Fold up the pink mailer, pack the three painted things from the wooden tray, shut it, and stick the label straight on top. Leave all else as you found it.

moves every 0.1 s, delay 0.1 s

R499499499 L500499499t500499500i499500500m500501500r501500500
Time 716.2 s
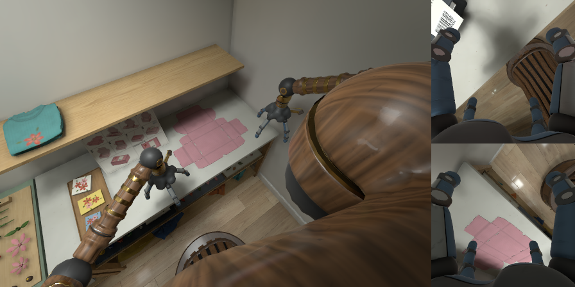C556 R580700415500600500417500445196t500390679i609500679m500609679r391500679e631571344 L439716333500600500583500555195t500610679i610500679m500390679r390500679e393660240 E467556

R489503503501503503500t500506500i494500500m500494500r506500500 L504501511502504500500t500494500i494500500m500506500r506500500
R472510511501508509500t500512500i489500500m500489500r511500500 L511503529506509501500t500488500i488500500m500512500r512500500
R461515516501511512500t500511500i489500500m500489500r511500500 L517504541508512502500t500489500i488500500m500512500r512500500e499487535
R459516518502512512500t500509500i489500500m500489500r511500500 L518505545509513502500t500491500i489500500m500511500r511500500e500484537
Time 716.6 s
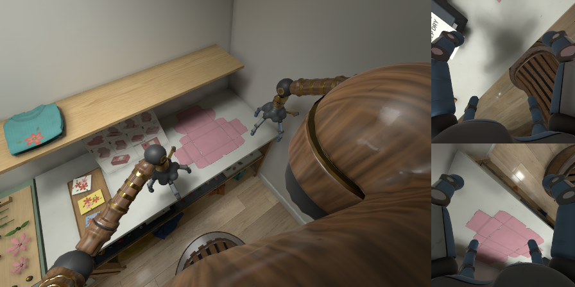C556 R569704420489599501412491454178t500401679i599500679m500599679r401500679e629580346 L443717345499600506589498545177t500599679i598500679m500402679r402500679e393656250 E467556

R459515518503512513500t500506500i489500500m500489500r511500500 L517505545509513501500t500495500i489500500m500511500r511500500e503485534
R459514516503512513500t500505500i489500500m500489500r511500500 L518504543509514501500t500495500i489500500m500511500r511500500e505486532
R459514515502512513500t500505500i489500500m500489500r511500500 L518503543510514501500t500494500i489500500m500511500r511500500e506486531
R459514516502512513500t500507500i489500500m500489500r511500500 L517503544510513501500t500493500i489500500m500511500r511500500e508485530
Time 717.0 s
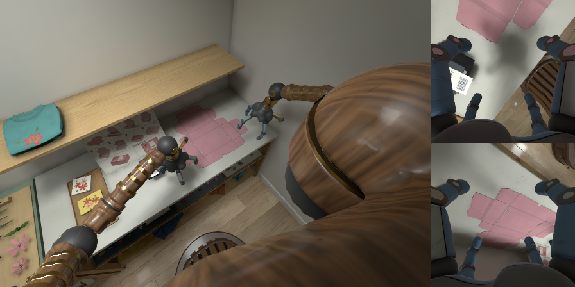C556 R550711427471595507408474470158t500409679i586500679m500586679r414500679e624594347 L451720365499598518597497526157t500591679i585500679m500415679r415500679e395650264 E467556

R458515516503512513500t500508500i489500500m500489500r511500500 L516504544510513501500t500492500i489500500m500511500r511500500e510485529
R458516516503512513500t500508500i489500500m500489500r511500500 L517504544510514501500t500492500i489500500m500511500r512500500e512485528
R459515517503512513500t500508500i489500500m500489500r511500500 L517504544510514501500t500491500i488500500m500512500r512500500e514485528
R459515516503512513500t500509500i489500500m500489500r511500500 L517504544510513501500t500491500i488500500m500512500r512500500e517485528
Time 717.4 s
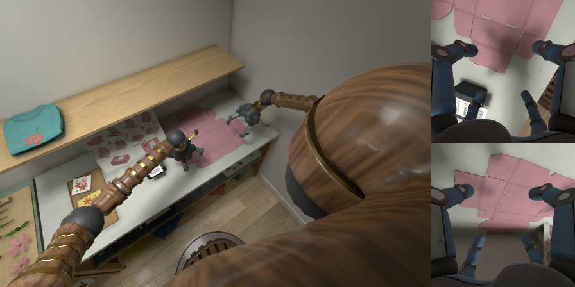C556 R531719436455588516411457486135t500419679i573500679m500573679r427500679e616608347 L458722385501595530600497505133t500581679i572500679m500428679r429500679e400643277 E467556

R458515516503512513500t500509500i488500500m500488500r512500500 L517504544509513501500t500491500i488500500m500512500r512500500e519484528
R459515516503513513500t500509500i488500500m500488500r512500500 L517504544509514501500t500491500i488500500m500512500r512500500e522484528
R470511511502509509500t500510500i488500500m500488500r512500500 L516504544510514501500t500490500i488500500m500512500r512500500e525484526
R487504503502504504500t500511500i487500500m500487500r513500500 L517503543510513501500t500488500i488500500m500512500r512500500e529483526
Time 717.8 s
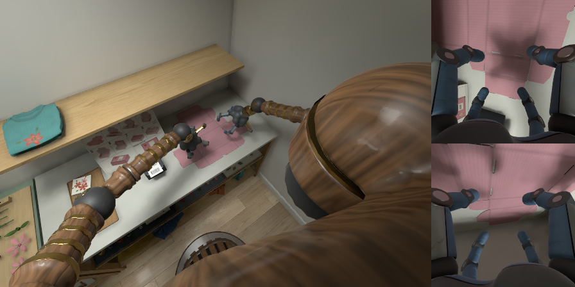C556 R514725443444579526418442499109t500431679i559500679m500559679r441500679e606622347 L466725405507591541599500484107t500569679i558500679m500442679r443500679e410636289 E467556

Rt500512500i487500500m500487500r513500500 L512501532508510500500t500488500i487500500m500513500r513500500
R500498498t500512500i487500500m500487500r513500500 L506499513t500488500i487500500m500513500r513500500
Rt500513500i487500500m500487500r513500500 Lt500487500i487500500m500513500r513500500
Rt500513499i487500499m500487499r513500499 Lt500487500i487500500m500513500r513500500
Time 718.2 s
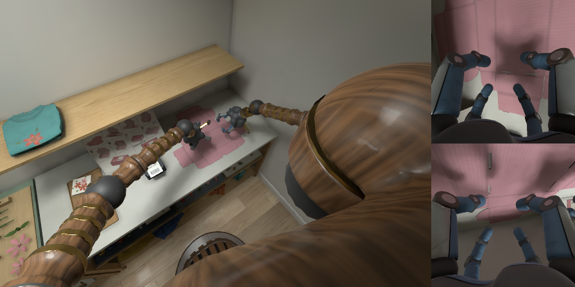C556 R514725443444578528419441499078t500446679i543500679m500543679r457500679e606622346 L469725414510588546597501476076t500553679i542500679m500458679r458500679e415633293 E467556

Rt500513499i487500499m500487499r513500499 Lt500487500i487500500m500513500r512500500
Rt500513500i494500500m500494500r506500500 Lt500487499i494500499m500506499r506500499
Rt500512500i495500500m500495500r505500500 Lt500487499i495500499m500505499r505500499
R500497498t500512500i497500500m500497500r503500500 L500499497t500499499i497500499m500503499r503500499
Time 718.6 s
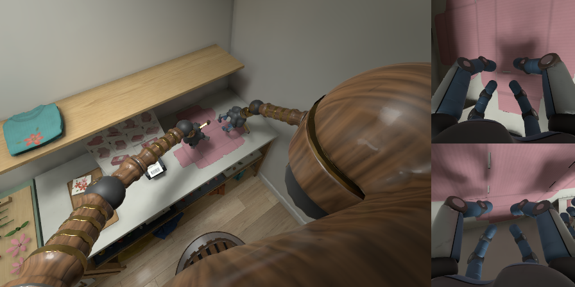C556 R514725443444578528419442499051t500463679i533500679m500533679r467500679e606622346 L470725414510588546597501476048t500536679i532500679m500468679r468500679e415633293 E467556

Rt500503498i492500497m500492497r508500497 Lt500495497i486500495m500514495r514500495
Rt500510495i480500491m500480491r520500491 Lt500498500i499500500m500501500r501500500
Rt500501499i498500499m500498499r502500499 Lt500498501
Rt500509497i491500496m500491496r509500496 Lt500499502
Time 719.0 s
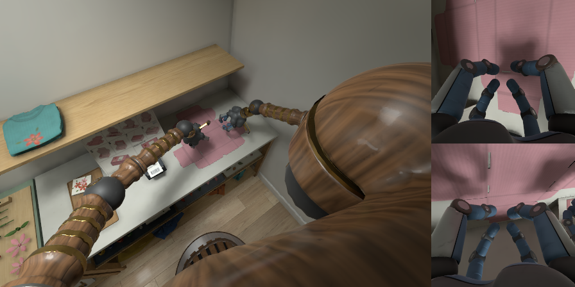C556 R514725443444578528419442499027t500472676i519500674m500519674r481500674e607622346 L469725414510588546597501476040t500533678i527500678m500473678r473500678e415633293 E467556

Rt500514494i485500491m500485491r515500491 Lt500497501
Rt500498503i508500504m500508504r492500504 Lt500494497i491500496m500509496r509500496
R500498498t500497502i504500502m500504502r496500502 Lt500486493i478500489m500522489r521500489
Rt500490506i517500508m500516508r483500508e499502504 Lt500499501i502500501m500498501r498500501e502502503
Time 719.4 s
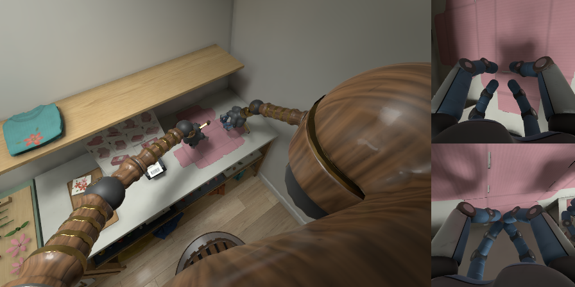C556 R514725443444578528419442499027t500475677i521500675m500521675r479500675e607622346 L469725414510588546597501476026t500526676i520500674m500480674r480500674e415633293 E467556

Ri509500504r491500504 L499498498
Re500504503 Le500505503
Re501505503 Le500506504
Re501507503 Lt500501500e499507504
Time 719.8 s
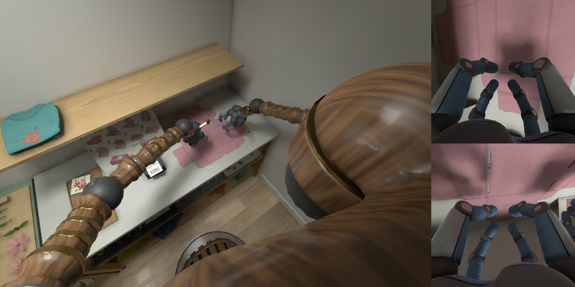C556 R514721443444578528419442499039t500471679i529500679m500529679r471500679e608619347 L469722414510588546597501476038t500529679i529500678m500471678r471500678e413632293 E467556

Rm500501500e501507503 Le499507504
R500497499500500500500e502507503 L500498498e499508503
Re502507503 Le498509504
R499498498e503508503 Le498510504
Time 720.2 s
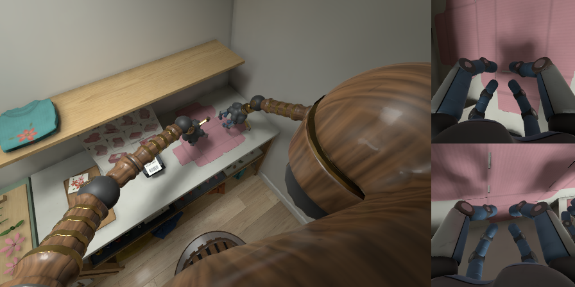C556 R514715443444578528419442499040t500470679i529500679m500530679r471500679e611616347 L469716414510588546597501476039t500530679i529500679m500471679r471500679e410631293 E467556

Re503509503 Le498511504
Re503509503 Le497511504
Re503510503 Le497512504
Re503510503 Le498513504
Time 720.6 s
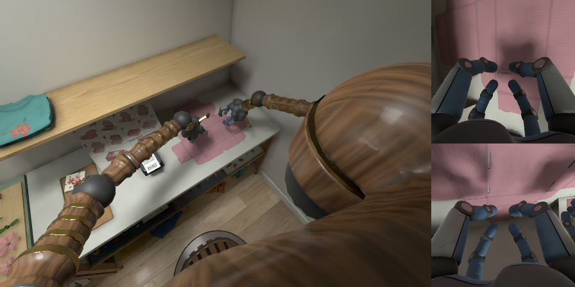C556 R514708443444578528419442499040t500470679i529500679m500530679r471500679e613611348 L469708414510588546597501476039t500530679i529500679m500471679r471500679e408629294 E467556

Re503510503 Le498512505
Re503510503 Le498512505
R500498499e503510503 Le498512505
Re502511503 Le498512505
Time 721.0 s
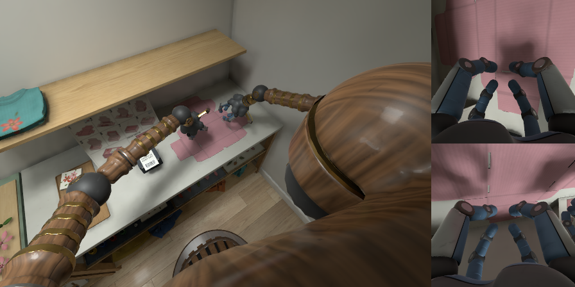C556 R514699443444578528419442499040t500470679i529500679m500530679r471500679e616606348 L469700414510588546597501476039t500530679i529500679m500471679r471500679e405627295 E467556

Re502511503 Le498512505
Re502511503 Le499512505
Re502511503 Le499511505
Re502510503 Le499511506
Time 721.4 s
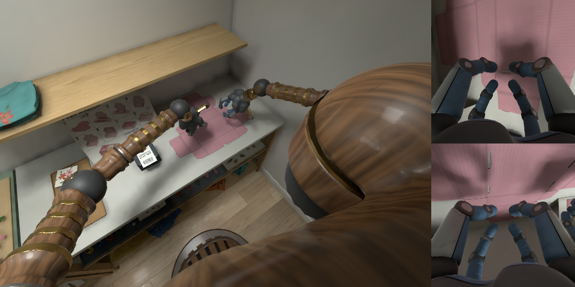C556 R514691443444578528419442499040t500470679i529500679m500530679r471500679e619601349 L469691414510588546597501476039t500530679i529500679m500471679r471500679e403624296 E467556

Re502510503 Le499511506
Re502511503 Le499511505
Re501511503 Le499511505
Re501511503 Le500511506
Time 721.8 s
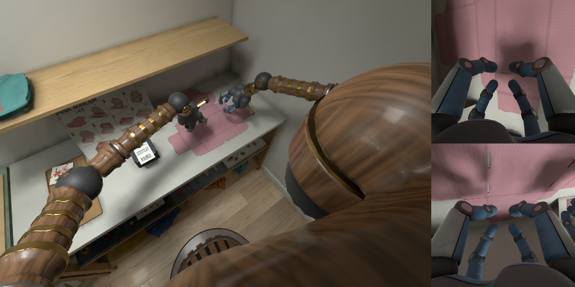C556 R514682443444578528419442499040t500470679i529500679m500530679r471500679e621596349 L470683414510588546597501476039t500530679i529500679m500471679r471500679e401621297 E467556

Re501511503 Le500511506
Re501511503 Le500511506
Re501511503 Le500511506
Re501511503 Le500511506
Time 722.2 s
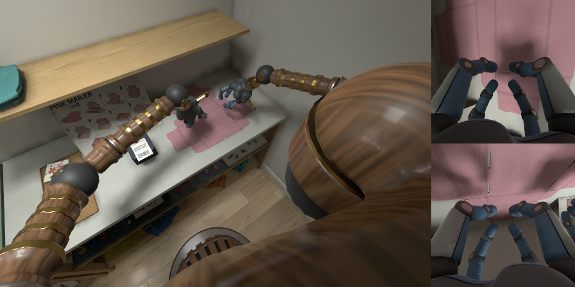C556 R514673443444578528419442499040t500470679i529500679m500530679r471500679e622591349 L469674414510588546597501476039t500530679i529500679m500471679r471500679e399618298 E467556

Re501511503 Le500511506
R499499499e500512503 Le500511506
Re500512503 Le500510506
Re500511502 Le501510506
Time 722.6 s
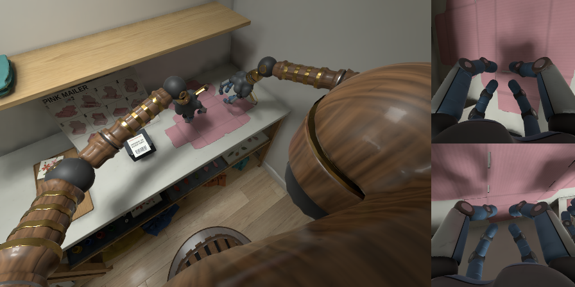C556 R514664443444578528419442499040t500470679i529500679m500530679r471500679e624585350 L469664414510588546597501476039t500530679i529500679m500471679r471500679e398614300 E467556

Re500510502 Le501510506
Re500510502 Le501508505
Re499509502 Le501507505
Re499508502 Le502506504
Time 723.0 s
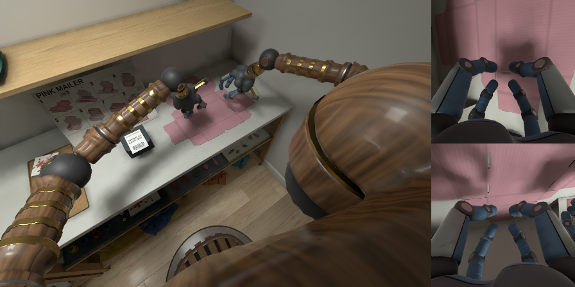C556 R514656443444578528419442499040t500470679i529500679m500530679r471500679e625581350 L469657414510588546597501476039t500530679i529500679m500471679r471500679e397610302 E467556

Re499508502 L500500498e502506504
Re499507502 Le502504504
R500500498e498507502 Le502504503
Re498507502
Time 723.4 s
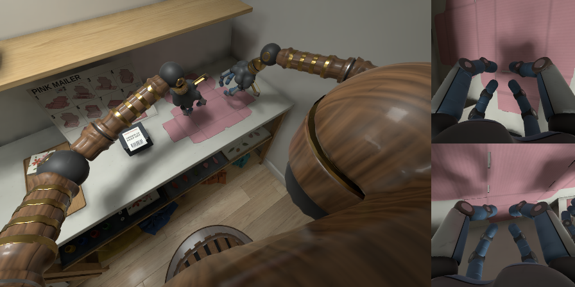C556 R514652443444578528419442499040t500470679i529500679m500530679r471500679e625578350 L469653414510588546597501476039t500530679i529500679m500471679r471500679e397608302 E467556

hold
Re498503503 L500500499e503501503
hold
hold
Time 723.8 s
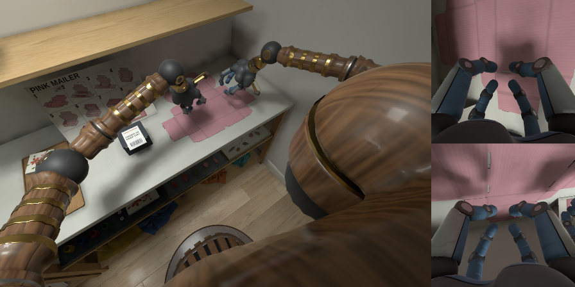C556 R514650443444578528419442499040t500470679i529500679m500530679r471500679e626577350 L469651414510588546597501476039t500530679i529500679m500471679r471500679e397607303 E467556

hold
R499499499 L499500498
R497499499 L497500498 B499499499
R494499499 L495499499 B498499498
R493499500500499500500 L494499499500499500500 B498498497
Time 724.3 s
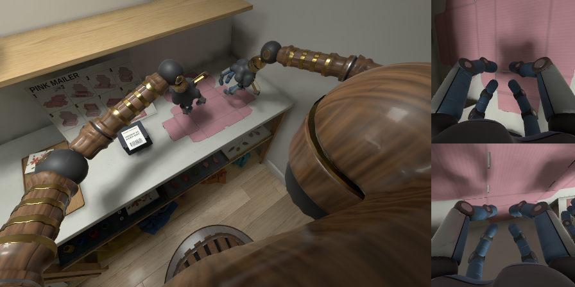C556 R513650443444578528419442499040t500470679i529500679m500530679r471500679e625577350 L469651414510588546597501476039t500530679i529500679m500471679r471500679e396608302 E467556

R490499500 L492499499 B497497497
R488499501 L489499499500499500500 B496497496
R486499501500499500500 L487499499 B495497495
R483498501 L484499498500499500500 B495496493
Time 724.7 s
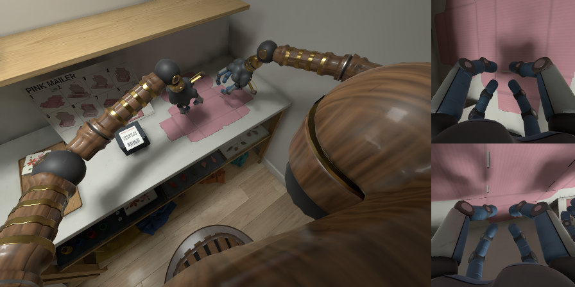C556 R509651444443578527419442499040t500470679i529500679m500530679r471500679e623578353 L465651414510588546597501477039t500530679i529500679m500471679r471500679e394608301 E467556

R480499501500498500500 L482499499500498500500 B494495492
R480499502 L481499499 B493494492
R478499501501498500500e484500515 L480499499500498501500e491498496 B492493491
R475499501501498500500e482499516 L477498499e490498495 B492493491
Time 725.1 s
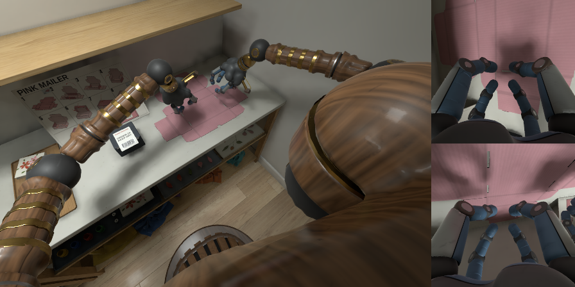C556 R500650445443578525419442497040t500470679i529500679m500530679r471500679e618578358 L457651414509588546598501479039t500530679i529500679m500471679r471500679e391609299 E467556

R473499501500498500500e480501517 L476498498500498500500e490499494 B491493490
R471498502500498500500e478503517 L473500498500497500500 B490493489
R470498501500498500500e477503517 L472499498500497500500 B490492488
R468499501501498500500e476502517 L471499497500498500500 B490491488
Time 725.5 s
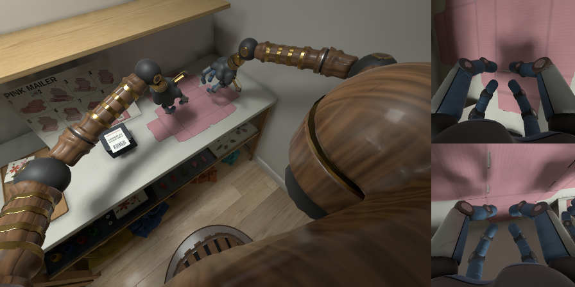C556 R488650447442578523419442494040t500470679i529500679m500530679r471500679e609578365 L446651414507588546599502483039t500530679i529500679m500471679r471500679e386609295 E467556

R467499502501498500500e474503517 L470499498500498500500 B489491487
R466499501500497500500e472504517 L469499498500497500500 B488491486
R465498500500497500500e470505517 L468498496501497500500 B488491486
R463498499501497500500e470503516 L466499495501497500500 B488490486
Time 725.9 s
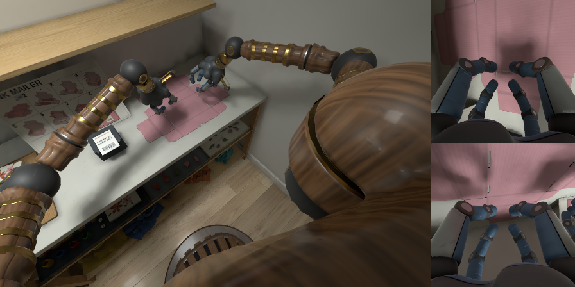C556 R473650448441578521419442490040t500470679i529500679m500530679r471500679e598578372 L432651414505588547599501487039t500530679i529500679m500471679r471500679e380609290 E467556

R462499500501497500500e469503515 L465499496500497500500 B488490486
R462499500500498500500e468504514 L466499496500497500500 B487490486
R461499499500498501500e466504514 L465499495500497500500 B487490485
R461498498501497501500e464503514 L465499494500497500500 B487489485
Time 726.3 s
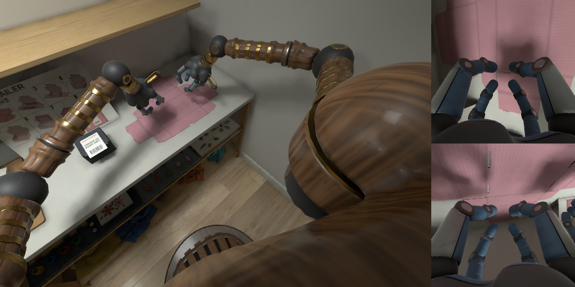C556 R456651448440578518420442487040t500470679i529500679m500530679r471500679e586579378 L417651412503588547600501491039t500530679i529500679m500471679r471500679e374610285 E467556

R461498498501497500500 L465499494500497500500 B487489485
R460498497500497500500 L465500493500497500500 B487490485
R461499497500497500500 L465499493500497501500 B487490484
R461499497501497500500e462503508 L464499492500497501500e490497491 B487490485
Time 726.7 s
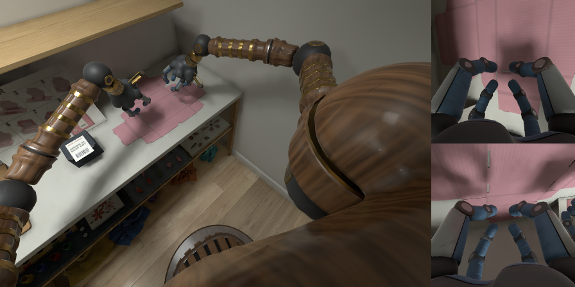C556 R439650448439578515421442483040t500470679i529500679m500530679r471500679e571580383 L401651410501588547600501496039t500530679i529500679m500471679r471500679e369611280 E467556

R462498496501498500500e462501507 L466499492500497500500e489496491 B487489485
R462498495500498500500e462502506 L466499492500497500500e491498491 B487489485
R463498496500497500500e461504504 L467499492500497500500e492499491 B487490485
R464498496501497500500e462504503 L468499492500497500500e493499492 B488491486
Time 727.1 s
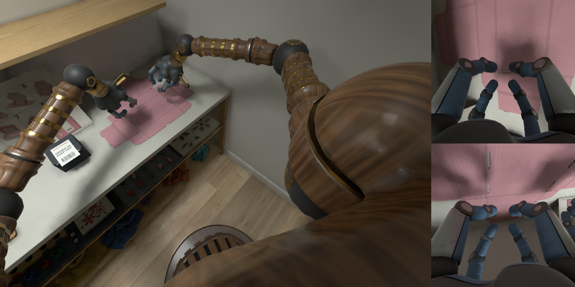C556 R422650446439578512421442480040t500470679i529500679m500530679r471500679e555580386 L386651407499588547600502500039t500530679i529500679m500471679r471500679e364610274 E467556

R464499494501498500500e463504501 L467499491500497500500e493499492 B488491486
R465499494500498501500e463504500 L469499491500497500500e493499492 B488491487
R467498494500498501500 L471499491500497500500e494498493 B489491487
R469498494501498500500 L473499491500497500500e494498493 B490491488
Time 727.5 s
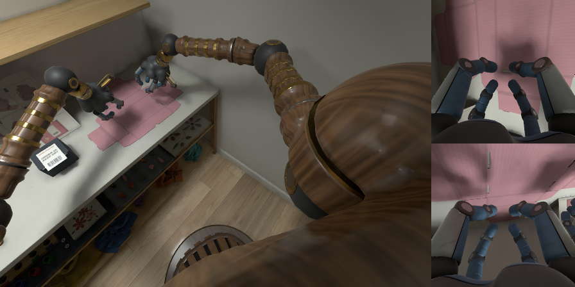C556 R406650445438578510422441477040t500470679i529500679m500530679r471500679e541580387 L372651404497588547600501505039t500530679i529500679m500471679r471500679e360609270 E467556

R470499495501498500500 L474499492 B490491488
R472499494501498500500 L475499492500498500500 B490492489
R475499494500498500500 L477499492500498501500 B491493489
R476499494500498500500 L478499492500498501500 B492493490
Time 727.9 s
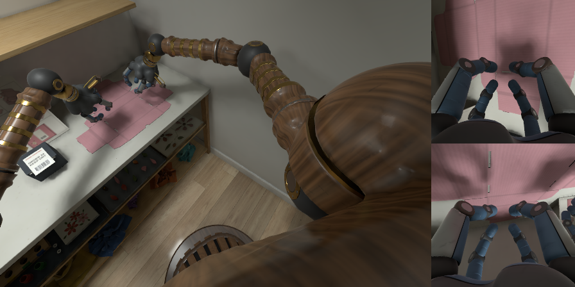C556 R393650443438578508423442474040t500470679i529500679m500530679r471500679e528581385 L361651401495588547600501508039t500530679i529500679m500471679r471500679e357609266 E467556

R477499494501498500500 L480499493500498500500 B492494491
R479499495 L482499493500498500500e496497496 B492494492
R482498495500499501500 L484499493501498500500e496497497 B493495493
R485498495500499501500 L486498494 B495496494
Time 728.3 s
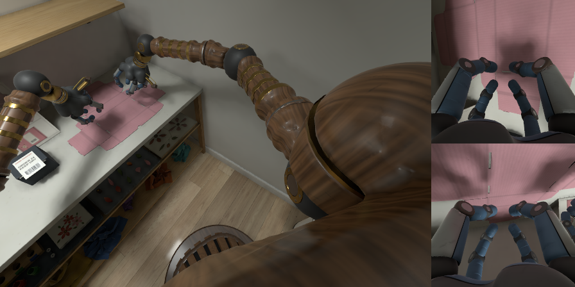C556 R384650441438578506424442471040t500470679i529500679m500530679r471500679e518582383 L352651398493588546599502511039t500530679i529500679m500471679r471500679e355609262 E467556

R487499496 L488499495500499500500 B496496494
R488499497501499500500 L490500496 B496496495
R491499497 L493499497500499500500 B496497496
R494498497 L495498497 B497498497
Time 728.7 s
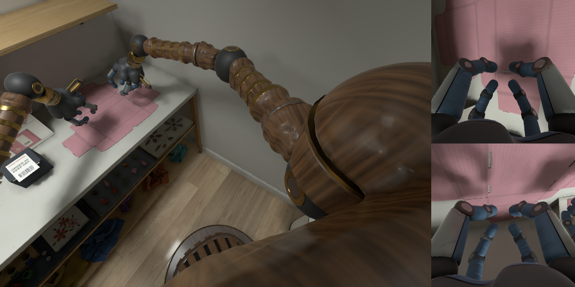C556 R377651440437578505425441470040t500470679i529500679m500530679r471500679e511583382 L347651396493588546599501512039t500530679i529500679m500471679r471500679e354609261 E467556

R497498497500500500500 L497498497
R498499498e488497497 L498499498 B499500499
Re491498497
hold
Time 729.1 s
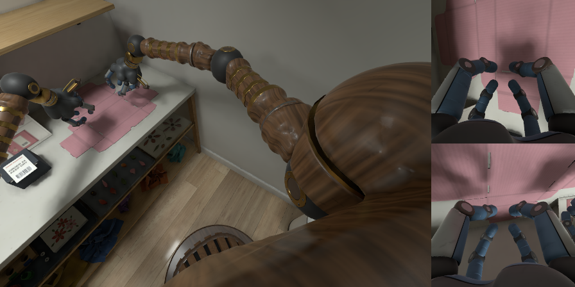C556 R376651439438578505425442470040t500470679i529500679m500530679r471500679e509581381 L345651396493588547599501513039t500530679i529500679m500471679r471500679e354609260 E467556

hold
hold
E509498
R501499498 E532491
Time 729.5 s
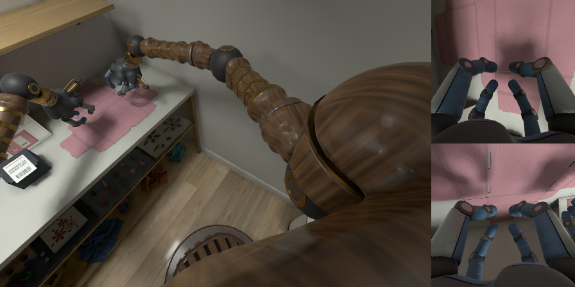C556 R377651440438578506424442470040t500470679i529500679m500530679r471500679e510582381 L346651397493588547599501512039t500530679i529500679m500471679r471500679e354609262 E467556

E564482
E592475
E604472
E596474
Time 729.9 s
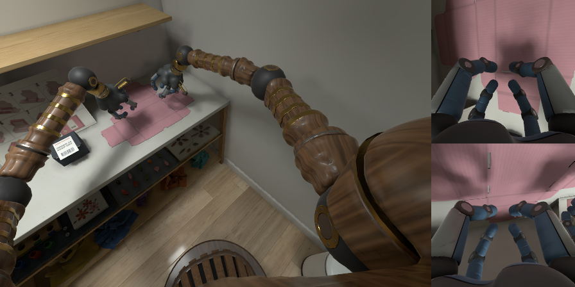C550 R452652467443578526419442497040t500470679i529500679m500530679r471500679e558583368 L408653437509588546598501479039t500530679i529500679m500471679r471500679e371610306 E486551

E569481
hold
hold
hold
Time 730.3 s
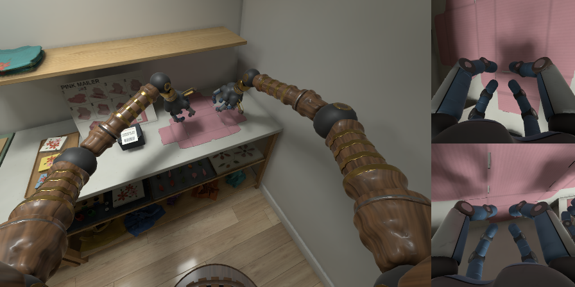C547 R508653471451578539420442516040t500470679i529500679m500530679r471500679e588584349 L459654451519588543590501456039t500530679i529500679m500471679r471500679e392612333 E500547

hold
hold
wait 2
Re492507501
Re491514500
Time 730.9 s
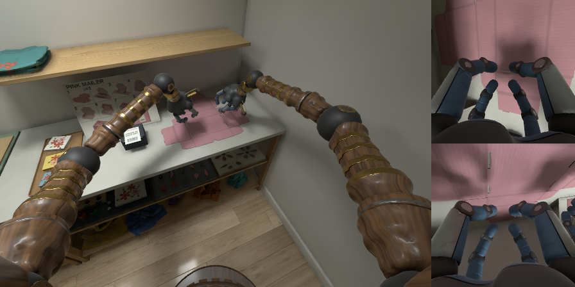C547 R509653471451578539421442516040t500470679i529500679m500530679r471500679e589585349 L460654451520588543590501456039t500530679i529500679m500471679r471500679e392612334 E500547

Re490518499
Re489518499
Re488518499
Re487518499
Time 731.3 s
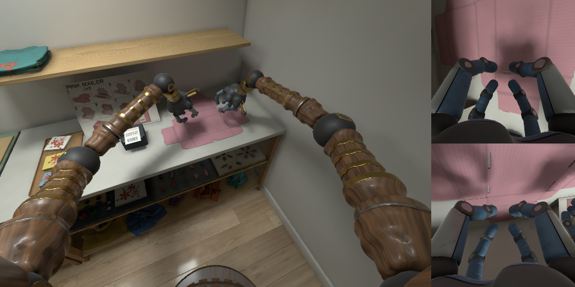C547 R509653471451578539421442516040t500470679i529500679m500530679r471500679e587592347 L460654451520588543590501456039t500530679i529500679m500471679r471500679e392612334 E500547

Re487517499
Re487515499
Re487513499
hold
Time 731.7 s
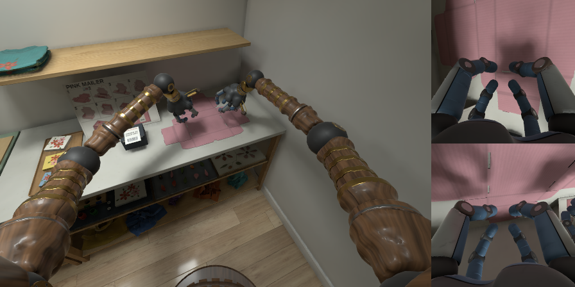C547 R509653471451578539421442516040t500470679i529500679m500530679r471500679e585599346 L460654451520588543590501456039t500530679i529500679m500471679r471500679e392612334 E500547

hold
hold
Le501495503
Le497488504
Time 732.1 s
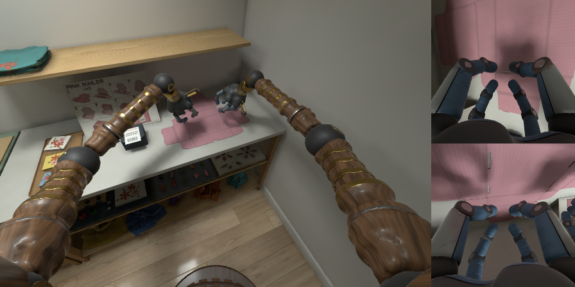C547 R509653471451578539421442516040t500470679i529500679m500530679r471500679e585600346 L460654451520588543590501456039t500530679i529500679m500471679r471500679e392611334 E500547

Le494482505
Le493479506
Le494480506
hold
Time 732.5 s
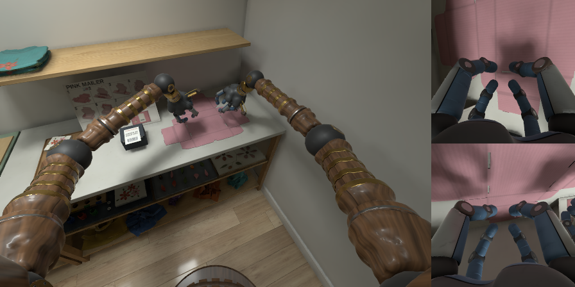C547 R509653471451578539421442516040t500470679i529500679m500530679r471500679e585600346 L460654452519588543590502456039t500530679i529500679m500471679r471500679e387602335 E500547

hold
hold
R488514496 L510515506e516503507
R476529493 L519530512e527507511
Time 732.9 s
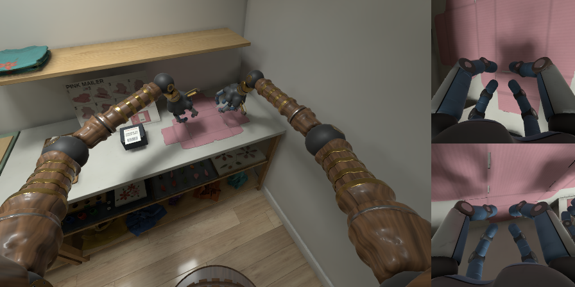C547 R507655471451578539421442516040t500470679i529500679m500530679r471500679e583601346 L461656453520588543590501456039t500530679i529500679m500471679r471500679e389602337 E500547

R476533494 L518532511
R486526496 L511526507
R493520496 L505521502
R499516497 L502517499
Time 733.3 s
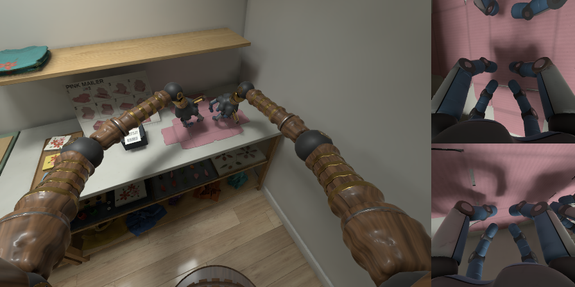C547 R500668469451578539421442517040t500470679i529500679m500530679r471500679e577606345 L467669456520588542590501456039t500530679i529500679m500471679r471500679e397607338 E500547

R500513498 L501514498
R500512498 L501513498
R500509498 L500509499e505501502
R501506498 L500505499
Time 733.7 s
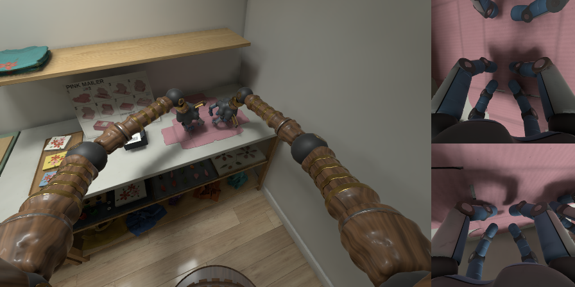C547 R500674469451578539421441516037t500473678i529500679m500530679r471500679e575608345 L467675456520588543590501456039t500530679i529500679m500471679r472500678e397609337 E500547

Rt500497501
Rt500495502 L500501500r498500501
Rt500494502 Lr497500502
Rt500492503 Lr496499502
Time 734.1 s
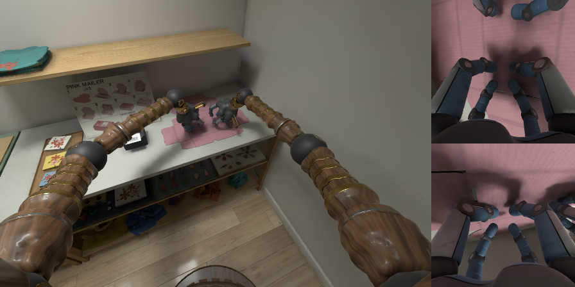C547 R500674469451578539420442516036t500475677i529500679m500530679r471500679e575609345 L467675457520588543590501456039t500530679i529500679m500471679r473501678e397609338 E500547

L501501499
R501501494t500491504 L502500495r495499502
R503501488t500491504 L503499489
R506501480t500490504 L505499481r494500503
R508501473t500490504 L507499474r493501503
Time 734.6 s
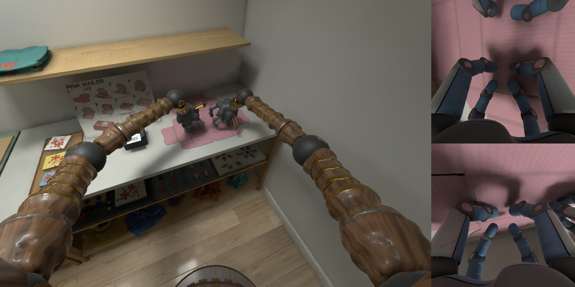C547 R501674466451578539420442516037t500473677i529500679m500530679r471500679e581612342 L468675454520588543590501456039t500530679i529500679m500471679r472499678e395611336 E500547

R510501466t500489504e530516484 L509500467e488509491
R511502462t500490504e532516482 L511501463
R511503461t500490504e530517480 L511501462r493502502
R511503461t500490504 L511501462
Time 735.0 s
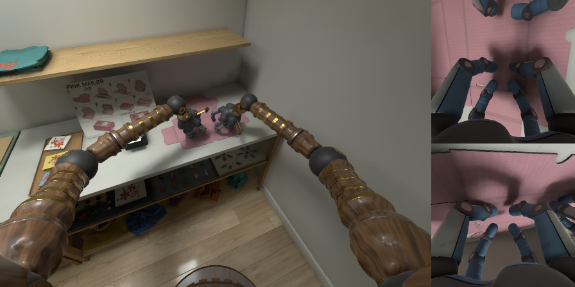C547 R505674452451577540421441516039t500471678i529500679m500530679r471500679e596619334 L471675440520588543590502456039t500530679i529500679m500471679r471499679e388615330 E500547

R510503461 L510501462
R508504460t500490504 L509501461499499500500e492511488
R507504460498499500500 L508501461e491510488
R507504461 L507501462r493502503e492510488
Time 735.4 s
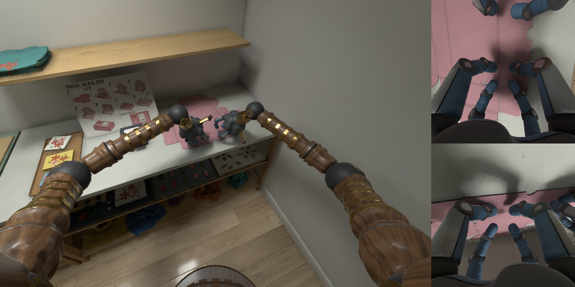C547 R509673436451577540421441516039t500471678i529500679m500530679r471500679e607627324 L475675424519588544590502457039t500530679i529500679m500471679r471499678e383621324 E500547

R506504466 L506501467
R504503473 L505501473
R503503480499499500500 L504501481r498501501
R502501486 L503498487r499500501
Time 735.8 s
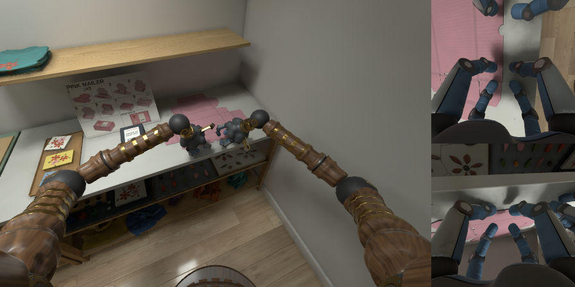C547 R511674424451578540420441516041t500469679i529500679m500530679r471500679e613632316 L478675411519588543590502457039t500530679i529500679m500471679r468501680e380624319 E500547

R502491492e505494501 L502487493e499493504
R501480496t500493503 L500476498499501499500r501500500e498487508
R502481496502497500500t500500501 L498481501496502495500r503499499e496492503
R503489492504495501500t500507498 L497492502492504490500r503499498
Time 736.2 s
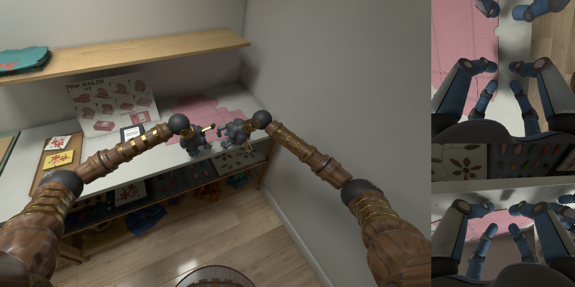C547 R512668421450578539420442515049t500462682i529500679m500530679r471500679e616629316 L478669409521588542590500456039t500530679i529500679m500471679r468501680e379621320 E500547

R507494482507493501500t500508497 L495499506490506487500
R512497472508491500500 L493500510490506486500
R517499462509490500500 L491499513491506486500
R520498456509490501500t500501499e525515455 L489500516491506486500
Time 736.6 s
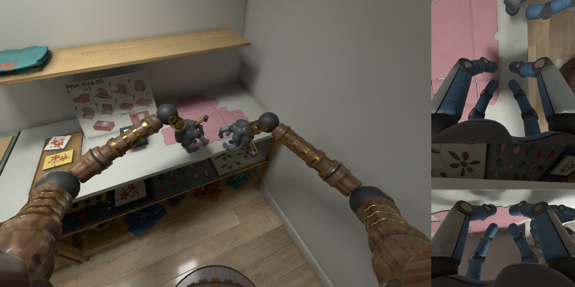C547 R516666412446573541420441499041t500470679i529500679m500530679r471500679e624635303 L477668412541588526584476451039t500530679i529500679m500471679r470500679e378623318 E500547

R521499453509491501500e526512451 L488501519490505486500
R521500453508491501500e524510450 L487501522490505486500
R520500456508490500500 L485502525491506487500
R517500461508490500500 L484503526491505487500
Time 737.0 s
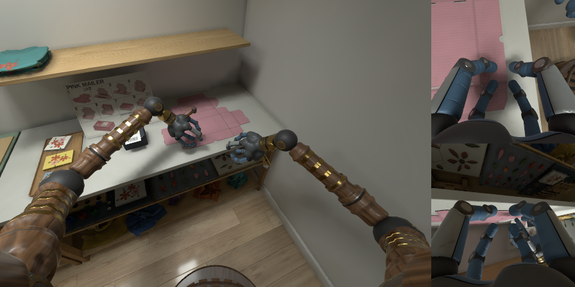C547 R524666392439566543422441480040t500471679i529500679m500530679r471500679e634640280 L471668421560579509571452449039t500530679i529500679m500471679r470500679e383622323 E500547

R512501472506492501500 L486503523492504489500
R507501483504494502500 L487502520494503491500
R505501488504495501500 L488502520495503492500
R501507488505496503500 L491502514496502495500
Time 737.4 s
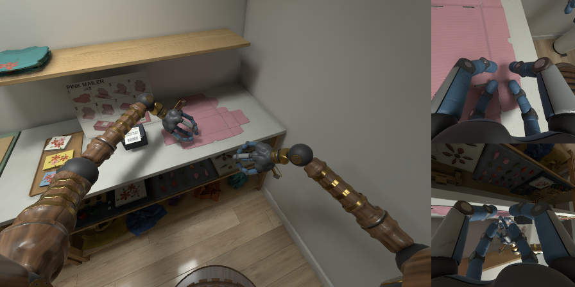C547 R529666381434561543425443466040t500471679i529500679m500530679r471500679e638641268 L466669431573568496558435452039t500530679i529500679m500471679r470500679e394616333 E500547

R495518486506498508500 L496500505498501498500
R487529484507499511500
R482536484507500511500
R484531489505501508500
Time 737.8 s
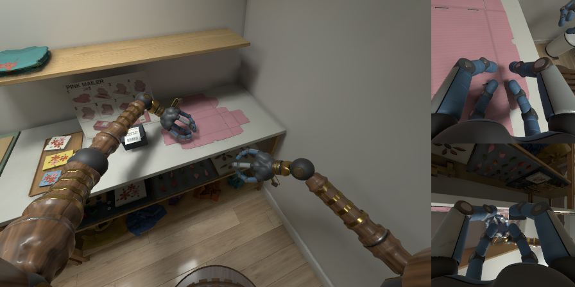C547 R525675375426548547434438458040t500471679i529500679m500530679r471500679e632650253 L464669433576565492555431453039t500530679i529500679m500471679r470500679e397614335 E500547

R493516495502500504500
hold
hold
hold
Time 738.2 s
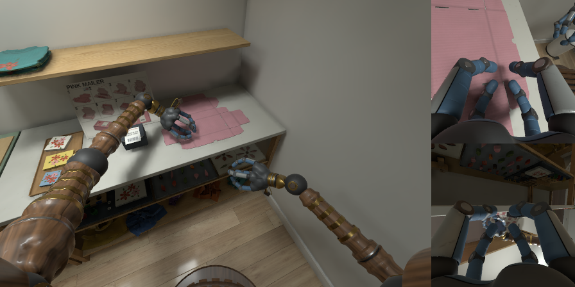C547 R522681374423542548437436456040t500471679i529500679m500530679r471500679e631651250 L464670433575565493555431453039t500530679i529500679m500471679r470500679e397614335 E500547

hold
R499499499
hold
hold
hold
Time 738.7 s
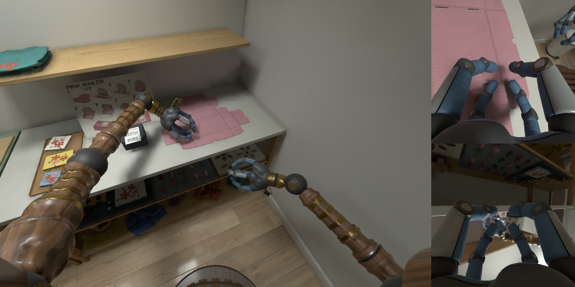C547 R522681374423542548437436456040t500471679i529500679m500530679r471500679e631651251 L464670433575565493555431453039t500530679i529500679m500471679r470500679e397614335 E500547

R501489500497505500500 L494496496503498505500e487498496
R503480501494509500500 L489493494505497509500
R503476502493510499500 L485490493506497509500
R503477504492511499500 L486492494506497509500
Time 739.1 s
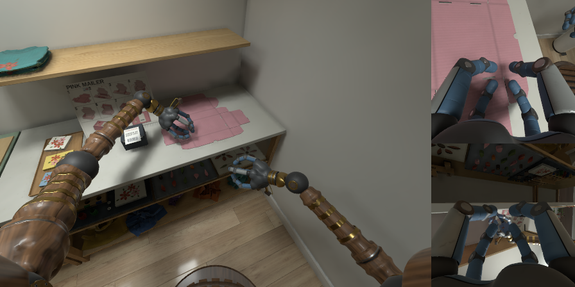C547 R523675375429546553433433468040t500470679i529500679m500530679r471500679e628654249 L460668432568573499563440451039t500530679i529500679m500471679r470500679e388615331 E500547

R504479506492511500500 L486493495506496510500
R504480507493511500500 L487493495506496510500
R504482507493511500500e478513511 L486492494506497510500
R503484508492511500500e478513513 L486492494506497510500
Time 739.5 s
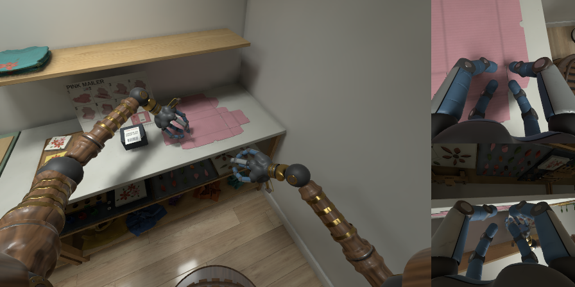C547 R526666378438553558429431488040t500470679i529500679m500530679r471500679e621659251 L454665430556582510574456450039t500530679i529500679m500471679r470500679e379614325 E500547

R504487508492511500500e480511516 L487492494505497510500
R504490509493510499500e482509517 L487493494505497510500
R504493511494510499500e484507519 L487493494505497510500
R503494512494510500500e486504521 L487492495506497510500
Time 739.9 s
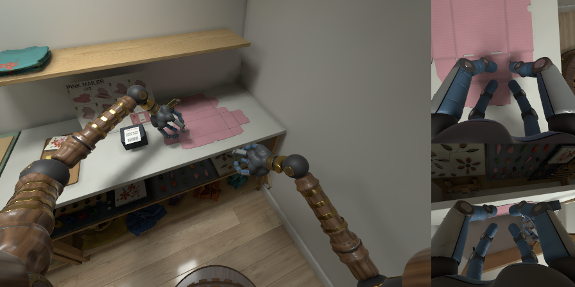C547 R528662383448560560428431507040t500470679i529500679m500530679r471500679e613663258 L447663429542589520582472451039t500530679i529500679m500471679r470500679e372611321 E500547

R503494514493509500500e487502524 L487493495506497510500
R503495517493509500500e490499528 L487493494505496509500
R502496520494510499500 L487493494505496510500
R502495522494510499500 L488493495506497510500
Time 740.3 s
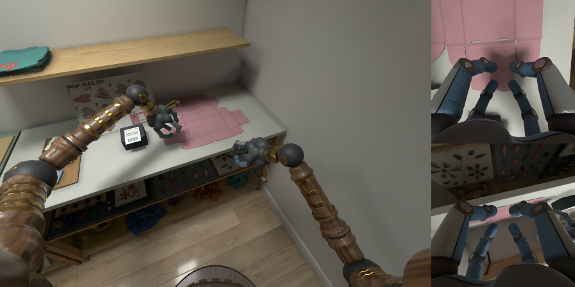C547 R529660391457567560431433525040t500470679i529500679m500530679r471500679e609662270 L440660427527592530588489454039t500530679i529500679m500471679r470500679e367608318 E500547

R502495524494509500500 L488493494506497510500e492491497
R501496526494509500500 L487493494505496510500e492489498
R501496528494510499500 L487493494505497510500
R501495530494510499500 L488494495505497509500
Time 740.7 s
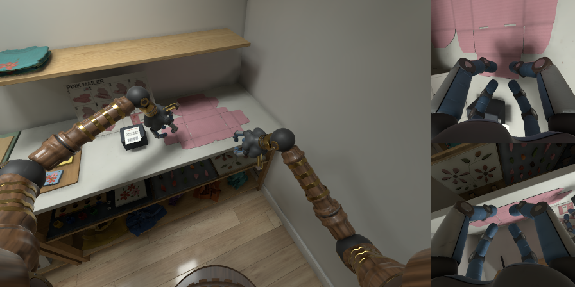C547 R530659402466574558435437542040t500470679i529500679m500530679r471500679e609656287 L434657425511591539591507458039t500530679i529500679m500471679r470500679e362604316 E500547

R500496532494509500500 L493496497504498506500
R499496534494509500500
R499496536494510500500
R499496538495510500500e492473540
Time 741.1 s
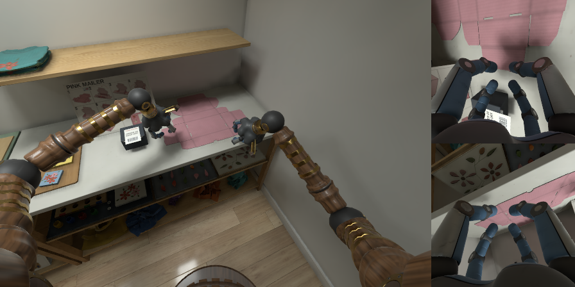C547 R530658418474580554442442557040t500470679i529500679m500530679r471500679e606646305 L432657425506590542591513460039t500530679i529500679m500471679r470500679e361603315 E500547

R499497540495509499500
R500496542494509499500
R499497543494510500500
R499498545494510500500
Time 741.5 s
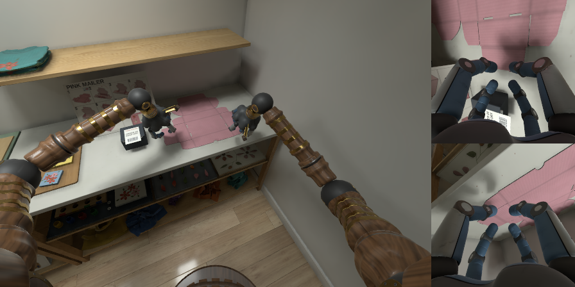C547 R530657437482585549451449571040t500470679i529500679m500530679r471500679e600633322 L432657424506591542591513460039t500530679i529500679m500471679r470500679e362603315 E500547

R499498546495509500500e475464538
R499497547495509499500
R500498545495509499500
R499499541496508500500
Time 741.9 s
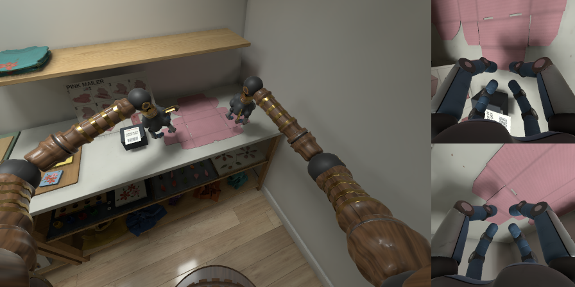C547 R529657457489590542461457582040t500470679i529500679m500530679r471500679e587617338 L432657424506591542591513460039t500530679i529500679m500471679r470500679e362603315 E500547

R500499531497506500500
R502498514 L501498498
R503499502 L501498498
hold
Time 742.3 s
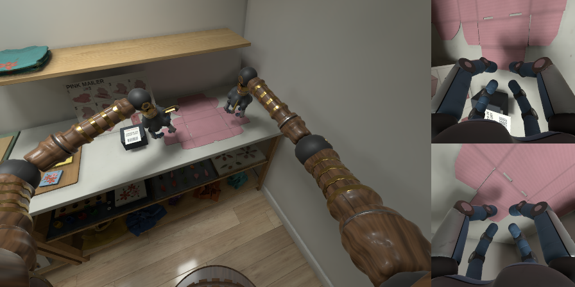C547 R528657465491591539466460585040t500470679i529500679m500530679r471500679e579609344 L432657424506591542591513460039t500530679i529500679m500471679r470500679e362603315 E500547

hold
hold
hold
R502500499 L501500500
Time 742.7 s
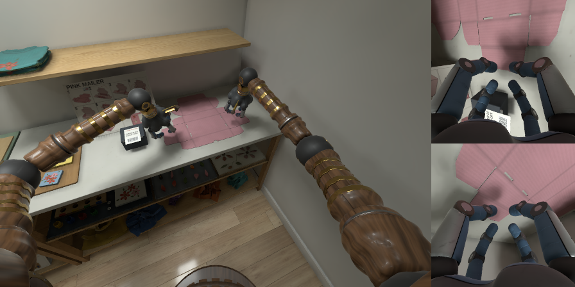C547 R529657466491591540466459585040t500470679i529500679m500530679r471500679e580609344 L432657424506591542591513460039t500530679i529500679m500471679r470500679e362604315 E500547

R503500498
hold
hold
hold
B501500500
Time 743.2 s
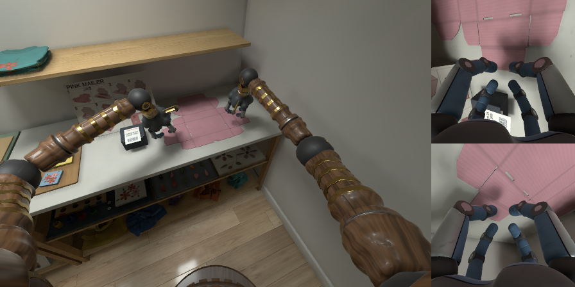C547 R529657465491591540466459585040t500470679i529500679m500530679r471500679e580610343 L432657424506591542591513460039t500530679i529500679m500471679r470500679e362604315 E500547

B506500500
B514501500
B522502500
B529502500
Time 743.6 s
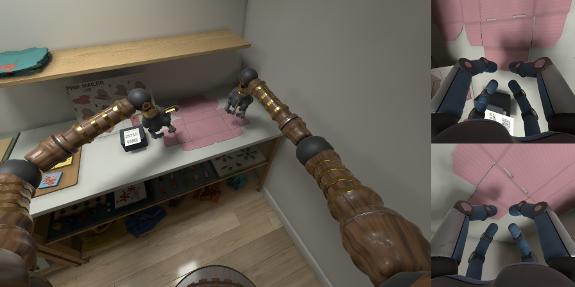C546 R529657466491591540466459585040t500470679i529500679m500530679r471500679e579610345 L432657425506590542591513460039t500530679i529500679m500471679r470500679e362604316 E500547

B534502500
B536502500
B537502500
B535502500
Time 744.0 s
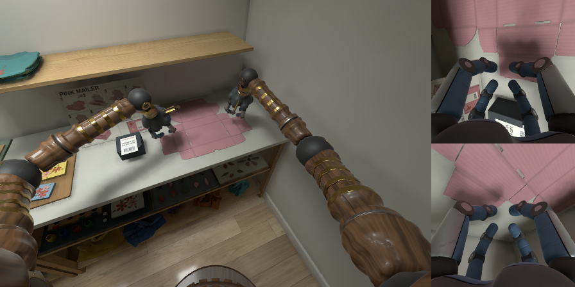C547 R529657465491591540466459585040t500470679i529500679m500530679r471500679e580610343 L432657424506591542591513460039t500530679i529500679m500471679r470500679e362604315 E500547

B532502500
L501498498 B528502500
B522501500
B514501500
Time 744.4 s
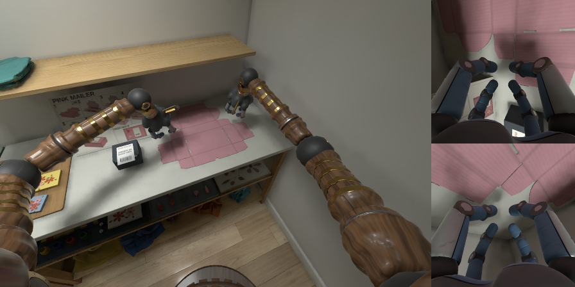C547 R529657465491591540466460585040t500470679i529500679m500530679r471500679e580610343 L432657424506591542591513460039t500530679i529500679m500471679r470500679e362603314 E500547

hold
L501497497500500500500
hold
hold
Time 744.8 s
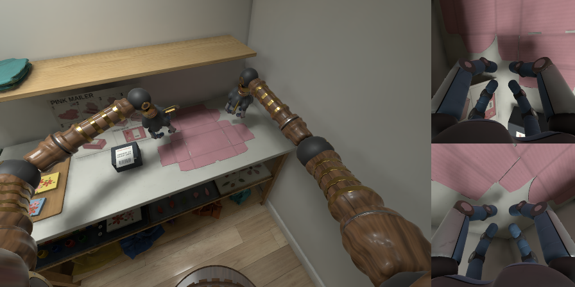C547 R529657465491591540466459585040t500470679i529500679m500530679r471500679e580610344 L432656424506591542591513460039t500530679i529500679m500471679r470500679e361603315 E500547

hold
L501501501
hold
hold
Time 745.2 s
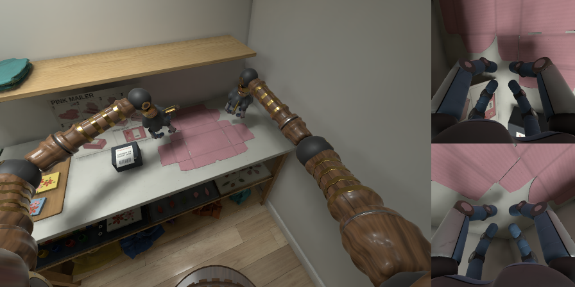C547 R529657465491591540466459585040t500470679i529500679m500530679r471500679e580610343 L432657424506591542591513460039t500530679i529500679m500471679r470500679e362604315 E500547

hold
hold
R497517509 L497517509
R493534518 L494534517e513514506
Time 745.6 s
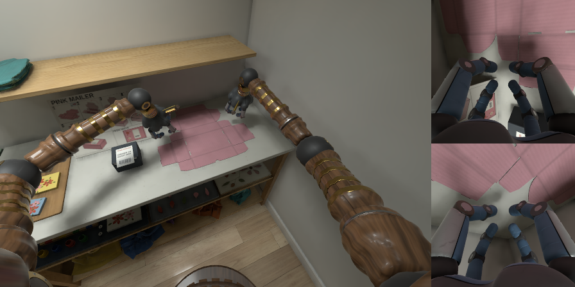C547 R528660468491591540466459585040t500470679i529500679m500530679r471500679e577609345 L431660426506591542591513460039t500530679i529500679m500471679r470500679e362605316 E500547

R494535514 L496536514e511513504
R498525506 L498526505
R501518500 L500518499
R501514497 L501514498
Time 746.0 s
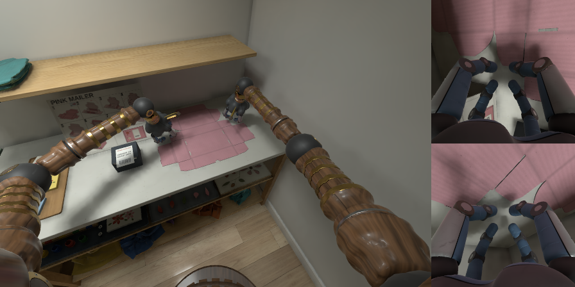C547 R527673471491591540466460585040t500470679i529500679m500530679r471500679e571610345 L430673429506591541591513460039t500530679i529500679m500471679r470500679e366610315 E500547

R500511498 L501511499
R500508499 L500508500
hold
Rt500497502 L501501499r499500501
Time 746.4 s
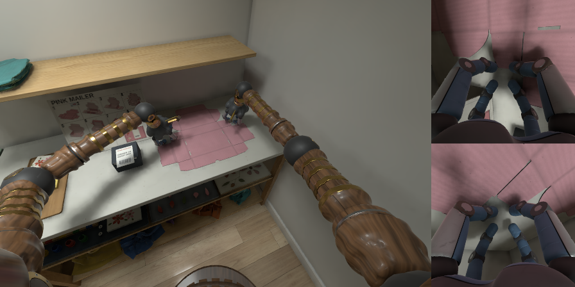C547 R527676472491591540466459585037t500473677i529500679m500530679r471500679e570611345 L430676430506591542591513460039t500530679i529500679m500471679r472500678e366612315 E500547

Rt500496502
Lr497500502
R501503498t500495503 L502500499
R503502493t500494503 L503499494500499500500r496501502
R505501486500499500500 L505499487e498501497
R508501480t500492503 L508499480500499500500r495501502e496502495
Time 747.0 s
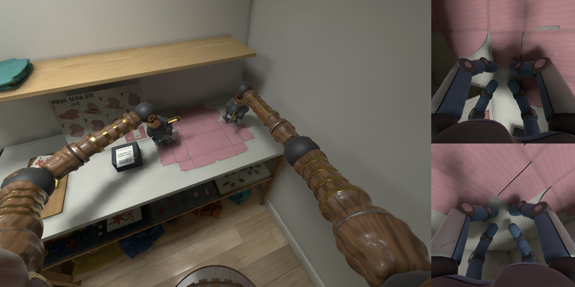C547 R527676470491591540465459585036t500474677i529500679m500530679r471500679e573613343 L431676428505591542591513461039t500530679i529500679m500471679r473499678e366613314 E500547

R510501476t500491503 L510499476e496505493
R512501471t500492503 L513499471r494501503e496508490
R514502467t500492503 L515499466e496509489
R516502463t500492503 L517500463e496509488
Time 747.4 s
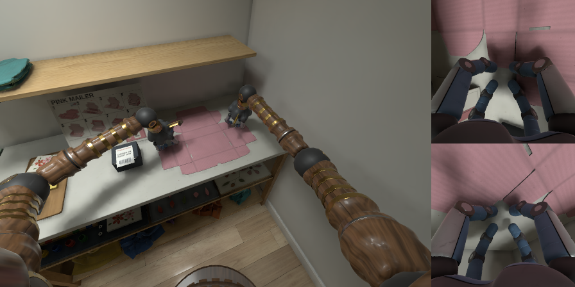C547 R531675459491591541465459584039t500471678i529500679m500530679r471500679e584624335 L435676417505591542591513461039t500530679i529500679m500471679r471499679e362616308 E500547

R518503460 L517501461r495502502e497510488
R518503460t500492503e525524473 L518501459r495502502e497510488
R517503460e522522473 L518501459e498510488
R516503462499499500500e518520474 L517501462r494502502e499510490
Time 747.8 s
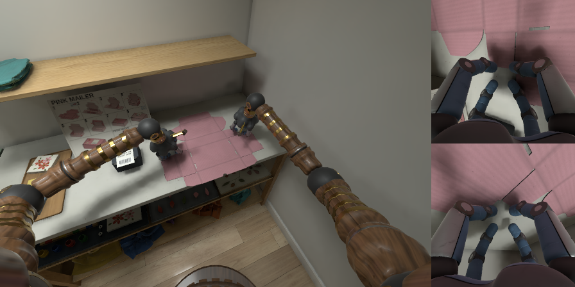C547 R538675443491591541465459584040t500471678i529500679m500530679r471500679e596635323 L442676401505590542591513461039t500530679i529500679m500471679r471499679e360620302 E500547

R515503465e514519475 L515501465e500509491
R513503469499500500500e511516478 L514501469r493503502e501508493
R511503474t500492504 L511501474e501506495
R509503480 L509501480
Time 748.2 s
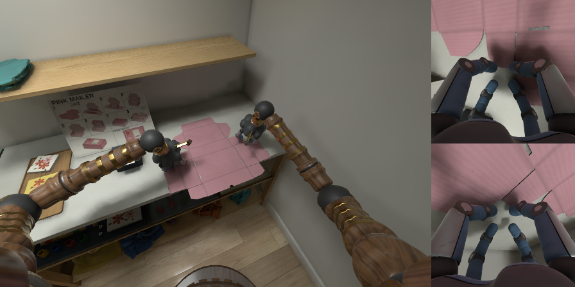C547 R544675429491591541465458584040t500471678i529500679m500530679r471500679e601643313 L448676387505590542591513461039t500530679i529500679m500471679r471500679e359623298 E500547

R506501486 L507499485
R503493492 L504491493
R501484498 L501482499
R500477501t500497501 L499476501r501499500e499488510
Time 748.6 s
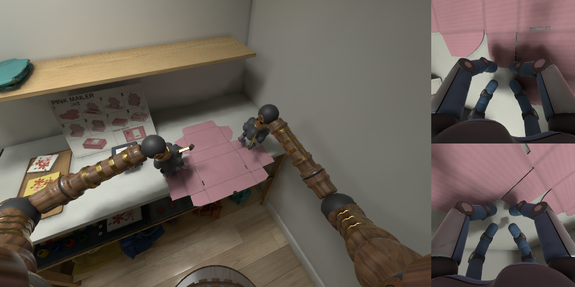C547 R546673425491591541465459584046t500465682i529500679m500530679r471500679e603643311 L450673382505591542591513461039t500530679i529500679m500471679r466502680e359623298 E500547

R499477501t500505498 L499476501r504498498e499487511
R500485501t500506497 L500485501r505498498
R500495499t500506497
R500499499
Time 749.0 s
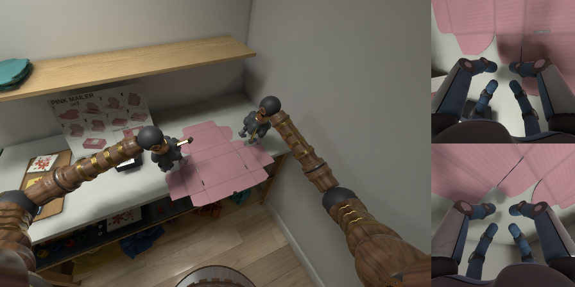C547 R546666425491591540465459584042t500468680i529500679m500530679r471500679e603640314 L450665383505591542591512461039t500530679i529500679m500471679r469500679e359619301 E500547

hold
hold
hold
R500499499
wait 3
B496500500
B485498500
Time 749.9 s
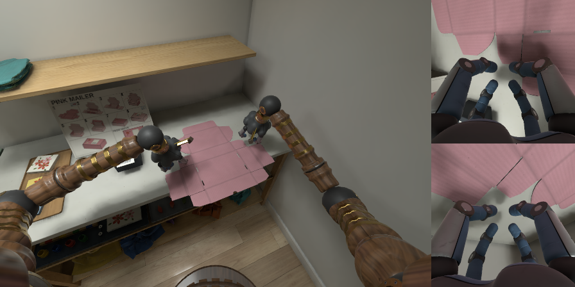C547 R546666425491591540465459584040t500470679i529500679m500530679r471500679e603640314 L450666383505591542591513461039t500530679i529500679m500471679r470500679e359619300 E500547

B470496499
L501496495 B456495499
B448494499
B445493499
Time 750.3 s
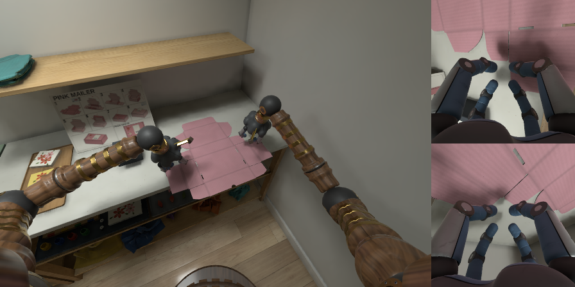C547 R546665424491591540465459584040t500470679i529500679m500530679r471500679e604640310 L450665381505591541591512461039t500530679i529500679m500471679r470500679e359619296 E500547

B448494498
B457495499
B469496499
B484498500
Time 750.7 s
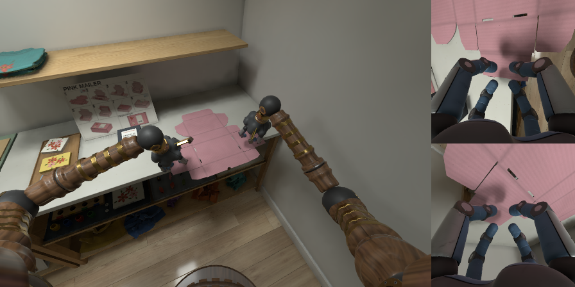C546 R545665426491591541465459584040t500470679i529500679m500530679r471500679e603640315 L450665384505591542591513461039t500530679i529500679m500471679r470500679e359620301 E500547

hold
hold
hold
hold
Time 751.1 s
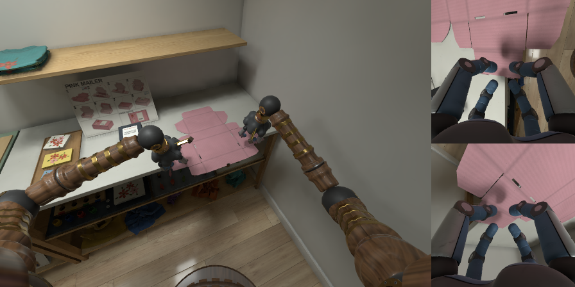C547 R546666425491591540465459584040t500470679i529500679m500530679r471500679e603640314 L450666383505591541591512461039t500530679i529500679m500471679r470500679e359620300 E500547

hold
hold
hold
hold
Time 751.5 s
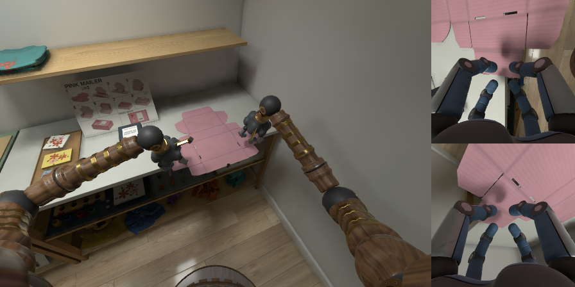C547 R546665425491591540465459584040t500470679i529500679m500530679r471500679e603640314 L450665383505591542591513461039t500530679i529500679m500471679r470500679e358620301 E500547

R500499500
R500499499
Re504495502
Re512488504
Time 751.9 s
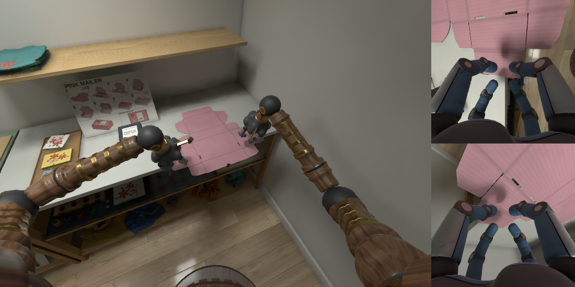C547 R545666425491591540465459584040t500470679i529500679m500530679r471500679e604640314 L450666383505591542591513461039t500530679i529500679m500471679r470500679e359619301 E500547

Re516483506
R501499499e517482507
Re515483506
hold
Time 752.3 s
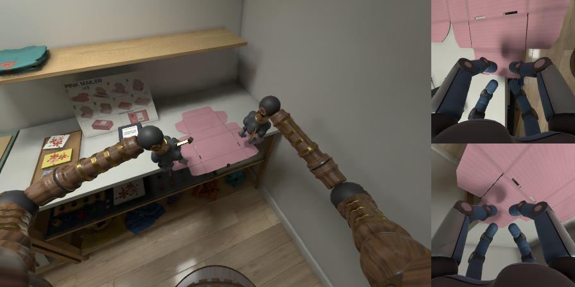C547 R545666425491591540465459584040t500470679i529500679m500530679r471500679e611632316 L450666383505591542591513461039t500530679i529500679m500471679r470500679e358619301 E500547

hold
hold
R503500492503494500500 L504501515497502494500
R506500485506487500500 L509502532493504488500
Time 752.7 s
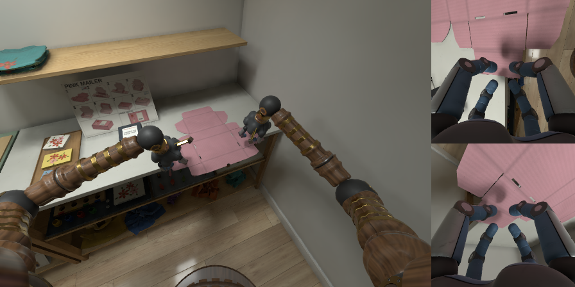C547 R546666425490591541464459583040t500470679i529500679m500530679r471500679e613633315 L450666383506591541591511461039t500530679i529500679m500471679r470500679e359620301 E500547

R507500483508485500500 L511501538492505485500e511501514
R505500483508485499500e517510475 L511501537493505485500e511499515
R503499483508485499500e516508476 L510501537493505485500
R502499483507485500500 L510501537493505485500
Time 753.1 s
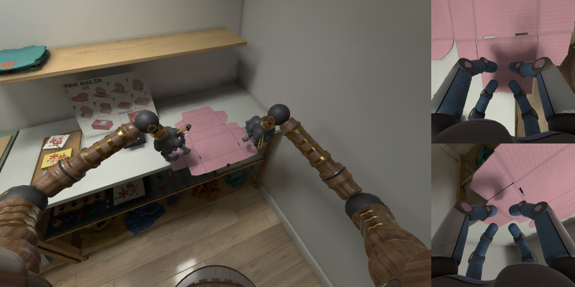C547 R547665418481586548446450568040t500470679i529500679m500530679r471500679e620638303 L455667399528592528588487454039t500530679i529500679m500471679r470500679e364620307 E500547

R501500483507485500500 L510502538493505485500
R500500483507485500500 L510502538493505485500
R499500483507485500500 L510503537493505485500
R499500484507485500500 L511503537493504486500e532494531
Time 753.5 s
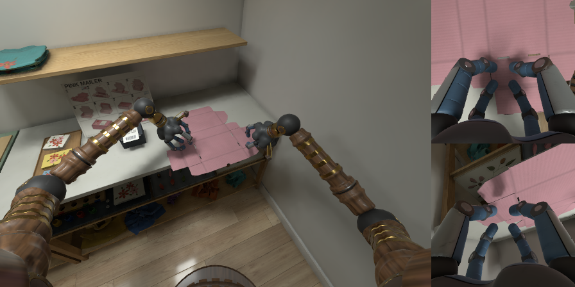C547 R547666411470580552432444547040t500470679i529500679m500530679r471500679e625642291 L461668416550585514578462451039t500530679i529500679m500471679r470500679e375620318 E500547

R498500485507486500500 L510503535493504487500e534490532
R497500486507487500500 L509502532494504488500e537489532
R497500488506489500500 L508501527495503489500e537489529
R498500490504491500500 L507501522497502491500
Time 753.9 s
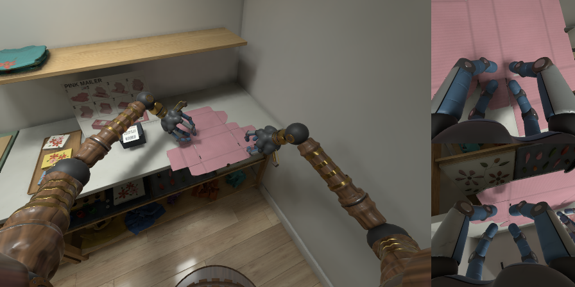C547 R546666405460574553424440526040t500470679i529500679m500530679r471500679e628644282 L465669431567574500565442452039t500530679i529500679m500471679r470500679e390615331 E500547

R497499491503492500500 L506501518497502493500
R497499491503493500500 L505501518497502494500
R496500489505491500500 L504500512498501496500
R495500487507487499500e509496490 L503500504
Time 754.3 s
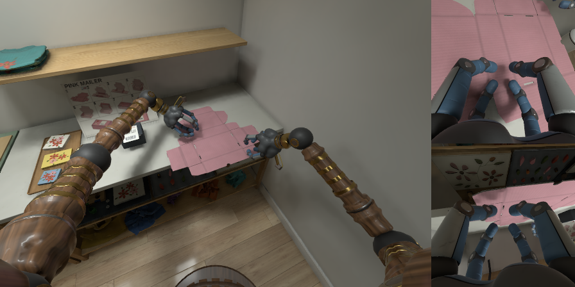C547 R544666401454572552421440513040t500470679i529500679m500530679r471500679e630645278 L468670439575566494556432453039t500530679i529500679m500471679r470500679e404609341 E500547

R493499484507485499500
R493499484507485500500 L499498498
R492500485507485500500
R491501486507485499500
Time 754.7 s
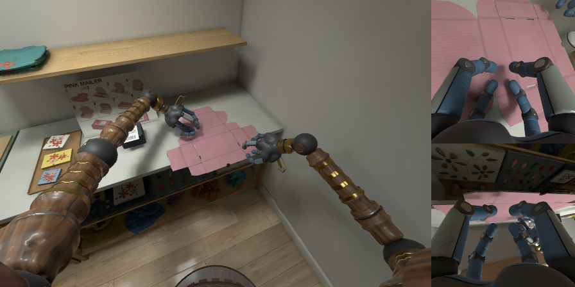C547 R541666395443566549421440488040t500470679i529500679m500530679r471500679e634643273 L468670440575566494556432453039t500530679i529500679m500471679r470500679e404609341 E500547

R491500486508485500500 L500500498500500499500
R490500485508485500500
R488507484507489503500
R484518483507495508500 L499498499
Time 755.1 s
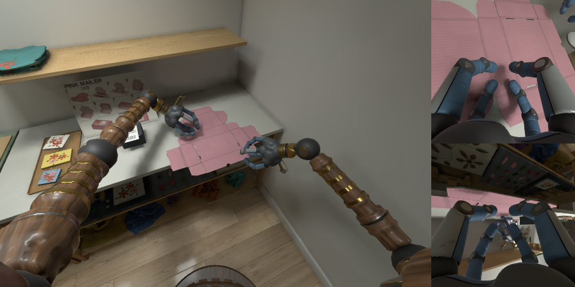C547 R536666388433561543425444464040t500470679i529500679m500530679r471500679e635643268 L468670440575565494555431453039t500530679i529500679m500471679r470500679e405610341 E500547

R481530482507499512500
R478539481507500513500
R482531486506501509500
R492513494
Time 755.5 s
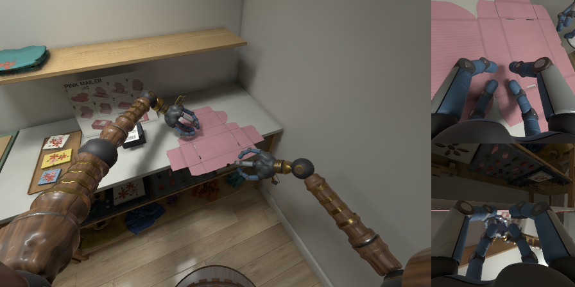C547 R527680381423544547437436456040t500470679i529500679m500530679r471500679e624657252 L468670440575565494556431453039t500530679i529500679m500471679r470500679e405609341 E500547

hold
R500499499500499500500
R500499499
hold
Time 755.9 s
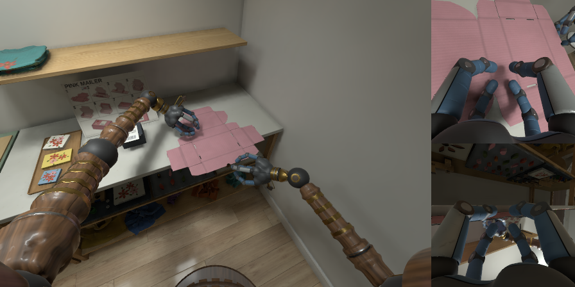C547 R526681380423542548438436455040t500470679i529500679m500530679r471500679e623657251 L468670440575565494556431453039t500530679i529500679m500471679r470500679e405609341 E500547

hold
hold
hold
L500498497
hold
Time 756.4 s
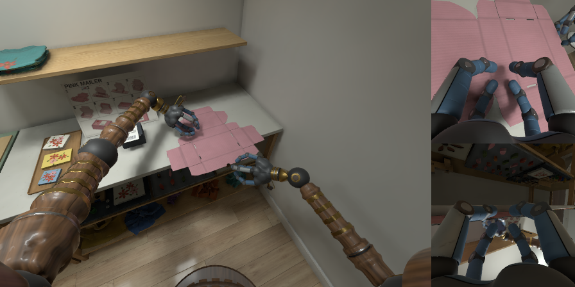C547 R527681381423542548438436455040t500470679i529500679m500530679r471500679e623657251 L468670440575565494556431453039t500530679i529500679m500471679r470500679e404610341 E500547

L499499498
hold
hold
R494500506 L502501499t500497500i497500500m500503500r503500500
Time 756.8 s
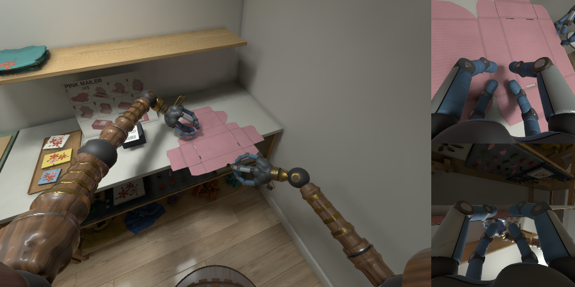C547 R527681381423542548438436455040t500470679i529500679m500530679r471500679e623657251 L468670440575565494556431453039t500530679i529500679m500471679r470500679e404610341 E500547

R489500513 L504503500t500495500i496500500m500504500r505500500
R487500515 L505505501t500495500i495500500m500505500
R488499515 L505505501t500495500i495500500m500505500r505500500
R488498515 L505505500t500495500i495500500m500505500r505500500
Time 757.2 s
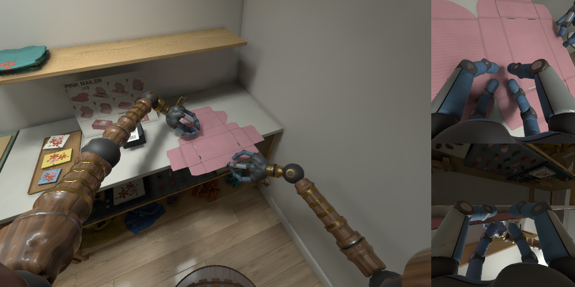C547 R522682387423542547438436455040t500470679i529500679m500530679r471500679e620658259 L470672440576565494555431453029t500524679i525500679m500475679r475500679e408609342 E500547

R488498514500500500500 L504504500t500495500i495500500m500505500r505500500
R493499508 Lt500495500i495500500m500505500r505500500
R498499502 Lt500495500i495500500m500505500r505500500
Lt500495500i495500500m500505500r505500500
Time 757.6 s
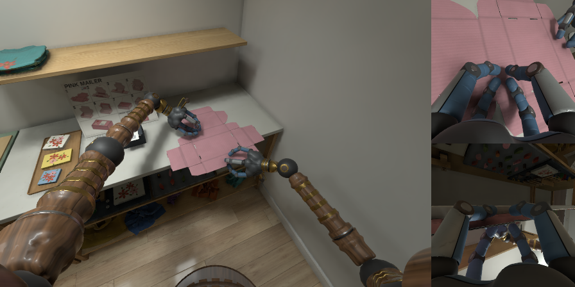C547 R518681391422542547438436455040t500470679i529500679m500530679r471500679e618658264 L471674441576565494555431453017t500518679i519500679m500481679r480500679e410609342 E500547

L500499498t500495500i494500500m500505500r506500500
Lt500495500i494500500m500506500r506500500
L500499498t500494500i494500500m500506500r506500500
Lt500494499i494500499m500506499r506500499
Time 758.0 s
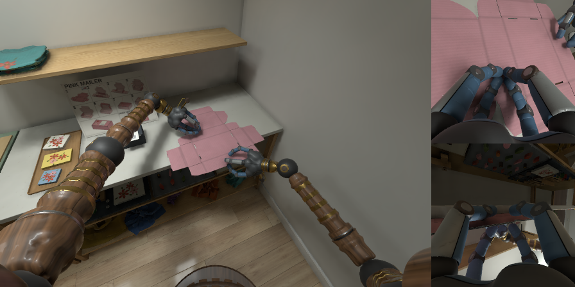C547 R518681391423542547438436455040t500470679i529500679m500530679r471500679e618658264 L471674441575565494556431453005t500512680i513500680m500487680r486500680e410609343 E500547

Rt500503500i497500500m500497500r503500500 Lt500494499i493500499m500507499r507500499
Rt500505500i495500500m500495500r505500500 L500501498t500497498i495500498m500504498r505500498
Ri495500500r505500500 L501503499t500494497i492500496m500508496r508500496
Rt500505500i494500500m500495500r506500500 L502504499t500493496i491500495m500508495r509500495
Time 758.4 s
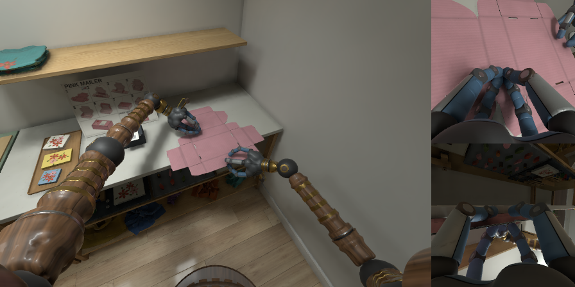C547 R519681391423542547438436455032t500475679i526500679m500526679r474500679e618658264 L472675441576565494555431453002t500510680i512500681m500488680r488500680e411609343 E500547

Rt500505500i494500500m500495500r506500500 L502504499t500493497m500508496
Rt500505500i494500500m500495500r506500500 L502504498
Rt500505500i494500500m500495500r506500500 L502503498
Rt500505500i494500500m500495500r506500500 L501503498t500494497i492500496r508500496
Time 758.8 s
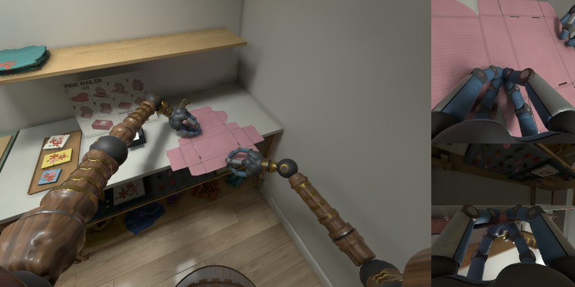C547 R518681391423542547438436455021t500481679i519500679m500521679r481500679e618658264 L472676442576565494555431453000t500510680i512500680m500490680r488500680e413609344 E500547

Rt500505500i494500500m500494500r506500500 Lt500494497m499506497r507500496
Rt500500499i493500499m500494500r502500499 Li492500496
R499498499499500500500t500499499i493500499m500497499 L501502497t500494497i493500496m499505497
R499488500493501503500t500507497i491500495m501491495r511499495
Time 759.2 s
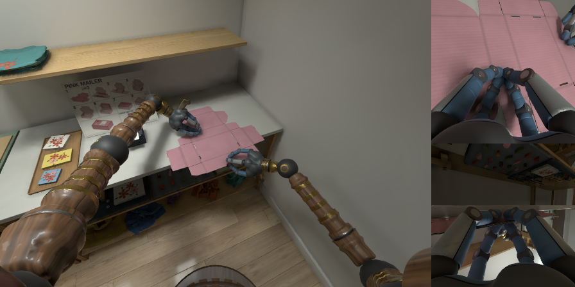C547 R518681391422542547438435456015t500482679i514499680m499516680r483501680e618658264 L472677442575565494556432453000t500510680i512500681m500491679r488500680e413608344 E500547

R499476503487502506500t500518491i478501485m501478486r525499486 Lt500495497
R498466506485502506500t500524485i467501474m501468476r536499475e510485527 Lr507500496
R497460508485503505500t500525483i462502469m501465472r538498470e512481533 Li493500496
R495458511487504504500m501466473r536498471 Lm499503498
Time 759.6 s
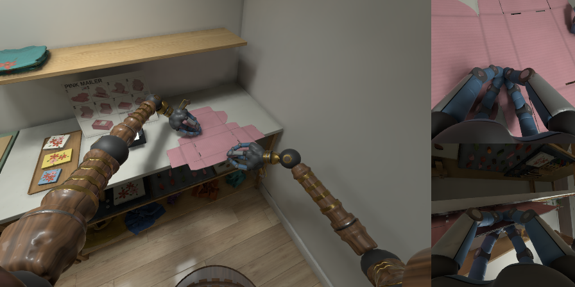C547 R518668394420545541443422473004t500488676i511499678m499512677r489502678e622653274 L472677442575566494556432453000t500511680i512501681m500492678r488501680e413609344 E500547

R493459514488504503500t500522485i464502471 Li493500496
R491461518489505503500 Lm498503498
R489463522490505502500i466501473r534498473 Lr506499497
R487467526490504501500e501471546 Lt500495497i493501496r505499497
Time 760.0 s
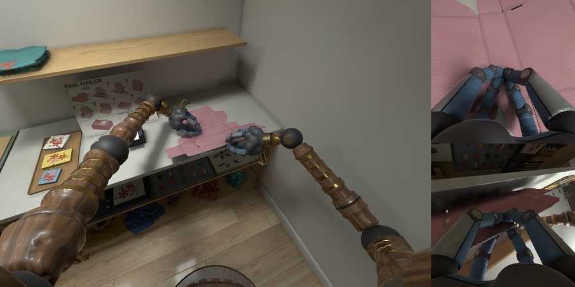C547 R515651401421549538445417492003t500489676i510499677m500511676r490502677e624644290 L472676442575565494556431453000t500511680i512501680m500491678r488501680e413608344 E500547

R486470529490504500500e499466549 Lm498503498
R485472532490505499500 Li494501496
R484475534489505498500
R483479536489504497500t500522485i466503474m501466473r535497473
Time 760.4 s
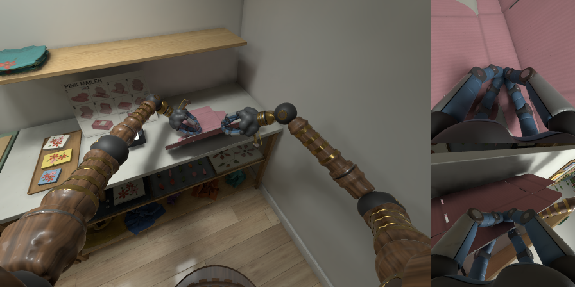C547 R509638414424556533443418509003t500489676i510498677m499511677r489502677e622628311 L472677442575566494556432453000t500511680i513501680m500491678r488501680e413609344 E500547

R482483538489504496500 Lt500496497
R482488539488504496500e472459547 Lm498502498
R482492540487504495500i467503474m502465472r535496472e466458545 Li494501497r505500497
R482496540487504494500t500521485m503465471e458460543
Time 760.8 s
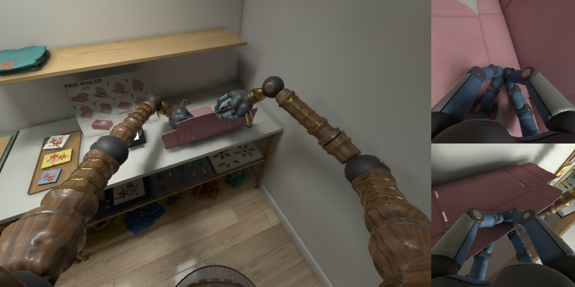C547 R501633430430567522438426527003t500490676i511498677m499512677r489502678e611609332 L472677442575566494556432453000t500511679i513501680m500492677r487501680e413609344 E500547

R483497538487504494500m503464471e454463537 Lm497502499
R489499524493503496500i467504475r535495472e467477523
R496499508499503499500m503464470 Li495501497m497501499
R501500500m504464470
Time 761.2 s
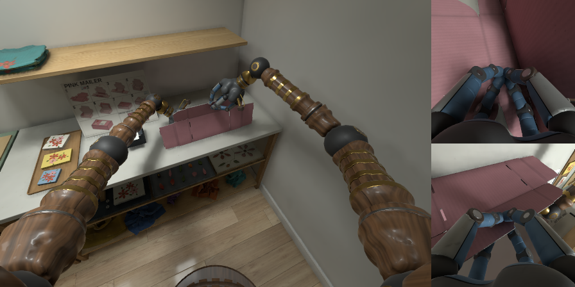C547 R497632440434574513435435539003t500490676i511498677m498512677r489502678e598598343 L473677442575566494556432453000t500511679i513501680m500492677r487501680e413609343 E500547

Ri467505475
Lm498501499r505500497
Rr535494472
R501501498i468505476m505463469 L500500496t500496497m498500499r504500497
R508502485507501502500 L494490497t500509501i508502501m497487503r491500501
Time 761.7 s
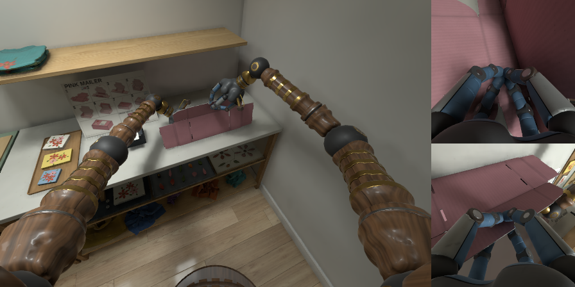C547 R497632440434574514435435539003t500490676i511498677m499512677r489502678e598598343 L472677442575566494556432453000t500511679i513501679m500492677r487501679e413609343 E500547

R515503469513500505500i468506476 L486478498t500537503i536502503m497460505r464500503
R520504460515499506500i465502472r534494473e545542459 L480469499t500550501i558502502m498442502r446500501
R519506458515498506500e538541457 L476469500t500542498i544500499m500456499r454501499
R518510460514498506500e530541456 L473473500t500526496i528499496m501471497r461500495
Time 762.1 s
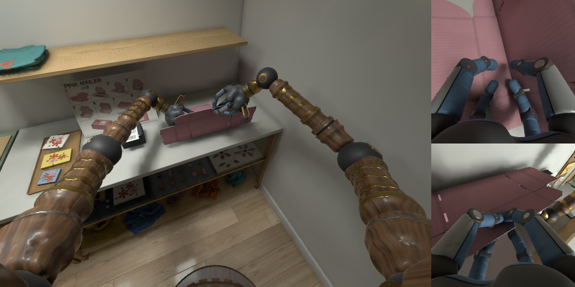C547 R503633428430567525438426526002t500490676i511498677m500511677r489502678e615613327 L465667442575565494556432453083t500552681i552503683m497449681r451500681e406605342 E500547

R517515461512497505500m503465471 L473477499t500511498m501488498r475500495
R516520463510496503500 L477483496502500497500i505498499m501495500r490500499
R514523465509496502500m503465471r533493474 L481487492505500494500i501499500m501499500r503500501e480504491
R513525467508496502500 L484492487506501492500t500499500i499499500r509500502e478512485
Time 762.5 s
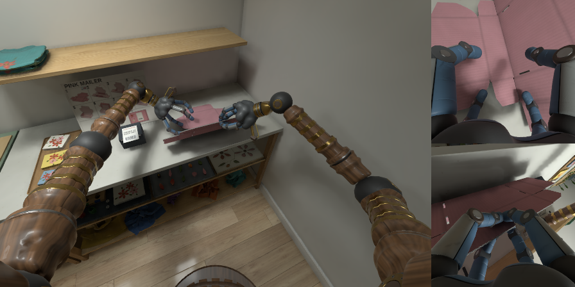C547 R510640412425558532442419510002t500490676i510498677m500511676r490502677e624630307 L455658442577563495554431451118t500569679i569502679m499431679r423500677e397605340 E500547

R512528470507496501500 L485493484507501491500m501501500
R511532473507496499500e503524465 L488495481507501490500i499499500
R510534477506496499500r532493475 L490494479508501489500r502500500
R509537481505496499500 L492496476508501489500i499499500r502500500
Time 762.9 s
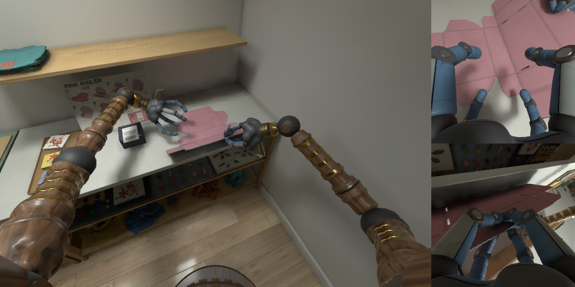C547 R515653400423553535442418497002t500489676i510498677m501511676r490502677e626643289 L449655436585553501544430443116t500568679i568501679m499432679r431500679e386616329 E500547

R506539484505496498500 L494497473507501490500
R504540488504496497500t500523484m502466472r532492476e496512484 L496498470507501490500
R503539491502496496500i464503471m499468474r532491475 L498498469507501490500
R502526495501497496500 L500499479505501493500
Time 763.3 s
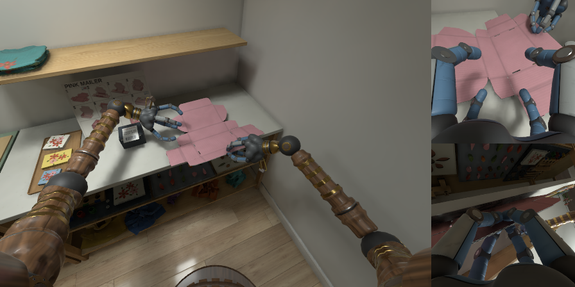C547 R517670394422552535441420487003t500488677i511497678m501510676r490502677e623650279 L447654424592539506533432435116t500568679i568500679m500432679r433500679e380631314 E500547

hold
R501501499
Rt500524482i464504471m500468475r532490476
R501500499
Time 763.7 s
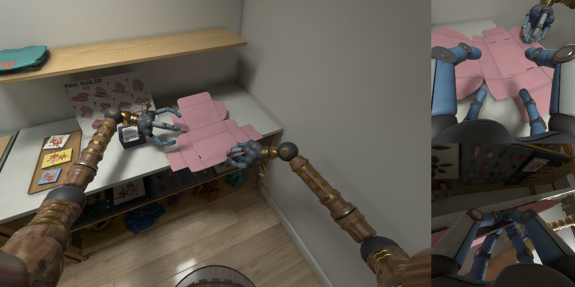C547 R518675394423553535440421485003t500488677i511497678m500510676r489502677e623651278 L447654421594535506530433432116t500568679i568500679m500432679r433500679e381633312 E500547

hold
Ri464505470r531489476 Lt500519500i490500501m500484500r510500501
Lt500515501i492500502r507500502
Lt500513501i492500502m500485500r508500502
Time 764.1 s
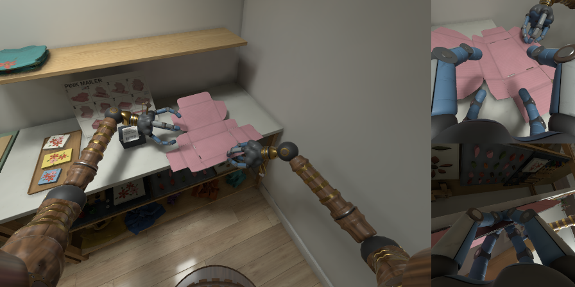C547 R518675394423553535440422485003t500488677i511497678m500510676r489502678e623651278 L447653421594535506530433432141t500581679i562500680m500421679r439500680e381633312 E500547

Rr531488477 Lt500508501i491500501m500492500r509500501
Lt500508501i489500500r510500500
Lt500508501i489500500r511500500
Lt500508500i489500499r511500499
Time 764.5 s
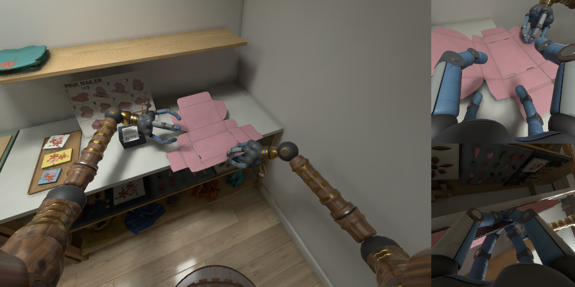C547 R518675394423553535440422485003t500488677i511497678m500510676r489502678e623651278 L447653421594535506530433432158t500591680i551500681m500413679r449500681e381633312 E500547

Rt501525482i464506470r530487477 Lt500508500i489500499r511500499
Lt500509499i488500498r511500498
Lt500508499i490500499r510500499
Lt500508499i494500499
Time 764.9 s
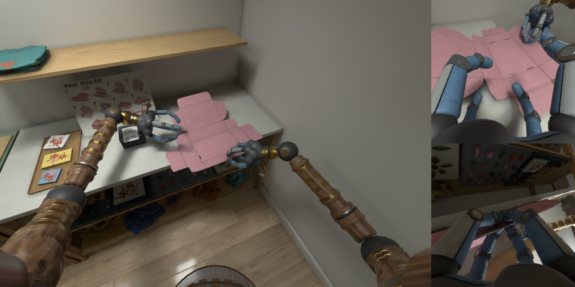C547 R518675394423553535440422485003t500488677i511497678m500510676r489502678e623651278 L447653421594535506530433432169t500602680i538500679m500413679r462500679e381633312 E500547

Rt501525481i464507470m500469476r530486478 Lt500508499
Lt500508499
Lt500509498
Rt501525481i463507469m500468474r529485478 Lt500510497
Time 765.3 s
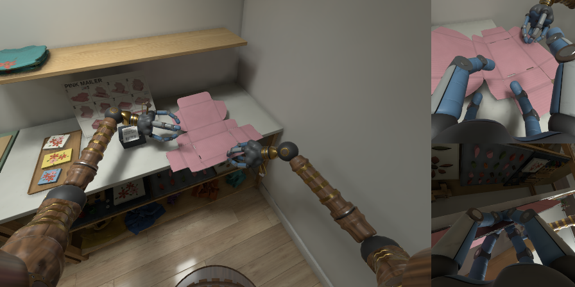C547 R518675394423553535440422485003t500488677i511497678m500511676r489502678e623651278 L447653421594535506530433432180t500613678i535500679m500413679r465500679e381633312 E500547

Lt500508497
Rt501525481m500469476
hold
hold
Rt501525481i463508469r529484479 L509511500499498499500e504503500
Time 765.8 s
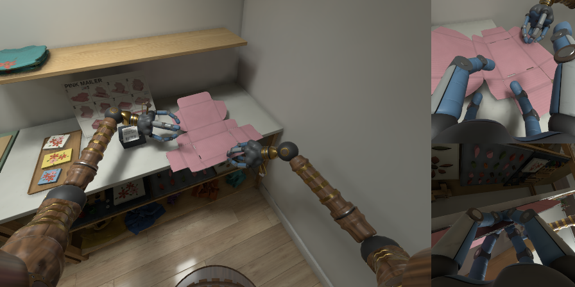C547 R518675394423553535440422485003t500488677i511497677m500510676r489502678e623651278 L447653421594535506530433432188t500621675i535500679m500413679r465500679e381633312 E500547

Rt501526481m500468475 L517521502498496499500
L520519503498496499500
L521511504
Rm500469476r528483479 L521506505
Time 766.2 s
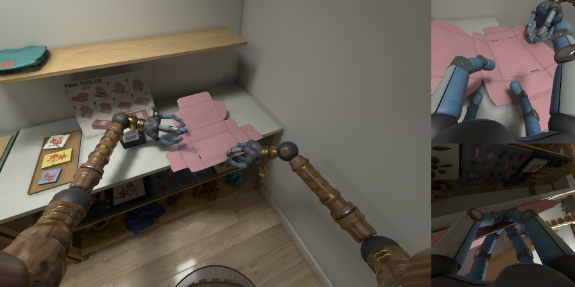C547 R518675394423553535440422485003t500488677i510497677m500511676r489502678e623651279 L455661423594534509531430435188t500621675i535500679m500413679r465500679e385636312 E500547

L519503505
L519502502500499500500
Ri463509469m500468475 L518502500
L518501498
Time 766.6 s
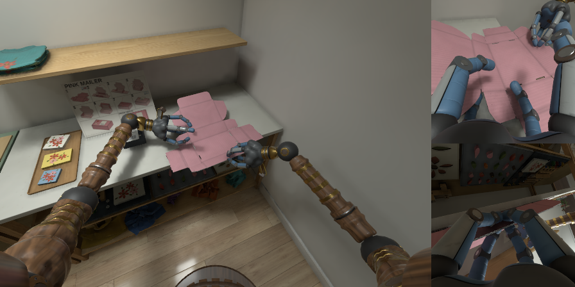C547 R518675394423553535440422485003t500489677i510497677m500511676r489502678e623651278 L464663424594534510532430436188t500621675i535500679m500413679r465500679e388638313 E500547

R500499499498499499500 L517500496501500500500
R500498502494498498500t501526480m500469476 L512497491504501502500e498503496
R500496505490497496500t501526480m500468474 L508494488507501504500
R498494505488498495500 L505494489508501505500
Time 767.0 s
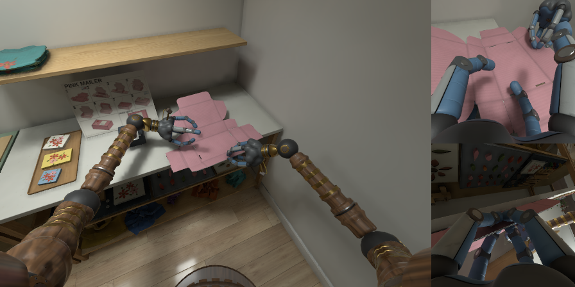C547 R518674395423557529439422490002t500489676i510498677m500511676r489502678e624647285 L469662422593536511534435432188t500621675i535500679m499413679r465500679e388640311 E500547

R497493504487500495500 L505497489508501506500m501499500
R496494503487501495500 L505498490509502506500m502500499
R495495503488502495500 L505500490509502505500m502501499
R495495503488503496500 L505501491508502505500m502503499
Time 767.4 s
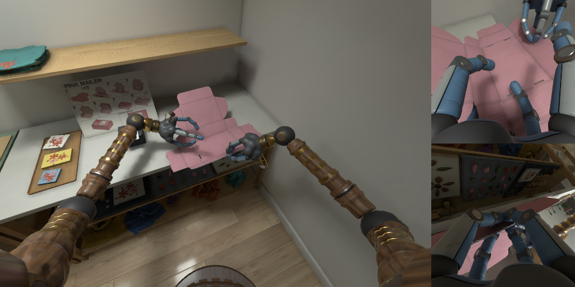C547 R517672396427566519434425505002t500489676i510498677m500510676r489502677e625639296 L471662417589542515537448423191t500621675i535500679m501411678r465500679e386643306 E500547

R495496503488503496500t501526480i463508468m500468475r527483480 L504501491508503505500m500505500
R495497504488503495500t501526480m499469476e496479528 L504502491508503506500m499508501
R494496504488503495500 L504503491508502506500m498509502
R495496504488503495500 L504503491508502505500m497511503
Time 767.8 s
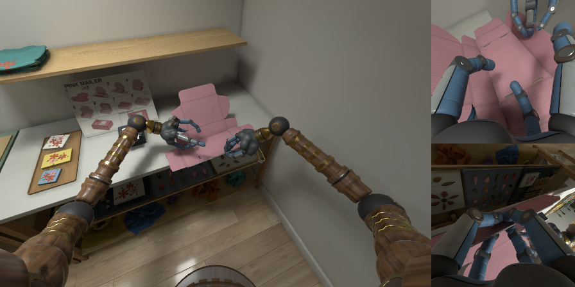C547 R515671398433573510429432521001t500489676i510498677m500510676r489502677e624631307 L473663414586548518539462416189t500621675i535500679m501412678r465500679e385645302 E500547

R494497504489503496500 L505504491508503505500m496509503
R494498505489503496500 L504504491508502505500
R495498505488504496500 L503505491508502505500m498506502e498503493
R495497505488504495500 L504506491508502505500m500505500e498503493
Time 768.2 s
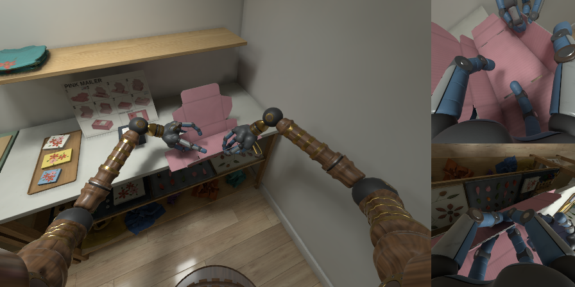C547 R513670399438578500427442535001t500489676i510497677m500510676r489501677e620625316 L474666411582553522539476411187t500621675i535500679m498414680r465500679e384647298 E500547

R495498506489503495500t500522485i462509467m500469476r529485479 L504506492508502505500m502503499
R495500506489503496500 L505507492508501505500m504499498
R496500506490503496500 L505507492508501505500m505499498
R498499504495503498500r528485479 L505507492508501505500m505501498
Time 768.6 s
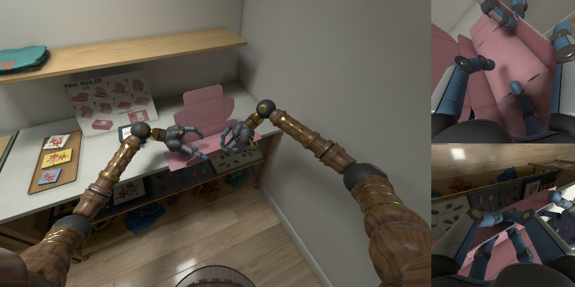C547 R511670402443582489424454546001t500489676i510497677m500510676r489501678e614618325 L476669409578556528539491408193t500621675i535500679m501408678r465500679e385650293 E500547

R500498500500503500500m500469475 L504506493508501505500m503506500
L504504495m501512501r497499500
R500499499501502501500 L503502497501500501500m498514502r492499502
Lm496514502r487499503
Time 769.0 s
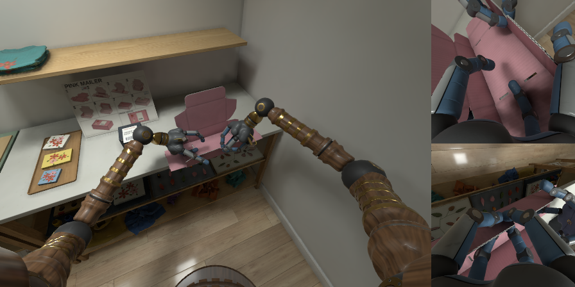C547 R511670402443582490425454548001t500489676i510497677m500510676r489501678e614618325 L476671408576557532539499408193t500621675i535500679m502409677r470500677e385653290 E500547

Ri462510467 Lm495513502r485499504
Lm494512503r484499505
Lr484499505
L500503498500501500500
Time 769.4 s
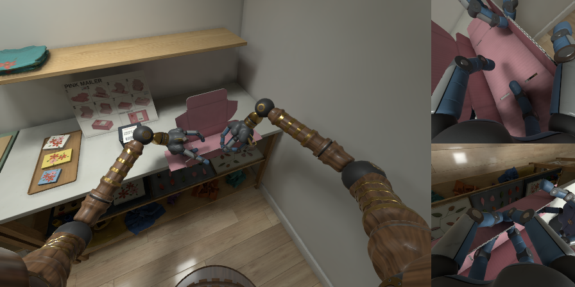C547 R511670402443582490425454548001t500489676i510497677m500510676r489501678e614619325 L476670408575557533540500408190t500621675i535500679m498411679r467500679e385653290 E500547

Lt500494502m503503500r496500499
Rr528485480 Lm505504499r494500499
Lt500493502m506503499r493500499
Rm500468474 Lt500492502m504505499
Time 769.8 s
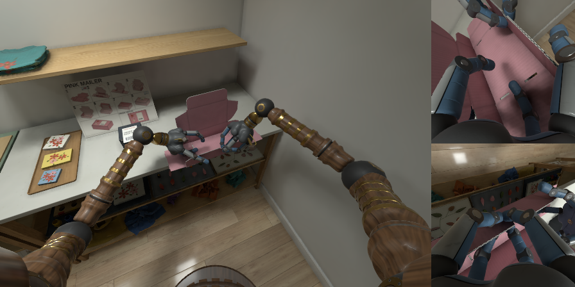C547 R511670402443582490426454548001t500489676i510497677m500510676r489501678e614619325 L476671407575557532539500408185t500614678i535500679m501410678r471500675e385653290 E500547

Lt500491501m503508500r487499503
Lt500490501m501511501r484499505
hold
Ri461510466
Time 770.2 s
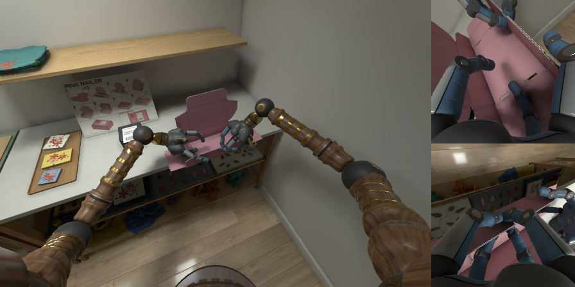C547 R511670402443582490425454548001t500489676i510497677m500510676r489501678e614619325 L476670408575557532539500408172t500602679i535500679m501410678r470500675e385652290 E500547

hold
hold
L501499498
L500497498
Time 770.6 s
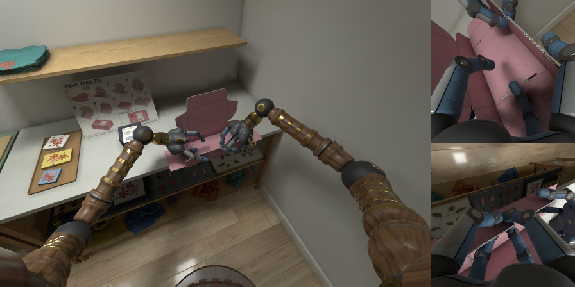C547 R511670402443582490425454548001t500489676i510497677m500510676r489501678e614619325 L476670407575557532539500408171t500602679i535500679m500411678r468500676e385652290 E500547

R496499498i461511466 L496497496
R491498496e497499503 L491497494
R486498494e495499504 L487498492
R482498493e493501503 L483499491
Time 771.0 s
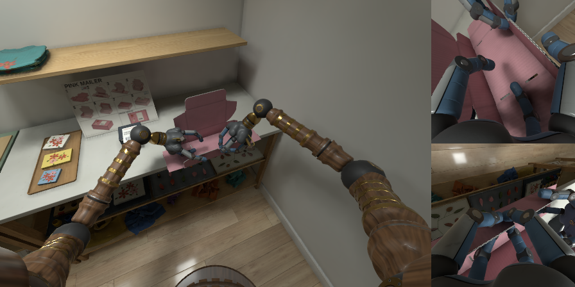C547 R507670400443582490425454548001t500489676i510497677m500510676r489501678e613618326 L473669406575557532540499408170t500602679i535500679m500412678r464500677e384653288 E500547

R478499490m501467473e492503503 L478500489
R474499488 L474501487
R468499486 L469501485e489500485
R464499484r527485480 L466501483500502500500
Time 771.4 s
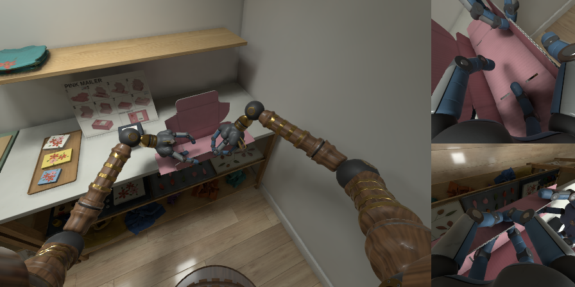C547 R496670395443582490425454548001t500489676i510497677m500510676r489501678e609619328 L461669401575557532540500408170t500602679i535500679m500412678r463500677e380654281 E500547

R461499482 L462501482
R459498482501502501500e482504507 L460500481
R458498481e480502509 L458500480
R457498480e477503509 L458500480
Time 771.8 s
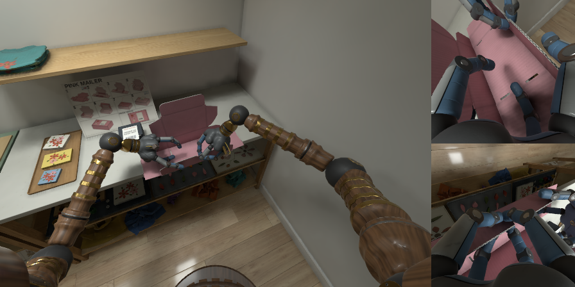C547 R478670387443582491426454549001t500489676i510497677m500510676r489501678e602621331 L444669393576557532539500408170t500602679i535500679m500412678r463500677e377655271 E500547

R456499480500501501500e475503509 L457501480500502501500
R456499480i461512465e473503509 L456501480
R457499481e473503508 L457501480
R459498481500501501500e473502508 L459500480
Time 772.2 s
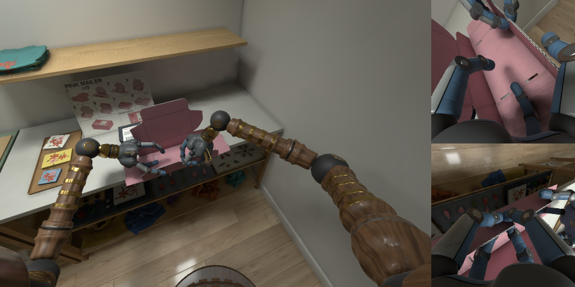C547 R459670379444582491426454549001t500489676i510497677m500510676r489501678e590621335 L425669385576557531538500408170t500602679i535500679m500412678r463500677e373654262 E500547

R462498482500502501500e474502507 L462500481
R465498484e475501506 L465500483500502500500
R469498485 L469500485
R472498487 L472500486e491493492
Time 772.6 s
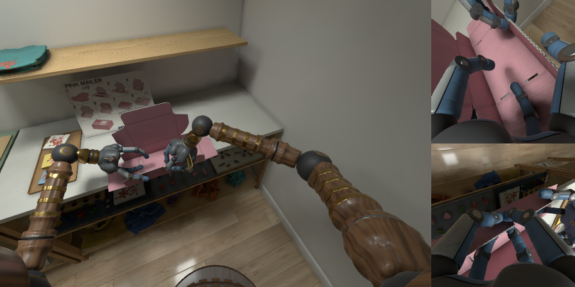C547 R443670372444582492426454550001t500489676i510497677m500510676r489501678e580621339 L409669378576557530537499407170t500602679i535500679m500412678r463499677e369652257 E500547

R477499490 L477500488e492494494
R482499492 L482500490e494495496
R487498494m501467472 L487500492e495496498
R490498495 L490501494
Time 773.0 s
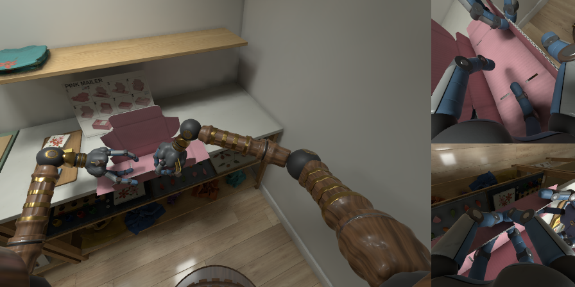C547 R434670368443582492426454550001t500489676i510497677m500510676r489501678e573621340 L400669375576557530537499407170t500602679i535500679m500412678r463499677e367651253 E500547

R495498497 L495504496501501500500
L499507498
R501499500 L501506498t500487500m499501501r500501501
Ri461513464 Lr498501503
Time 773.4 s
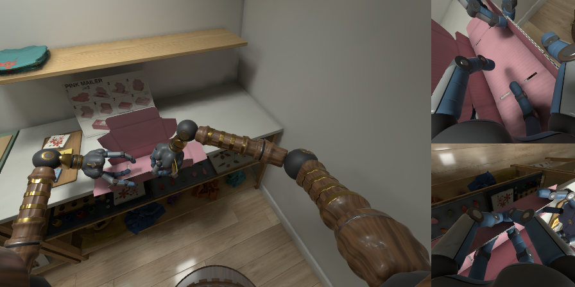C547 R433670367443582492427454550001t500489676i510497677m500510676r489501678e571621340 L398670374576558530537500407167t500598680i535500679m502412678r468499676e366650253 E500547

L502503499t500487500m497502502r497502503
Lt500490499m495506502r493502504
Rm502466472r527486481 Lt500488498m495510501r488503504
Lt500489498m496512501r485503504
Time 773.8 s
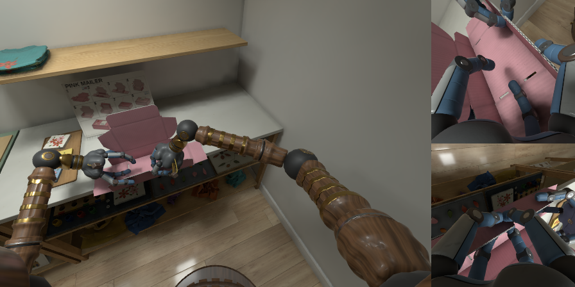C547 R433670368443582492427454550001t500489676i510498677m500510676r489501678e572621340 L398671374576558530537501407156t500585678i535500679m499409679r470500678e367651253 E500547

hold
Ri465502472m502469474r528490479
R501499499500502501500r528490480
R501499499500501501500t500516490i474502482m501477483r521495487
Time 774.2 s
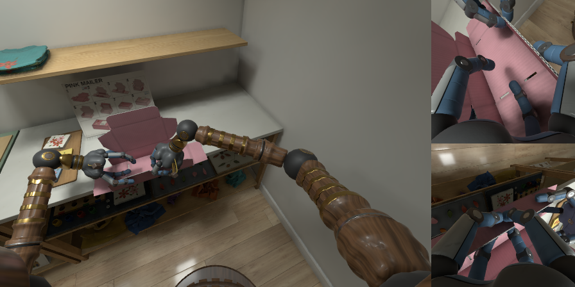C547 R433670368443582492427454551002t500489676i510497677m500510676r489501678e572621340 L398671374575558530537501407153t500583677i535500679m498410679r468500678e367651253 E500547

Rt500505497i492501495m500493496r506498497
Rt500499500i500501500m500501500r499500500
Ri501500500m500501500r499500500
Rt500499499i501500499m500501499r499499499
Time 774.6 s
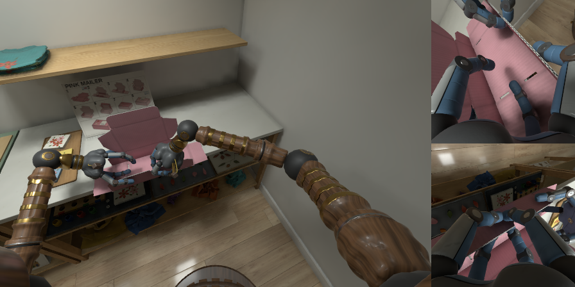C547 R433670368442581492427454551007t500487677i513498678m499513677r486502679e572622340 L398670374575558530536501407152t500583677i535500679m498411680r468501678e366651253 E500547

Rt500498499i502500499m500501499r499499499
Rt500494500i507501500m501506500r492499499
Rt500489502i512501501m501513501r486498500
Rt500490502i511502501m501514502r486498500
Rt500493502i508501501m500508502r493499501
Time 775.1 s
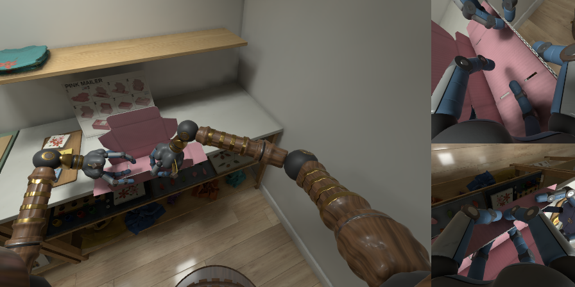C547 R433670368442581492427454551024t500478678i521499678m500521677r477500678e572622340 L398670374575558530536501407152t500582677i535500679m498411680r468501678e366651253 E500547

Ri504501501
hold
R501497499t500499500
R504488498
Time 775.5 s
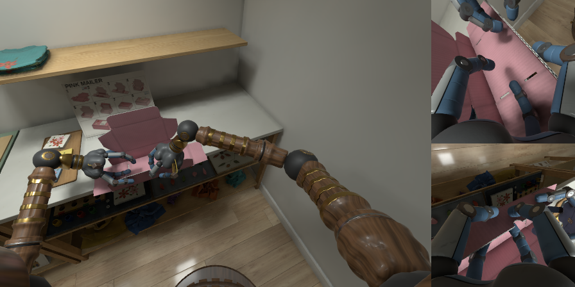C547 R433669367442581492427454551034t500474679i526500679m500527679r473500679e572622340 L398670374575558530536501407152t500582677i535500679m498411680r468501678e366651253 E500547

R506479498
R508476501
R511477504501499500500e507487506
R516479510502497501500
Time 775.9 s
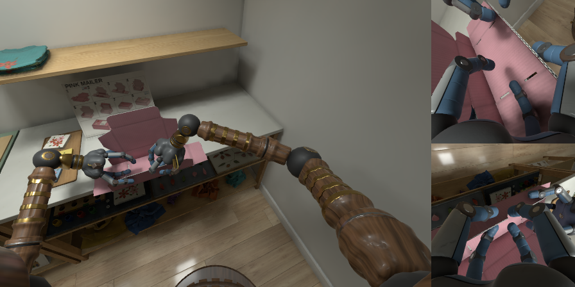C547 R436660368442581493427453550034t500473679i526500679m500527679r473500679e575618342 L398670374575558530536501407152t500582677i535500679m498411680r468501678e366651253 E500547

R522480516502494503500
R529480525502493504500
R533482532503494503500
R533487535503494503500e516491501
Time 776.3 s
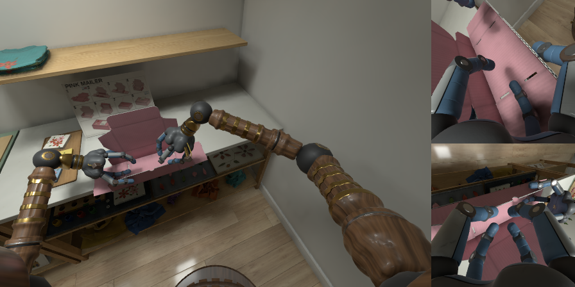C547 R448652379440579491425448541034t500473679i526500679m500527679r473500679e583615341 L398670374575558530536501407152t500582677i535500679m498411680r468501678e366651253 E500547

R532492535503494503500e513492501
R529496535503496502500
R526498535503499502500
R525499535
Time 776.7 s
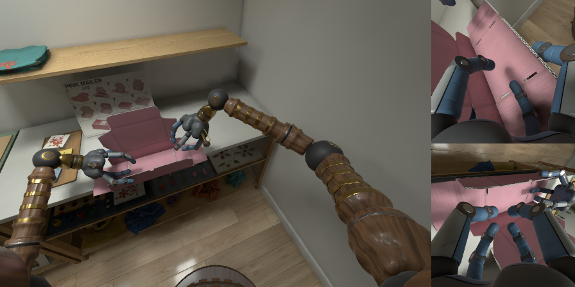C547 R460649395437577490425443534034t500473679i526500679m500527679r473500679e588612341 L398670374575558530536501407152t500582677i535500679m498411680r468501678e366651253 E500547

R524499536503501501500e501493503
R522500538504500501500e499490505
R519500535503500501500
R511499520
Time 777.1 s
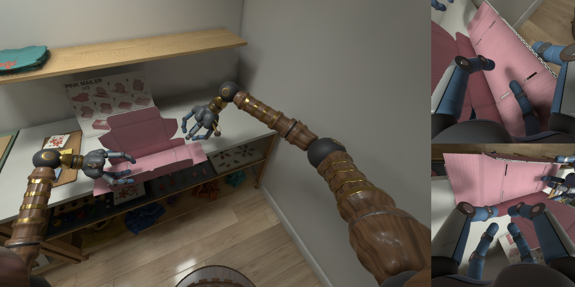C547 R470650411436576493426441532034t500473679i526500679m500527679r473500679e588609343 L398670374575558530536501407151t500582677i535500679m498411680r468501678e366651253 E500547

hold
hold
hold
hold
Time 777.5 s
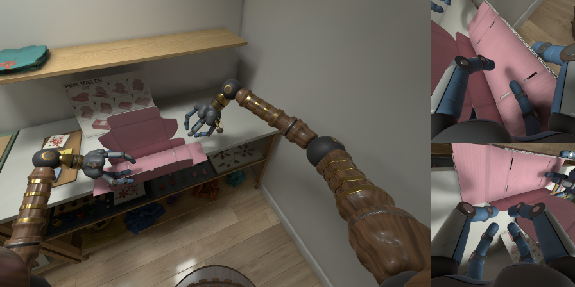C547 R470649413436576493426441532034t500473679i526500679m500527679r473500679e588609343 L398670374575558530536501407151t500582677i535500679m498411680r468501678e366651253 E500547

R503500500 L503503501499500498500 B500500501
R506500501500501500500 L506502503499501498500 B499500503
R509499502500502500500 L508502505 B498501506
R512499502 L511503507500501498500 B498501507
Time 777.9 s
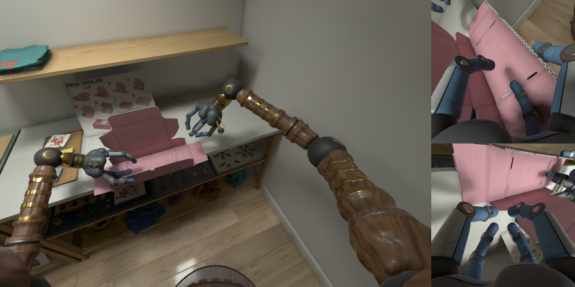C547 R473650413436576494427441533034t500473679i526500679m500527679r473500679e589609342 L399670375576559529535501406151t500582677i535500679m497412680r468501678e366650254 E500547

R514499503501502500500 L512503508500502498500 B498501509
R517499504500503500500 L515503510499502498500t500503502m503501499r497499500 B497501511
R520500504500503500500 L518503512499502498500t500501503m506502498r495497500 B496501513
R522499504500502500500e512499496 L520502514500503498500t500499503m507502498r492497501 B496502515
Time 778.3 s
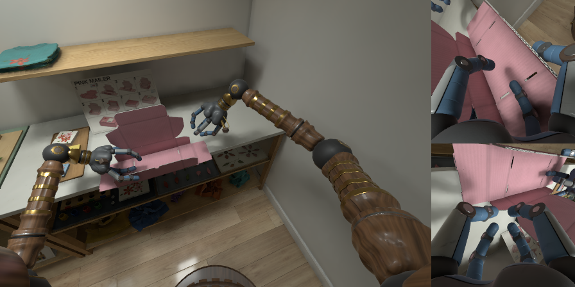C547 R480650416436576497428441536034t500473679i526500679m500527679r473500679e594610340 L405670379577559526532500405157t500586679i535500679m500410678r470500676e366649260 E500547

R525499505500503500500e513498496 L523502515500503498500t500499503m507505499r488497502 B496502517
R526499506500504500500e514500494 L524501516501503498500t500501502m505509500r486498504 B495502518
R529500505500504500500 L526501517501504499500t500502501m502513502r484499505 B495502519
R531499504500504500500 L527501518501504499500e502495525 B495502520
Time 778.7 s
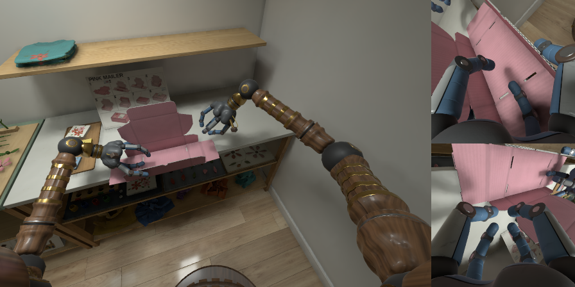C547 R491650418435576501430440539034t500473679i526500679m500527679r473500679e601611337 L415671386578558521526500404159t500589681i535500679m503410677r470499676e366647269 E500547

R532499505500504500500 L529502518501504499500e503494525 B494502521
R533500505500504500500 L530502518501504499500 B494502522
R534499504500504500500 L531502518501504499500 B494503523
R535499504500504500500e517500491 L532502518500504498500 B494503523
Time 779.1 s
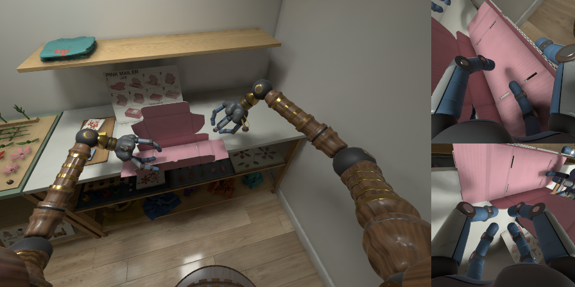C547 R505650421435576505433440544034t500473679i526500679m500527679r473500679e609612332 L427670394580558516520500402157t500590681i535500679m502413679r469500677e367644280 E500547

R535499504500505500500e518499490 L532502517500505499500 B493503523
R536499503500505500500 L533502517501505499500 B493502524
R536500501500504500500 L533502516501504499500 B494502524
R535499501500504500500 L533502515500504499500e512493527 B494502523
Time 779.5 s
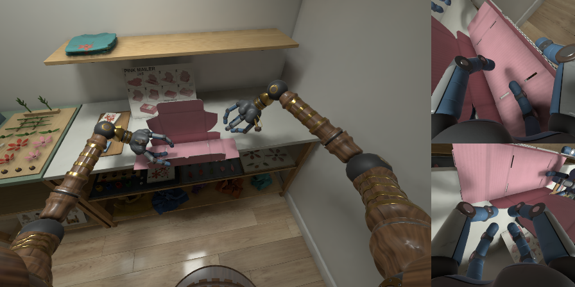C547 R521649423436576510436440548034t500473679i526500679m500527679r473500679e618613326 L441670402581558511513500401157t500590681i535500679m503413679r469499677e371641292 E500547

R533500501499505500500 L532502514500504499500e512492527 B494503522
R532500500500504500500 L532502513501504499500e514493526 B494503522
R531499499500504499500 L531502512501504498500e515494525 B494502521
R530499499500504499500 L529502511500504498500 B494502520
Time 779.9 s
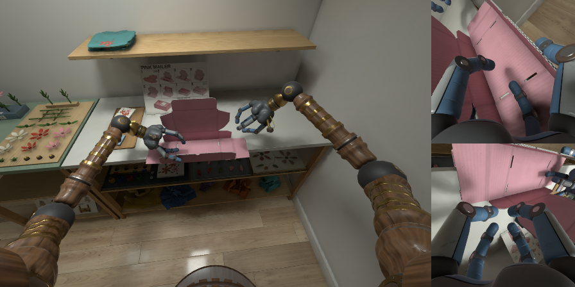C547 R536650423437576514439441553034t500473679i526500679m500527679r473500679e624614320 L454671408581558505506500400157t500590681i535500679m503414679r469499677e376637302 E500547

R528499499500504500500 L528502510500504499500 B495502519
R526499498500503500500e510500491 L526502509500503499500 B496502517
R523499498500503500500e510498493 L523502508500503499500 B496502516
R521499499500503500500 L521502506 B496502515
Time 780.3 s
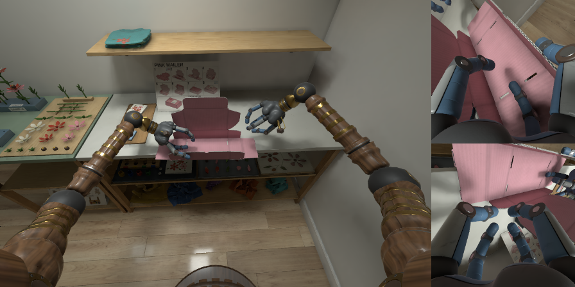C547 R547649423438576517442440556034t500473679i526500679m500527679r473500679e630614315 L465670412581558500500500400156t500590681i535500679m503414679r468499677e381634311 E500547

R518500498500502500500 L518502505500502499500 B496501513
R515499497500502500500 L515502504500502499500 B497501511
R513499498500502500500 L513502503500502499500 B498501509
R510499499 L510502502 B498501507
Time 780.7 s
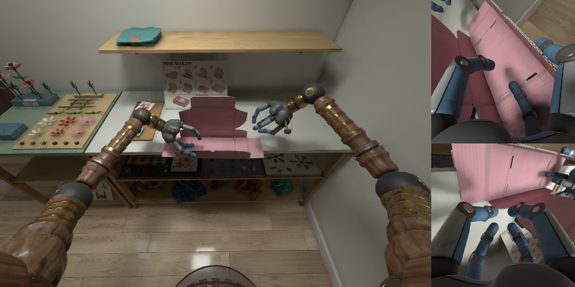C547 R554649422438576519445440558034t500473679i526500679m500527679r473500679e632615312 L472670414581558498497500400156t500590681i535500679m503414679r468499677e385633316 E500547

R506500499 L506502501 B499500504
R503499498500501500500 L503502500 B499500502
hold
L501502499
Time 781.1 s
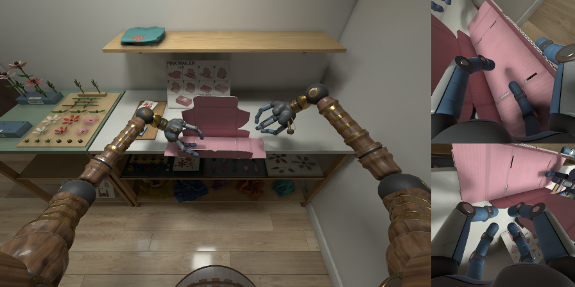C547 R556649422438576520445440559034t500473679i526500679m500527679r473500679e633615311 L474670415581558497497500400156t500590681i535500679m503414679r468499677e386633317 E500547

hold
hold
L500499499500500500500t500512498m500492500r496500500
Lt500517497m500491500r493500500
Lt500519495m500490499r492500499
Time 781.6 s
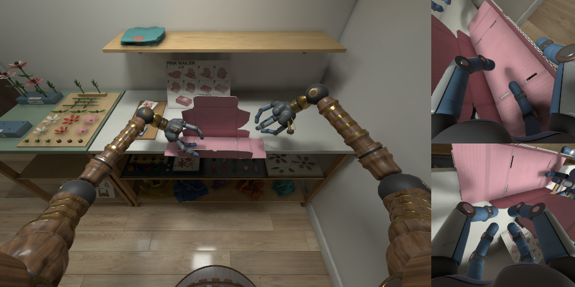C547 R556649422438576520445440559034t500473679i526500679m500527679r473500679e633615311 L474670415580559497497500400168t500597680i535500679m502410679r468499676e386632317 E500547

Lt500515495m501493499r491500500
L499500499t500506498m501498500r489500503
Lm502505501r488500505
hold
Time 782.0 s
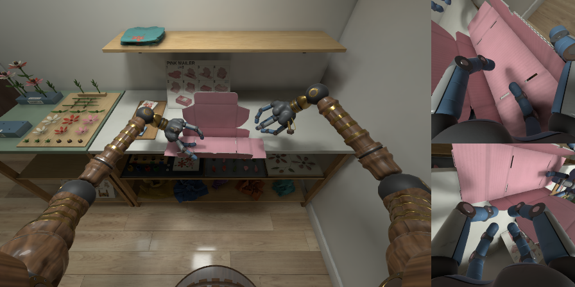C547 R556649422438576520445440559034t500473679i526500679m500527679r473500679e633615311 L474670415581559497497500400193t500615675i535500679m502402678r467499674e386633317 E500547

hold
hold
Lt500479505m496502500r496500500
Lt500472507m494503500r494500499
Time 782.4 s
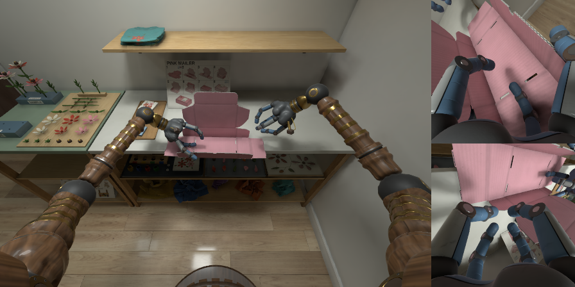C547 R556649422438576520445440559034t500473679i526500679m500527679r473500679e633615311 L474670415581559497497500400187t500614675i535500679m503406679r467499676e386633317 E500547

Lm492504500r492500499
Lm494505501
Lm497506501r487500503
Lm502507501r487500505
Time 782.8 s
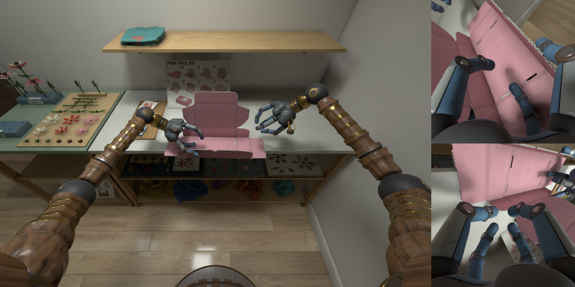C547 R556649422438576520445440559034t500473679i526500679m500527679r473500679e633615311 L474670415581559497497500400163t500589681i535500679m495407679r467499672e386633317 E500547

Lm507507501
hold
hold
R506511513503501500500t500501500i499500500m500499500r501500500 L500502499
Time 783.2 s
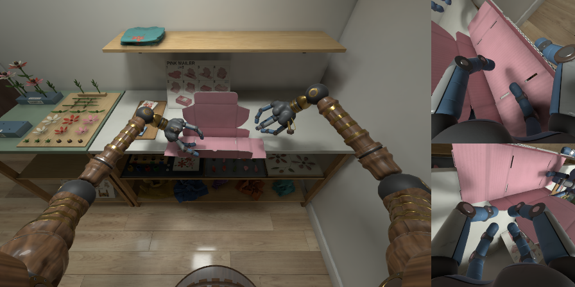C547 R556649422438576520445440559034t500473679i526500679m500527679r473500679e633615311 L474670415581559497497500400162t500589681i535500679m498408679r466499674e386632317 E500547

R512522527505502499500t500505500i495500500m500495500r505500500 L500503499
R508526534504502499500 L499504500
R501524537504501499500t500505500i495500500m500495500r505500500e478496524 L499504499m502500500r496500503
R491522539503501498500t500505500i494500500m500495500r505500500e473491530 L500504499r494500504
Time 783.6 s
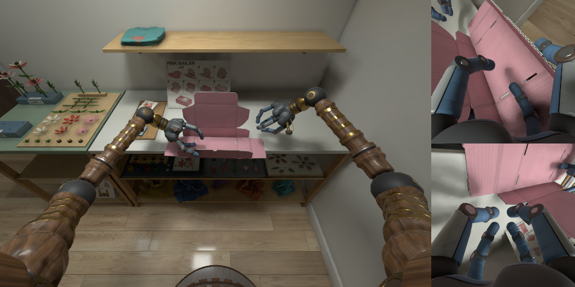C547 R560658435439575525446438556026t500478679i522500679m500523679r477500679e626616317 L474670415581559498497499400161t500589682i535500679m500408679r467499673e386632317 E500547

R483520537501502497500t500505500i495500500m500495500r505500500 L500504499m501499500r491500504
R473521525t500505500i494500500m500495500r505500500 Lm500502501r486499505
R469522511501501498500t500505500i494500500m500495500r506500500 Lm499504502r485499505
R473516496502501498500t500505500i494500500m500495500r506500500 Lm498506502
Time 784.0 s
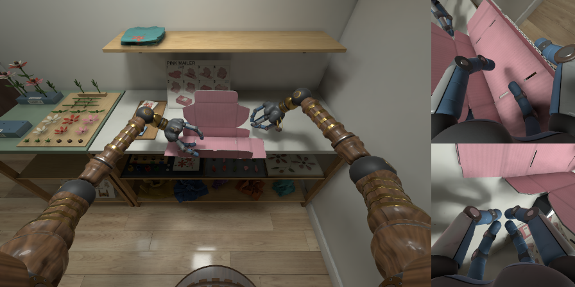C547 R552668448441577526445439556014t500484679i516500679m500517679r482500679e614615327 L474670415580560498497500400164t500589682i535500679m501405679r469499674e386632317 E500547

R484507486503502498500t500505500i494500500m500494500r506500500
R498501479507502496500t500505500i493500499m500494499r506500499e519513478
R508499475509502494500t500505500i493500499m500494499r506500499
R506498473509503493500t500506499m500493499r507500499
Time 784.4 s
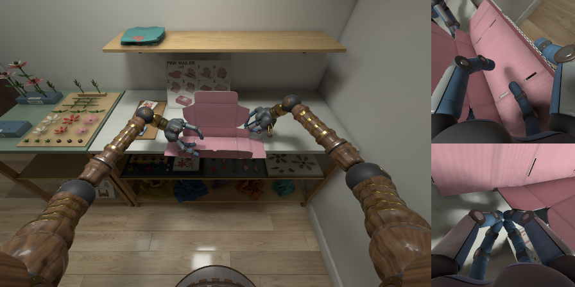C547 R547672442446578533442438553005t500488680i511500681m500513680r487500680e622621318 L474670415580559498497500400162t500589682i535500679m500407680r468499675e386633316 E500547

R499499472507503494500t500504497i493500496m500495497r506500497
R495499473505502495500t500507497i490499495m500491496r509500496
R492498474504501496500m500491495r509500495e510508483
R487497476504501497500t500507497
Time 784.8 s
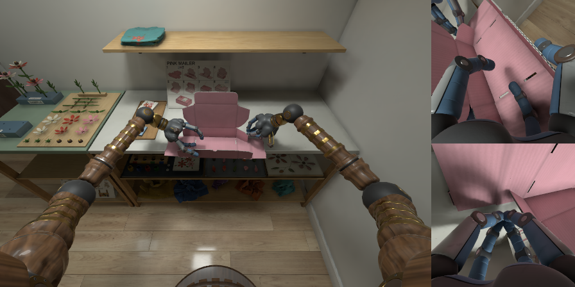C547 R547671431455578543439438549003t500489680i510501681m500512680r488500681e628627307 L474670415580559498497500400161t500589682i535500679m500407680r468499675e386633317 E500547

R483497479503501498500i491500495
R479497482t500506496
R477496486500500499500r508500496
R475497489t500505497m500492496
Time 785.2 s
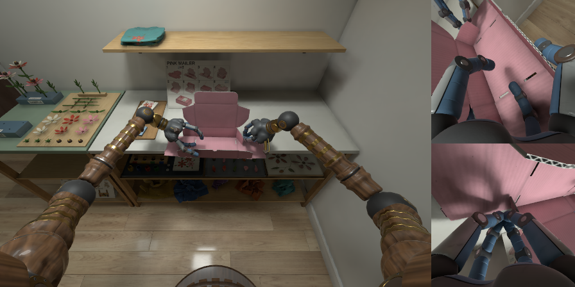C547 R540669422457577547438437547003t500490680i510501681m499512681r489500681e628630304 L474670415580559498497500400162t500589682i535500679m500407680r468499675e386632317 E500547

R474498492e491500510
R473499496t500505497i492501496e489498513
R473499500501500500500
R473500505503500500500
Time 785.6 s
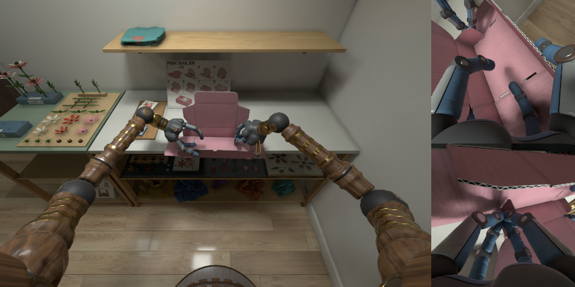C547 R528669420458578547438438548003t500489680i510501681m499512680r488500681e623631308 L474670415580559498497500400162t500589682i535500679m500407680r468499675e386632317 E500547

R476501510505500500500t500505497m500493496
R481500515507498503500r507500496
R487498514508496506500i493501496m499493496
R499494494504497505500
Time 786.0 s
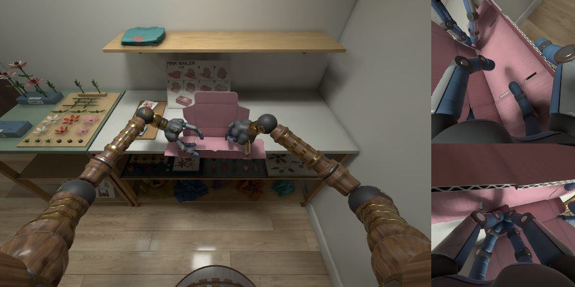C547 R519669425455573552439433541003t500489680i511501681m499512680r489500680e618633310 L474670415580559498497500400162t500589682i535500679m500407680r468499675e386632317 E500547

R510489471499499502500t500505497e516503482
R515479463497500500500
R517472466t500504497i493502496
R519475469
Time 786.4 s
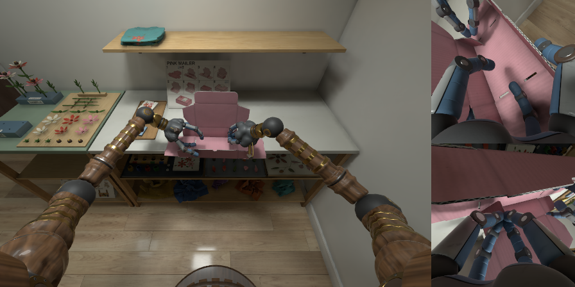C547 R522662414452571551440431540003t500489680i511501681m499512680r488500680e626634302 L474670415580559498497500400162t500588682i535500679m499407680r468499675e386632317 E500547

R520481469m499493496
R522490467500500500500m499494496e519502472
R524497464501500499500i494501496r506500496e519505465
R526499461501500499500e517507459
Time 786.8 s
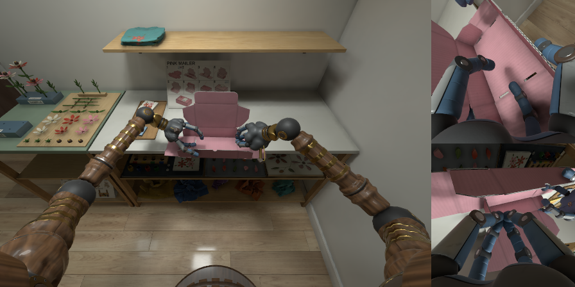C547 R532656400452571552440431540004t500489679i510501680m499512680r489500680e634635288 L474670415580559498497500400162t500589682i535500679m500407680r468499675e386632317 E500547

R525500461501500499500e515506458
R515500475m498494497
R505500491
Lm501501499r495500500
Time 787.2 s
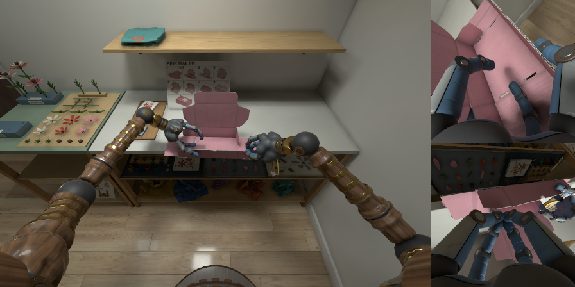C546 R540655388453570554440430539003t500489679i511501680m499512680r488500680e638638276 L474670415580559498497500400162t500588682i535500679m499407680r468498676e386633318 E500547

Lm502501498r492500499
Rt500503498i494501497 Lm502500498r492500499
Rm499494497 Lm501502499r490500502
Lm500505500r485500505
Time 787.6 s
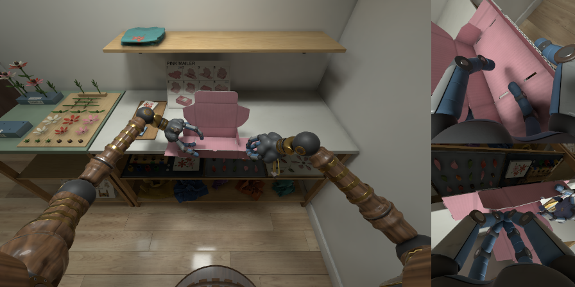C547 R540656388453571553439431539004t500489679i511501680m499512680r488500680e639637276 L474671415580560497497500400164t500588682i535500679m501405677r470499671e386632317 E500547

Lm500507502
R503506496501500500500r506500497
R509519491503501499500
R513528489504501499500
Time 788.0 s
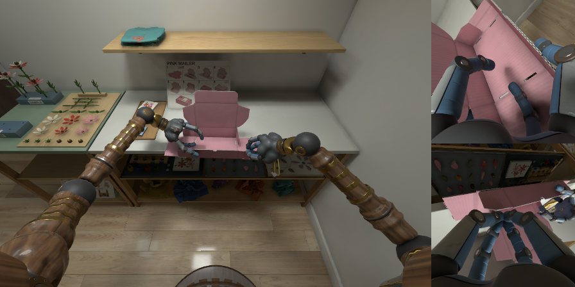C547 R541658387454570554439431538004t500489679i511501680m499512680r488500680e638640271 L474671415580559497497500400162t500588682i535500679m500406678r469499672e386632317 E500547

R510528492505501499500m499495497
R505525499504501499500
R500523508m500495497
R498518516499499501500
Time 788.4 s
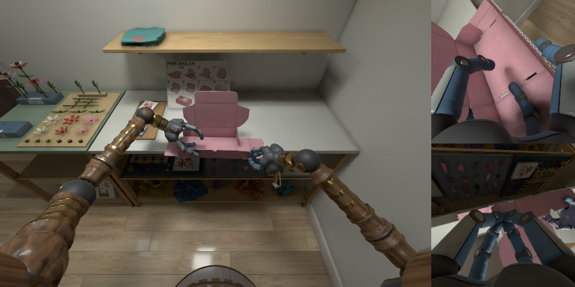C546 R545670386455567559439429535004t500489679i511501680m499512679r488500680e635645262 L474671415581559498497500400162t500588682i535500679m500407678r469499672e386633318 E500547

R498508522497497503500
R497500523494496506500i495501497
R495498521490495507500r505500497
R492498519488495508500m499495497
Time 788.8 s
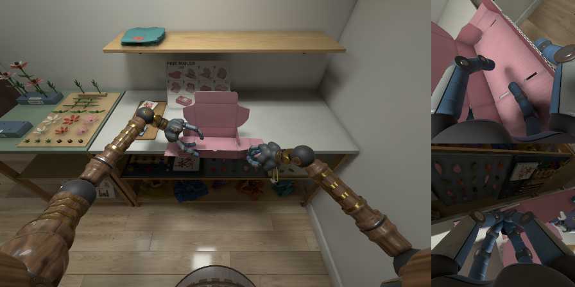C547 R543674395448568551442428537004t500489679i511501680m499512679r488500680e636640275 L474671415580559498497500400162t500588682i535500679m500407678r469499672e386633317 E500547

R489497516486496507500
R488497513485498506500t500503498 Lm500501501r493499504
R487496511484499504500e494481540 Lm500502501r491498504
R487495511484499502500e492478543 Lm500503501r489498504
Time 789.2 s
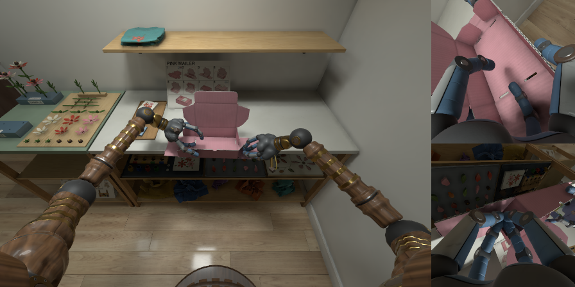C547 R538673401439572533447432550004t500489679i511501680m499512679r488500679e635633291 L474671415580559498497500400162t500588682i535500679m500406679r470499673e386633317 E500547

R485493511483500500500e489476544 Lm500505501r485497505
R485492509484501496500i495500497 Lm500507501
R488490507487502490500m499496497 Lm500509502r485497505
R488489505490502487500
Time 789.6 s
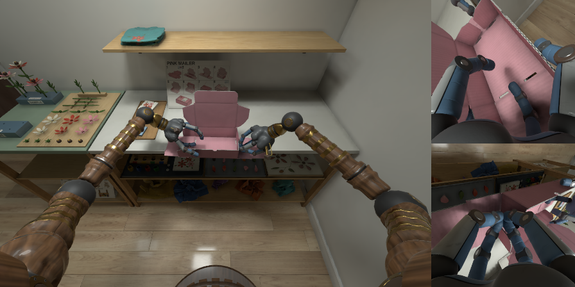C547 R532670405441580514445448566004t500489679i510500679m499512679r488500679e630621310 L474670415580559498497500400162t500588682i535500679m500407679r469499674e386632317 E500547

R486489503491501485500i496501497r505500497
R482491501492501485500t500503498
R478494499493501487500
R477498495493500491500i496501498e474481529
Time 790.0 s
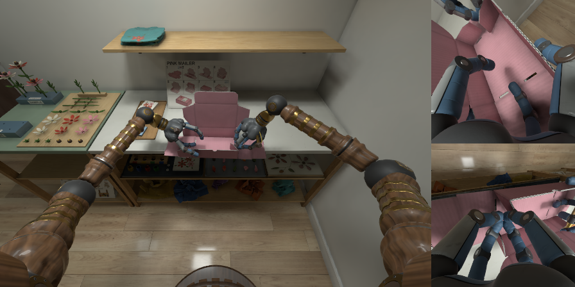C547 R526666406460591503438470572004t500489678i511501679m499512678r488500679e622608326 L474670415580559498497500400161t500588682i535500679m500408679r469499674e386633317 E500547

R477500490493500495500t500496500i504501501m500504501r498500500e479489520
R485494495496500499500t500499500i501501501m500501501r501500500
R500480510502500503500t500499500
R515471517505500508500i499500500m500498500
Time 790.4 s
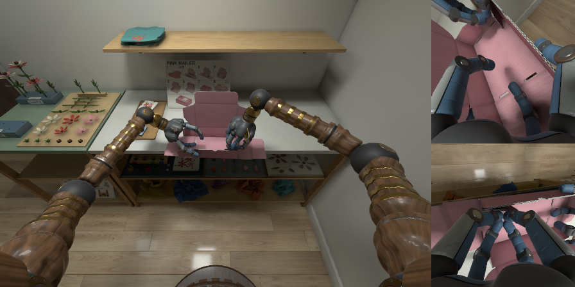C547 R519664404465594496436479574009t500487678i512502679m499515679r487500679e617603331 L474670415580559498497500400161t500588682i535500679m500408679r469499674e386633317 E500547

R527474509505500513500i497499499m500496499r503499499
R535482501503500516500i497500499r504499499e529518469
R541491497502500518500t500501500m500496499e527524465
R542498496501502517500m500496499e522528463
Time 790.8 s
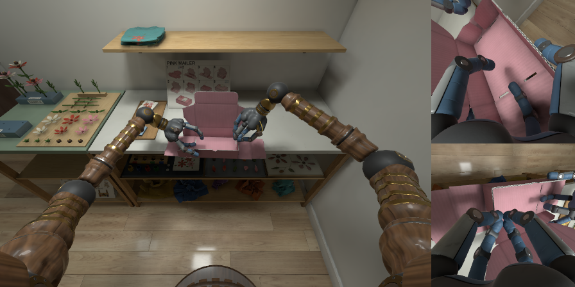C547 R531654408447585502442463573007t500486679i511501680m499513680r488499680e628610319 L474670415580559498497500400161t500588682i535500679m500408679r468498674e386633317 E500547

R541501494501504516500m500495499e517531462
R538504491502507514500t500502500e515531459
R535508486502511512500i501501500e514534452
R532512479502513511500i500501499e511537445
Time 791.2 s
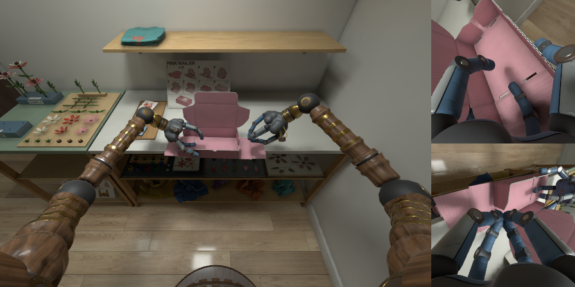C547 R548655405430570510459449576006t500487679i511501680m499512681r488499680e636624299 L474670415580559498497500400161t500588682i535500679m500408679r468498674e386633317 E500547

R530516473502514510500t500503499
R528519470502514510500i500501499
R524521469502513509500t500503499r501500498
R520520472502511508500t500503499i500501499e486534446
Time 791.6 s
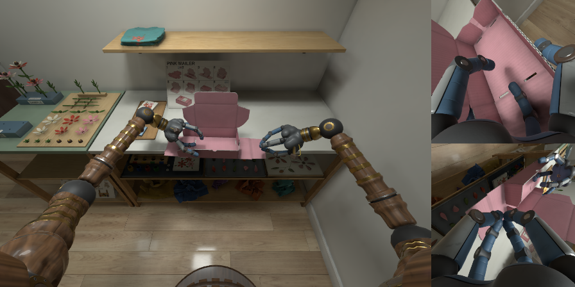C547 R561662394423558528485441580005t500488679i513501679m499512681r488499680e635643270 L474670415580559498497500400161t500588682i535500679m500408679r468498674e386633317 E500547

R511512482501506505500i500501500r501500499
R503504494t500503499i501501500m500498498r500500499
R499501500499499499500t500501498i496501498m500494496r505499497
Rt500501497
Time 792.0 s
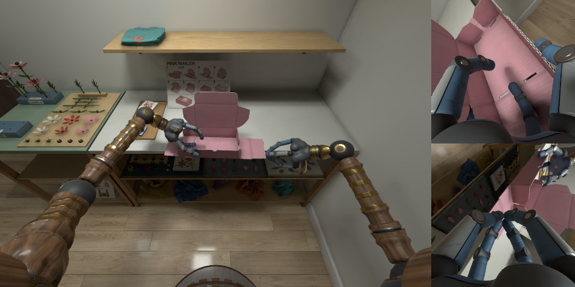C546 R565666389422552535495439579003t500489679i514502679m499511680r487499680e632648262 L474670415580559498497500400161t500588682i535500679m500408680r468498674e386633317 E500547

R500499499r505499497
hold
R499499499i497501498
hold
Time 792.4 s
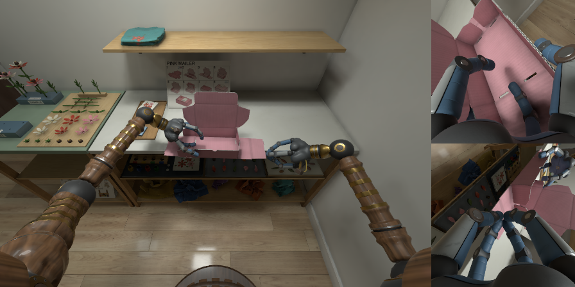C547 R565666388423553535494440580003t500488678i513502678m499510679r488499679e633648262 L474670415580559498497500400160t500588682i535500679m500408680r468498674e386633317 E500547

R499499499
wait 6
R506521495501503502500
R513541490502506505500
R512543491503508506500e470527471
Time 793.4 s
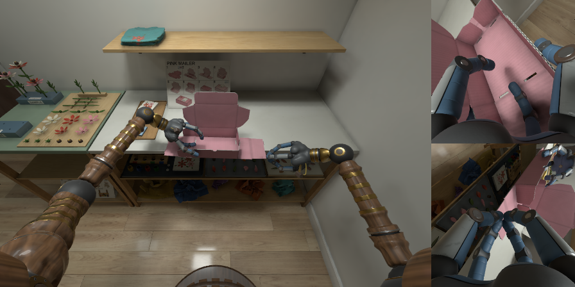C547 R568675386422550539500439579003t500488677i513502678m499510679r488498679e627654256 L474670415580559498498500400160t500588682i535500679m500408680r468498674e386633317 E500547

R507535494503507505500e474521478
R502526498502506504500e479515487
R498517502501505503500
R492510509
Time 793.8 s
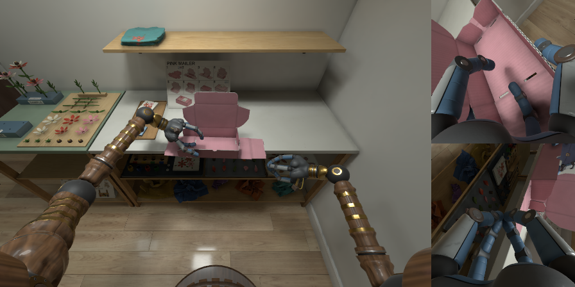C546 R570687386423542548512436576003t500488678i513502678m499510679r488498679e617662248 L474670415580559498497500400160t500588682i535500679m500408680r468498674e386633317 E500547

R486505513
R486499512
R490492509
R493484506
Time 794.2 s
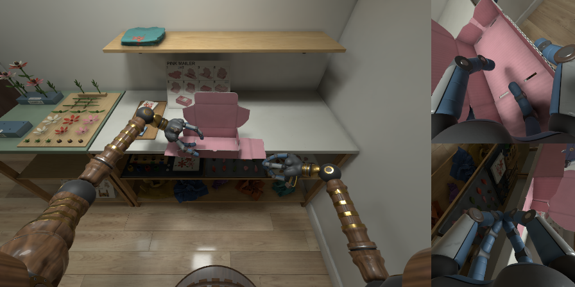C547 R565687391423543548512436576003t500488677i513502678m499510679r488498679e616661253 L474670415580559498497500400160t500588682i535500679m500408680r468498674e386633317 E500547

R494478505m501496497
R495477506500498499500r504499497
R495479507499495498500
R493483509499492497500r503500498
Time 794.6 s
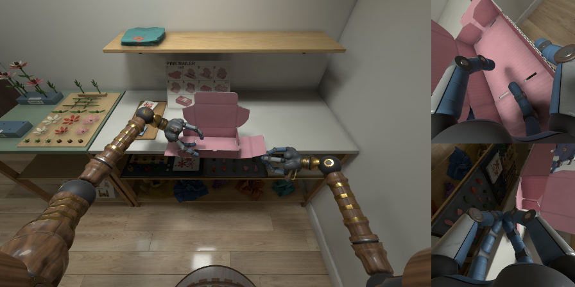C546 R563678394422544545509437577003t500488677i512501678m499510678r487498678e621658259 L474670415580559498498500400161t500588682i535500679m499408680r468498674e386633317 E500547

R492487511499490497500e521477534
R490491512499488496500
R489493512499486496500
R486496512499485497500r504499498
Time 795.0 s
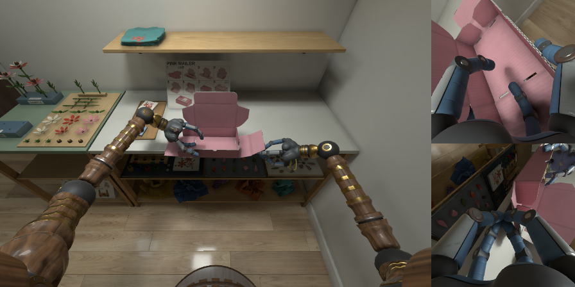C547 R558674399418549529491438578003t500488677i512501678m499510678r487498678e629647275 L474670415580559499498500400161t500588682i535500679m499408679r468498674e386633317 E500547

R484498511499486497500
R481499510499487497500
R479499509500487498500
R480499507500489499500
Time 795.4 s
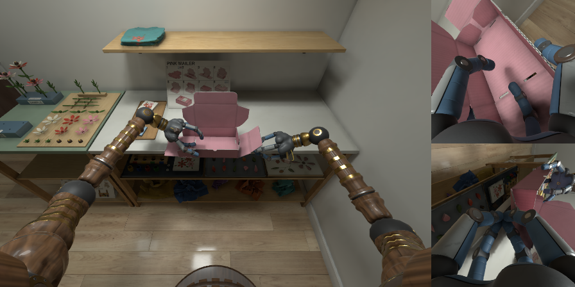C547 R551674403416552511472440575003t500488677i512501678m499510678r487498678e628639292 L474670415580559499498500400161t500588682i535500679m499408679r468498674e386633317 E500547

R482498507501492499500m500496498
R486493510502495498500e496487522
R491489511503499498500e499488517
R496491508
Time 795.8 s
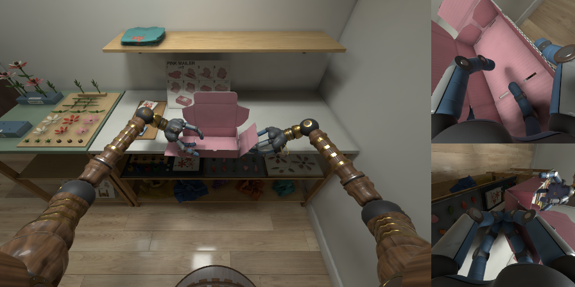C547 R545671407416554505464439570003t500488677i512501678m499510678r487498678e626634301 L474670415581559499498500400161t500588682i535500679m500408679r468498674e386633316 E500547

hold
hold
hold
hold
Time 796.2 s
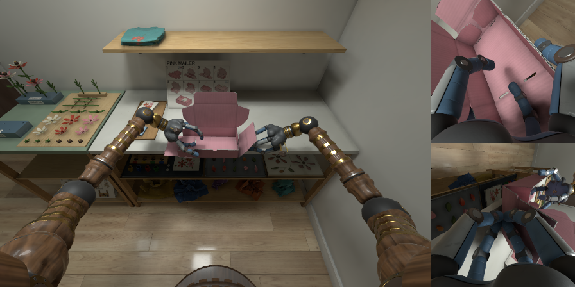C547 R544671408416554506465438570003t500488677i512501678m499510678r487498678e626634301 L474670415581559499498500400161t500588682i535500679m499408679r468498674e386633317 E500547

hold
R499500500
hold
hold
hold
hold
Rr503500498
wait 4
Rt500501499
hold
hold
R495494506501499500500
R491488512t500498500i501501499m501500499r500500499
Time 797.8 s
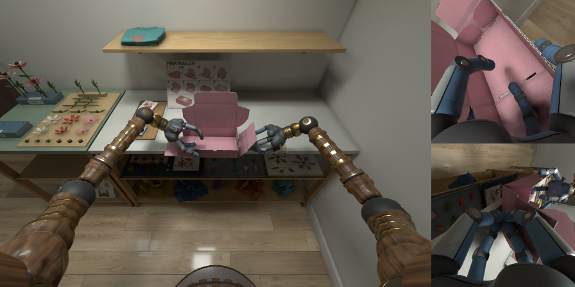C547 R544670408416554506465438570003t500487677i512501678m499510678r487498678e625633303 L474670415581559498498500400161t500588682i535500679m499408679r468498674e386633317 E500547

R489487512501499500500t500491501i509501500m501510500r492500500
R488487508501500501500t500484501i516502501m501518501r485500501
R487485503501500502500i516501502m500517501r485500501
R486485500501500503500i514501502m500512501r490501501
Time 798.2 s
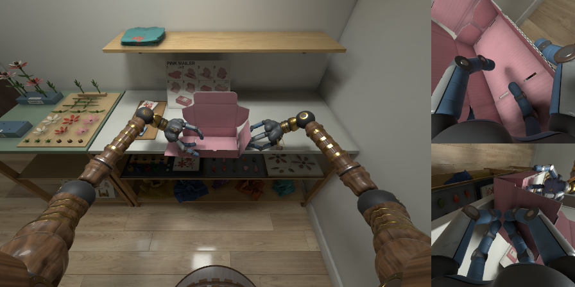C547 R540665413415553505464437569026t500475678i521501677m499521678r478498678e623631307 L474670415581559498498500400161t500588682i535500679m500408679r468498674e386633316 E500547

R484487500500500501500t500498501i509500502m501507501r496501501
R483489500500500498500m501502500e499492509
R483492500500500492500t500501500i504499501m500499500r501501500
R485495499500501487500i503500502
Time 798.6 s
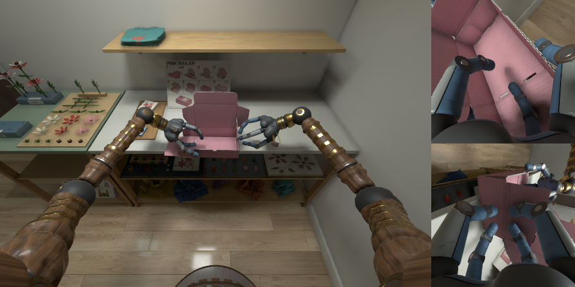C547 R533660413416554505463437568038t500471679i528499678m499528678r471499679e624627310 L474670415581559498498500400161t500588682i535500679m500408679r468498674e386633317 E500547

R486497499500501484500t500501500m501499501 Lm501500499r493501502
R488499499499501482500t500501500i504502503 Lm501500498r489502502
R490501499499501482500t500501500i504502503r501500500 Lr487503503
R492502499500501482500t500501500i505503503m501500501e498470522 Lm501502499r486504504
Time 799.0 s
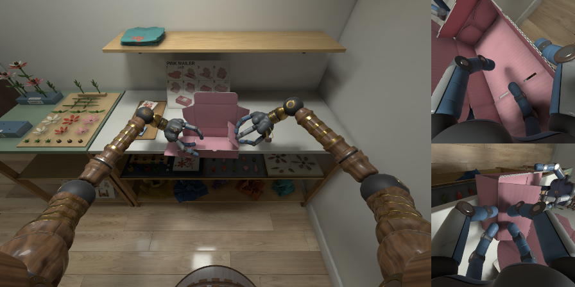C547 R529659413432573505450448569034t500472679i526498677m500526679r472500679e625617318 L474670415580560498497500400162t500588682i535500679m500407678r469498673e386632317 E500547

R493503499500501481500i505504503 Lm501503500r485505505
R493503500499501481500r501501500 Lm501504502
R494503500499501482500i505503503m500500499
R494504499500501481500
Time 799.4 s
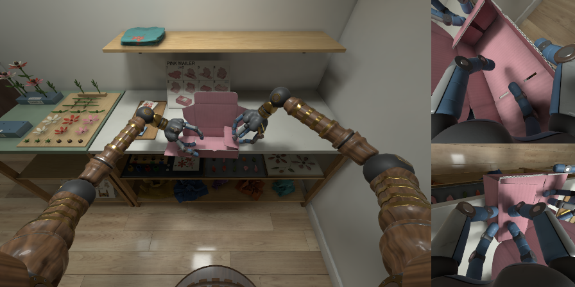C547 R528660413454589505439464571034t500473679i527500679m500526679r473499679e622604327 L474670415580560498497500400162t500588682i535500679m500407678r468499674e386632317 E500547

R495505499500501481500i504502503e481473524
R495506500500501481500e477474524
R495508500500501481500i502500502e473478523
R496511499500501482500e471482522
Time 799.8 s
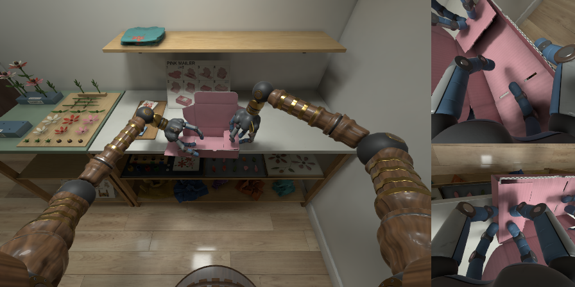C547 R527662413480598505432482572034t500473679i529503680m500526678r473499679e614593337 L474670415580559498497501400161t500588682i535500679m500407679r468499674e386632317 E500547

R497516499500501485500i501498501
R498518500500501488500i501497500 Lm500501500r493499502
R500513499t500501500i499496500r501502500 Lr490499503
Ri498497499m498500501 Lm500502500r486499504
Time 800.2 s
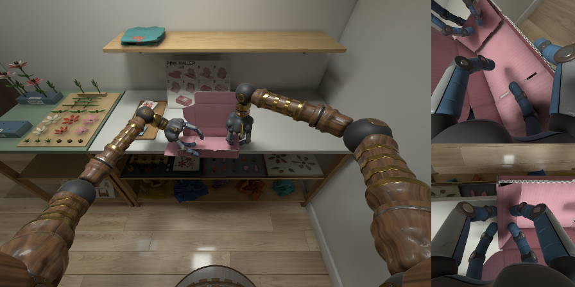C547 R526667413499600505431496572035t500472679i530502681m501527678r472499679e606589342 L474670415580559498497500400161t500588682i535500679m500407679r469499674e386632317 E500547

Ri498497499 Lm500503501
Ri498497498r502502499 Lm500505501r485500505
R500502499500500499500t500502499i497496498 Lm500506501r484501505
Rt500499499i500496498m498502499r499502499
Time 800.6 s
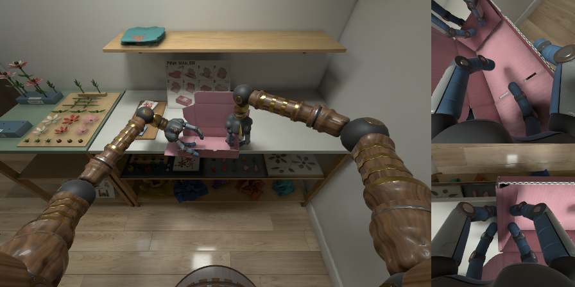C547 R526668413500600505431496573035t500473679i529501680m501527679r473500679e606589342 L474670415580559498497500400161t500587682i535500679m500407679r469498674e386632317 E500547

R501502499t500496499i502496498m498505499r496502499
R501503499t500495499i503496498m498506499r496502499
Rt500495500r496502500
R501502499t500498500m501501500
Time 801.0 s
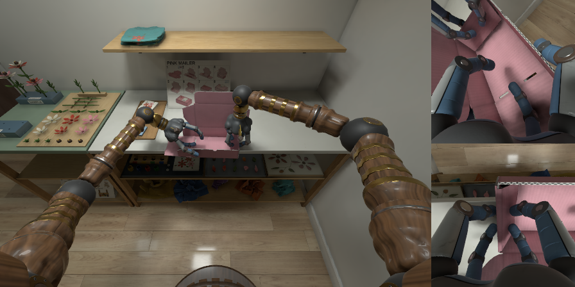C547 R526668413500600505431496573044t500468678i531500678m499532678r469501678e606590342 L474670415580559498497500400161t500587682i535500679m500407679r468498674e386632317 E500547

R501504500t500500501i501497501
R501506500i501497501m501499501r500499501
R501507499
R501506499t500501500
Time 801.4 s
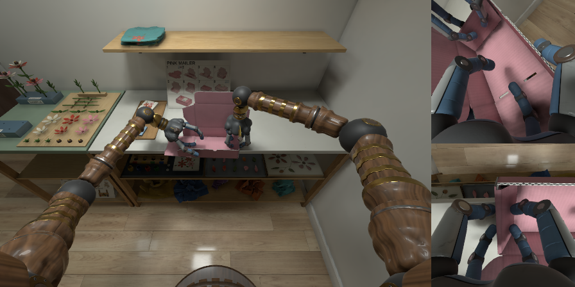C547 R526670413500600505431496573045t500468679i534499678m500532679r467501679e605591342 L474670415580559498497500400161t500587682i535500679m500407679r468498674e386632317 E500547

R501506499i499498501
R500505500i498498501
R500503500
hold
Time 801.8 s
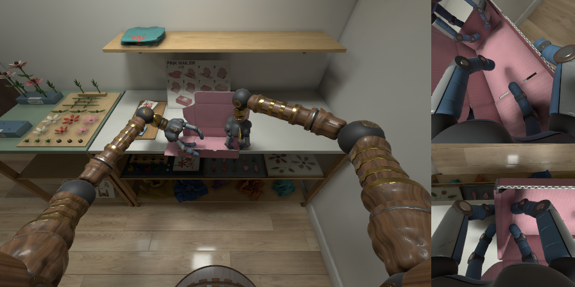C547 R526672413500600505431497573044t500468679i534499680m500532679r468500679e605592342 L474670415580559498497500400161t500587682i535500679m500407679r468498674e386632317 E500547

R501500499i497499499
Ri497500499
Rt500503500i497501499m500496500r504500500
Rt500509500m500490500r510500500
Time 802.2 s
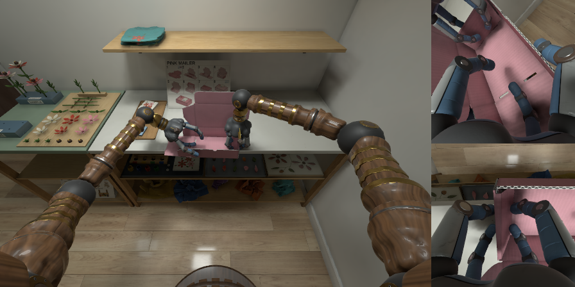C547 R526673413500600505431496573043t500469679i533499680m500531679r468500679e605592342 L474670415580559498497500400161t500587682i535500679m500407679r468498674e386632317 E500547

Rt500512500m500487500r513500500
Rt500501499i496500498m500496498r503500498
Rt500510493i480500491m498481489r516501490
Rt500519486i467500481m497467477r529501479
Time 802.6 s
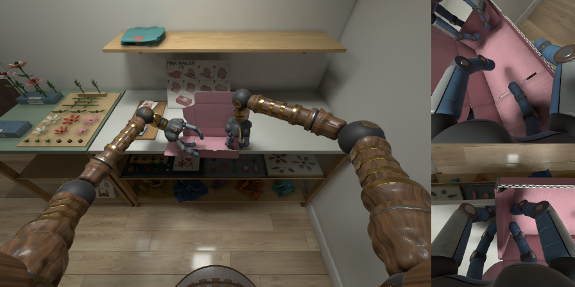C547 R526673413500600505431496573035t500473679i530501678m502528680r473499679e605592342 L474670415580559498497500400161t500588682i535500679m500407679r468498674e386632317 E500547

Rt500526483i462498476m497462473r537502474
Ri470494481m495467477r534504477
Ri482492489m494477485r528506481 Lm500501500r495500501
Rt500515490i482498488m499481486r520507487 Lr491500502
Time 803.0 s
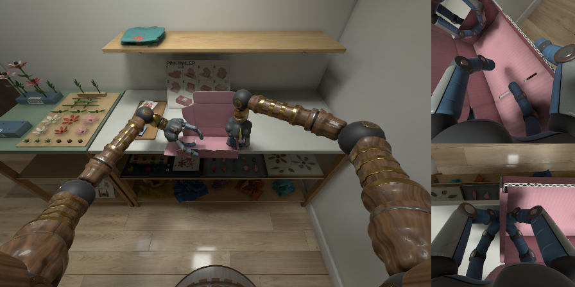C547 R527673413501600505431497573011t500482674i513502670m502512671r485496672e605592341 L473670415580559498497500400161t500588682i535500679m500408679r468498674e386632317 E500547

R498498499t500515491m499480486r520508488 Lr488501503
Lm501501501r486501504
R499499499 Lm501502501r485502505
R499499499i481497486m499479484r519509488 Lm501504502r485502505
Rt500514491i480497486m499478484r518509488
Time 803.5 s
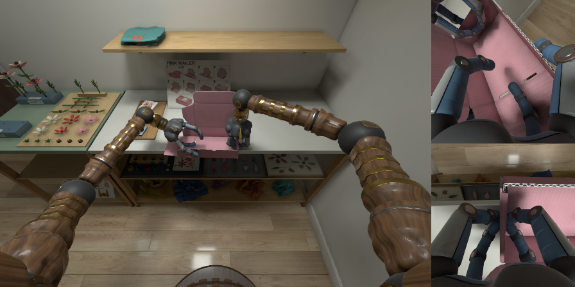C547 R527673413501600505431497573011t500482674i513502670m502512671r485496673e606592341 L474670415580559498497500400162t500588682i535500679m500407679r469498674e386632317 E500547

R499498499m499478483
R499497499t500513492i480496485r518510489
R499496499i479496484m499477482r517510489
hold
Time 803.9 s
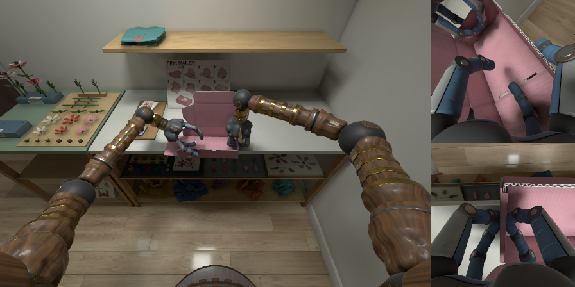C547 R527673413501600505431497573011t500482674i513502670m502512671r485497673e606592341 L474670415581559498497500400161t500588682i535500679m500407680r468498674e386632316 E500547

Rr517511490 Lm500501499r493500502
R499498500i478496483m499476481r516512490 Lm500500498r489500503
Lm501499498r486501504
Rt500512493i478495483r516512491 Lm501500498
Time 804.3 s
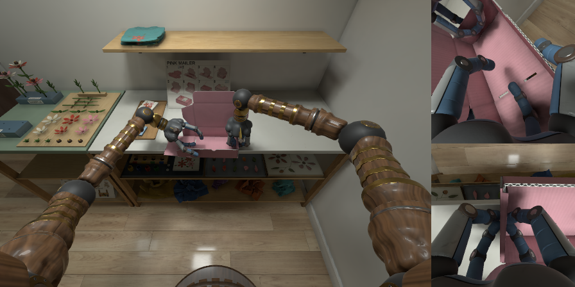C547 R527672413501600505431497573011t500482674i513502670m502512671r485497673e606592341 L474670415581559498497500400162t500588682i535500679m500406678r469498674e386632317 E500547

Ri477495482m500475480r515513491 Lm501502499r484502505
Lm502504501
R500500499i477495481m500475479
R500503499r514514492
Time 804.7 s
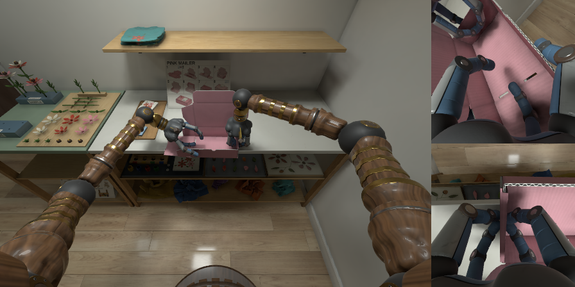C547 R527672413501600505431497573011t500482674i513502670m502512671r485497673e606592341 L474670415580559498497500400161t500588682i535500679m500407678r469498674e386632317 E500547

R500505499i476495481m500474479
R499506499t501511493i476494480m500474478
R499506499i482498488m499471474r515513491
R499507499t501512493i479496485m498475481r516513490e496503501
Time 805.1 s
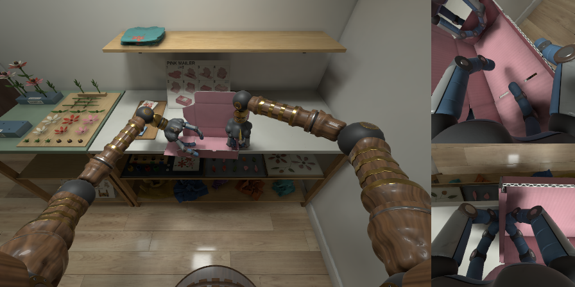C547 R527674413501600506431496573011t500482674i513502670m502512670r485497673e605593341 L474670415580560498497500400162t500588682i535500679m500407678r468498674e386632317 E500547

Ri482498488m498473478r517513489e496503501
Rm497474479
hold
R499507499r516513490
hold
Rt500516490m498481487r524503483
Rt500514491i484498490m498482488r522503485
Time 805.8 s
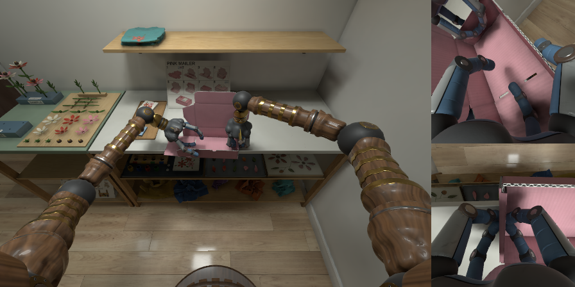C547 R527674414501600506431496573011t500482674i513502670m502512670r485497673e605593342 L474670415580560498497500400162t500588682i535500679m500407678r468498674e386632318 E500547

R499506499t500506496i492499496m499492495r510502494
R499504499t500499500i500500501m500499500r499501501
R499502499t500499500i501500500m500501500r498501501
R499500499t500498501i502500500m500501500r497502501
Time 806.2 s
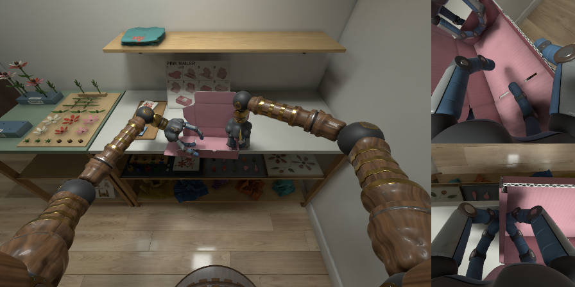C547 R527674414501600505431497572013t500480674i514502671m502513671r485495673e605593342 L474670415580560498497500400162t500588682i535500679m500407678r468498674e386632317 E500547

R499499499t500498500m500502499r497502500
Ri500500499m500501499r498502500
Rr499502500
hold
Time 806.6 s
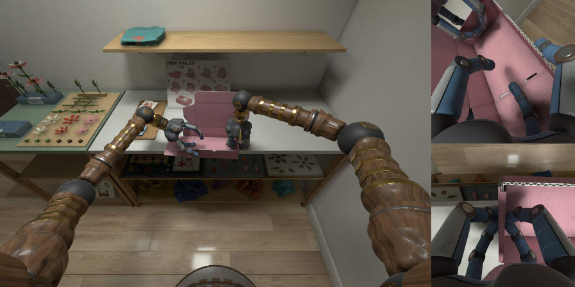C547 R527674413501600505431497573018t500478674i515502670m502515671r481495673e605593341 L474670415580560498497500400162t500588682i535500679m500407678r468498674e386632317 E500547

R500491498r500502500
R500479498r500503500e500489503
R500473499e500485504
R500474500t500501500e500487503
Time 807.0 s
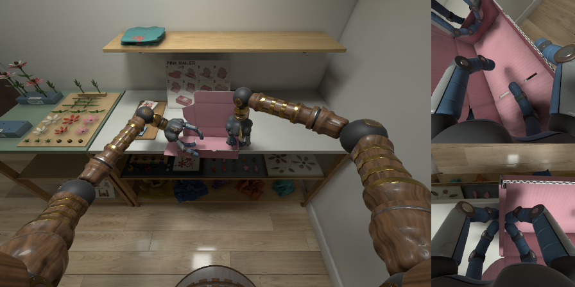C547 R527667413500600506431496573018t500478674i515502670m502515671r480497674e607589342 L474670415580560498497500400162t500588682i535500679m500407678r468498674e386632317 E500547

R501476499501500500500e502490501
R504477499503500500500r502501499e506490499
R510484499500500500500i500500501m500501501r501500500
R515493500496500500500t500496502i507499505m499508504r494500503
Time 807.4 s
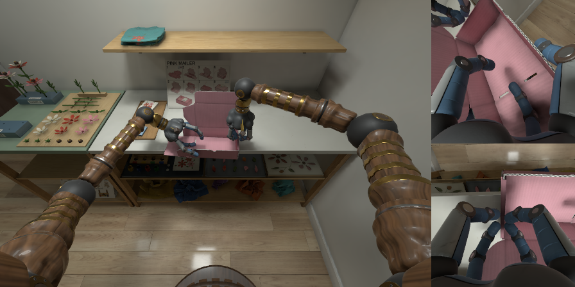C547 R529658413500600507431495572017t500479674i515502670m502515671r481498673e610584341 L474670415580560498497500400162t500588682i535500679m500407678r468498674e386632317 E500547

R513501500496500500500t500493503i511498506m499511506r491501504
R506506499t500493503i512498506m499511506r491502504
R501509500t500495502i509499504m499508504r493502502
R500509500t500497502m499505503r496501502
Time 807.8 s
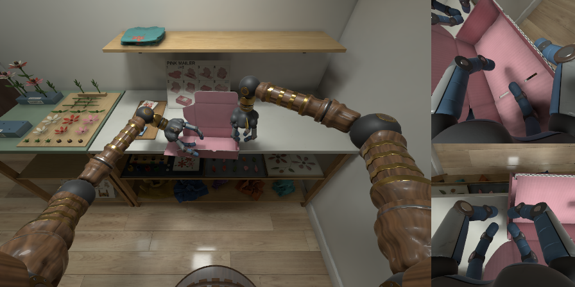C547 R532660413500600504431497573035t500471678i526500676m501526677r472500678e610586341 L474670415580560498497500400162t500588682i535500679m500407678r468498674e386632317 E500547

R500510499i505500503m499505502
R500514499
R501514499i507501504m499507503
R502514499i509501506m500508504
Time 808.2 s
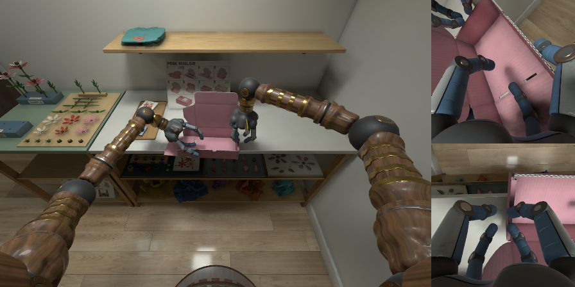C546 R532660414499600504431496572036t500469679i525499675m499525676r470500679e610587341 L474670416580560498497500400161t500587682i535500679m500407678r467498675e387632318 E500547

Ri510502507m501509505 Lm500502502r494502501
Ri511502507m501510505 Lm499503502r491503501
Ri513502508m501511506 Lm499504503r488504502
Ri514502508m501512506 Lr486504504
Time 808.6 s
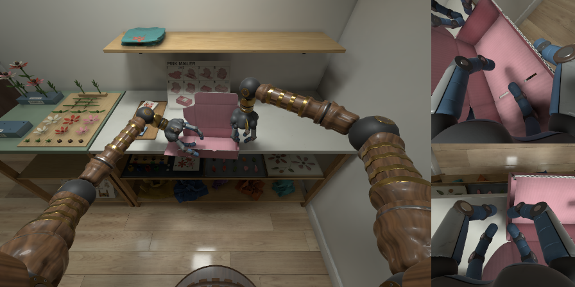C546 R532660414499600504431496572037t500469679i525500675m499526676r470500679e610587341 L474670416580559498497501400160t500587682i535500679m500407680r469498673e387632318 E500547

Ri515502508m501513506 Lm500505501r485505505
Ri516501508m501513506 Lm501504499r485505505
Ri517501508m501514506 Lt500516497m500495500r507502501
Ri518501509m500515506 Lt500519496m500496501r507503501
Ri519501509 Lt500518496m500499502
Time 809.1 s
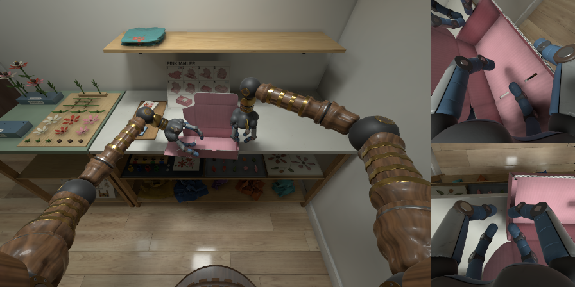C546 R532660414498600504431496572038t500469679i526500676m501527677r470500679e610587341 L474671416580560498497501400170t500596681i535500679m499406680r470499674e387633318 E500547

Ri520501509m500516507 Lt500510498m500497501
Rm500516507 Lm500497501r502502501
Ri521501509m499517506 Lt500505500m499495500r503502500
Ri522501509 Lt500505499m499495499
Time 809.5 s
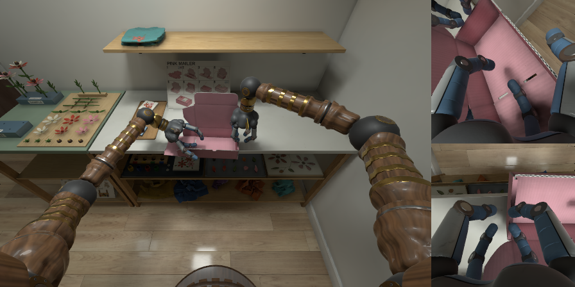C546 R532660414498600504431496572040t500469679i527500677m502528678r470500679e611587341 L474671415581559498497500400190t500610678i535500679m499400681r475502675e387633318 E500547

Lt500506499
Ri523500509m498516506 Lt500507498m499499499r501500500
Ri524500509m497515506 Lt500507498m500502500
Lm500503500
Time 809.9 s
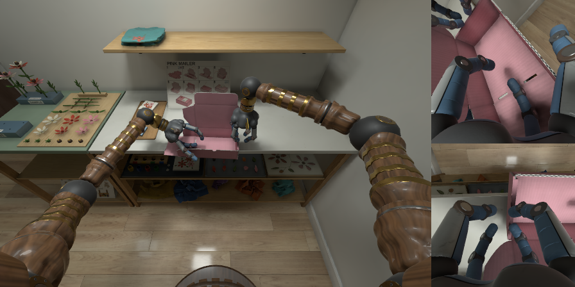C546 R532660414498600504431496572042t500469679i527500677m502531679r470500679e611587341 L474671415581559498497500400195t500618676i535500679m498397680r477503675e387633318 E500547

Ri525501510 Lt500502499
R500516498i526501509m497514505
Ri527501509m497513505
Rm496512505
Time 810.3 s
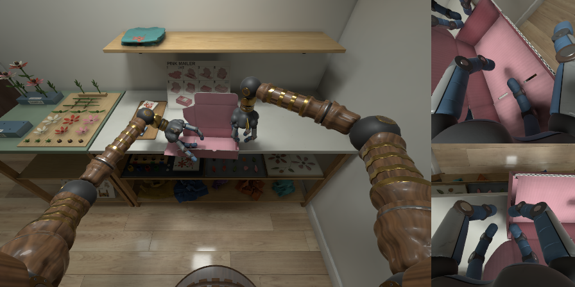C546 R532660414498600504431496572044t500469679i527500678m501533679r470500679e611587341 L474671415581559497497500400195t500622675i535500679m498400680r478503675e387633318 E500547

Ri528501509 L500500501m501501500
Rm496511504
Ri529502509m497510504 Lt500496502m501500500
Rm497509504 Lt500491503m500498499
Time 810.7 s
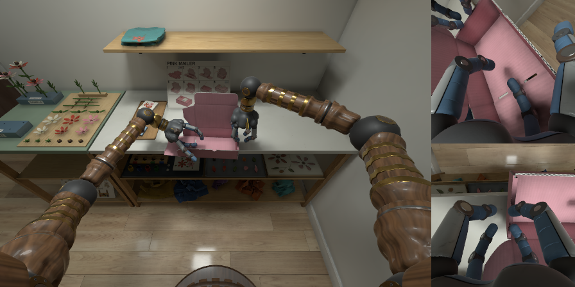C546 R532659414498600505431496572045t500469679i527499678m500534680r470500679e611587341 L474671416581558497497500400195t500622675i535500679m499401680r478503675e387633318 E500547

Ri530502509m497507503 Lt500489503m500498499
Ri531503509 Lt500491502m500498499
Rm498505503 L497495501
Ri531503509m500503502 L491487503
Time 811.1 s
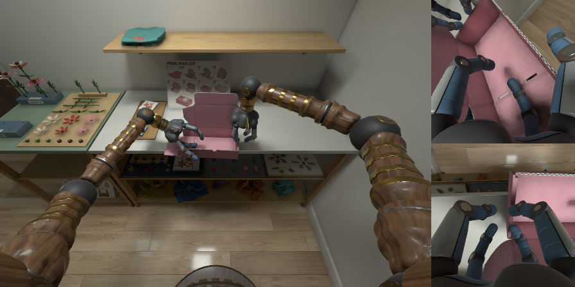C546 R532659415498600505431495572047t500469679i528499678m498536681r470500679e611587341 L474671416581559497497500400191t500609678i535500679m499399679r478503675e387633318 E500547

Ri531504509m501502502 L485482503t500499500m501499500
Ri532504509m501501501 L482480502t500499500
R499508496m501499501e494500503 L477480501
R499494496e495493504 L472481501
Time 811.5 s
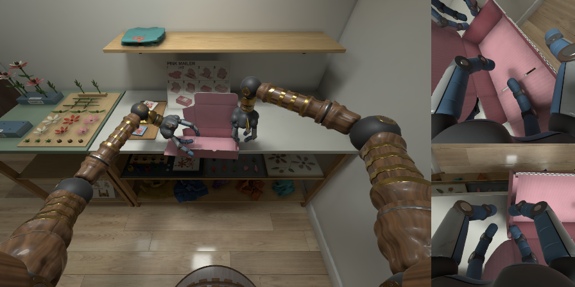C546 R532659414498600505431496572048t500469679i529499678m498536681r470500679e611586341 L467663417581559498497500400190t500607678i535500679m500398679r478503675e383629318 E500547

R487487497502500501500i531503507m501496499e495493504 L467481501
R471486498506500505500i506501501m501496499 L462480499
R473489497506500505500i480498495m501496498 L470484498e489488501
R488495497i474497493 L488493498e496492503
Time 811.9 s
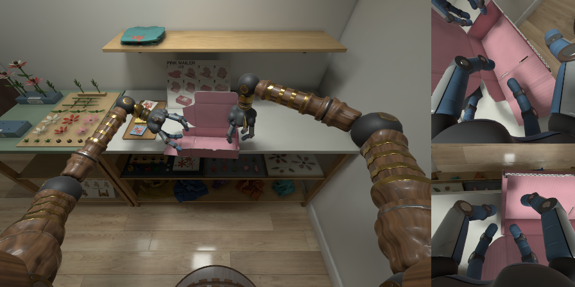C547 R524654413494599509431490572044t500469679i555503686m500533681r470500679e610585341 L452655416581558498497500400190t500607678i535500679m500397679r478503675e376624315 E500547

R499499499i480498494 L500499499
hold
Rr499500500
R501500499501500500500
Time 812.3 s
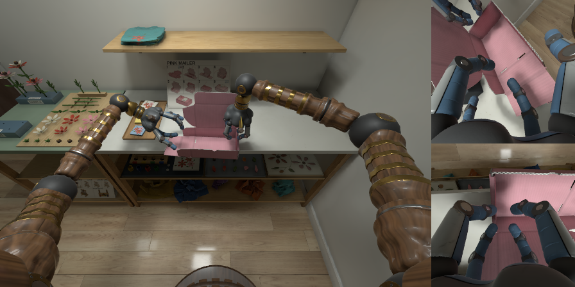C547 R523654413493599510432488572042t500469679i532500680m500531679r470500679e610585341 L450654416581558497497500400190t500607678i535500679m500397679r478503675e376624315 E500547

R500499498
L500499498
hold
L501500498
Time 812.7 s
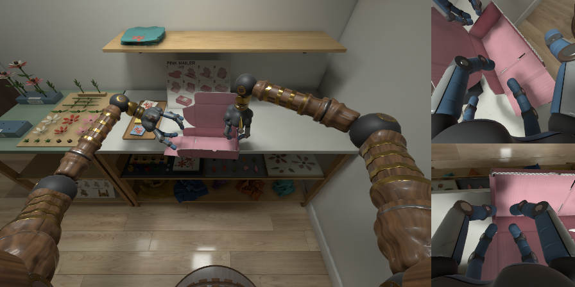C547 R523654413494599511432488572042t500469679i531500679m500531679r469500679e610585341 L450654416581559497497500400190t500607678i535500679m500397679r478503675e376624315 E500547

hold
R501500499
R496500500500500501500 L497498499501501500500t500484501i496500500m500503500r495497504
R478501502498500504500 L483495499502503501500t500480501i495500500m500504500r497497504
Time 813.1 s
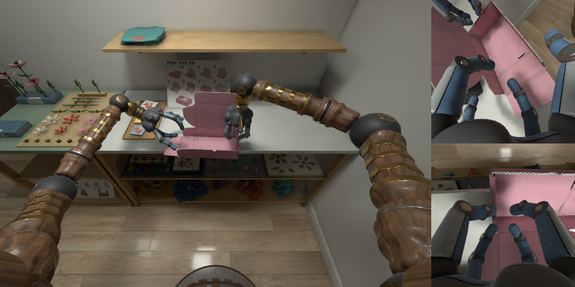C547 R523654413493599511432488572042t500469679i531500679m500531679r469500679e610585341 L450654416581559497497500400189t500607679i535500679m500398679r477503675e376624315 E500547

R462502503497500506500e473507511 L471493500505505502500t500482500i495500500m500504500r499498503
R459504503497501507500e472510510 L474495500510507503500t500487499i494500500m500504500r503499501
R467506503498501508500e479512506 L485498500514509504500t500489499i494500499m500504499r505500500
R481509501498501507500 L492499500515509505500t500491500i494500500m500504500r505500500
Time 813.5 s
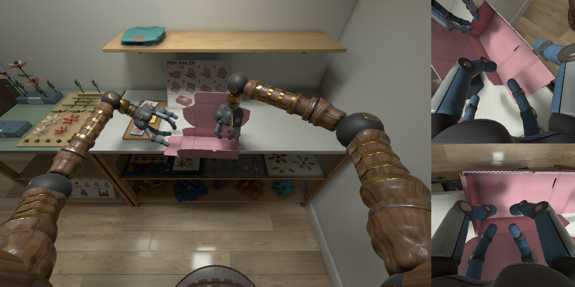C547 R507656414485599506433485573042t500469679i531500679m500531679r469500679e600589345 L440653416579561497488511401160t500583679i529500679m500403679r476500679e373621315 E500547

R492513500499501506500 L493498501515509505500t500493500i495500500m500504500r505500500
R499525499 L494499502515509505500t500494500i495500500m500505500r505500500
R501534499500500501500 L495499504515509505500t500495500i495500500r505500500
R501533499 L495499505515508505500t500495500i495500500m500504500r506500500e497495502
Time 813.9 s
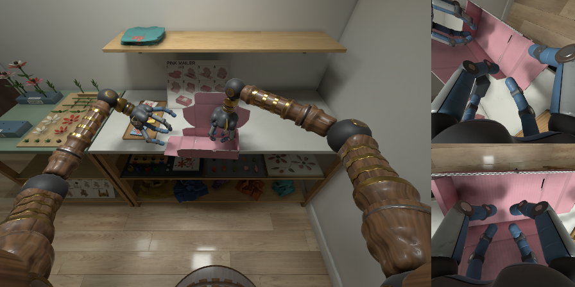C547 R503665415478598505435482574042t500469679i531500679m500531679r469500679e598597343 L436653418574567502473532409145t500574679i523500679m500409679r482500679e371620314 E500547

R501526500e495512498 L495499505515508505500t500495500i495500500m500505500r506500500
R501519499e496507499 L497499505515509505500t500495500i494500500m500505500r506500500
R501514498 L499499507516509505500t500495500i494500499m500505500r506500499
R501510498 L499499508516508505500t500495500i494500499m500505500r506500499
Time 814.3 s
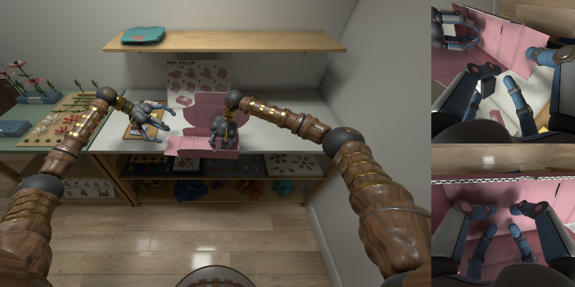C547 R503675415478598505435482574042t500470679i531500679m500531679r469500679e597600342 L434653421570571508458549424134t500568679i517500679m500414679r488500680e370619313 E500547

R501509499 L499500509515508505500t500495500i494500499m500505500r505500499
Rt500497501 L500500511515509505500t500495500i495500500m500505500
Rt500496502r500499500 L501501512514508504500t500495500i495500500m500505500r502500500
Rt500495502 L501500507508504502500t500495500i495500500m500505500
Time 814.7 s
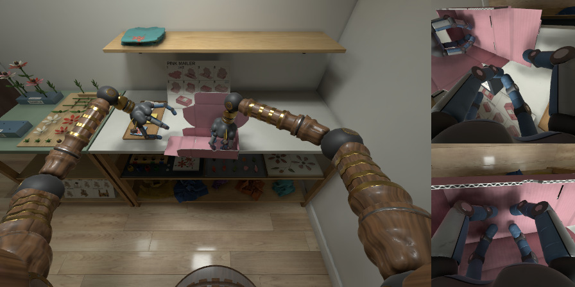C547 R503676416479598504435483574039t500472677i531500679m500531679r469501678e596600343 L434653427566573516445562444122t500562679i511500679m500420679r493500679e370620314 E500547

Rt500495503r500499501 Lt500495500m500505500
Rt500494503 L501499499t500495500m500505500
Lt500495500m500505500
Rt500493504 Lt500495500m500505500
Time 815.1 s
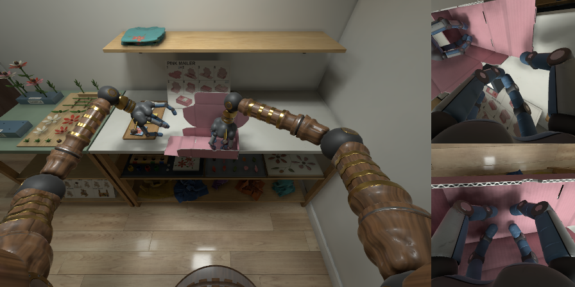C547 R503676416479598504435483574040t500472677i531500679m500531679r470500678e596600343 L434653428566573518443564448110t500555679i509500680m500425679r492500680e370620314 E500547

Rr499499501 Lt500495500m500505500
Rt500492504 L502499500t500495500m500505500
Rt500492504r498499501 Lt500495500m500505500
L501499500t500495500m500505500
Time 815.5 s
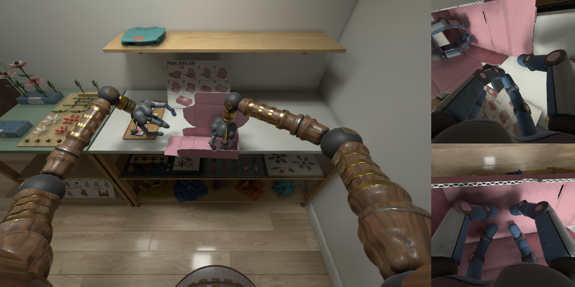C547 R503676416479598504435483574040t500472677i531500679m500531679r470500679e596600343 L434653428566573518443563448098t500549679i509500680m500431679r492500680e371620314 E500547

Rt500491505 Lt500495500m500505500
L501499500t500495500m500505500
Rt500490505 Lt500495500m500505500
Rr498499501 Lt500495500m500505500
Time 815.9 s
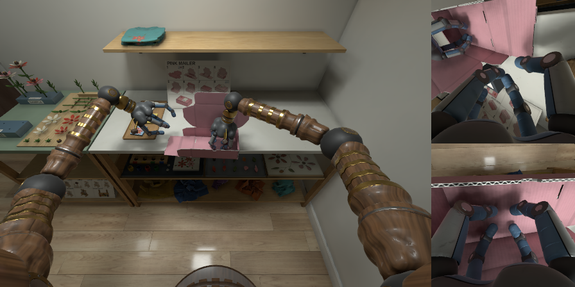C547 R503676416479598504435483574040t500472678i531500679m500531679r470500679e596600344 L434653428566573518443563447086t500543679i509500680m500437679r492500680e371620314 E500547

Rt500489505 Lt500495500m500505500
Lt500495500m500505500
Rt500488505r498500501 Lt500495500m500505500
Lt500495500m500505500
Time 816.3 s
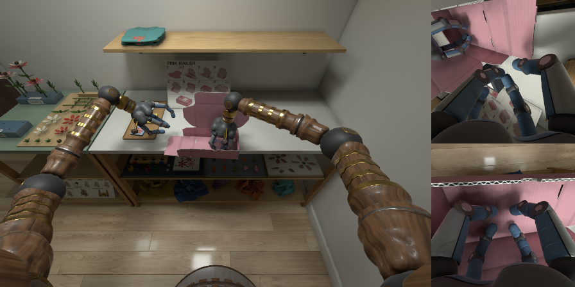C547 R503676416479598504435483574040t500471678i531500679m500531679r469499679e596600344 L434653428566573518443563447074t500536679i509500680m500442679r492500680e371620314 E500547

Rr498500500 Lt500495500m500505500
Rt500487505 Lt500495500m500505500
Rr498501500 Lt500495500m500505500
Lt500495500m500505500
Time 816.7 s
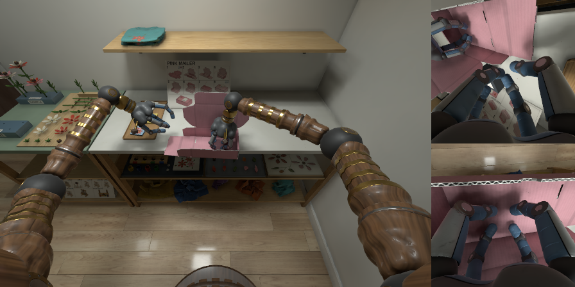C547 R503676416479598504435483574041t500471678i531500679m500531679r468499679e596600344 L434653428566573518443563447062t500530679i509500680m500448679r492500680e371620314 E500547

Rt500486505r501501500 Lt500495500m500505500
Rr501500500 Lt500495500m500505500
Rt500486505 Lt500495500m500505500
Rt500486505 Lt500495500m500505500
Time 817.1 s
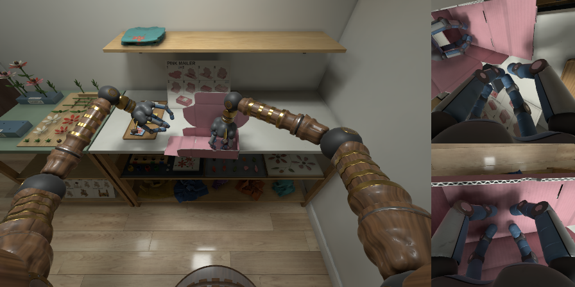C547 R503676416479598504435483574041t500470678i531500679m500531679r469500679e596600344 L434653428566573518443563447050t500524679i509500680m500454679r492500680e371620314 E500547

Lt500495500m500505500
Rt500486505 Lt500495500m500505500
Lt500495500m500505500
Lt500495500m500505500
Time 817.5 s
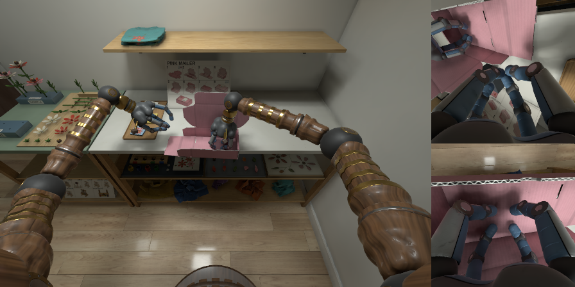C547 R503676416479598504435483574041t500470678i531500679m500531679r469500679e596600344 L434653428566573518443563447038t500517679i509500680m500460679r492500680e371620314 E500547

Lt500494500m500505500
Lt500494500m500505500
Lt500493499m500505500
Lt500492499m500505500
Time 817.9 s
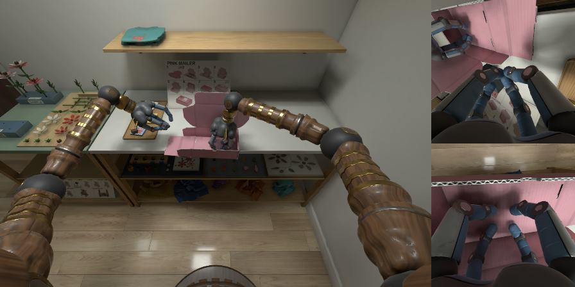C547 R503676416479598504435483574041t500470678i531500679m500531679r469500679e596600344 L434653428566573518443563447028t500513681i509499680m500466679r491499680e371620314 E500547

Lt500493498m500505500
Lm500505500
Lm500505500
Lm500505500
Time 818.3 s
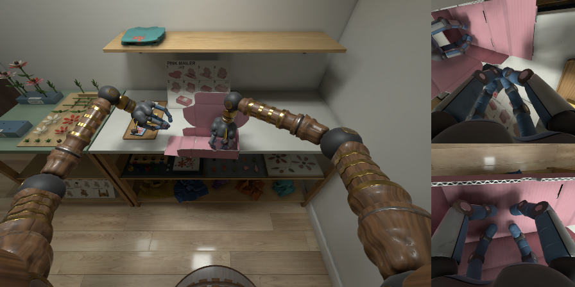C547 R503676416479598504435483574041t500470678i531500679m500531679r469500679e596600343 L434653428566573518443563447019t500510681i509497680m500471679r491497680e371620314 E500547

Rt500487505 Lm500506500
L502501503501500501500m500506500
L508507517502500502500m500506500e509492514
L514513531503499503500m500506500
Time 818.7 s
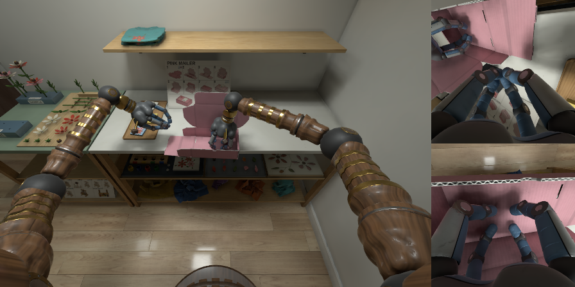C547 R503676416479598504435483574041t500470678i531500679m500531679r469500679e596600344 L434654430565574518443564448013t500510681i509497680m500478679r491497680e372618317 E500547

L516517538502499503500m500506500
L517518539502499503500t500496498i497503499m500506500r503503499
L519518536502498503500m500508499
L523520529501498503500m500509499
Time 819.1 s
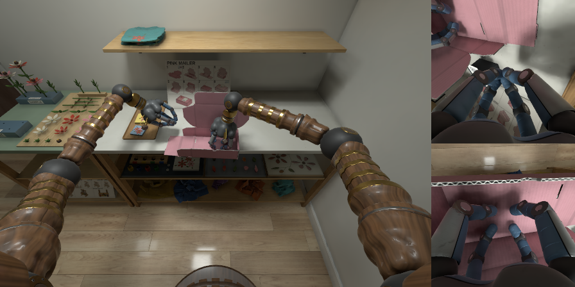C547 R503676416479598504435483574041t500470678i531500679m500531679r469500679e596600343 L441662446562575520441563449009t500511681i509497681m500482681r491497681e385613330 E500547

L529522517i497502498m500510498r503502498e528496518
L531522502m500511497
L520515489502498502500t500493496i493501496m500509495r506501496
L508505480505498503500r507501496
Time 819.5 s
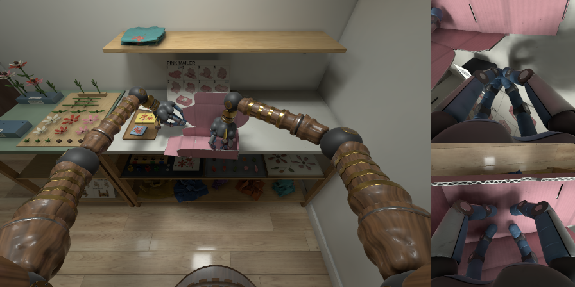C547 R503676415479598504435483574041t500470678i531500679m500531679r469500679e596600343 L452671451560577521440561449006t500511681i509498681m500485682r491498681e391615332 E500547

Rr501500499 L496499477508498504500i493501496m500509494
L491499476509498505500t500492496i493502496r507501496
L494500474509498506500t500493496i493502496e477518470
Rr499500500 L499500473507498505500e481516472
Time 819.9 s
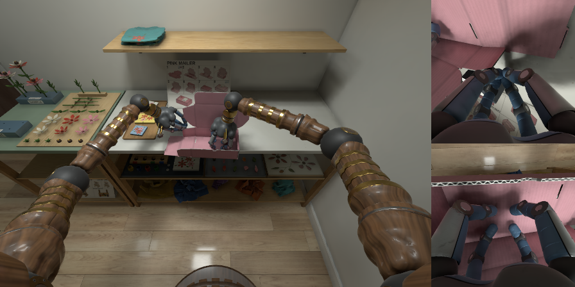C547 R503676416479598504435483574041t500470678i531500679m500531679r470500678e596600343 L451671442554578533437563454006t500511681i509498680m500485681r491498680e379625318 E500547

Rt500488506r499500501 L504499473505498504500m499509495e488514477
L508499474504498504500e492513480
L513498477503499503500i494501496
Rt500487505 L517498480502499502500
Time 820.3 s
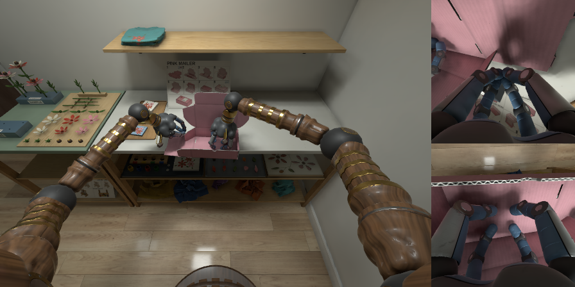C547 R503676416479598504435483574041t500471679i531500679m500531679r469500679e596600344 L452671431547578542435562457006t500511680i508498680m500485681r491498680e375632308 E500547

L520497483t500494496
L522498485m500509495r506502496
L524497489
L526498492t500494497
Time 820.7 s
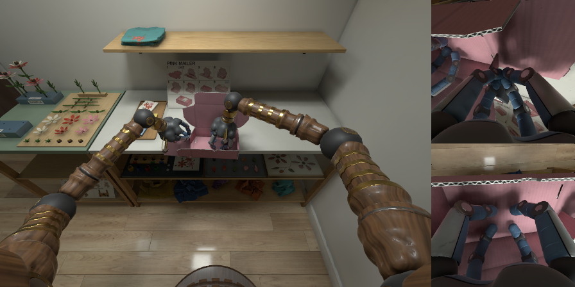C547 R503676416479598504435483574041t500471679i531500679m500531679r469500679e596600344 L461670424546578543434562458006t500511680i509498679m500485681r491498680e376635306 E500547

L527499495i494500497e509500509
Rt500487504 L527500498501500500500m500508496e510500510
L526500503503500500500i495500497r506502497e512502509
L524501509505501499500e513504507
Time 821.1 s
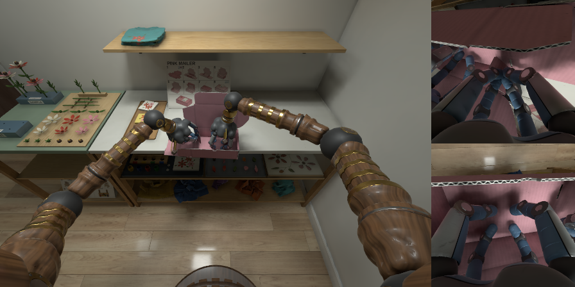C547 R503676416479598504435483574041t500471678i531500679m500531679r469500679e596600344 L472669422546577544434563458006t500511680i509498679m500485681r491498679e380635310 E500547

L520500514508503496500m500507496e512506504
L514498512508504494500t500494497i495501497
L500493491502502496500
L487487470497501498500
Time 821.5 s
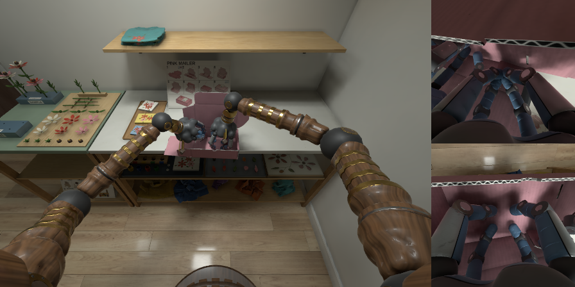C547 R503676416479598504435483574041t500470678i531500679m500531679r469500679e596600343 L479669426552571548436570467007t500511680i509498679m500485681r491498679e382638308 E500547

L481478465m499507496
L480473469499500500500t500495497r505502497e479496483
L479476472
L478482471
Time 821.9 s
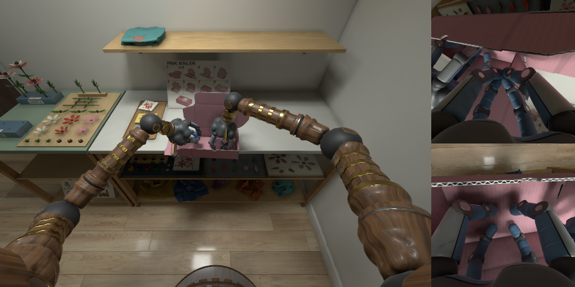C547 R503676416479598504435483574041t500470678i531500679m500531679r469500679e596600344 L471659413552571547437570465007t500511680i509498679m500485680r491498679e374639299 E500547

Rt500488506 L476491468500500501500t500495497r505501497
L473497466501500501500
L472500464501500501500
R501509499 L474501465501500501500e487508461
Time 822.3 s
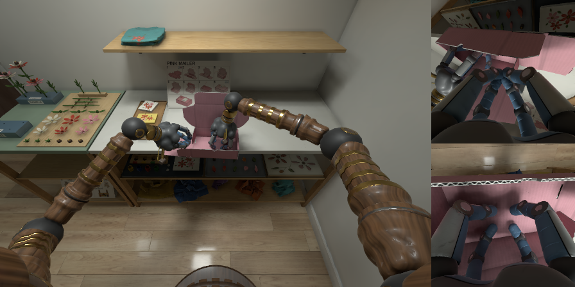C547 R503676416479598504435483574041t500471678i531500679m500531679r469500679e596600344 L460656399552570548437570466007t500511680i509498679m500485680r491498679e368644282 E500547

L484500479m500507496
L495500493i496500497
Rt500487505
hold
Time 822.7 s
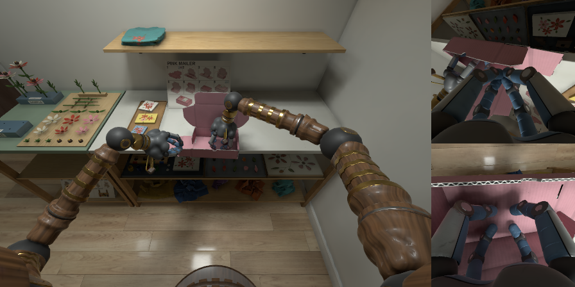C546 R503676416479598504435483574041t500471678i531500679m500531679r469500679e596600344 L455656392551570549437570467007t500511680i509498679m500485680r491498679e366644277 E500547

hold
hold
L500500499t500496497r504501497
Lm499506496
hold
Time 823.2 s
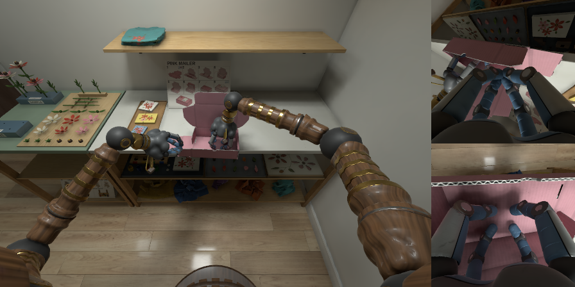C546 R503676416479598504435483574041t500471678i531500679m500531679r469500679e596600344 L454656392551571549436570466007t500512679i509498678m500485680r491498679e365644276 E500547

Li496501498
L500500500
Lt500499500i501501501m500502500r500501501
L496508497501500500500
L489522492503500501500m500503499r500501500
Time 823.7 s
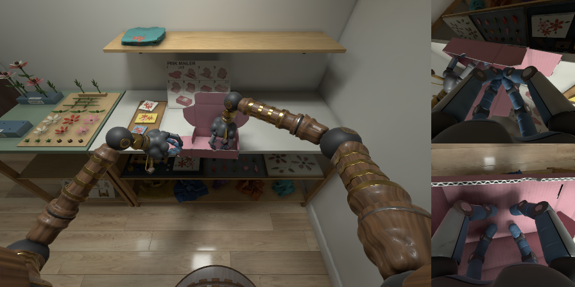C546 R503676416479598504435483574041t500471678i531500679m500531679r469500679e596600344 L453657391551570549436570467009t500513680i510498679m500484680r490498680e366645274 E500547

L487529491505499501500m500505499
L491528494505499501500
L497525502i501501500m499505499
L501522511i502500499m499506498
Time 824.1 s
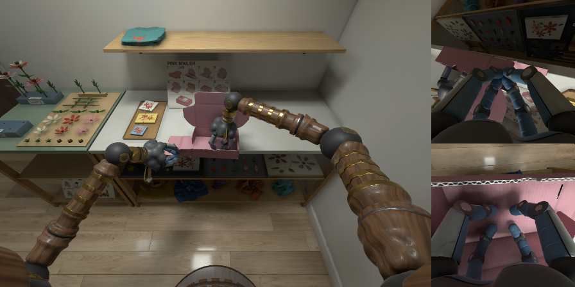C546 R503676416479598504435483574041t500471678i531500679m500531679r469500679e596600344 L449669390550567554436571471008t500513680i511499680m500485681r490499679e369652263 E500547

Rt500487504 L504516518498501499500t500499497i498500497m499505496r501500497
L505507523496503496500t500498497i496500497m499505495r503500497
L507500524493504494500
L509498521490505494500
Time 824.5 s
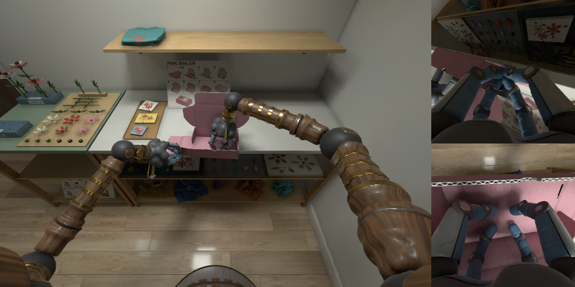C546 R503676416479598504435483574042t500470678i531500679m500531679r469500679e596600344 L451674399556568547439572469007t500513678i510499678m499486679r490499678e370649273 E500547

L511498517487505494500r502500499
Rt500488505 L513498514485504494500
L514497512484502496500
L514496510484501498500e504476542
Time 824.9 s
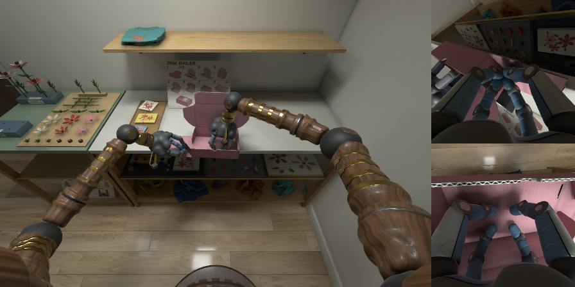C547 R503676416479598504435483574042t500470677i531500679m500531679r469500679e596600344 L457673405564571528442569456007t500513678i510499678m499486678r490500678e370640291 E500547

L515494509484500500500m500504498e505473542
Rr500501500 L516493509483499503500
Rt500488505 L516492508485499507500
Rt500489506 L513490507489499512500i497499499
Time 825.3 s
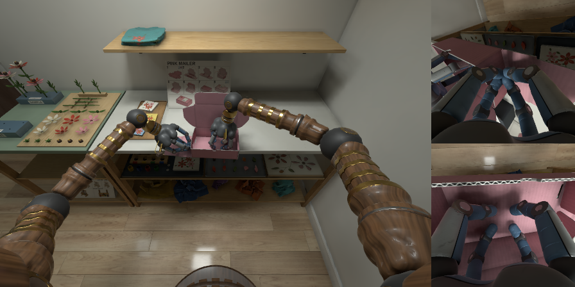C547 R503676416479598504435483574041t500470677i531500679m500531679r469500679e596600344 L463671408561579509440553440007t500513678i510499678m499486678r490500678e373628309 E500547

L513489504491498515500t500497499
L515489502493498516500
L519492500494499515500
L523496497494500512500
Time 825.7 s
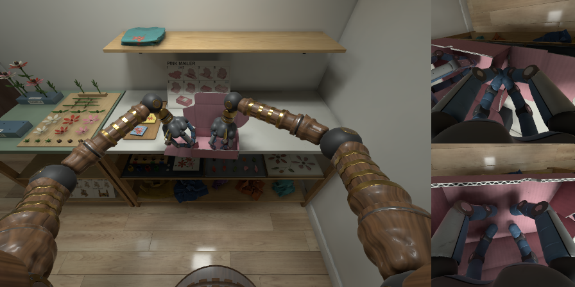C547 R503676416479598504435483574041t500471678i531500679m500531679r469501679e596600344 L468667409542591500432531434007t500513679i509499678m499486679r490499678e379615325 E500547

L524499492494500508500e520483524
Rr500499500 L522500488494500505500
Rt500487505 L512490496497500500500
L499475511502500496500
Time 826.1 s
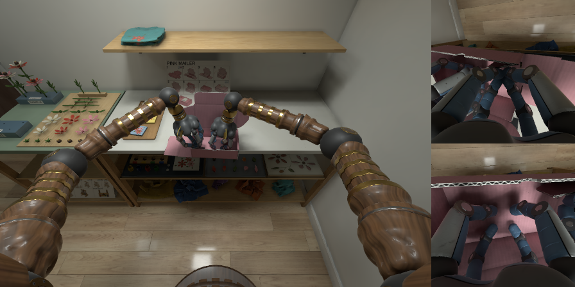C547 R503676416479598504435483574040t500471678i531500679m500531679r469500679e595600344 L476665406535593493430521432007t500513679i510499678m499486679r490499678e385610332 E500547

L483470516504500491500
L472475510503500486500
L464486504501500483500e477516475
L459494501500500482500e479520472
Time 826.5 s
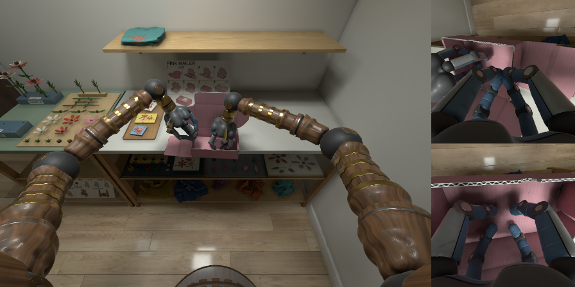C547 R503676416479598504435483574041t500471678i531500679m500531679r469500679e596600344 L466654411551586497435536433007t500513679i510499678m499486679r490499678e377612325 E500547

L458499499500498483500e482523471
Rt500487505 L460501497500495484500e485524470
L464504493501492486500e486527465
L466509488501488489500
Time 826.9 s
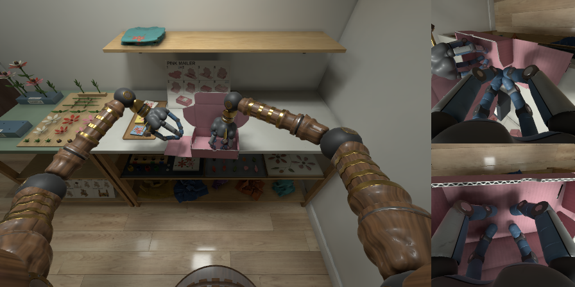C547 R503676416479598504435483574041t500470678i531500679m500531679r469500679e596600344 L449654410571571502451551429007t500513679i510499678m499486679r490499678e369623310 E500547

L466514481501486490500
L467517476501486490500
L469521471501486489500
L471525468501486490500e509542438
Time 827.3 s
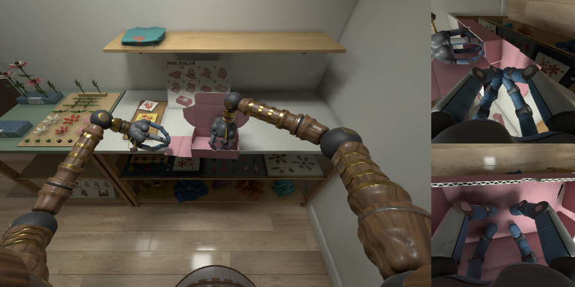C547 R503676416479598504435483574041t500470678i531500679m500531679r469500679e596600344 L434662400579558520476558422007t500513679i510499678m499486679r490499678e367642285 E500547

L480519475501490493500e509529456
L493508489
hold
hold
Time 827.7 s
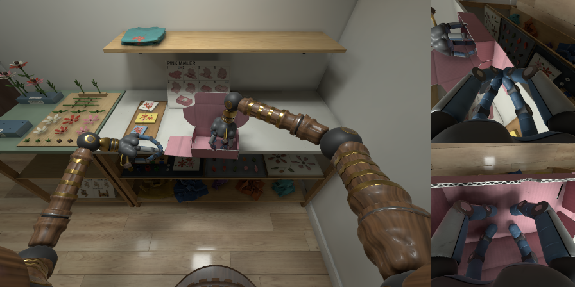C546 R503676416479598504435483574041t500471678i531500679m500531679r469500679e596600344 L429666395580553528488561421007t500513679i510499678m499486679r490499678e370649273 E500547

hold
hold
hold
L501499500
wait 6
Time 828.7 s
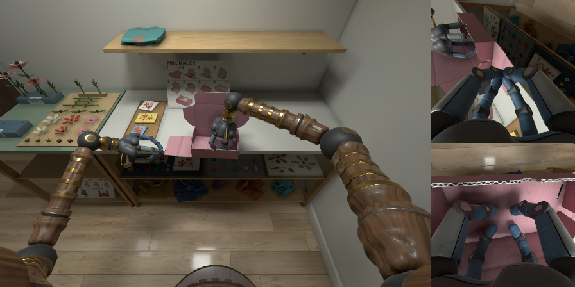C546 R503676416479598504435483574041t500471678i531500679m500531679r469500679e596600344 L429666395580553527487560421007t500513679i510499678m499486679r490499678e370649273 E500547

L493521496501497497500
L486541493502494495500
L487544494502493494500e524523477
L492536496502493495500e521518483
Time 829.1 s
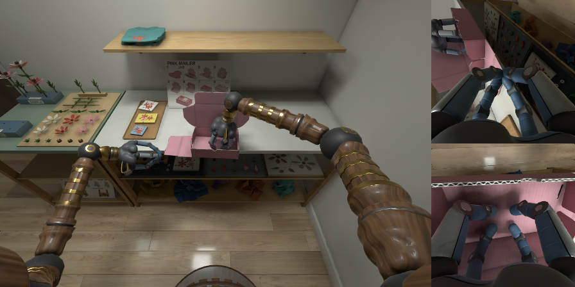C546 R503676416479598504435483574041t500471678i531500679m500531679r469500679e596600344 L425679393581547534497563422007t500513679i510499678m499486679r490499678e377657266 E500547

Rt500487505 L498526499502494496500e518514488
L503517502501495497500
L510509508
L516505512500499500500
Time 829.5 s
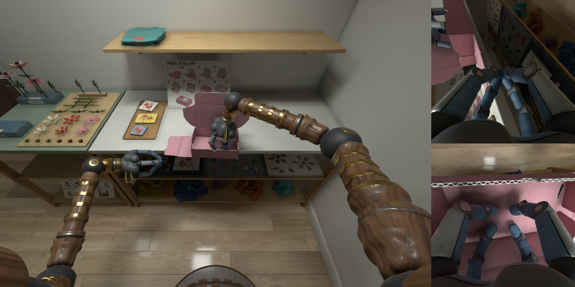C546 R503676416479598504435483574041t500471678i531500679m500531679r469500679e596600344 L425688395581542541505564423007t500513679i510499678m499486679r490499678e384661263 E500547

L516499512
L511492508
L507484505
L506478504500501501500m500505498
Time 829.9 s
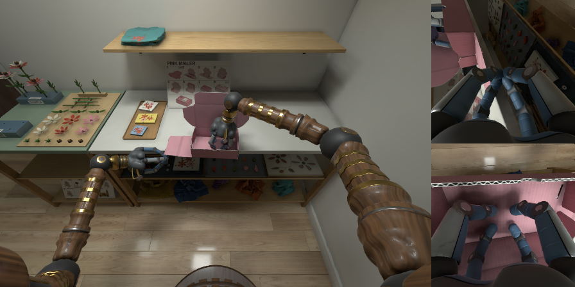C546 R503676416479598504435483574041t500470678i531500679m500531679r469500679e596600344 L430685399581542541505564423007t500513679i510499678m499486679r490499678e384661266 E500547

L507477506500503501500e486488513
L507479508499505502500
L508483509499508503500
L509487510499510503500
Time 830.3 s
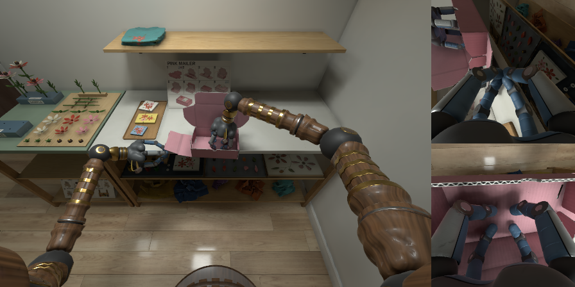C546 R503676416479598504435483574041t500470678i531500679m500531679r469500679e596600344 L433676402582545534497563423007t500513679i510499678m499486679r490500678e377654274 E500547

L511491511499512504500
L513493511499513504500
L516495511499514504500t500497498
L518498510500514503500
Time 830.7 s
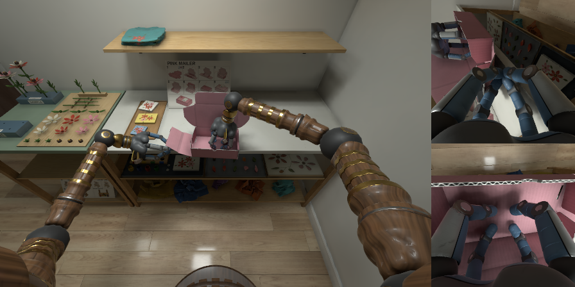C547 R503676416479598504435483574041t500471678i531500679m500531679r469500679e596600344 L438674406585550516478561424007t500513679i510499678m499486679r490500678e373644291 E500547

L521499508500514503500
L522499506500513503500
L521499506500511502500e509481532
L519498506501509501500e509484527
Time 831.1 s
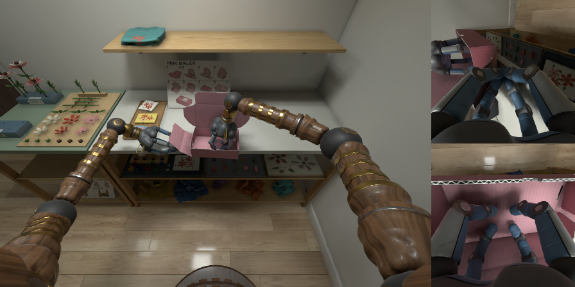C547 R503676416479598504435483574041t500471678i531500679m500531679r469500679e596600344 L447674408585553499462560430007t500513678i510499678m499486679r490500678e376635305 E500547

L515493509502505501500
L511489511503501501500
L505491507
L502496502501499501500
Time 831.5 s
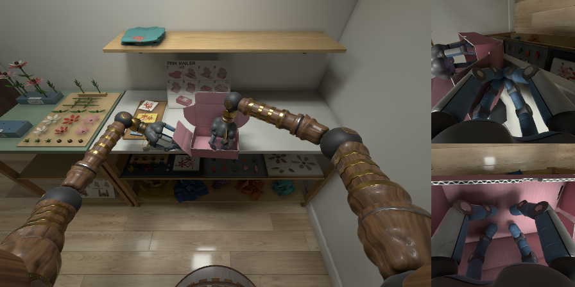C547 R503676416479598504435483574041t500471678i531500679m500531679r469500679e596600343 L451671412584554497458562434007t500513678i510499678m499486679r490500678e378632311 E500547

Rt500486506
hold
hold
hold
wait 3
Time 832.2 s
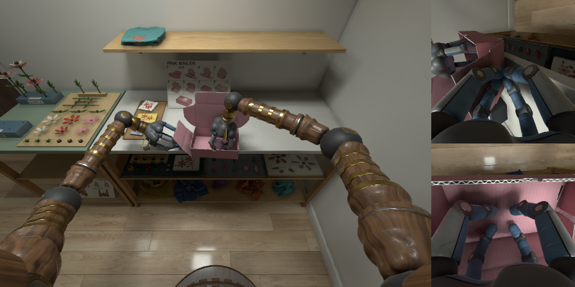C547 R503676416479598504435483574041t500471678i531500679m500531679r469500679e596600344 L451671412584554498458562434007t500513678i510499678m499486679r490500678e378632311 E500547

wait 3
Lm500504498
hold
L501499500r502500499
L505494505500501500500t500501499i502499499m501499498r497500499
L509489510501501499500t500509501i511499501m501491500r488500501
L512487510501501499500t500515500i518499501m500484500r481500501
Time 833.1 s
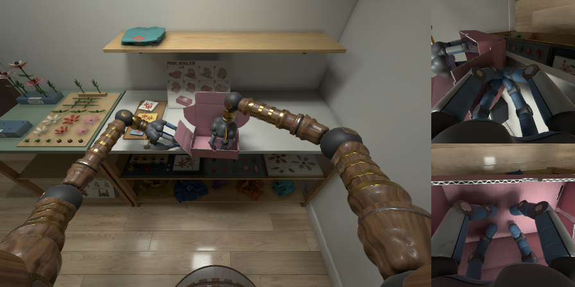C547 R503676416479598504435483574041t500471678i531500679m500531679r469500679e596600344 L453668415584554497458563434011t500515678i512499677m499485678r487500677e379630313 E500547

L513486506501501499500t500513501
L513485502501500498500i512500501m501487501
L514485500500500497500t500502500i507501501r497500500
Rt500485505 L516487498500500499500m501496501r500500501e502497505
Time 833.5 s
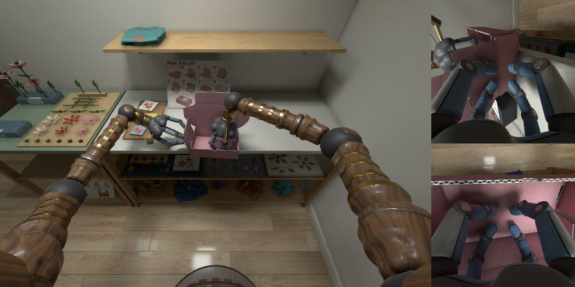C547 R503676416479598504435483574041t500471678i531500679m500531679r469500679e596600344 L458662416586551497459564435038t500528679i527499678m499470678r471500678e381629316 E500547

L518489498501500502500t500499500i503501501e500495505
L517493498501499508500i501501501m501500501r501500500
Rt500485506 L515496498501499514500m501501501
L513497499501499517500i501500501m502502501r501500500
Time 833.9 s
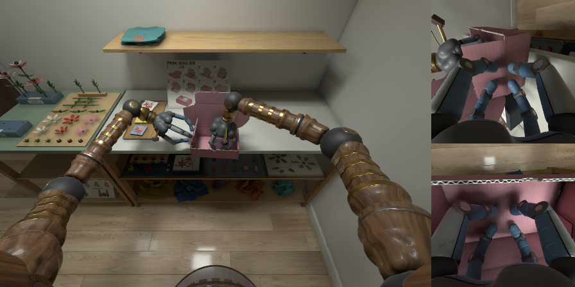C547 R503676416479598504435483574041t500470678i531500679m500531679r469500679e596600343 L465659416579561498453560435037t500527679i527501678m499470679r472500679e380626317 E500547

Rt500486506 L511499499501499518500i501499501m502502501
L509501499501499518500m502502501r501500500
L508502499501499518500i501498502m501502501e501476517
L507502499501499518500i501498502m500502500e503475518
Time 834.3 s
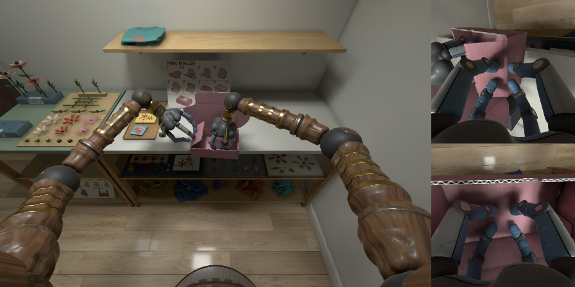C547 R503676416479598504435483574041t500470678i531500679m500531679r469500679e596600344 L467659416561579500439547435035t500527679i527502678m501472680r473500679e378616323 E500547

L507503499501499518500e506475519
L506505500501499518500i501498501m499500499
L506505500502499519500i501498501
L505505500502499519500i500498501
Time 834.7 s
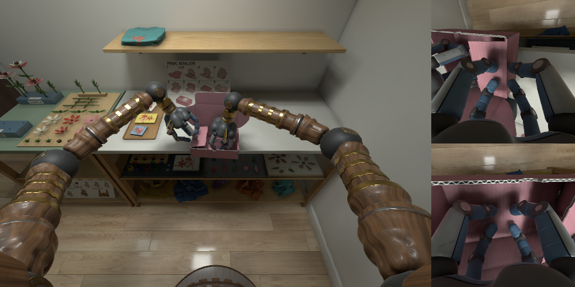C547 R503676416479598504435483574041t500471678i531500679m500531679r469500679e596600344 L468660416538593502430530435034t500527679i528501679m500473679r473500679e381606331 E500547

L505506500501499518500
L505508500501499519500i499498500
L504510500502499519500e522481519
L502515500502499516500e520487515
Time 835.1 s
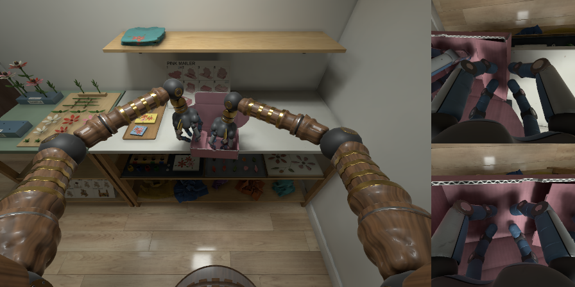C547 R503676416479598504435483574041t500471678i531500679m500531679r469500679e596600344 L470663416512599504425512435034t500527679i527497679m500473679r473500679e388597339 E500547

L500519500501499512500i500502500
L500514500501499507500
Li500504500
Rt500485506 L498502499500500501500i500504500m498501500
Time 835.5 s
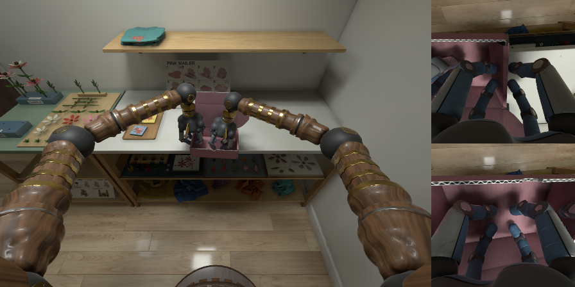C547 R503676416479598504435483574041t500471678i531500679m500531679r469500679e596600343 L470668416501600506425504434035t500527679i527497679m501473679r473500679e392596341 E500547

hold
Li499505500m498501499
Rt500484506
Lt500502500i502505499m498498499r498500500
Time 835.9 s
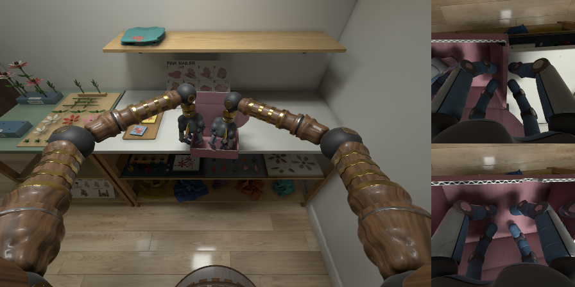C547 R503676416479598504435483574041t500471678i531500679m500531679r469500679e596600343 L470668416501600506425504434035t500527679i527498679m500473679r473500679e392596341 E500547

L498502500t500505500i505505499m498495499r496500500
Lt500504500i506505499m498495500
L499502499m499495500
L499503499i503504500
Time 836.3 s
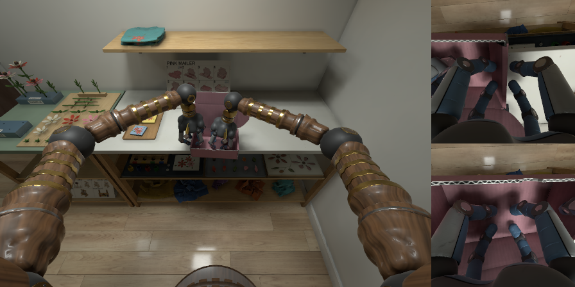C547 R503676416479598504435483574041t500471678i531500679m500531679r469500679e596600343 L470668416501600506425504434044t500531679i533501678m499468678r469500679e393596341 E500547

L499504500
Rt500484506 L500506500m501501501
Rt500484506 L500507499i499503501
Rt500484506 L500507499i498502500
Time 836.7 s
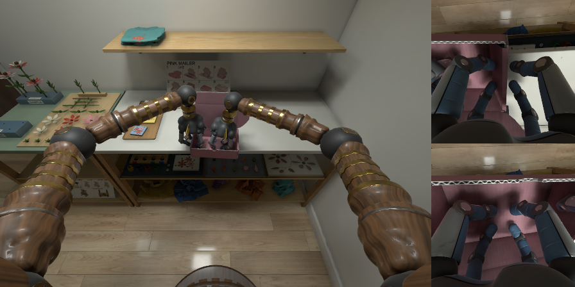C547 R503676416479598504435483574041t500471678i531500679m500531679r469500679e596600343 L470670416501600505425504434045t500531679i535502679m500467679r469500679e393597341 E500547

Rt500484507 L499506500i497501500
L500505500i496501500m500501500
L500504500
Li495501499m500502499
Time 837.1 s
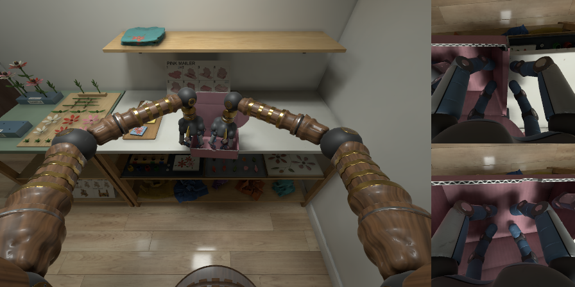C547 R503676416479598504435483574041t500471679i531500679m500531679r469500679e596600344 L470672416501600505425504434044t500532679i535501680m500468679r469500679e393598341 E500547

Li495501499
Li494501498
Lt500497500i496500499m500501500r503500500
Lt500491500i497500499r509500500
Rt500483505 Lt500488500m499500500r512500500
Lt500488500i498500499m499500500r513500500
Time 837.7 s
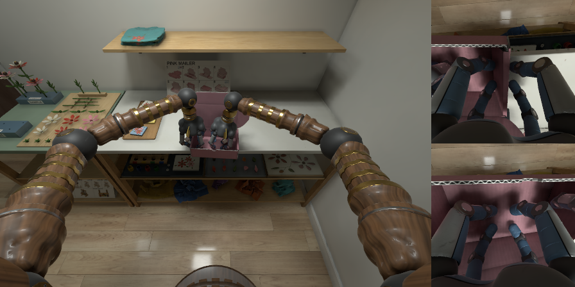C547 R503676416479598504435483574041t500471679i531500679m500531679r469500679e596600344 L470673416501600505425504434038t500526679i534500680m501468679r473500679e393599341 E500547

L499500500t500495496i486500494m499512495r508500494
Lt500487490i469501485m499528486r521500485
Rt500484506 Lt500479483i457502474m498541475r531499475
Lt500479486i465504479m497534479r527496481
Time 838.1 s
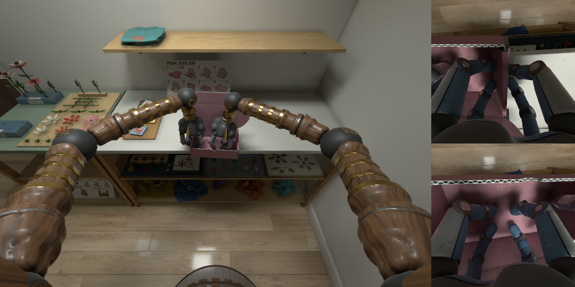C547 R503676416479598504435483574041t500470678i531500679m500531679r469500679e596600343 L470673416501600505425504434029t500522678i527495677m504473677r481503676e393599341 E500547

Lt500479486i473509483m493527483r526493482
Li481503487m497518487r520493486
Rt500485506 Lr519493487
Lt500485490m498519487
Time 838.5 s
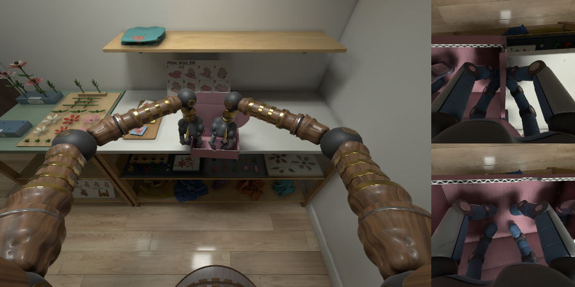C547 R503676416479598504435483574042t500470678i531500679m500531679r469500679e596600343 L469673416500600505425504434010t500516674i514497671m503486670r487503672e393599340 E500547

L501497499i481503486
Lm498520486r518492488
Lt500487492i483504488m498517488r515492490
L500497500t500493496i489504493m498511493r507491496
Rt500486506 Lt500490494i486504490m498514490r511491494
L500496499t500491495i486504491m499514491r509491495
L500495499t500493496i488504492m499512492r507491496
Lt500492495i486504491m499514491r509491495
L500495500t500489493i482505487m499518487r512491492
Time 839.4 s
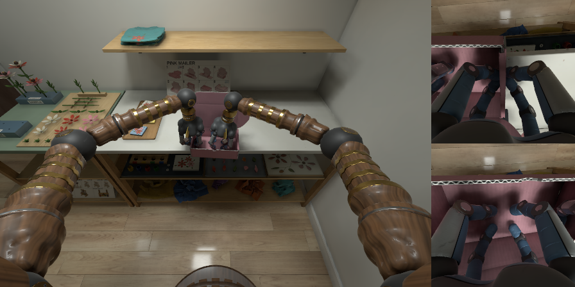C547 R503676416479598504435483574041t500471678i531500679m500531679r469500679e596600343 L469673416500600505425504434011t500516675i514497671m503486671r486502673e393599340 E500547

Lt500487491i479505484m499521484r515491490
Lt500486491i477505483m499523483r516491490
L500497499t500487491i477505482m499523482
Lt500487492r515490491
hold
L500500500t500488492i476505481m499524481r514490491
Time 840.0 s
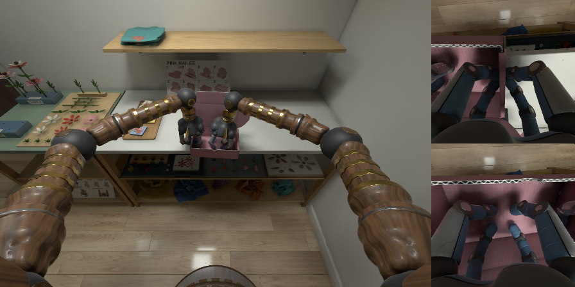C547 R503676416479598504435483574041t500471678i531500679m500531679r469500679e596600343 L469673416500600506425504434010t500516674i514497671m503486671r487502673e393598340 E500547

L500502500
Rt500485506 L500503499i476505480r513489491
L500505499t500490494i478505483m499522483r510489494
L500507499t500496498i485506489m500515489r504490498
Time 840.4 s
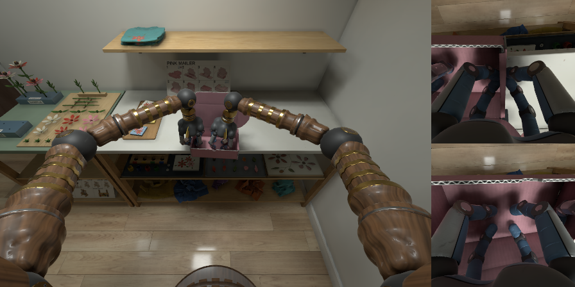C547 R503676416479598504435483574041t500471678i531500679m500531679r469500679e596600343 L469674416501600506425504434010t500516674i514497670m503486670r487503673e393599340 E500547

L500510499t500493496i481506486m500518486r506489497
Lt500491494i478506483m500522483r509488495
Lt500484489i481503487m496518488r523497482
Li481503488
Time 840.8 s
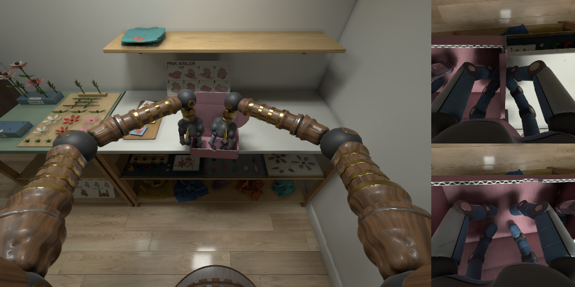C546 R503676416479598504435483574041t500471678i531500679m500531679r469500679e596600344 L469674417501600506425504434010t500516674i514497670m504486670r487503672e393600341 E500547

Rt500484506 Lt500485490r522497484
hold
hold
L500506498t500493496i490502495m498510495r511498493e502500501
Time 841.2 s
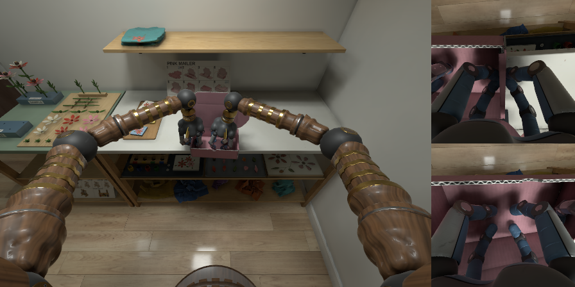C546 R503676416479598504435483574041t500471678i531500679m500531679r469500679e595600344 L469674417501600506425504434009t500515673i514496670m504486670r488503672e393600341 E500547

L500504498t500499500i499500500m500501500r501500500e501498501
L500502499t500501500i501500500m500499500r499500500
L501500498t500502500i501500500m500499500r498500500
L501500498t500502499i501500499m500499499
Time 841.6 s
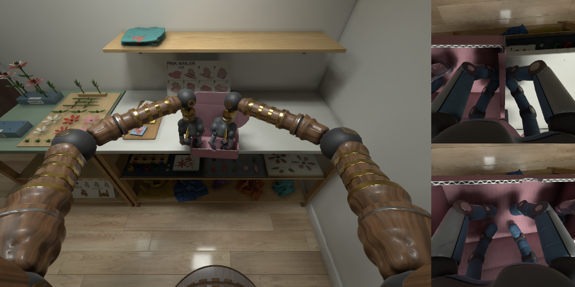C547 R503676416479598504435483574041t500471678i531500679m500531679r469500679e596600344 L469674416500600506425504434014t500517674i516496671m504484671r486504672e393598341 E500547

Lt500502500r498499500
Li499500499m500501499
L500498499t500501500m500502500
L501488499
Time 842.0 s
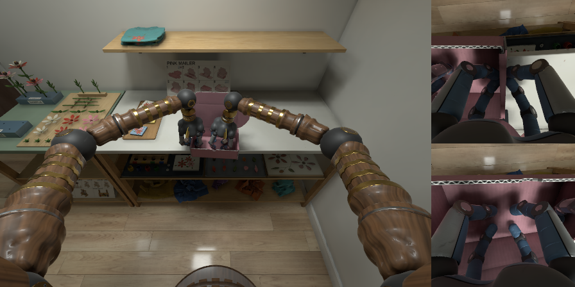C547 R503676416479598504435483574041t500471678i531500679m500531679r469500679e596600343 L469674416500600505425504434016t500519674i517496671m504483671r484503672e393598341 E500547

L502477499
L502474500m500502499
L501475500t500499500
L499477499501500500500i499500500r501500499e497488502
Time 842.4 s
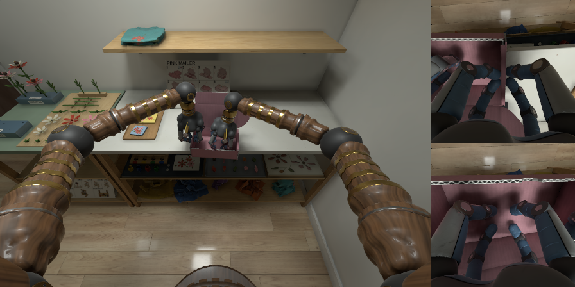C547 R503676416479598504435483574041t500471678i531500679m500531679r469500679e596600343 L469663416500600506425504434016t500520674i517496671m504484671r484503673e392594341 E500547

L496479499503500500500t500498499
L489486500500500500500t500505502i505501503m499495503r494499503
L485495501496500500500t500508503i509502505m498491505r490498505
L489503502496500500500t500509504i511502506m497489506r488498505
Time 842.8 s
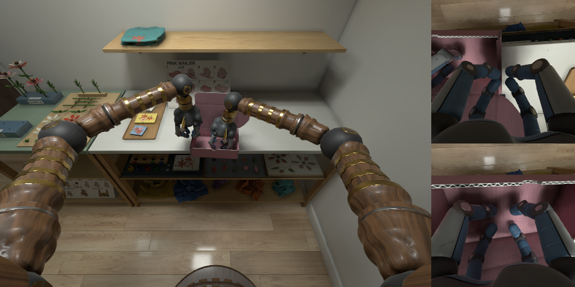C547 R503676416479598504435483574041t500471678i531500679m500531679r469500679e596600344 L465657416500600505425504434023t500523675i520497673m503480673r479502675e389591341 E500547

L497508501t500506503i509502505m497491505r491498504
L501510499t500504502i506502503m498493503
L501510499m499496502r497499501
L500511499i504501502r498499501
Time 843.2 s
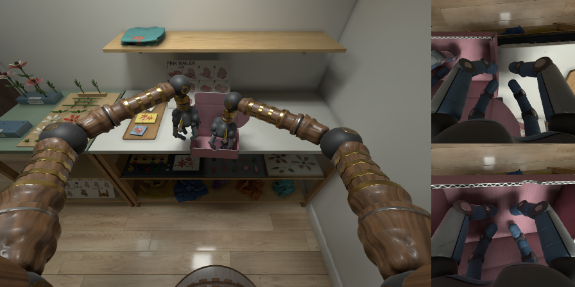C547 R503676416479598504435483574041t500471678i531500679m500531679r469500679e596600344 L464660416501600504425503434038t500530678i527499676m500472677r471500678e389592341 E500547

L500514500i505501503m500497502
Li506501503m501496502
Li507500505m501495503
Li508499505m502494503
Li509499506m502493504
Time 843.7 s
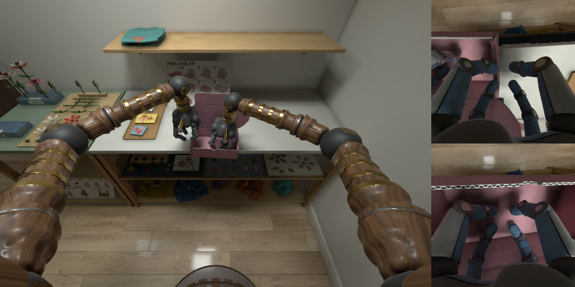C546 R503676417479598504435483574041t500471678i531500679m500531679r469500679e595600344 L464660417502600504425504434037t500530678i526501676m499473677r469500679e389593341 E500547

Li510499506m502492504
L499513499i511499507m502491505
R500508498 L499511499i512499507m502491505
R500502498 L499499499i513499507m502490505e502494503
R501495499 L501488499i513500507m501490504
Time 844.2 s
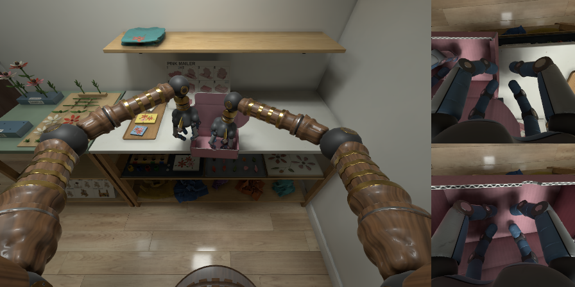C547 R503675416479598504435483574042t500470679i531500679m500531679r469500679e596600344 L464659417502600503425504434041t500530678i529499678m501469680r469500679e389592341 E500547

R501488498500501501500 L511488497502500502500i512501505
R502480496 L518494496504500501500i501501500m499503498
R501470497t500503499e504488501 L514505496502500501500i494501497m499506498
R501464498t500511496e502482504 L505513498i492501496
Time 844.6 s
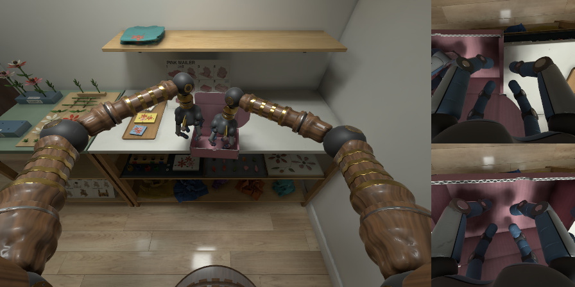C547 R503667415478597505436482575055t500457683i531500679m500531679r469500679e598596343 L469658415500600506425504434044t500530678i537500682m501466680r469500679e391591341 E500547

R500464500t500512495e500481505 L501520500499500500500t500501500i494500497m499503499
R499466500500500500500t500508497e498484505 L500523499
R500473499e499488503 L500515499
R503480498501500500500e501490502
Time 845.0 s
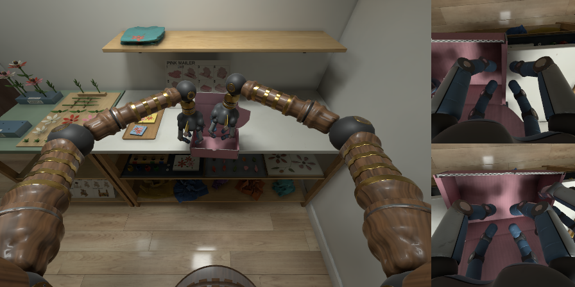C547 R503653415478597505436482575043t500469679i531500679m500531679r469500679e599589344 L469666415500600505425503434042t500531678i531500679m500469679r469500679e393595341 E500547

R508485496502500499500
R513488494502500499500 L500499498
R519489493502500499500
R524490492502500499500
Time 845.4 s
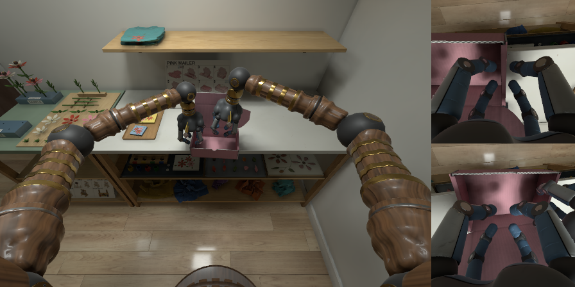C547 R509647413480598508436480574042t500469679i531500679m500531679r469500679e605586343 L469666415500600505425503434042t500531678i531500679m500469679r469500679e392595341 E500547

R529491490502500498500
R533492488502500498500e526496487
R537493487502500499500e530498483
R541495486502500499500e532499480
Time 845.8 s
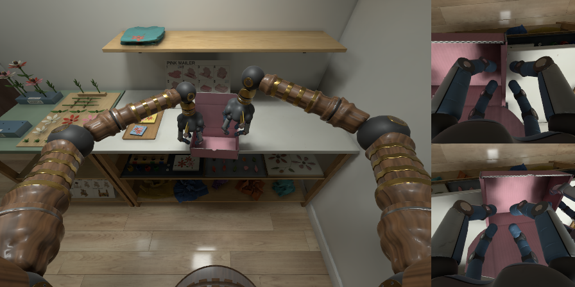C547 R523644409482598512435479573042t500469679i531500679m500531679r469500679e618585336 L469666415500600505425503434042t500531678i531500679m500469679r469500679e392595341 E500547

R545497485502500498500
R543498486502500498500
R526498491
R508499496
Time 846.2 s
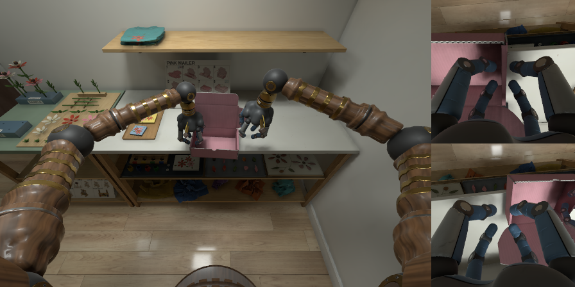C547 R540643404483597515435477573042t500469679i531500679m500531679r469500679e631585326 L469666415500600505425503434042t500531678i531500679m500469679r469500679e392595341 E500547

hold
R498500500
hold
hold
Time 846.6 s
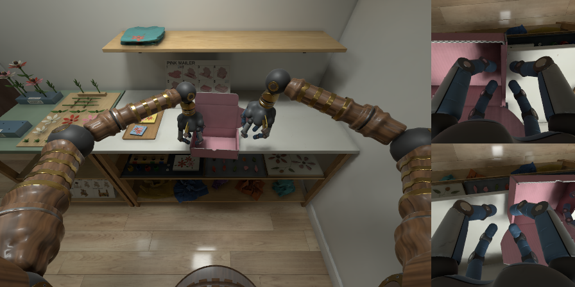C547 R540643404484598515435478573042t500469679i531500679m500531679r469500679e631585326 L469666415500600505425503434042t500531678i531500679m500469679r469500679e392595341 E500547

hold
hold
L499499499
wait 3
Lt500495500i494500500m500506500r506500500
Lt500490500i489500500m500512500r511500500
Lt500489501i488500500m500513500r513500500
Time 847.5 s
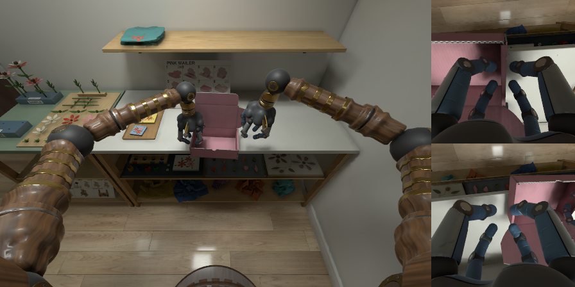C547 R540643404484598515435478573042t500469679i531500679m500531679r469500679e631585326 L469666415500600505425503434037t500528679i528500679m500472679r472500679e392595341 E500547

Lt500490500i494500499m500507499r506500499
Lt500495500i494500499m500505499r505500499
Lt500496497i492500496m500509495r509500495
Lt500488492i479500488m500522487r521500488
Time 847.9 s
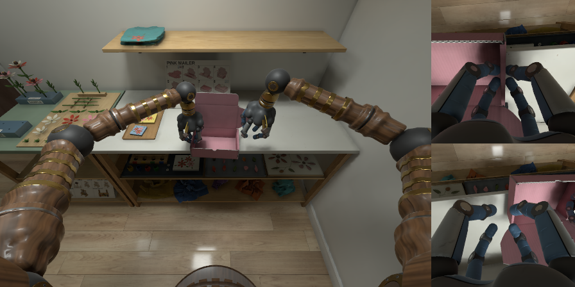C547 R540643404484598515435478573042t500469679i531500679m500531679r469500679e631585326 L469666415500600505425503434018t500519679i520500679m500480679r481500679e392595341 E500547

Lt500482487i472500481m500530480r528500481
Lt500484490i476502485m498525484r524498485
Lt500483489i475504483m496526482r524495484
Lt500481487i472505480m496529479r526494481
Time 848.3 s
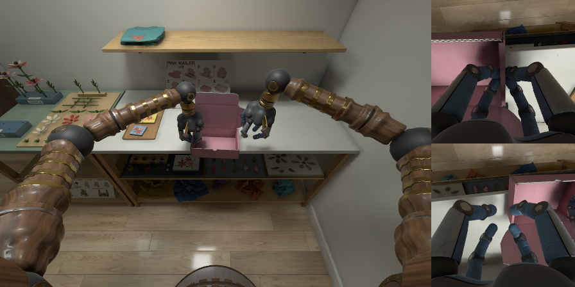C547 R540643404484598515435478573042t500469679i531500679m500531679r469500679e631585326 L469666415500600505425503434010t500516676i514497676m502486677r487503676e392595341 E500547

Lm496530479r527494481
Li472506480
R511499501 L502499499t500480487i471506479m495531478r527493481
R530499505501499501500e513501488 L505498499i470507478m495531477r528492480
R544499508501498502500e519501482 L511498500501499500500t500480486
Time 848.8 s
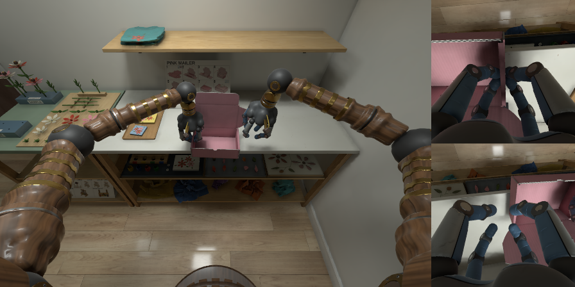C547 R546643405483597515435478572042t500469679i531500679m500531679r469500679e635585323 L470666415500600505425503434009t500515676i514497676m502486676r487503675e393595341 E500547

R548499509501498502500e519504480 L518498501
R547500509501499502500e516504482 L524499503500499500500
R546499509501499502500e514502484 L529499506500499500500i470509478m494531477r528491480
R546499509501498502500e512502486 L531499507500498500500
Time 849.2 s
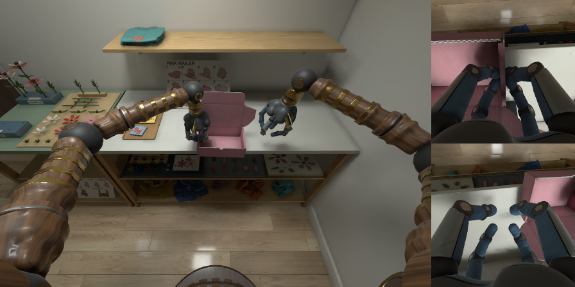C547 R567643410479597516434474570042t500469679i531500679m500531679r469500679e643587314 L480666417500600505426503433009t500515676i514497676m502486676r487503675e401594345 E500547

R546499509e510503487 L531499507t501479486i470509477m494532476r528490479
R546499509501499501500e509501488 L530499509
R545498509501498501500e507499491 L529498511501499499500t501479486i470510477r528489479
R545498509501498502500e505501493 L528498513
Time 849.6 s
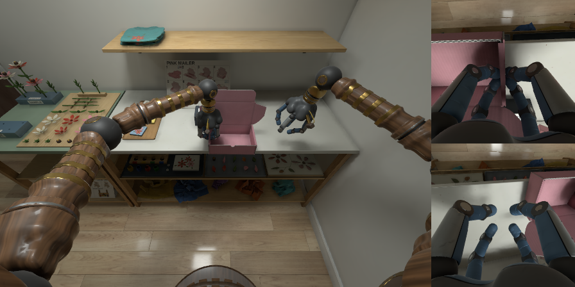C547 R587643414476596516432472568042t500469679i531500679m500531679r469500679e647587308 L494666422500600505427503432009t500515676i514497676m502486676r487503675e415593349 E500547

R546499509501499502500e504501494 L528499514501499500500t501479486i470511477m493532476r528488479
R535499506 L527499514501498500500
R515498502 L523499513
R501498500501500499500 L516499510t501479486i470513477m492532476r528487479
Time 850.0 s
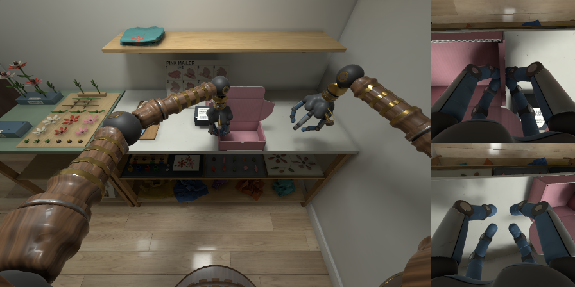C547 R602643417474595516432470567042t500469679i531500679m500531679r469500679e649587305 L505666428500600505429503430009t500515676i514497676m502486676r487503675e430591352 E500547

L510500507
L507501504500499500500
L506502502t501479486i470514477r528486479
L503502501
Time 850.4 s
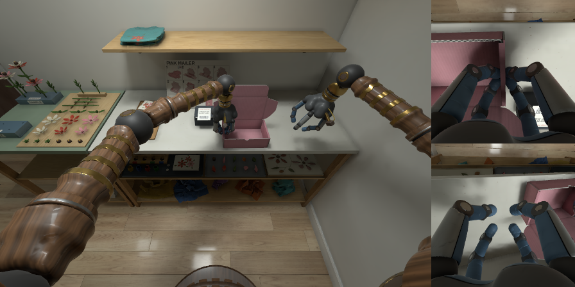C547 R602643417474595517432470567042t500469679i531500679m500531679r469500679e649587305 L510667431500600505429503429009t500515676i514498676m502486676r487503675e437590352 E500547

L500501500
Lt501479486i470515477m491532476r528484479
R499499499 L499500499
hold
Lt500509498i507500500m500493500r493500500
hold
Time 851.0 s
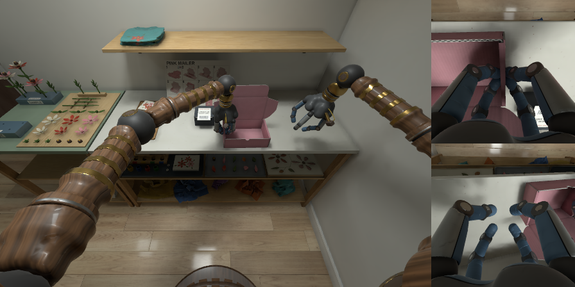C547 R602643417474595517432470567042t500469679i531500679m500531679r469500679e649587305 L510667432500600505429503429010t500516676i514498676m502486676r487503676e438590353 E500547

Lt500510498i507500500
Lt500511500i507500500m499493500r493498500
Lt500505503i507501500m499493500r493498500
Lt500502504i509501502m499491501r492498501
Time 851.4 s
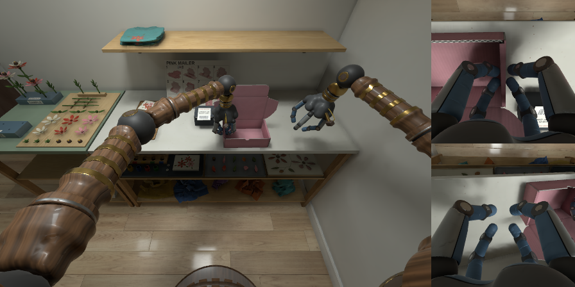C547 R602643417474595517432470567042t500469679i531500679m500531679r469500679e649587305 L510668431500600505429503429030t500529674i522498675m502479676r479502675e438590352 E500547

Li507502503m499492503r491499503
Lt500500502i504501503m499495503r494499503
Lm499498502
hold
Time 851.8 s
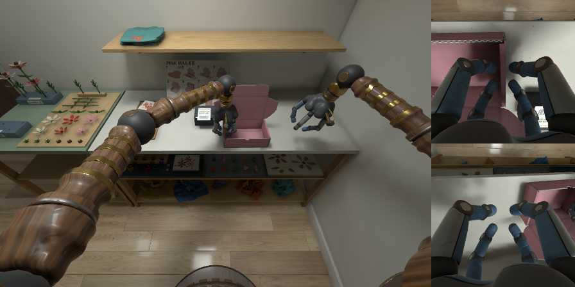C547 R602643417474595517432470567042t500469679i531500679m500531679r469500679e649587305 L510667431500600505429503429040t500530678i530499678m501470679r470501678e438590352 E500547

Lr500499501
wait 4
L498499499
hold
hold
hold
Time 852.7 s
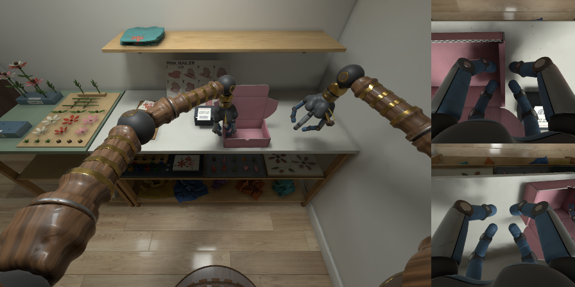C547 R602643417474595517432470567042t500469679i531500679m500531679r469500679e649587305 L510667432500600505429503429040t500530679i530499679m500470679r470500679e437590352 E500547

L499491498
L499482498e502489502
L499478499
L498478499501500499500
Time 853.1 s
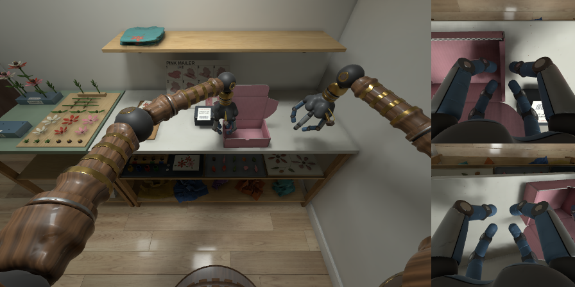C547 R602643417474595517432470567042t500469679i531500679m500531679r469500679e649587305 L510661432500600505429503429040t500530679i530499679m500470679r470500679e436587353 E500547

L496478497502500498500
L492477495504501496500
L485477489506501494500
L477477484507501493500
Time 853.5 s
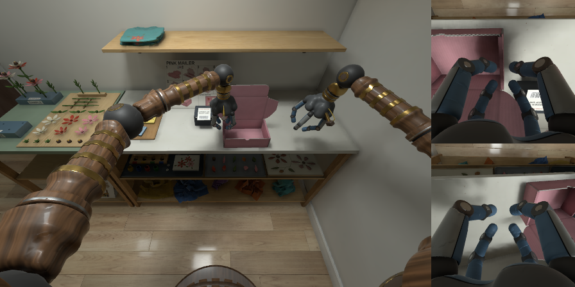C547 R602643417474595517432470567042t500469679i531500679m500531679r469500679e649587305 L506652429505599512429512431040t500530679i530499679m500470679r470500679e423586352 E500547

L471475480507501493500e445502489
L469476479507501494500
L480485485504500496500
L493495494
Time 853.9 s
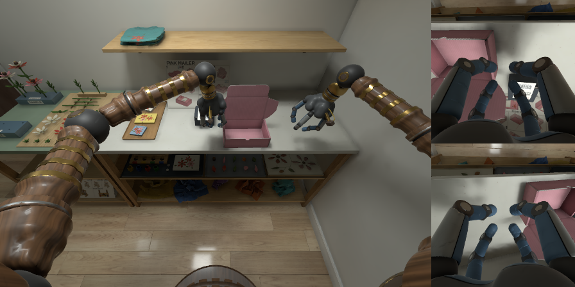C547 R602643417474595517432470567042t500469679i531500679m500531679r469500679e650587305 L496643423514597522430525433040t500530679i530499679m500470679r470500679e402587347 E500547

hold
hold
hold
hold
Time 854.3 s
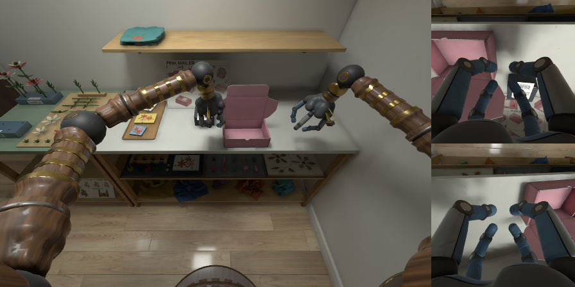C547 R602643417474595517432470567042t500469679i531500679m500531679r469500679e649587305 L496643422514597521430524433040t500530679i530499679m500470679r470500679e402587347 E500547

hold
L498499499
hold
hold
hold
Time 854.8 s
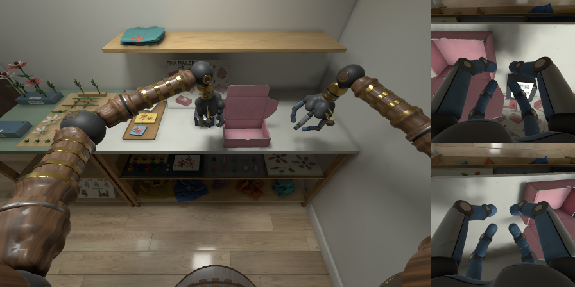C547 R602643417474595517432470567042t500469679i531500679m500531679r469500679e649587305 L496643422514597521430524433040t500530679i530499679m500470679r470500679e402587347 E500547

Lt500489500i507501499m500493499r493500499
Lt500483495i510501501r490500501
Lt500475486i511500502m500492500r490500502
Lt500473480i513500502m500492501r488500502
Lt500477482i512500502r488500502
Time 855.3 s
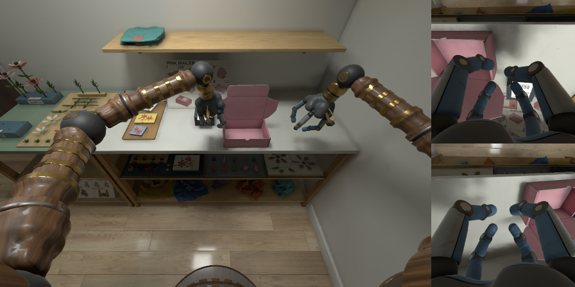C547 R602643417474595517432470567042t500469679i531500679m500531679r469500679e649587305 L496643422514597521430524433025t500507669i540500680m500463678r460500680e402587347 E500547

Lt500482485i512500501r489500501
Lt500485487i512500501r489500501
Lt500485481i511500500r489500500
Lt500484479i511500500r489500500
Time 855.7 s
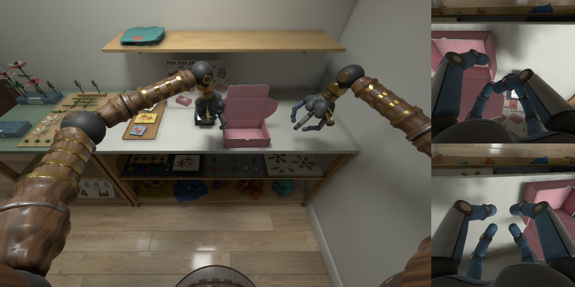C547 R602643417474595517432470567042t500469679i531500679m500531679r469500679e649587305 L496643422514597521430524433005t500482649i554500681m500458679r447500681e402587347 E500547

Lt500487481i511500499r489500499
Lt500492486i511500499r489500499
Lt500496491i512500499r489500499
Lt500499494i512500499r488500499
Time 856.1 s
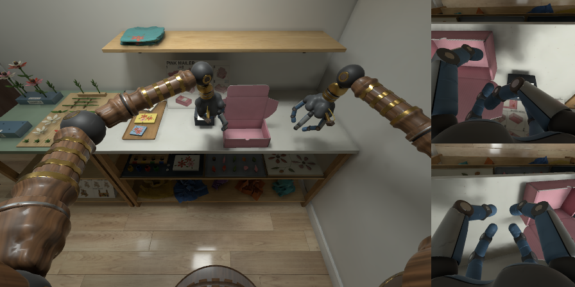C547 R602643417474595517432470567042t500469679i531500679m500531679r469500679e649587305 L496643422514597521430524433000t500467626i568500680m500458679r433500681e402587347 E500547

Lt500499496i510500499r488500499
Li507500499r492500499
L500499499
Lt500500501
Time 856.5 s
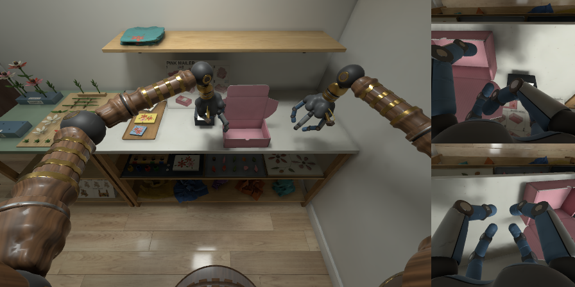C547 R602643417474595517432470567042t500469679i531500679m500531679r469500679e649587305 L496643422514597521430524433000t500466621i579500679m500458679r421500679e402587347 E500547

Lt500500501
hold
hold
R500499480t500505500i494500499m500494499r505500500 L484504488496499504500
R502499462 L468508479494497508500
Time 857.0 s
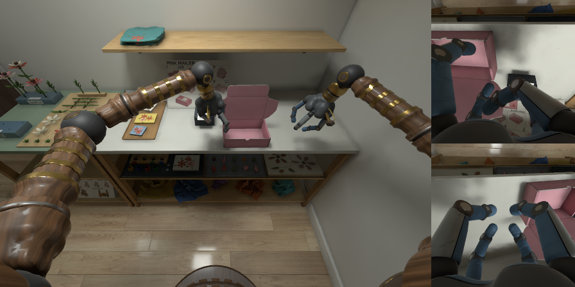C547 R602643414474595517432470567040t500470679i530500679m500530679r470500679e651588302 L494644420511598518430521432000t500465622i580500679m500458679r421500679e401587346 E500547

R503498455500499500500t500505500i494500500m500494500e518507468 L461508484496494505500e481500492
R502498455t500505500i495500500m500495500r505500500e516505468 L460509492499492501500
R502499456t500505500i495500500m500495500r505500500e514506468 L458510498500491500500
R501500456t500505500i494500500m500494500r505500500e512507468 L458510499501491499500
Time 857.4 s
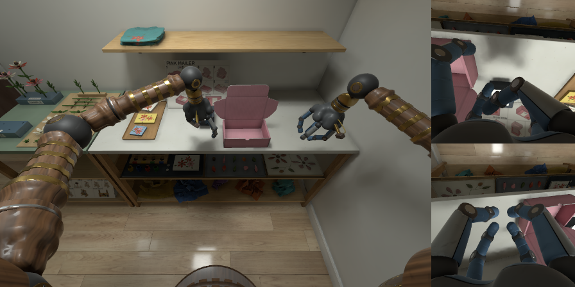C547 R604643395475595518432469566026t500477679i523500679m500523679r476500679e659590286 L476648417505598517437516424000t500466622i580500679m500458679r421500679e390588342 E500547

R502500456t500505500i495500500m500495500r505500500e511507467 L459510499501491498500
R503500458t500505500i495500500m500494500r505500500e509506469 L458510499501490498500
R501499474t500506500i494500500m500494500r505500500 L458509499502490499500
R499499491499499501500t500506500i494500500m500494500r506500500 L458509499502490499500
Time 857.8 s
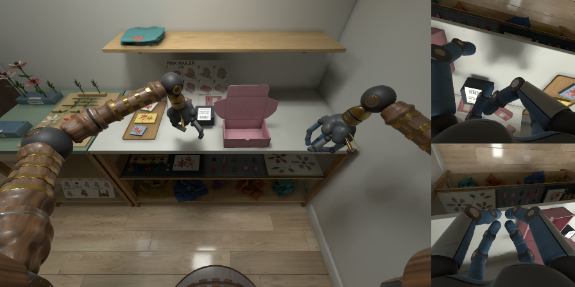C547 R605643380475595518432469566014t500483679i517500679m500516679r482500679e663593272 L458652417505598520450520416000t500465622i580500679m500458679r421500679e377594334 E500547

Rt500506500i494500500m500494500r506500500 L457510501502490498500
R499500500t500506499i494500499m500494499r506500499 L456509502502491498500e478509480
Rt500506499i493500499m500493499r506500499 L456509501502491499500e479506480
Rt500506499i493500499r506500499 L456508501502490499500e482507481
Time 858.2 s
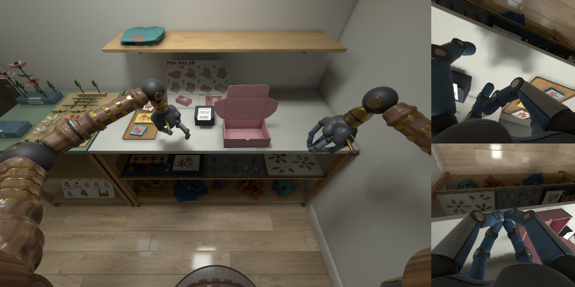C547 R605643380474595517431469566003t500489680i512500680m500512680r487500680e663593272 L439657418505597524463524410000t500466622i580500679m500458679r421500679e367598323 E500547

Rm500494499r507500499 L455509501502490498500e483509480
Rt500504498i493500497m500494497r505500498 L454510502502490498500e484509480
Rt500507497i490499495m500490495r509500496 L454509503502490499500e487508482
Rt500507496r509500495 L454509504502491499500e488507483
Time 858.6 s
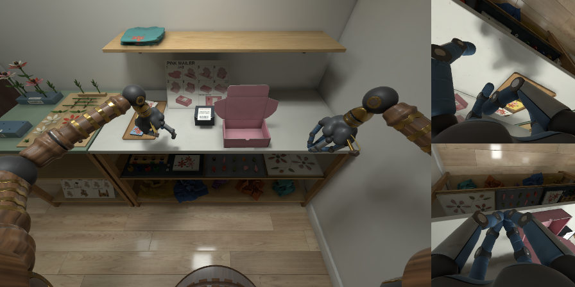C547 R605643380474595517431469566002t500490681i511500681m500511681r488500681e663593273 L419661419503596527478527406000t500465622i580500679m500458679r421500679e359602314 E500547

Rm500490495 L453509505502491499500e489506484
Ri491500495 L452509505502490498500e491506485
L452508506502490498500e492506486
L455508507502491499500e495505490
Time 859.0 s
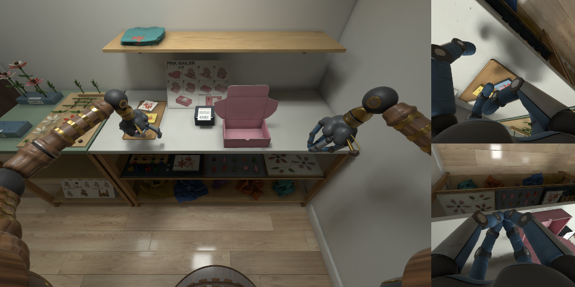C547 R605643380474595517431470566001t500490680i511500681m500511681r488500681e663593273 L398665422502595530493530405000t500466622i580500679m500458679r421500679e354604306 E500547

Rt500506497m500491495r508500496 L472504504e498503495
Ri491501495r508501496 L491500500501498500500e500501500
hold
Ri492501495m499491495
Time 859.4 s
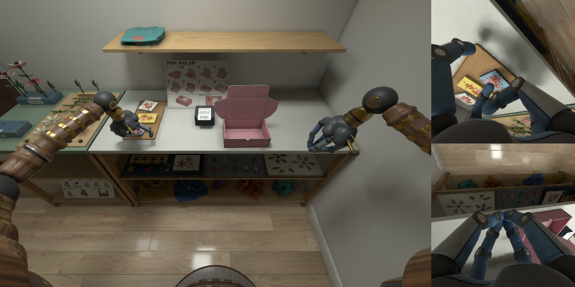C547 R605643380474595516431470566001t500490680i511501681m500511681r488500681e664593273 L391666423501595531498531405000t500466622i580500679m500458679r421500679e353605304 E500547

Rr507501495
Rt500505496
Rr507500496 L501499500
Rt500505497i492501496m500492495
hold
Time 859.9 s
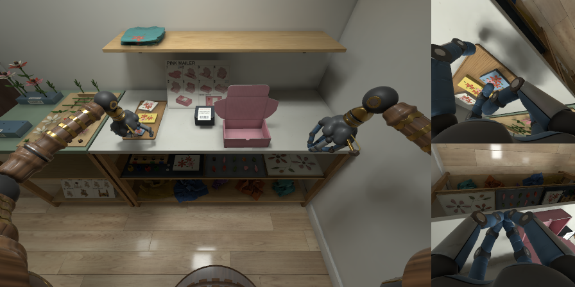C547 R605643380474595516431470566001t500490679i511501680m499510681r487500680e664593273 L392666424501595531498531405000t500465622i580500679m500458679r421500679e353605305 E500547

Rt500505497 L500500499
Rt500505497i493501496r507500496
hold
Rm499492496 B502500500
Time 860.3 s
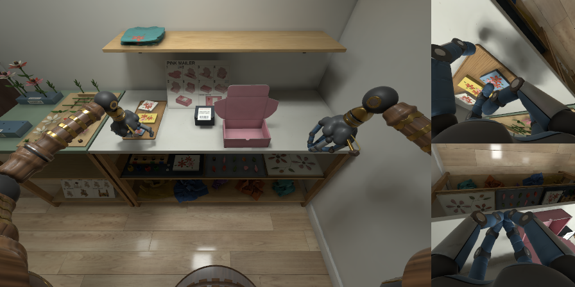C547 R605643380474595516431470566001t500490679i511501680m499511680r488500680e664593273 L392667424501595531497531405000t500466622i580500679m500458679r421500679e353605305 E500547

Ri493500496 B509500500
B519501500
Rt500504497r506500496 B528501501
B535501501
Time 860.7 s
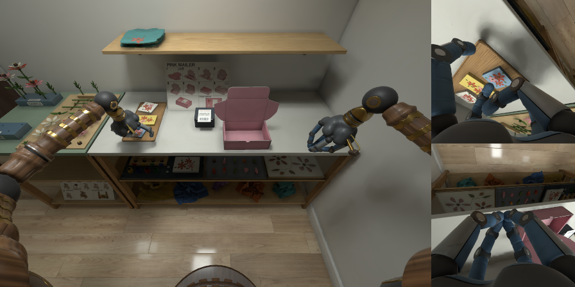C546 R605643381474595517431469566001t500490679i511501680m499511680r487500680e663593274 L391666425501595531498531405000t500465622i580500679m500458679r421500679e353605306 E500547

Rm500493496r506499497 B540501501
B543502500
Ri494501497 B542502500
B540501500
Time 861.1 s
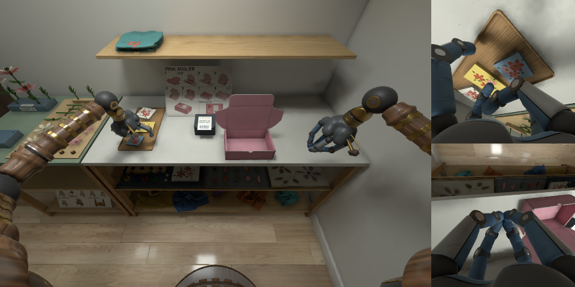C547 R605643380474595516431470566002t500489679i511500680m499510680r487499680e663593272 L392667423501595531497531405000t500466622i580500679m500458679r421500679e353605304 E500547

Rm499494496 B535501501
B528501501
B520501500
B511500500
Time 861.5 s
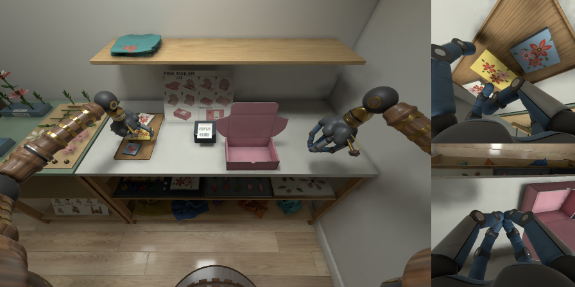C547 R605643379474595516431470566002t500489679i511501680m499511680r487499680e664593271 L392667423501595531497531405000t500466622i580500679m500458679r421500679e353605303 E500547

Rt500504498
hold
hold
hold
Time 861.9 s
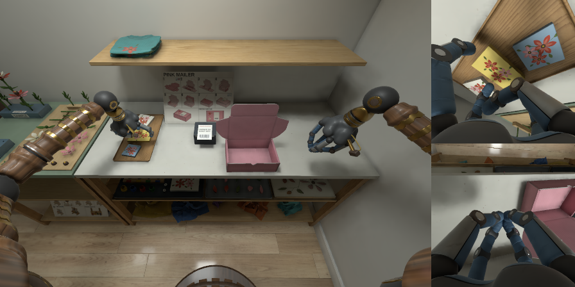C546 R605642380474595517431469566002t500489679i511501680m499511680r487499680e664593273 L391666424501595531497531405000t500466622i580500679m500458679r421500679e353605305 E500547

Ri495501497
Rr505499497
Rm500494497
hold
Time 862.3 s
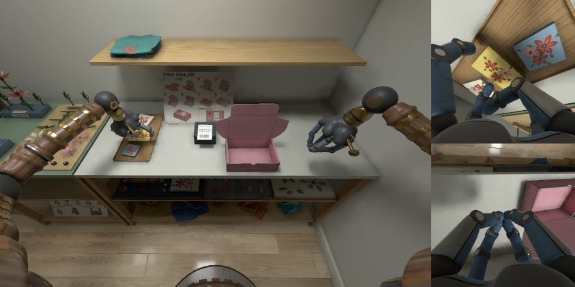C547 R605643380474595516431470566002t500489679i512501680m499511679r487499680e664593272 L392667423501595531497531405000t500466622i580500679m500458679r421500679e353605304 E500547

hold
hold
L499503516500499500500
L498507529500498500500
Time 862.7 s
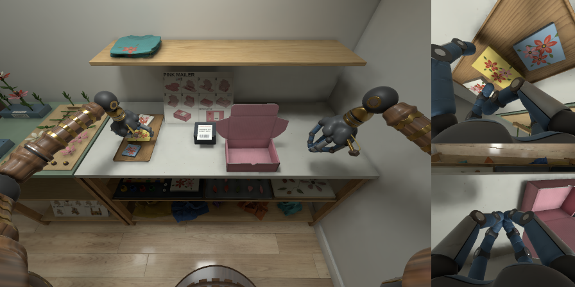C547 R605643380474595517431470566002t500489679i512501680m499511680r487499679e664593273 L391667427501595531498531405000t500466622i580500679m500458679r421500679e354605307 E500547

Ri495501497 L499510523500498501500
L499512509
L499514502
L499515500e505506502
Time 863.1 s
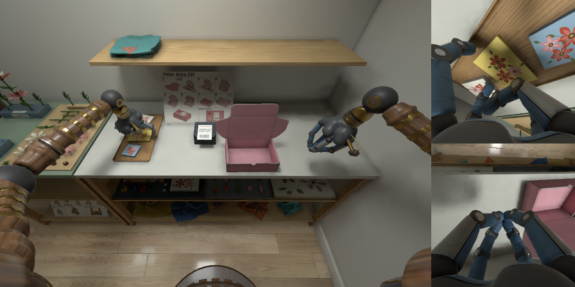C547 R605643379474595516431470566002t500489679i512501680m499511680r487499679e663593272 L391673433500595531499531405000t500466622i580500679m500458679r421500679e359606312 E500547

L500510499e503503502
Rt500503498 L500503499e502501502
Rr505500497
hold
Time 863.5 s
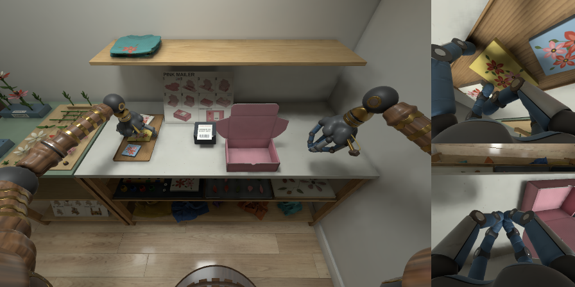C547 R605643380474595516431470566002t500489679i512501680m499511680r487499679e663593273 L391676433499595531499531405000t500465622i580500679m500458679r421500679e359607312 E500547

Rt500503498m499495497 Li487500500r515500500
Li484500500r516500500
Li485500500r515500500
Rt500503498 Li486500500r515500499
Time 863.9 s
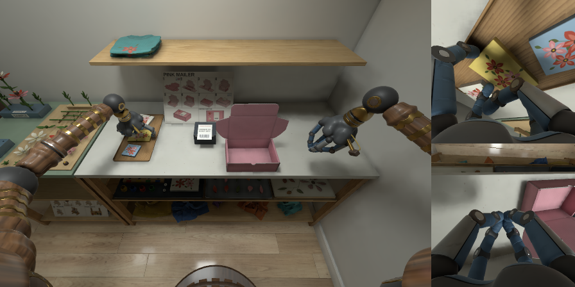C547 R605643380474595517431470566002t500489679i512501680m499511679r487499679e664593273 L391676433499595531499531405000t500466622i571500679m500458679r431500679e359607312 E500547

Rt500497500i502501500m499501500r498500500 Li485500499r516501498
Rt500500499i500501500m499500500r501500500
Li485500498
Rt500501500m500498499r502500500
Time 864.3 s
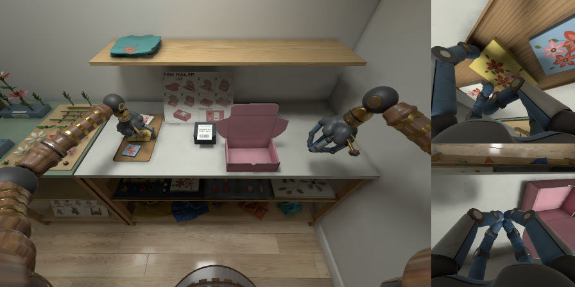C547 R605643380474595516431470566005t500488678i513501680m498512680r486499680e663593273 L391675433500595531499531405000t500466622i570500680m500458679r431500680e359607312 E500547

Ri498500499r503500499 Lr515500498
Rm499498499
Rt500496500i498501499m499502499r503500499
hold
Rr503501499
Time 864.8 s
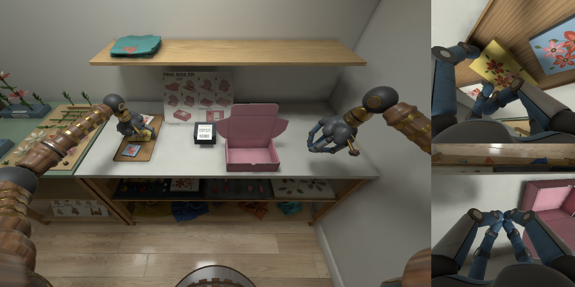C547 R605643380474595517431470566009t500485679i512502680m498513679r487499680e663593273 L391675433500595531499531405000t500465622i570500679m500458679r431500680e359607312 E500547

Rt500499499i501501499m499500499r500501498
Rt500511493i485500489m499484489r515501489
Rt500521487i471499478m499471478r528501478 L499498499
Rt500524484i466500472m499466472r533501472 L500494499
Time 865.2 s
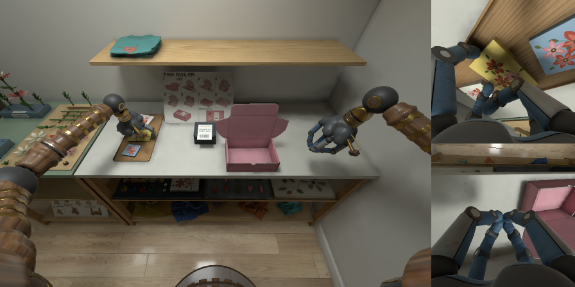C547 R605643380474595516431470566004t500488676i508501676m497511676r491499676e663593273 L391675433500595531499531405000t500466622i570500680m500458679r431500680e359607312 E500547

Rt500516489i476500482m500475481r525501481 L500489499
Rt500509494i485499490m501483489r516500489 L499485498
Rt500503498i494499496m501492495r508500495 L499483496
Rt500497501i503499501m502501500r499499500 L500480490
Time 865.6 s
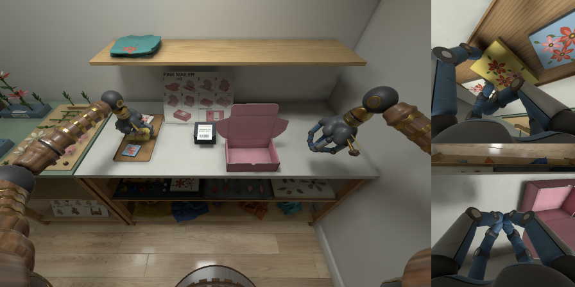C547 R605643380474595516431470566004t500488676i508501676m497511676r490498676e664593272 L391670432499595531499531405000t500465622i567500679m500458679r435500679e358605311 E500547

Rt500497501i503499501m502502500r498499500 L500477482e489492491
Rr499500500 L500476470e483494481
L500479463i489500499e482498476
Rt500507496i491500494m501490494r510500494 L501485467e487501480
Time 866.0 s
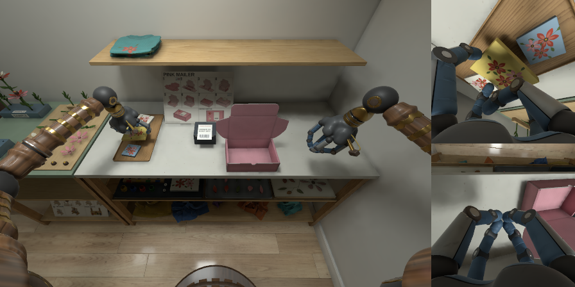C547 R605643380474595517431469566010t500484677i511500677m498514677r488498677e664593272 L391660421499595532499532405000t500466622i566500679m500458679r435500679e351603303 E500547

Rt500517490i477500484m501476484r524499484 L504490475e492500487
Rt500523484i468500474m501468475r532499474 L510493479e496500493
Rt500516489i477500483m501477483r523499482 L516493481e498501496
Rt500509494i486500491m500486491r515500490 L522493481e500502499
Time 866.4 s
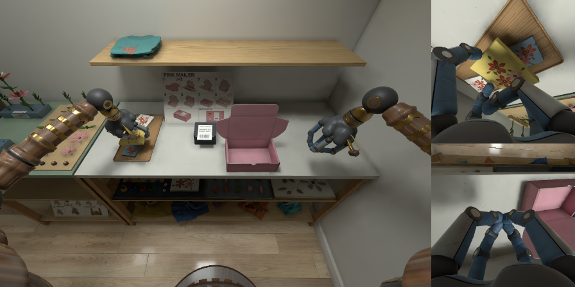C547 R605643380474595516431470566003t500488675i507500674m498510674r491498675e664593273 L395657411499595531500531405000t500466622i566501679m500458679r435500679e347603297 E500547

Rt500503498i495499497m500494497r506500497 L527492482e502502503
Rt500497501i504499502m500503502r497501502 L531493483e504502506
Rt500497501m500503502r497501502 L535494484e507502510
L540494484499500499500e509502513
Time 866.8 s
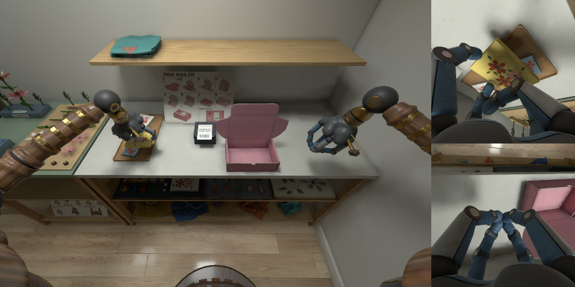C547 R605643380474595517431470566010t500484677i510499676m498513677r488498677e664593273 L409654404499595531500531405000t500466622i566501679m500458679r435500679e349604299 E500547

Rt500501499i500499499m500499499r501501499 L543494485e512502517
Rt500512493i484500490m500484489r516501489 L545495486e515503520
Rt500522486i471500478m500471477r528501477 L547496487500500500500e517503522
Rm500473479 L549496487e520502525
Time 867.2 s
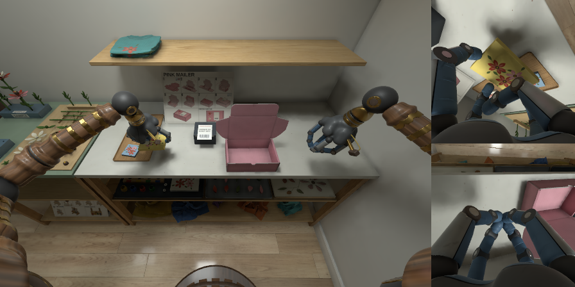C547 R605643380474595516431470566004t500487675i507500674m498511674r491499674e663593273 L429652398499595531500531405000t500466622i566501679m500458679r435500679e354605306 E500547

Rt500512493i482500488m500482488r517500488 L551496488e523502527
Rt500506496i490500494m500491494r509500494 L551496490e526502529
Rt500499500i499500500m501499500r500499500 L551497491e528502529
Rt500496501i504501502m501504502r496499502 L551497492500500499500e531501529
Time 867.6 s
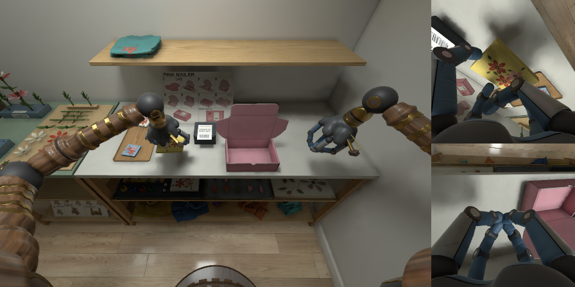C547 R605643380474595516431470566006t500486675i508500675m498512675r490498675e663593273 L451650394499595531500531405000t500465622i566501679m500458679r435500679e365606319 E500547

Rt500497501i503500502r496499502 L550497493e534500529
Rt500499501 L549497494e535500528
Rt500507497i491500495m501490495r509500495 L547498495e536500526
Rt500518490i476500484m501475484r525501484 L544498497e535500523
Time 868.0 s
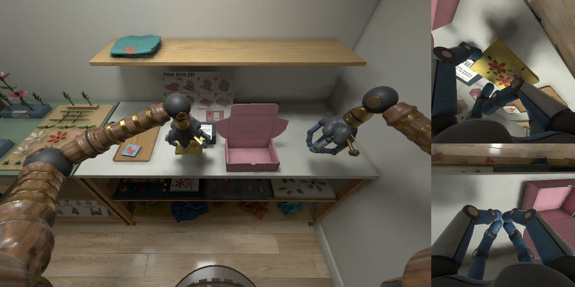C547 R605643380474595516431470566009t500485676i510500676m499514676r488498676e663593273 L474650391500595531500531405000t500466622i566501679m500458679r435500679e380606331 E500547

Rt500524485i467500475m501467475r533501475 L542498498e535499521
Rt500516490i477500483m501477484r523500484 L540499498e535498519
Rt500509494i485500490m501485491r515500491 L539499499e535498518
Rt500503498i494499496m500494496r506501497 L540499499e536497517
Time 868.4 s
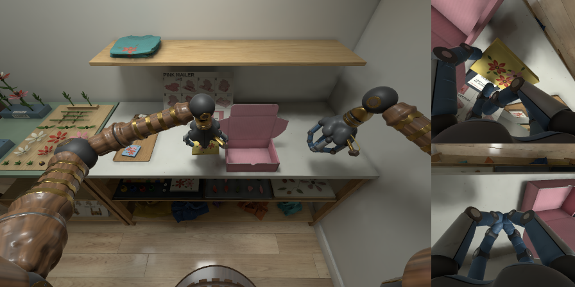C547 R605643380474595516431470566004t500488675i507500675m498511675r491498675e663593273 L492650391499595531500531405000t500465622i566501679m500458679r435500679e395605340 E500547

Rt500497501i503499502m500502502r497501502 L540499499e536498515
Rt500497501i503499502m500503502 L539499500e536498513
Rm500502501 L539500500e537497512
Rt500501499i499499499m500499499r501501499 L540500501e538496511
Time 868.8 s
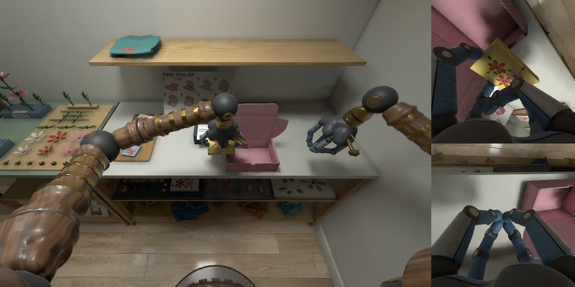C547 R605643380474595516431470566011t500484677i510499677m498514677r488499676e663593273 L510650391499595530500530405000t500466622i566501679m500458679r435500679e411603346 E500547

Rt500512493i484499489m500484489r516501490 L540500502e539495510
Rt500521486i472499477m499471477r528501478 L540500502e539495508
Ri474499479m499473479 L534500502e534496506
Rt500512493i483499488m500482488r517501488 L518499501
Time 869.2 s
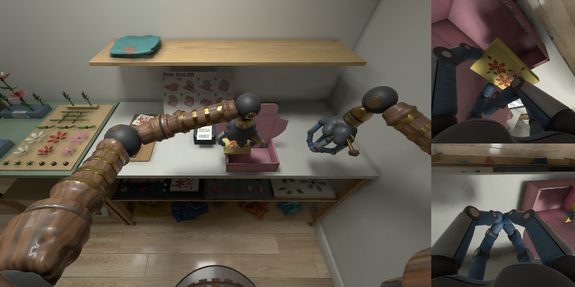C547 R605643380474595516431470566004t500487675i507500674m498511674r492499674e663593273 L527651393499595530500530405000t500466622i566501679m500458679r435500679e427601349 E500547

Rt500505497i491500495m500490495r509501495 L504498499
Rt500499500i499500500m500499500r501500500 L498498499
Rt500496501i505500502m500504502r496500502
Rt500497501i504500502r496500502
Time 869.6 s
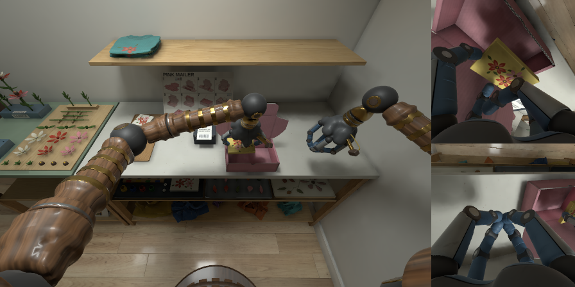C547 R604643380474595517431470566010t500484676i509499675m498513676r489498675e663593273 L529650393500595531500531405000t500466622i566501679m500458679r435500679e429601349 E500547

hold
Rt500508496i490500494m501489494r510500494
Rt500518490i475500483m501474483r526501483
Rt500524485i467500474m501466474r533501474
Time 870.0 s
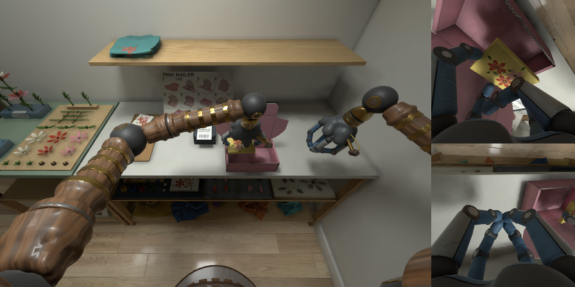C547 R605643380474595516431469566005t500487675i508499675m499511674r491499674e663593273 L529651393500595531500531405000t500466622i566501679m500458679r435500679e428601349 E500547

Rt500518488i474500479m500473480r526501480
Rt500512493i482500488m500481488r518501488
Rt500505497i490499494m500490494r510500494
Rt500499500i499499499m501498499r502500499
Rt500496502i503498502m501503502r497500502
Rt500497501
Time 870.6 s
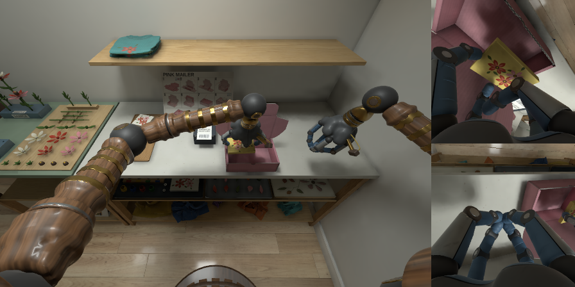C547 R605643380474595516431470566008t500485676i509499675m499512675r490498675e663593273 L529651393500595531500531405000t500465622i566501679m500458679r435500679e428601349 E500547

Ri502499501r498500501
Rt500505497i493499496m500492496r508500496 L501499499
Rt500517491i478500485m500477485r523501485 L518503499
Rt500525484i467500473m500466473r534501473 L535509500
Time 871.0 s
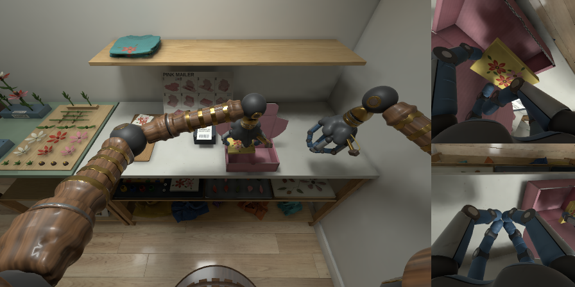C547 R605643380474595517431470566008t500484676i509498676m499512676r490498676e663593273 L530651393500595531501531405000t500466622i566501679m500458679r435500679e432601350 E500547

Rt500518489i475500481m500474481r526501481 L532517499
Rt500511493i483500488m500482488r517500488 L517524499e517507497
Rt500505497i492500495m501491495r509499495 L504533499e505513495
Rt500499500i500501500m501499500r500499500 L499540499e501519493
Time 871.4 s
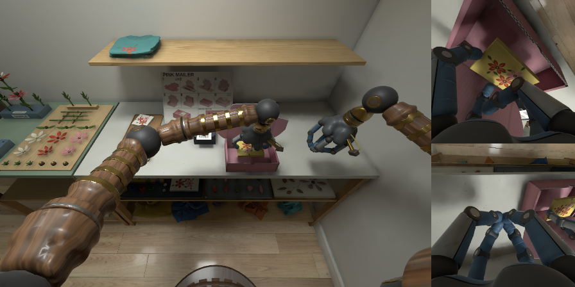C547 R604643380474595516431469566005t500487676i508499675m500511675r492498675e662593273 L541660393499595531500531405000t500466622i566501679m500458679r435500679e440605348 E500547

Rt500497501i503500502m501503502r497500502 L498537498e501518493
Rm500502501 L499526499e502512495
L499517498
Rt500504498i496501497m500495497r505500497 L499511499
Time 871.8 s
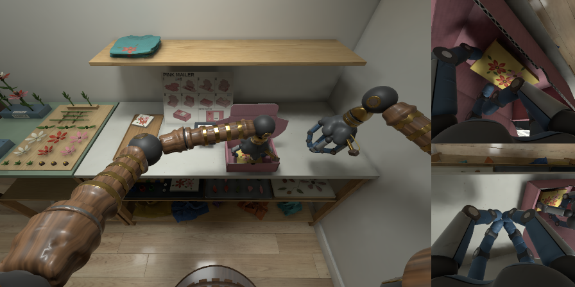C547 R604643380474595517431470566011t500483677i511499677m500514677r489498677e663593273 L541674393499595531500531405000t500466622i567501679m500458679r435499678e441610346 E500547

Rt500515492i481501487m500480487r520500487 L500509499500500499500
Rt500524485i469501475m501468475r532500475
Rt500519488i474501480m500473480r526500480 L499507500
Rt500511493i483500488m500482488r517500488
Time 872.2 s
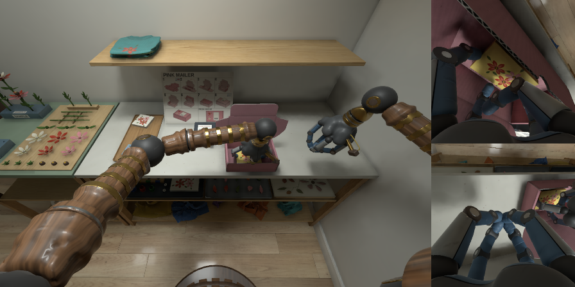C546 R605643380474595517431469566004t500487675i508499675m500511675r493499675e663593274 L541675394497595531500531405000t500466622i567500679m500458679r435497678e442610347 E500547

Rt500505497i491500495m500491495r509501495
Rt500499500i500499500m500499500r500501500 Li515500500r487500500
Rt500497501i503499502m500502501r497501502 Li516500500r484500500
Ri503499501m500502501 Li516500499
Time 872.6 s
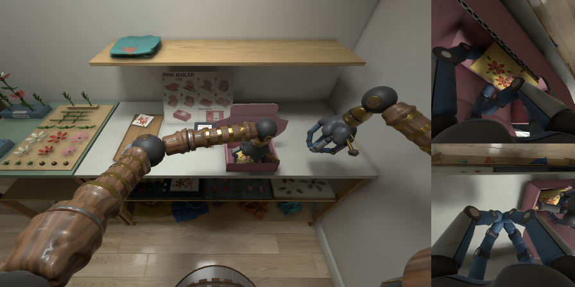C547 R604643380474595517431469566009t500484677i510498676m500513676r490499676e663593273 L541676393497595531500531405000t500465622i576500680m500458679r429496677e442610347 E500547

Lr484502499
Rt500505497i495499496m500494496r506501496 Li508501500r494501500
Rt500515491i479500486m500479486r520501486 Lr501500500
Rt500524484i468500475m499468474r531501474 Li502502501r506500501
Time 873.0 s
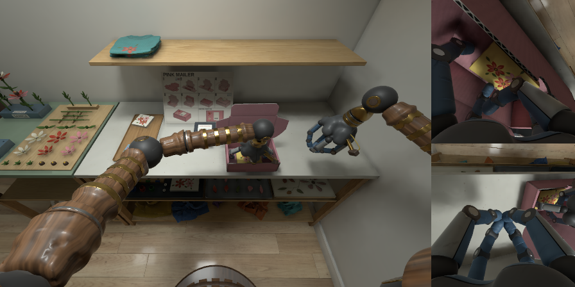C547 R605643380474595516431470566007t500486675i509498675m500512675r492499675e663593273 L541677393500595531501531405000t500466622i584500679m500458679r417497677e440612346 E500547

Rt500517489i475500482m499475481r524501481 L499500499i497502501m499500500
Rt500510494i484500490m500484489r515500489 Li492502501
Rt500504498i493500496m500493496r507500496 Li489502501
Rt500498501i501501501m500501501r498499501 Li486502501
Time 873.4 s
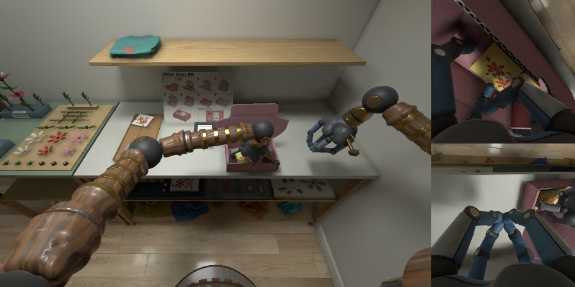C547 R604643380474595517431469566006t500486675i508499675m500511675r492499675e663593273 L541677393501595531501531405000t500466622i581500680m500458679r422497678e440612346 E500547

Rt500497501i504501502m500503502r496499502 Li486502500
hold
Ri502501501 Li495501499
Rt500511494i485501491m500484490r515500491 L498498499i503501499
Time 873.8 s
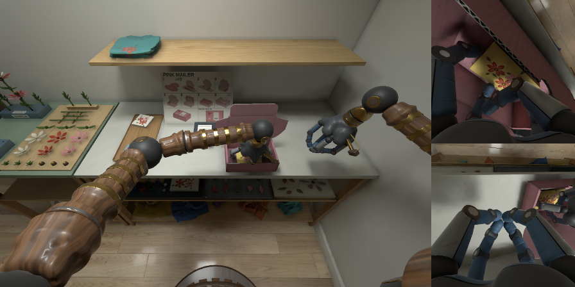C547 R604643380474595517431470566012t500483677i512499676m500514677r489499676e663593273 L541677393501595531501531405000t500466622i572501680m499458679r422497678e440612346 E500547

Rt500521487i471500479m500470479r529500479 L498490499i511500498
Rt500523485i468500475m500467475r532500475 L499480499i513499499r501500500
Rt500515490i477500483m500477483r523500483 L499469498i506499500r501501500e503483507
Rt500509494i485500490m500485490r515501490 L497461498r501502501
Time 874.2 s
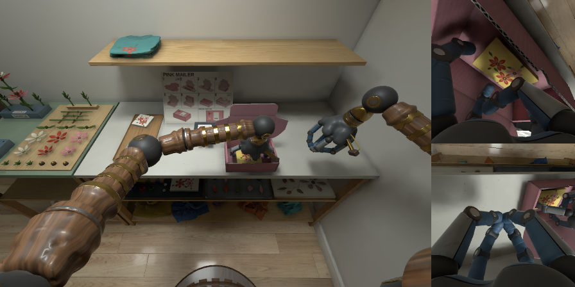C547 R604643380474595516431470566004t500487675i508499674m500510675r492499674e663593273 L541669393500595531501531405000t500466622i582500679m499458679r422498678e440608347 E500547

Rt500503498i494500496m500494496r506501496 L494456498i498500500
Rt500497502i503499502m499502502r497502502 L491459497i498500500
Rm500503502r497501502 L487474497m501500500r500501500
Rt500498501 L482489497e487494502
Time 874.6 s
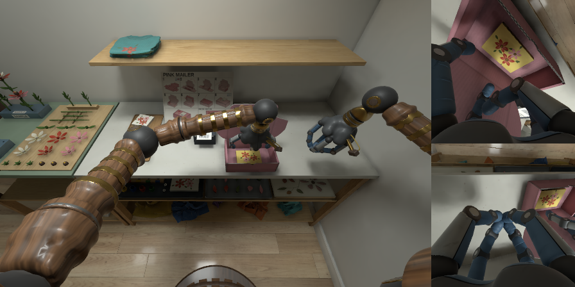C547 R604643380474595517431469566010t500484677i510499676m499514677r489499676e663593273 L537653392500595531501531405000t500465622i580500679m500458679r423499679e436602349 E500547

Rt500501499i499499499m500499499r501501499 L474496497501500500500
Rt500511493i484499490m500483489r516501490 L465497498
Rt500520486i472499478m499471477r528501478 L458498497
Rt500519487r527501479 L453498497e461503493
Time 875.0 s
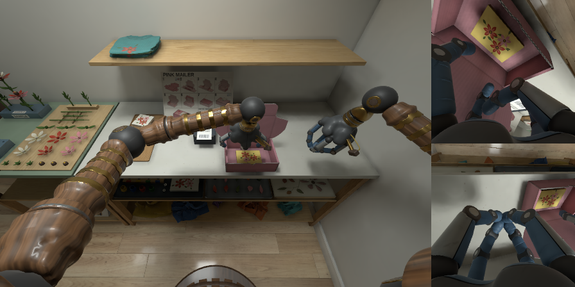C547 R604643380474595517431469566005t500486675i508498675m500511675r492499675e663593273 L523652391501595532501532405000t500466622i580500679m500458679r423500679e422604348 E500547

Rt500512492i482499487m499482487r518501487 L449499498501500501500e457501491
Rt500505497i491500494m500491494r509501494 L447499498e455504487
Rt500499500i499500500m500499500r501500500 L447499498e456505484
Rt500496501i504500502m500504502r496500502 L448499498500499500500e458503483
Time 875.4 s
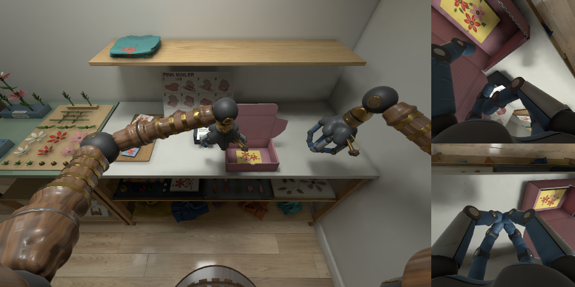C547 R605643380474595517431469566007t500485675i508499675m500512675r491499675e663593273 L501652391500594534500534406000t500465622i580500679m500458679r423500679e402606342 E500547

Rt500497501i504501502r496500502 L451499498e460503482
L454499499500500501500e464502482
Rt500507497i491501495m500490495r509500495 L457500500500501501500e467500482
Rt500518491i476500484m500475484r524500484 L460500501500502501500e469500481
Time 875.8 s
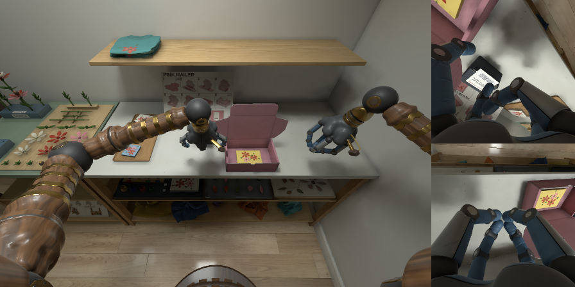C547 R605643380474595517431469566010t500484676i511499676m500514676r489499676e663593273 L481651391500594534500534406000t500466622i580500679m500458679r423500679e384606333 E500547

Rt500524485i467500474m500466474r533501474 L461500503500503500500e471499481
Rt500518488i473500480m500473480r527500480 L461501505500503500500e472500480
Rt500511492i481500487m500481487r518500487 L460501508500502500500e474499480
Rt500505497i490499494m500489494r510499494 L461501510500502500500e476497481
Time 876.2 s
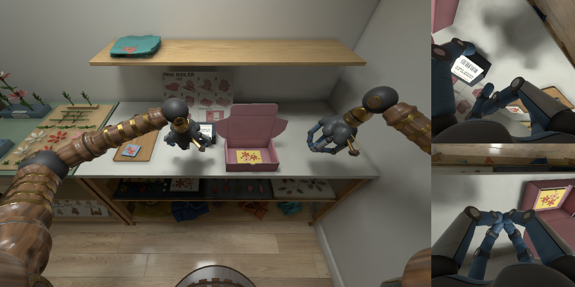C547 R605643380474595517431469566004t500487675i508499675m500511674r492499674e663593273 L464652393502594535496535406000t500466622i580500679m500458679r423500679e371606324 E500547

Rt500499500i498499499m499498499r501499499 L461502512500503500500e479497482
Rt500496502i503499502m499503502r497499502 L462503513500503500500e481498483
L462503514500503500500e484497485
L462503516500503500500e486497486
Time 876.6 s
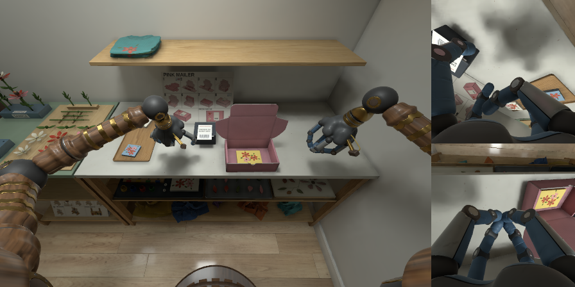C547 R605643380474595517431469566011t500483677i510498676m499514676r489498676e663593273 L447653399503594534491534406000t500466622i580500679m500458679r423500679e361605315 E500547

Rt500508497i491500495m500490495r509500495 L463503518500502500500e488497488
Rt500518490i476500484m500475484r524501484 L462504520500502500500e490496491
Rt500524484i467500474m500467474r533501474 L463504522501503500500
Rt500517489i476500483m500476483r524500483 L463504523501503500500
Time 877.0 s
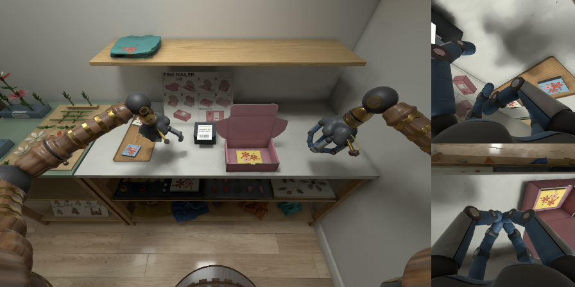C547 R605643380474595517431469566004t500486676i507498675m499510675r492498675e663593273 L431655409505594534487534407000t500466622i580500679m500458679r423500679e356604310 E500547

Rt500510494i485501490m500485490r515500490 L464504524501502501500
Rt500504498i494501496m501494496r507500496 L464505526500502501500e498494501
Rt500498501i502501501m501502501r498499501 L465506528500503500500e500494503
Ri503500501m501502501r497499501 L465506529501503500500e502495505
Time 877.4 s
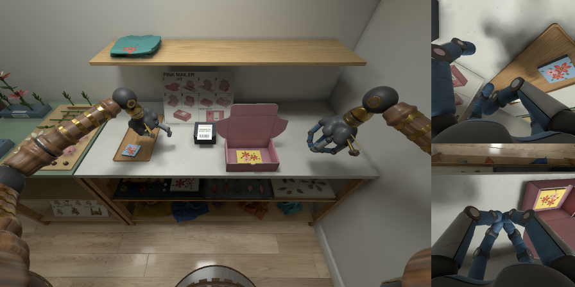C547 R605643380474595517431470566008t500485677i509499676m500512676r491498676e663593273 L415658421506594533483534407000t500465622i580500679m500458679r423500679e355601310 E500547

Rt500499500 L466506529501502500500
L466506530501502500500
Rt500507496i491501495m501491495r509500495 L467506532501503500500
Rt500517489i477501484m501477484r523499484 L467507534501503500500
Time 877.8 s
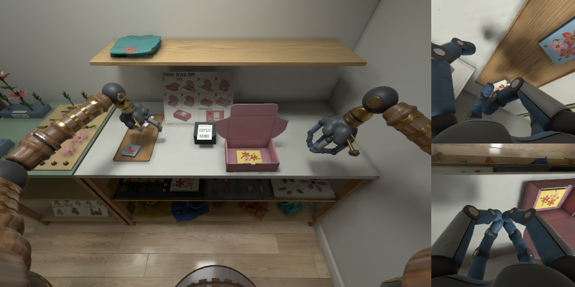C547 R605643380474595517431470566009t500484677i510499676m500512676r490498676e664593273 L400661435508594533479534408000t500466622i580500679m500458679r423500679e358600314 E500547

Rt500523484i468501474m501468474r532499474 L468507535501502501500e517492522
Rt500516489i477501483m501477483r523499483 L469508535501502501500e521490525
Rt500509494i486500490m500486490r514500490 L471507535501503501500e526491527
Rt500503498i495500497m500495497r505500497 L474507531e528492528
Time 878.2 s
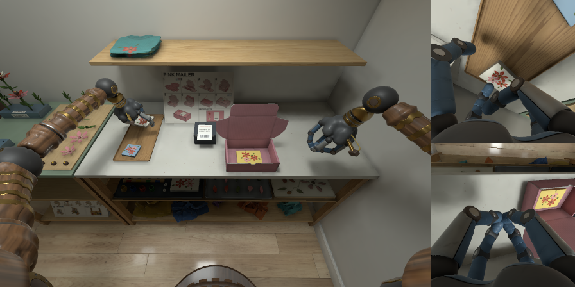C547 R605643380474595517431470566005t500486675i508498674m500510674r492498674e664593272 L386665451510594532475534409000t500465622i580500679m500458679r423500679e366596324 E500547

Rt500497501i503500502m500504502r497500502 L485504518501501501500
Rt500497501i504499502r496501502 L495500505
hold
Rt500504498i495499497m500493497r506501497 L501499498
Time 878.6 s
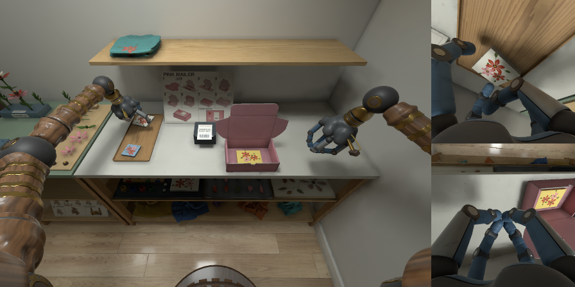C547 R605642379474595517431470566012t500482676i511498676m500514676r488499676e664593272 L382666455510594532474534410000t500466622i580500679m500458679r423500679e370594328 E500547

Rt500515491i479500486m500478486r521501486
Rt500523485i468500475m500467475r533501475
Rt500517490i475500482m499475482r525501482 L501500500
Rt500510494i484501489m500484489r516500489
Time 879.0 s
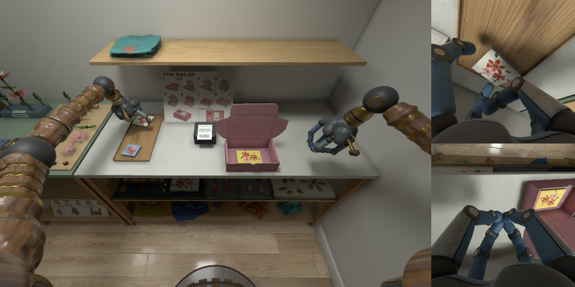C547 R605643379474595516431470566004t500486675i508498675m500510674r493498674e664593272 L382666456509594533474534410000t500466622i580500679m500458679r423500679e371594328 E500547

Rt500504497i492501495m500492495r508500495
Rt500498501i501501501m500501501r499500501 L500499499
Rt500497502i503501502m500503502r497499502
Rt500498501
hold
Rt500507496i492501494m500491494r509500494
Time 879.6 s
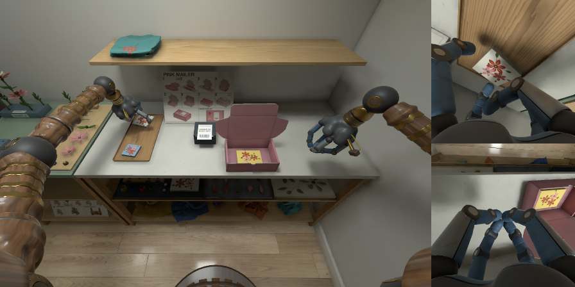C547 R605643379474595516431470566012t500482677i511498677m500513677r489498677e664593272 L382666456509594533474534410000t500465622i580500679m500458679r423500679e371594328 E500547

Rt500518490i478501484m500477484r524501484
Rt500524484i469501474m500468474r532501474
Rt500516490i478501484m500477483r523500483
Rt500509494i487500491m501486490r515500490
Rt500503498i495500497m501494496r506501496
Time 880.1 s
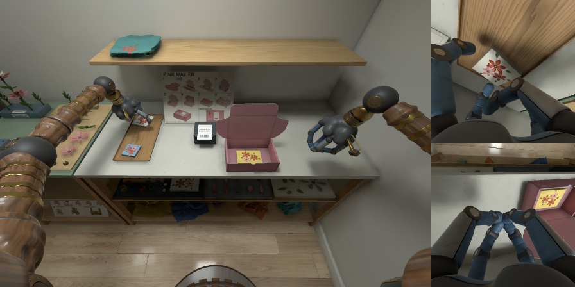C547 R605643379474595516431470566005t500486675i508499674m501511675r493499675e664593272 L382666456509594533474534410000t500465622i580500679m500458679r423500679e371594328 E500547

Rt500497502i504499503m501503502r497501502
Rt500497501i504499502m501503502r497501502
Rt500498501
Rt500501500i500499500m501499500r501501500
Rt500512494i483500490m500483490r516501490
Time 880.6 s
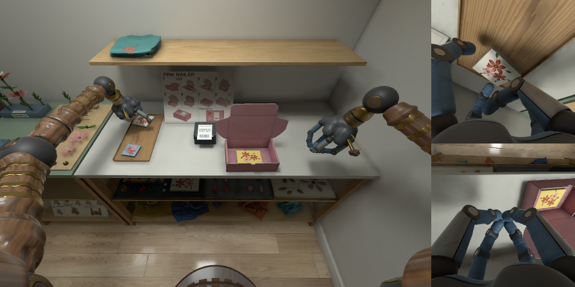C547 R605643379474595516431470566012t500483677i512498676m502514677r490499676e664593272 L382666456509594533474534410000t500466622i580500679m500458679r423500679e371594328 E500547

Rt500522486i470501478m499469478r530501478
Rt500523485i468501475m499468475r531500475
Rt500515490i477501483m499477483r522500483
Rt500509494i485501490m500485490r514500490
Rt500503498i494501496m500493496r506499496
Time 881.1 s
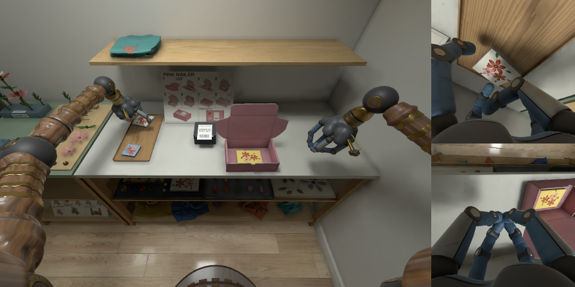C547 R605643379474595516431470566004t500487675i509498675m502511675r493500675e664593272 L382666456509594533474534410000t500465622i580500679m500458679r423500679e371594328 E500547

Rt500497501i502502502m500502501r497499502
Rt500497501i503502502m499503501r496499502
Rr497499501
Rt500501499i499501499m500498499r500499499
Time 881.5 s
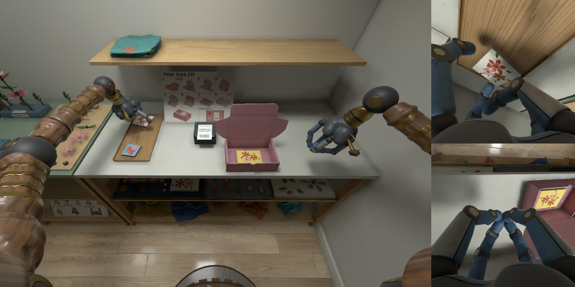C547 R605643379474595516431470566011t500483677i511499677m502514677r490499676e664593272 L382666456509594533474534410000t500466622i580500679m500458679r423500679e371594328 E500547

Rt500512493i484501489m500483489r516499489
Rt500522487i471501478m501470478r530500478
Rt500523485i470501475m501469475r531500476
Rt500515491i479501484m500478484r522500484
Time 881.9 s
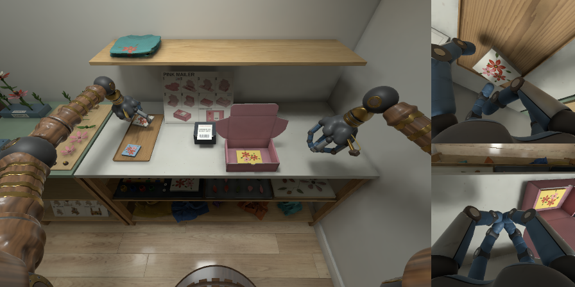C547 R605643379474595516431470566004t500488675i508499674m501511675r493500674e664593272 L382666456509594533474534410000t500466622i580500679m500458679r423500679e371594328 E500547

Rt500508495i487500491m500486491r514500491 Li487500500r510500500
Rt500502498i495500497m499494496r506500497
Rt500496501i504499502m499503501r497501502
Rt500497501i504499502m499503501r496501502
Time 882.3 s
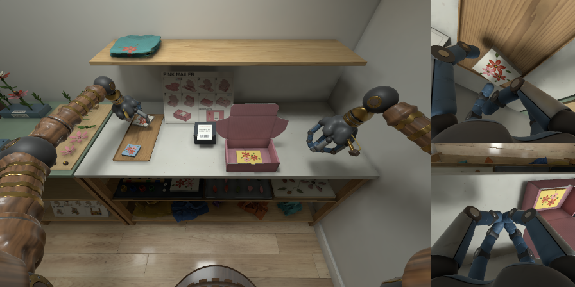C547 R605643379474595516431470566009t500485676i510499675m501513675r492500675e664593272 L382666456509594533474534410000t500465622i568500679m500458679r431500679e371594328 E500547

Rt500498501
Rt500503500i497500499m500498499r502501499
Rt500514493i481501489m500481489r518500489
Rt500523486i468501477m500469478r530501477
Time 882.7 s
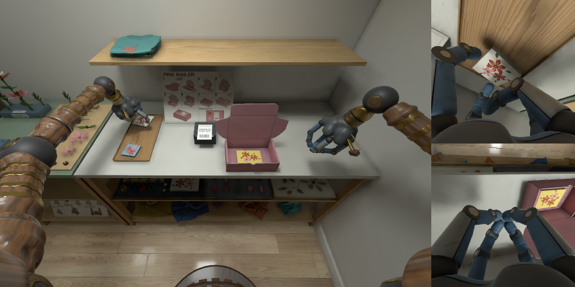C547 R605643379474595516431470566007t500486676i510499675m501513675r492500675e664593272 L382666456509594533474534410000t500466622i567500679m500458679r432500679e371594328 E500547

Rt500519488i472500480m499473480r526500480
Rt500512493i481500488m499482488r518500488
Rt500505496i490501494m500491494r509500494
Rt500499500i499501500m500499500r501499500
Rt500497501i503501502m500503502r496499502
hold
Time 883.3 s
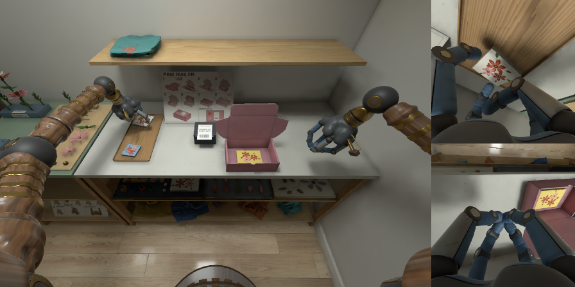C547 R605643379474595516431470566008t500486676i510499676m501513676r491500676e664593272 L382666456509594533474534410000t500466622i567500679m500458679r432500679e371594328 E500547

hold
Rt500508495i490501493m501490493r511500493 L499498498
Rt500518489i476501482m501476482r525500482
Rt500523485i469501475m501469475r532500475
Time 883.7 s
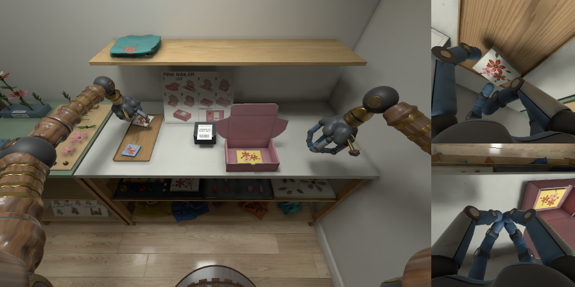C547 R605643379474595516431470566006t500487675i509500675m501512674r492500675e664593272 L382666456509594533474534410000t500465622i567500679m500458679r432500679e370594328 E500547

Rt500515491i478501484m500479485r522499484
Rt500508495i487500491m500487492r514499491
Rt500502499i495500498m500495498r505500498
Rt500496501i504500502m499503502r497500502 L501500500
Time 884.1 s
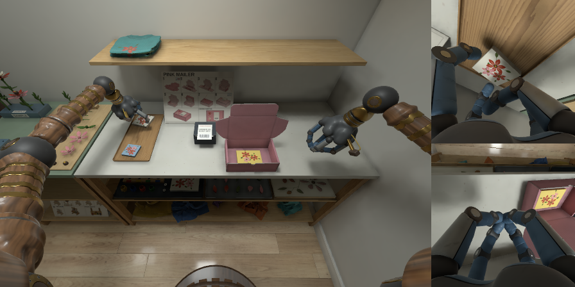C547 R605643379474595516431470566006t500487675i509500675m501513675r492500675e664593272 L382666456509594533474534410000t500466622i567500679m500458679r432500679e370594328 E500547

Rt500497502i503499502m499503502r497500502 L507502514
Rt500498501 L514505528
Rt500504499i495500498m499496498r504501498 L513509525500501501500
Rt500515492i480500487m500480487r519500487 L507512512
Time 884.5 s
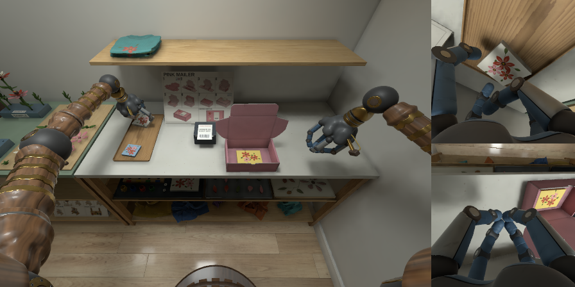C547 R605643379474595516431470566011t500485677i511499676m501515676r490501677e663593272 L386669464510594532473533410000t500465622i567500679m500458679r432500679e383592337 E500547

Rt500523485i468500475m499468476r531500475 L501514503
Rt500518488i474500480m500473481r526500480 L499516500
Rt500511493i483500488m500482489r517500488 L499511499
Rt500505497i491501495m500491495r509500495
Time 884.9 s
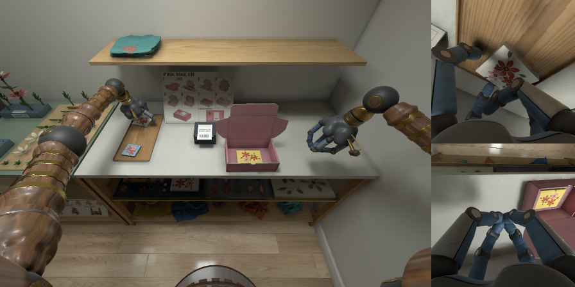C547 R605642379474595517431470566004t500488676i508500675m501512675r493501675e664593272 L387675466509594532473534410000t500466622i567500679m500458679r432500679e388594339 E500547

Rt500499500i500501500m500499500r500499500 L501499498501500500500
Rt500497501i503501502m500503502r497499502
Rr497499501
hold
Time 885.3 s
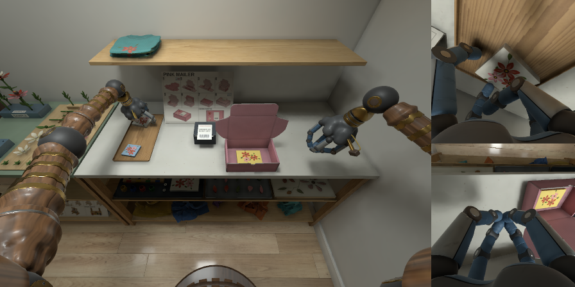C547 R605643379474595517431470566011t500484677i511500677m501515677r490500677e663593272 L387675466509594533473534410000t500466622i567500679m500458679r432500679e387595339 E500547

Rt500505497i493501495m501492495r507499495 Li489500500r511500500
Rt500516491i479501485m501478485r522499485 Li490500501r510500501
Rt500524484i468501473m501467473r533499474 Li490500501r510500501
Rt500516490i477501483m501477483r523499483 Li490500500r510500500
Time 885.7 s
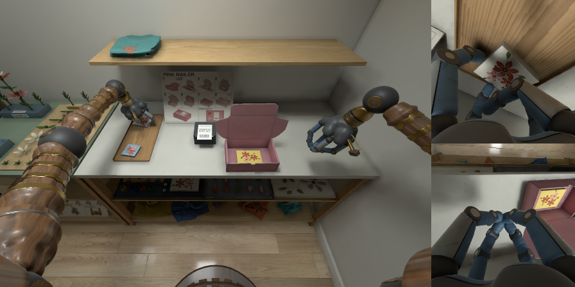C547 R605643379474595516431470566004t500488675i508500674m501512674r493500674e663593272 L387675466509594533473534410000t500466622i559500680m500458679r441500680e387595339 E500547

Rt500509494i485501490m500485490r515499490 Li490500500r511500500
Rt500503497i494500496m500494496r506500496 Li489499500r511500499
Rt500497501i502500502m499502502r497500502 Li489499499
Rt500497501i504500502m499503502r496500502
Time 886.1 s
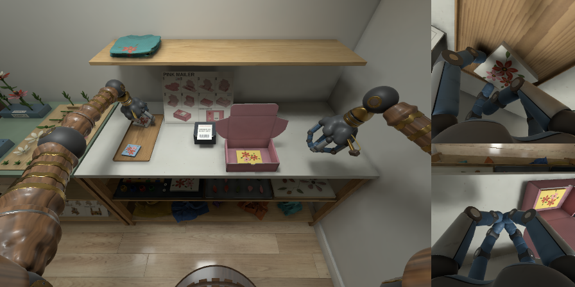C547 R605643379474595517431470566008t500486676i509500675m501514675r492500675e663593272 L387675466509594533473534410000t500466622i556500681m500458679r443500681e387595339 E500547

Rt500498501
Rr499501501
Rt500511494i485500491m500484490r515500491
Rt500521487i470500479m500469479r529500479
Rt500523484i467500474m500466474r532500474
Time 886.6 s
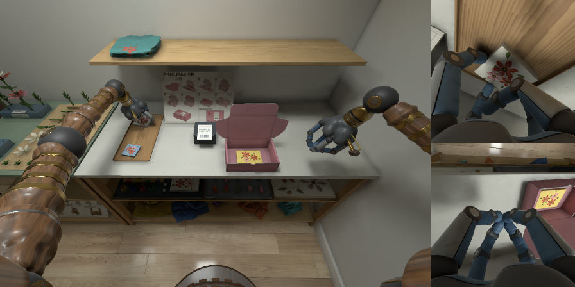C547 R605643379474595516431470566005t500488675i508500675m501512675r492500675e663593272 L387675466509594533473534410000t500465622i555500681m500458679r444500680e387595339 E500547

Rt500516490i476500483m500475483r524500482
Rt500509494i485500490m500484490r515500490
Rt500503498i493499496m501493496r507499496 L500498499
Rt500497501i501499501m501501501r498499501 L500494499
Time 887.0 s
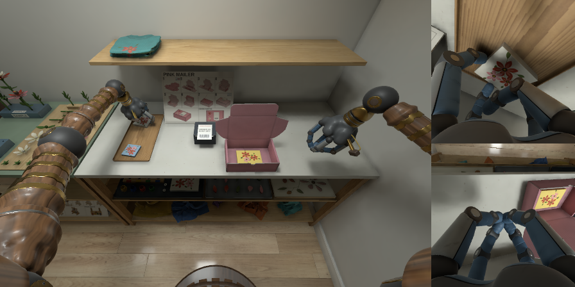C547 R605643379474595517431470566005t500487676i509499675m501512675r492500675e663593272 L387675466509594533473534410000t500466622i554500681m500458679r445500680e387595339 E500547

Rt500497502i503499502m501503502r497499502 L500488498
Rt500498501 L499483496
L499480493
Rt500508496i490500494m500490494r509500494 L500478487e483493492
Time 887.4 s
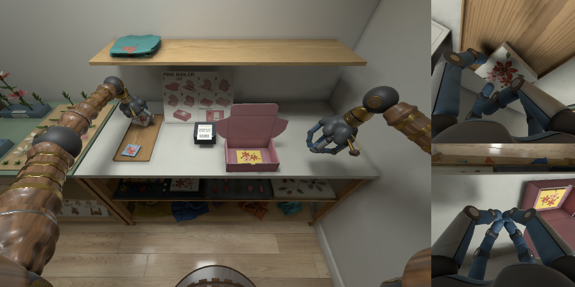C547 R605643379474595516431470566012t500483677i511498677m502515677r489499677e663593272 L387669465509594533473534410000t500466622i554499681m500458679r445500680e383593337 E500547

Rt500518489i475501483m500475483r524500483 L499477479e474495486
Rt500524484i467500474m500466474r533500474 L499478469e466500476
Rt500517489i476500483m500476483r524500483 L500481463e465503472
Rt500510494i484501490m499484490r515500490 L502485463500499499500e471505475
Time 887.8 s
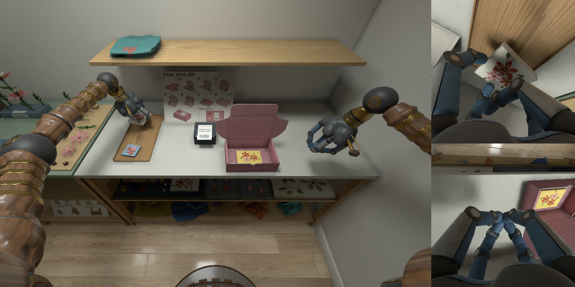C547 R605643379474595516431469566004t500487676i508498675m501510674r493499675e664593272 L387660453508594534473535410000t500466622i554499681m500458679r445500680e367593325 E500547

Rt500504497i493501496m499493496r506499496 L504490466499498499500e478505478
Rt500498500i502502501m499502501r498499501 L509493468499497499500e483505481
Rt500498500m499502501r497499501 L514494468499497499500e486506483
Rt500499501i502501501r498499501 L519494468499497499500e488505484
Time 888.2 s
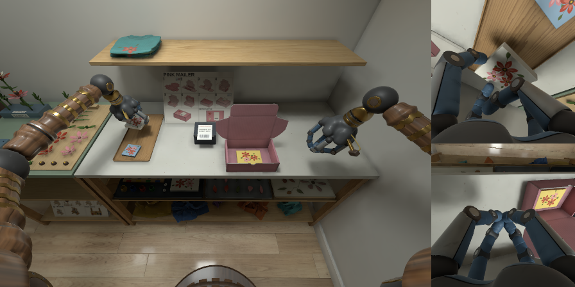C547 R605643380474595516431470566010t500484677i510499676m501514676r490499676e664593272 L391656439507594534477535409000t500466622i554499681m500458679r445500680e357595314 E500547

L523494468499497499500e490505486
Rt500510495i487501492m500486492r513499492 L526494468499497500500e493505489
Rt500520487i473501480m500473480r527499480 L530495468499497500500e496505492
Rt500521485i471501477m500470477r529499477 L534495470499497499500e498504495
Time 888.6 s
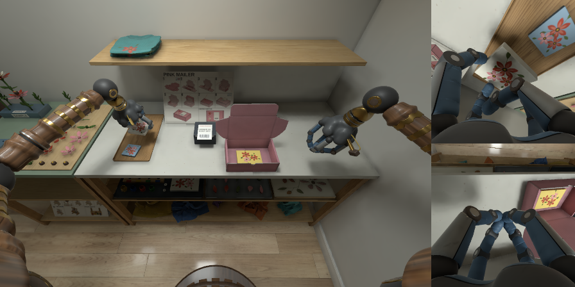C547 R605643380474595516431470566005t500486676i508499675m500511675r492499675e664593273 L402654425505594534482535408000t500465622i554499681m500458679r445500680e352598308 E500547

Rt500514490i480501485m500480485r520499485 L537495470499497499500
Rt500507495i488501492m500488492r512500492 L540495471
Rt500501499i497500498m499497498r503500498 L542496471499498499500
Rt500497501i504500502m499504502r496500502 L544497472499497499500e508503509
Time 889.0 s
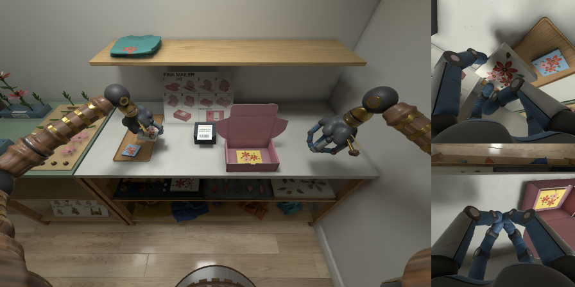C547 R605643380474595516431470566007t500486676i508499675m500512675r492499675e663593273 L419652412505594534486535407000t500466622i554499681m500458679r445500680e352601307 E500547

L546496474500497500500
L546496476500497500500
Rt500505498i494500497m500493497r506500497 L547497477499497499500
Rt500516492i479500487m500478487r521501487 L547497479499497500500e521502523
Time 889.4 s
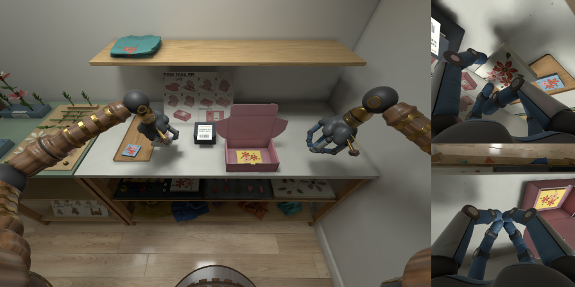C547 R605643380474595516431470566010t500484676i511499676m499514676r490499676e663593273 L440651402503594535491535407000t500465622i554499681m500458679r445500680e358603313 E500547

Rt500524485i467500475m500467475r533501475 L548498480499497500500e524501525
Rt500518489i475500482m500474482r525500482 L548498482500497499500e527503525
Rt500511493i484501489m500483489r517500489 L547498484500497499500e529504525
Rt500504497i492501495m501492495r508499495 L546498487500498500500e533502527
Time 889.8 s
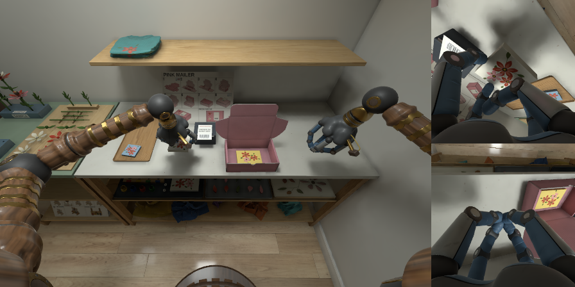C547 R605643380474595516431470566004t500487676i508499675m499511675r492499675e663593273 L461650394501594535496535406000t500466622i554499681m500458679r445500680e369603323 E500547

Rt500498500i501500500m501500500r500499500 L545498490500498500500e535502526
Rt500497501i503500502m501503501r497500501 L544498492500497499500e535502524
L542499494500497499500e536501523
L541499496e536500521
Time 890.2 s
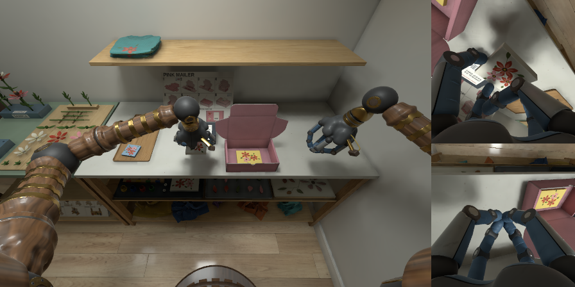C547 R605643380474595516431470566011t500483677i511499677m500514676r489498676e663593273 L481650391500594534500534406000t500466622i554499681m500458679r445500680e384604334 E500547

Rt500505498i493501497m500492497r507500497 L539499498500499500500e537498520
Rt500516491i478501485m500477486r522500486 L540499499e537499518
Rt500524484i467501474m500466475r533500475 L540499500e537499516
Rt500518488i474501480m500474481r526501481 L541499500e538498515
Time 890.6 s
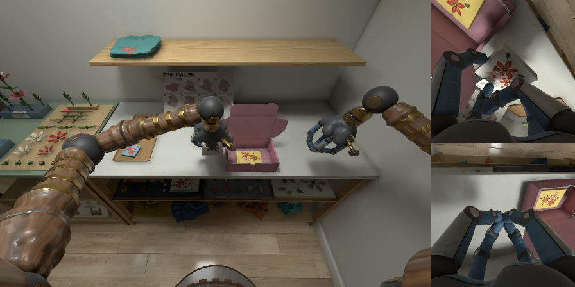C547 R605643380474595516431470566004t500487676i508499675m500510675r492499675e663593273 L499650391499594534501534406000t500466622i554499681m500458679r445500680e400603342 E500547

Rt500511493i483500488m500482488r517501488 L541500500e539497514
Rt500505497i491500495m500491495r508501495 L542501501e540497512
Rt500499500i500499500m499500500r500501500 L543500502e542496511
Rt500498501i502499501m500502501r497501501 L543500502e541496509
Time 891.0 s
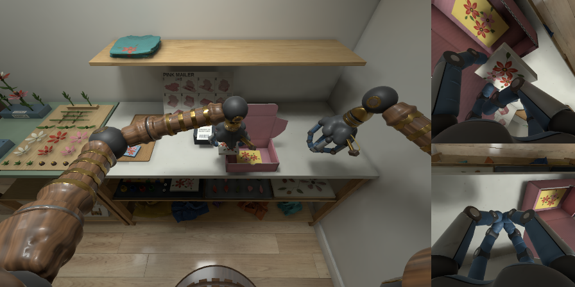C547 R605643380474595516431470566007t500485676i509499676m500512676r491499676e663593273 L518650392499594534501534406000t500466622i554499681m500458679r445500680e418601348 E500547

L539500502e539496507
L524499501
Rt500505497i494499496m500493496r506500497
Rt500515491i480499486m500479486r520500487 L498499499
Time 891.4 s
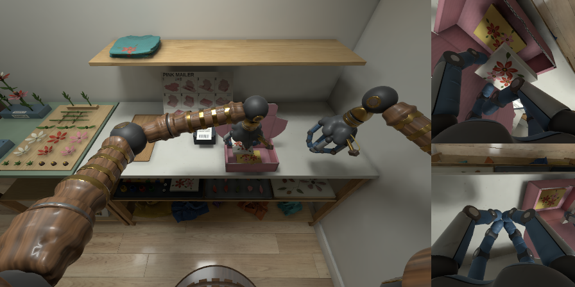C547 R604643380474595516431469566009t500484677i510498676m500513676r490499676e662593273 L529651392499594534500534406000t500465622i554499681m500458679r445500680e428600350 E500547

Rt500523484i468499474m500468474r532501475
Rt500517488i475499481m500475481r525501481
Rt500510493i484500489m500484489r516500489
Rt500504497i492500495m500493495r507500495
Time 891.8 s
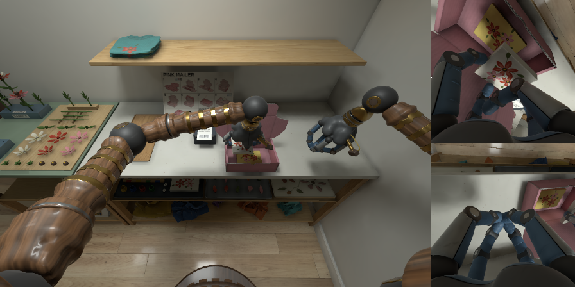C547 R605643380474595516431470566004t500486675i508498675m500510675r492499675e663593273 L529651392500594534501534406000t500466622i554499681m500458679r445500680e428600350 E500547

Rt500498501i501501501m500501501r498500501
Rt500497501i503501502m500503502r496500502
hold
hold
Rt500511494i486501490m501486490r515500491
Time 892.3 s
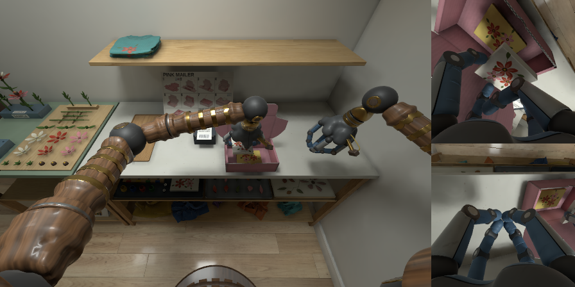C547 R605643380474595516431470566012t500483677i511499677m500514677r489498676e663593273 L529651392500594534501534406000t500466622i554499681m500458679r445500680e428600350 E500547

Rt500521487i472501479m500471479r529500479
Rt500524485i468501474m500468474r533500474
Rt500517489i476500482m500476482r524500482
Rt500510494i485500489m500484489r516501489
Rt500504498i493499496m499492496r508501496 L509501499
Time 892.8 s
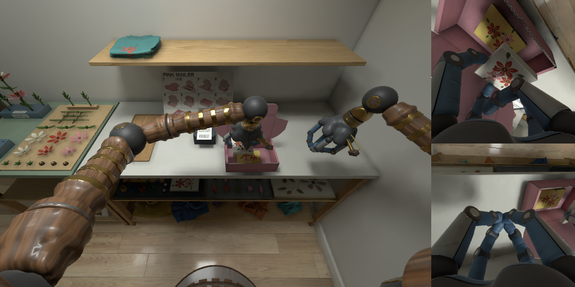C547 R605643380474595516431470566004t500487675i508499674m500511674r493499674e663593273 L529651392500594534501534406000t500465622i554499681m500458679r445500680e428600350 E500547

Rt500498501i501499501m499501501r499501501 L528505499
Rt500496501i504499502m499503502r497501502 L533511499e533501501
L522518499e522504499
Rt500499500 L508525499e509511496
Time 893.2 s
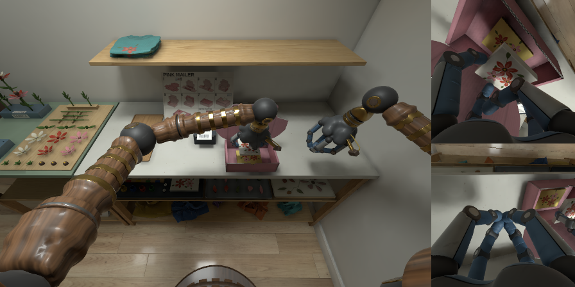C547 R604643380474595516431470566011t500483676i511498676m500514677r490499677e662593273 L540654393499594534501534406000t500466622i554499681m500458679r445500680e439601350 E500547

Rt500510495i486500492m500487492r513501492 L501533499e503517494
Rt500521488i472500480m500473480r526501480 L498534499e501517494
Rt500524485i467500474m499468474r531501474 L499526499e501512495
Rt500517490i475500482m499477482r523500482 L500516499
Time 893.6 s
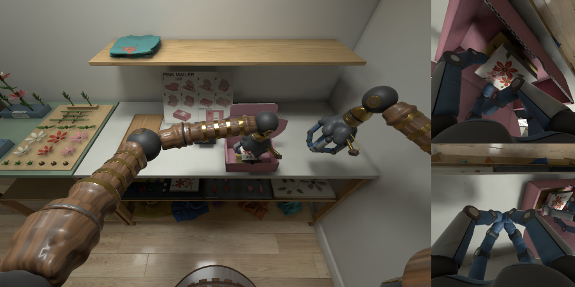C547 R604643380474595516431470566004t500487675i508499675m500511675r493500675e663593273 L541668393499594534501534406000t500466622i554499681m500458679r445500680e440607347 E500547

Rt500510494i484500489m500485489r515500489 L499510499
Rt500503498i492500496m500493496r506499496 L499505499
Rt500497501i501500501m500502501r498499501
Rt500496502i503501502m500503502r496499502 L499501499
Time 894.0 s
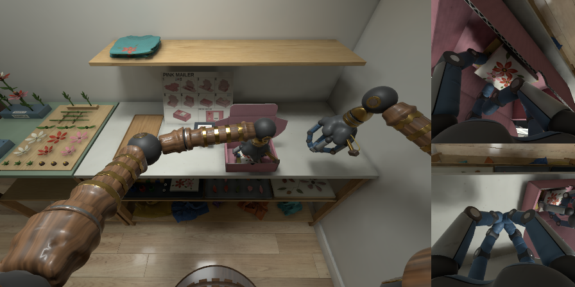C547 R604643380474595517431469566007t500487675i508499675m500513675r492500675e663593273 L541673393500594534500534406000t500466622i554499681m500458679r445499680e440609347 E500547

hold
Rr498499501
Rt500511494i485501491m500484491r515499491 Li498500499r502500499
Rt500521487i471500479m500470479r529500479 Li513500500r487500500
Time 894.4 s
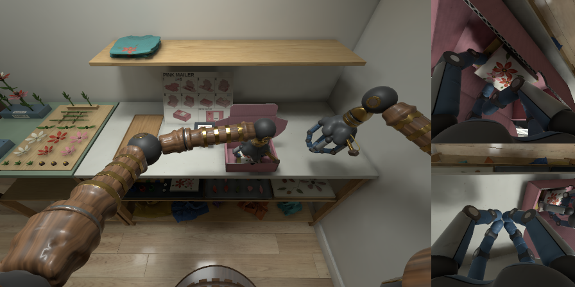C547 R604643380474595516431470566009t500485676i509500676m500513676r490499676e663593273 L541673393500594534500534406000t500466622i554499680m500458679r445499680e440609347 E500547

Rt500524484i468500474m500466474r532500474 Li514500501r486500501
Rt500516489i476500482m501476482r523500482 Li515500501r485500501
Rt500510494i485500490m500484490r515501490 Li508501499r492500499
Rt500504498i493500496m500493496r507501496 Li502501498r499501498
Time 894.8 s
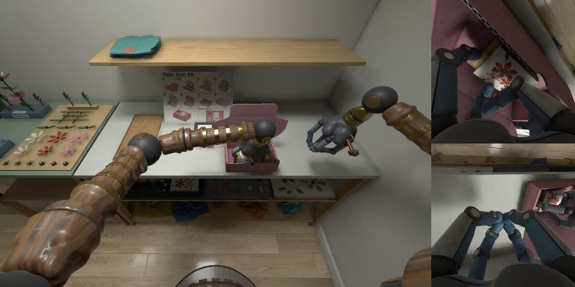C547 R604643380474595516431470566004t500487675i507499675m500511675r492499675e663593273 L541673393500594534500534406000t500466622i569499681m500458679r430499681e440609347 E500547

Rt500498501i502499501m500502501r498501501 Li498501498r503501498
Rt500497501i503499501m500503501r497501502 L499499499
hold
hold
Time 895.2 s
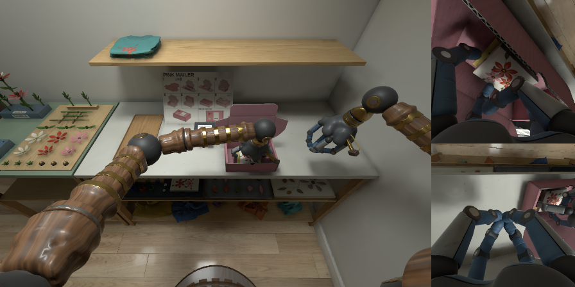C547 R604643380474595517431470566012t500484677i510499676m500515676r489500677e663593273 L541673393500594534500534406000t500466622i567500679m500458679r432500679e439609347 E500547

Rt500511494i485499491m500484491r515501491
Rt500521487i471500479m500470479r529501479
Rt500524484i468500474m500466474r533501473
Rt500516489i476500483m500475483r524500482
Rt500510494i485500490m500484490r516500489
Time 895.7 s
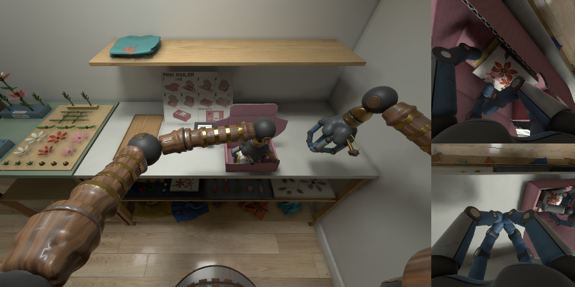C547 R604643380474595516431470566004t500487675i507499675m500511675r492499675e663593273 L541673393500594534500534406000t500465622i567500679m500458679r432500679e439609347 E500547

Rt500504498i493501496m500492496r507500496 L499494499
Rt500498501i502501501m500501501r498499501 L499485499
Rt500497500i503501501m500502501r497499501 L498474499
Rt500498500i502501501 L496464497e500483507
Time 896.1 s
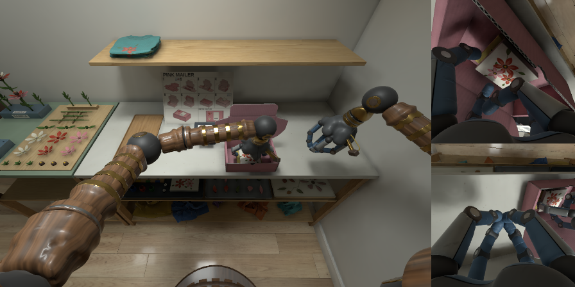C547 R604643380474595516431470566010t500484677i510499676m500514677r490499676e663593273 L541667392500594534500534406000t500466622i567500679m500458679r432500679e439607348 E500547

L494462497e497481507
Rt500511494i486501491m500485490r515500491 L490466497e495485505
Rt500521487i472501479m500472479r529500479 L484477497e490491503
Rt500524484i469501474m500468474r533500474 L477489497e482499500
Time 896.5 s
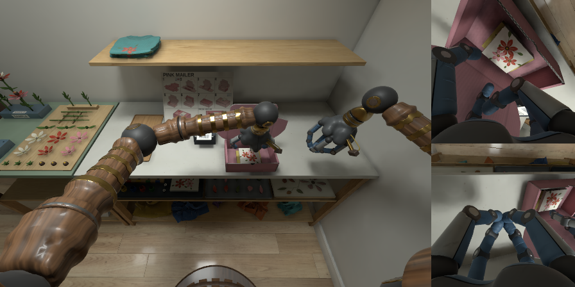C547 R604643380474595517431469566005t500487675i508499675m500511675r492499675e663593273 L537653392500594535500535406000t500465622i567500679m500458679r432500679e435601350 E500547

Rt500516490i477501483m500477483r524500483 L469496498e474502498
Rt500510494i486500490m500485490r515500490 L462498498e468504496
Rt500503498i494500496m499493496r507501496 L456498498e462505493
Rt500497501i503499501m500502501r498501501 L451498498e458505491
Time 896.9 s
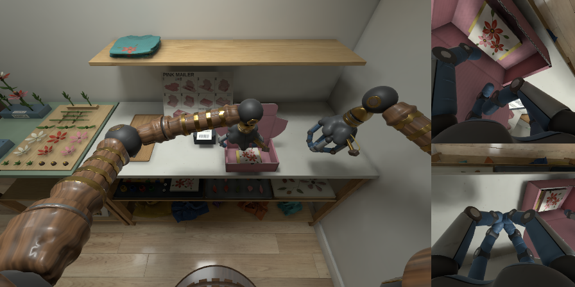C547 R604643380474595516431469566006t500487675i508500675m500512675r492499675e663593273 L521652391500594535500535406000t500466622i567500679m500458679r432500679e420602348 E500547

Rt500497501i504499502m500503502r497501502 L448498498e457503489
Rt500498501 L447499498e455504486
L447499499e455504483
Rt500511494i485500491m500485490r514501490 L448499499e458503482
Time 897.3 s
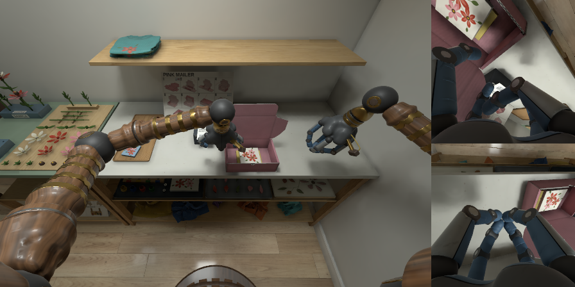C547 R605643380474595517431469566012t500483677i512499676m500515677r489500677e663593273 L498651391500594535500535406000t500466622i567500679m500458679r432500679e399604341 E500547

Rt500521487i471500479m500471479r528501479 L450499499e460501481
Rt500524484i467500474m500468474r532501474 L453500498e463501480
Rt500516490i476500483m500477483r523501483 L455500499499501501500e465501479
Rt500509494i485500490m500485490r515500490 L456500499500502500500e467500478
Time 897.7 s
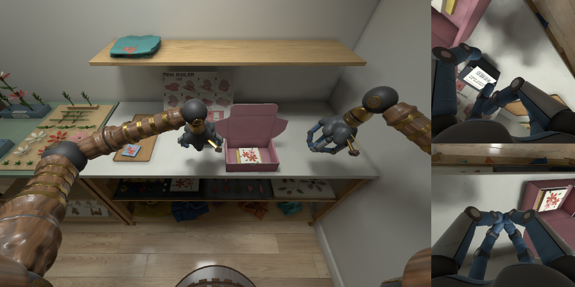C547 R605643380474595517431469566004t500488675i508500674m500511674r493500674e663593273 L477652390500594534500534406000t500465622i567500679m500458679r432500679e381605332 E500547

Rt500503498i493500496m500493496r506499496 L457501499500502500500e467500476
Rt500497501i502501501m501502501r498499501 L456502500500502501500e469500476
Rt500497501i503501502m501503502r497499502 L456503500500502501500e471500475
L456503500499502500500e472501473
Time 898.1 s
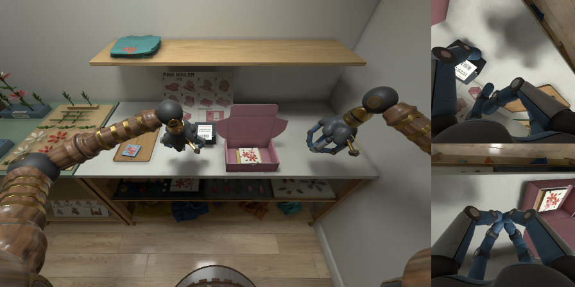C547 R605643380474595517431469566011t500484676i510500676m501515676r490499676e663593273 L458653391501594535496535406000t500466622i567500679m500458679r432500679e366605320 E500547

L456503500499502500500e473500472
Rt500511495i486501491m500485491r515500491 L457505500500502500500e475499472
Rt500521487i472501479m500472479r528500479 L457505500500502500500e476500471
Rt500523484i469501474m501469474r532500474 L456505501500502500500e479500472
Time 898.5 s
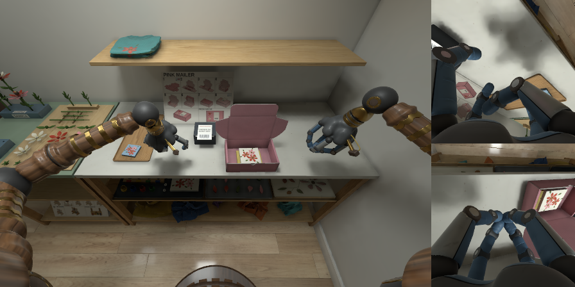C547 R605643380474595517431469566005t500488675i508500675m500512675r492500675e663593273 L440655391503594534493534406000t500465622i567500679m500458679r432500679e354605307 E500547

Rt500516490i477501483m501477483r523500483 L456506501500502500500e480500472
Rt500509494i486500490m500486490r515500490 L456507501500502500500e482499473
Rt500503498i494500496m500494496r507500496 L456507501500502500500e484499473
Rt500497501i503500501m500502501r498501501 L457507501500502500500e486499474
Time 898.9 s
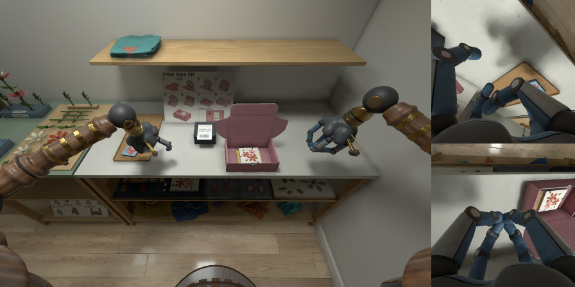C547 R605643380474595517431469566006t500487675i508500675m501513674r492500675e663593273 L420658392504594534490534407000t500466622i567500679m500458679r432500679e346605294 E500547

Rt500496501i504499502m499503502r496501502 L457508501500502501500e488500476
L457509502500502501500e490501478
Rr499501501 L457509502500502500500e491499480
Rt500511495i485500491m500484491r515500491 L457509502500502500500e492499481
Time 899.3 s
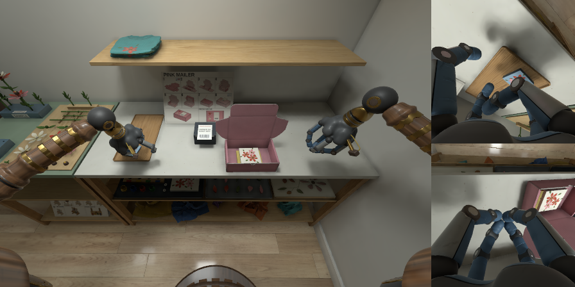C547 R605643380474595517431469566013t500483676i512499676m500516676r489501677e663593273 L402662393505594533486534407000t500466622i567500679m500458679r433500679e341605283 E500547

Rt500521488i471500479m500469479r529500479 L457509502501502500500e493499482
Rt500523485i468500474m500466474r532500474 L458510502501502500500
Rt500516490i476500483m500476483r524500482 L469507501
Rt500509494i485501490m500484490r515500489 L487502500500501500500
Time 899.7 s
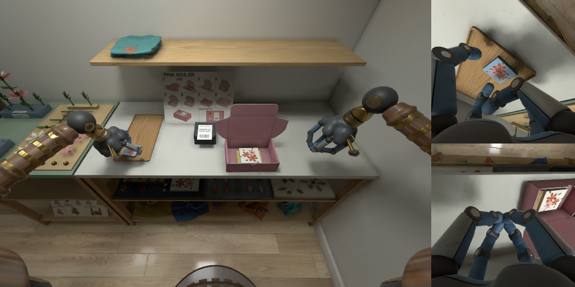C547 R605643380474595517431470566004t500488675i508499674m501511674r493500675e664593273 L385666394507594534484534408000t500466622i567500679m500458679r432500679e338605275 E500547

Rt500503498i493501496m500493496r507499496
Rt500497501i502501501m500501501r498499501
Rt500497502i503501502m501503502r497499502 L500499499
Rt500498501
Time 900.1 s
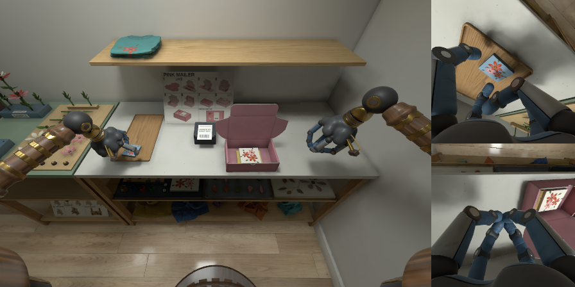C547 R605643380474595516431470566010t500484677i511499676m501514676r490499676e663593273 L384666394507594534483534408000t500466622i567500679m500458679r432500679e338605275 E500547

Rt500501500i499501500m501499500r500499500
Rt500512493i484501489m500483489r516500489
Rt500522486i471501477m500470477r530500477
Rt500522485i470501475m501470475r531500475
Rt500515490i479500484m500479484r522500484
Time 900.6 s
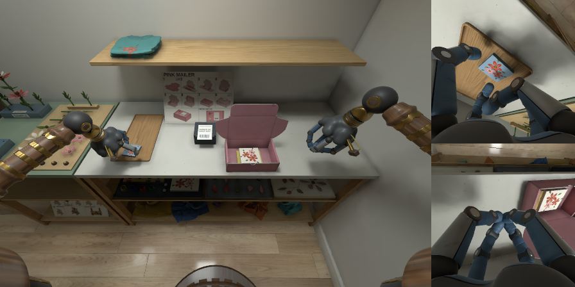C547 R605643380474595516431470566004t500488675i508500674m501511674r493500674e664593273 L384666394507594534483534408000t500465622i567500679m500458679r432500679e338605275 E500547

Rt500508495i487500492m500487492r514500492
Rt500502498i496500497m500496497r505500497
Rt500496501i504499502m499504502r497501502
Rt500497501i504499502r497501502
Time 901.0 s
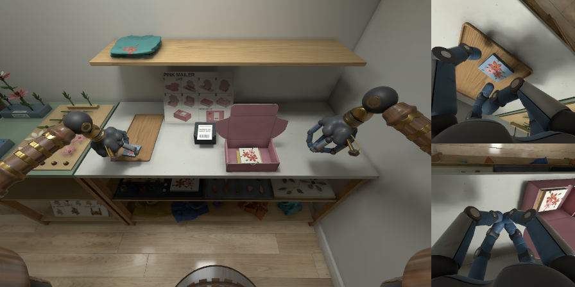C547 R605643380474595517431470566009t500485676i510499675m501514675r492500675e664593273 L384666394507594534483534408000t500466622i567500679m500458679r432500679e338605275 E500547

hold
Rt500504499i496500499m499495498r504501498
Rt500515493i480500488m500479488r519500487
Rt500523486i468500476m500468476r531500475
Rt500518488i474500480m499474480r526500480
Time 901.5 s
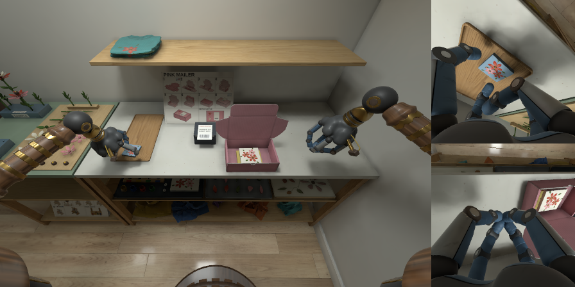C547 R605643380474595516431470566005t500488676i509499675m501512675r492500675e664593273 L384666394507594534483534408000t500466622i567500679m500458679r432500679e338605275 E500547

Rt500511493i483500488m500483488r517500488
Rt500504497i491500495m500491495r508500495
Rt500498500i500501500m500500501r500499500
Rt500497501i503501502m500503502r497499502
Rt500498501r497499501
Rm501501500
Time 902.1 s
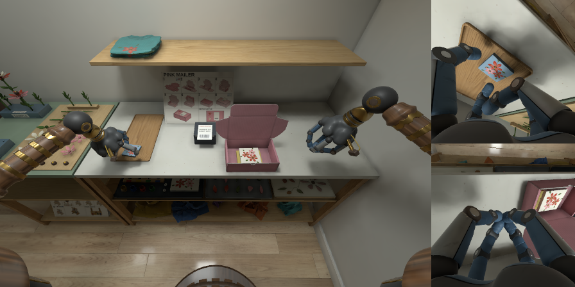C547 R605643380474595517431470566011t500484677i511500676m501515677r490500676e664593273 L384666394507594534483534408000t500465622i567500679m500458679r432500679e338605275 E500547

Rt500508495i489501492m501488492r511499492
Rt500519488i474501481m500473481r526500481
Rt500522485i470501476m500469476r530500476
Rt500514491i479501485m500479485r521500485
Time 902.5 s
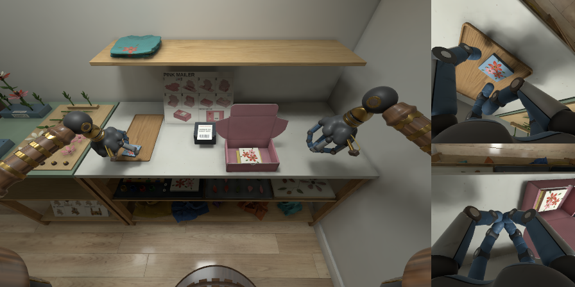C547 R605643380474595516431470566004t500488675i508500674m501512674r493500674e664593273 L384666394507594534483534408000t500466622i567500679m500458679r432500679e338605275 E500547

Rt500508495i487500492m500487492r512500492
Rt500501499i496500498m500496498r504500498
Rt500496502i503499502m499503502r496501503 Li488500500r512500500
Ri503499502m499503502r497500502
Lr511500500
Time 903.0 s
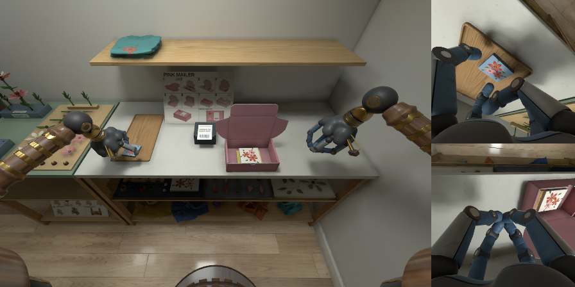C547 R605643380474595517431470566011t500484677i510499676m501514676r490500676e664593273 L384666394507594534483534408000t500466622i562500679m500458679r438500679e338605275 E500547

Rt500503498i496500498m499496498r504500498 Li495500500r505500500
Rt500514491i481500487m500480487r519501487
Rt500523485i469500476m500468476r531501476
Rt500518489i475500481m500474481r525501481
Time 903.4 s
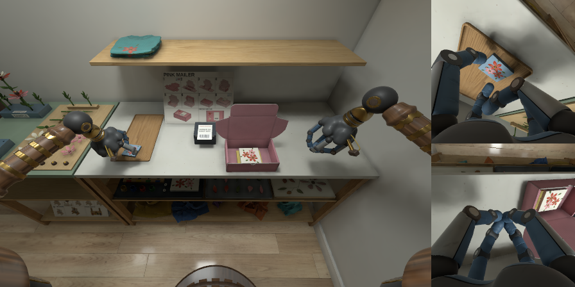C547 R605643380474595516431470566006t500487675i508499675m500512675r492500675e664593273 L384666394507594534483534408000t500465622i555500679m500458679r445500679e338605275 E500547

Rt500511494i483500489m500483489r517500489
Rt500504497i492500495m500491495r508500495
Rt500498500i500501500m501500500r499499500
Rt500496501i504501502m501503502r496499502
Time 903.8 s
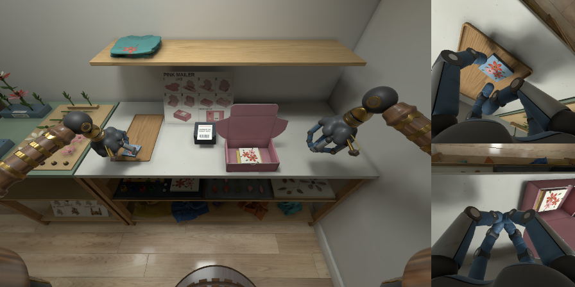C547 R605643380474595517431470566007t500486676i508499675m500512675r492500675e664593273 L384666394507594534483534408000t500466622i555500679m500458679r445500679e338605275 E500547

Rt500498501
Ri502501501
Rt500510495i487501492m500487491r513500492
Rt500520488i473501480m500472480r528500480 L503501510
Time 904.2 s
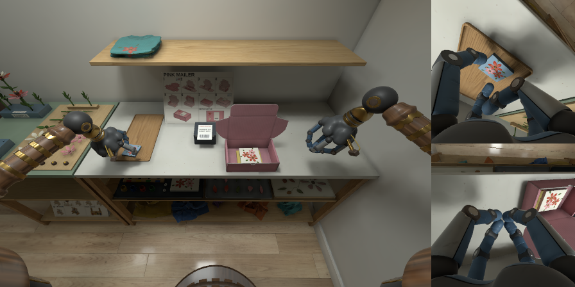C547 R605643380474595516431470566009t500485676i510500676m501513676r491499676e664593273 L384666394507594534483534408000t500466622i555500679m500458679r445500679e338605275 E500547

Rt500524484i468501474m500467474r533500474 L507505528500499501500
Rt500516489i476500482m500476482r524500482 L509509532e513500534
Rt500510494i484500490m500484490r516500490 L506511520e509501521
Rt500504498i493500496m499492496r508500496 L502514507e506506508
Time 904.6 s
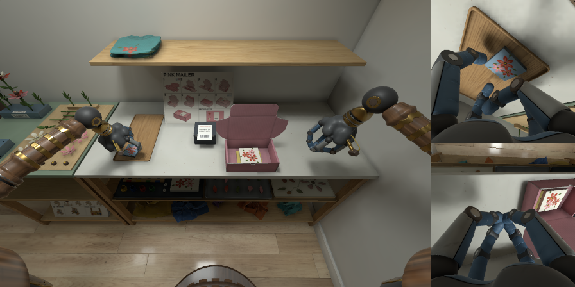C547 R605643380474595516431470566004t500488675i508499674m501511674r493500675e663593273 L387670405506594533484534407000t500465622i555500679m500458679r445500679e342605285 E500547

Rt500498501i501499501m499501501r499501501 L501517501e505510502
Rt500496502i503499502m499503502r497501502 L500514500e504508501
Rt500498501
Rm499501500 L500501499
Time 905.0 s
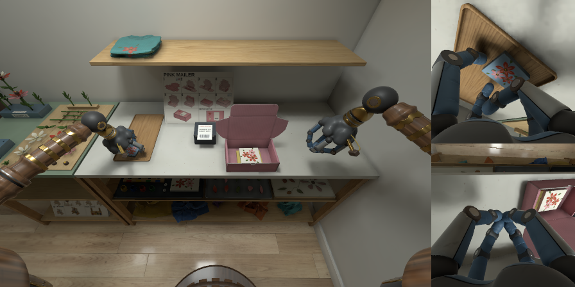C547 R605643380474595517431470566012t500484677i511499677m500515677r490500677e664593273 L387676406506594534484534407000t500466622i555500679m500458679r445500679e344608286 E500547

Rt500510494i487500491m499487491r513501491
Rt500520487i472500480m499473480r526501480
Rt500524484i468500474m499468474r531501473
Rt500516490i477500483m499478483r522501483 Li493500502r507500502
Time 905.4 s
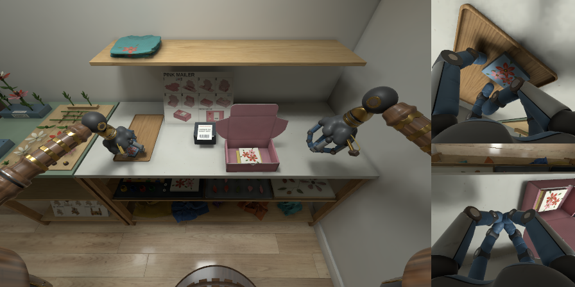C547 R605643380474595516431470566004t500488675i507500674m500512674r493500674e664593273 L387676406506594534484534407000t500465622i555500679m500458679r445500679e343608286 E500547

Rt500509494i485500490m500486490r514500490
Rt500503498i493500497m500494497r506500497 Li493500502r507500502
Rt500497501i502500502m500502502r497499502 Li492500501r507500501
Rt500496501i503501502m501503502r496499502 Li493501502r508500501
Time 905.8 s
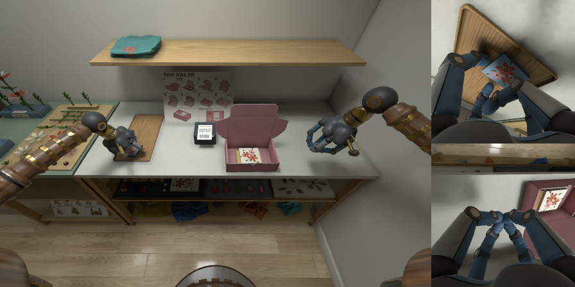C547 R605643380474595517431470566008t500486676i509500676m500514675r491500675e664593273 L387676406506594534484534407000t500466622i547499682m500458679r453500681e343608286 E500547

Rt500498501 Li493501501r509500500
Li492502500r510500499
Rt500510495i487501492m500486492r514500492 Li490502499r512500498
Rt500520488i473500480m500472481r528500480
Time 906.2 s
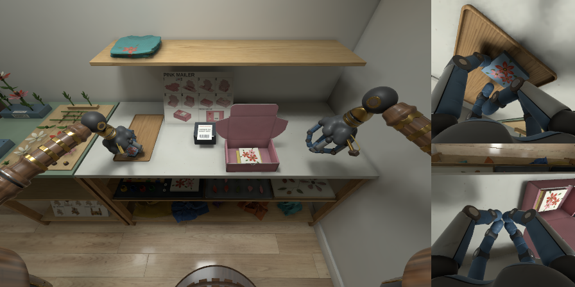C547 R605643380474595517431470566009t500485676i509500676m500514676r490499676e663593273 L387676406506594534484534407000t500465622i545500684m500458679r455500683e343608286 E500547

Rt500523484i468500474m500467474r533500474
Rt500516489i476500482m500475482r524500482
Rt500510493i484500489m500484489r516501489
Rt500504498i493500496m500493496r507501496
Rt500498501i502499501m499501501r499501501
Rt500497502i504499502m499503502r497501502
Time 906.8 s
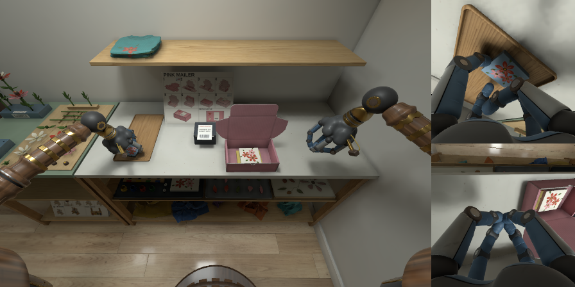C547 R605643380474595517431470566008t500486676i509500676m500513675r491500675e663593273 L387675406506594534484534407000t500465622i545500684m500458679r456500683e343608286 E500547

L500498499
Rt500499500 L500493499
Rt500508496i489500494m499490494r510501494 L500488499
Rt500518489i475500483m499476483r524501483 L500483497
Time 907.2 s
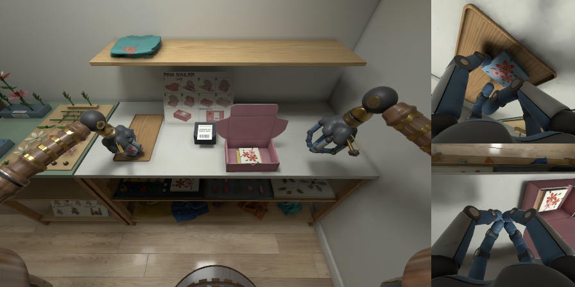C547 R605643380474595516431470566010t500485676i510499676m499514676r490500676e664593273 L387673406506594534484534407000t500466622i546501685m500458679r456500683e343607286 E500547

Rt500523485i468500475m499469475r530502475 L500480492
Rt500515490i478499484m500478484r521501484 L500478485i489499497
Rt500508495i486500491m500487492r513501491 L500478473e490492483
Rt500502498i495500497m500495497r504500497 L500478463e487491474
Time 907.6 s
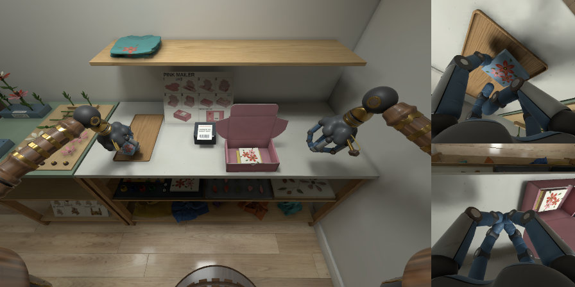C547 R605643380474595516431470566005t500488675i507500675m500512674r492500675e664593273 L387664399505594534484534408000t500465622i546501685m500458679r456500683e339603281 E500547

Rt500496501i503500502m500503502r496500502 L501482469e491494480
Rt500497501m501503502r496500502 L503488484500499499500e496495493
L509492495499498499500e500497504
Rt500503500i498501499m501497499r503500499 L514493498499498500500
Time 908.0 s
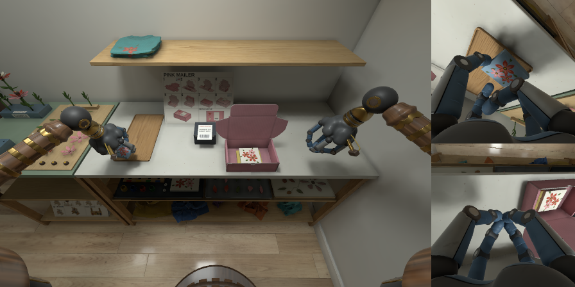C546 R605643380474595517431470566012t500484677i510500677m500516676r488500677e664593273 L389658391505594534485535407000t500466622i546501685m500458679r456500683e337601275 E500547

Rt500513493i482501488m500481488r519500488 L520493498500498500500
Rt500523486i470501477m500469477r532500477 L526492498500498500500
Rt500519488i473500480m500472480r527500480 L532492498499498500500
Rt500512492i482500487m500481487r519500487 L536493499500498500500e508499523
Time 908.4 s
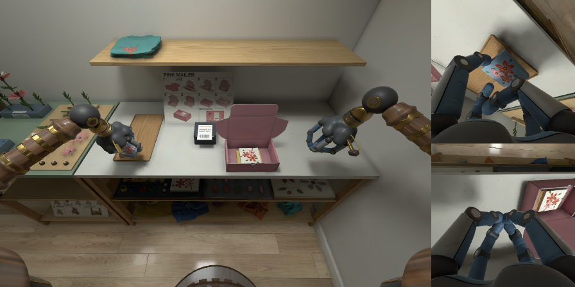C547 R605643380474595517431470566004t500489675i507501675m500512675r492500675e664593273 L400655390504594534488534407000t500466622i546501685m500458679r456500683e339602281 E500547

Rt500505496i490499493m500490494r510500494 L540494499500498500500e510499526
Rt500499500i499499500m499499500r501501500 L543494499500498500500e513501529
Rt500497501i503499502m499503502r497501502 L546495499500498500500e516502532
L549495499500498499500e519502534
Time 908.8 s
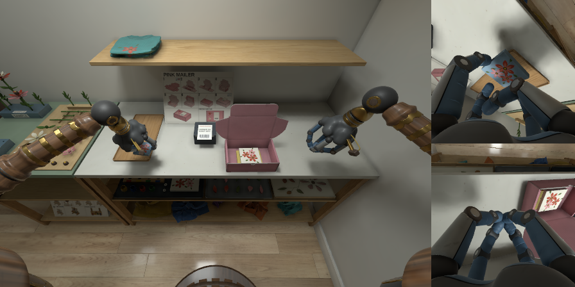C547 R605643380474595516431470566010t500485677i509500676m500514676r490500676e663593273 L419652390503594534491534406000t500466622i546501685m500458679r456500683e344601293 E500547

L551495499500498499500e523502537
Rt500508496i490499494m499489494r510501494 L552496499500498500500e526501539
Rt500517489i477499482m499476482r524501482 L554497499500498500500e530502540
Rt500522485i470499475m499469475r531501475 L554496499500498500500e532502539
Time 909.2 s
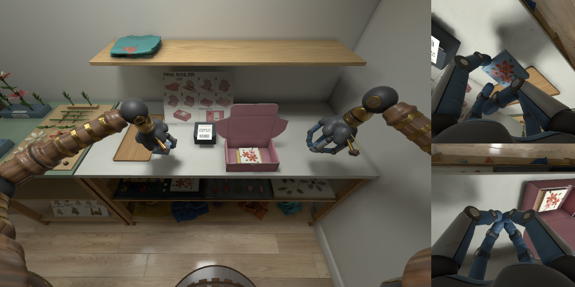C547 R605643380474595516431470566006t500487676i508500675m500513675r492500675e663593273 L442651390502594534495534406000t500466622i546501685m500458679r456500683e355602310 E500547

Rt500515490i479499484m499478484r522501484 L553497499501498500500e535502538
Rt500508495i488499491m500487492r513500491 L552497499501498499500e537503535
Rt500502498i496500497m500495497r505500497 L551497499500498499500e538502533
Rt500496501i504500502m500504502r496500502 L549498499e541500532
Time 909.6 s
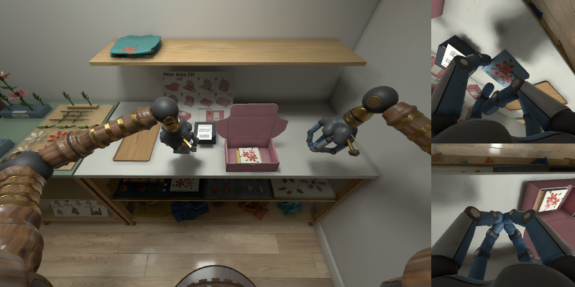C547 R605643380474595516431470566006t500487675i508500675m500513675r492500675e663593273 L465650390501594534498534406000t500465622i546501685m500458679r456500683e371603326 E500547

Rt500497501m500503502 L547499499500498499500e539500528
Rt500498501 L545499499501498499500e539499525
Rt500503500i497500499m500496499r503500499 L542498500e537499522
Rt500513494i482500489m500480489r518500489 L540499500e537499520
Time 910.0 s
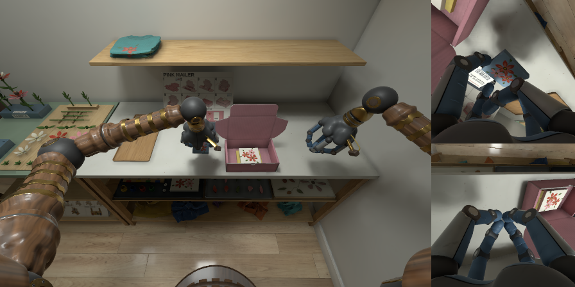C547 R605643380474595516431470566012t500484677i511500676m500515676r489500676e663593273 L486650390500594534501534406000t500466622i546501685m500458679r456500683e388602337 E500547

Rt500523486i469500477m500467477r531500477 L539499500e537499518
Rt500519488i473500480m500471480r527500480 L539499500e538498516
Rt500512492i481500487m501480487r519500487 L540499500e538497515
Rt500506496i490500494m501489494r510499494 L540500501e540497514
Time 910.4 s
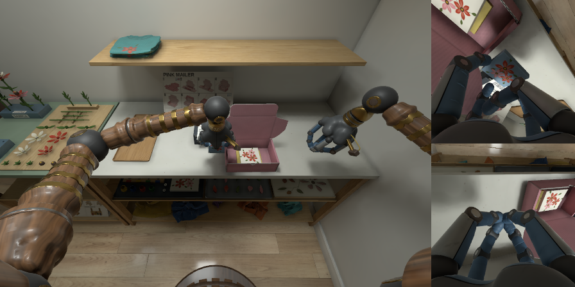C547 R605643380474595516431470566004t500488676i508499675m500511675r492499675e663593273 L504650391500594534500534406000t500465622i546501685m500458679r456500683e404601344 E500547

Rt500500499i498499499m501498499r502499499 L539500501e539498512
Rt500497501i503499501m500502501r498499501 L539500501e539498510
Ri502499501r498499501 L539500501e540496509
Ri501500501 L538500501
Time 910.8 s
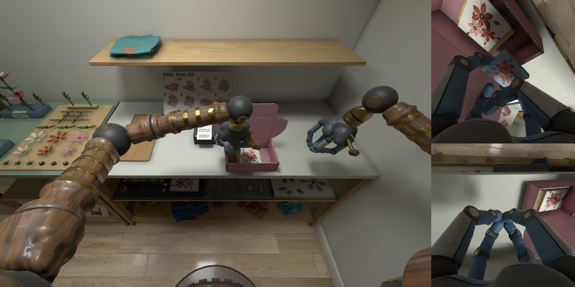C547 R605643380474595516431470566011t500484677i510499676m500514677r490499676e663593273 L522650392500594534500534406000t500466622i546501685m500458679r456500683e421599349 E500547

Rt500503499i497500499m500496499r503500499 L525500501
Rt500513492i482500488m500481488r517500488 L509500499
Rt500522485i469500476m500469476r530499476
Rt500519487i473500479m500472479r526499479
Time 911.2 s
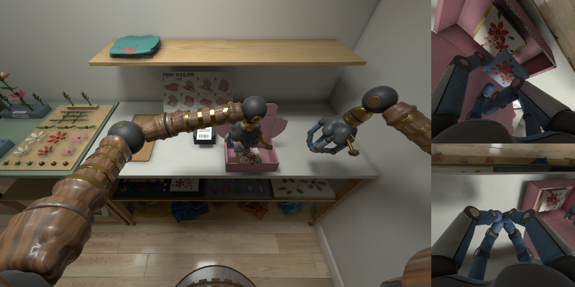C547 R604643380474595516431470566005t500486676i508498675m500510675r492498675e663593273 L529651392500594535500535406000t500466622i546501685m500458679r456500683e427599350 E500547

Rt500512492i482500487m500481487r518500487
Rt500506496i490500494m500490494r509500494
Rt500500499i499500500m499499500r500501500 L499499499500499500500
Rt500498501i503500502m499503502r497501502
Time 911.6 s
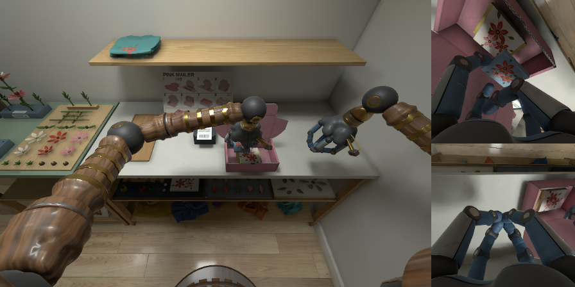C547 R605643380474595516431470566007t500485676i508498675m500511675r491498675e663593273 L529651392500594535501535406000t500466622i546501685m500458679r456500683e427599350 E500547

Rt500498501r497500502
hold
Rt500506497i493499496m499492495r507500496
Rt500517491i478500485m500477485r522501485
Rt500525483i467500473m500466473r533501473
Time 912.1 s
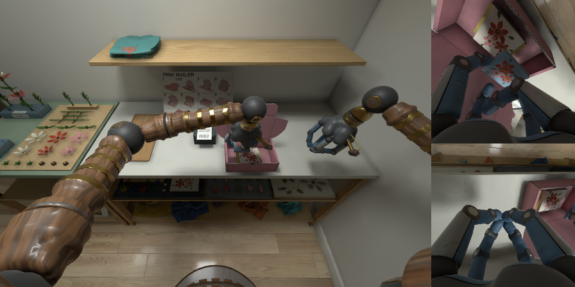C547 R605643380474595517431470566008t500484676i509498676m499512676r491498676e663593273 L529651392500594535501535406000t500466622i546501685m500458679r456500683e427599350 E500547

Rt500518488i475500481m500475481r525501481
Rt500511493i484500489m500484489r516500489
Rt500504497i492500495m501492495r508500495
Rt500498500i501501500m501501500r499500500 L503500499
Rt500497501i503501502m501503502r497499502 L520504500
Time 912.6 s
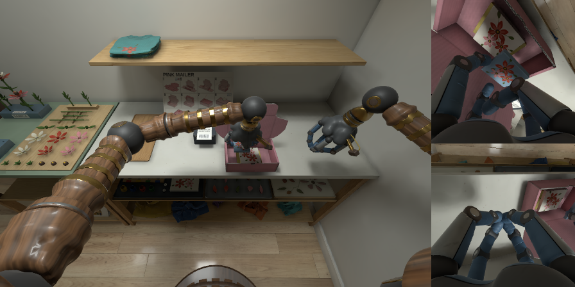C547 R605643380474595516431470566006t500485676i508498675m499511675r491498675e663593273 L529651392500594535501535406000t500465622i546501685m500458679r456500683e428599350 E500547

Rm501502501 L536509500e538499502
L530519499e531503500
Rt500511494i487501491m501486491r514500491 L514527499e515510497
Rt500521488i474501480m501473480r528501480 L503528499
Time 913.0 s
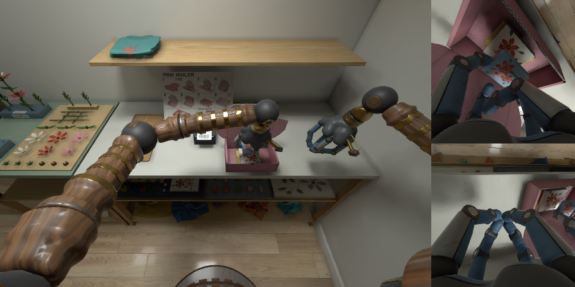C547 R604643380474595516431469566011t500483677i510499677m500514677r489498677e662593273 L540657393499594534501534406000t500466622i546501685m500458679r456500683e439601350 E500547

Rt500522486i471501477m501471477r530501477 L499524499
Rt500514491i480501485m500480485r521500485 L498518498
Rt500507495i489500492m500488492r512500492 L499511499
Rt500501499i497500498m500497498r504501498 L499505499
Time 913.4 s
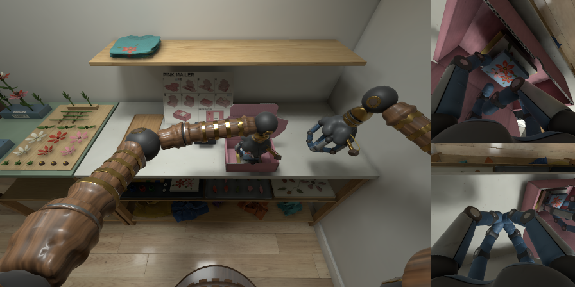C547 R604643380474595517431470566004t500487675i508499674m500511674r492499675e663593273 L541667392500594534501534406000t500466622i546501685m500458679r456500683e439606348 E500547

Rt500497501i504499502m500504502r497501502 L499501499
Rt500497501r497501502
hold
Rt500506498i493500496m499493496r507501496
Rt500517491i478500485m500477485r522501485 Lt500506515i507500500r489500500
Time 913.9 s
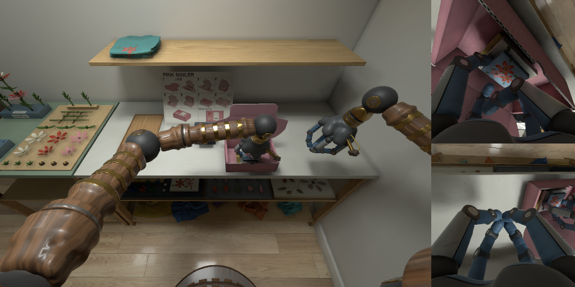C547 R604643380474595517431470566012t500483676i511499676m500515676r489499677e663593273 L541668393500594535501535406000t500465622i546500685m500458679r456500683e439606348 E500547

Rt500525484i467500474m500466474r533501473 Lt500515529i511500500r490500500
Rt500517489i475500482m500475482r525500481 Lt500516528i511500500r490500500
Rt500510494i484500490m500484490r516500489 Lt500512511i511500500
Rt500504497i492500495m500492495r508500495 Lt500511506i502500498r499500498
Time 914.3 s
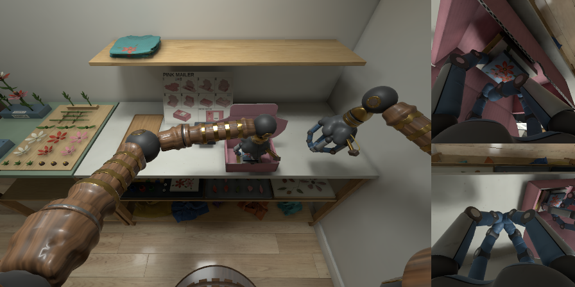C547 R604643380474595516431470566004t500488675i508499674m500511674r493500675e663593273 L541668393500594535501535406002t500480650i555500684m500458679r446500683e439606348 E500547

Rt500498501i501501501m500501501r499499501 Lt500512506i501500498r498500498
Rt500497501i503501502m501503502r497499502 Lt500514511i501500498r498500498
Rr497499501 Lt500513508i500500498r499500498
Lt500511504i499500498r501500498
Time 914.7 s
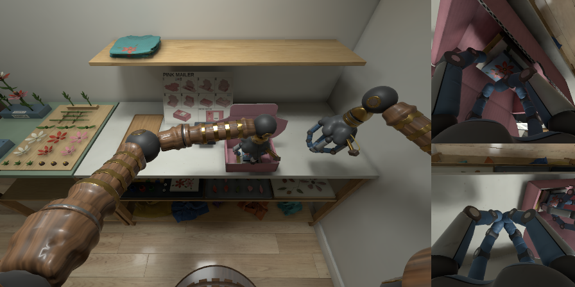C547 R604643380474595517431470566011t500484677i510500676m500515677r490499677e663593273 L541668393500594535501535406017t500495659i558500682m500458679r445500681e439606348 E500547

Rt500510494i487501491m500487491r513500491 Lt500511504i498500498r501500498
Rt500520488i474501480m500473480r528500480 Lt500511503i498500498
Rt500524484i469501474m501468474r532500474 Lt500511503
Rt500517490i477501483m501477483r524500483 Lt500511503
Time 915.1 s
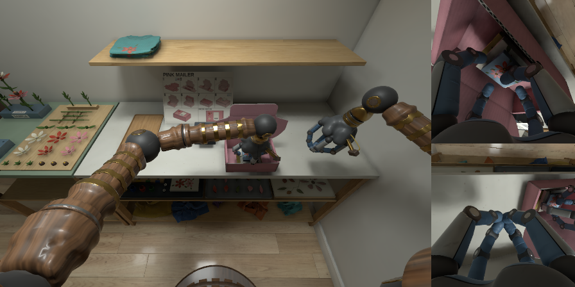C547 R604643380474595516431470566005t500488675i508500674m500512674r493500674e663593273 L541668393500594535501535406032t500509663i555500680m500458679r446500679e439606348 E500547

Rt500510494i485500490m500485490r516500490 Lt500511502
Rt500503498i493500496m500493496r507500496 Lt500511502
Rt500498501i502499501m499501501r499500501 Lt500511501
Rt500496501i504499502m499503502r497501502 Lt500511501
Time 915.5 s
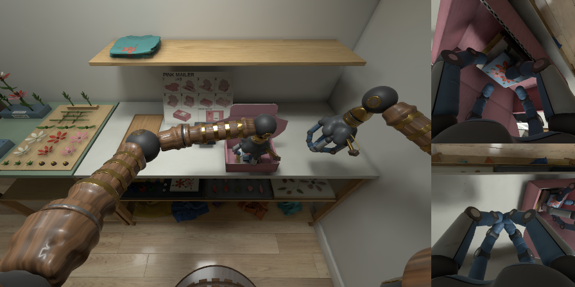C547 R604643380474595516431470566007t500487676i509500675m500513675r492500675e663593273 L541668393500594534501534406044t500521667i555500679m500458679r446500679e439606348 E500547

Lt500525510
Rt500499500 L499500499t500528512
Rt500510495i487500492m500487492r513501492 Lt500524511
Rt500520488i472500480m500473480r526501480 Lt500520509
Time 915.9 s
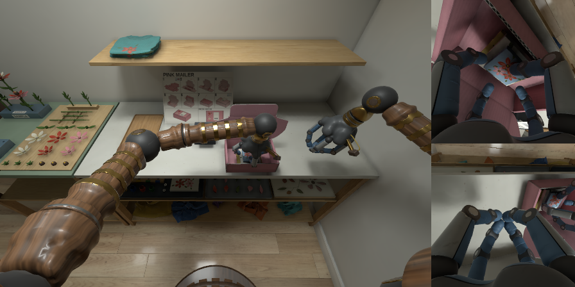C547 R605643380474595517431469566012t500484676i512499676m500516677r490500676e663593273 L541667393500594535501535406057t500534670i555500679m500458679r446500679e439606348 E500547

Rt500523485i468500475m499469475r530501475 Lt500514509
Rt500515491i477500484m499478484r521500484 L498501498t500509508
Rt500508495i486500491m500486491r513500491 L498494498t500505507
Rt500502498i494500497m500494497r505499497 L498485498t500505507e501490504
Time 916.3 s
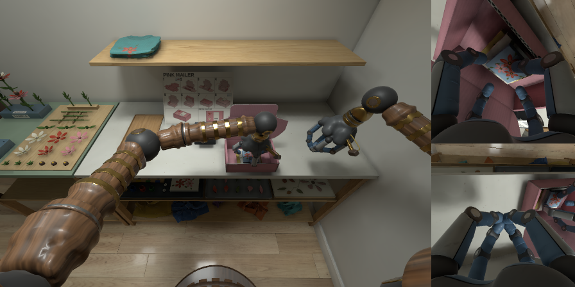C547 R605643380474595516431469566005t500488675i508500674m500512674r493501674e663593273 L541665393500594534501534406058t500536674i555500679m500458679r446500679e439605349 E500547

Rt500496502i503500502m500503502r496499502 L497474497t500505506
Ri503501502r496499502 L492469496t500505503
L486472494t500502500
Rt500501500i499501500m501499500r501500500 L481480492t500500498
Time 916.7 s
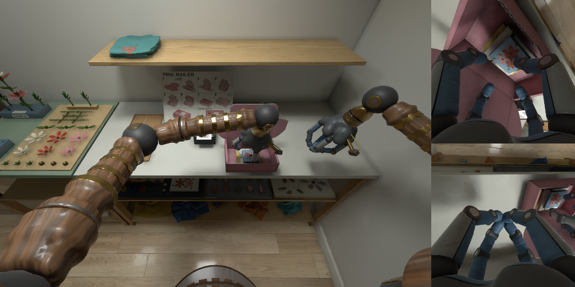C547 R604643380474595517431469566012t500484677i511500676m500516676r489500676e663593273 L538655392500594535501535406065t500543681i555500679m500458679r446500679e435600350 E500547

Rt500512493i484501490m501484490r517500490 L476487491e480496500
Rt500522486i472501478m501471478r530500478 L469492488e474499498
Rt500523485i470501475m500469475r531500475 L463494487e469502496
Rt500515490i479500483m500478484r523500483 L458496485e463505493
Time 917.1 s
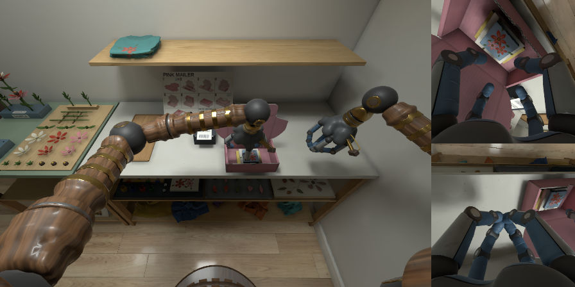C547 R604643380474595517431469566004t500488675i508500674m501512674r493500674e663593273 L527650387500594535501535406064t500542679i555500679m500458679r446500679e422600349 E500547

Rt500509495i487500491m500486491r514500491 L453497483499500501500e459507490
Rt500502498i495499497m500494497r506500497 L465499487e471504492
Rt500496501i504499502m499502502r497501502 L486500494e490502497
Ri504499502m499502502r497501502 L498500498
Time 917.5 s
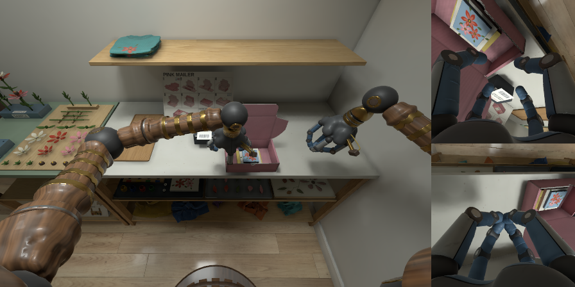C547 R605642380474595517431469566007t500487676i509500675m501514675r492500675e663593273 L511649382500594535501535406065t500542679i555500679m500458679r446500679e410602346 E500547

Rt500498501
Rt500503499i497500499m499497498r502501498
Rt500513493i481500489m499482488r517501488
Rt500523486i468500477m499470477r529501477
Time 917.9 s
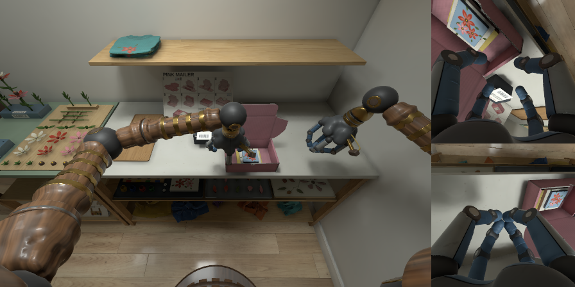C547 R605643380474595516431469566009t500486676i510500676m500515676r490501676e663593273 L511649382499594534501534406065t500542679i555500679m500458679r446500679e410602346 E500547

Rt500520487i471500478
Rt500513492i480500486m500481487r519501487
Rt500506496i489500493m500489493r510500493
Rt500500499i497500499m500497499r502499499
Rt500496501i503501502m501503502r496499502
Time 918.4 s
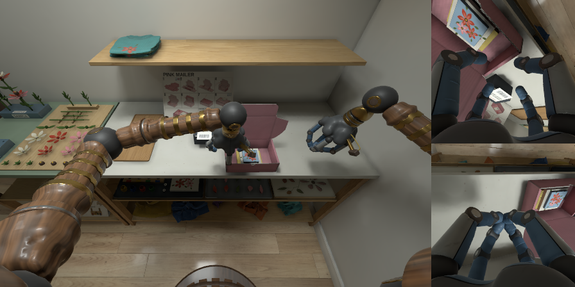C547 R605643380474595516431470566007t500487676i508501675m500514675r491501675e663593273 L511649382499594534501534406065t500542679i555500679m500458679r446500679e410602346 E500547

Rt500497501m501502502
hold
Rt500508496i490501493m500489493r510500494
Rt500518489i476501482m500475482r525500483
Rt500523485i470501475m501469475r532500476
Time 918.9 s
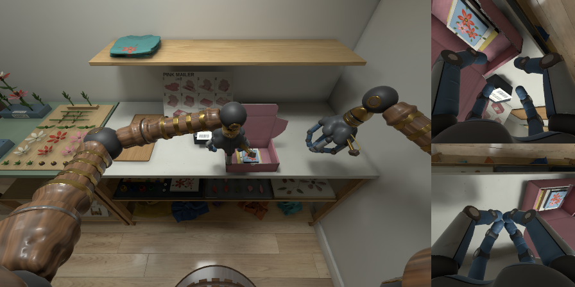C547 R605643380474595516431470566007t500487675i509501675m500514675r491500675e663593273 L511649382499594534501534406065t500542679i555500679m500458679r446500679e410602346 E500547

Rt500515491i479501484m501478484r522500484
Rt500508496i487500492m500486492r513500492
Rt500502499i496499498m500494498r505500498
Rt500496501i504499502m499503502r496500502
Rt500496501m499502501
Rr498501501
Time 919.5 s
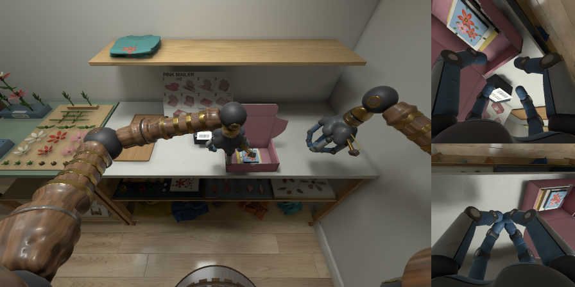C547 R605643380474595517431470566012t500485677i511500676m500516677r489501676e663593273 L511649382499594534501534406065t500542679i555500679m500458679r446500679e410602346 E500547

Rt500503499i497500499m500497498r502501499
Rt500514493i481500489m500481489r518500489
Rt500522486i468500477m500468477r530500477
Rt500519488i473500480m500472480r527500480
Rt500512493i481500488m500481488r518500488
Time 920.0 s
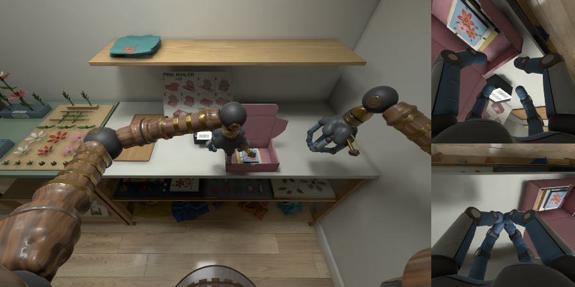C547 R605643380474595516431470566006t500488676i508500675m500513675r492501675e663593273 L511649382499594534501534406065t500542679i555500679m500458679r446500679e410602346 E500547

Rt500505497i490500494m500490494r510500494
Rt500499500i499501500m501498500r501500500
Rt500497501i503501501m501502501r497499501
R499499500500500502500i502501501m501502501r497499501 L501499500500502500500t500495500i495500500m500504500r505500500
R499500501500499508500 L506500501499506500500i494500500m500505500
R500500503499498513500t500507496i489501494m500489494r510500494 L509500501498509500500t500495500i494500500r505500500
R500500506499497514500t500517489i476501482m500475482r525500482 L511500501498510500500t500495500i494500500m500505500r505500500
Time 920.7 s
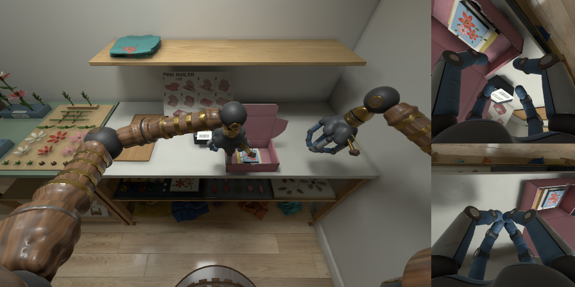C547 R604643380466593516433464565011t500485677i511501677m501516677r489500676e662597272 L513649382501594533495533406057t500538679i550500679m500461679r450500679e411601347 E500547

R498501509499497514500t500522485i469501475m501469475r531500475 L511500502499510500500t500495500i494500500m500505500r505500500
R497501511499498515500t500515491i478501484m501478484r522500484 L510501502499510500500t500495500i494500500m500505500r505500500
R496500513500498515500t500508495i487500491m500487491r513500491e491513513 L510501502498510500500t500495500i494500500m500505500r505500500
R496500515500498514500t500502498i495500497m500495497r505500497e490511516 L510500502498511500500t500495500i494500500m500505500r505500500
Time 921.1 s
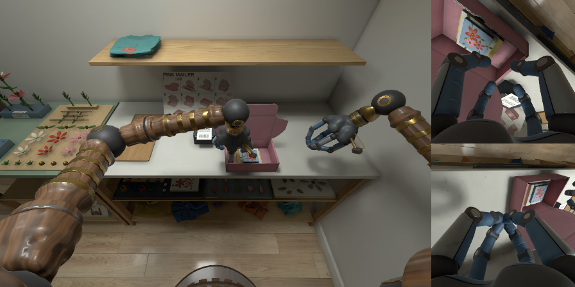C547 R603643385445583512440451564004t500489675i507501675m500512674r492500674e658604275 L518650383505595530480530407045t500532679i543500679m500467679r455500679e413600347 E500547

R496500516499498514500t500496502i504500502m500503502r496500503 L511500502498511499500t500495500i494500500m500505500r505500500
R495501517499497514500i504499502 L511501501498510499500t500495500i494500500m500505500r505500500
R494500521499498513500t500498501r498501502 L510501501498510500500t500495500i494500500m500505500r505500500
R494499525498499510500t500503499i497500499m500495499r503501499 L510500502499510500500t500494500i494500500m500505500r505500500e508493504
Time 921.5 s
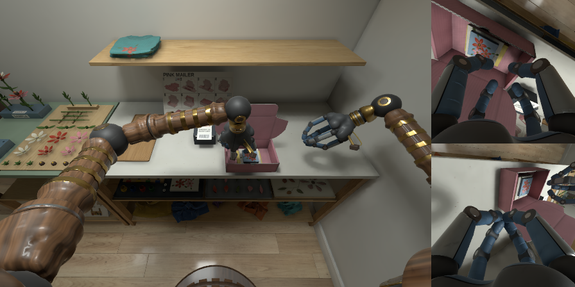C547 R601643393428569508450440562012t500485677i511500677m500516676r489500677e653610284 L524651384510596525465527410033t500526679i537500679m500472679r461500679e416599348 E500547

R493498531497499507500t500513493i481500489m500480489r519500488 L510500502499510500500t500494500i494500500m500505500r505500500
R492496541495500505500t500523486i468500477m500468477r531500476e478483552 L510500501498510500500t500494500i494500500m500506500r505500500
R490494548495500504500t500519488i472500479m500472479r527500479e472475559 L510500502498510500500t500494500i494500500m500506500r505500500
R489494545496500502500t500512492i481500487m499481487r519500487 L509500502498509500500t500494500i494500500m500506500r505500500
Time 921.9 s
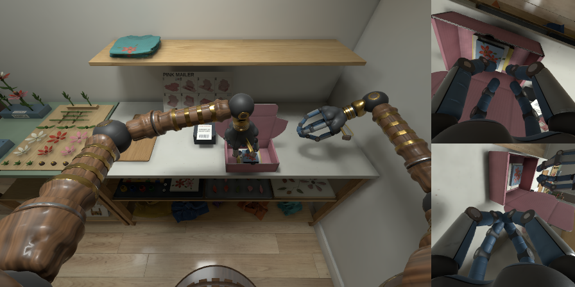C547 R598642409420560503456439565004t500489676i508500675m500512675r492500675e643603305 L529651385513597521452525416020t500518679i530500679m500479679r467500679e419596350 E500547

R489495540496501501500t500506496i490501493m499489493r510500493 L509500501498509500500t500494500i494500500m500506500r505500500
R485495529496501502500t500499500i498501499m499498499r501499499 L510500501499509499500t500494499i493500499m500506499r506500499
R478497518497500501500t500497501i502501501m499502501r497499501 L511500501499510499500t500494499i493500499m500506499r506500499
R467498509499501500500 L511500501499510500500t500494500i494500500m500506500r505500500
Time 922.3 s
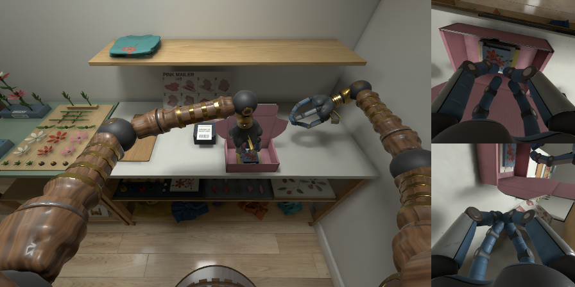C547 R592641424418557499458441569008t500486676i509500676m500513676r490500676e630597322 L534652386516597516440523423006t500511679i522500679m500485679r473500679e423596350 E500547

R458498504e493507504 L510500501498510500500t500496500i495500500m500505500r504500500
R470499500t500503498i496501497m500495497r505500497e496503504 L506500500499506500500i494500500m500505500r504500500
R488498499500500500500t500514492i481501487m500481487r520500487 L501499500500502500500i494500499m500505499r505500500
Rt500523485i470501476m500469476r532500476 Li494500499r505500500
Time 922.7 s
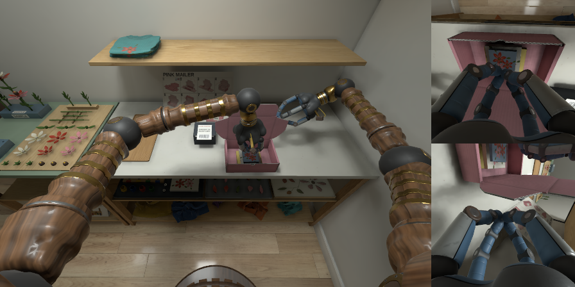C547 R579641427418557499458442570009t500486676i509500676m499514676r490499676e630599322 L538652387517598512431521430000t500507679i516500680m500490680r478500679e426595351 E500547

Rt500518489i475501481m500474481r526500481 Li493500499r505500500
Rt500511493i484500488m500483488r518500488 Li493500499m500504499r505500500
Rt500504497i492499495m499491495r509501495 Li492500499r505500500
Rt500498500i501499500m499500500r500501500 Li491500498r505500500
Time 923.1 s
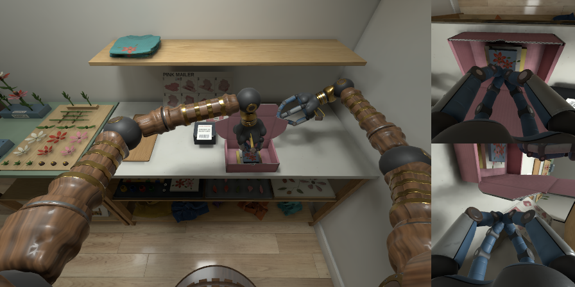C547 R579640426418557499459442570005t500488676i508501675m499512675r492500675e630599322 L538652387517598512431521430000t500508680i514500681m500491681r483500679e426595350 E500547

R499498498t500496501i504499502m500503502r497501502 Lr506500499
Lr507500499
Rt500499500 Lr508500499
Rt500509495i488500493m500488492r512501492 Lr508500498
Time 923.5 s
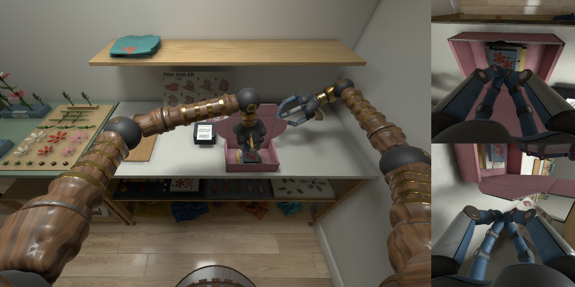C547 R579640426418557499459442570012t500484677i511500676m499516677r489500677e630599322 L538652387517598512431521430000t500509680i513501683m500491681r486500681e426595350 E500547

R498499498t500519489i473500482m500474481r525501481 Lt500495497i490499494m500506496r507500496
Rt500524485i467500474m500468474r531501474 Li489499494m500507496
Rt500517490i476500482m500476482r523500482 Lr507499495
Rt500510494i484499489m500484489r515500489 Lt500494497i489499494m500508496r508499495
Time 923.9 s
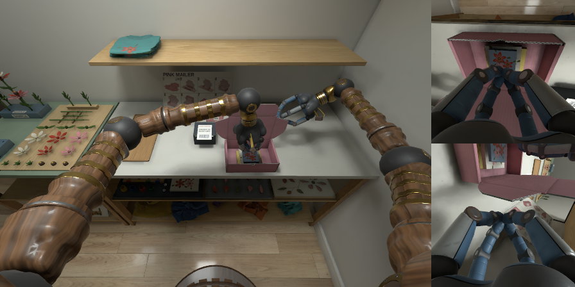C547 R579640426418557499459442570004t500489675i507501674m499513674r492501674e630599322 L538652387517598512431521430000t500508680i513501682m500491680r486500680e426595350 E500547

Rt500503498i492500496m500492496r507499496
Rt500497501i501500501m501501501r498499501 L500505503499500500500t500495497
Rt500496501i503500502m501502502r496499502 L502516510497500500500i489498495
Rm501502501 L503524514495500500500i490498495
L503524512495501499500r508499496e513508499
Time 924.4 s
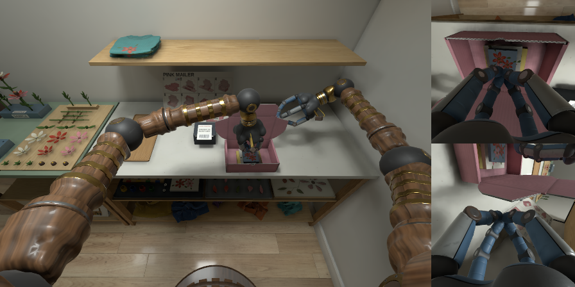C547 R579640426418557499459442570011t500484676i510500676m500515676r489500676e630599322 L538657390517598509431518430000t500508680i513500682m500491680r486500680e429598350 E500547

Rt500509496i489501493m501488493r512500493 L501520507496501499500
Rt500519489i474501481m500473481r527500481 L499516501m499507496r507499496
R499498493t500524485i468501474m500467474r533500474 L499514499t500496497
R500498482t500517489i475500481m500474481r525500481 L499512499
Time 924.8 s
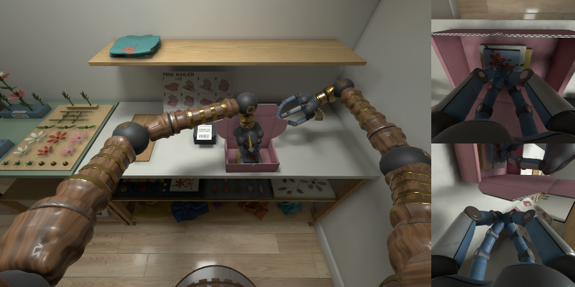C547 R579640426418557499458442570005t500488675i507501675m500512674r492500674e631599321 L539666392517598503431515430000t500508679i513500682m500491680r487500680e431601349 E500547

R503499474500501500500t500510494i483500489m500483489r517500489 L499511498t500492496i485498492m499512493r512499494
R507499473t500504497i492499495m500491495r509500495 Lt500482489i470499480m500527482r526500484
R508499474500501500500t500498500i500499500m499500500r500500501 Lt500473481i457499466m500540468r539500471
R504501473500503500500t500496502i504499502m499503502r497501502e517512472 L499509499t500472479i455500464m500542465r540500468
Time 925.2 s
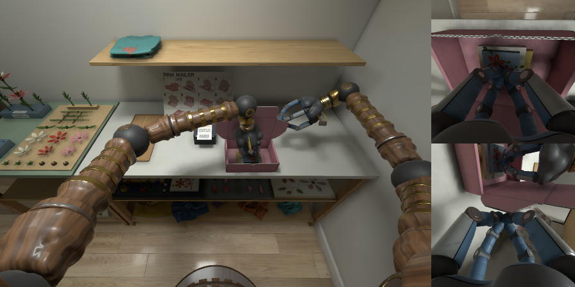C547 R581640416418557500459442570006t500487676i508501675m500513675r491500675e639606310 L539667393518598504431516430000t500507679i512499681m500492680r488499679e431602350 E500547

R499502472501505500500t500497501e518515467 Lm500541466
R495503471502505501500t500499501e515520464 Lr539500469
R490503472505505501500t500509495i490498493m500487492r511501492e511524463
R485502475507506501500t500519488i477499482m500474481r525501481e507526461 L498508500499500501500t500472480r540501469
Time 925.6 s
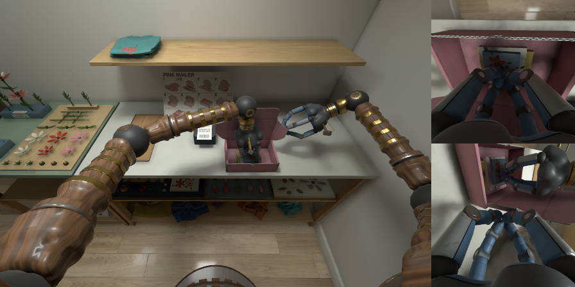C547 R581641405418557508465440572012t500484677i509501676m499516677r489501677e646614293 L539667393518598504431516430000t500506678i511499681m500492680r489499679e431602350 E500547

R479501480509508501500t500524484i471499475m500467474r532501474e503527463
R474500488509510501500t500517489i478499482m500475481r524501481
R472498494509512502500t500510494i486499490m500483489r516500489
R474497499509513503500t500504497i494500496m500491495r508500495
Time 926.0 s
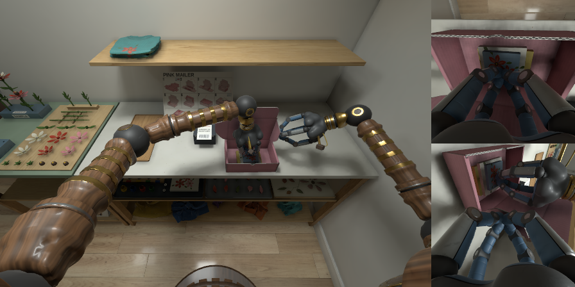C546 R571642398420554526475430567004t500489675i506501673m498513674r492500674e646626278 L539667394518598504431515429000t500506678i511499681m500492680r489499679e431602350 E500547

R477496504509514504500t500498501i503500502m500500501r499500501
R480497510509514504500t500496501i506501503m501503502r496499502e487524483
R485498511507511504500t500497501e489518490 Li455501465
R492498506504506502500r498500501
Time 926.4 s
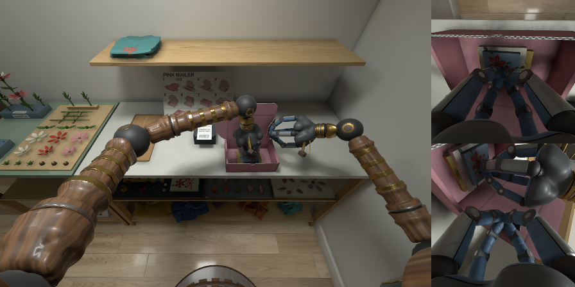C546 R562640402425545549493421561010t500484677i511501676m498514676r489499676e641636270 L539667394518598503431515429000t500506678i511499681m500492680r489499679e431602350 E500547

R504499496t500509496i488500494m501490494r511501493
R519500484t500519489i473500482m501475483r526501482
R527500477499498498500t500524484i467500474m500468475r533501474
R526499477498496495500t500516489i475500481m501475482r525500481
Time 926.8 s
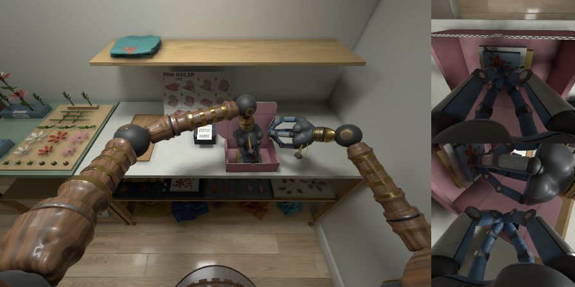C547 R567640398427543553495420559003t500489675i508501674m498511674r491499675e642638262 L540667394518598503431515429000t500506678i511499681m500492680r489499679e431602350 E500547

R521499480497493492500t500510494i484499489m501484490r517500489e518479496
R519500482496490489500t500504497i492499495m502492495r508499495e521471503
R518501483496489488500t500498501i501499501m502501501r500499501e520469508
R516502484496490487500t500496501i504499502m502504502r496499502 Lt500477484i462500471m499535473r533500475
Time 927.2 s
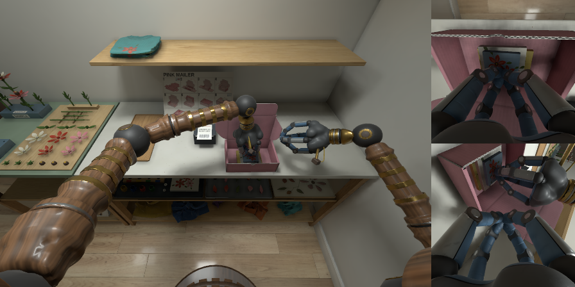C546 R577641389428555542478424561005t500487676i508500675m499512674r490499675e650628261 L539667394518598503431515429000t500506678i511499681m500492680r489499679e431602350 E500547

R514503486495490487500 Lt500483489i470500480m499527481r525500483
R511504487495489487500 Lt500489493i479499487m500519488r517500490
R508505489496490487500t500509496i487500493m501487494r513500493 Lt500490494i480500488m500517489r515500491
R505505491496490488500t500519489i473500481m500473482r527501481 Lt500480487i466500476m500532477r529500480
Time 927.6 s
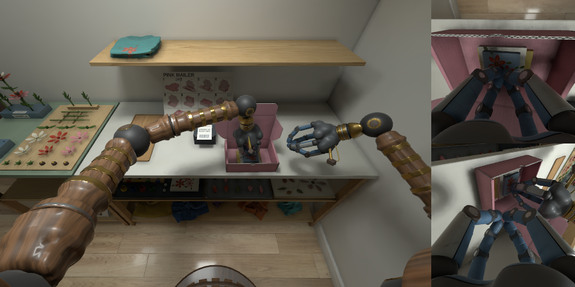C546 R583643383435570528455434560011t500484676i512500677m500515676r487498677e656616266 L539667394518598503431515429000t500507679i511499681m500491680r488499679e431602350 E500547

R503504494496492490500t500522486i469500476m500469477r531500476 Lt500472480i456500465m500542466r539500469
R501502497498496494500t500515491i478500484m500478485r522500484 Lr539501469
Rt500508495i487500491m500487492r513501491 Li456501465r539501469
Rt500502499i495501498m500496498r505501498 Li455501465r540501469
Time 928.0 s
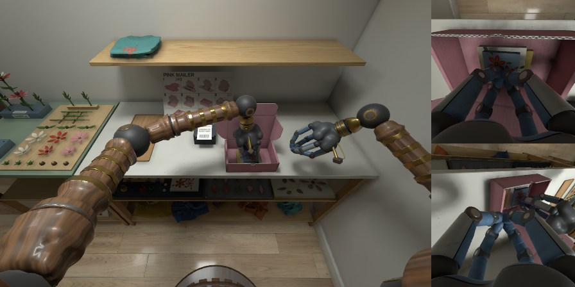C547 R585645380441579519442443558003t500488675i508499675m500511674r491499675e658611269 L539667394518598503431515429000t500506678i511499681m500492680r489499679e431602350 E500547

Rt500497501i503501502m500503502r497501502
Rt500497501
hold
R499500501t500503498i496501497m500496497r504501497
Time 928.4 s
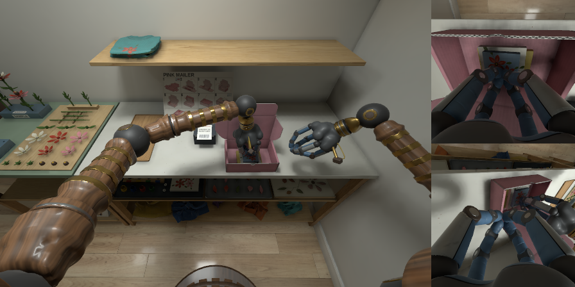C546 R585645380441579519442443558011t500484677i511500677m500514677r488500677e658611270 L539667394518598503431515429000t500506678i511499681m500492680r489499679e431602350 E500547

Rt500514492i481501487m500481487r519501487 Lt500477484i462500471m500536473r533501475
R499500500t500523486i470501476m500469476r530501476 Lt500483489i470500480m499527481r525500483
Rt500518489i475501481m500474481r525501481 Lt500489493i479500487m499519488r517500490
Rt500511494i484500489m499483489r516500489 Lt500496497i489499494m498509494r507500496
Rt500504497i492499495m499491495r508499495 Lt500498498i492499496m499506496r504500498
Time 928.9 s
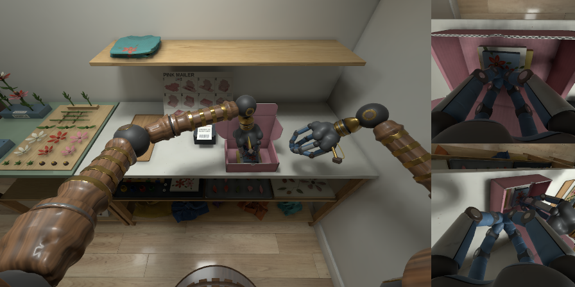C546 R585645381441579519442443558004t500488675i508500675m499512675r491500674e657611270 L539667394518598503431515429000t500507678i512499681m500490680r488499679e431602350 E500547

Rt500498501i501499501m499500501r499499501 Lt500488492i478500486m499521487r518500489
Rt500496501i504499502m499503502r496499502 Lt500478485i463500473m499535474r532501477
Lt500472480i456500465m499542466r539501469
Lm500541466
Rt500508496i489500494m500489494r511500494 Lr539501470
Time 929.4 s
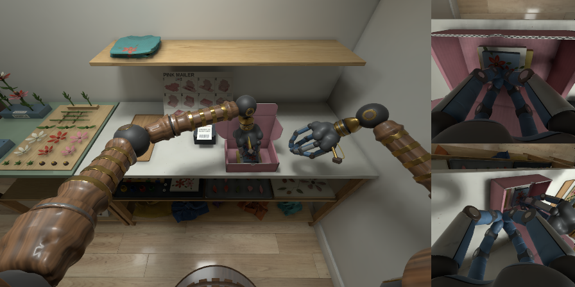C546 R585645381441579519442443558011t500484677i512499677m499515677r487499677e657611270 L539667394518598503431515429000t500505678i511499680m500491679r488499678e431602350 E500547

Rt500518490i475500483m500474483r526500483
Rt500524485i467500474m500466474r534501474 Li456501466
Rt500517490i475500482m500475482r525501482 Li457501466
Rt500510494i484500489m501484489r516501489 Lt500479485i464500473m499534474r532500477
Rt500504497i492500495m501492495r508501495 L499506498t500485490i472500481m498526482r524500484
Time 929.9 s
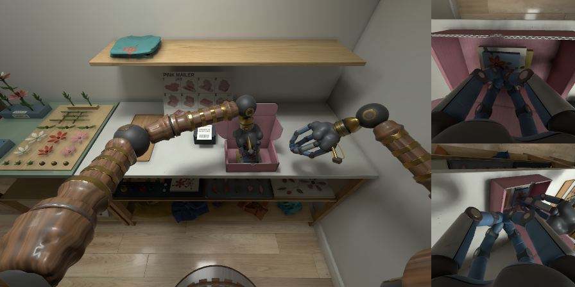C546 R585645381441579519442443558004t500488676i508500675m499511675r491499675e657611270 L539667394518598503431515429000t500506678i511498680m500491679r489499678e431602350 E500547

Rt500498501i501500501m501501501r499501501 L499500499t500491494i481500488m498517489r515500491
Rt500497502i503500502m502503502r497501502 L499491498t500497498i491499495m499508495r506501497
Rt500498501 L498478494503500500500t500499498i493499496m499506496r503501498e497488504
Rm501500500 L496468490505500500500m499506496
Rt500511493i485500490m501485490r515500490 L493467484506500500500t500498498
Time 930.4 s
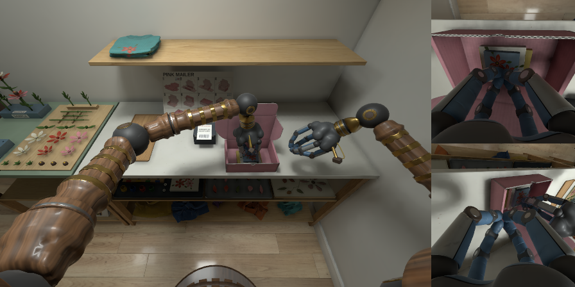C547 R584645380441579519442443558011t500484677i511500677m500515677r488500677e657611269 L539661392518598506431517430000t500508678i513499681m499490680r486499679e428597350 E500547

Rt500521486i472500478m501472478r529500478 L489472479507500498500
Rt500523485i469500474m501468474r533500474 L480480476507501494500m500506497
R496500499t500516490i478500483m500477483r524500483 L469488475506502492500i493498496e451512487
R488500496500501497500t500509494i486499490m500485490r515500490e501495504 L460493476505502490500r504501498e442517480
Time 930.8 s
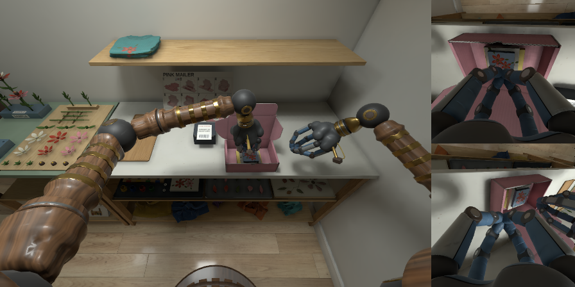C547 R584645380441578519442443558003t500489675i508500674m500511674r492500674e657611269 L532650383523596516432528433000t500508678i513499681m499490679r486499679e412599348 E500547

R482500494500501494500t500503498i494499496m499494496r507500496 L455495478504502490500e439521472
R480500494500501493500t500497501i503498501m499503501r498501501 L455495486503502489500e441523466
R480500495500502493500t500497501i504498502m499503502r497501502 L457495495501502488500e445524462
R480501496500502492500 L455496504499503486500i493499496m499505496e448525457
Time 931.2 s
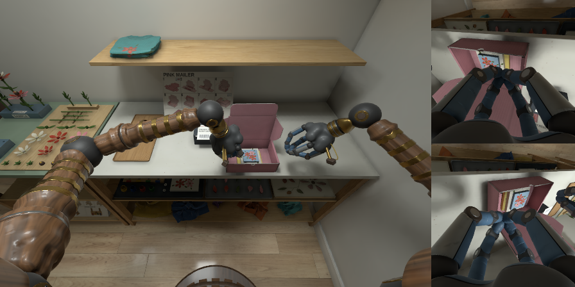C547 R578646378448583520439448559009t500486676i510499676m500514676r490500676e659607272 L515647376539589522436544437000t500508678i513499681m499490679r486500679e386609333 E500547

R480501497500502492500 L452496511497503485500e453524454
R480501498501502493500t500510495i486499491m500485491r514500491 L451496518496503485500
R480501498501501493500t500520487i472500479m500471479r528500479 L453496522496503485500m499506497
R480502498500501493500t500523484i468500474m500468474r532500474 L459496525497503485500
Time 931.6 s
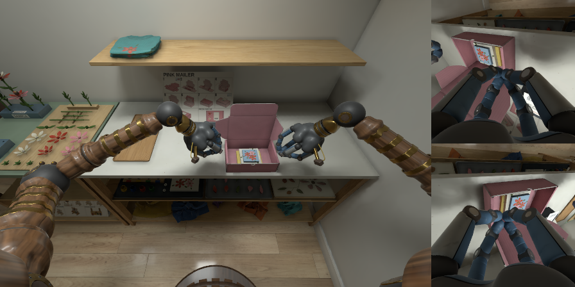C547 R570647378459588522435454561006t500487676i509499675m501512675r492500675e658603279 L495645382559579516444555438000t500508678i513499680m499490679r486500679e369619313 E500547

R480502499499502494500t500515490i477500483m499477483r523500483 L466497527497503486500
R481502500498501494500t500509494i486500490m499486490r514500490 L478497529496503487500t500501500i498499499m499501500r501501500
R482502502498501495500t500503498i494500497m500494497r506500497 L489496532496502489500e510504508
R482502504497501496500t500497501i503501502m500503502r497499502 L499496541496501492500e517493524
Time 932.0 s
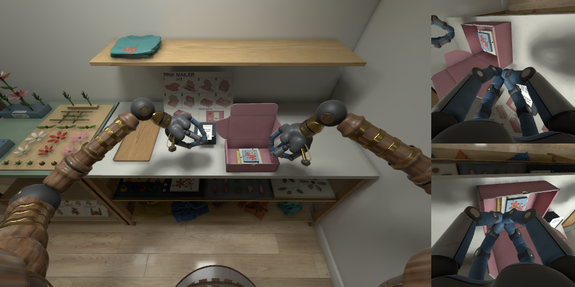C547 R562648378468592521432462563005t500487675i509499674m501512674r493500674e655599290 L483643394575565509454562437000t500509678i513499681m499489679r485500680e369624310 E500547

R482502506497501496500t500496501i504501502m500504502r496499502 L504495549495500495500r503500499e525484536
R482502508497500496500t500498501 L509495552494500496500i497499499e532481541
R482503508497500495500 L512495549495499497500t500502500i499499499r501500499e534481539
R482503510497501495500t500511495i485500491m500484491r515500491 L516497536496499498500t500502498i496499496m499503497r503499497e531485531
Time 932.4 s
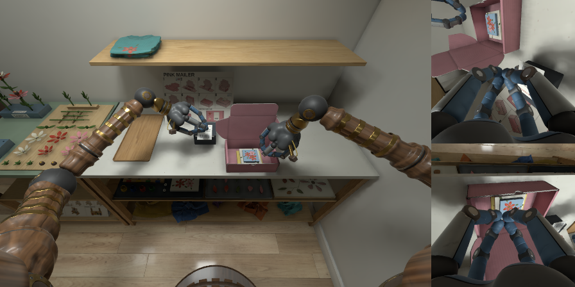C547 R554650381474595517431470565013t500483677i512500676m501516676r489499676e649595302 L485641416581559502458560432001t500510678i514498681m498489680r485500680e382616326 E500547

R482503511497501496500t500521487i470500479m500470479r529500479 L522497522497499498500t500501498i495499496e528490523
R482503512497501496500t500523485i467501475m500467475r532500475 L536498511t500495495i488499492m499510492r511499492e527494519
R484503511498501496500t500516490i477501484m500476484r523500483 L543499504500499500500t500485490i474499482m499524482r525499482e526496516
R491501506t500510494i485500490m500484490r515500490 L528500500t500484490i473499480m500526481r526499481
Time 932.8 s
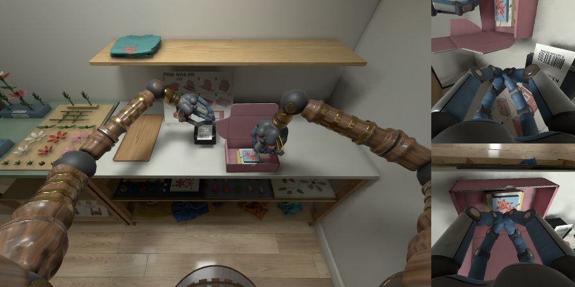C547 R546652386481597512430478568003t500488675i508499674m501511674r493499674e641592314 L498640425582557500460558429000t500510675i511499678m498491677r487501677e393613334 E500547

R497500501t500503497i493500496m499493496r507501496 L509499498t500491495i482499488m500516489r517499489
Rt500497501i502499501m499501501r498501501 Lt500498499i492499495m500507496r507499496
Rt500497501i503499502m499503502r497501502 Lt500504502i499500500m501499500r499500500
Li499500500
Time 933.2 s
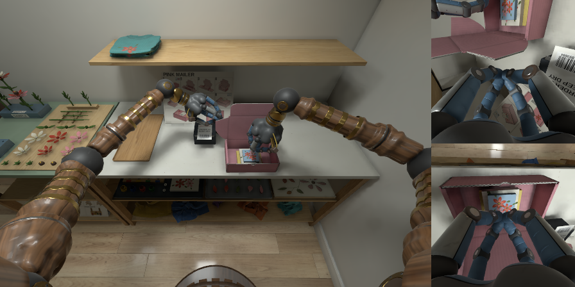C547 R545652387482598512430479568009t500485676i510499675m500513676r491499676e640592315 L503640425582557501460558429000t500509675i511498678m498491676r486501677e394613335 E500547

Lt500502501
R501499499t500511494i485500491m500485490r514501490 L500500499r502500499
R501499499t500521487i471500479m500472479r527501479 L500500499t500490494i483500489m501516490r517500490
Rt500524484i468500474m500468474r531501474 L500500499t500481487i470500476m501529478r530499478
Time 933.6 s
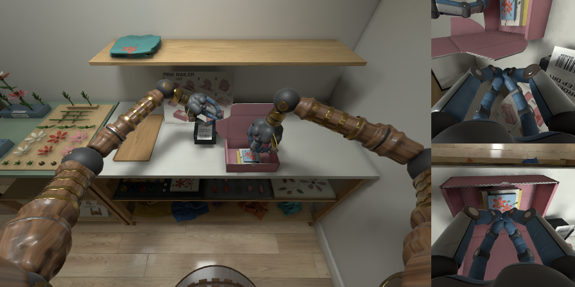C547 R545652387482598512430479568006t500486676i508499675m500512675r492500675e640592315 L503640425582557501460558429002t500511676i512498679m498490677r485501677e394613334 E500547

Rt500516490i476500483m500477483r522501483 Lt500481486i469500474m501530476r531499476
Rt500509494i485500490m500486490r514500490 Lt500488492i478500484m501521485r522499485
Rt500503498i493501496m500494497r506500497 Lt500494496i487500491m500512492r513500492
Rt500497501i502501501m501502501r497499502 Lt500500499i496501498m500503498r504500498
Rt500497501i503501502m500503502r496499502 Lt500504502i502501501m500497501r498500501
Lt500503501
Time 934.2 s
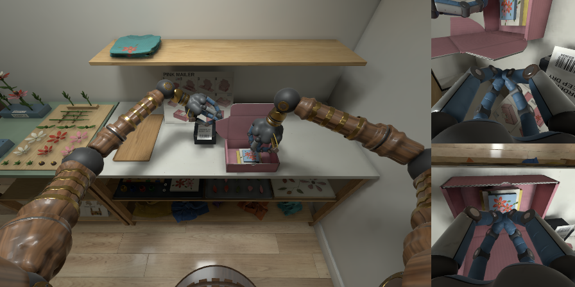C547 R545652387482598512430479568010t500485676i510500676m500514676r490500676e640592315 L503641425582557501460558429000t500510675i511499677m498491675r486502677e394613335 E500547

Rt500501500i500501500m500499500r499499500
R498508505498500500500t500512494i484501490m500484490r516500490 Lt500500499i497500499m500501500r502500499
R495520513496500500500t500522487i472501478m501471478r530500478e485505514 Lt500489493i483500488m500516489r517500489
R494525514494500499500t500522485i470501475m501470475r531500476 Lt500480486i470500476m500529477r530500477
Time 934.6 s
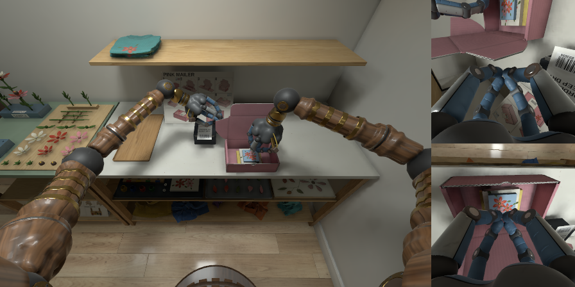C547 R545655389482598510430480568006t500487676i508500675m500512675r491499675e638593318 L503641425582557501460558429002t500512675i512499678m498490676r485502677e394613335 E500547

R495523510495499499500t500515490i479500483m501479484r522500484 Lt500482488
R497519505497499500500t500508494i487500491m500487491r514500491 Lt500489493i481500486m500518487r519500487
R500516501t500502498i495500497m500495497r506500497 Lt500496497i490500493m501509494r511500493
R500513499t500496501i504499502m500503502r497501502 L499498490t500501500i498500499m501501499r502500499
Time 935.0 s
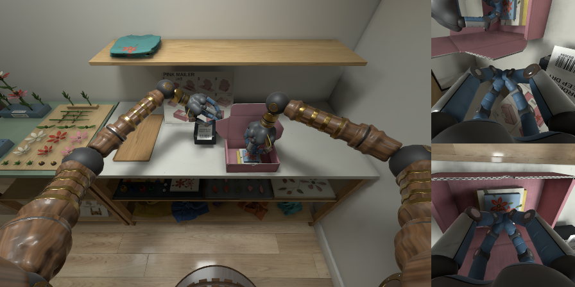C547 R543665393482598503429485569005t500488675i508500674m500512674r492500674e633597320 L503641425582557501460558429000t500509673i510499676m497492674r487503675e394613334 E500547

R499511498t500496501i504499502m499503502r496501502 L498499479t500505502i502500502m501496502r497499502
R499509498t500502499i495499496m499493496r506501496 L495499473500499500500
R499507499t500512493i479499485m500476484r521500485 L492499473e483510485
Rt500520487i467499474m500464473r532499475 L494500474500498500500t500494497i490500494m501508495r510499494e483510484
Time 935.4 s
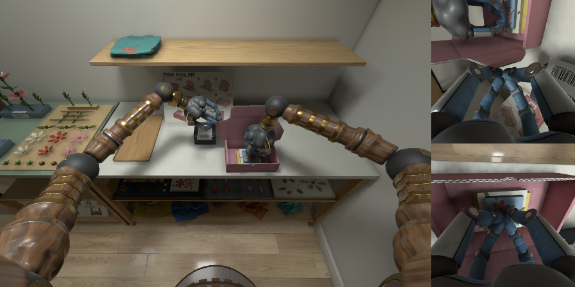C547 R544668393483598503429485569007t500489673i510501675m500515676r491502674e633599321 L502640417582557502461558429005t500513675i513498678m498489676r484502677e387618328 E500547

Rt500519488i468499476m499466475r531499476 L498502473500497500500t500483491i477501483m501522484r525499484e484512482
Rt500519489m499466476r531499477 L503503471501496500500t500476485i468501473m501532474r535499474
Rt500519489i468499476m499465475 L506503472503495500500t500482489i475501479m501526480r528500480
L511503474506494499500t500489493i483502487m501518487r520500487
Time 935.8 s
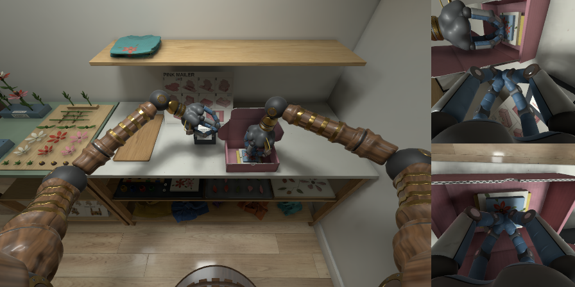C547 R544668393483598504429485569003t500490673i508501675m500512676r493502674e633598321 L501641406581558508465559427000t500508674i509497675m497491674r488501675e380624319 E500547

Rt500519488i467499475m499464474r532499476 L517503477508493499500t500495497i491503494m501510494r511501493
Rt500520487r532499475 L522501483509491499500t500501500i499503500m501502500r503500499e499515486
Rt500520487i466499474m499463473 L526499491510489499500t500504502i503503503m501497503r498500502
Rr533499474 L527498497509488498500i503502502m501497502
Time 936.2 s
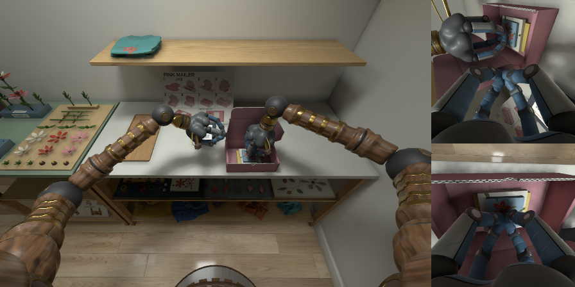C547 R544668394483598504429485569002t500490674i508501676m501512677r493501675e633598321 L509642398580555525475568431001t500511675i510498676m497490675r486502676e379632312 E500547

L525497501509487497500
Rt500521487i466499473 L522497506509486497500
Ri465499473m500462472 L518498512509486496500m501500500r502499499
L511498511506490497500t500494496i491501495m501510495r512499494
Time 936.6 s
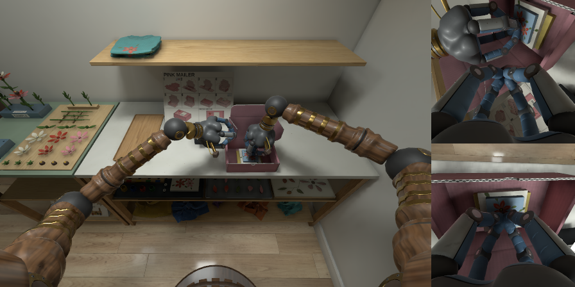C546 R544667394483598503429485569002t500491675i508501676m500512678r493501676e633598321 L519641400575546547491578438005t500513676i512500677m497488676r485502678e389643308 E500547

L504499505503495499500t500484489i477501483m501523484r526499483e509508497
Rt500521486i465499472m500462471 L490500493t500477484i468501473m501532475r534499473e495504490
L476501481t500484489i477501482m500523483r525499481e483507477
L472500476499502502500t500491494i486501490m501514491r516499489
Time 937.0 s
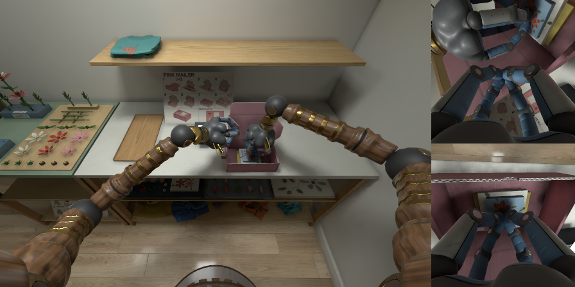C547 R543668394483598503429485569002t500491675i508501677m500512678r493502676e633598321 L517640400572543554497580441000t500510674i509500675m498493674r489502676e387647302 E500547

L476500478497505506500t500497498i494501497m501505497r508500496
L479501481496508510500t500503501i502500502m502496502r499500501
L481501482496510512500t500503501i502500502m502496502r498500501
L482502482495511513500
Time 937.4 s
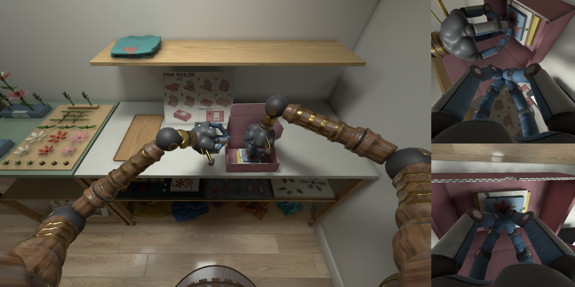C546 R544667394483598503429485569002t500491675i508501677m500512678r493502676e633598321 L507641390571552547484578439003t500513675i512500677m498490675r487503677e376639302 E500547

L484503484495511513500
L487504486495511513500t500494497i490500494m501509495r510500494e484463521
L489505487495511513500t500484490i477500483m501522484r524500483e488463523
L492505489495510513500t500478484i468500473m501531474r533500474
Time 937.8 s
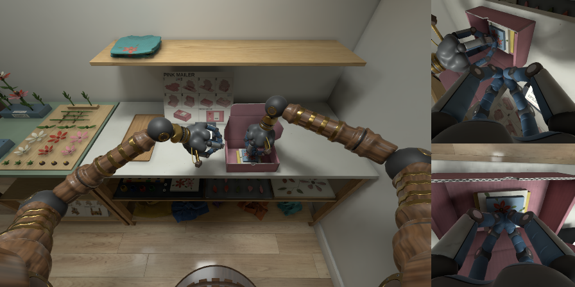C546 R544668394483598503429485569002t500491675i508501677m500512678r493502676e633598321 L501643383566567532461568439002t500512675i511500676m499490675r488502676e369624310 E500547

L495506492495510512500t500485490i477500483m501522484r523500483
L498504495496508509500t500492494i486500490m501513491r514500490
Lt500498499i494501497m501504498r506500497
Lt500504502i502501502m500496503r497499502
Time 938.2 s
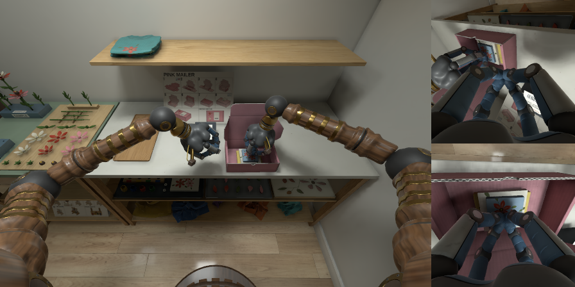C547 R544667394483598503429485569002t500491675i508501677m500512678r493502676e633598321 L498645379559578520444558441000t500511674i510500675m499492673r488502675e369615317 E500547

Li502501502r497499502
hold
Lt500500499i498501499m500500499r501499499
Lt500489493i484501489m500517489r517499489
Lt500480486i471501477m501530478r531499478
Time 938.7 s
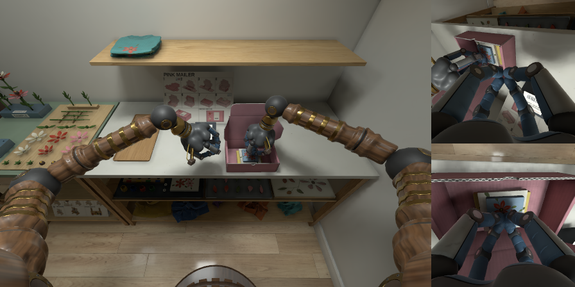C547 R544667394483598504429485569002t500491675i508501677m500512678r493502676e633598321 L498645379559578520444557441005t500514675i512501677m499489675r486501677e369615317 E500547

L501499500
Lt500489493i482500487m501519488r519499488
Lt500495497i490500494m501510494r510499494
L500500499t500501500i498500499m500502499r502500499
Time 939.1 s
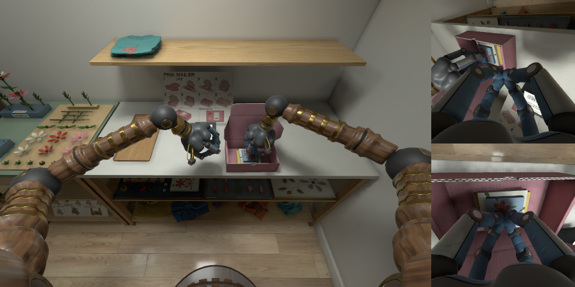C547 R544667394483598504429485569002t500491675i508501677m500512678r493502676e633598321 L499645380559578520444557441000t500511674i510501675m499492674r489502675e369615317 E500547

Lt500504502i502500502m500497502r497500502
hold
Lt500501501
Lt500495498i493500496m500506497r506500496
Lt500484492i478500485m500521486r521499486
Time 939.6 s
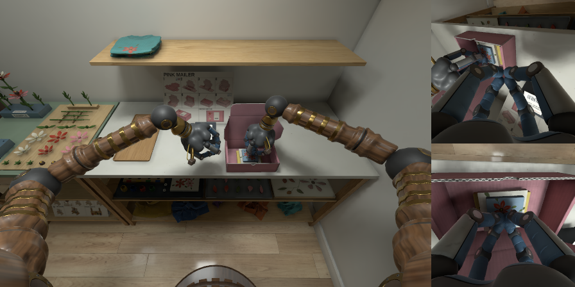C547 R544667394483598504429485569002t500491675i508501677m500512678r493502676e633598321 L499645379559578520444557441005t500514675i512501677m499490676r487502677e369615317 E500547

Lt500476484i466499473m500532474r533499474
Lt500482488i474499480m500525481r525499481
Lt500489493i482499488m500516489r517500489
Lt500496497i491499494m500508495r508501495
Lt500502501i500500501m499499501r499501501
Lt500503502i502500502m499497502r497501502
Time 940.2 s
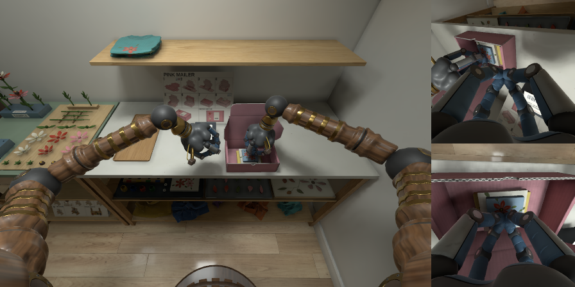C547 R544667394483598504429485569002t500491675i508501677m500512678r493502676e633598321 L499645379559578520444557441001t500512675i511501676m499491675r488502676e369615317 E500547

R500504498t500518487i468499474m500465473r531498475 L497499503499500498500t500504502i503500502m499496502r496500502
R500496498t500502495i488499488m500485486r511498489e500497501 L488499511495502492500t500513502i514500502m499485503r487500502
R500485496501501500500t500486501i520499501m500515499r480498501e504490500 L483497518492502487500t500523502i527500502m500472503r475500502
R501471492503501500500t500472504i527500502m500525501r472500503 L487495520493501485500t500527501i531500501m501469502r472499501
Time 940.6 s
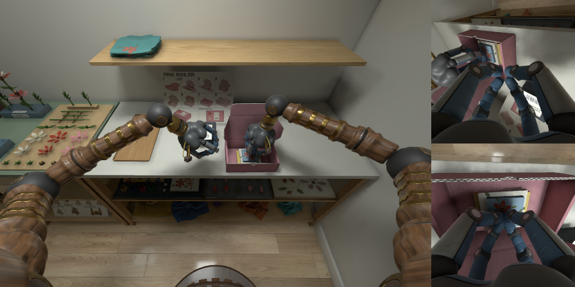C547 R544665393483598504429485569008t500486674i510500675m500513675r490500674e634596320 L495645383567573514449559438029t500526678i524501679m498477678r475503678e367618312 E500547

R505465486505500501500t500476504i528500504m500528504r471500504 L493493519495500484500i522499501
R510468480507499503500t500482503i521500503r479500503 L497491519496498483500t500509500i511499500m501489500r490499500
R517475475507499505500 L499489519497497483500t500502500i503500500m501497500r497499500
R530484473506499508500t500496500r494500501e534509452 L500488519498497484500t500499500i499500499r500499500e512520493
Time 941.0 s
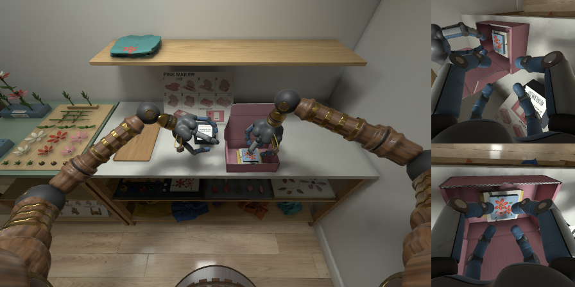C547 R548651385479597514430475567061t500460679i539500679m500540679r461500679e644594311 L493640392583555511466565433069t500544678i545500680m499456679r456501679e371628307 E500547

R540491474506498510500e536516438 L500488520498497483500m500501500r501499500e514519495
R546494478506498511500e532521432 L500489519498497483500t500499501m500501500
R547495485504498512500e523521437 L501491519498497484500t500499501i499500500m500501500r501500500
R545495496500497514500e513518453 L502495519498500486500i499500500r501500500
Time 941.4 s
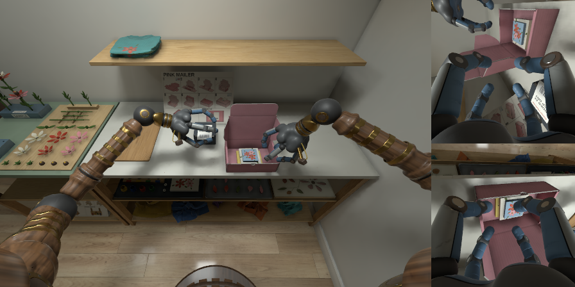C547 R566648377463590521434458562063t500458679i541500679m500541679r458500679e658601282 L494635402594533513485569429067t500543679i544500679m499457679r457501679e377637305 E500547

R543496506497497515500e504516472 L507499520498504490500m500501500
R542497513496497516500e499514487 L518501521498510495500i499500500
R539497517495497516500 L522499518500512498500t500499500i499500500m501501500r501499500
R533497518495497516500 L513498508501507500500
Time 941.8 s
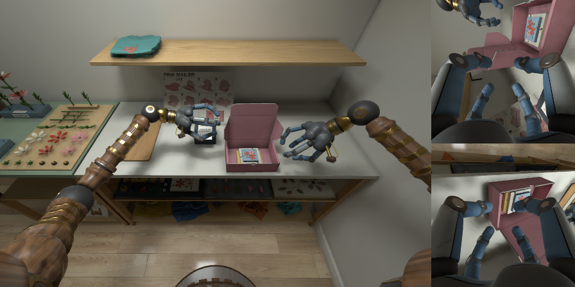C547 R584646381441580514442446562063t500458679i541500679m500541679r458500679e658608273 L500634410597524499482569429065t500542679i543500679m500458679r457500679e388633317 E500547

R523495517496498515500 L502498500500502500500
R510493516497499515500
R502491517497501515500 L498499498
R499491519497503516500e488508519
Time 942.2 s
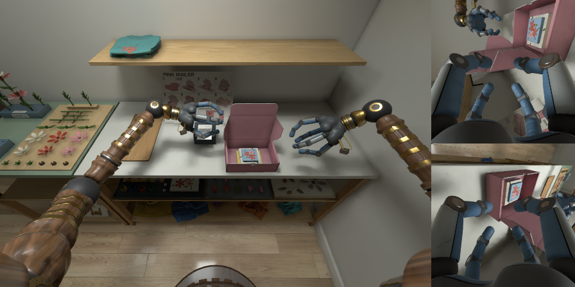C547 R590642389423563509456437564063t500458679i541500679m500541679r458500679e653613280 L501634410597524497481568430064t500542679i542500679m500458679r458500679e389632319 E500547

R500489519497503516500
R500487519497503516500
R498488519497503516500
R498489519497503516500
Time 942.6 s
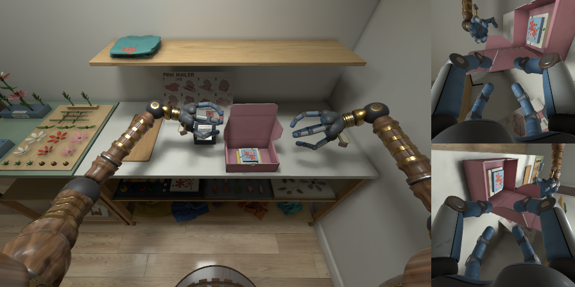C547 R590637398410543510475432569063t500458679i541500679m500541679r458500679e648617287 L501634410597524497481568430064t500542679i542500679m500458679r458500679e389633319 E500547

R497492519497503515500
R495495519498500513500
R490498519498495509500
R480499519499489504500e477481550
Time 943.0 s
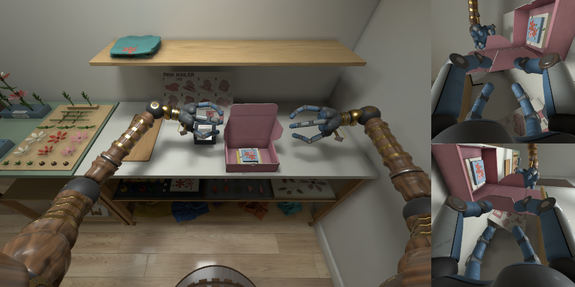C547 R588634407403525507487431572063t500458679i541500679m500541679r458500679e640618299 L501634410597524497481568430064t500542679i542500679m500458679r458500679e388633319 E500547

R476499516500488501500e476478549
R484498508500493499500
hold
hold
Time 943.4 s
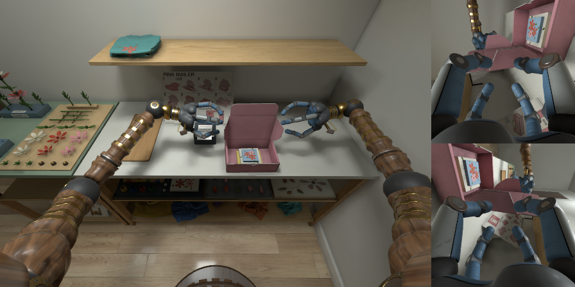C547 R582634411403524495479432570063t500458679i541500679m500541679r458500679e635612310 L501634410597524497481568430064t500542679i542500679m500458679r458500679e389632318 E500547

hold
hold
hold
R497499499 L497500499
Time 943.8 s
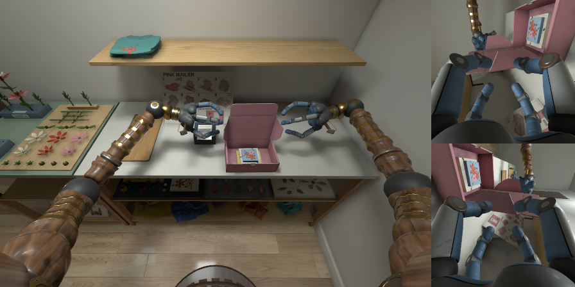C547 R582634411403524495480432570063t500458679i541500679m500541679r458500679e635612310 L501634410597524497481568430064t500542679i542500679m500458679r458500679e389633318 E500547

hold
hold
hold
R487498500499498500500 L511499502499503500500
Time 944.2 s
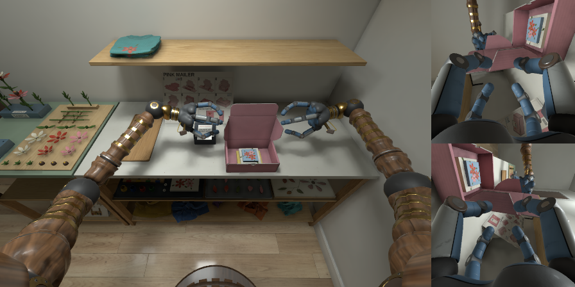C547 R582634411403524495479432570063t500458679i541500679m500541679r458500679e635612310 L501634410597524497481568430064t500542679i542500679m500458679r458500679e388633318 E500547

R475498500498495500500 L522499504498506500500
R472499498500494500500 L526499501500507500500
R475499495502494500500 L524499496502507500500e518490517
R480499488505494500500 L519499488505507500500
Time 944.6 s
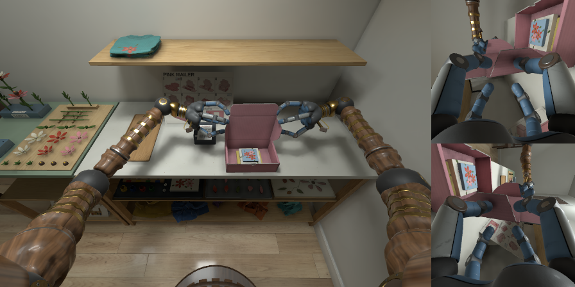C547 R571634410404524487474432568064t500458679i541500679m500541679r458500679e631613314 L511634410596524487474568432064t500541679i542500679m500458679r458500679e396628326 E500547

R485499482509494500500e501505495 L513499483508505500500
R492500480513496500500e507508488 L506501480512503500500
R498502481515497500500 L500503481516503500500
R500505482516498500500 L498504482517502500500
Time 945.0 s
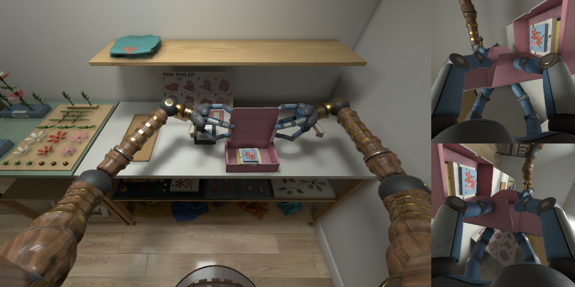C547 R568635403405527486469421553064t500458679i541500679m500542679r458500679e634617308 L515635403595527486470579447064t500542679i542500679m500458679r458500679e396631323 E500547

R499506482517499500500t500500501 L499506482517502500500
R499508482517499500500m500500499 L499508482517501500500e493513485
R499509483517499500500 L499509483517500500500t500501500m500501500
R499509484517500500500e502517478 L499510483517500500500
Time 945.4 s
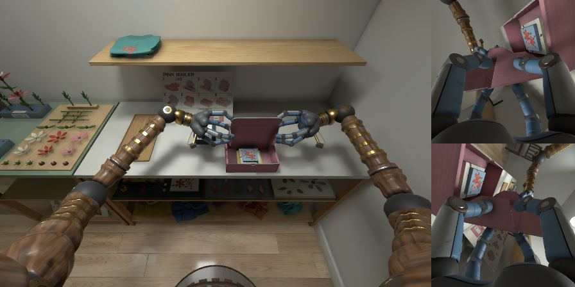C547 R568639396405530492469410530066t500458679i541500679m499543679r458500679e636626297 L514639396595530492469590470065t500542679i542500679m500457679r458500679e392638315 E500547

R499510484517500500500m501498499e500518477 L499511484517501500500
R499511485518500500500e497519479 L500512485517500500500
R499513487517499500500 L500513486517500500500
R499513487517499499500t500500499m501497500 L499513488517501501500m500502499
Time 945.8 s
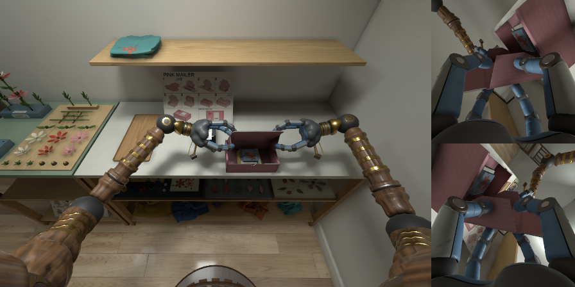C547 R568644390405531500469405505066t500458680i541500679m500543679r458500679e636635286 L515644390595531501469595495066t500542679i542500679m500457679r458500679e391647305 E500547

R499513489516498498500 L499513489516503503500m500503499
R500510492513495494500 L498510492514505506500t500499500
R501506495511492491500m501497499 L497507495511507509500m501502500
R502503498509491489500m501497499e510483512 L496504498509509511500m501502500e490478522
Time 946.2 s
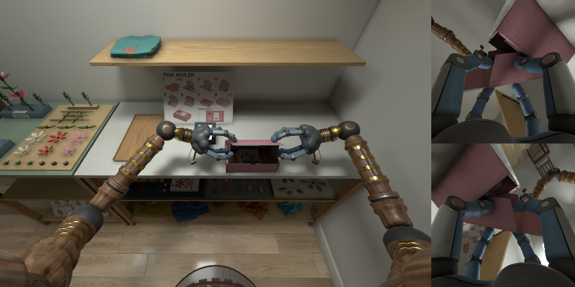C547 R569649387408538501462409482065t500458679i541500679m500542679r458500679e635638283 L514650387592539501461591518064t500542679i542500679m499458679r458500679e390647304 E500547

R503502499507492488500t500501500m501497499 L495501499507509511500
R502500499504495492500 L496499499504505507500
hold
hold
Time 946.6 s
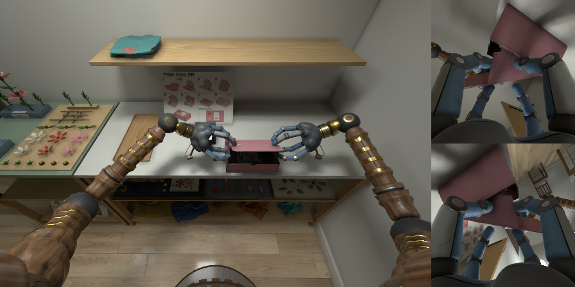C547 R570650387413549497454415473064t500459679i542500679m500542679r458500679e638633285 L513650387587548497454585527063t500542679i542500679m500459679r458500679e387641310 E500547

Ri499500499
Rm502497499 Lm501501499
hold
R500499498
L500499498m501500500
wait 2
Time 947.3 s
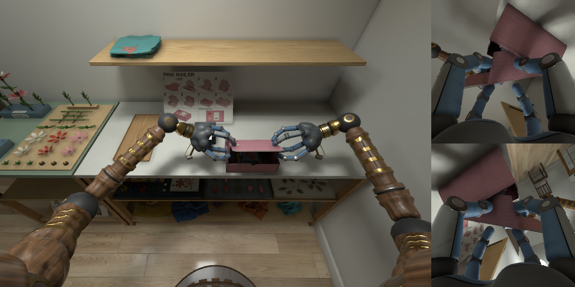C547 R570650386413548497454415473063t500459679i542500679m500542679r458500679e638633285 L513650386587548497454585527062t500542679i542500679m500460678r458500679e388641310 E500547

Lm501499500
Lm501499501
L499498499502499503500
L499497501504498508500
L499495502505497511500
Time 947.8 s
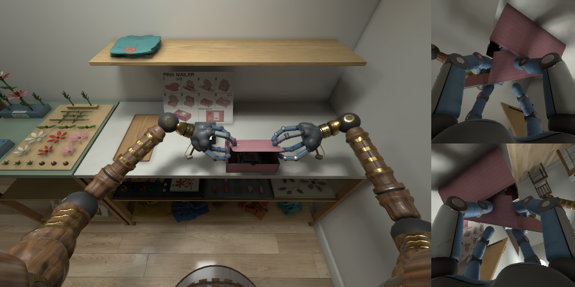C547 R570650386413548497454415473063t500459679i542500679m500541679r458500679e638633285 L513650387585553500449581529064t500542679i542500679m501458679r458500679e386638311 E500547

Rm502498500 L499495502505496512500m499500500
R511495499 L500496502505496509500
R532488499 L500498501503498504500i498500499
R539485499500501499500m501499500e513483502
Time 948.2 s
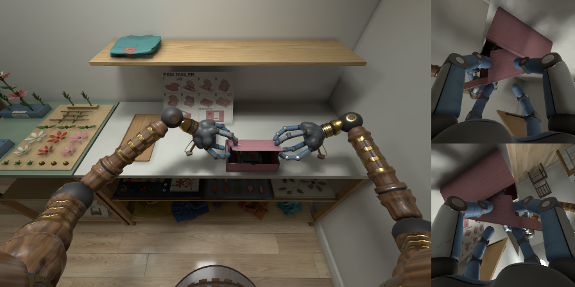C547 R577648386413549497454415473062t500459679i542500679m501540679r458500679e640631285 L513649388577563508438572531064t500542679i543499679m499458679r458500679e384633315 E500547

R529489499498502498500m499501500e511484502 Li497501499
R515494499494504497500m499502500e508487503 Li497501500m501501499
R506497499490506495500m499502500
R502498499488508493500
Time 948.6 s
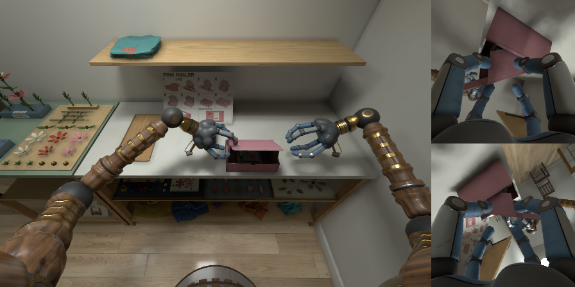C547 R586645386415552498449416484063t500459679i542500679m501541679r458500679e644625285 L512649388577563507438572530064t500542679i543499679m499458679r458500679e384633315 E500547

R501498499487509493500 L499499499
R501498500487509493500 Li497501499m502501500
R501498500487509493500
R500498500487509493500 Li497501499
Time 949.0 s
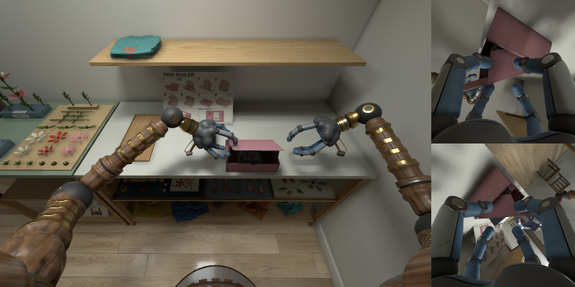C547 R587645387421561498439421509064t500459679i542500679m500542679r458500679e647621285 L512649388577563507438572530064t500542679i542500679m499458679r458500679e384633315 E500547

R501498500487509493500e506484507 Lm503501500
R500499500487509493500
R501499500487509493500
R500499500487509493500
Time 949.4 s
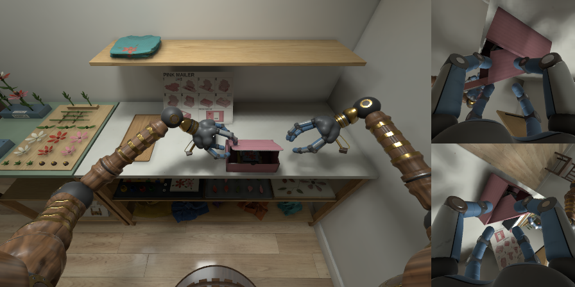C547 R588646387427568495434432533064t500459679i542500679m500542679r458500679e649614287 L512649388577563507438572530064t500542679i542500679m499458679r458500679e384633315 E500547

R500499500488509493500 Li496501499
R500499500488509493500e502485512
R500499501487509493500
R499500501487509493500 Lm503501500
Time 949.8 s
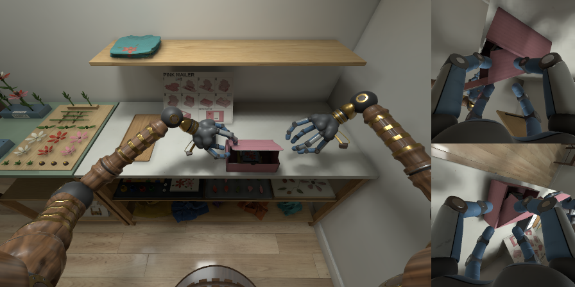C547 R588646387434574491434448555064t500459679i542500679m500542679r458500679e651608291 L512649388577563507438572530064t500542679i542500679m499458679r458500679e384633315 E500547

R499500501487509493500 Lm504501500
R500500501487508494500e498484515
R500500501487508494500
R500500501487509493500 Lm504501499
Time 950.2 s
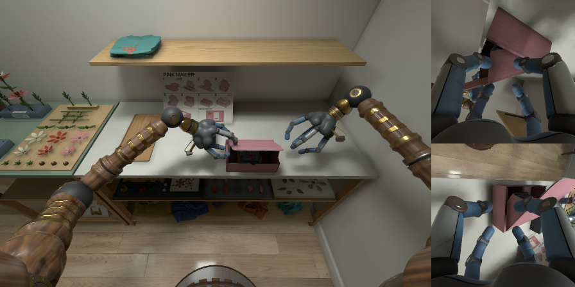C547 R589647388439578484439467572064t500459679i542500679m500542679r458500679e650602297 L512649388577563507438572530064t500542679i542500679m500458679r458500679e384633315 E500547

R498500501488509493500 Li496501498
R499501501488509493500
R499501501487509493500 Li495501498
R499501502487509493500e492486519
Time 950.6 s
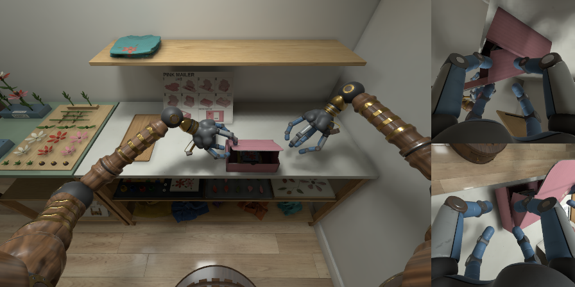C547 R589647389445580476448489585064t500459679i542500679m500542679r458500679e648597303 L512649388577563507438572530064t500542679i542501678m500458678r458500679e384633315 E500547

R499502502487508493500 Li496500499
R499502501487508493500
R498502502488509493500 Lm503502500
R499503502488509493500
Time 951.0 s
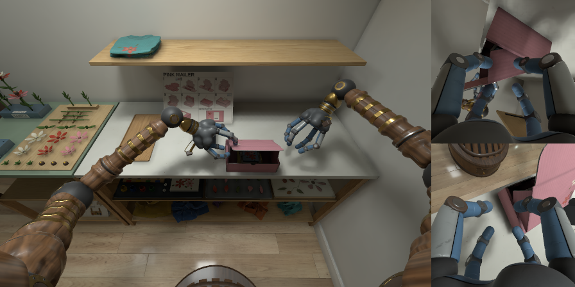C547 R589649389449580467460512591064t500459679i542500679m500542679r458500679e645592309 L512649388577563507438572530064t500542679i542501679m500458679r458500679e384633315 E500547

R499503502487509493500 Li495499499
R499502501490507494500
R498500500496503497500
hold
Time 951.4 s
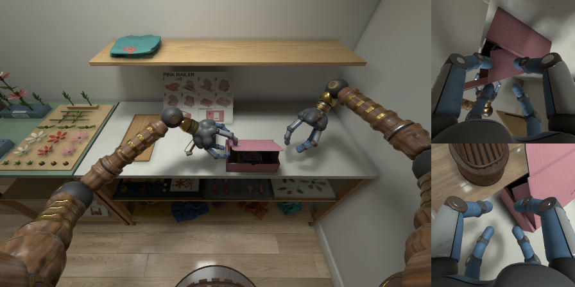C547 R589650390452579461470528591064t500459679i542500679m500542679r458500679e641591314 L512649388577563507438572530064t500542679i541500679m501458679r458500679e384633315 E500547

Lm502502500
Li497499499
R499499499t500498500i501500500m500501500r499500500
Rt500493500i507500500m500507500r493500500
Rt500488500i512500500m500512500r488500500
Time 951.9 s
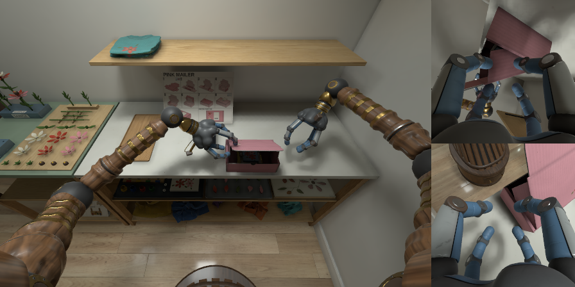C547 R589650390452579461470527591065t500457679i542500679m500542679r458500679e641591314 L512649388577563507438572530063t500542679i541500679m501458679r458500679e384633315 E500547

Rt500484500i517500500m500516500r484500500 Li498500500
Rt500483500i518500500m500518500r482500500 Lm502501499
Rt500483500i519500500m500519500r481500500
Rt500483500i518500500m500519500r481500500
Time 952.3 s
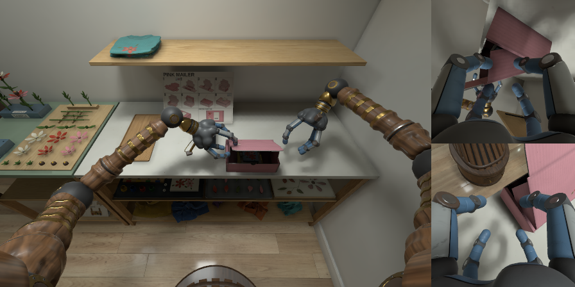C547 R589650390452579461470527591103t500438679i561500679m500561679r439500679e641591314 L512649388577563507438572530063t500542679i541500679m501458679r458500679e384633315 E500547

Rt500482500i518500500m500519500r481500500 Lm501501499
Rt500482500i518500500m500518500r482500500 Li499500500
Rt500482500i519500500m500518500r482500500
Rt500483500i519500500m500518500r482500500 Lm501501500
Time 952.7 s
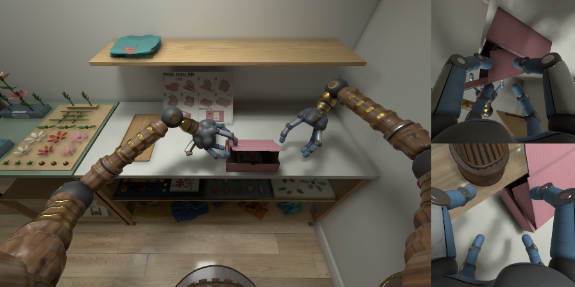C547 R589650390452579461470527591149t500415679i583500679m500584679r416500680e641591314 L512649388577563507438572530063t500542679i541500679m501458678r458500679e384633315 E500547

Rt500484500i518500500m500518500r482500500
Rt500483499i517500499m500518499r482500499 Li500501499
R496500499t500489500
R486502501t500496501i506500500e493500508
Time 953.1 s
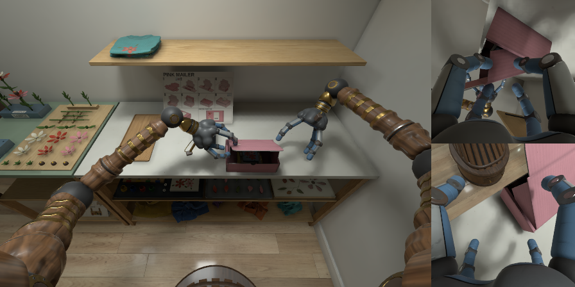C547 R589650390452579461470527592195t500393679i607500679m500607679r393500679e641591314 L512649388577563507438572530063t500542679i541500679m501458678r458500679e384633315 E500547

R476505502500501500500t500499500r499500500e491502510 Lm500501500
R473506501
R475508500 Li500500501
R476508500500501500500 Lm500501500
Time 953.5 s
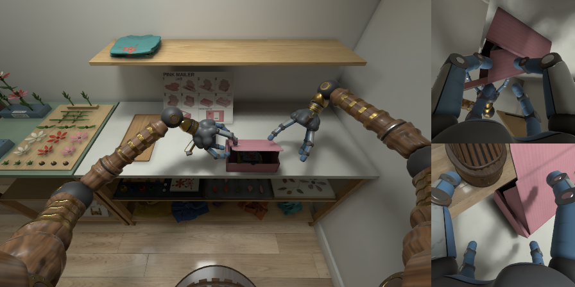C547 R579653391452579461471527592196t500391679i610500679m500610678r390500679e639592317 L512649388577563507438572530063t500542679i541500678m500458679r458500679e384633315 E500547

R477510498
R478512494
R481511493e495507502
R490506495 Li501500500
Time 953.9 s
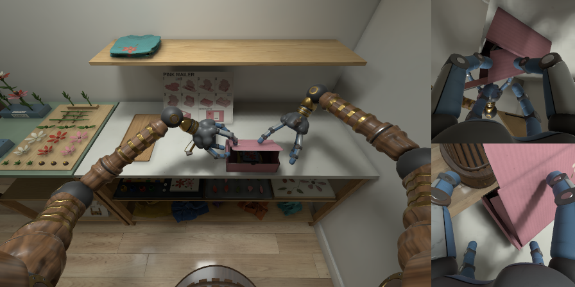C547 R570658390452578461472528592196t500390679i610500679m500610678r390500679e636596317 L512649388577563507438572531063t500542679i541500679m500459679r458500679e384633315 E500547

L500500499500500500500m500500501
Li500499500m500499500
Ri498499500
L497494499t500496500m500505500r504500500
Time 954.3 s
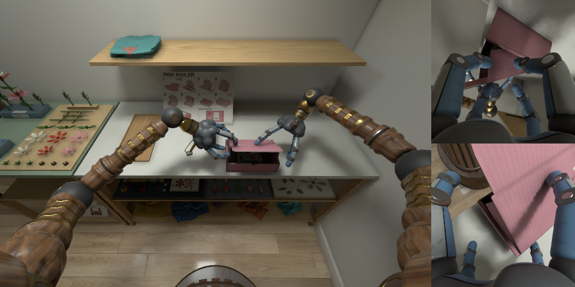C547 R568659389451578461472528592196t500390679i611500679m500610678r390500679e636597317 L513649388577564507438572531063t500542679i542501679m500459679r458500679e384633315 E500547

L490480498500501500500t500491500m500510500r509500500e493487506
R499499498 L486469498499500500500t500488500m500512500r512500500e489482508
Ri497500501 L492468496497496500500t500488500m500513500r512500500
L502472492494492500500t500488500m500513500r512500500
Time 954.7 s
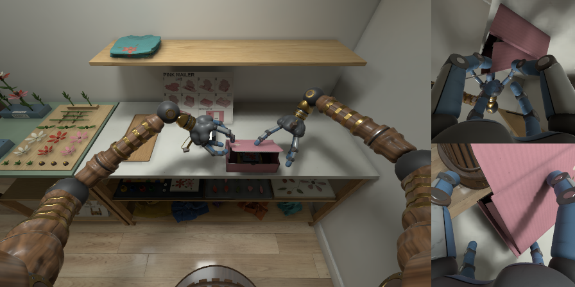C547 R568659389451578461472528592196t500390679i611500678m500610678r390500679e637597317 L509640388577564507437572529043t500531679i542500679m500468679r467500679e381627317 E500547

L513474488491489500500t500488500m500513500r513500500
L522475483490487499500t500495500m500507500r512500500
Ri497499502 L529476479490486499500t500494500m500506499r506500499
L533478478490485499500t500497499i496500499m500504498r503500498
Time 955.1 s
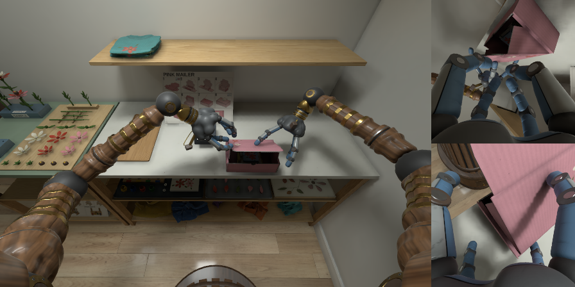C547 R568659389451578461472528592196t500390679i610501678m500610678r390500679e637597317 L516629382575565512434575507019t500520679i542500679m500481680r481500680e384624322 E500547

L536482479490485499500t500490495i484500495m500515492r512500492e522492519
L537486482490486499500t500499500i497500500m500501500r501500500e526493520
Ri497498501 L537491487490486499500i495500501e530496519
L537496493490486499500i494500502e534498518
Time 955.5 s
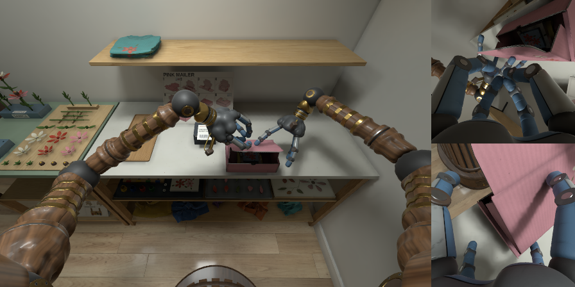C547 R568659389451578461472528592196t500390679i610500679m500610678r390500679e636597317 L532622374572567518436574481007t500514677i534500677m501488677r486500676e395620331 E500547

R499499499 L541500499491487499500i490500501e539498518
L542503503492487499500i488500500e540497517
L534506503492488499500i487500500
Ri497499501 L521511499492490499500t500492496i489500494m500512494r512500494
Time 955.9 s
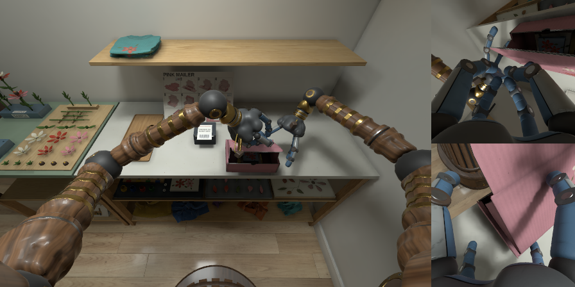C547 R568659389451578461472528592196t500390679i610500679m500610678r390500679e636597317 L550623375568569523442570458012t500516679i524500679m500484679r484500678e412619338 E500547

L508521489494494499500t500501500i502500499m500499500r500500501
R498499498501499499500 L501527481496498499500t500502501i498500501m500498501
R498501498504499497500 L498523484497500499500
R499502497506498495500i497499501 L499519488498500500500i496500501
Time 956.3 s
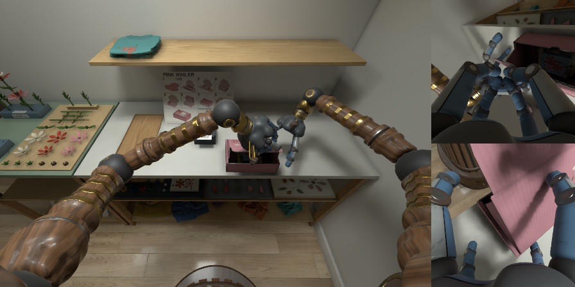C547 R568659389452579462472527592196t500390679i609499679m500610678r390500679e637596317 L554632370567571521447567448010t500515678i520500679m500485678r485500679e414627334 E500547

R499502497507498494500i501501499 L499517490497500500500r499500500e498509493
R498502498507498493500i502501499 L499517490497500500500
R498502497506498493500 L498517491497500500500
R498502497506498494500 L498517491497500500500t500502501
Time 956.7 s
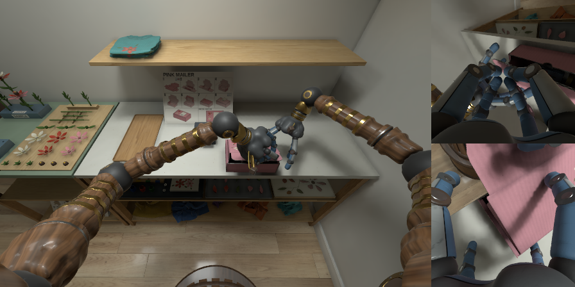C547 R568661389461587469471520594196t500390679i609500679m500610678r390500679e639594315 L554640366567571518447564445011t500515678i517500679m500484679r484500679e413632330 E500547

R499502498507499495500 L499517492
R499502498507499495500 L499518494498500500500
R498503497506499495500 L499518495t500503501
R498503497506500495500e503494498 L499518495499500500500e499507494
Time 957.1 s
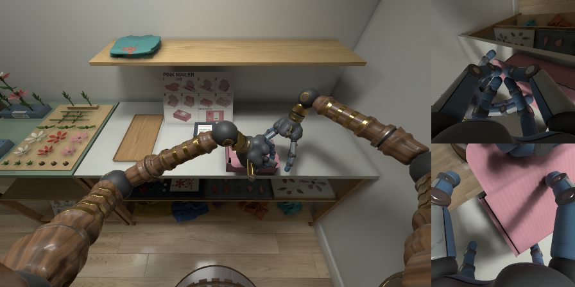C547 R568663388469592477470513595196t500390679i609500679m500610678r390500679e642593313 L553648363568572516447562443011t500515679i517500679m500484679r484500679e413637326 E500547

R499503497506500495500 L499518495499500501500
R499501498506499495500 L499517495
R498500498504499496500 L499515495504500500500
R498499498502500497500 L499512496509500499500
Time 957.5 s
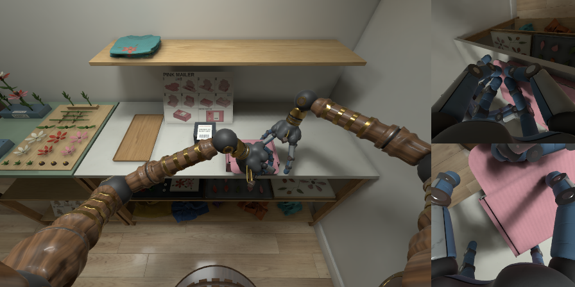C547 R568664388476596485470507595196t500390679i609500679m500610678r390500679e643590312 L554656361567573516446562443012t500517679i517500679m500484679r484500679e412641323 E500547

R498499498501500498500 L499511497510500500500
R499499499500500498500 L499511497511500500500
R499499499 L499510499512500500500
R499499498 L499509500512500500500t500505503
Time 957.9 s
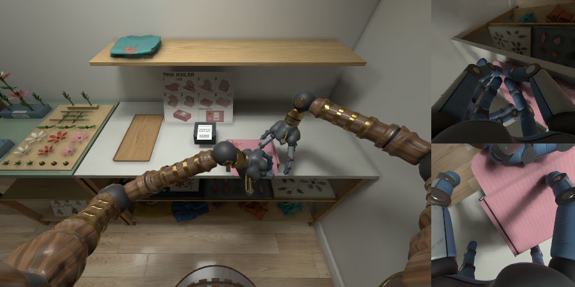C547 R568664388479597486471507595196t500390679i609500679m500610678r390500679e643589313 L553661361568569527447571453009t500513677i517500679m500484679r484500679e410646317 E500547

L500508500513500500500e496508489
L500509500513500500500t500507504e496509488
R499499498m500498501 L499509500513500500500e496510486
Rm500497501 L499509501514499500500t500508504e497511485
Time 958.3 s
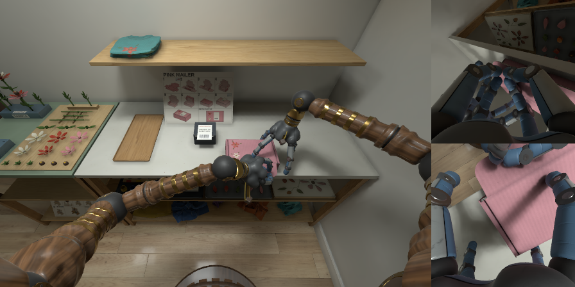C547 R568664388479597486471507595196t500390679i609500679m500612678r390500679e643589312 L554664361568562539447578468009t500513677i517500679m500484679r484499679e408650311 E500547

R499499498500499501500m500497502 L499508501515499500500t500509504e497512483
Rm500496502 L499508502516500500500r499501501
R499499498500500501500m500495502 L499508503517500500500t500509505
R499499497499500501500m501494502 L499508503517500500500
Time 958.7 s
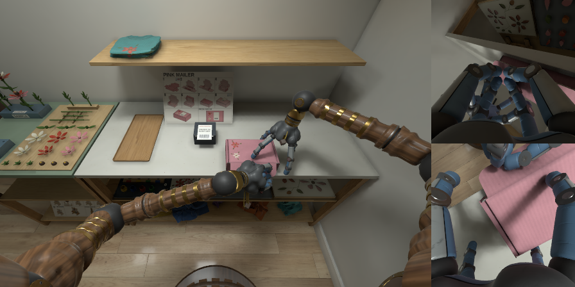C547 R568664387478597486470507595196t500390679i609500679m499613678r390500679e644590312 L554667362568551553447584487011t500515678i517500679m500484679r484500679e407655303 E500547

R500499497499500501500 L499507504516500499500t500509504
R500499498499500501500m502492503 L499506505514499499500t500509504
R499499499498500502500 L498506506514499500500r500500499
R499499498m502489504 L498505506513500500500t500510504
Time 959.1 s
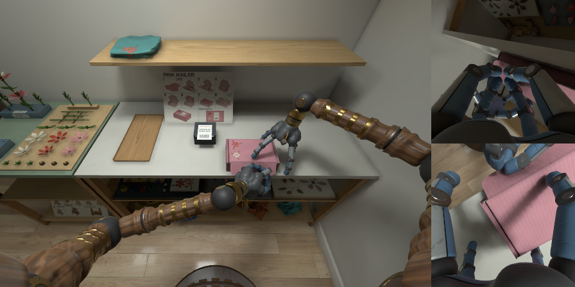C547 R568664387476596485471508595196t500390679i609500679m499615677r390500679e644591312 L554668363568537563448585506011t500515678i517500679m500484679r483500679e406661294 E500547

Rm503488504 Lt500510505
Rm503486505 L498499502500499500500t500511505
R498499499m504485505 L498489495492499500500
R499499500m504485506 L499482488488498501500
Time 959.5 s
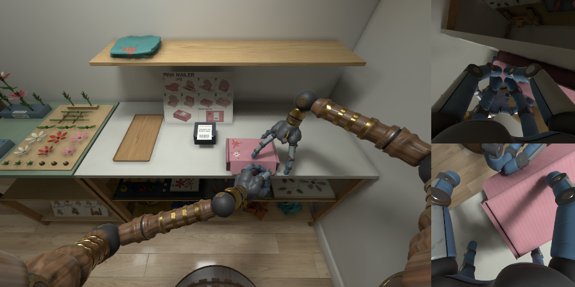C547 R568664387475596485472508596196t500390679i609500679m499614677r390500679e644591312 L554668363568533565448585511012t500516679i517500679m500484679r484500678e406661293 E500547

R499499500499499501500m504486505 L502485482492494504500
R498499500m503489504 L506491478498490506500t500503501
R499499501 L510495477502488508500t500501500e543518485
R499499501499499502500m501495501 L510495479503487508500t500499500e546516485
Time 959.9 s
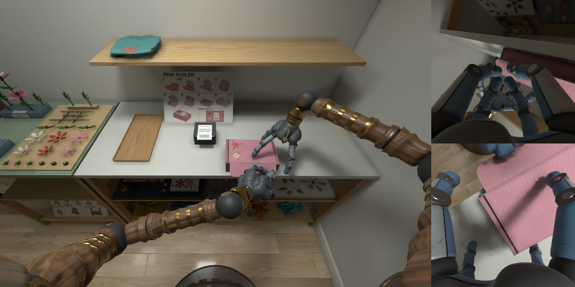C547 R568664388474595484471509595194t500390679i609500679m501603681r390500679e643591312 L555663355559543568442582498020t500524682i516500679m500484679r483500678e418665291 E500547

R500497502495500505500m501498500 L507492485502489506500t500497499e540512487
R500495502492502508500m500501500 L503486491500492504500t500494498
R500495502490502509500m500503499 L499475495498496502500t500494497
R500495502490502510500m499505498 L499466496497499500500
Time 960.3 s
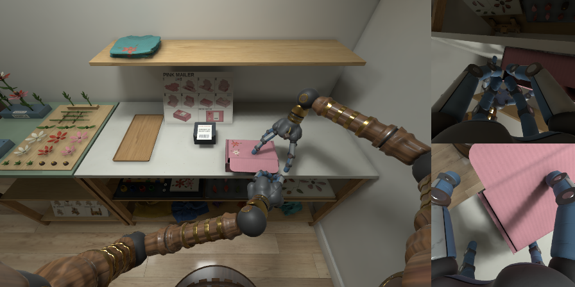C547 R568662389465591476472514595192t500390679i610500679m502602681r390500679e640594314 L557659350545547576436576491015t500519681i516500679m500484679r483500678e432668288 E500547

R500495501491502510500m499507498 L499465499497500500500
R501495501491502509500m499506498 L500467502497500500500
R501495501491503509500m499504499e490506508 L500468505497500500500e514484530
R500495501492502508500e491505508 L500472506497500500500e511484528
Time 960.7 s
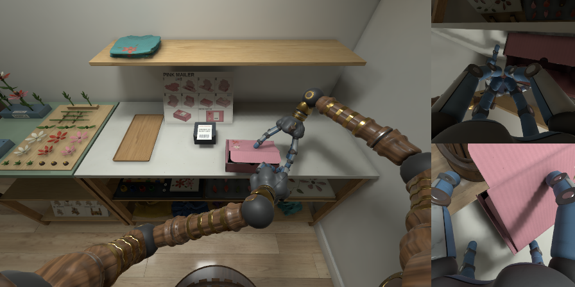C547 R568660390451580464472524593196t500390679i610500679m501609679r390500679e637598316 L557644350545551573436576486013t500517679i516500679m500484679r483500678e439663298 E500547

R499496500496501505500e493503506 L499484503e506490516
R499498499 L499495500
hold
hold
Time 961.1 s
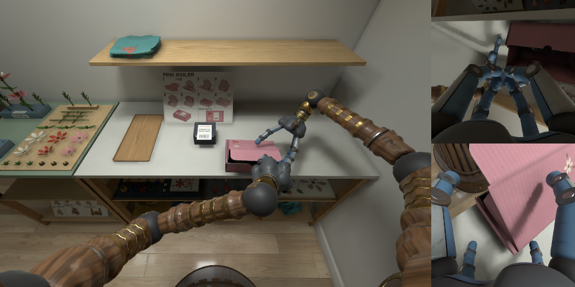C547 R568659390446574461471527592196t500390679i610500679m500610679r390500679e636599317 L557638351545553572436575485013t500517679i516500679m500484679r483500678e441661302 E500547

Lt500501500i501500500m500498500r499500500
hold
Lm500499500
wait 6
R498499496500501499500 L495505509506502499500
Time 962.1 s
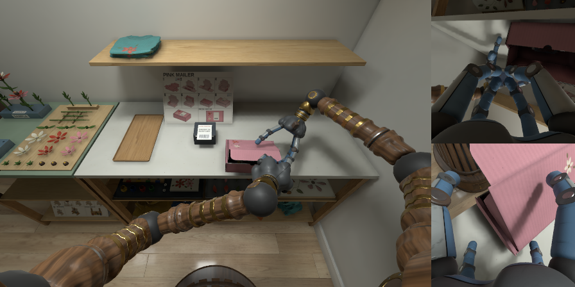C547 R568659390446575461472527592196t500390679i610500679m500610679r390500679e636599317 L557639351545553572436575485015t500518679i517500679m500483679r483500678e441661302 E500547

R498499494 L492510517511503499500
R498499493500502499500 L494509515508502499500
R498499493 L498507510502501500500
R499499495500501500500 L500510506494500500500
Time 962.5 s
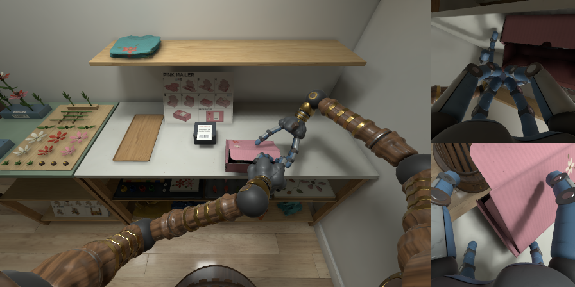C547 R568659388446575462474528593196t500390679i610500679m500610679r390500679e638599315 L556642358548545576436577495015t500518679i517500679m500483679r483500678e434664297 E500547

R499499497500501501500 L500514503490500500500
L499514502r500500501
R499499498 L499513504t500498500r500502502
R499499497499500501500m500497500 L499512507t500497499r501504501
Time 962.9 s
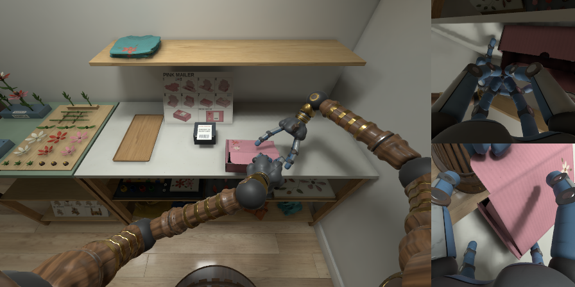C547 R567659387445575463475527593196t500390679i610500679m500612678r390500679e638600314 L556648359548552571436576488016t500519679i518500679m500483679r483497678e434665296 E500547

Rm500495501 L499511509498500500500t500495498i498500499r500507501e497498505
Rm500491503 L499507513495500501500t500494497i497500498r498511501
Rm501487505 L499502516493500501500t500492495i495499497r497511501
Rm501481508 L499502514494500500500t500489494i493498497r496511502
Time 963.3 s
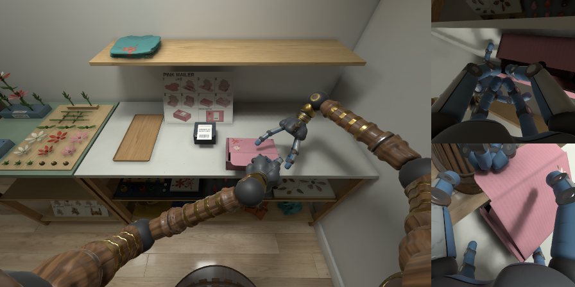C547 R568659387444574463475527593196t500390679i610500679m498623672r390500679e639600313 L556651363548555569436575485018t500520681i519501679m500483679r484496678e434663299 E500547

Rm502476510 L498505513
Rm503471512 L499506513502499501500
Rm503466514 L499506514506499501500t500495497i497498499r497509502
R498499495500497499500m504462515 L499507515508500500500t500491495i495496498r495511503
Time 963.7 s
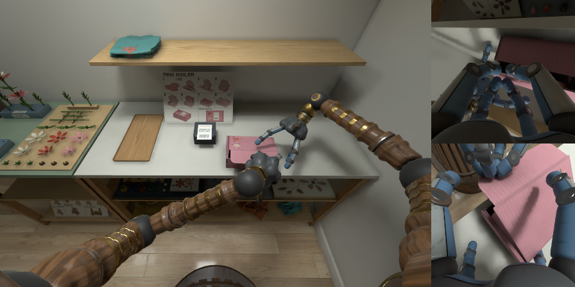C547 R568659388444575464477527593196t500390679i610500679m498628670r390500679e639600313 L557653366548555569436575484019t500521681i519502680m500483679r485494677e433663298 E500547

R497499495500497497500m505458516 L498507514507500500500t500487493i493495497r494511504
Rm505457515 L498504510504500500500t500481490i491492495r493511505
Rm505457513 Lt500476487i489490494r490511506
Rm504462509 Lt500476486i495497498r488511507
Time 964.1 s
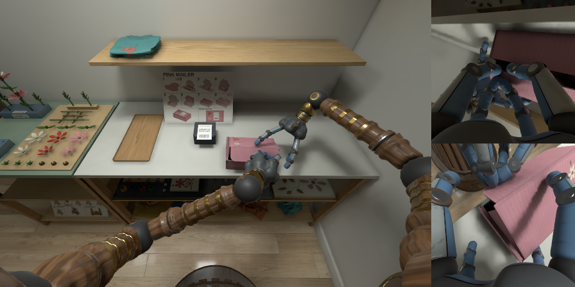C547 R568659388446577465477527594196t500390679i610500679m500608680r390500679e639599313 L556655370548548573437577491011t500513676i514496677m501482679r487497676e431665296 E500547

Rm504475504 Lt500498499i503503502r485512506
Rm504482503 Lt500509505i505506503r485512506
Rm504491501 Lt500513508i504506502r485508506
Rm503498500 Lt500510506r489496505
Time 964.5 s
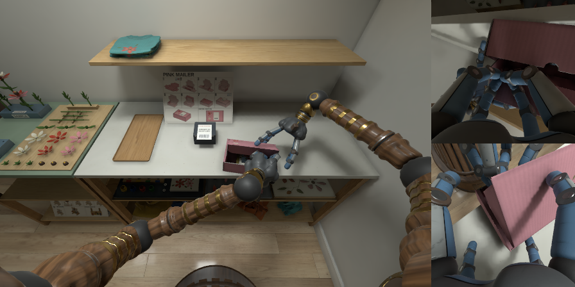C547 R568659387447576464476528593179t500390679i610500678m501588685r390500679e639599314 L556655370548549573436577490007t500509675i515498678m500482679r479509680e431664296 E500547

Rm503503499 Lr495489503
Rm502506499 Lr502488499
Ri499499501m501509498 L499499500501500500500t500501500r503490499
Rm500511497 Lr502494499
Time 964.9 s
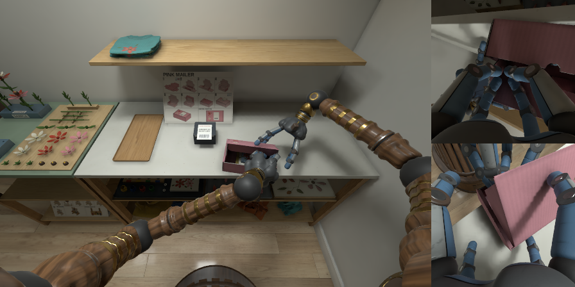C547 R568659387446576463476528593184t500390679i611501678m503593684r390500679e639599314 L556655370548549573436576490014t500516679i517500679m500483679r479501681e431665296 E500547

Ri498498501m498513496 Lr500495500
Rm497511496 Lr499494500
Ri498497501 Lr499493500
Rm499504499 Lr499493500
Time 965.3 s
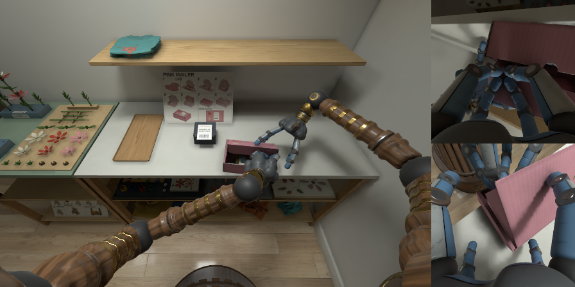C547 R567659387446576463475528593196t500390679i610502679m501607680r390500679e639599314 L556655370548549573436576491015t500517679i517500679m500483679r483497679e431665296 E500547

Ri498496501 Lr500493500
Lr500493500
R497500494501501498500 L497500497500502500500
R496500490502502496500 L494501494500505500500
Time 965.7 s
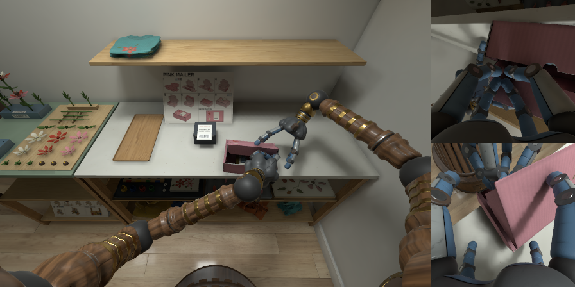C547 R567659387446576463476528593196t500390679i610501679m500610679r390500679e639599313 L556655370548549573436576491015t500517679i517500679m501482679r486491677e431665295 E500547

R495499488502503496500i498497501 L492501493501506500500
R495499488502504496500 L491501493501506500500
R495500489502504496500e508496492 L491503493500505500500
R496500490502503495500i498498500 L492503492500505500500
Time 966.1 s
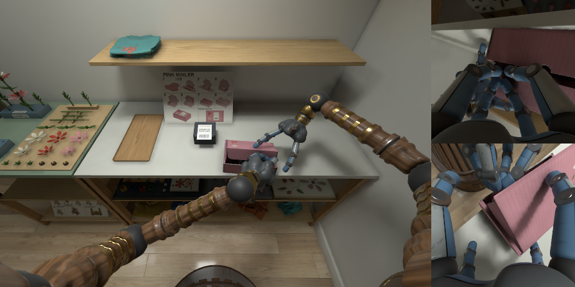C547 R566659383448580469484527595196t500390679i609499679m500611678r390500679e644599308 L554656367554548569436576497015t500517679i517500679m501482679r486489677e424666291 E500547

R497501492503501494500 L494505493500504500500
R497502495505499492500i499499500m499496501 L497508494
R498501497505497490500i499500500 L498510494
R497501498504497489500i500501500m498495501 L498511495501500500500t500503501
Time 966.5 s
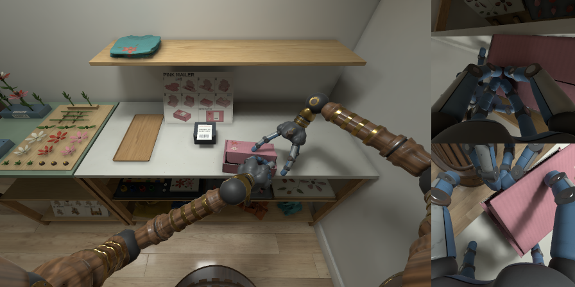C547 R565660381456586474487523597196t500390679i608498679m501613678r390500679e646595307 L552659364557548566436577499013t500514678i517500679m501482679r486489677e421668287 E500547

R497503498506498490500m499495502 L498507497502500500500t500504502
R498505498509498491500i500502500m499495502 Lt500501501
R499507498510498490500i500502500m499495502 L498498493
R498508499510498489500 L497496487t500499499
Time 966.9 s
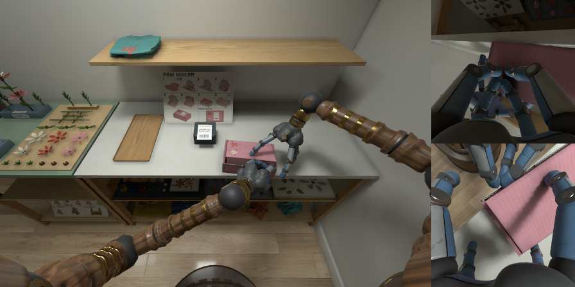C547 R565662381469593482487514598196t500390679i610498678m500610678r390500679e647592307 L552662363557547567436577501017t500518680i517500679m501482679r486489677e420669284 E500547

R498505500507499492500i500502501 L495489483r499499500
R499501500503500496500e499495503 L492481482
R499500500i499502501 L488476486498500500500
Ri498503501m501499501 L483475491495500500500
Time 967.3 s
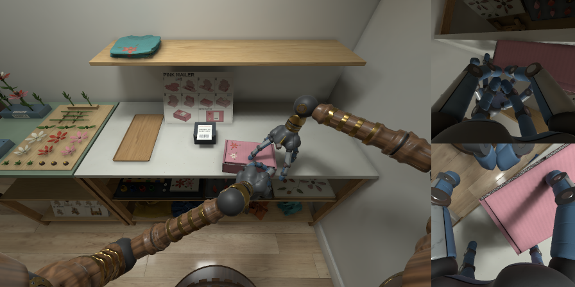C547 R565664381477597490486507599196t500390679i611499679m499608679r390500679e647590307 L549656356557547567436577501016t500517679i517500679m501482679r484488678e419669283 E500547

L483482497490501500500
Rm501500500 L485492502485502500500
Ri498502500 L486497505483503500500
Rm501500500 L487497507483503500500
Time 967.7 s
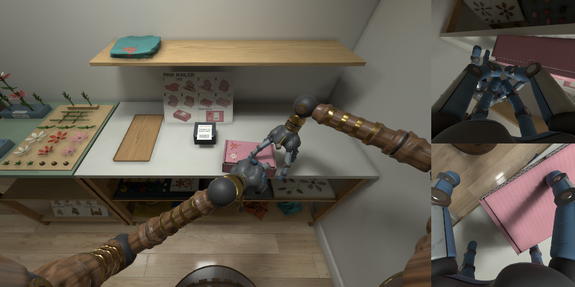C547 R565664381477597490486507599196t500390679i611500679m499608680r390500679e647590308 L542651355558558557436576488016t500517679i517500679m501482679r484488678e419667289 E500547

R499499499m501501500 L488497509483502500500
L489497511483502500500
Ri498502501m500501499 L489497514484502500500
L490498517484502500500
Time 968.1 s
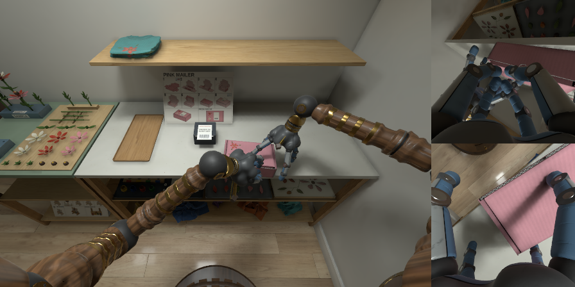C547 R565664381477597490486507599196t500390679i610501678m500609679r390500679e647590307 L538650359560571538435570471016t500517679i517500679m501482679r484488678e418660300 E500547

Ri497501501 L492498522483503500500
L493498526483503500500e496475534
L494498531484502500500e498473534
L496500533485502500500e502474531
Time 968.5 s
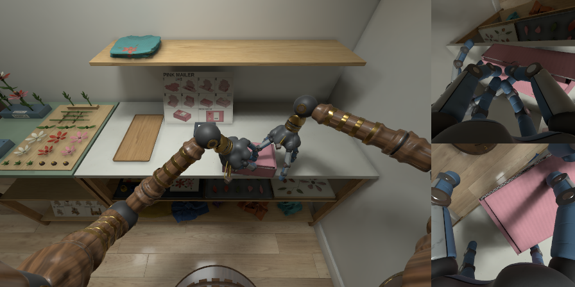C547 R565664381477597490486507599196t500390679i610501678m500609679r390500679e647590307 L535650369561578517433561457016t500517679i517500679m501482679r484488678e417650314 E500547

R501498500i497500501 L497506522490501499500
R503496500500500500500 L498514507
R503494500i499499501 L500517499
R503494501500500501500 L500515498501500500500
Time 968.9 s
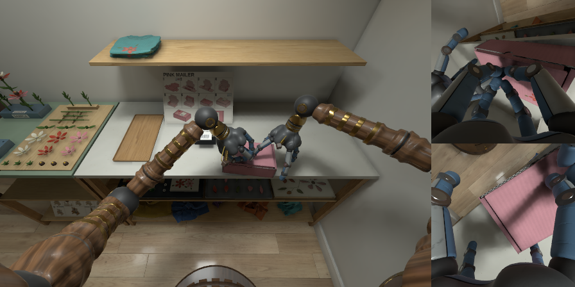C547 R566663381477597490486507599196t500390679i606501680m500609679r390500679e648589306 L534654376561579506433555450012t500517679i517500679m501485677r483488678e417648316 E500547

R503494502i504499499 L499512499
R503495502 L500510499t500502502
R501496500i506498498 L500506499t500504503
Ri506498498 Lt500505503
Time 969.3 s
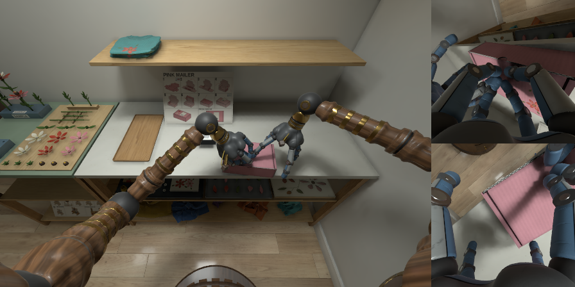C547 R568661382476597490486507599196t500390679i606501681m500609679r390500679e648589306 L534659376561579506433556451010t500515678i517500679m501485677r483488678e417650314 E500547

R499499499i507498497 Lt500508504
Lt500511505
R499498499t500503500i503499498m500497500r502500500 Lt500513505
R504488499t500509500i496500499m500491500r508500500 L500495499t500515506
R510477500t500512500i490500499m500488500r512500500e504487499 L499489499t500516506
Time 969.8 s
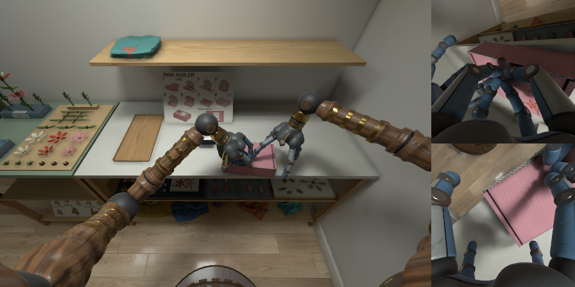C547 R568661382476597490486507599195t500392679i607500680m500607679r392500679e648588306 L534659376561579506433556451011t500516678i517500679m501485677r483488678e417650315 E500547

R514472501t500511500i489500500m500488500r511500500e506484497 L497484499
R514473500t500507500i489500500m500488500r511500500e505486497 L495482499t500502500
R508483500t500505500i489500500m500488500r511500500e502492499 L486481501t500491496
R502493499t500505500i489500500m500488500r511500500 L475481503t500489496
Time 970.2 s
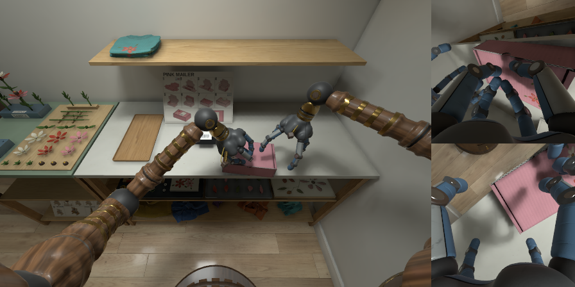C547 R574649383476597490486507599166t500406679i594500679m500592679r406500679e651581304 L532652376561579506433556451025t500528683i517500679m501483678r483488678e416646318 E500547

R499499499t500506500i489500500m500488500r511500500 L464481506t500492497
R498499499500500500500t500507500i489500500m500488500r511500500 L460482506e479493500
Rt500508500i489500500m500488500r511500500 L472488504t500498499
Rt500509500i489500500m500488500r511500500 L489496501
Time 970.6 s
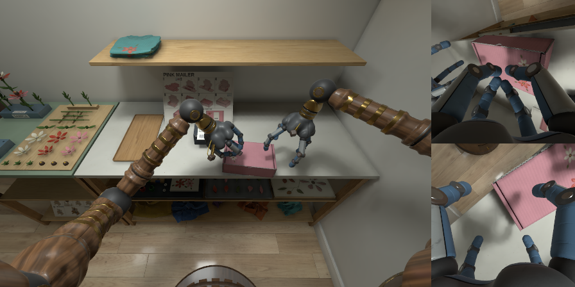C547 R575649383476596490486507599144t500414679i580500679m500577679r420500679e651582304 L518644379561579507433556451015t500519679i517500679m501483678r483488678e408645317 E500547

R500500499t500509500i489500500m500488500r512500500
Rt500509500i488500500m500488500r512500500
Rt500509500i488500500m500488500r512500500
Rt500509500i488500500m500488500r512500500
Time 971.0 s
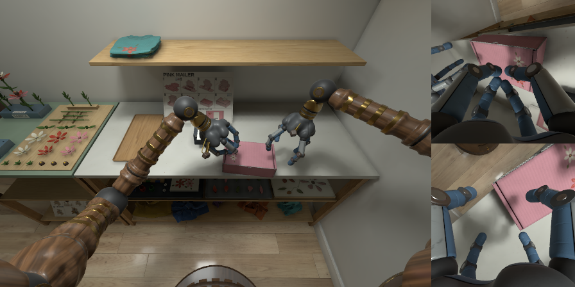C547 R575649383476596490486507599118t500425679i566500679m500563679r434500679e651582304 L517644379561579506433556451015t500518679i517500679m501483678r483488678e408645317 E500547

Rt500511500i488500500m500488500r512500500
Rt500512500i487500500m500488500r512500500
Rt500512500i487500500m500488500r513500500
Rt500512500i487500500m500488500r513500500
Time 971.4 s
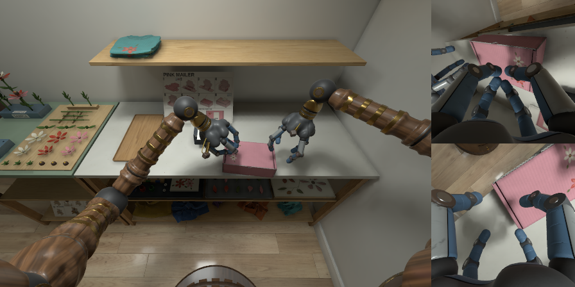C547 R575649383476596490486507599090t500439679i551500679m500548679r448500679e651582304 L517644379561579506433556451015t500518679i517500679m501483678r483488678e408645317 E500547

Rt500512500i487500500m500488500r513500500
Rt500512500i487500500m500488500r513500500
Rt500512500i487500500m500487500r513500500
Rt500513500i486500500m500487500r513500500
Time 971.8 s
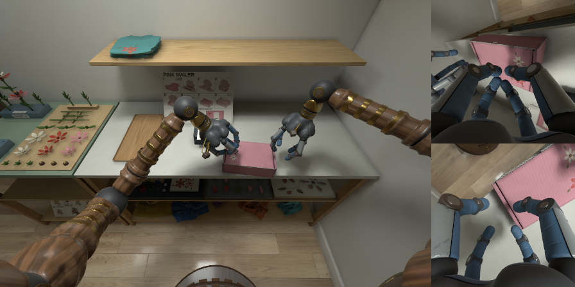C547 R575649383476596490486507599061t500454679i536500680m500534679r464500679e651582304 L517644379561579506433556451015t500518679i517500679m501483678r483488678e408645317 E500547

Rt500513499i493500499m500494499r507500499
Rt500513500i493500499m500495499r507500499
Rt500512500
Rt500504498i489500496m500490496r510500496
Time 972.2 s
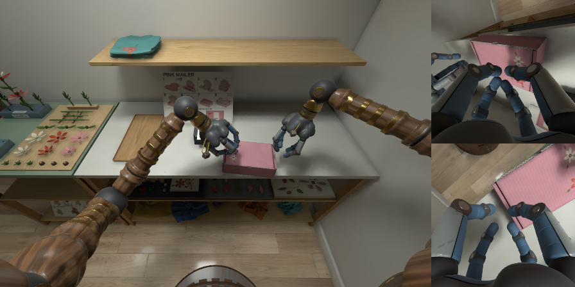C547 R575649383476596490486507599035t500470679i526500679m500525679r474500679e651582304 L517644379561579506433556451015t500518679i517500679m501483678r483488678e408645317 E500547

Rt500501500i498500500m500499500r501500500
Rt500502499i498500499m500498499r502500499
Rt500512496i488500494m500489494r512500494 B494501501
Rt500502500i503500501m500503501r498500501 B481504502
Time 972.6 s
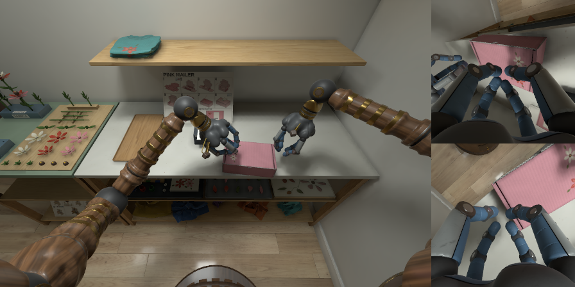C547 R575649383476596490486507599026t500475678i520500677m500520677r479500677e651582303 L517644379561579506433556451015t500518679i517500679m501483678r483488678e408645316 E500547

Rt500502499i496500499m500496499r504500499 B465508504
Rt500496503i509500504m500508504r492500504 B453511505
B447512506
B447512507
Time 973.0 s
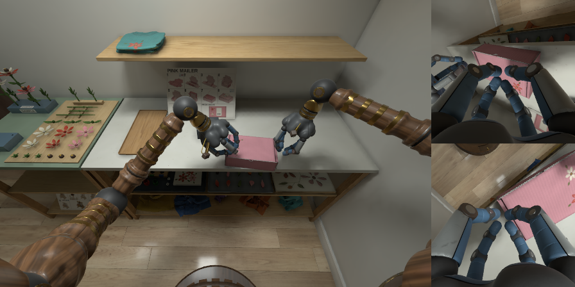C547 R574649382476596490486507599022t500478678i519500677m500519677r480500677e650581300 L516644378561579506433556451015t500518679i517500679m501483678r483488678e407645313 E500547

B453510506
Rm500501501 B464508504
B479505503
R500501502
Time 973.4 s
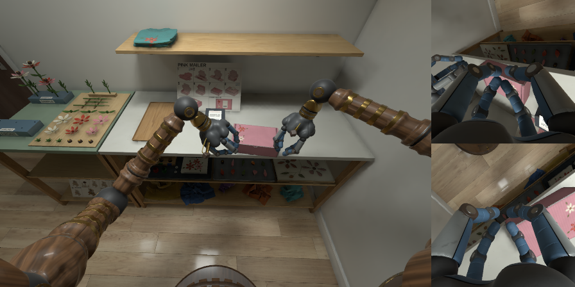C546 R575649384476597490486507599027t500477679i523500679m500523679r477500678e651582306 L517644380561579507433556451015t500518679i517500679m501483678r483488678e408645318 E500547

hold
hold
hold
hold
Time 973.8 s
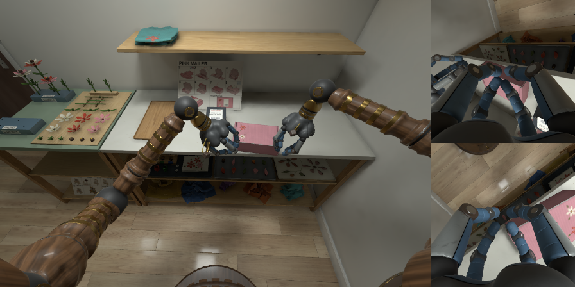C547 R575650383476596489486508599027t500477679i523500679m500523679r477500678e651582303 L517645379561579506433555451015t500518679i517500679m501483678r483488678e408645316 E500547

L498497496
hold
hold
hold
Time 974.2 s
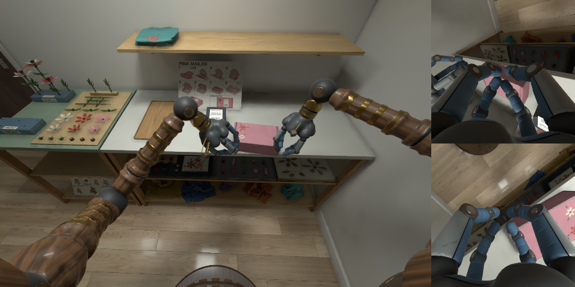C547 R575649383476597490486507599027t500477679i523500679m500523679r477500678e651582304 L517644379561579506433556451015t500518679i517500679m501483678r483488678e408645317 E500547

hold
R508496506505496503500t500504500i497500500m500496500r503500500 L495498498501494496500t500504500i505500500m499495500r496510501
R518494515510492506500t500505500i496500500m500495500r504500500 L491497499502488492500t500506500i507500500m499493500r493510501
R522494517511491507500t500505500i495500500m500494500r504500500 L490497498503486491500t500505500r494510500
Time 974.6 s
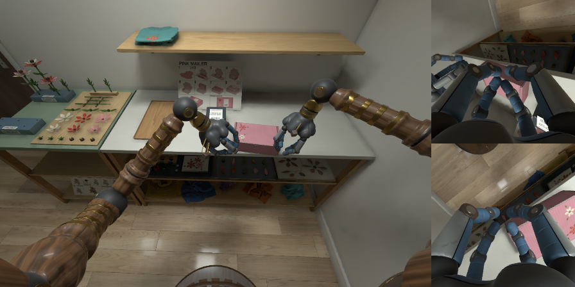C547 R577649385473596493482502598023t500479679i522500679m500522679r478500679e653584300 L516644379564576511439559447019t500520679i519500679m500481678r482493678e408650311 E500547

R521495517511491507500t500504500i495500500r505500500 L491497499503485491500r496504500
R520495518511491507500t500504498i495500498m500494497r505500498 L490498500503485490500
R520495518511491507500t500510495i486500493m500485492r514500493e503511490 L490499499503486490500
R521495518511491507500t500500501i499500500m499500500r501500500e502510492 L490500499503486491500
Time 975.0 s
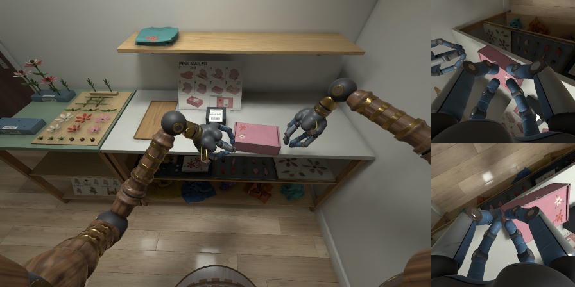C547 R587647394463593504469483594011t500485678i516500678m500515678r484500678e655589295 L512642380570566529461569439027t500523679i523500679m500477678r477500679e411662295 E500547

R521495518511491507500t500497502m500504502 L490500499503486491500
R520495518511492507500m500505503 L490500499503486491500
R521494518512492507500 L490500499503485491500
R521495518512491507500r499500501 L490500499502485491500
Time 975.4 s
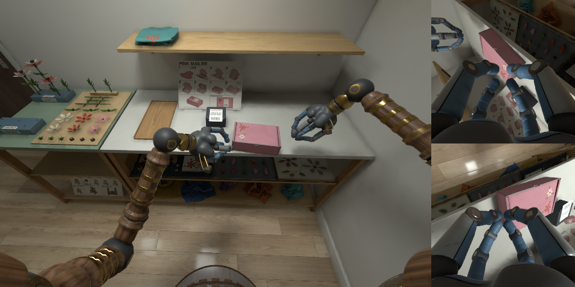C547 R596644403451586513460464584013t500484679i516500678m500516678r484500678e655595292 L508642381570554547485575436027t500523679i524500679m500476679r477500679e421672276 E500547

R519496516510492506500 L490500500503486491500
R510497510506495503500 L490501503503486491500
R502498503503499501500 L490502506503485491500
L490503514503485491500
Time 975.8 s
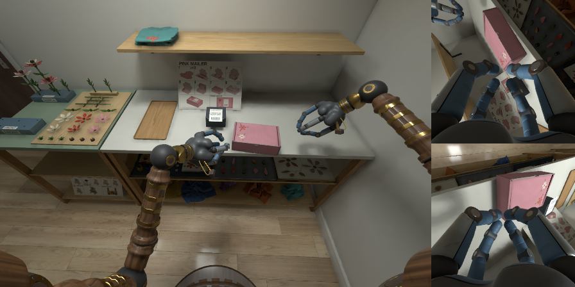C547 R602643409443580518455451575013t500484679i516500678m500516679r483500679e653598293 L503642383565543563509578438027t500523679i524500679m500476679r477500679e435677258 E500547

R499499498 L492505523503485490500
L493507532503485490500
L494508538503485491500
L495509542503485491500
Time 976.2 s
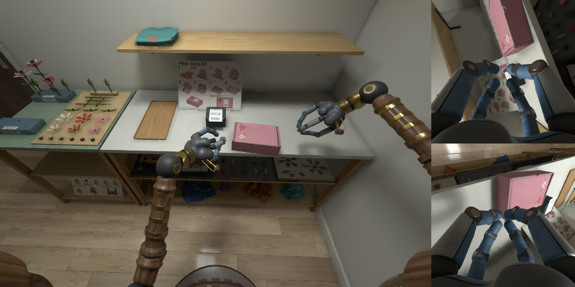C547 R602643410443580519455451575013t500484679i516500678m500516679r483500679e653599293 L499644396554531578534577446027t500523679i524500679m500476679r477500679e438677256 E500547

L497511544503485491500
L498512544503485491500
L498513544504486491500e484493530
L499515541503489493500
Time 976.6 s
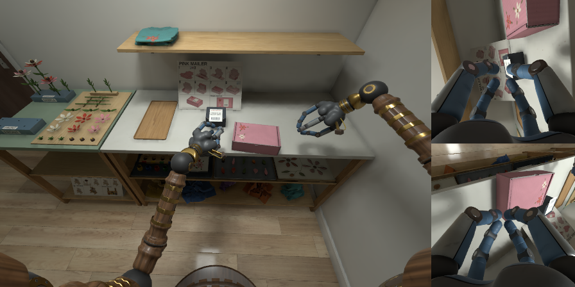C547 R602643409443580519455451575013t500484679i516500678m500516679r483500679e653599293 L498649416539522590555572458027t500523679i524500679m500476679r477500679e432675267 E500547

L500518537502493495500
L501523536502496497500
L501527533
L500518520500500500500
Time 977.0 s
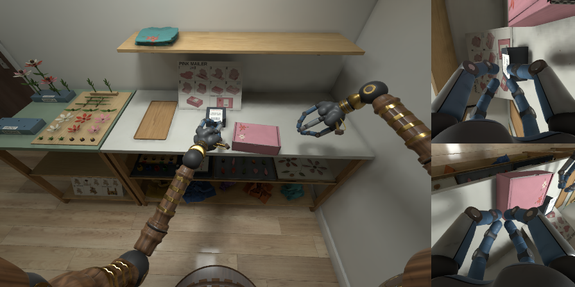C547 R602643409443580519455451575013t500484679i516500678m500516679r483500679e653599293 L498659433531517594563570466027t500523679i524500679m500476679r477500679e429672278 E500547

L499505506
hold
hold
L500500511
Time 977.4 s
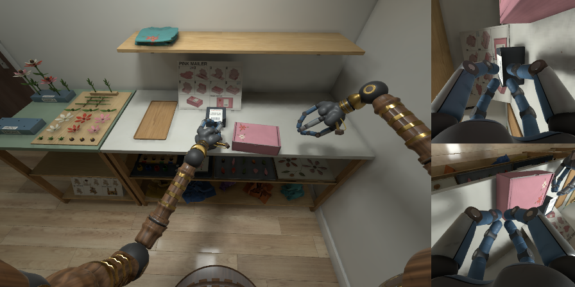C547 R602643409443580519455451575013t500484679i516500678m500516679r483500679e653599292 L498662436531517593563570466027t500523679i524500679m500476679r477500679e429672279 E500547

L500502522
L499502523
L499500518
L500498514
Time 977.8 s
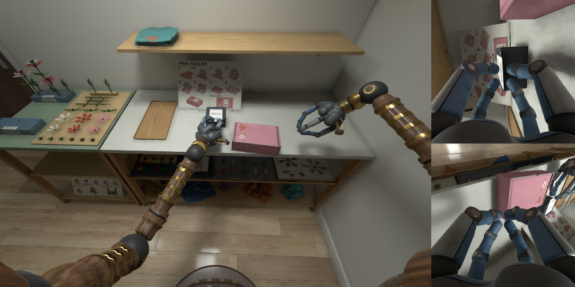C547 R602643409443580519455451575013t500484679i516500678m500516679r483500679e653599292 L498663444531517593563570466027t500523679i524500679m500476679r477500679e428668288 E500547

L499498511
L500498506
Le496496507
hold
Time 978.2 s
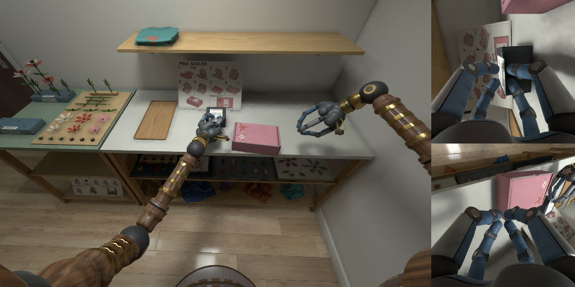C547 R602643409443580519455451575013t500484679i516500678m500516679r483500679e653599292 L499663449531517593563570466027t500523679i524500679m500476679r477500679e427666292 E500547

hold
Lt500491501i493500500m500507500r507500500
hold
Lt500491500i493500500m500507500r507500500
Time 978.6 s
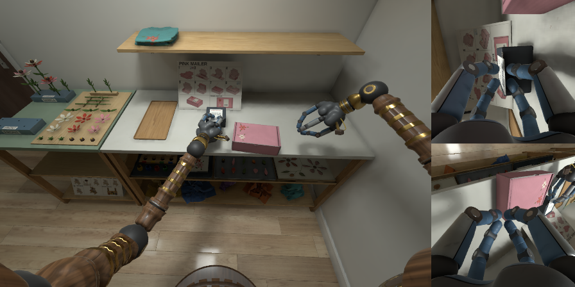C547 R602643409443580519455451575013t500484679i516500678m500516679r483500679e653599292 L498663449531517593563570466020t500519680i521500679m500479679r479500679e426666292 E500547

Li493500499m500507499r507500499
Li495500500m500506500r505500500
Lm500504500
hold
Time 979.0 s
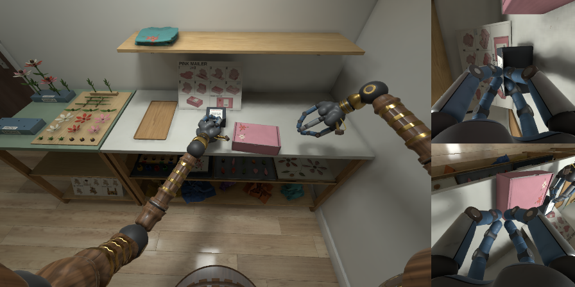C547 R602643409443580519455451575013t500484679i516500678m500516679r483500679e653599292 L498663449531517593563570466007t500513679i514500679m500486679r486500679e426666292 E500547

Li497501500m500502500r503501500
L499499499t500498499i496501499m500503499r504501499
Li495501498m500504499r505501499
Lt500496498i495501497m500504498r505500498
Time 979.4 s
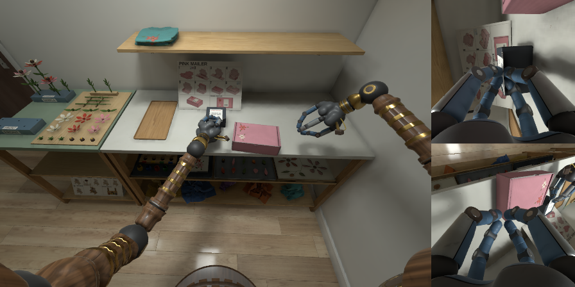C547 R602643409443580519455451575013t500484679i516500678m500516679r483500679e653599292 L498663449531517593563570466006t500513679i513500680m500487680r487500680e426666292 E500547

Lt500498499r506500497
Lt500499499i496501497m499504497r504500497
R496499501 L499495498
R493499504499500500500 L499491497
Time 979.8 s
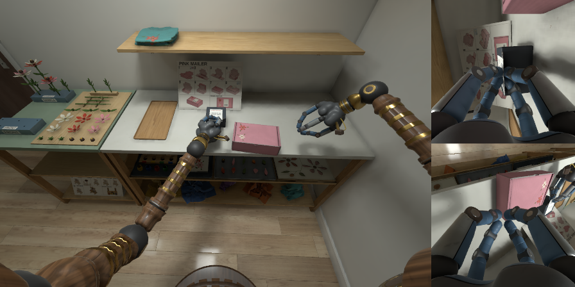C547 R602643409443580519455451575013t500484679i516500678m500516679r483500679e653599293 L498662449531517593563570466005t500513679i512500679m500488679r487501680e426666292 E500547

R491500505e495497511 L499489495
R491499504499500501500e495497510 L500486493t500497499i501499501m501499501r502497499
R492499503e495499510 L499485490t500495498i501498501r506492496
R493499504500500501500 L498487489t500494498
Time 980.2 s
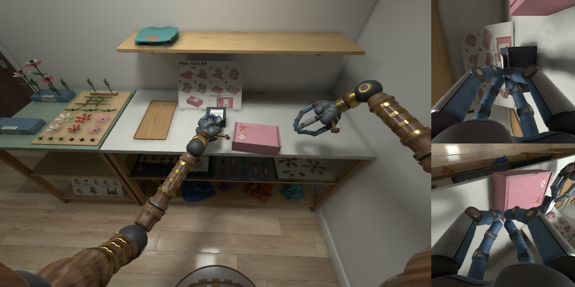C547 R599643412443580517456452576013t500484679i516500678m500516679r483500679e652598296 L498657446531517593563570466005t500512679i513500679m500488679r487500680e426666291 E500547

R492501505 L498491489r505496497
R491500505499500501500 L499488488i499501499r505499497
R491500505 L498481485t500500499m499503498r505502498
R493500504 L498475483t500503500i498502499m499505497r506505498
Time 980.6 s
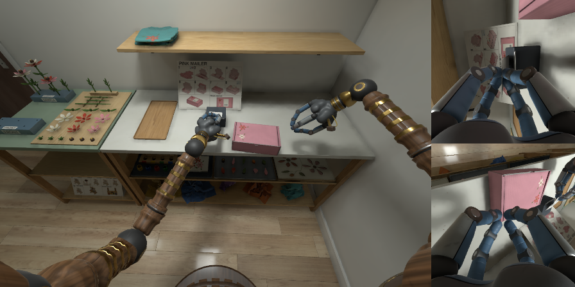C547 R595644414441579516456452576013t500484679i516500678m500516679r483500679e650598299 L498652441531517593563570466004t500510678i514499680m501486680r487498679e426668288 E500547

R493500504500500500500 L499473483t500504500i497503498m498506495r506507498
R492500504499500501500 L500475483500501500500t500504501i498501499m498506496r506507498
R491500505 L502484484
R492500505 L505492484499502500500
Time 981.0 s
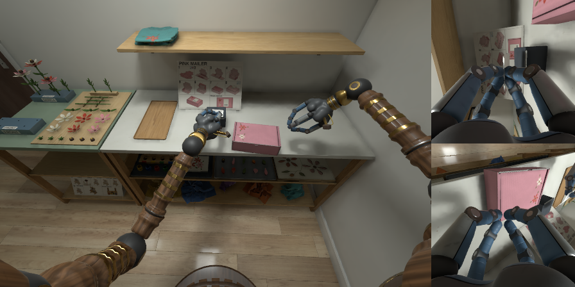C547 R592644417440579515457453577013t500484679i516500678m500516679r483500679e648598303 L498642434532518593563570465006t500516680i513502679m499490677r488504680e426669286 E500547

R492500504500500501500 L516496482499503500500t500496499i500498500m501497502r500495499
R492500504499500501500 L527497481499503500500r500495499e504499501
R492500504 L537498479498503500500m501497503r500496499
R493500505 L542498479498504500500i499500500m501498503
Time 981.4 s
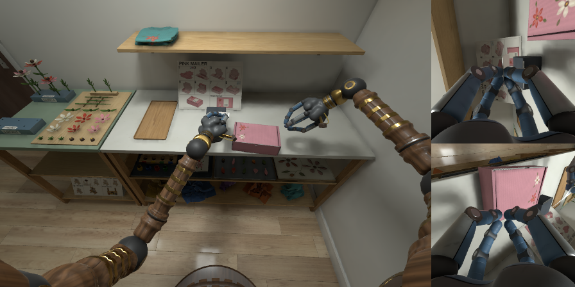C547 R589645419440578514457453577013t500484679i516500678m500516679r483500679e645598306 L510641426536520591561569461006t500513679i513500679m500487679r487501679e428670285 E500547

R492500505499500501500 L547498478498504500500
R492500504 L547498480499504500500m500501499
R492500504 L545498483499504500500i498501499m500502498e511494515
R492500504500500501500 L541498485498503500500i497502499e509492518
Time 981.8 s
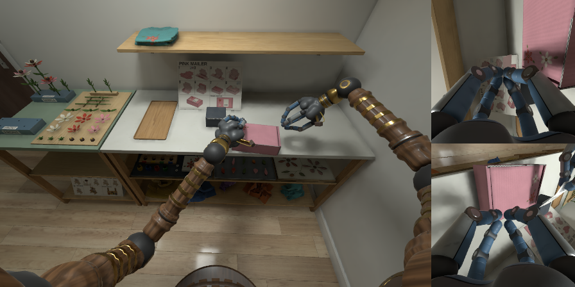C547 R586646422439578513458454578013t500484679i516500678m500516679r483500679e643598309 L531641417541522588558568455006t500512679i513500679m500487680r487500679e434668288 E500547

R492500505 L534499488498503500500i497502498
R492500505499500500500 L528501492498503500500
R492499504499500500500 L524505494498502500500i497501498
R491499504e494497509 L522508495498500500500t500499500
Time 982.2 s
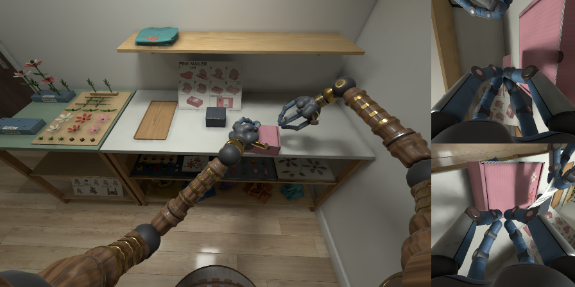C547 R583646424438578512458454578013t500484679i516500678m500516679r483500679e640598312 L545642413544525586556567451006t500513679i512500679m500487679r487500679e438666294 E500547

R492500504500500501500e494497509 L519512496497500500500r501499500
R492500504499500501500 L517515496497500500500i496501498
R492500504 L515518496498500500500t500498500r502499499
R492500504500500501500 L513517496498501501500r503499499
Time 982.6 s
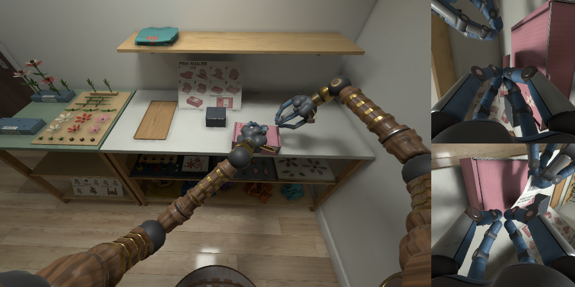C547 R579647426437577511458455579013t500484679i516500678m500516679r483500679e638597315 L553649412544529585556565449006t500512679i512500679m500487680r487500679e442665295 E500547

L506510498
R498499500 L501503498499500500500t500500499i500500501m500502499r501501499
Lt500501498m500503498
L499498499t500501497m500504498r501501498
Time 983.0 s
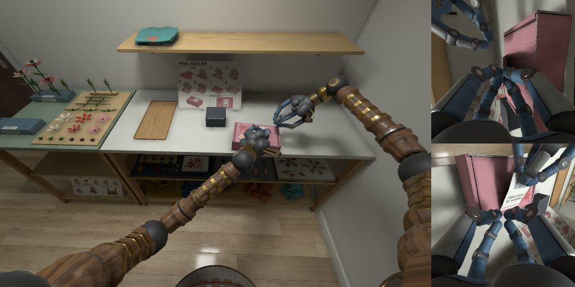C547 R578647427436576511459454579013t500484679i516500678m500516679r483500679e637598315 L555652411544531584556564448006t500513679i513500680m500487679r487500679e443665295 E500547

Li499500499m500502499r502501498
Lt500499499r502500498
Lt500498501r502499499
hold
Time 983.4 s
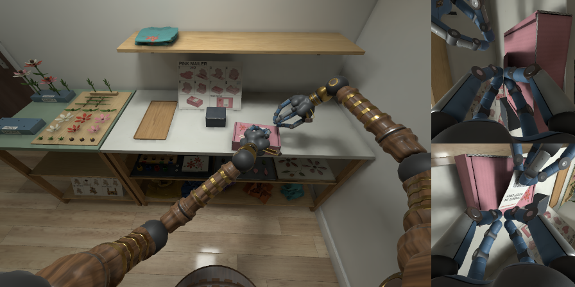C547 R578647427436576511459454579013t500484679i516500678m500516679r483500679e637598315 L555652412544531584556564448005t500513678i513500680m500488679r487501678e443665296 E500547

L499498499t500499501m500500501r501499501
Lt500499501r502499501
Lt500499502r503498501
Lm500501499
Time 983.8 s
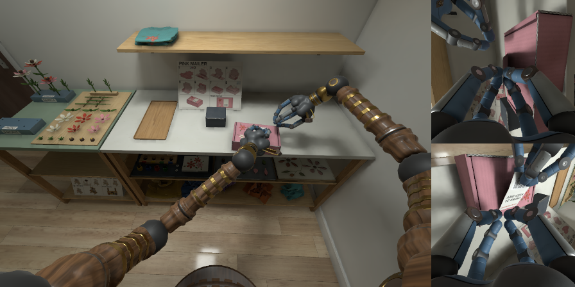C547 R578647427436576511459454579013t500484679i516500678m500516679r483500679e637598315 L555652412544531584556564448006t500512680i513500680m500487680r487500680e443665296 E500547

R491499500 L499500499500499500500t500499500i498500498m500502497r503499498
R476501502 L499503499501497500500t500499499i497501498m499501498r502500498
R468503503 L500505498501496500500
R468504503e488502512 L501505498500496499500
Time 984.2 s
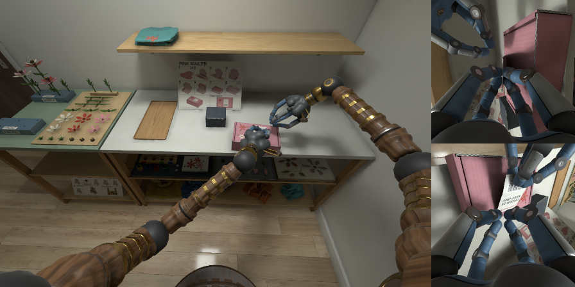C547 R570648428436576511459454579013t500484679i516500678m500516679r483500679e635599318 L555653412541530586558565450006t500512680i513500679m500486679r487499680e445665295 E500547

R473504503 L501504498500496500500
R478506502 L500505498500496500500
R482509501500500500500 L500504498500497500500
R484511501
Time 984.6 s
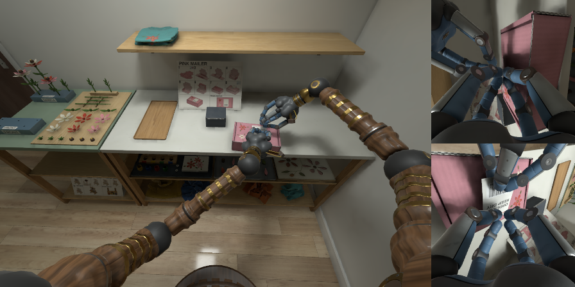C547 R560651430436576511459454579013t500484679i516500678m500516679r483500679e631600321 L555656411536531588560564453006t500512680i513500679m500486679r487499680e447665294 E500547

R489510501
hold
hold
R499498498
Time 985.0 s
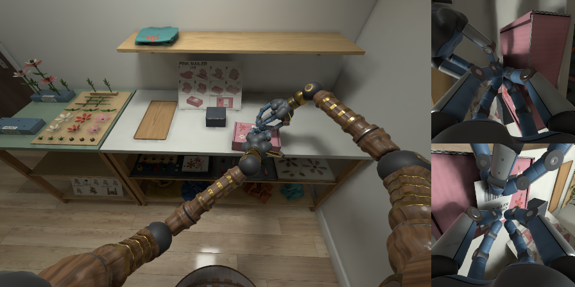C547 R558654430436576511459454579013t500484679i516500678m500516679r483500679e630602321 L555656411536530588560564453006t500512680i513500679m500486679r487499680e447665294 E500547

hold
R499501499 L499499499500501500500
R499504499 L499499499500502500500
R499507499
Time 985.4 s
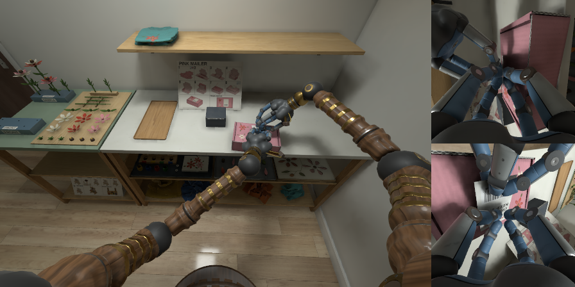C547 R558655430436576511459454579013t500484679i516500678m500516679r483500679e629603321 L555656411537531588560565452006t500512680i513500679m500486679r487499680e446665294 E500547

R499508499 L499499499500501500500
R499507499
R499507499e496501503
R499507499
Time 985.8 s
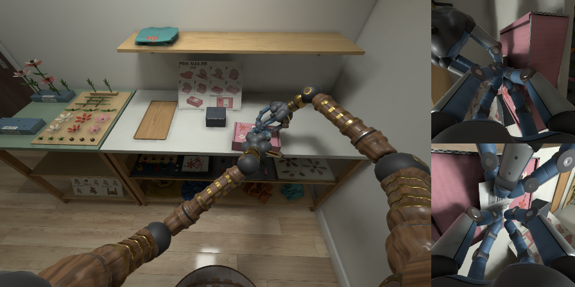C547 R558658431436576511459454579010t500486677i516500678m500516679r485501678e629604321 L556656412538531587559565452006t500512680i513500679m500486679r487500680e446665294 E500547

hold
Rt500495503 Lt500501498i499501500m500501500r502500498
Rr496497502 Lt500501497m501502500
Rt500493504 Lt500503497i498501500
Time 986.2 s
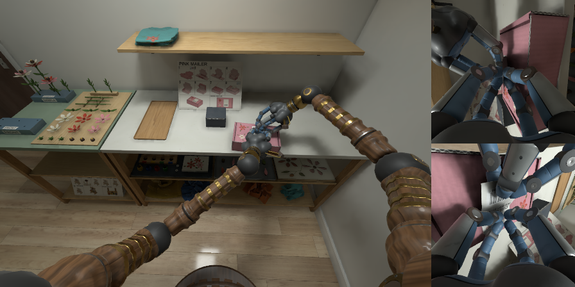C547 R558659431436576511459454579009t500488677i516500678m500516679r486502678e629604322 L555656412538531587559565452006t500513679i513500679m500487679r487501679e446665295 E500547

Rr495497503 Lt500500497i507500501m500493501r503498498
Rt500492504r494496503 Lt500499500r503496498
Rt500491505 Lt500498501i507499501r504494498
Rr493496503 Li507499500m500493500r504495498
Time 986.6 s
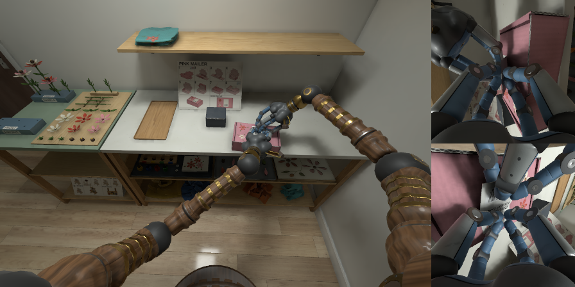C547 R558659431436576511459454579010t500487677i516500678m500516679r486501678e629604322 L556656412538531587559565452013t500513678i519500680m500481680r487499679e446665295 E500547

Rt500490505 Lt500499501i507500500m500493500r505497498
Rt500489505r493496503 Li507500500m500493500r505500499
Rr492496503 Li507500500m500493500r504503499
Rt500488505 Li506500499m500493499r503506499
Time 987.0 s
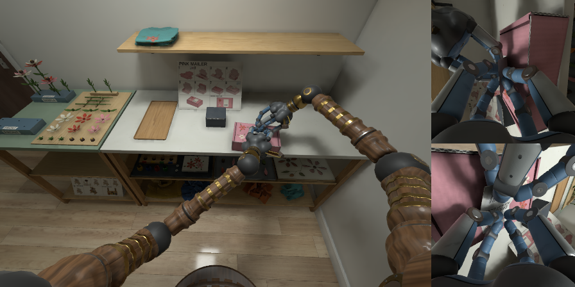C547 R558658431436576511459454579010t500487678i516500678m500516679r486500678e629604322 L556656412538531587559565452019t500513679i526500680m500474679r489497679e446665295 E500547

Rr491496504 Li504500500r501508499
Rt500487506 Lm500496500r500509499
Li502500500r499504499
Rt500487506r490497504 Lr500500499
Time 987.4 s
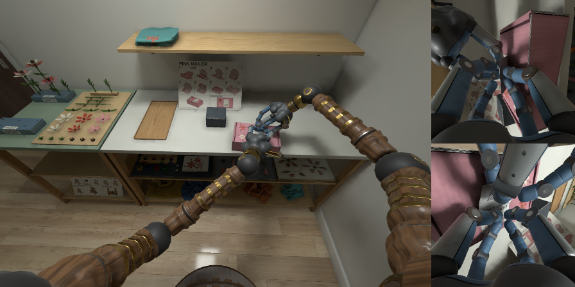C547 R558658431436576511459454579011t500486678i516500678m500516679r485500678e629604322 L556656412538531587559565452026t500514679i530500679m500468679r488502679e446665295 E500547

Rt500487506 Li502500500r500499500
Rt500486506r490497505 Lr501499500
Li501500500
Rr489497505 L498499497r501499500
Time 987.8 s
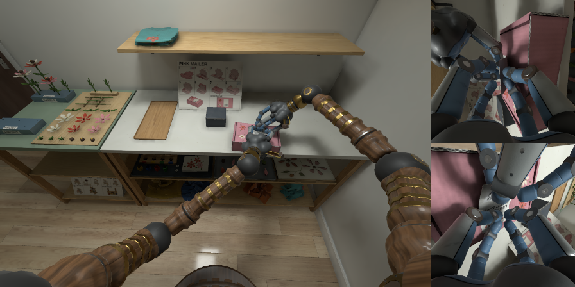C547 R558658431436576511459454578012t500485678i516500678m500516679r485499678e629604322 L556656412538531587559565452025t500513679i532500679m500468679r487500679e446665295 E500547

Rt500485506r489498505 L498500494r501500500
L497499490r502499499e497503496
Rr488498505 L496498486r505499497e496504492
Rt500485507 L496498481r507498496e498506487
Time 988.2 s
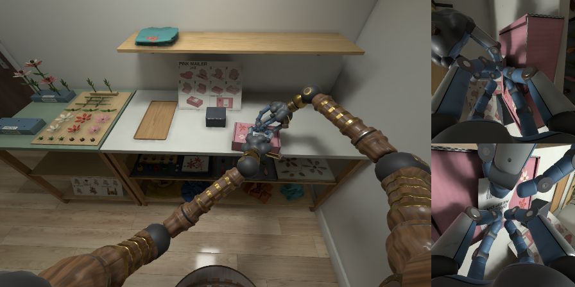C547 R558658431436576511459454579013t500484678i516500678m500516679r484499679e629604321 L555656408538531587559565452025t500513679i532500679m500468679r486500680e445667292 E500547

Rr489499505 L496498478t500499500r506499496e498507484
L495496475r501500499e498508482
L494491472r499501500e499509480
Rt500486506 L493489477e499507484
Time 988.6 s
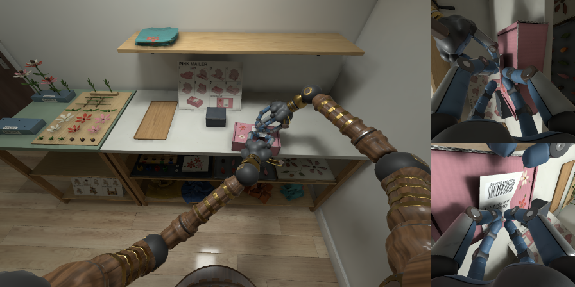C546 R558658431436576511459454579013t500484679i516500678m500516679r484500679e629604322 L553654397538531587559565452024t500512679i532500679m500468679r488499678e445670283 E500547

L491488486e498504490
L485488493r500501500e496503491
Rt500487506 L478488495e494504488
L470488498
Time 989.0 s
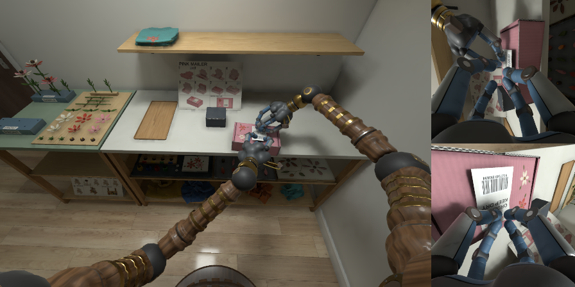C546 R558658431436576511459454579013t500484679i516500678m500516679r484500679e629604322 L547649393538531587559565452024t500512679i532500679m500468679r487499679e443673278 E500547

L464488500
L458487503
L458488505
Rt500488505r489499504 L473493504
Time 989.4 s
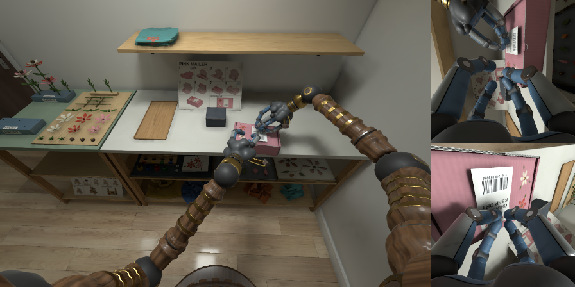C546 R558658431436576511459454579013t500484679i516500678m500516679r484500679e629604322 L530644394538531587559565452024t500512679i532500679m500468679r487499679e441675268 E500547

L491498501
hold
L500499500
hold
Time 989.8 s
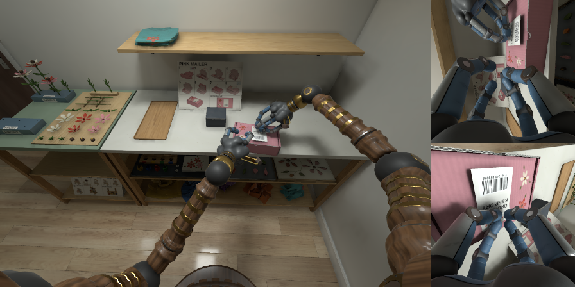C546 R558658431436576511459454579013t500484678i516500678m500516679r484500679e629604322 L527643394538531587559565452025t500512679i532500679m500468679r487499679e440675267 E500547

hold
R498498499t500488505r489499505
R498490497
R496491491t500491504r492499504
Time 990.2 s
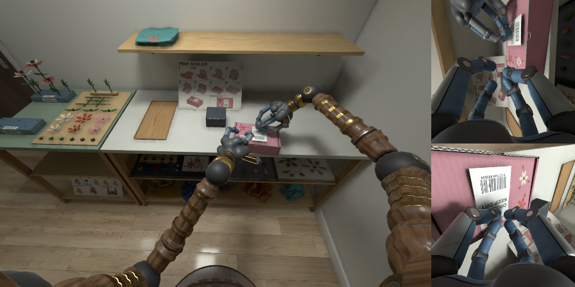C547 R558656431436576511459454579020t500477682i516500678m500516679r477500682e629603321 L527643394538531587559565452025t500512679i532500679m500468679r487499679e440675267 E500547

R494495484t500497502r499500501
R494497481t500508497r507501497e509503490
R494500482t500510496r510501496e508503491
R496508489
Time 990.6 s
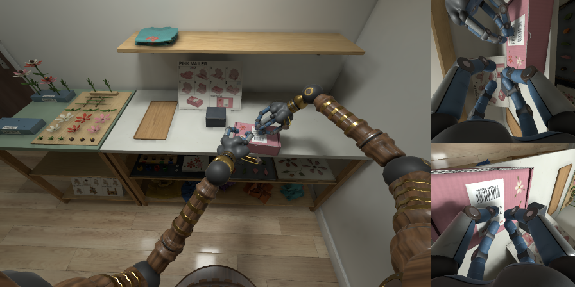C547 R556655424437577511459454579017t500480681i516500678m500516679r479500681e634604317 L527643394538531587559565452025t500512679i532500679m500468679r487499679e440675267 E500547

R498513496t500504498r504500498
R499510499
R499503499
R499495499t500497501 L499500499
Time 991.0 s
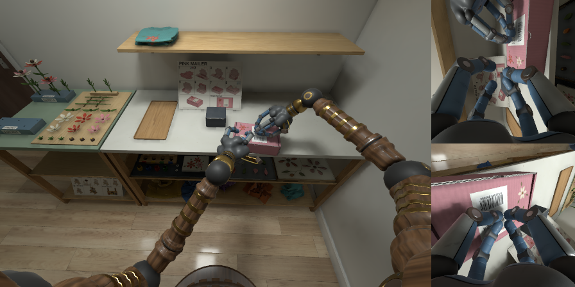C547 R555658423436576511459454579011t500486678i516500678m500516679r485501678e634606316 L527643394538531587559565452025t500512679i532500679m500468679r487499679e440675267 E500547

R499488498r498498501
R497489490t500498501
R496495481e509501489
R495499477t500501500
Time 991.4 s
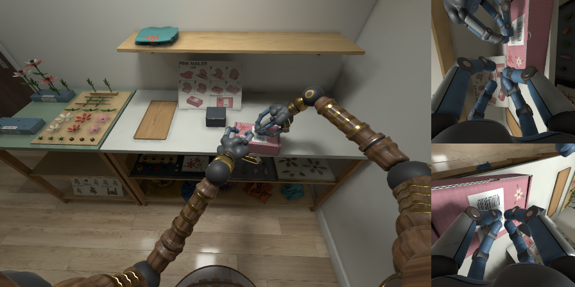C547 R555655419437577511459454579014t500483679i516500678m500516679r483500679e636606313 L527643394538531587559565452025t500512679i532500679m500468679r487499679e440675267 E500547

R496500479t500501500
R497508487
R499514496
R499510499
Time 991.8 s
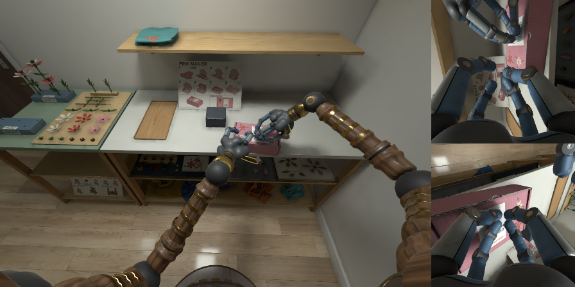C547 R554659413436576511459454579011t500485678i516500678m500516679r485500678e638609309 L527643394538531587559565452025t500512679i532500679m500468679r487499679e440675267 E500547

R499504499
Rt500497501r498499501
Rt500496502
Rt500495502r497498501
Rt500494503r496498502
R498501499t500491503i503500500m500503500r493498502 L498499499t500509500i489500500m500511500r491501500
R498494499t500483503i509500500m500508500r486497502 L495498500t500515501i495500500m500505500r486501500
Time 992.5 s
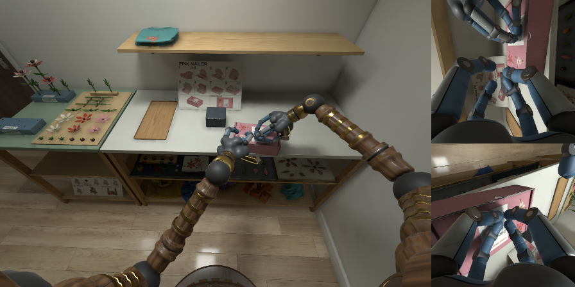C547 R554659413436576511459454579010t500487677i516500678m500516679r486501678e638610309 L527643394538531587559565452025t500513679i532500679m500468679r487499679e440675267 E500547

R499487499t500475503i514500501m500514500r478498502e502491504 L491497500t500519500i502500500m500498500r481500501
R499483499t500473501i516500501m500516500r478499501 L489495499t500515499i509500499m500491499r484500500
R499481499t500486499r489501500 L488495499r490500500
R500482498t500500499r498501500 L488496500i504500500m500496500r495500500
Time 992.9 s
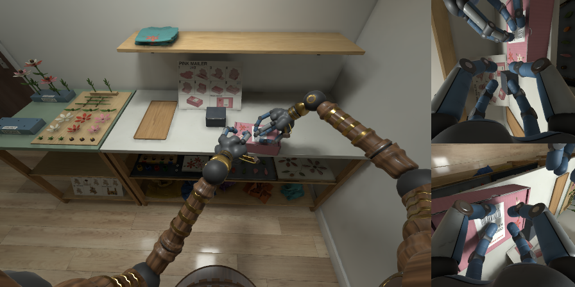C547 R554653413437576511459454579052t500459680i530500679m500530679r464499679e639606309 L524641394538531587559565452045t500533679i532500679m500468679r469500679e440676265 E500547

R501485498501500500500t500507500 L489496500t500501500
R504486497502500499500t500507500 L489496499
R508486496503500499500 L489497499
R512486494503500500500 L489496500
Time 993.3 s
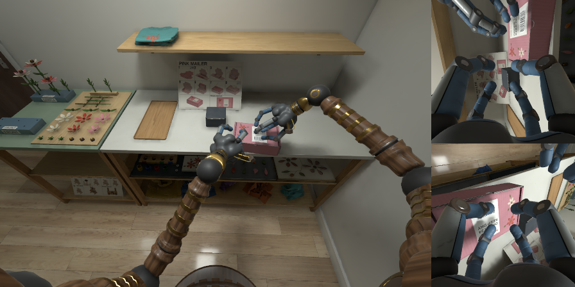C547 R555647412437577513458453578051t500465679i534500679m500535679r465500679e642603308 L519640394538531587559564452050t500535679i535500679m500465679r466500679e440676263 E500547

R515486492502500500500e510494490 L489495500
R519487491502500500500e511493488 L489496500
R523487489502500500500 L489496500
R526488488502500500500 L489496499
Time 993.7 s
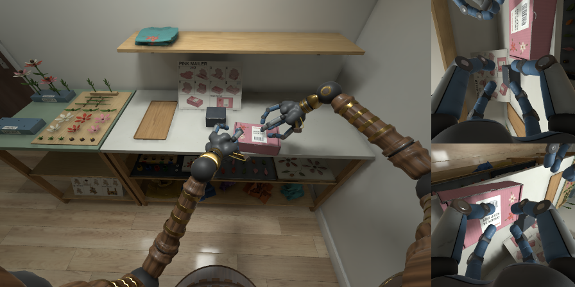C547 R563642409437576516458450576050t500465679i534500679m500535679r465500679e647602301 L515639395538531587559565452050t500535679i535500679m500465679r466500679e440676262 E500547

R529488487502500499500 L489496499
R532489485502500499500e513497480 L489496500
R534490485502499500500e513497478 L489496500
R537490484502499500500e513498476 L489496500
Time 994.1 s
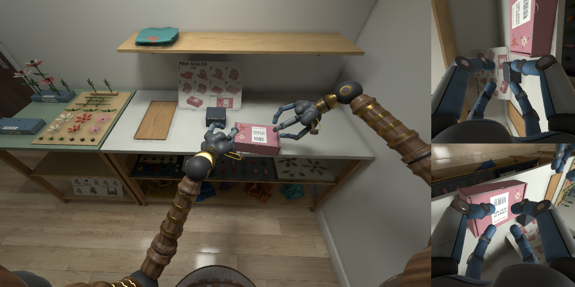C547 R577637404438576519458448574050t500465679i534500679m500535679r465500679e653601291 L510637395538531587559564452050t500535679i535500679m500465679r466500679e440676261 E500547

R540491483502500499500e512499476 L488496500
R542491481502500499500e511499475 L489496500
R540492482502500499500e510498476 L490496499
R525496489 L493498499
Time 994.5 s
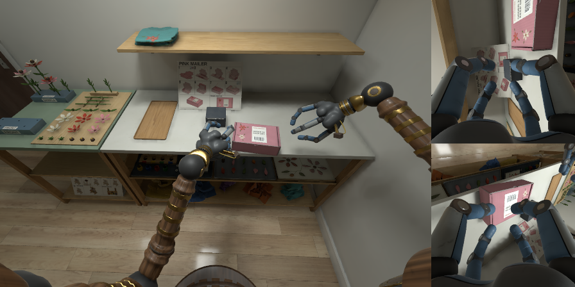C547 R595633396438576521458445572050t500465679i534500679m500535679r465500679e659600279 L506636396538531587559565452050t500535679i535500679m500465679r466500679e439677260 E500547

R507499496
R498499500500499500500
hold
hold
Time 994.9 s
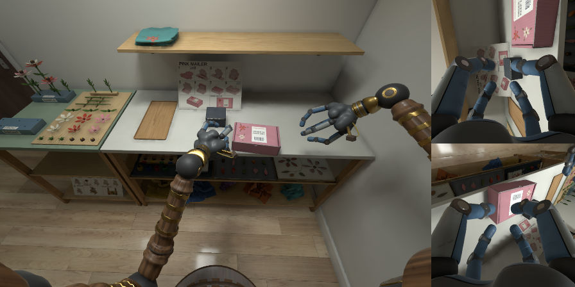C547 R600633395438576522457445572050t500465679i534500679m500535679r465500679e659600278 L504636396538531587559564452050t500535679i535500679m500465679r466500679e439677260 E500547

hold
hold
hold
L499499498
hold
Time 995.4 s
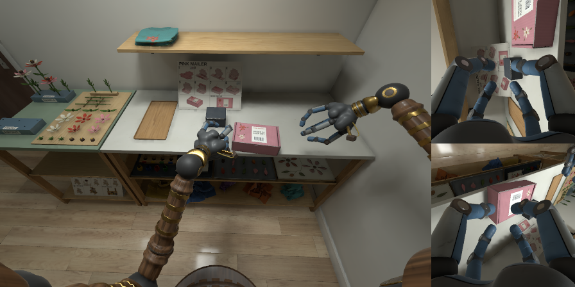C547 R600633395438576521457445572050t500465679i534500679m500535679r465500679e659600279 L504636395538531587559565452050t500535679i535500679m500465679r466500679e439677260 E500547

hold
hold
R499499499
hold
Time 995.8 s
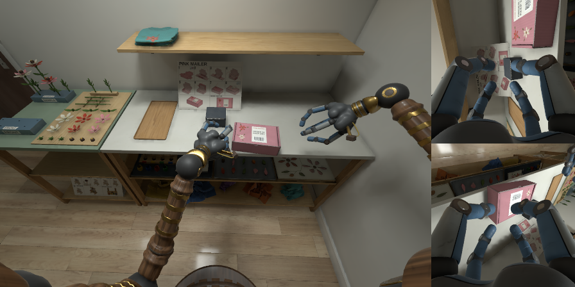C547 R600633395438576521457445572050t500465679i534500679m500535679r465500679e659600279 L505636395538531587559565452050t500535679i535500679m500465679r466500679e439677260 E500547

hold
hold
hold
hold
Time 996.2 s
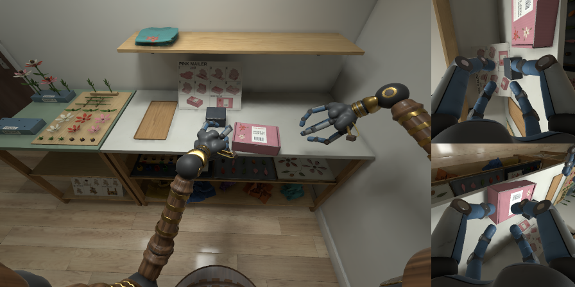C547 R600633395438576521457445572050t500465679i534500679m500535679r465500679e659600279 L505636395538531587559565452050t500535679i535500679m500465679r466500679e439677260 E500547

done
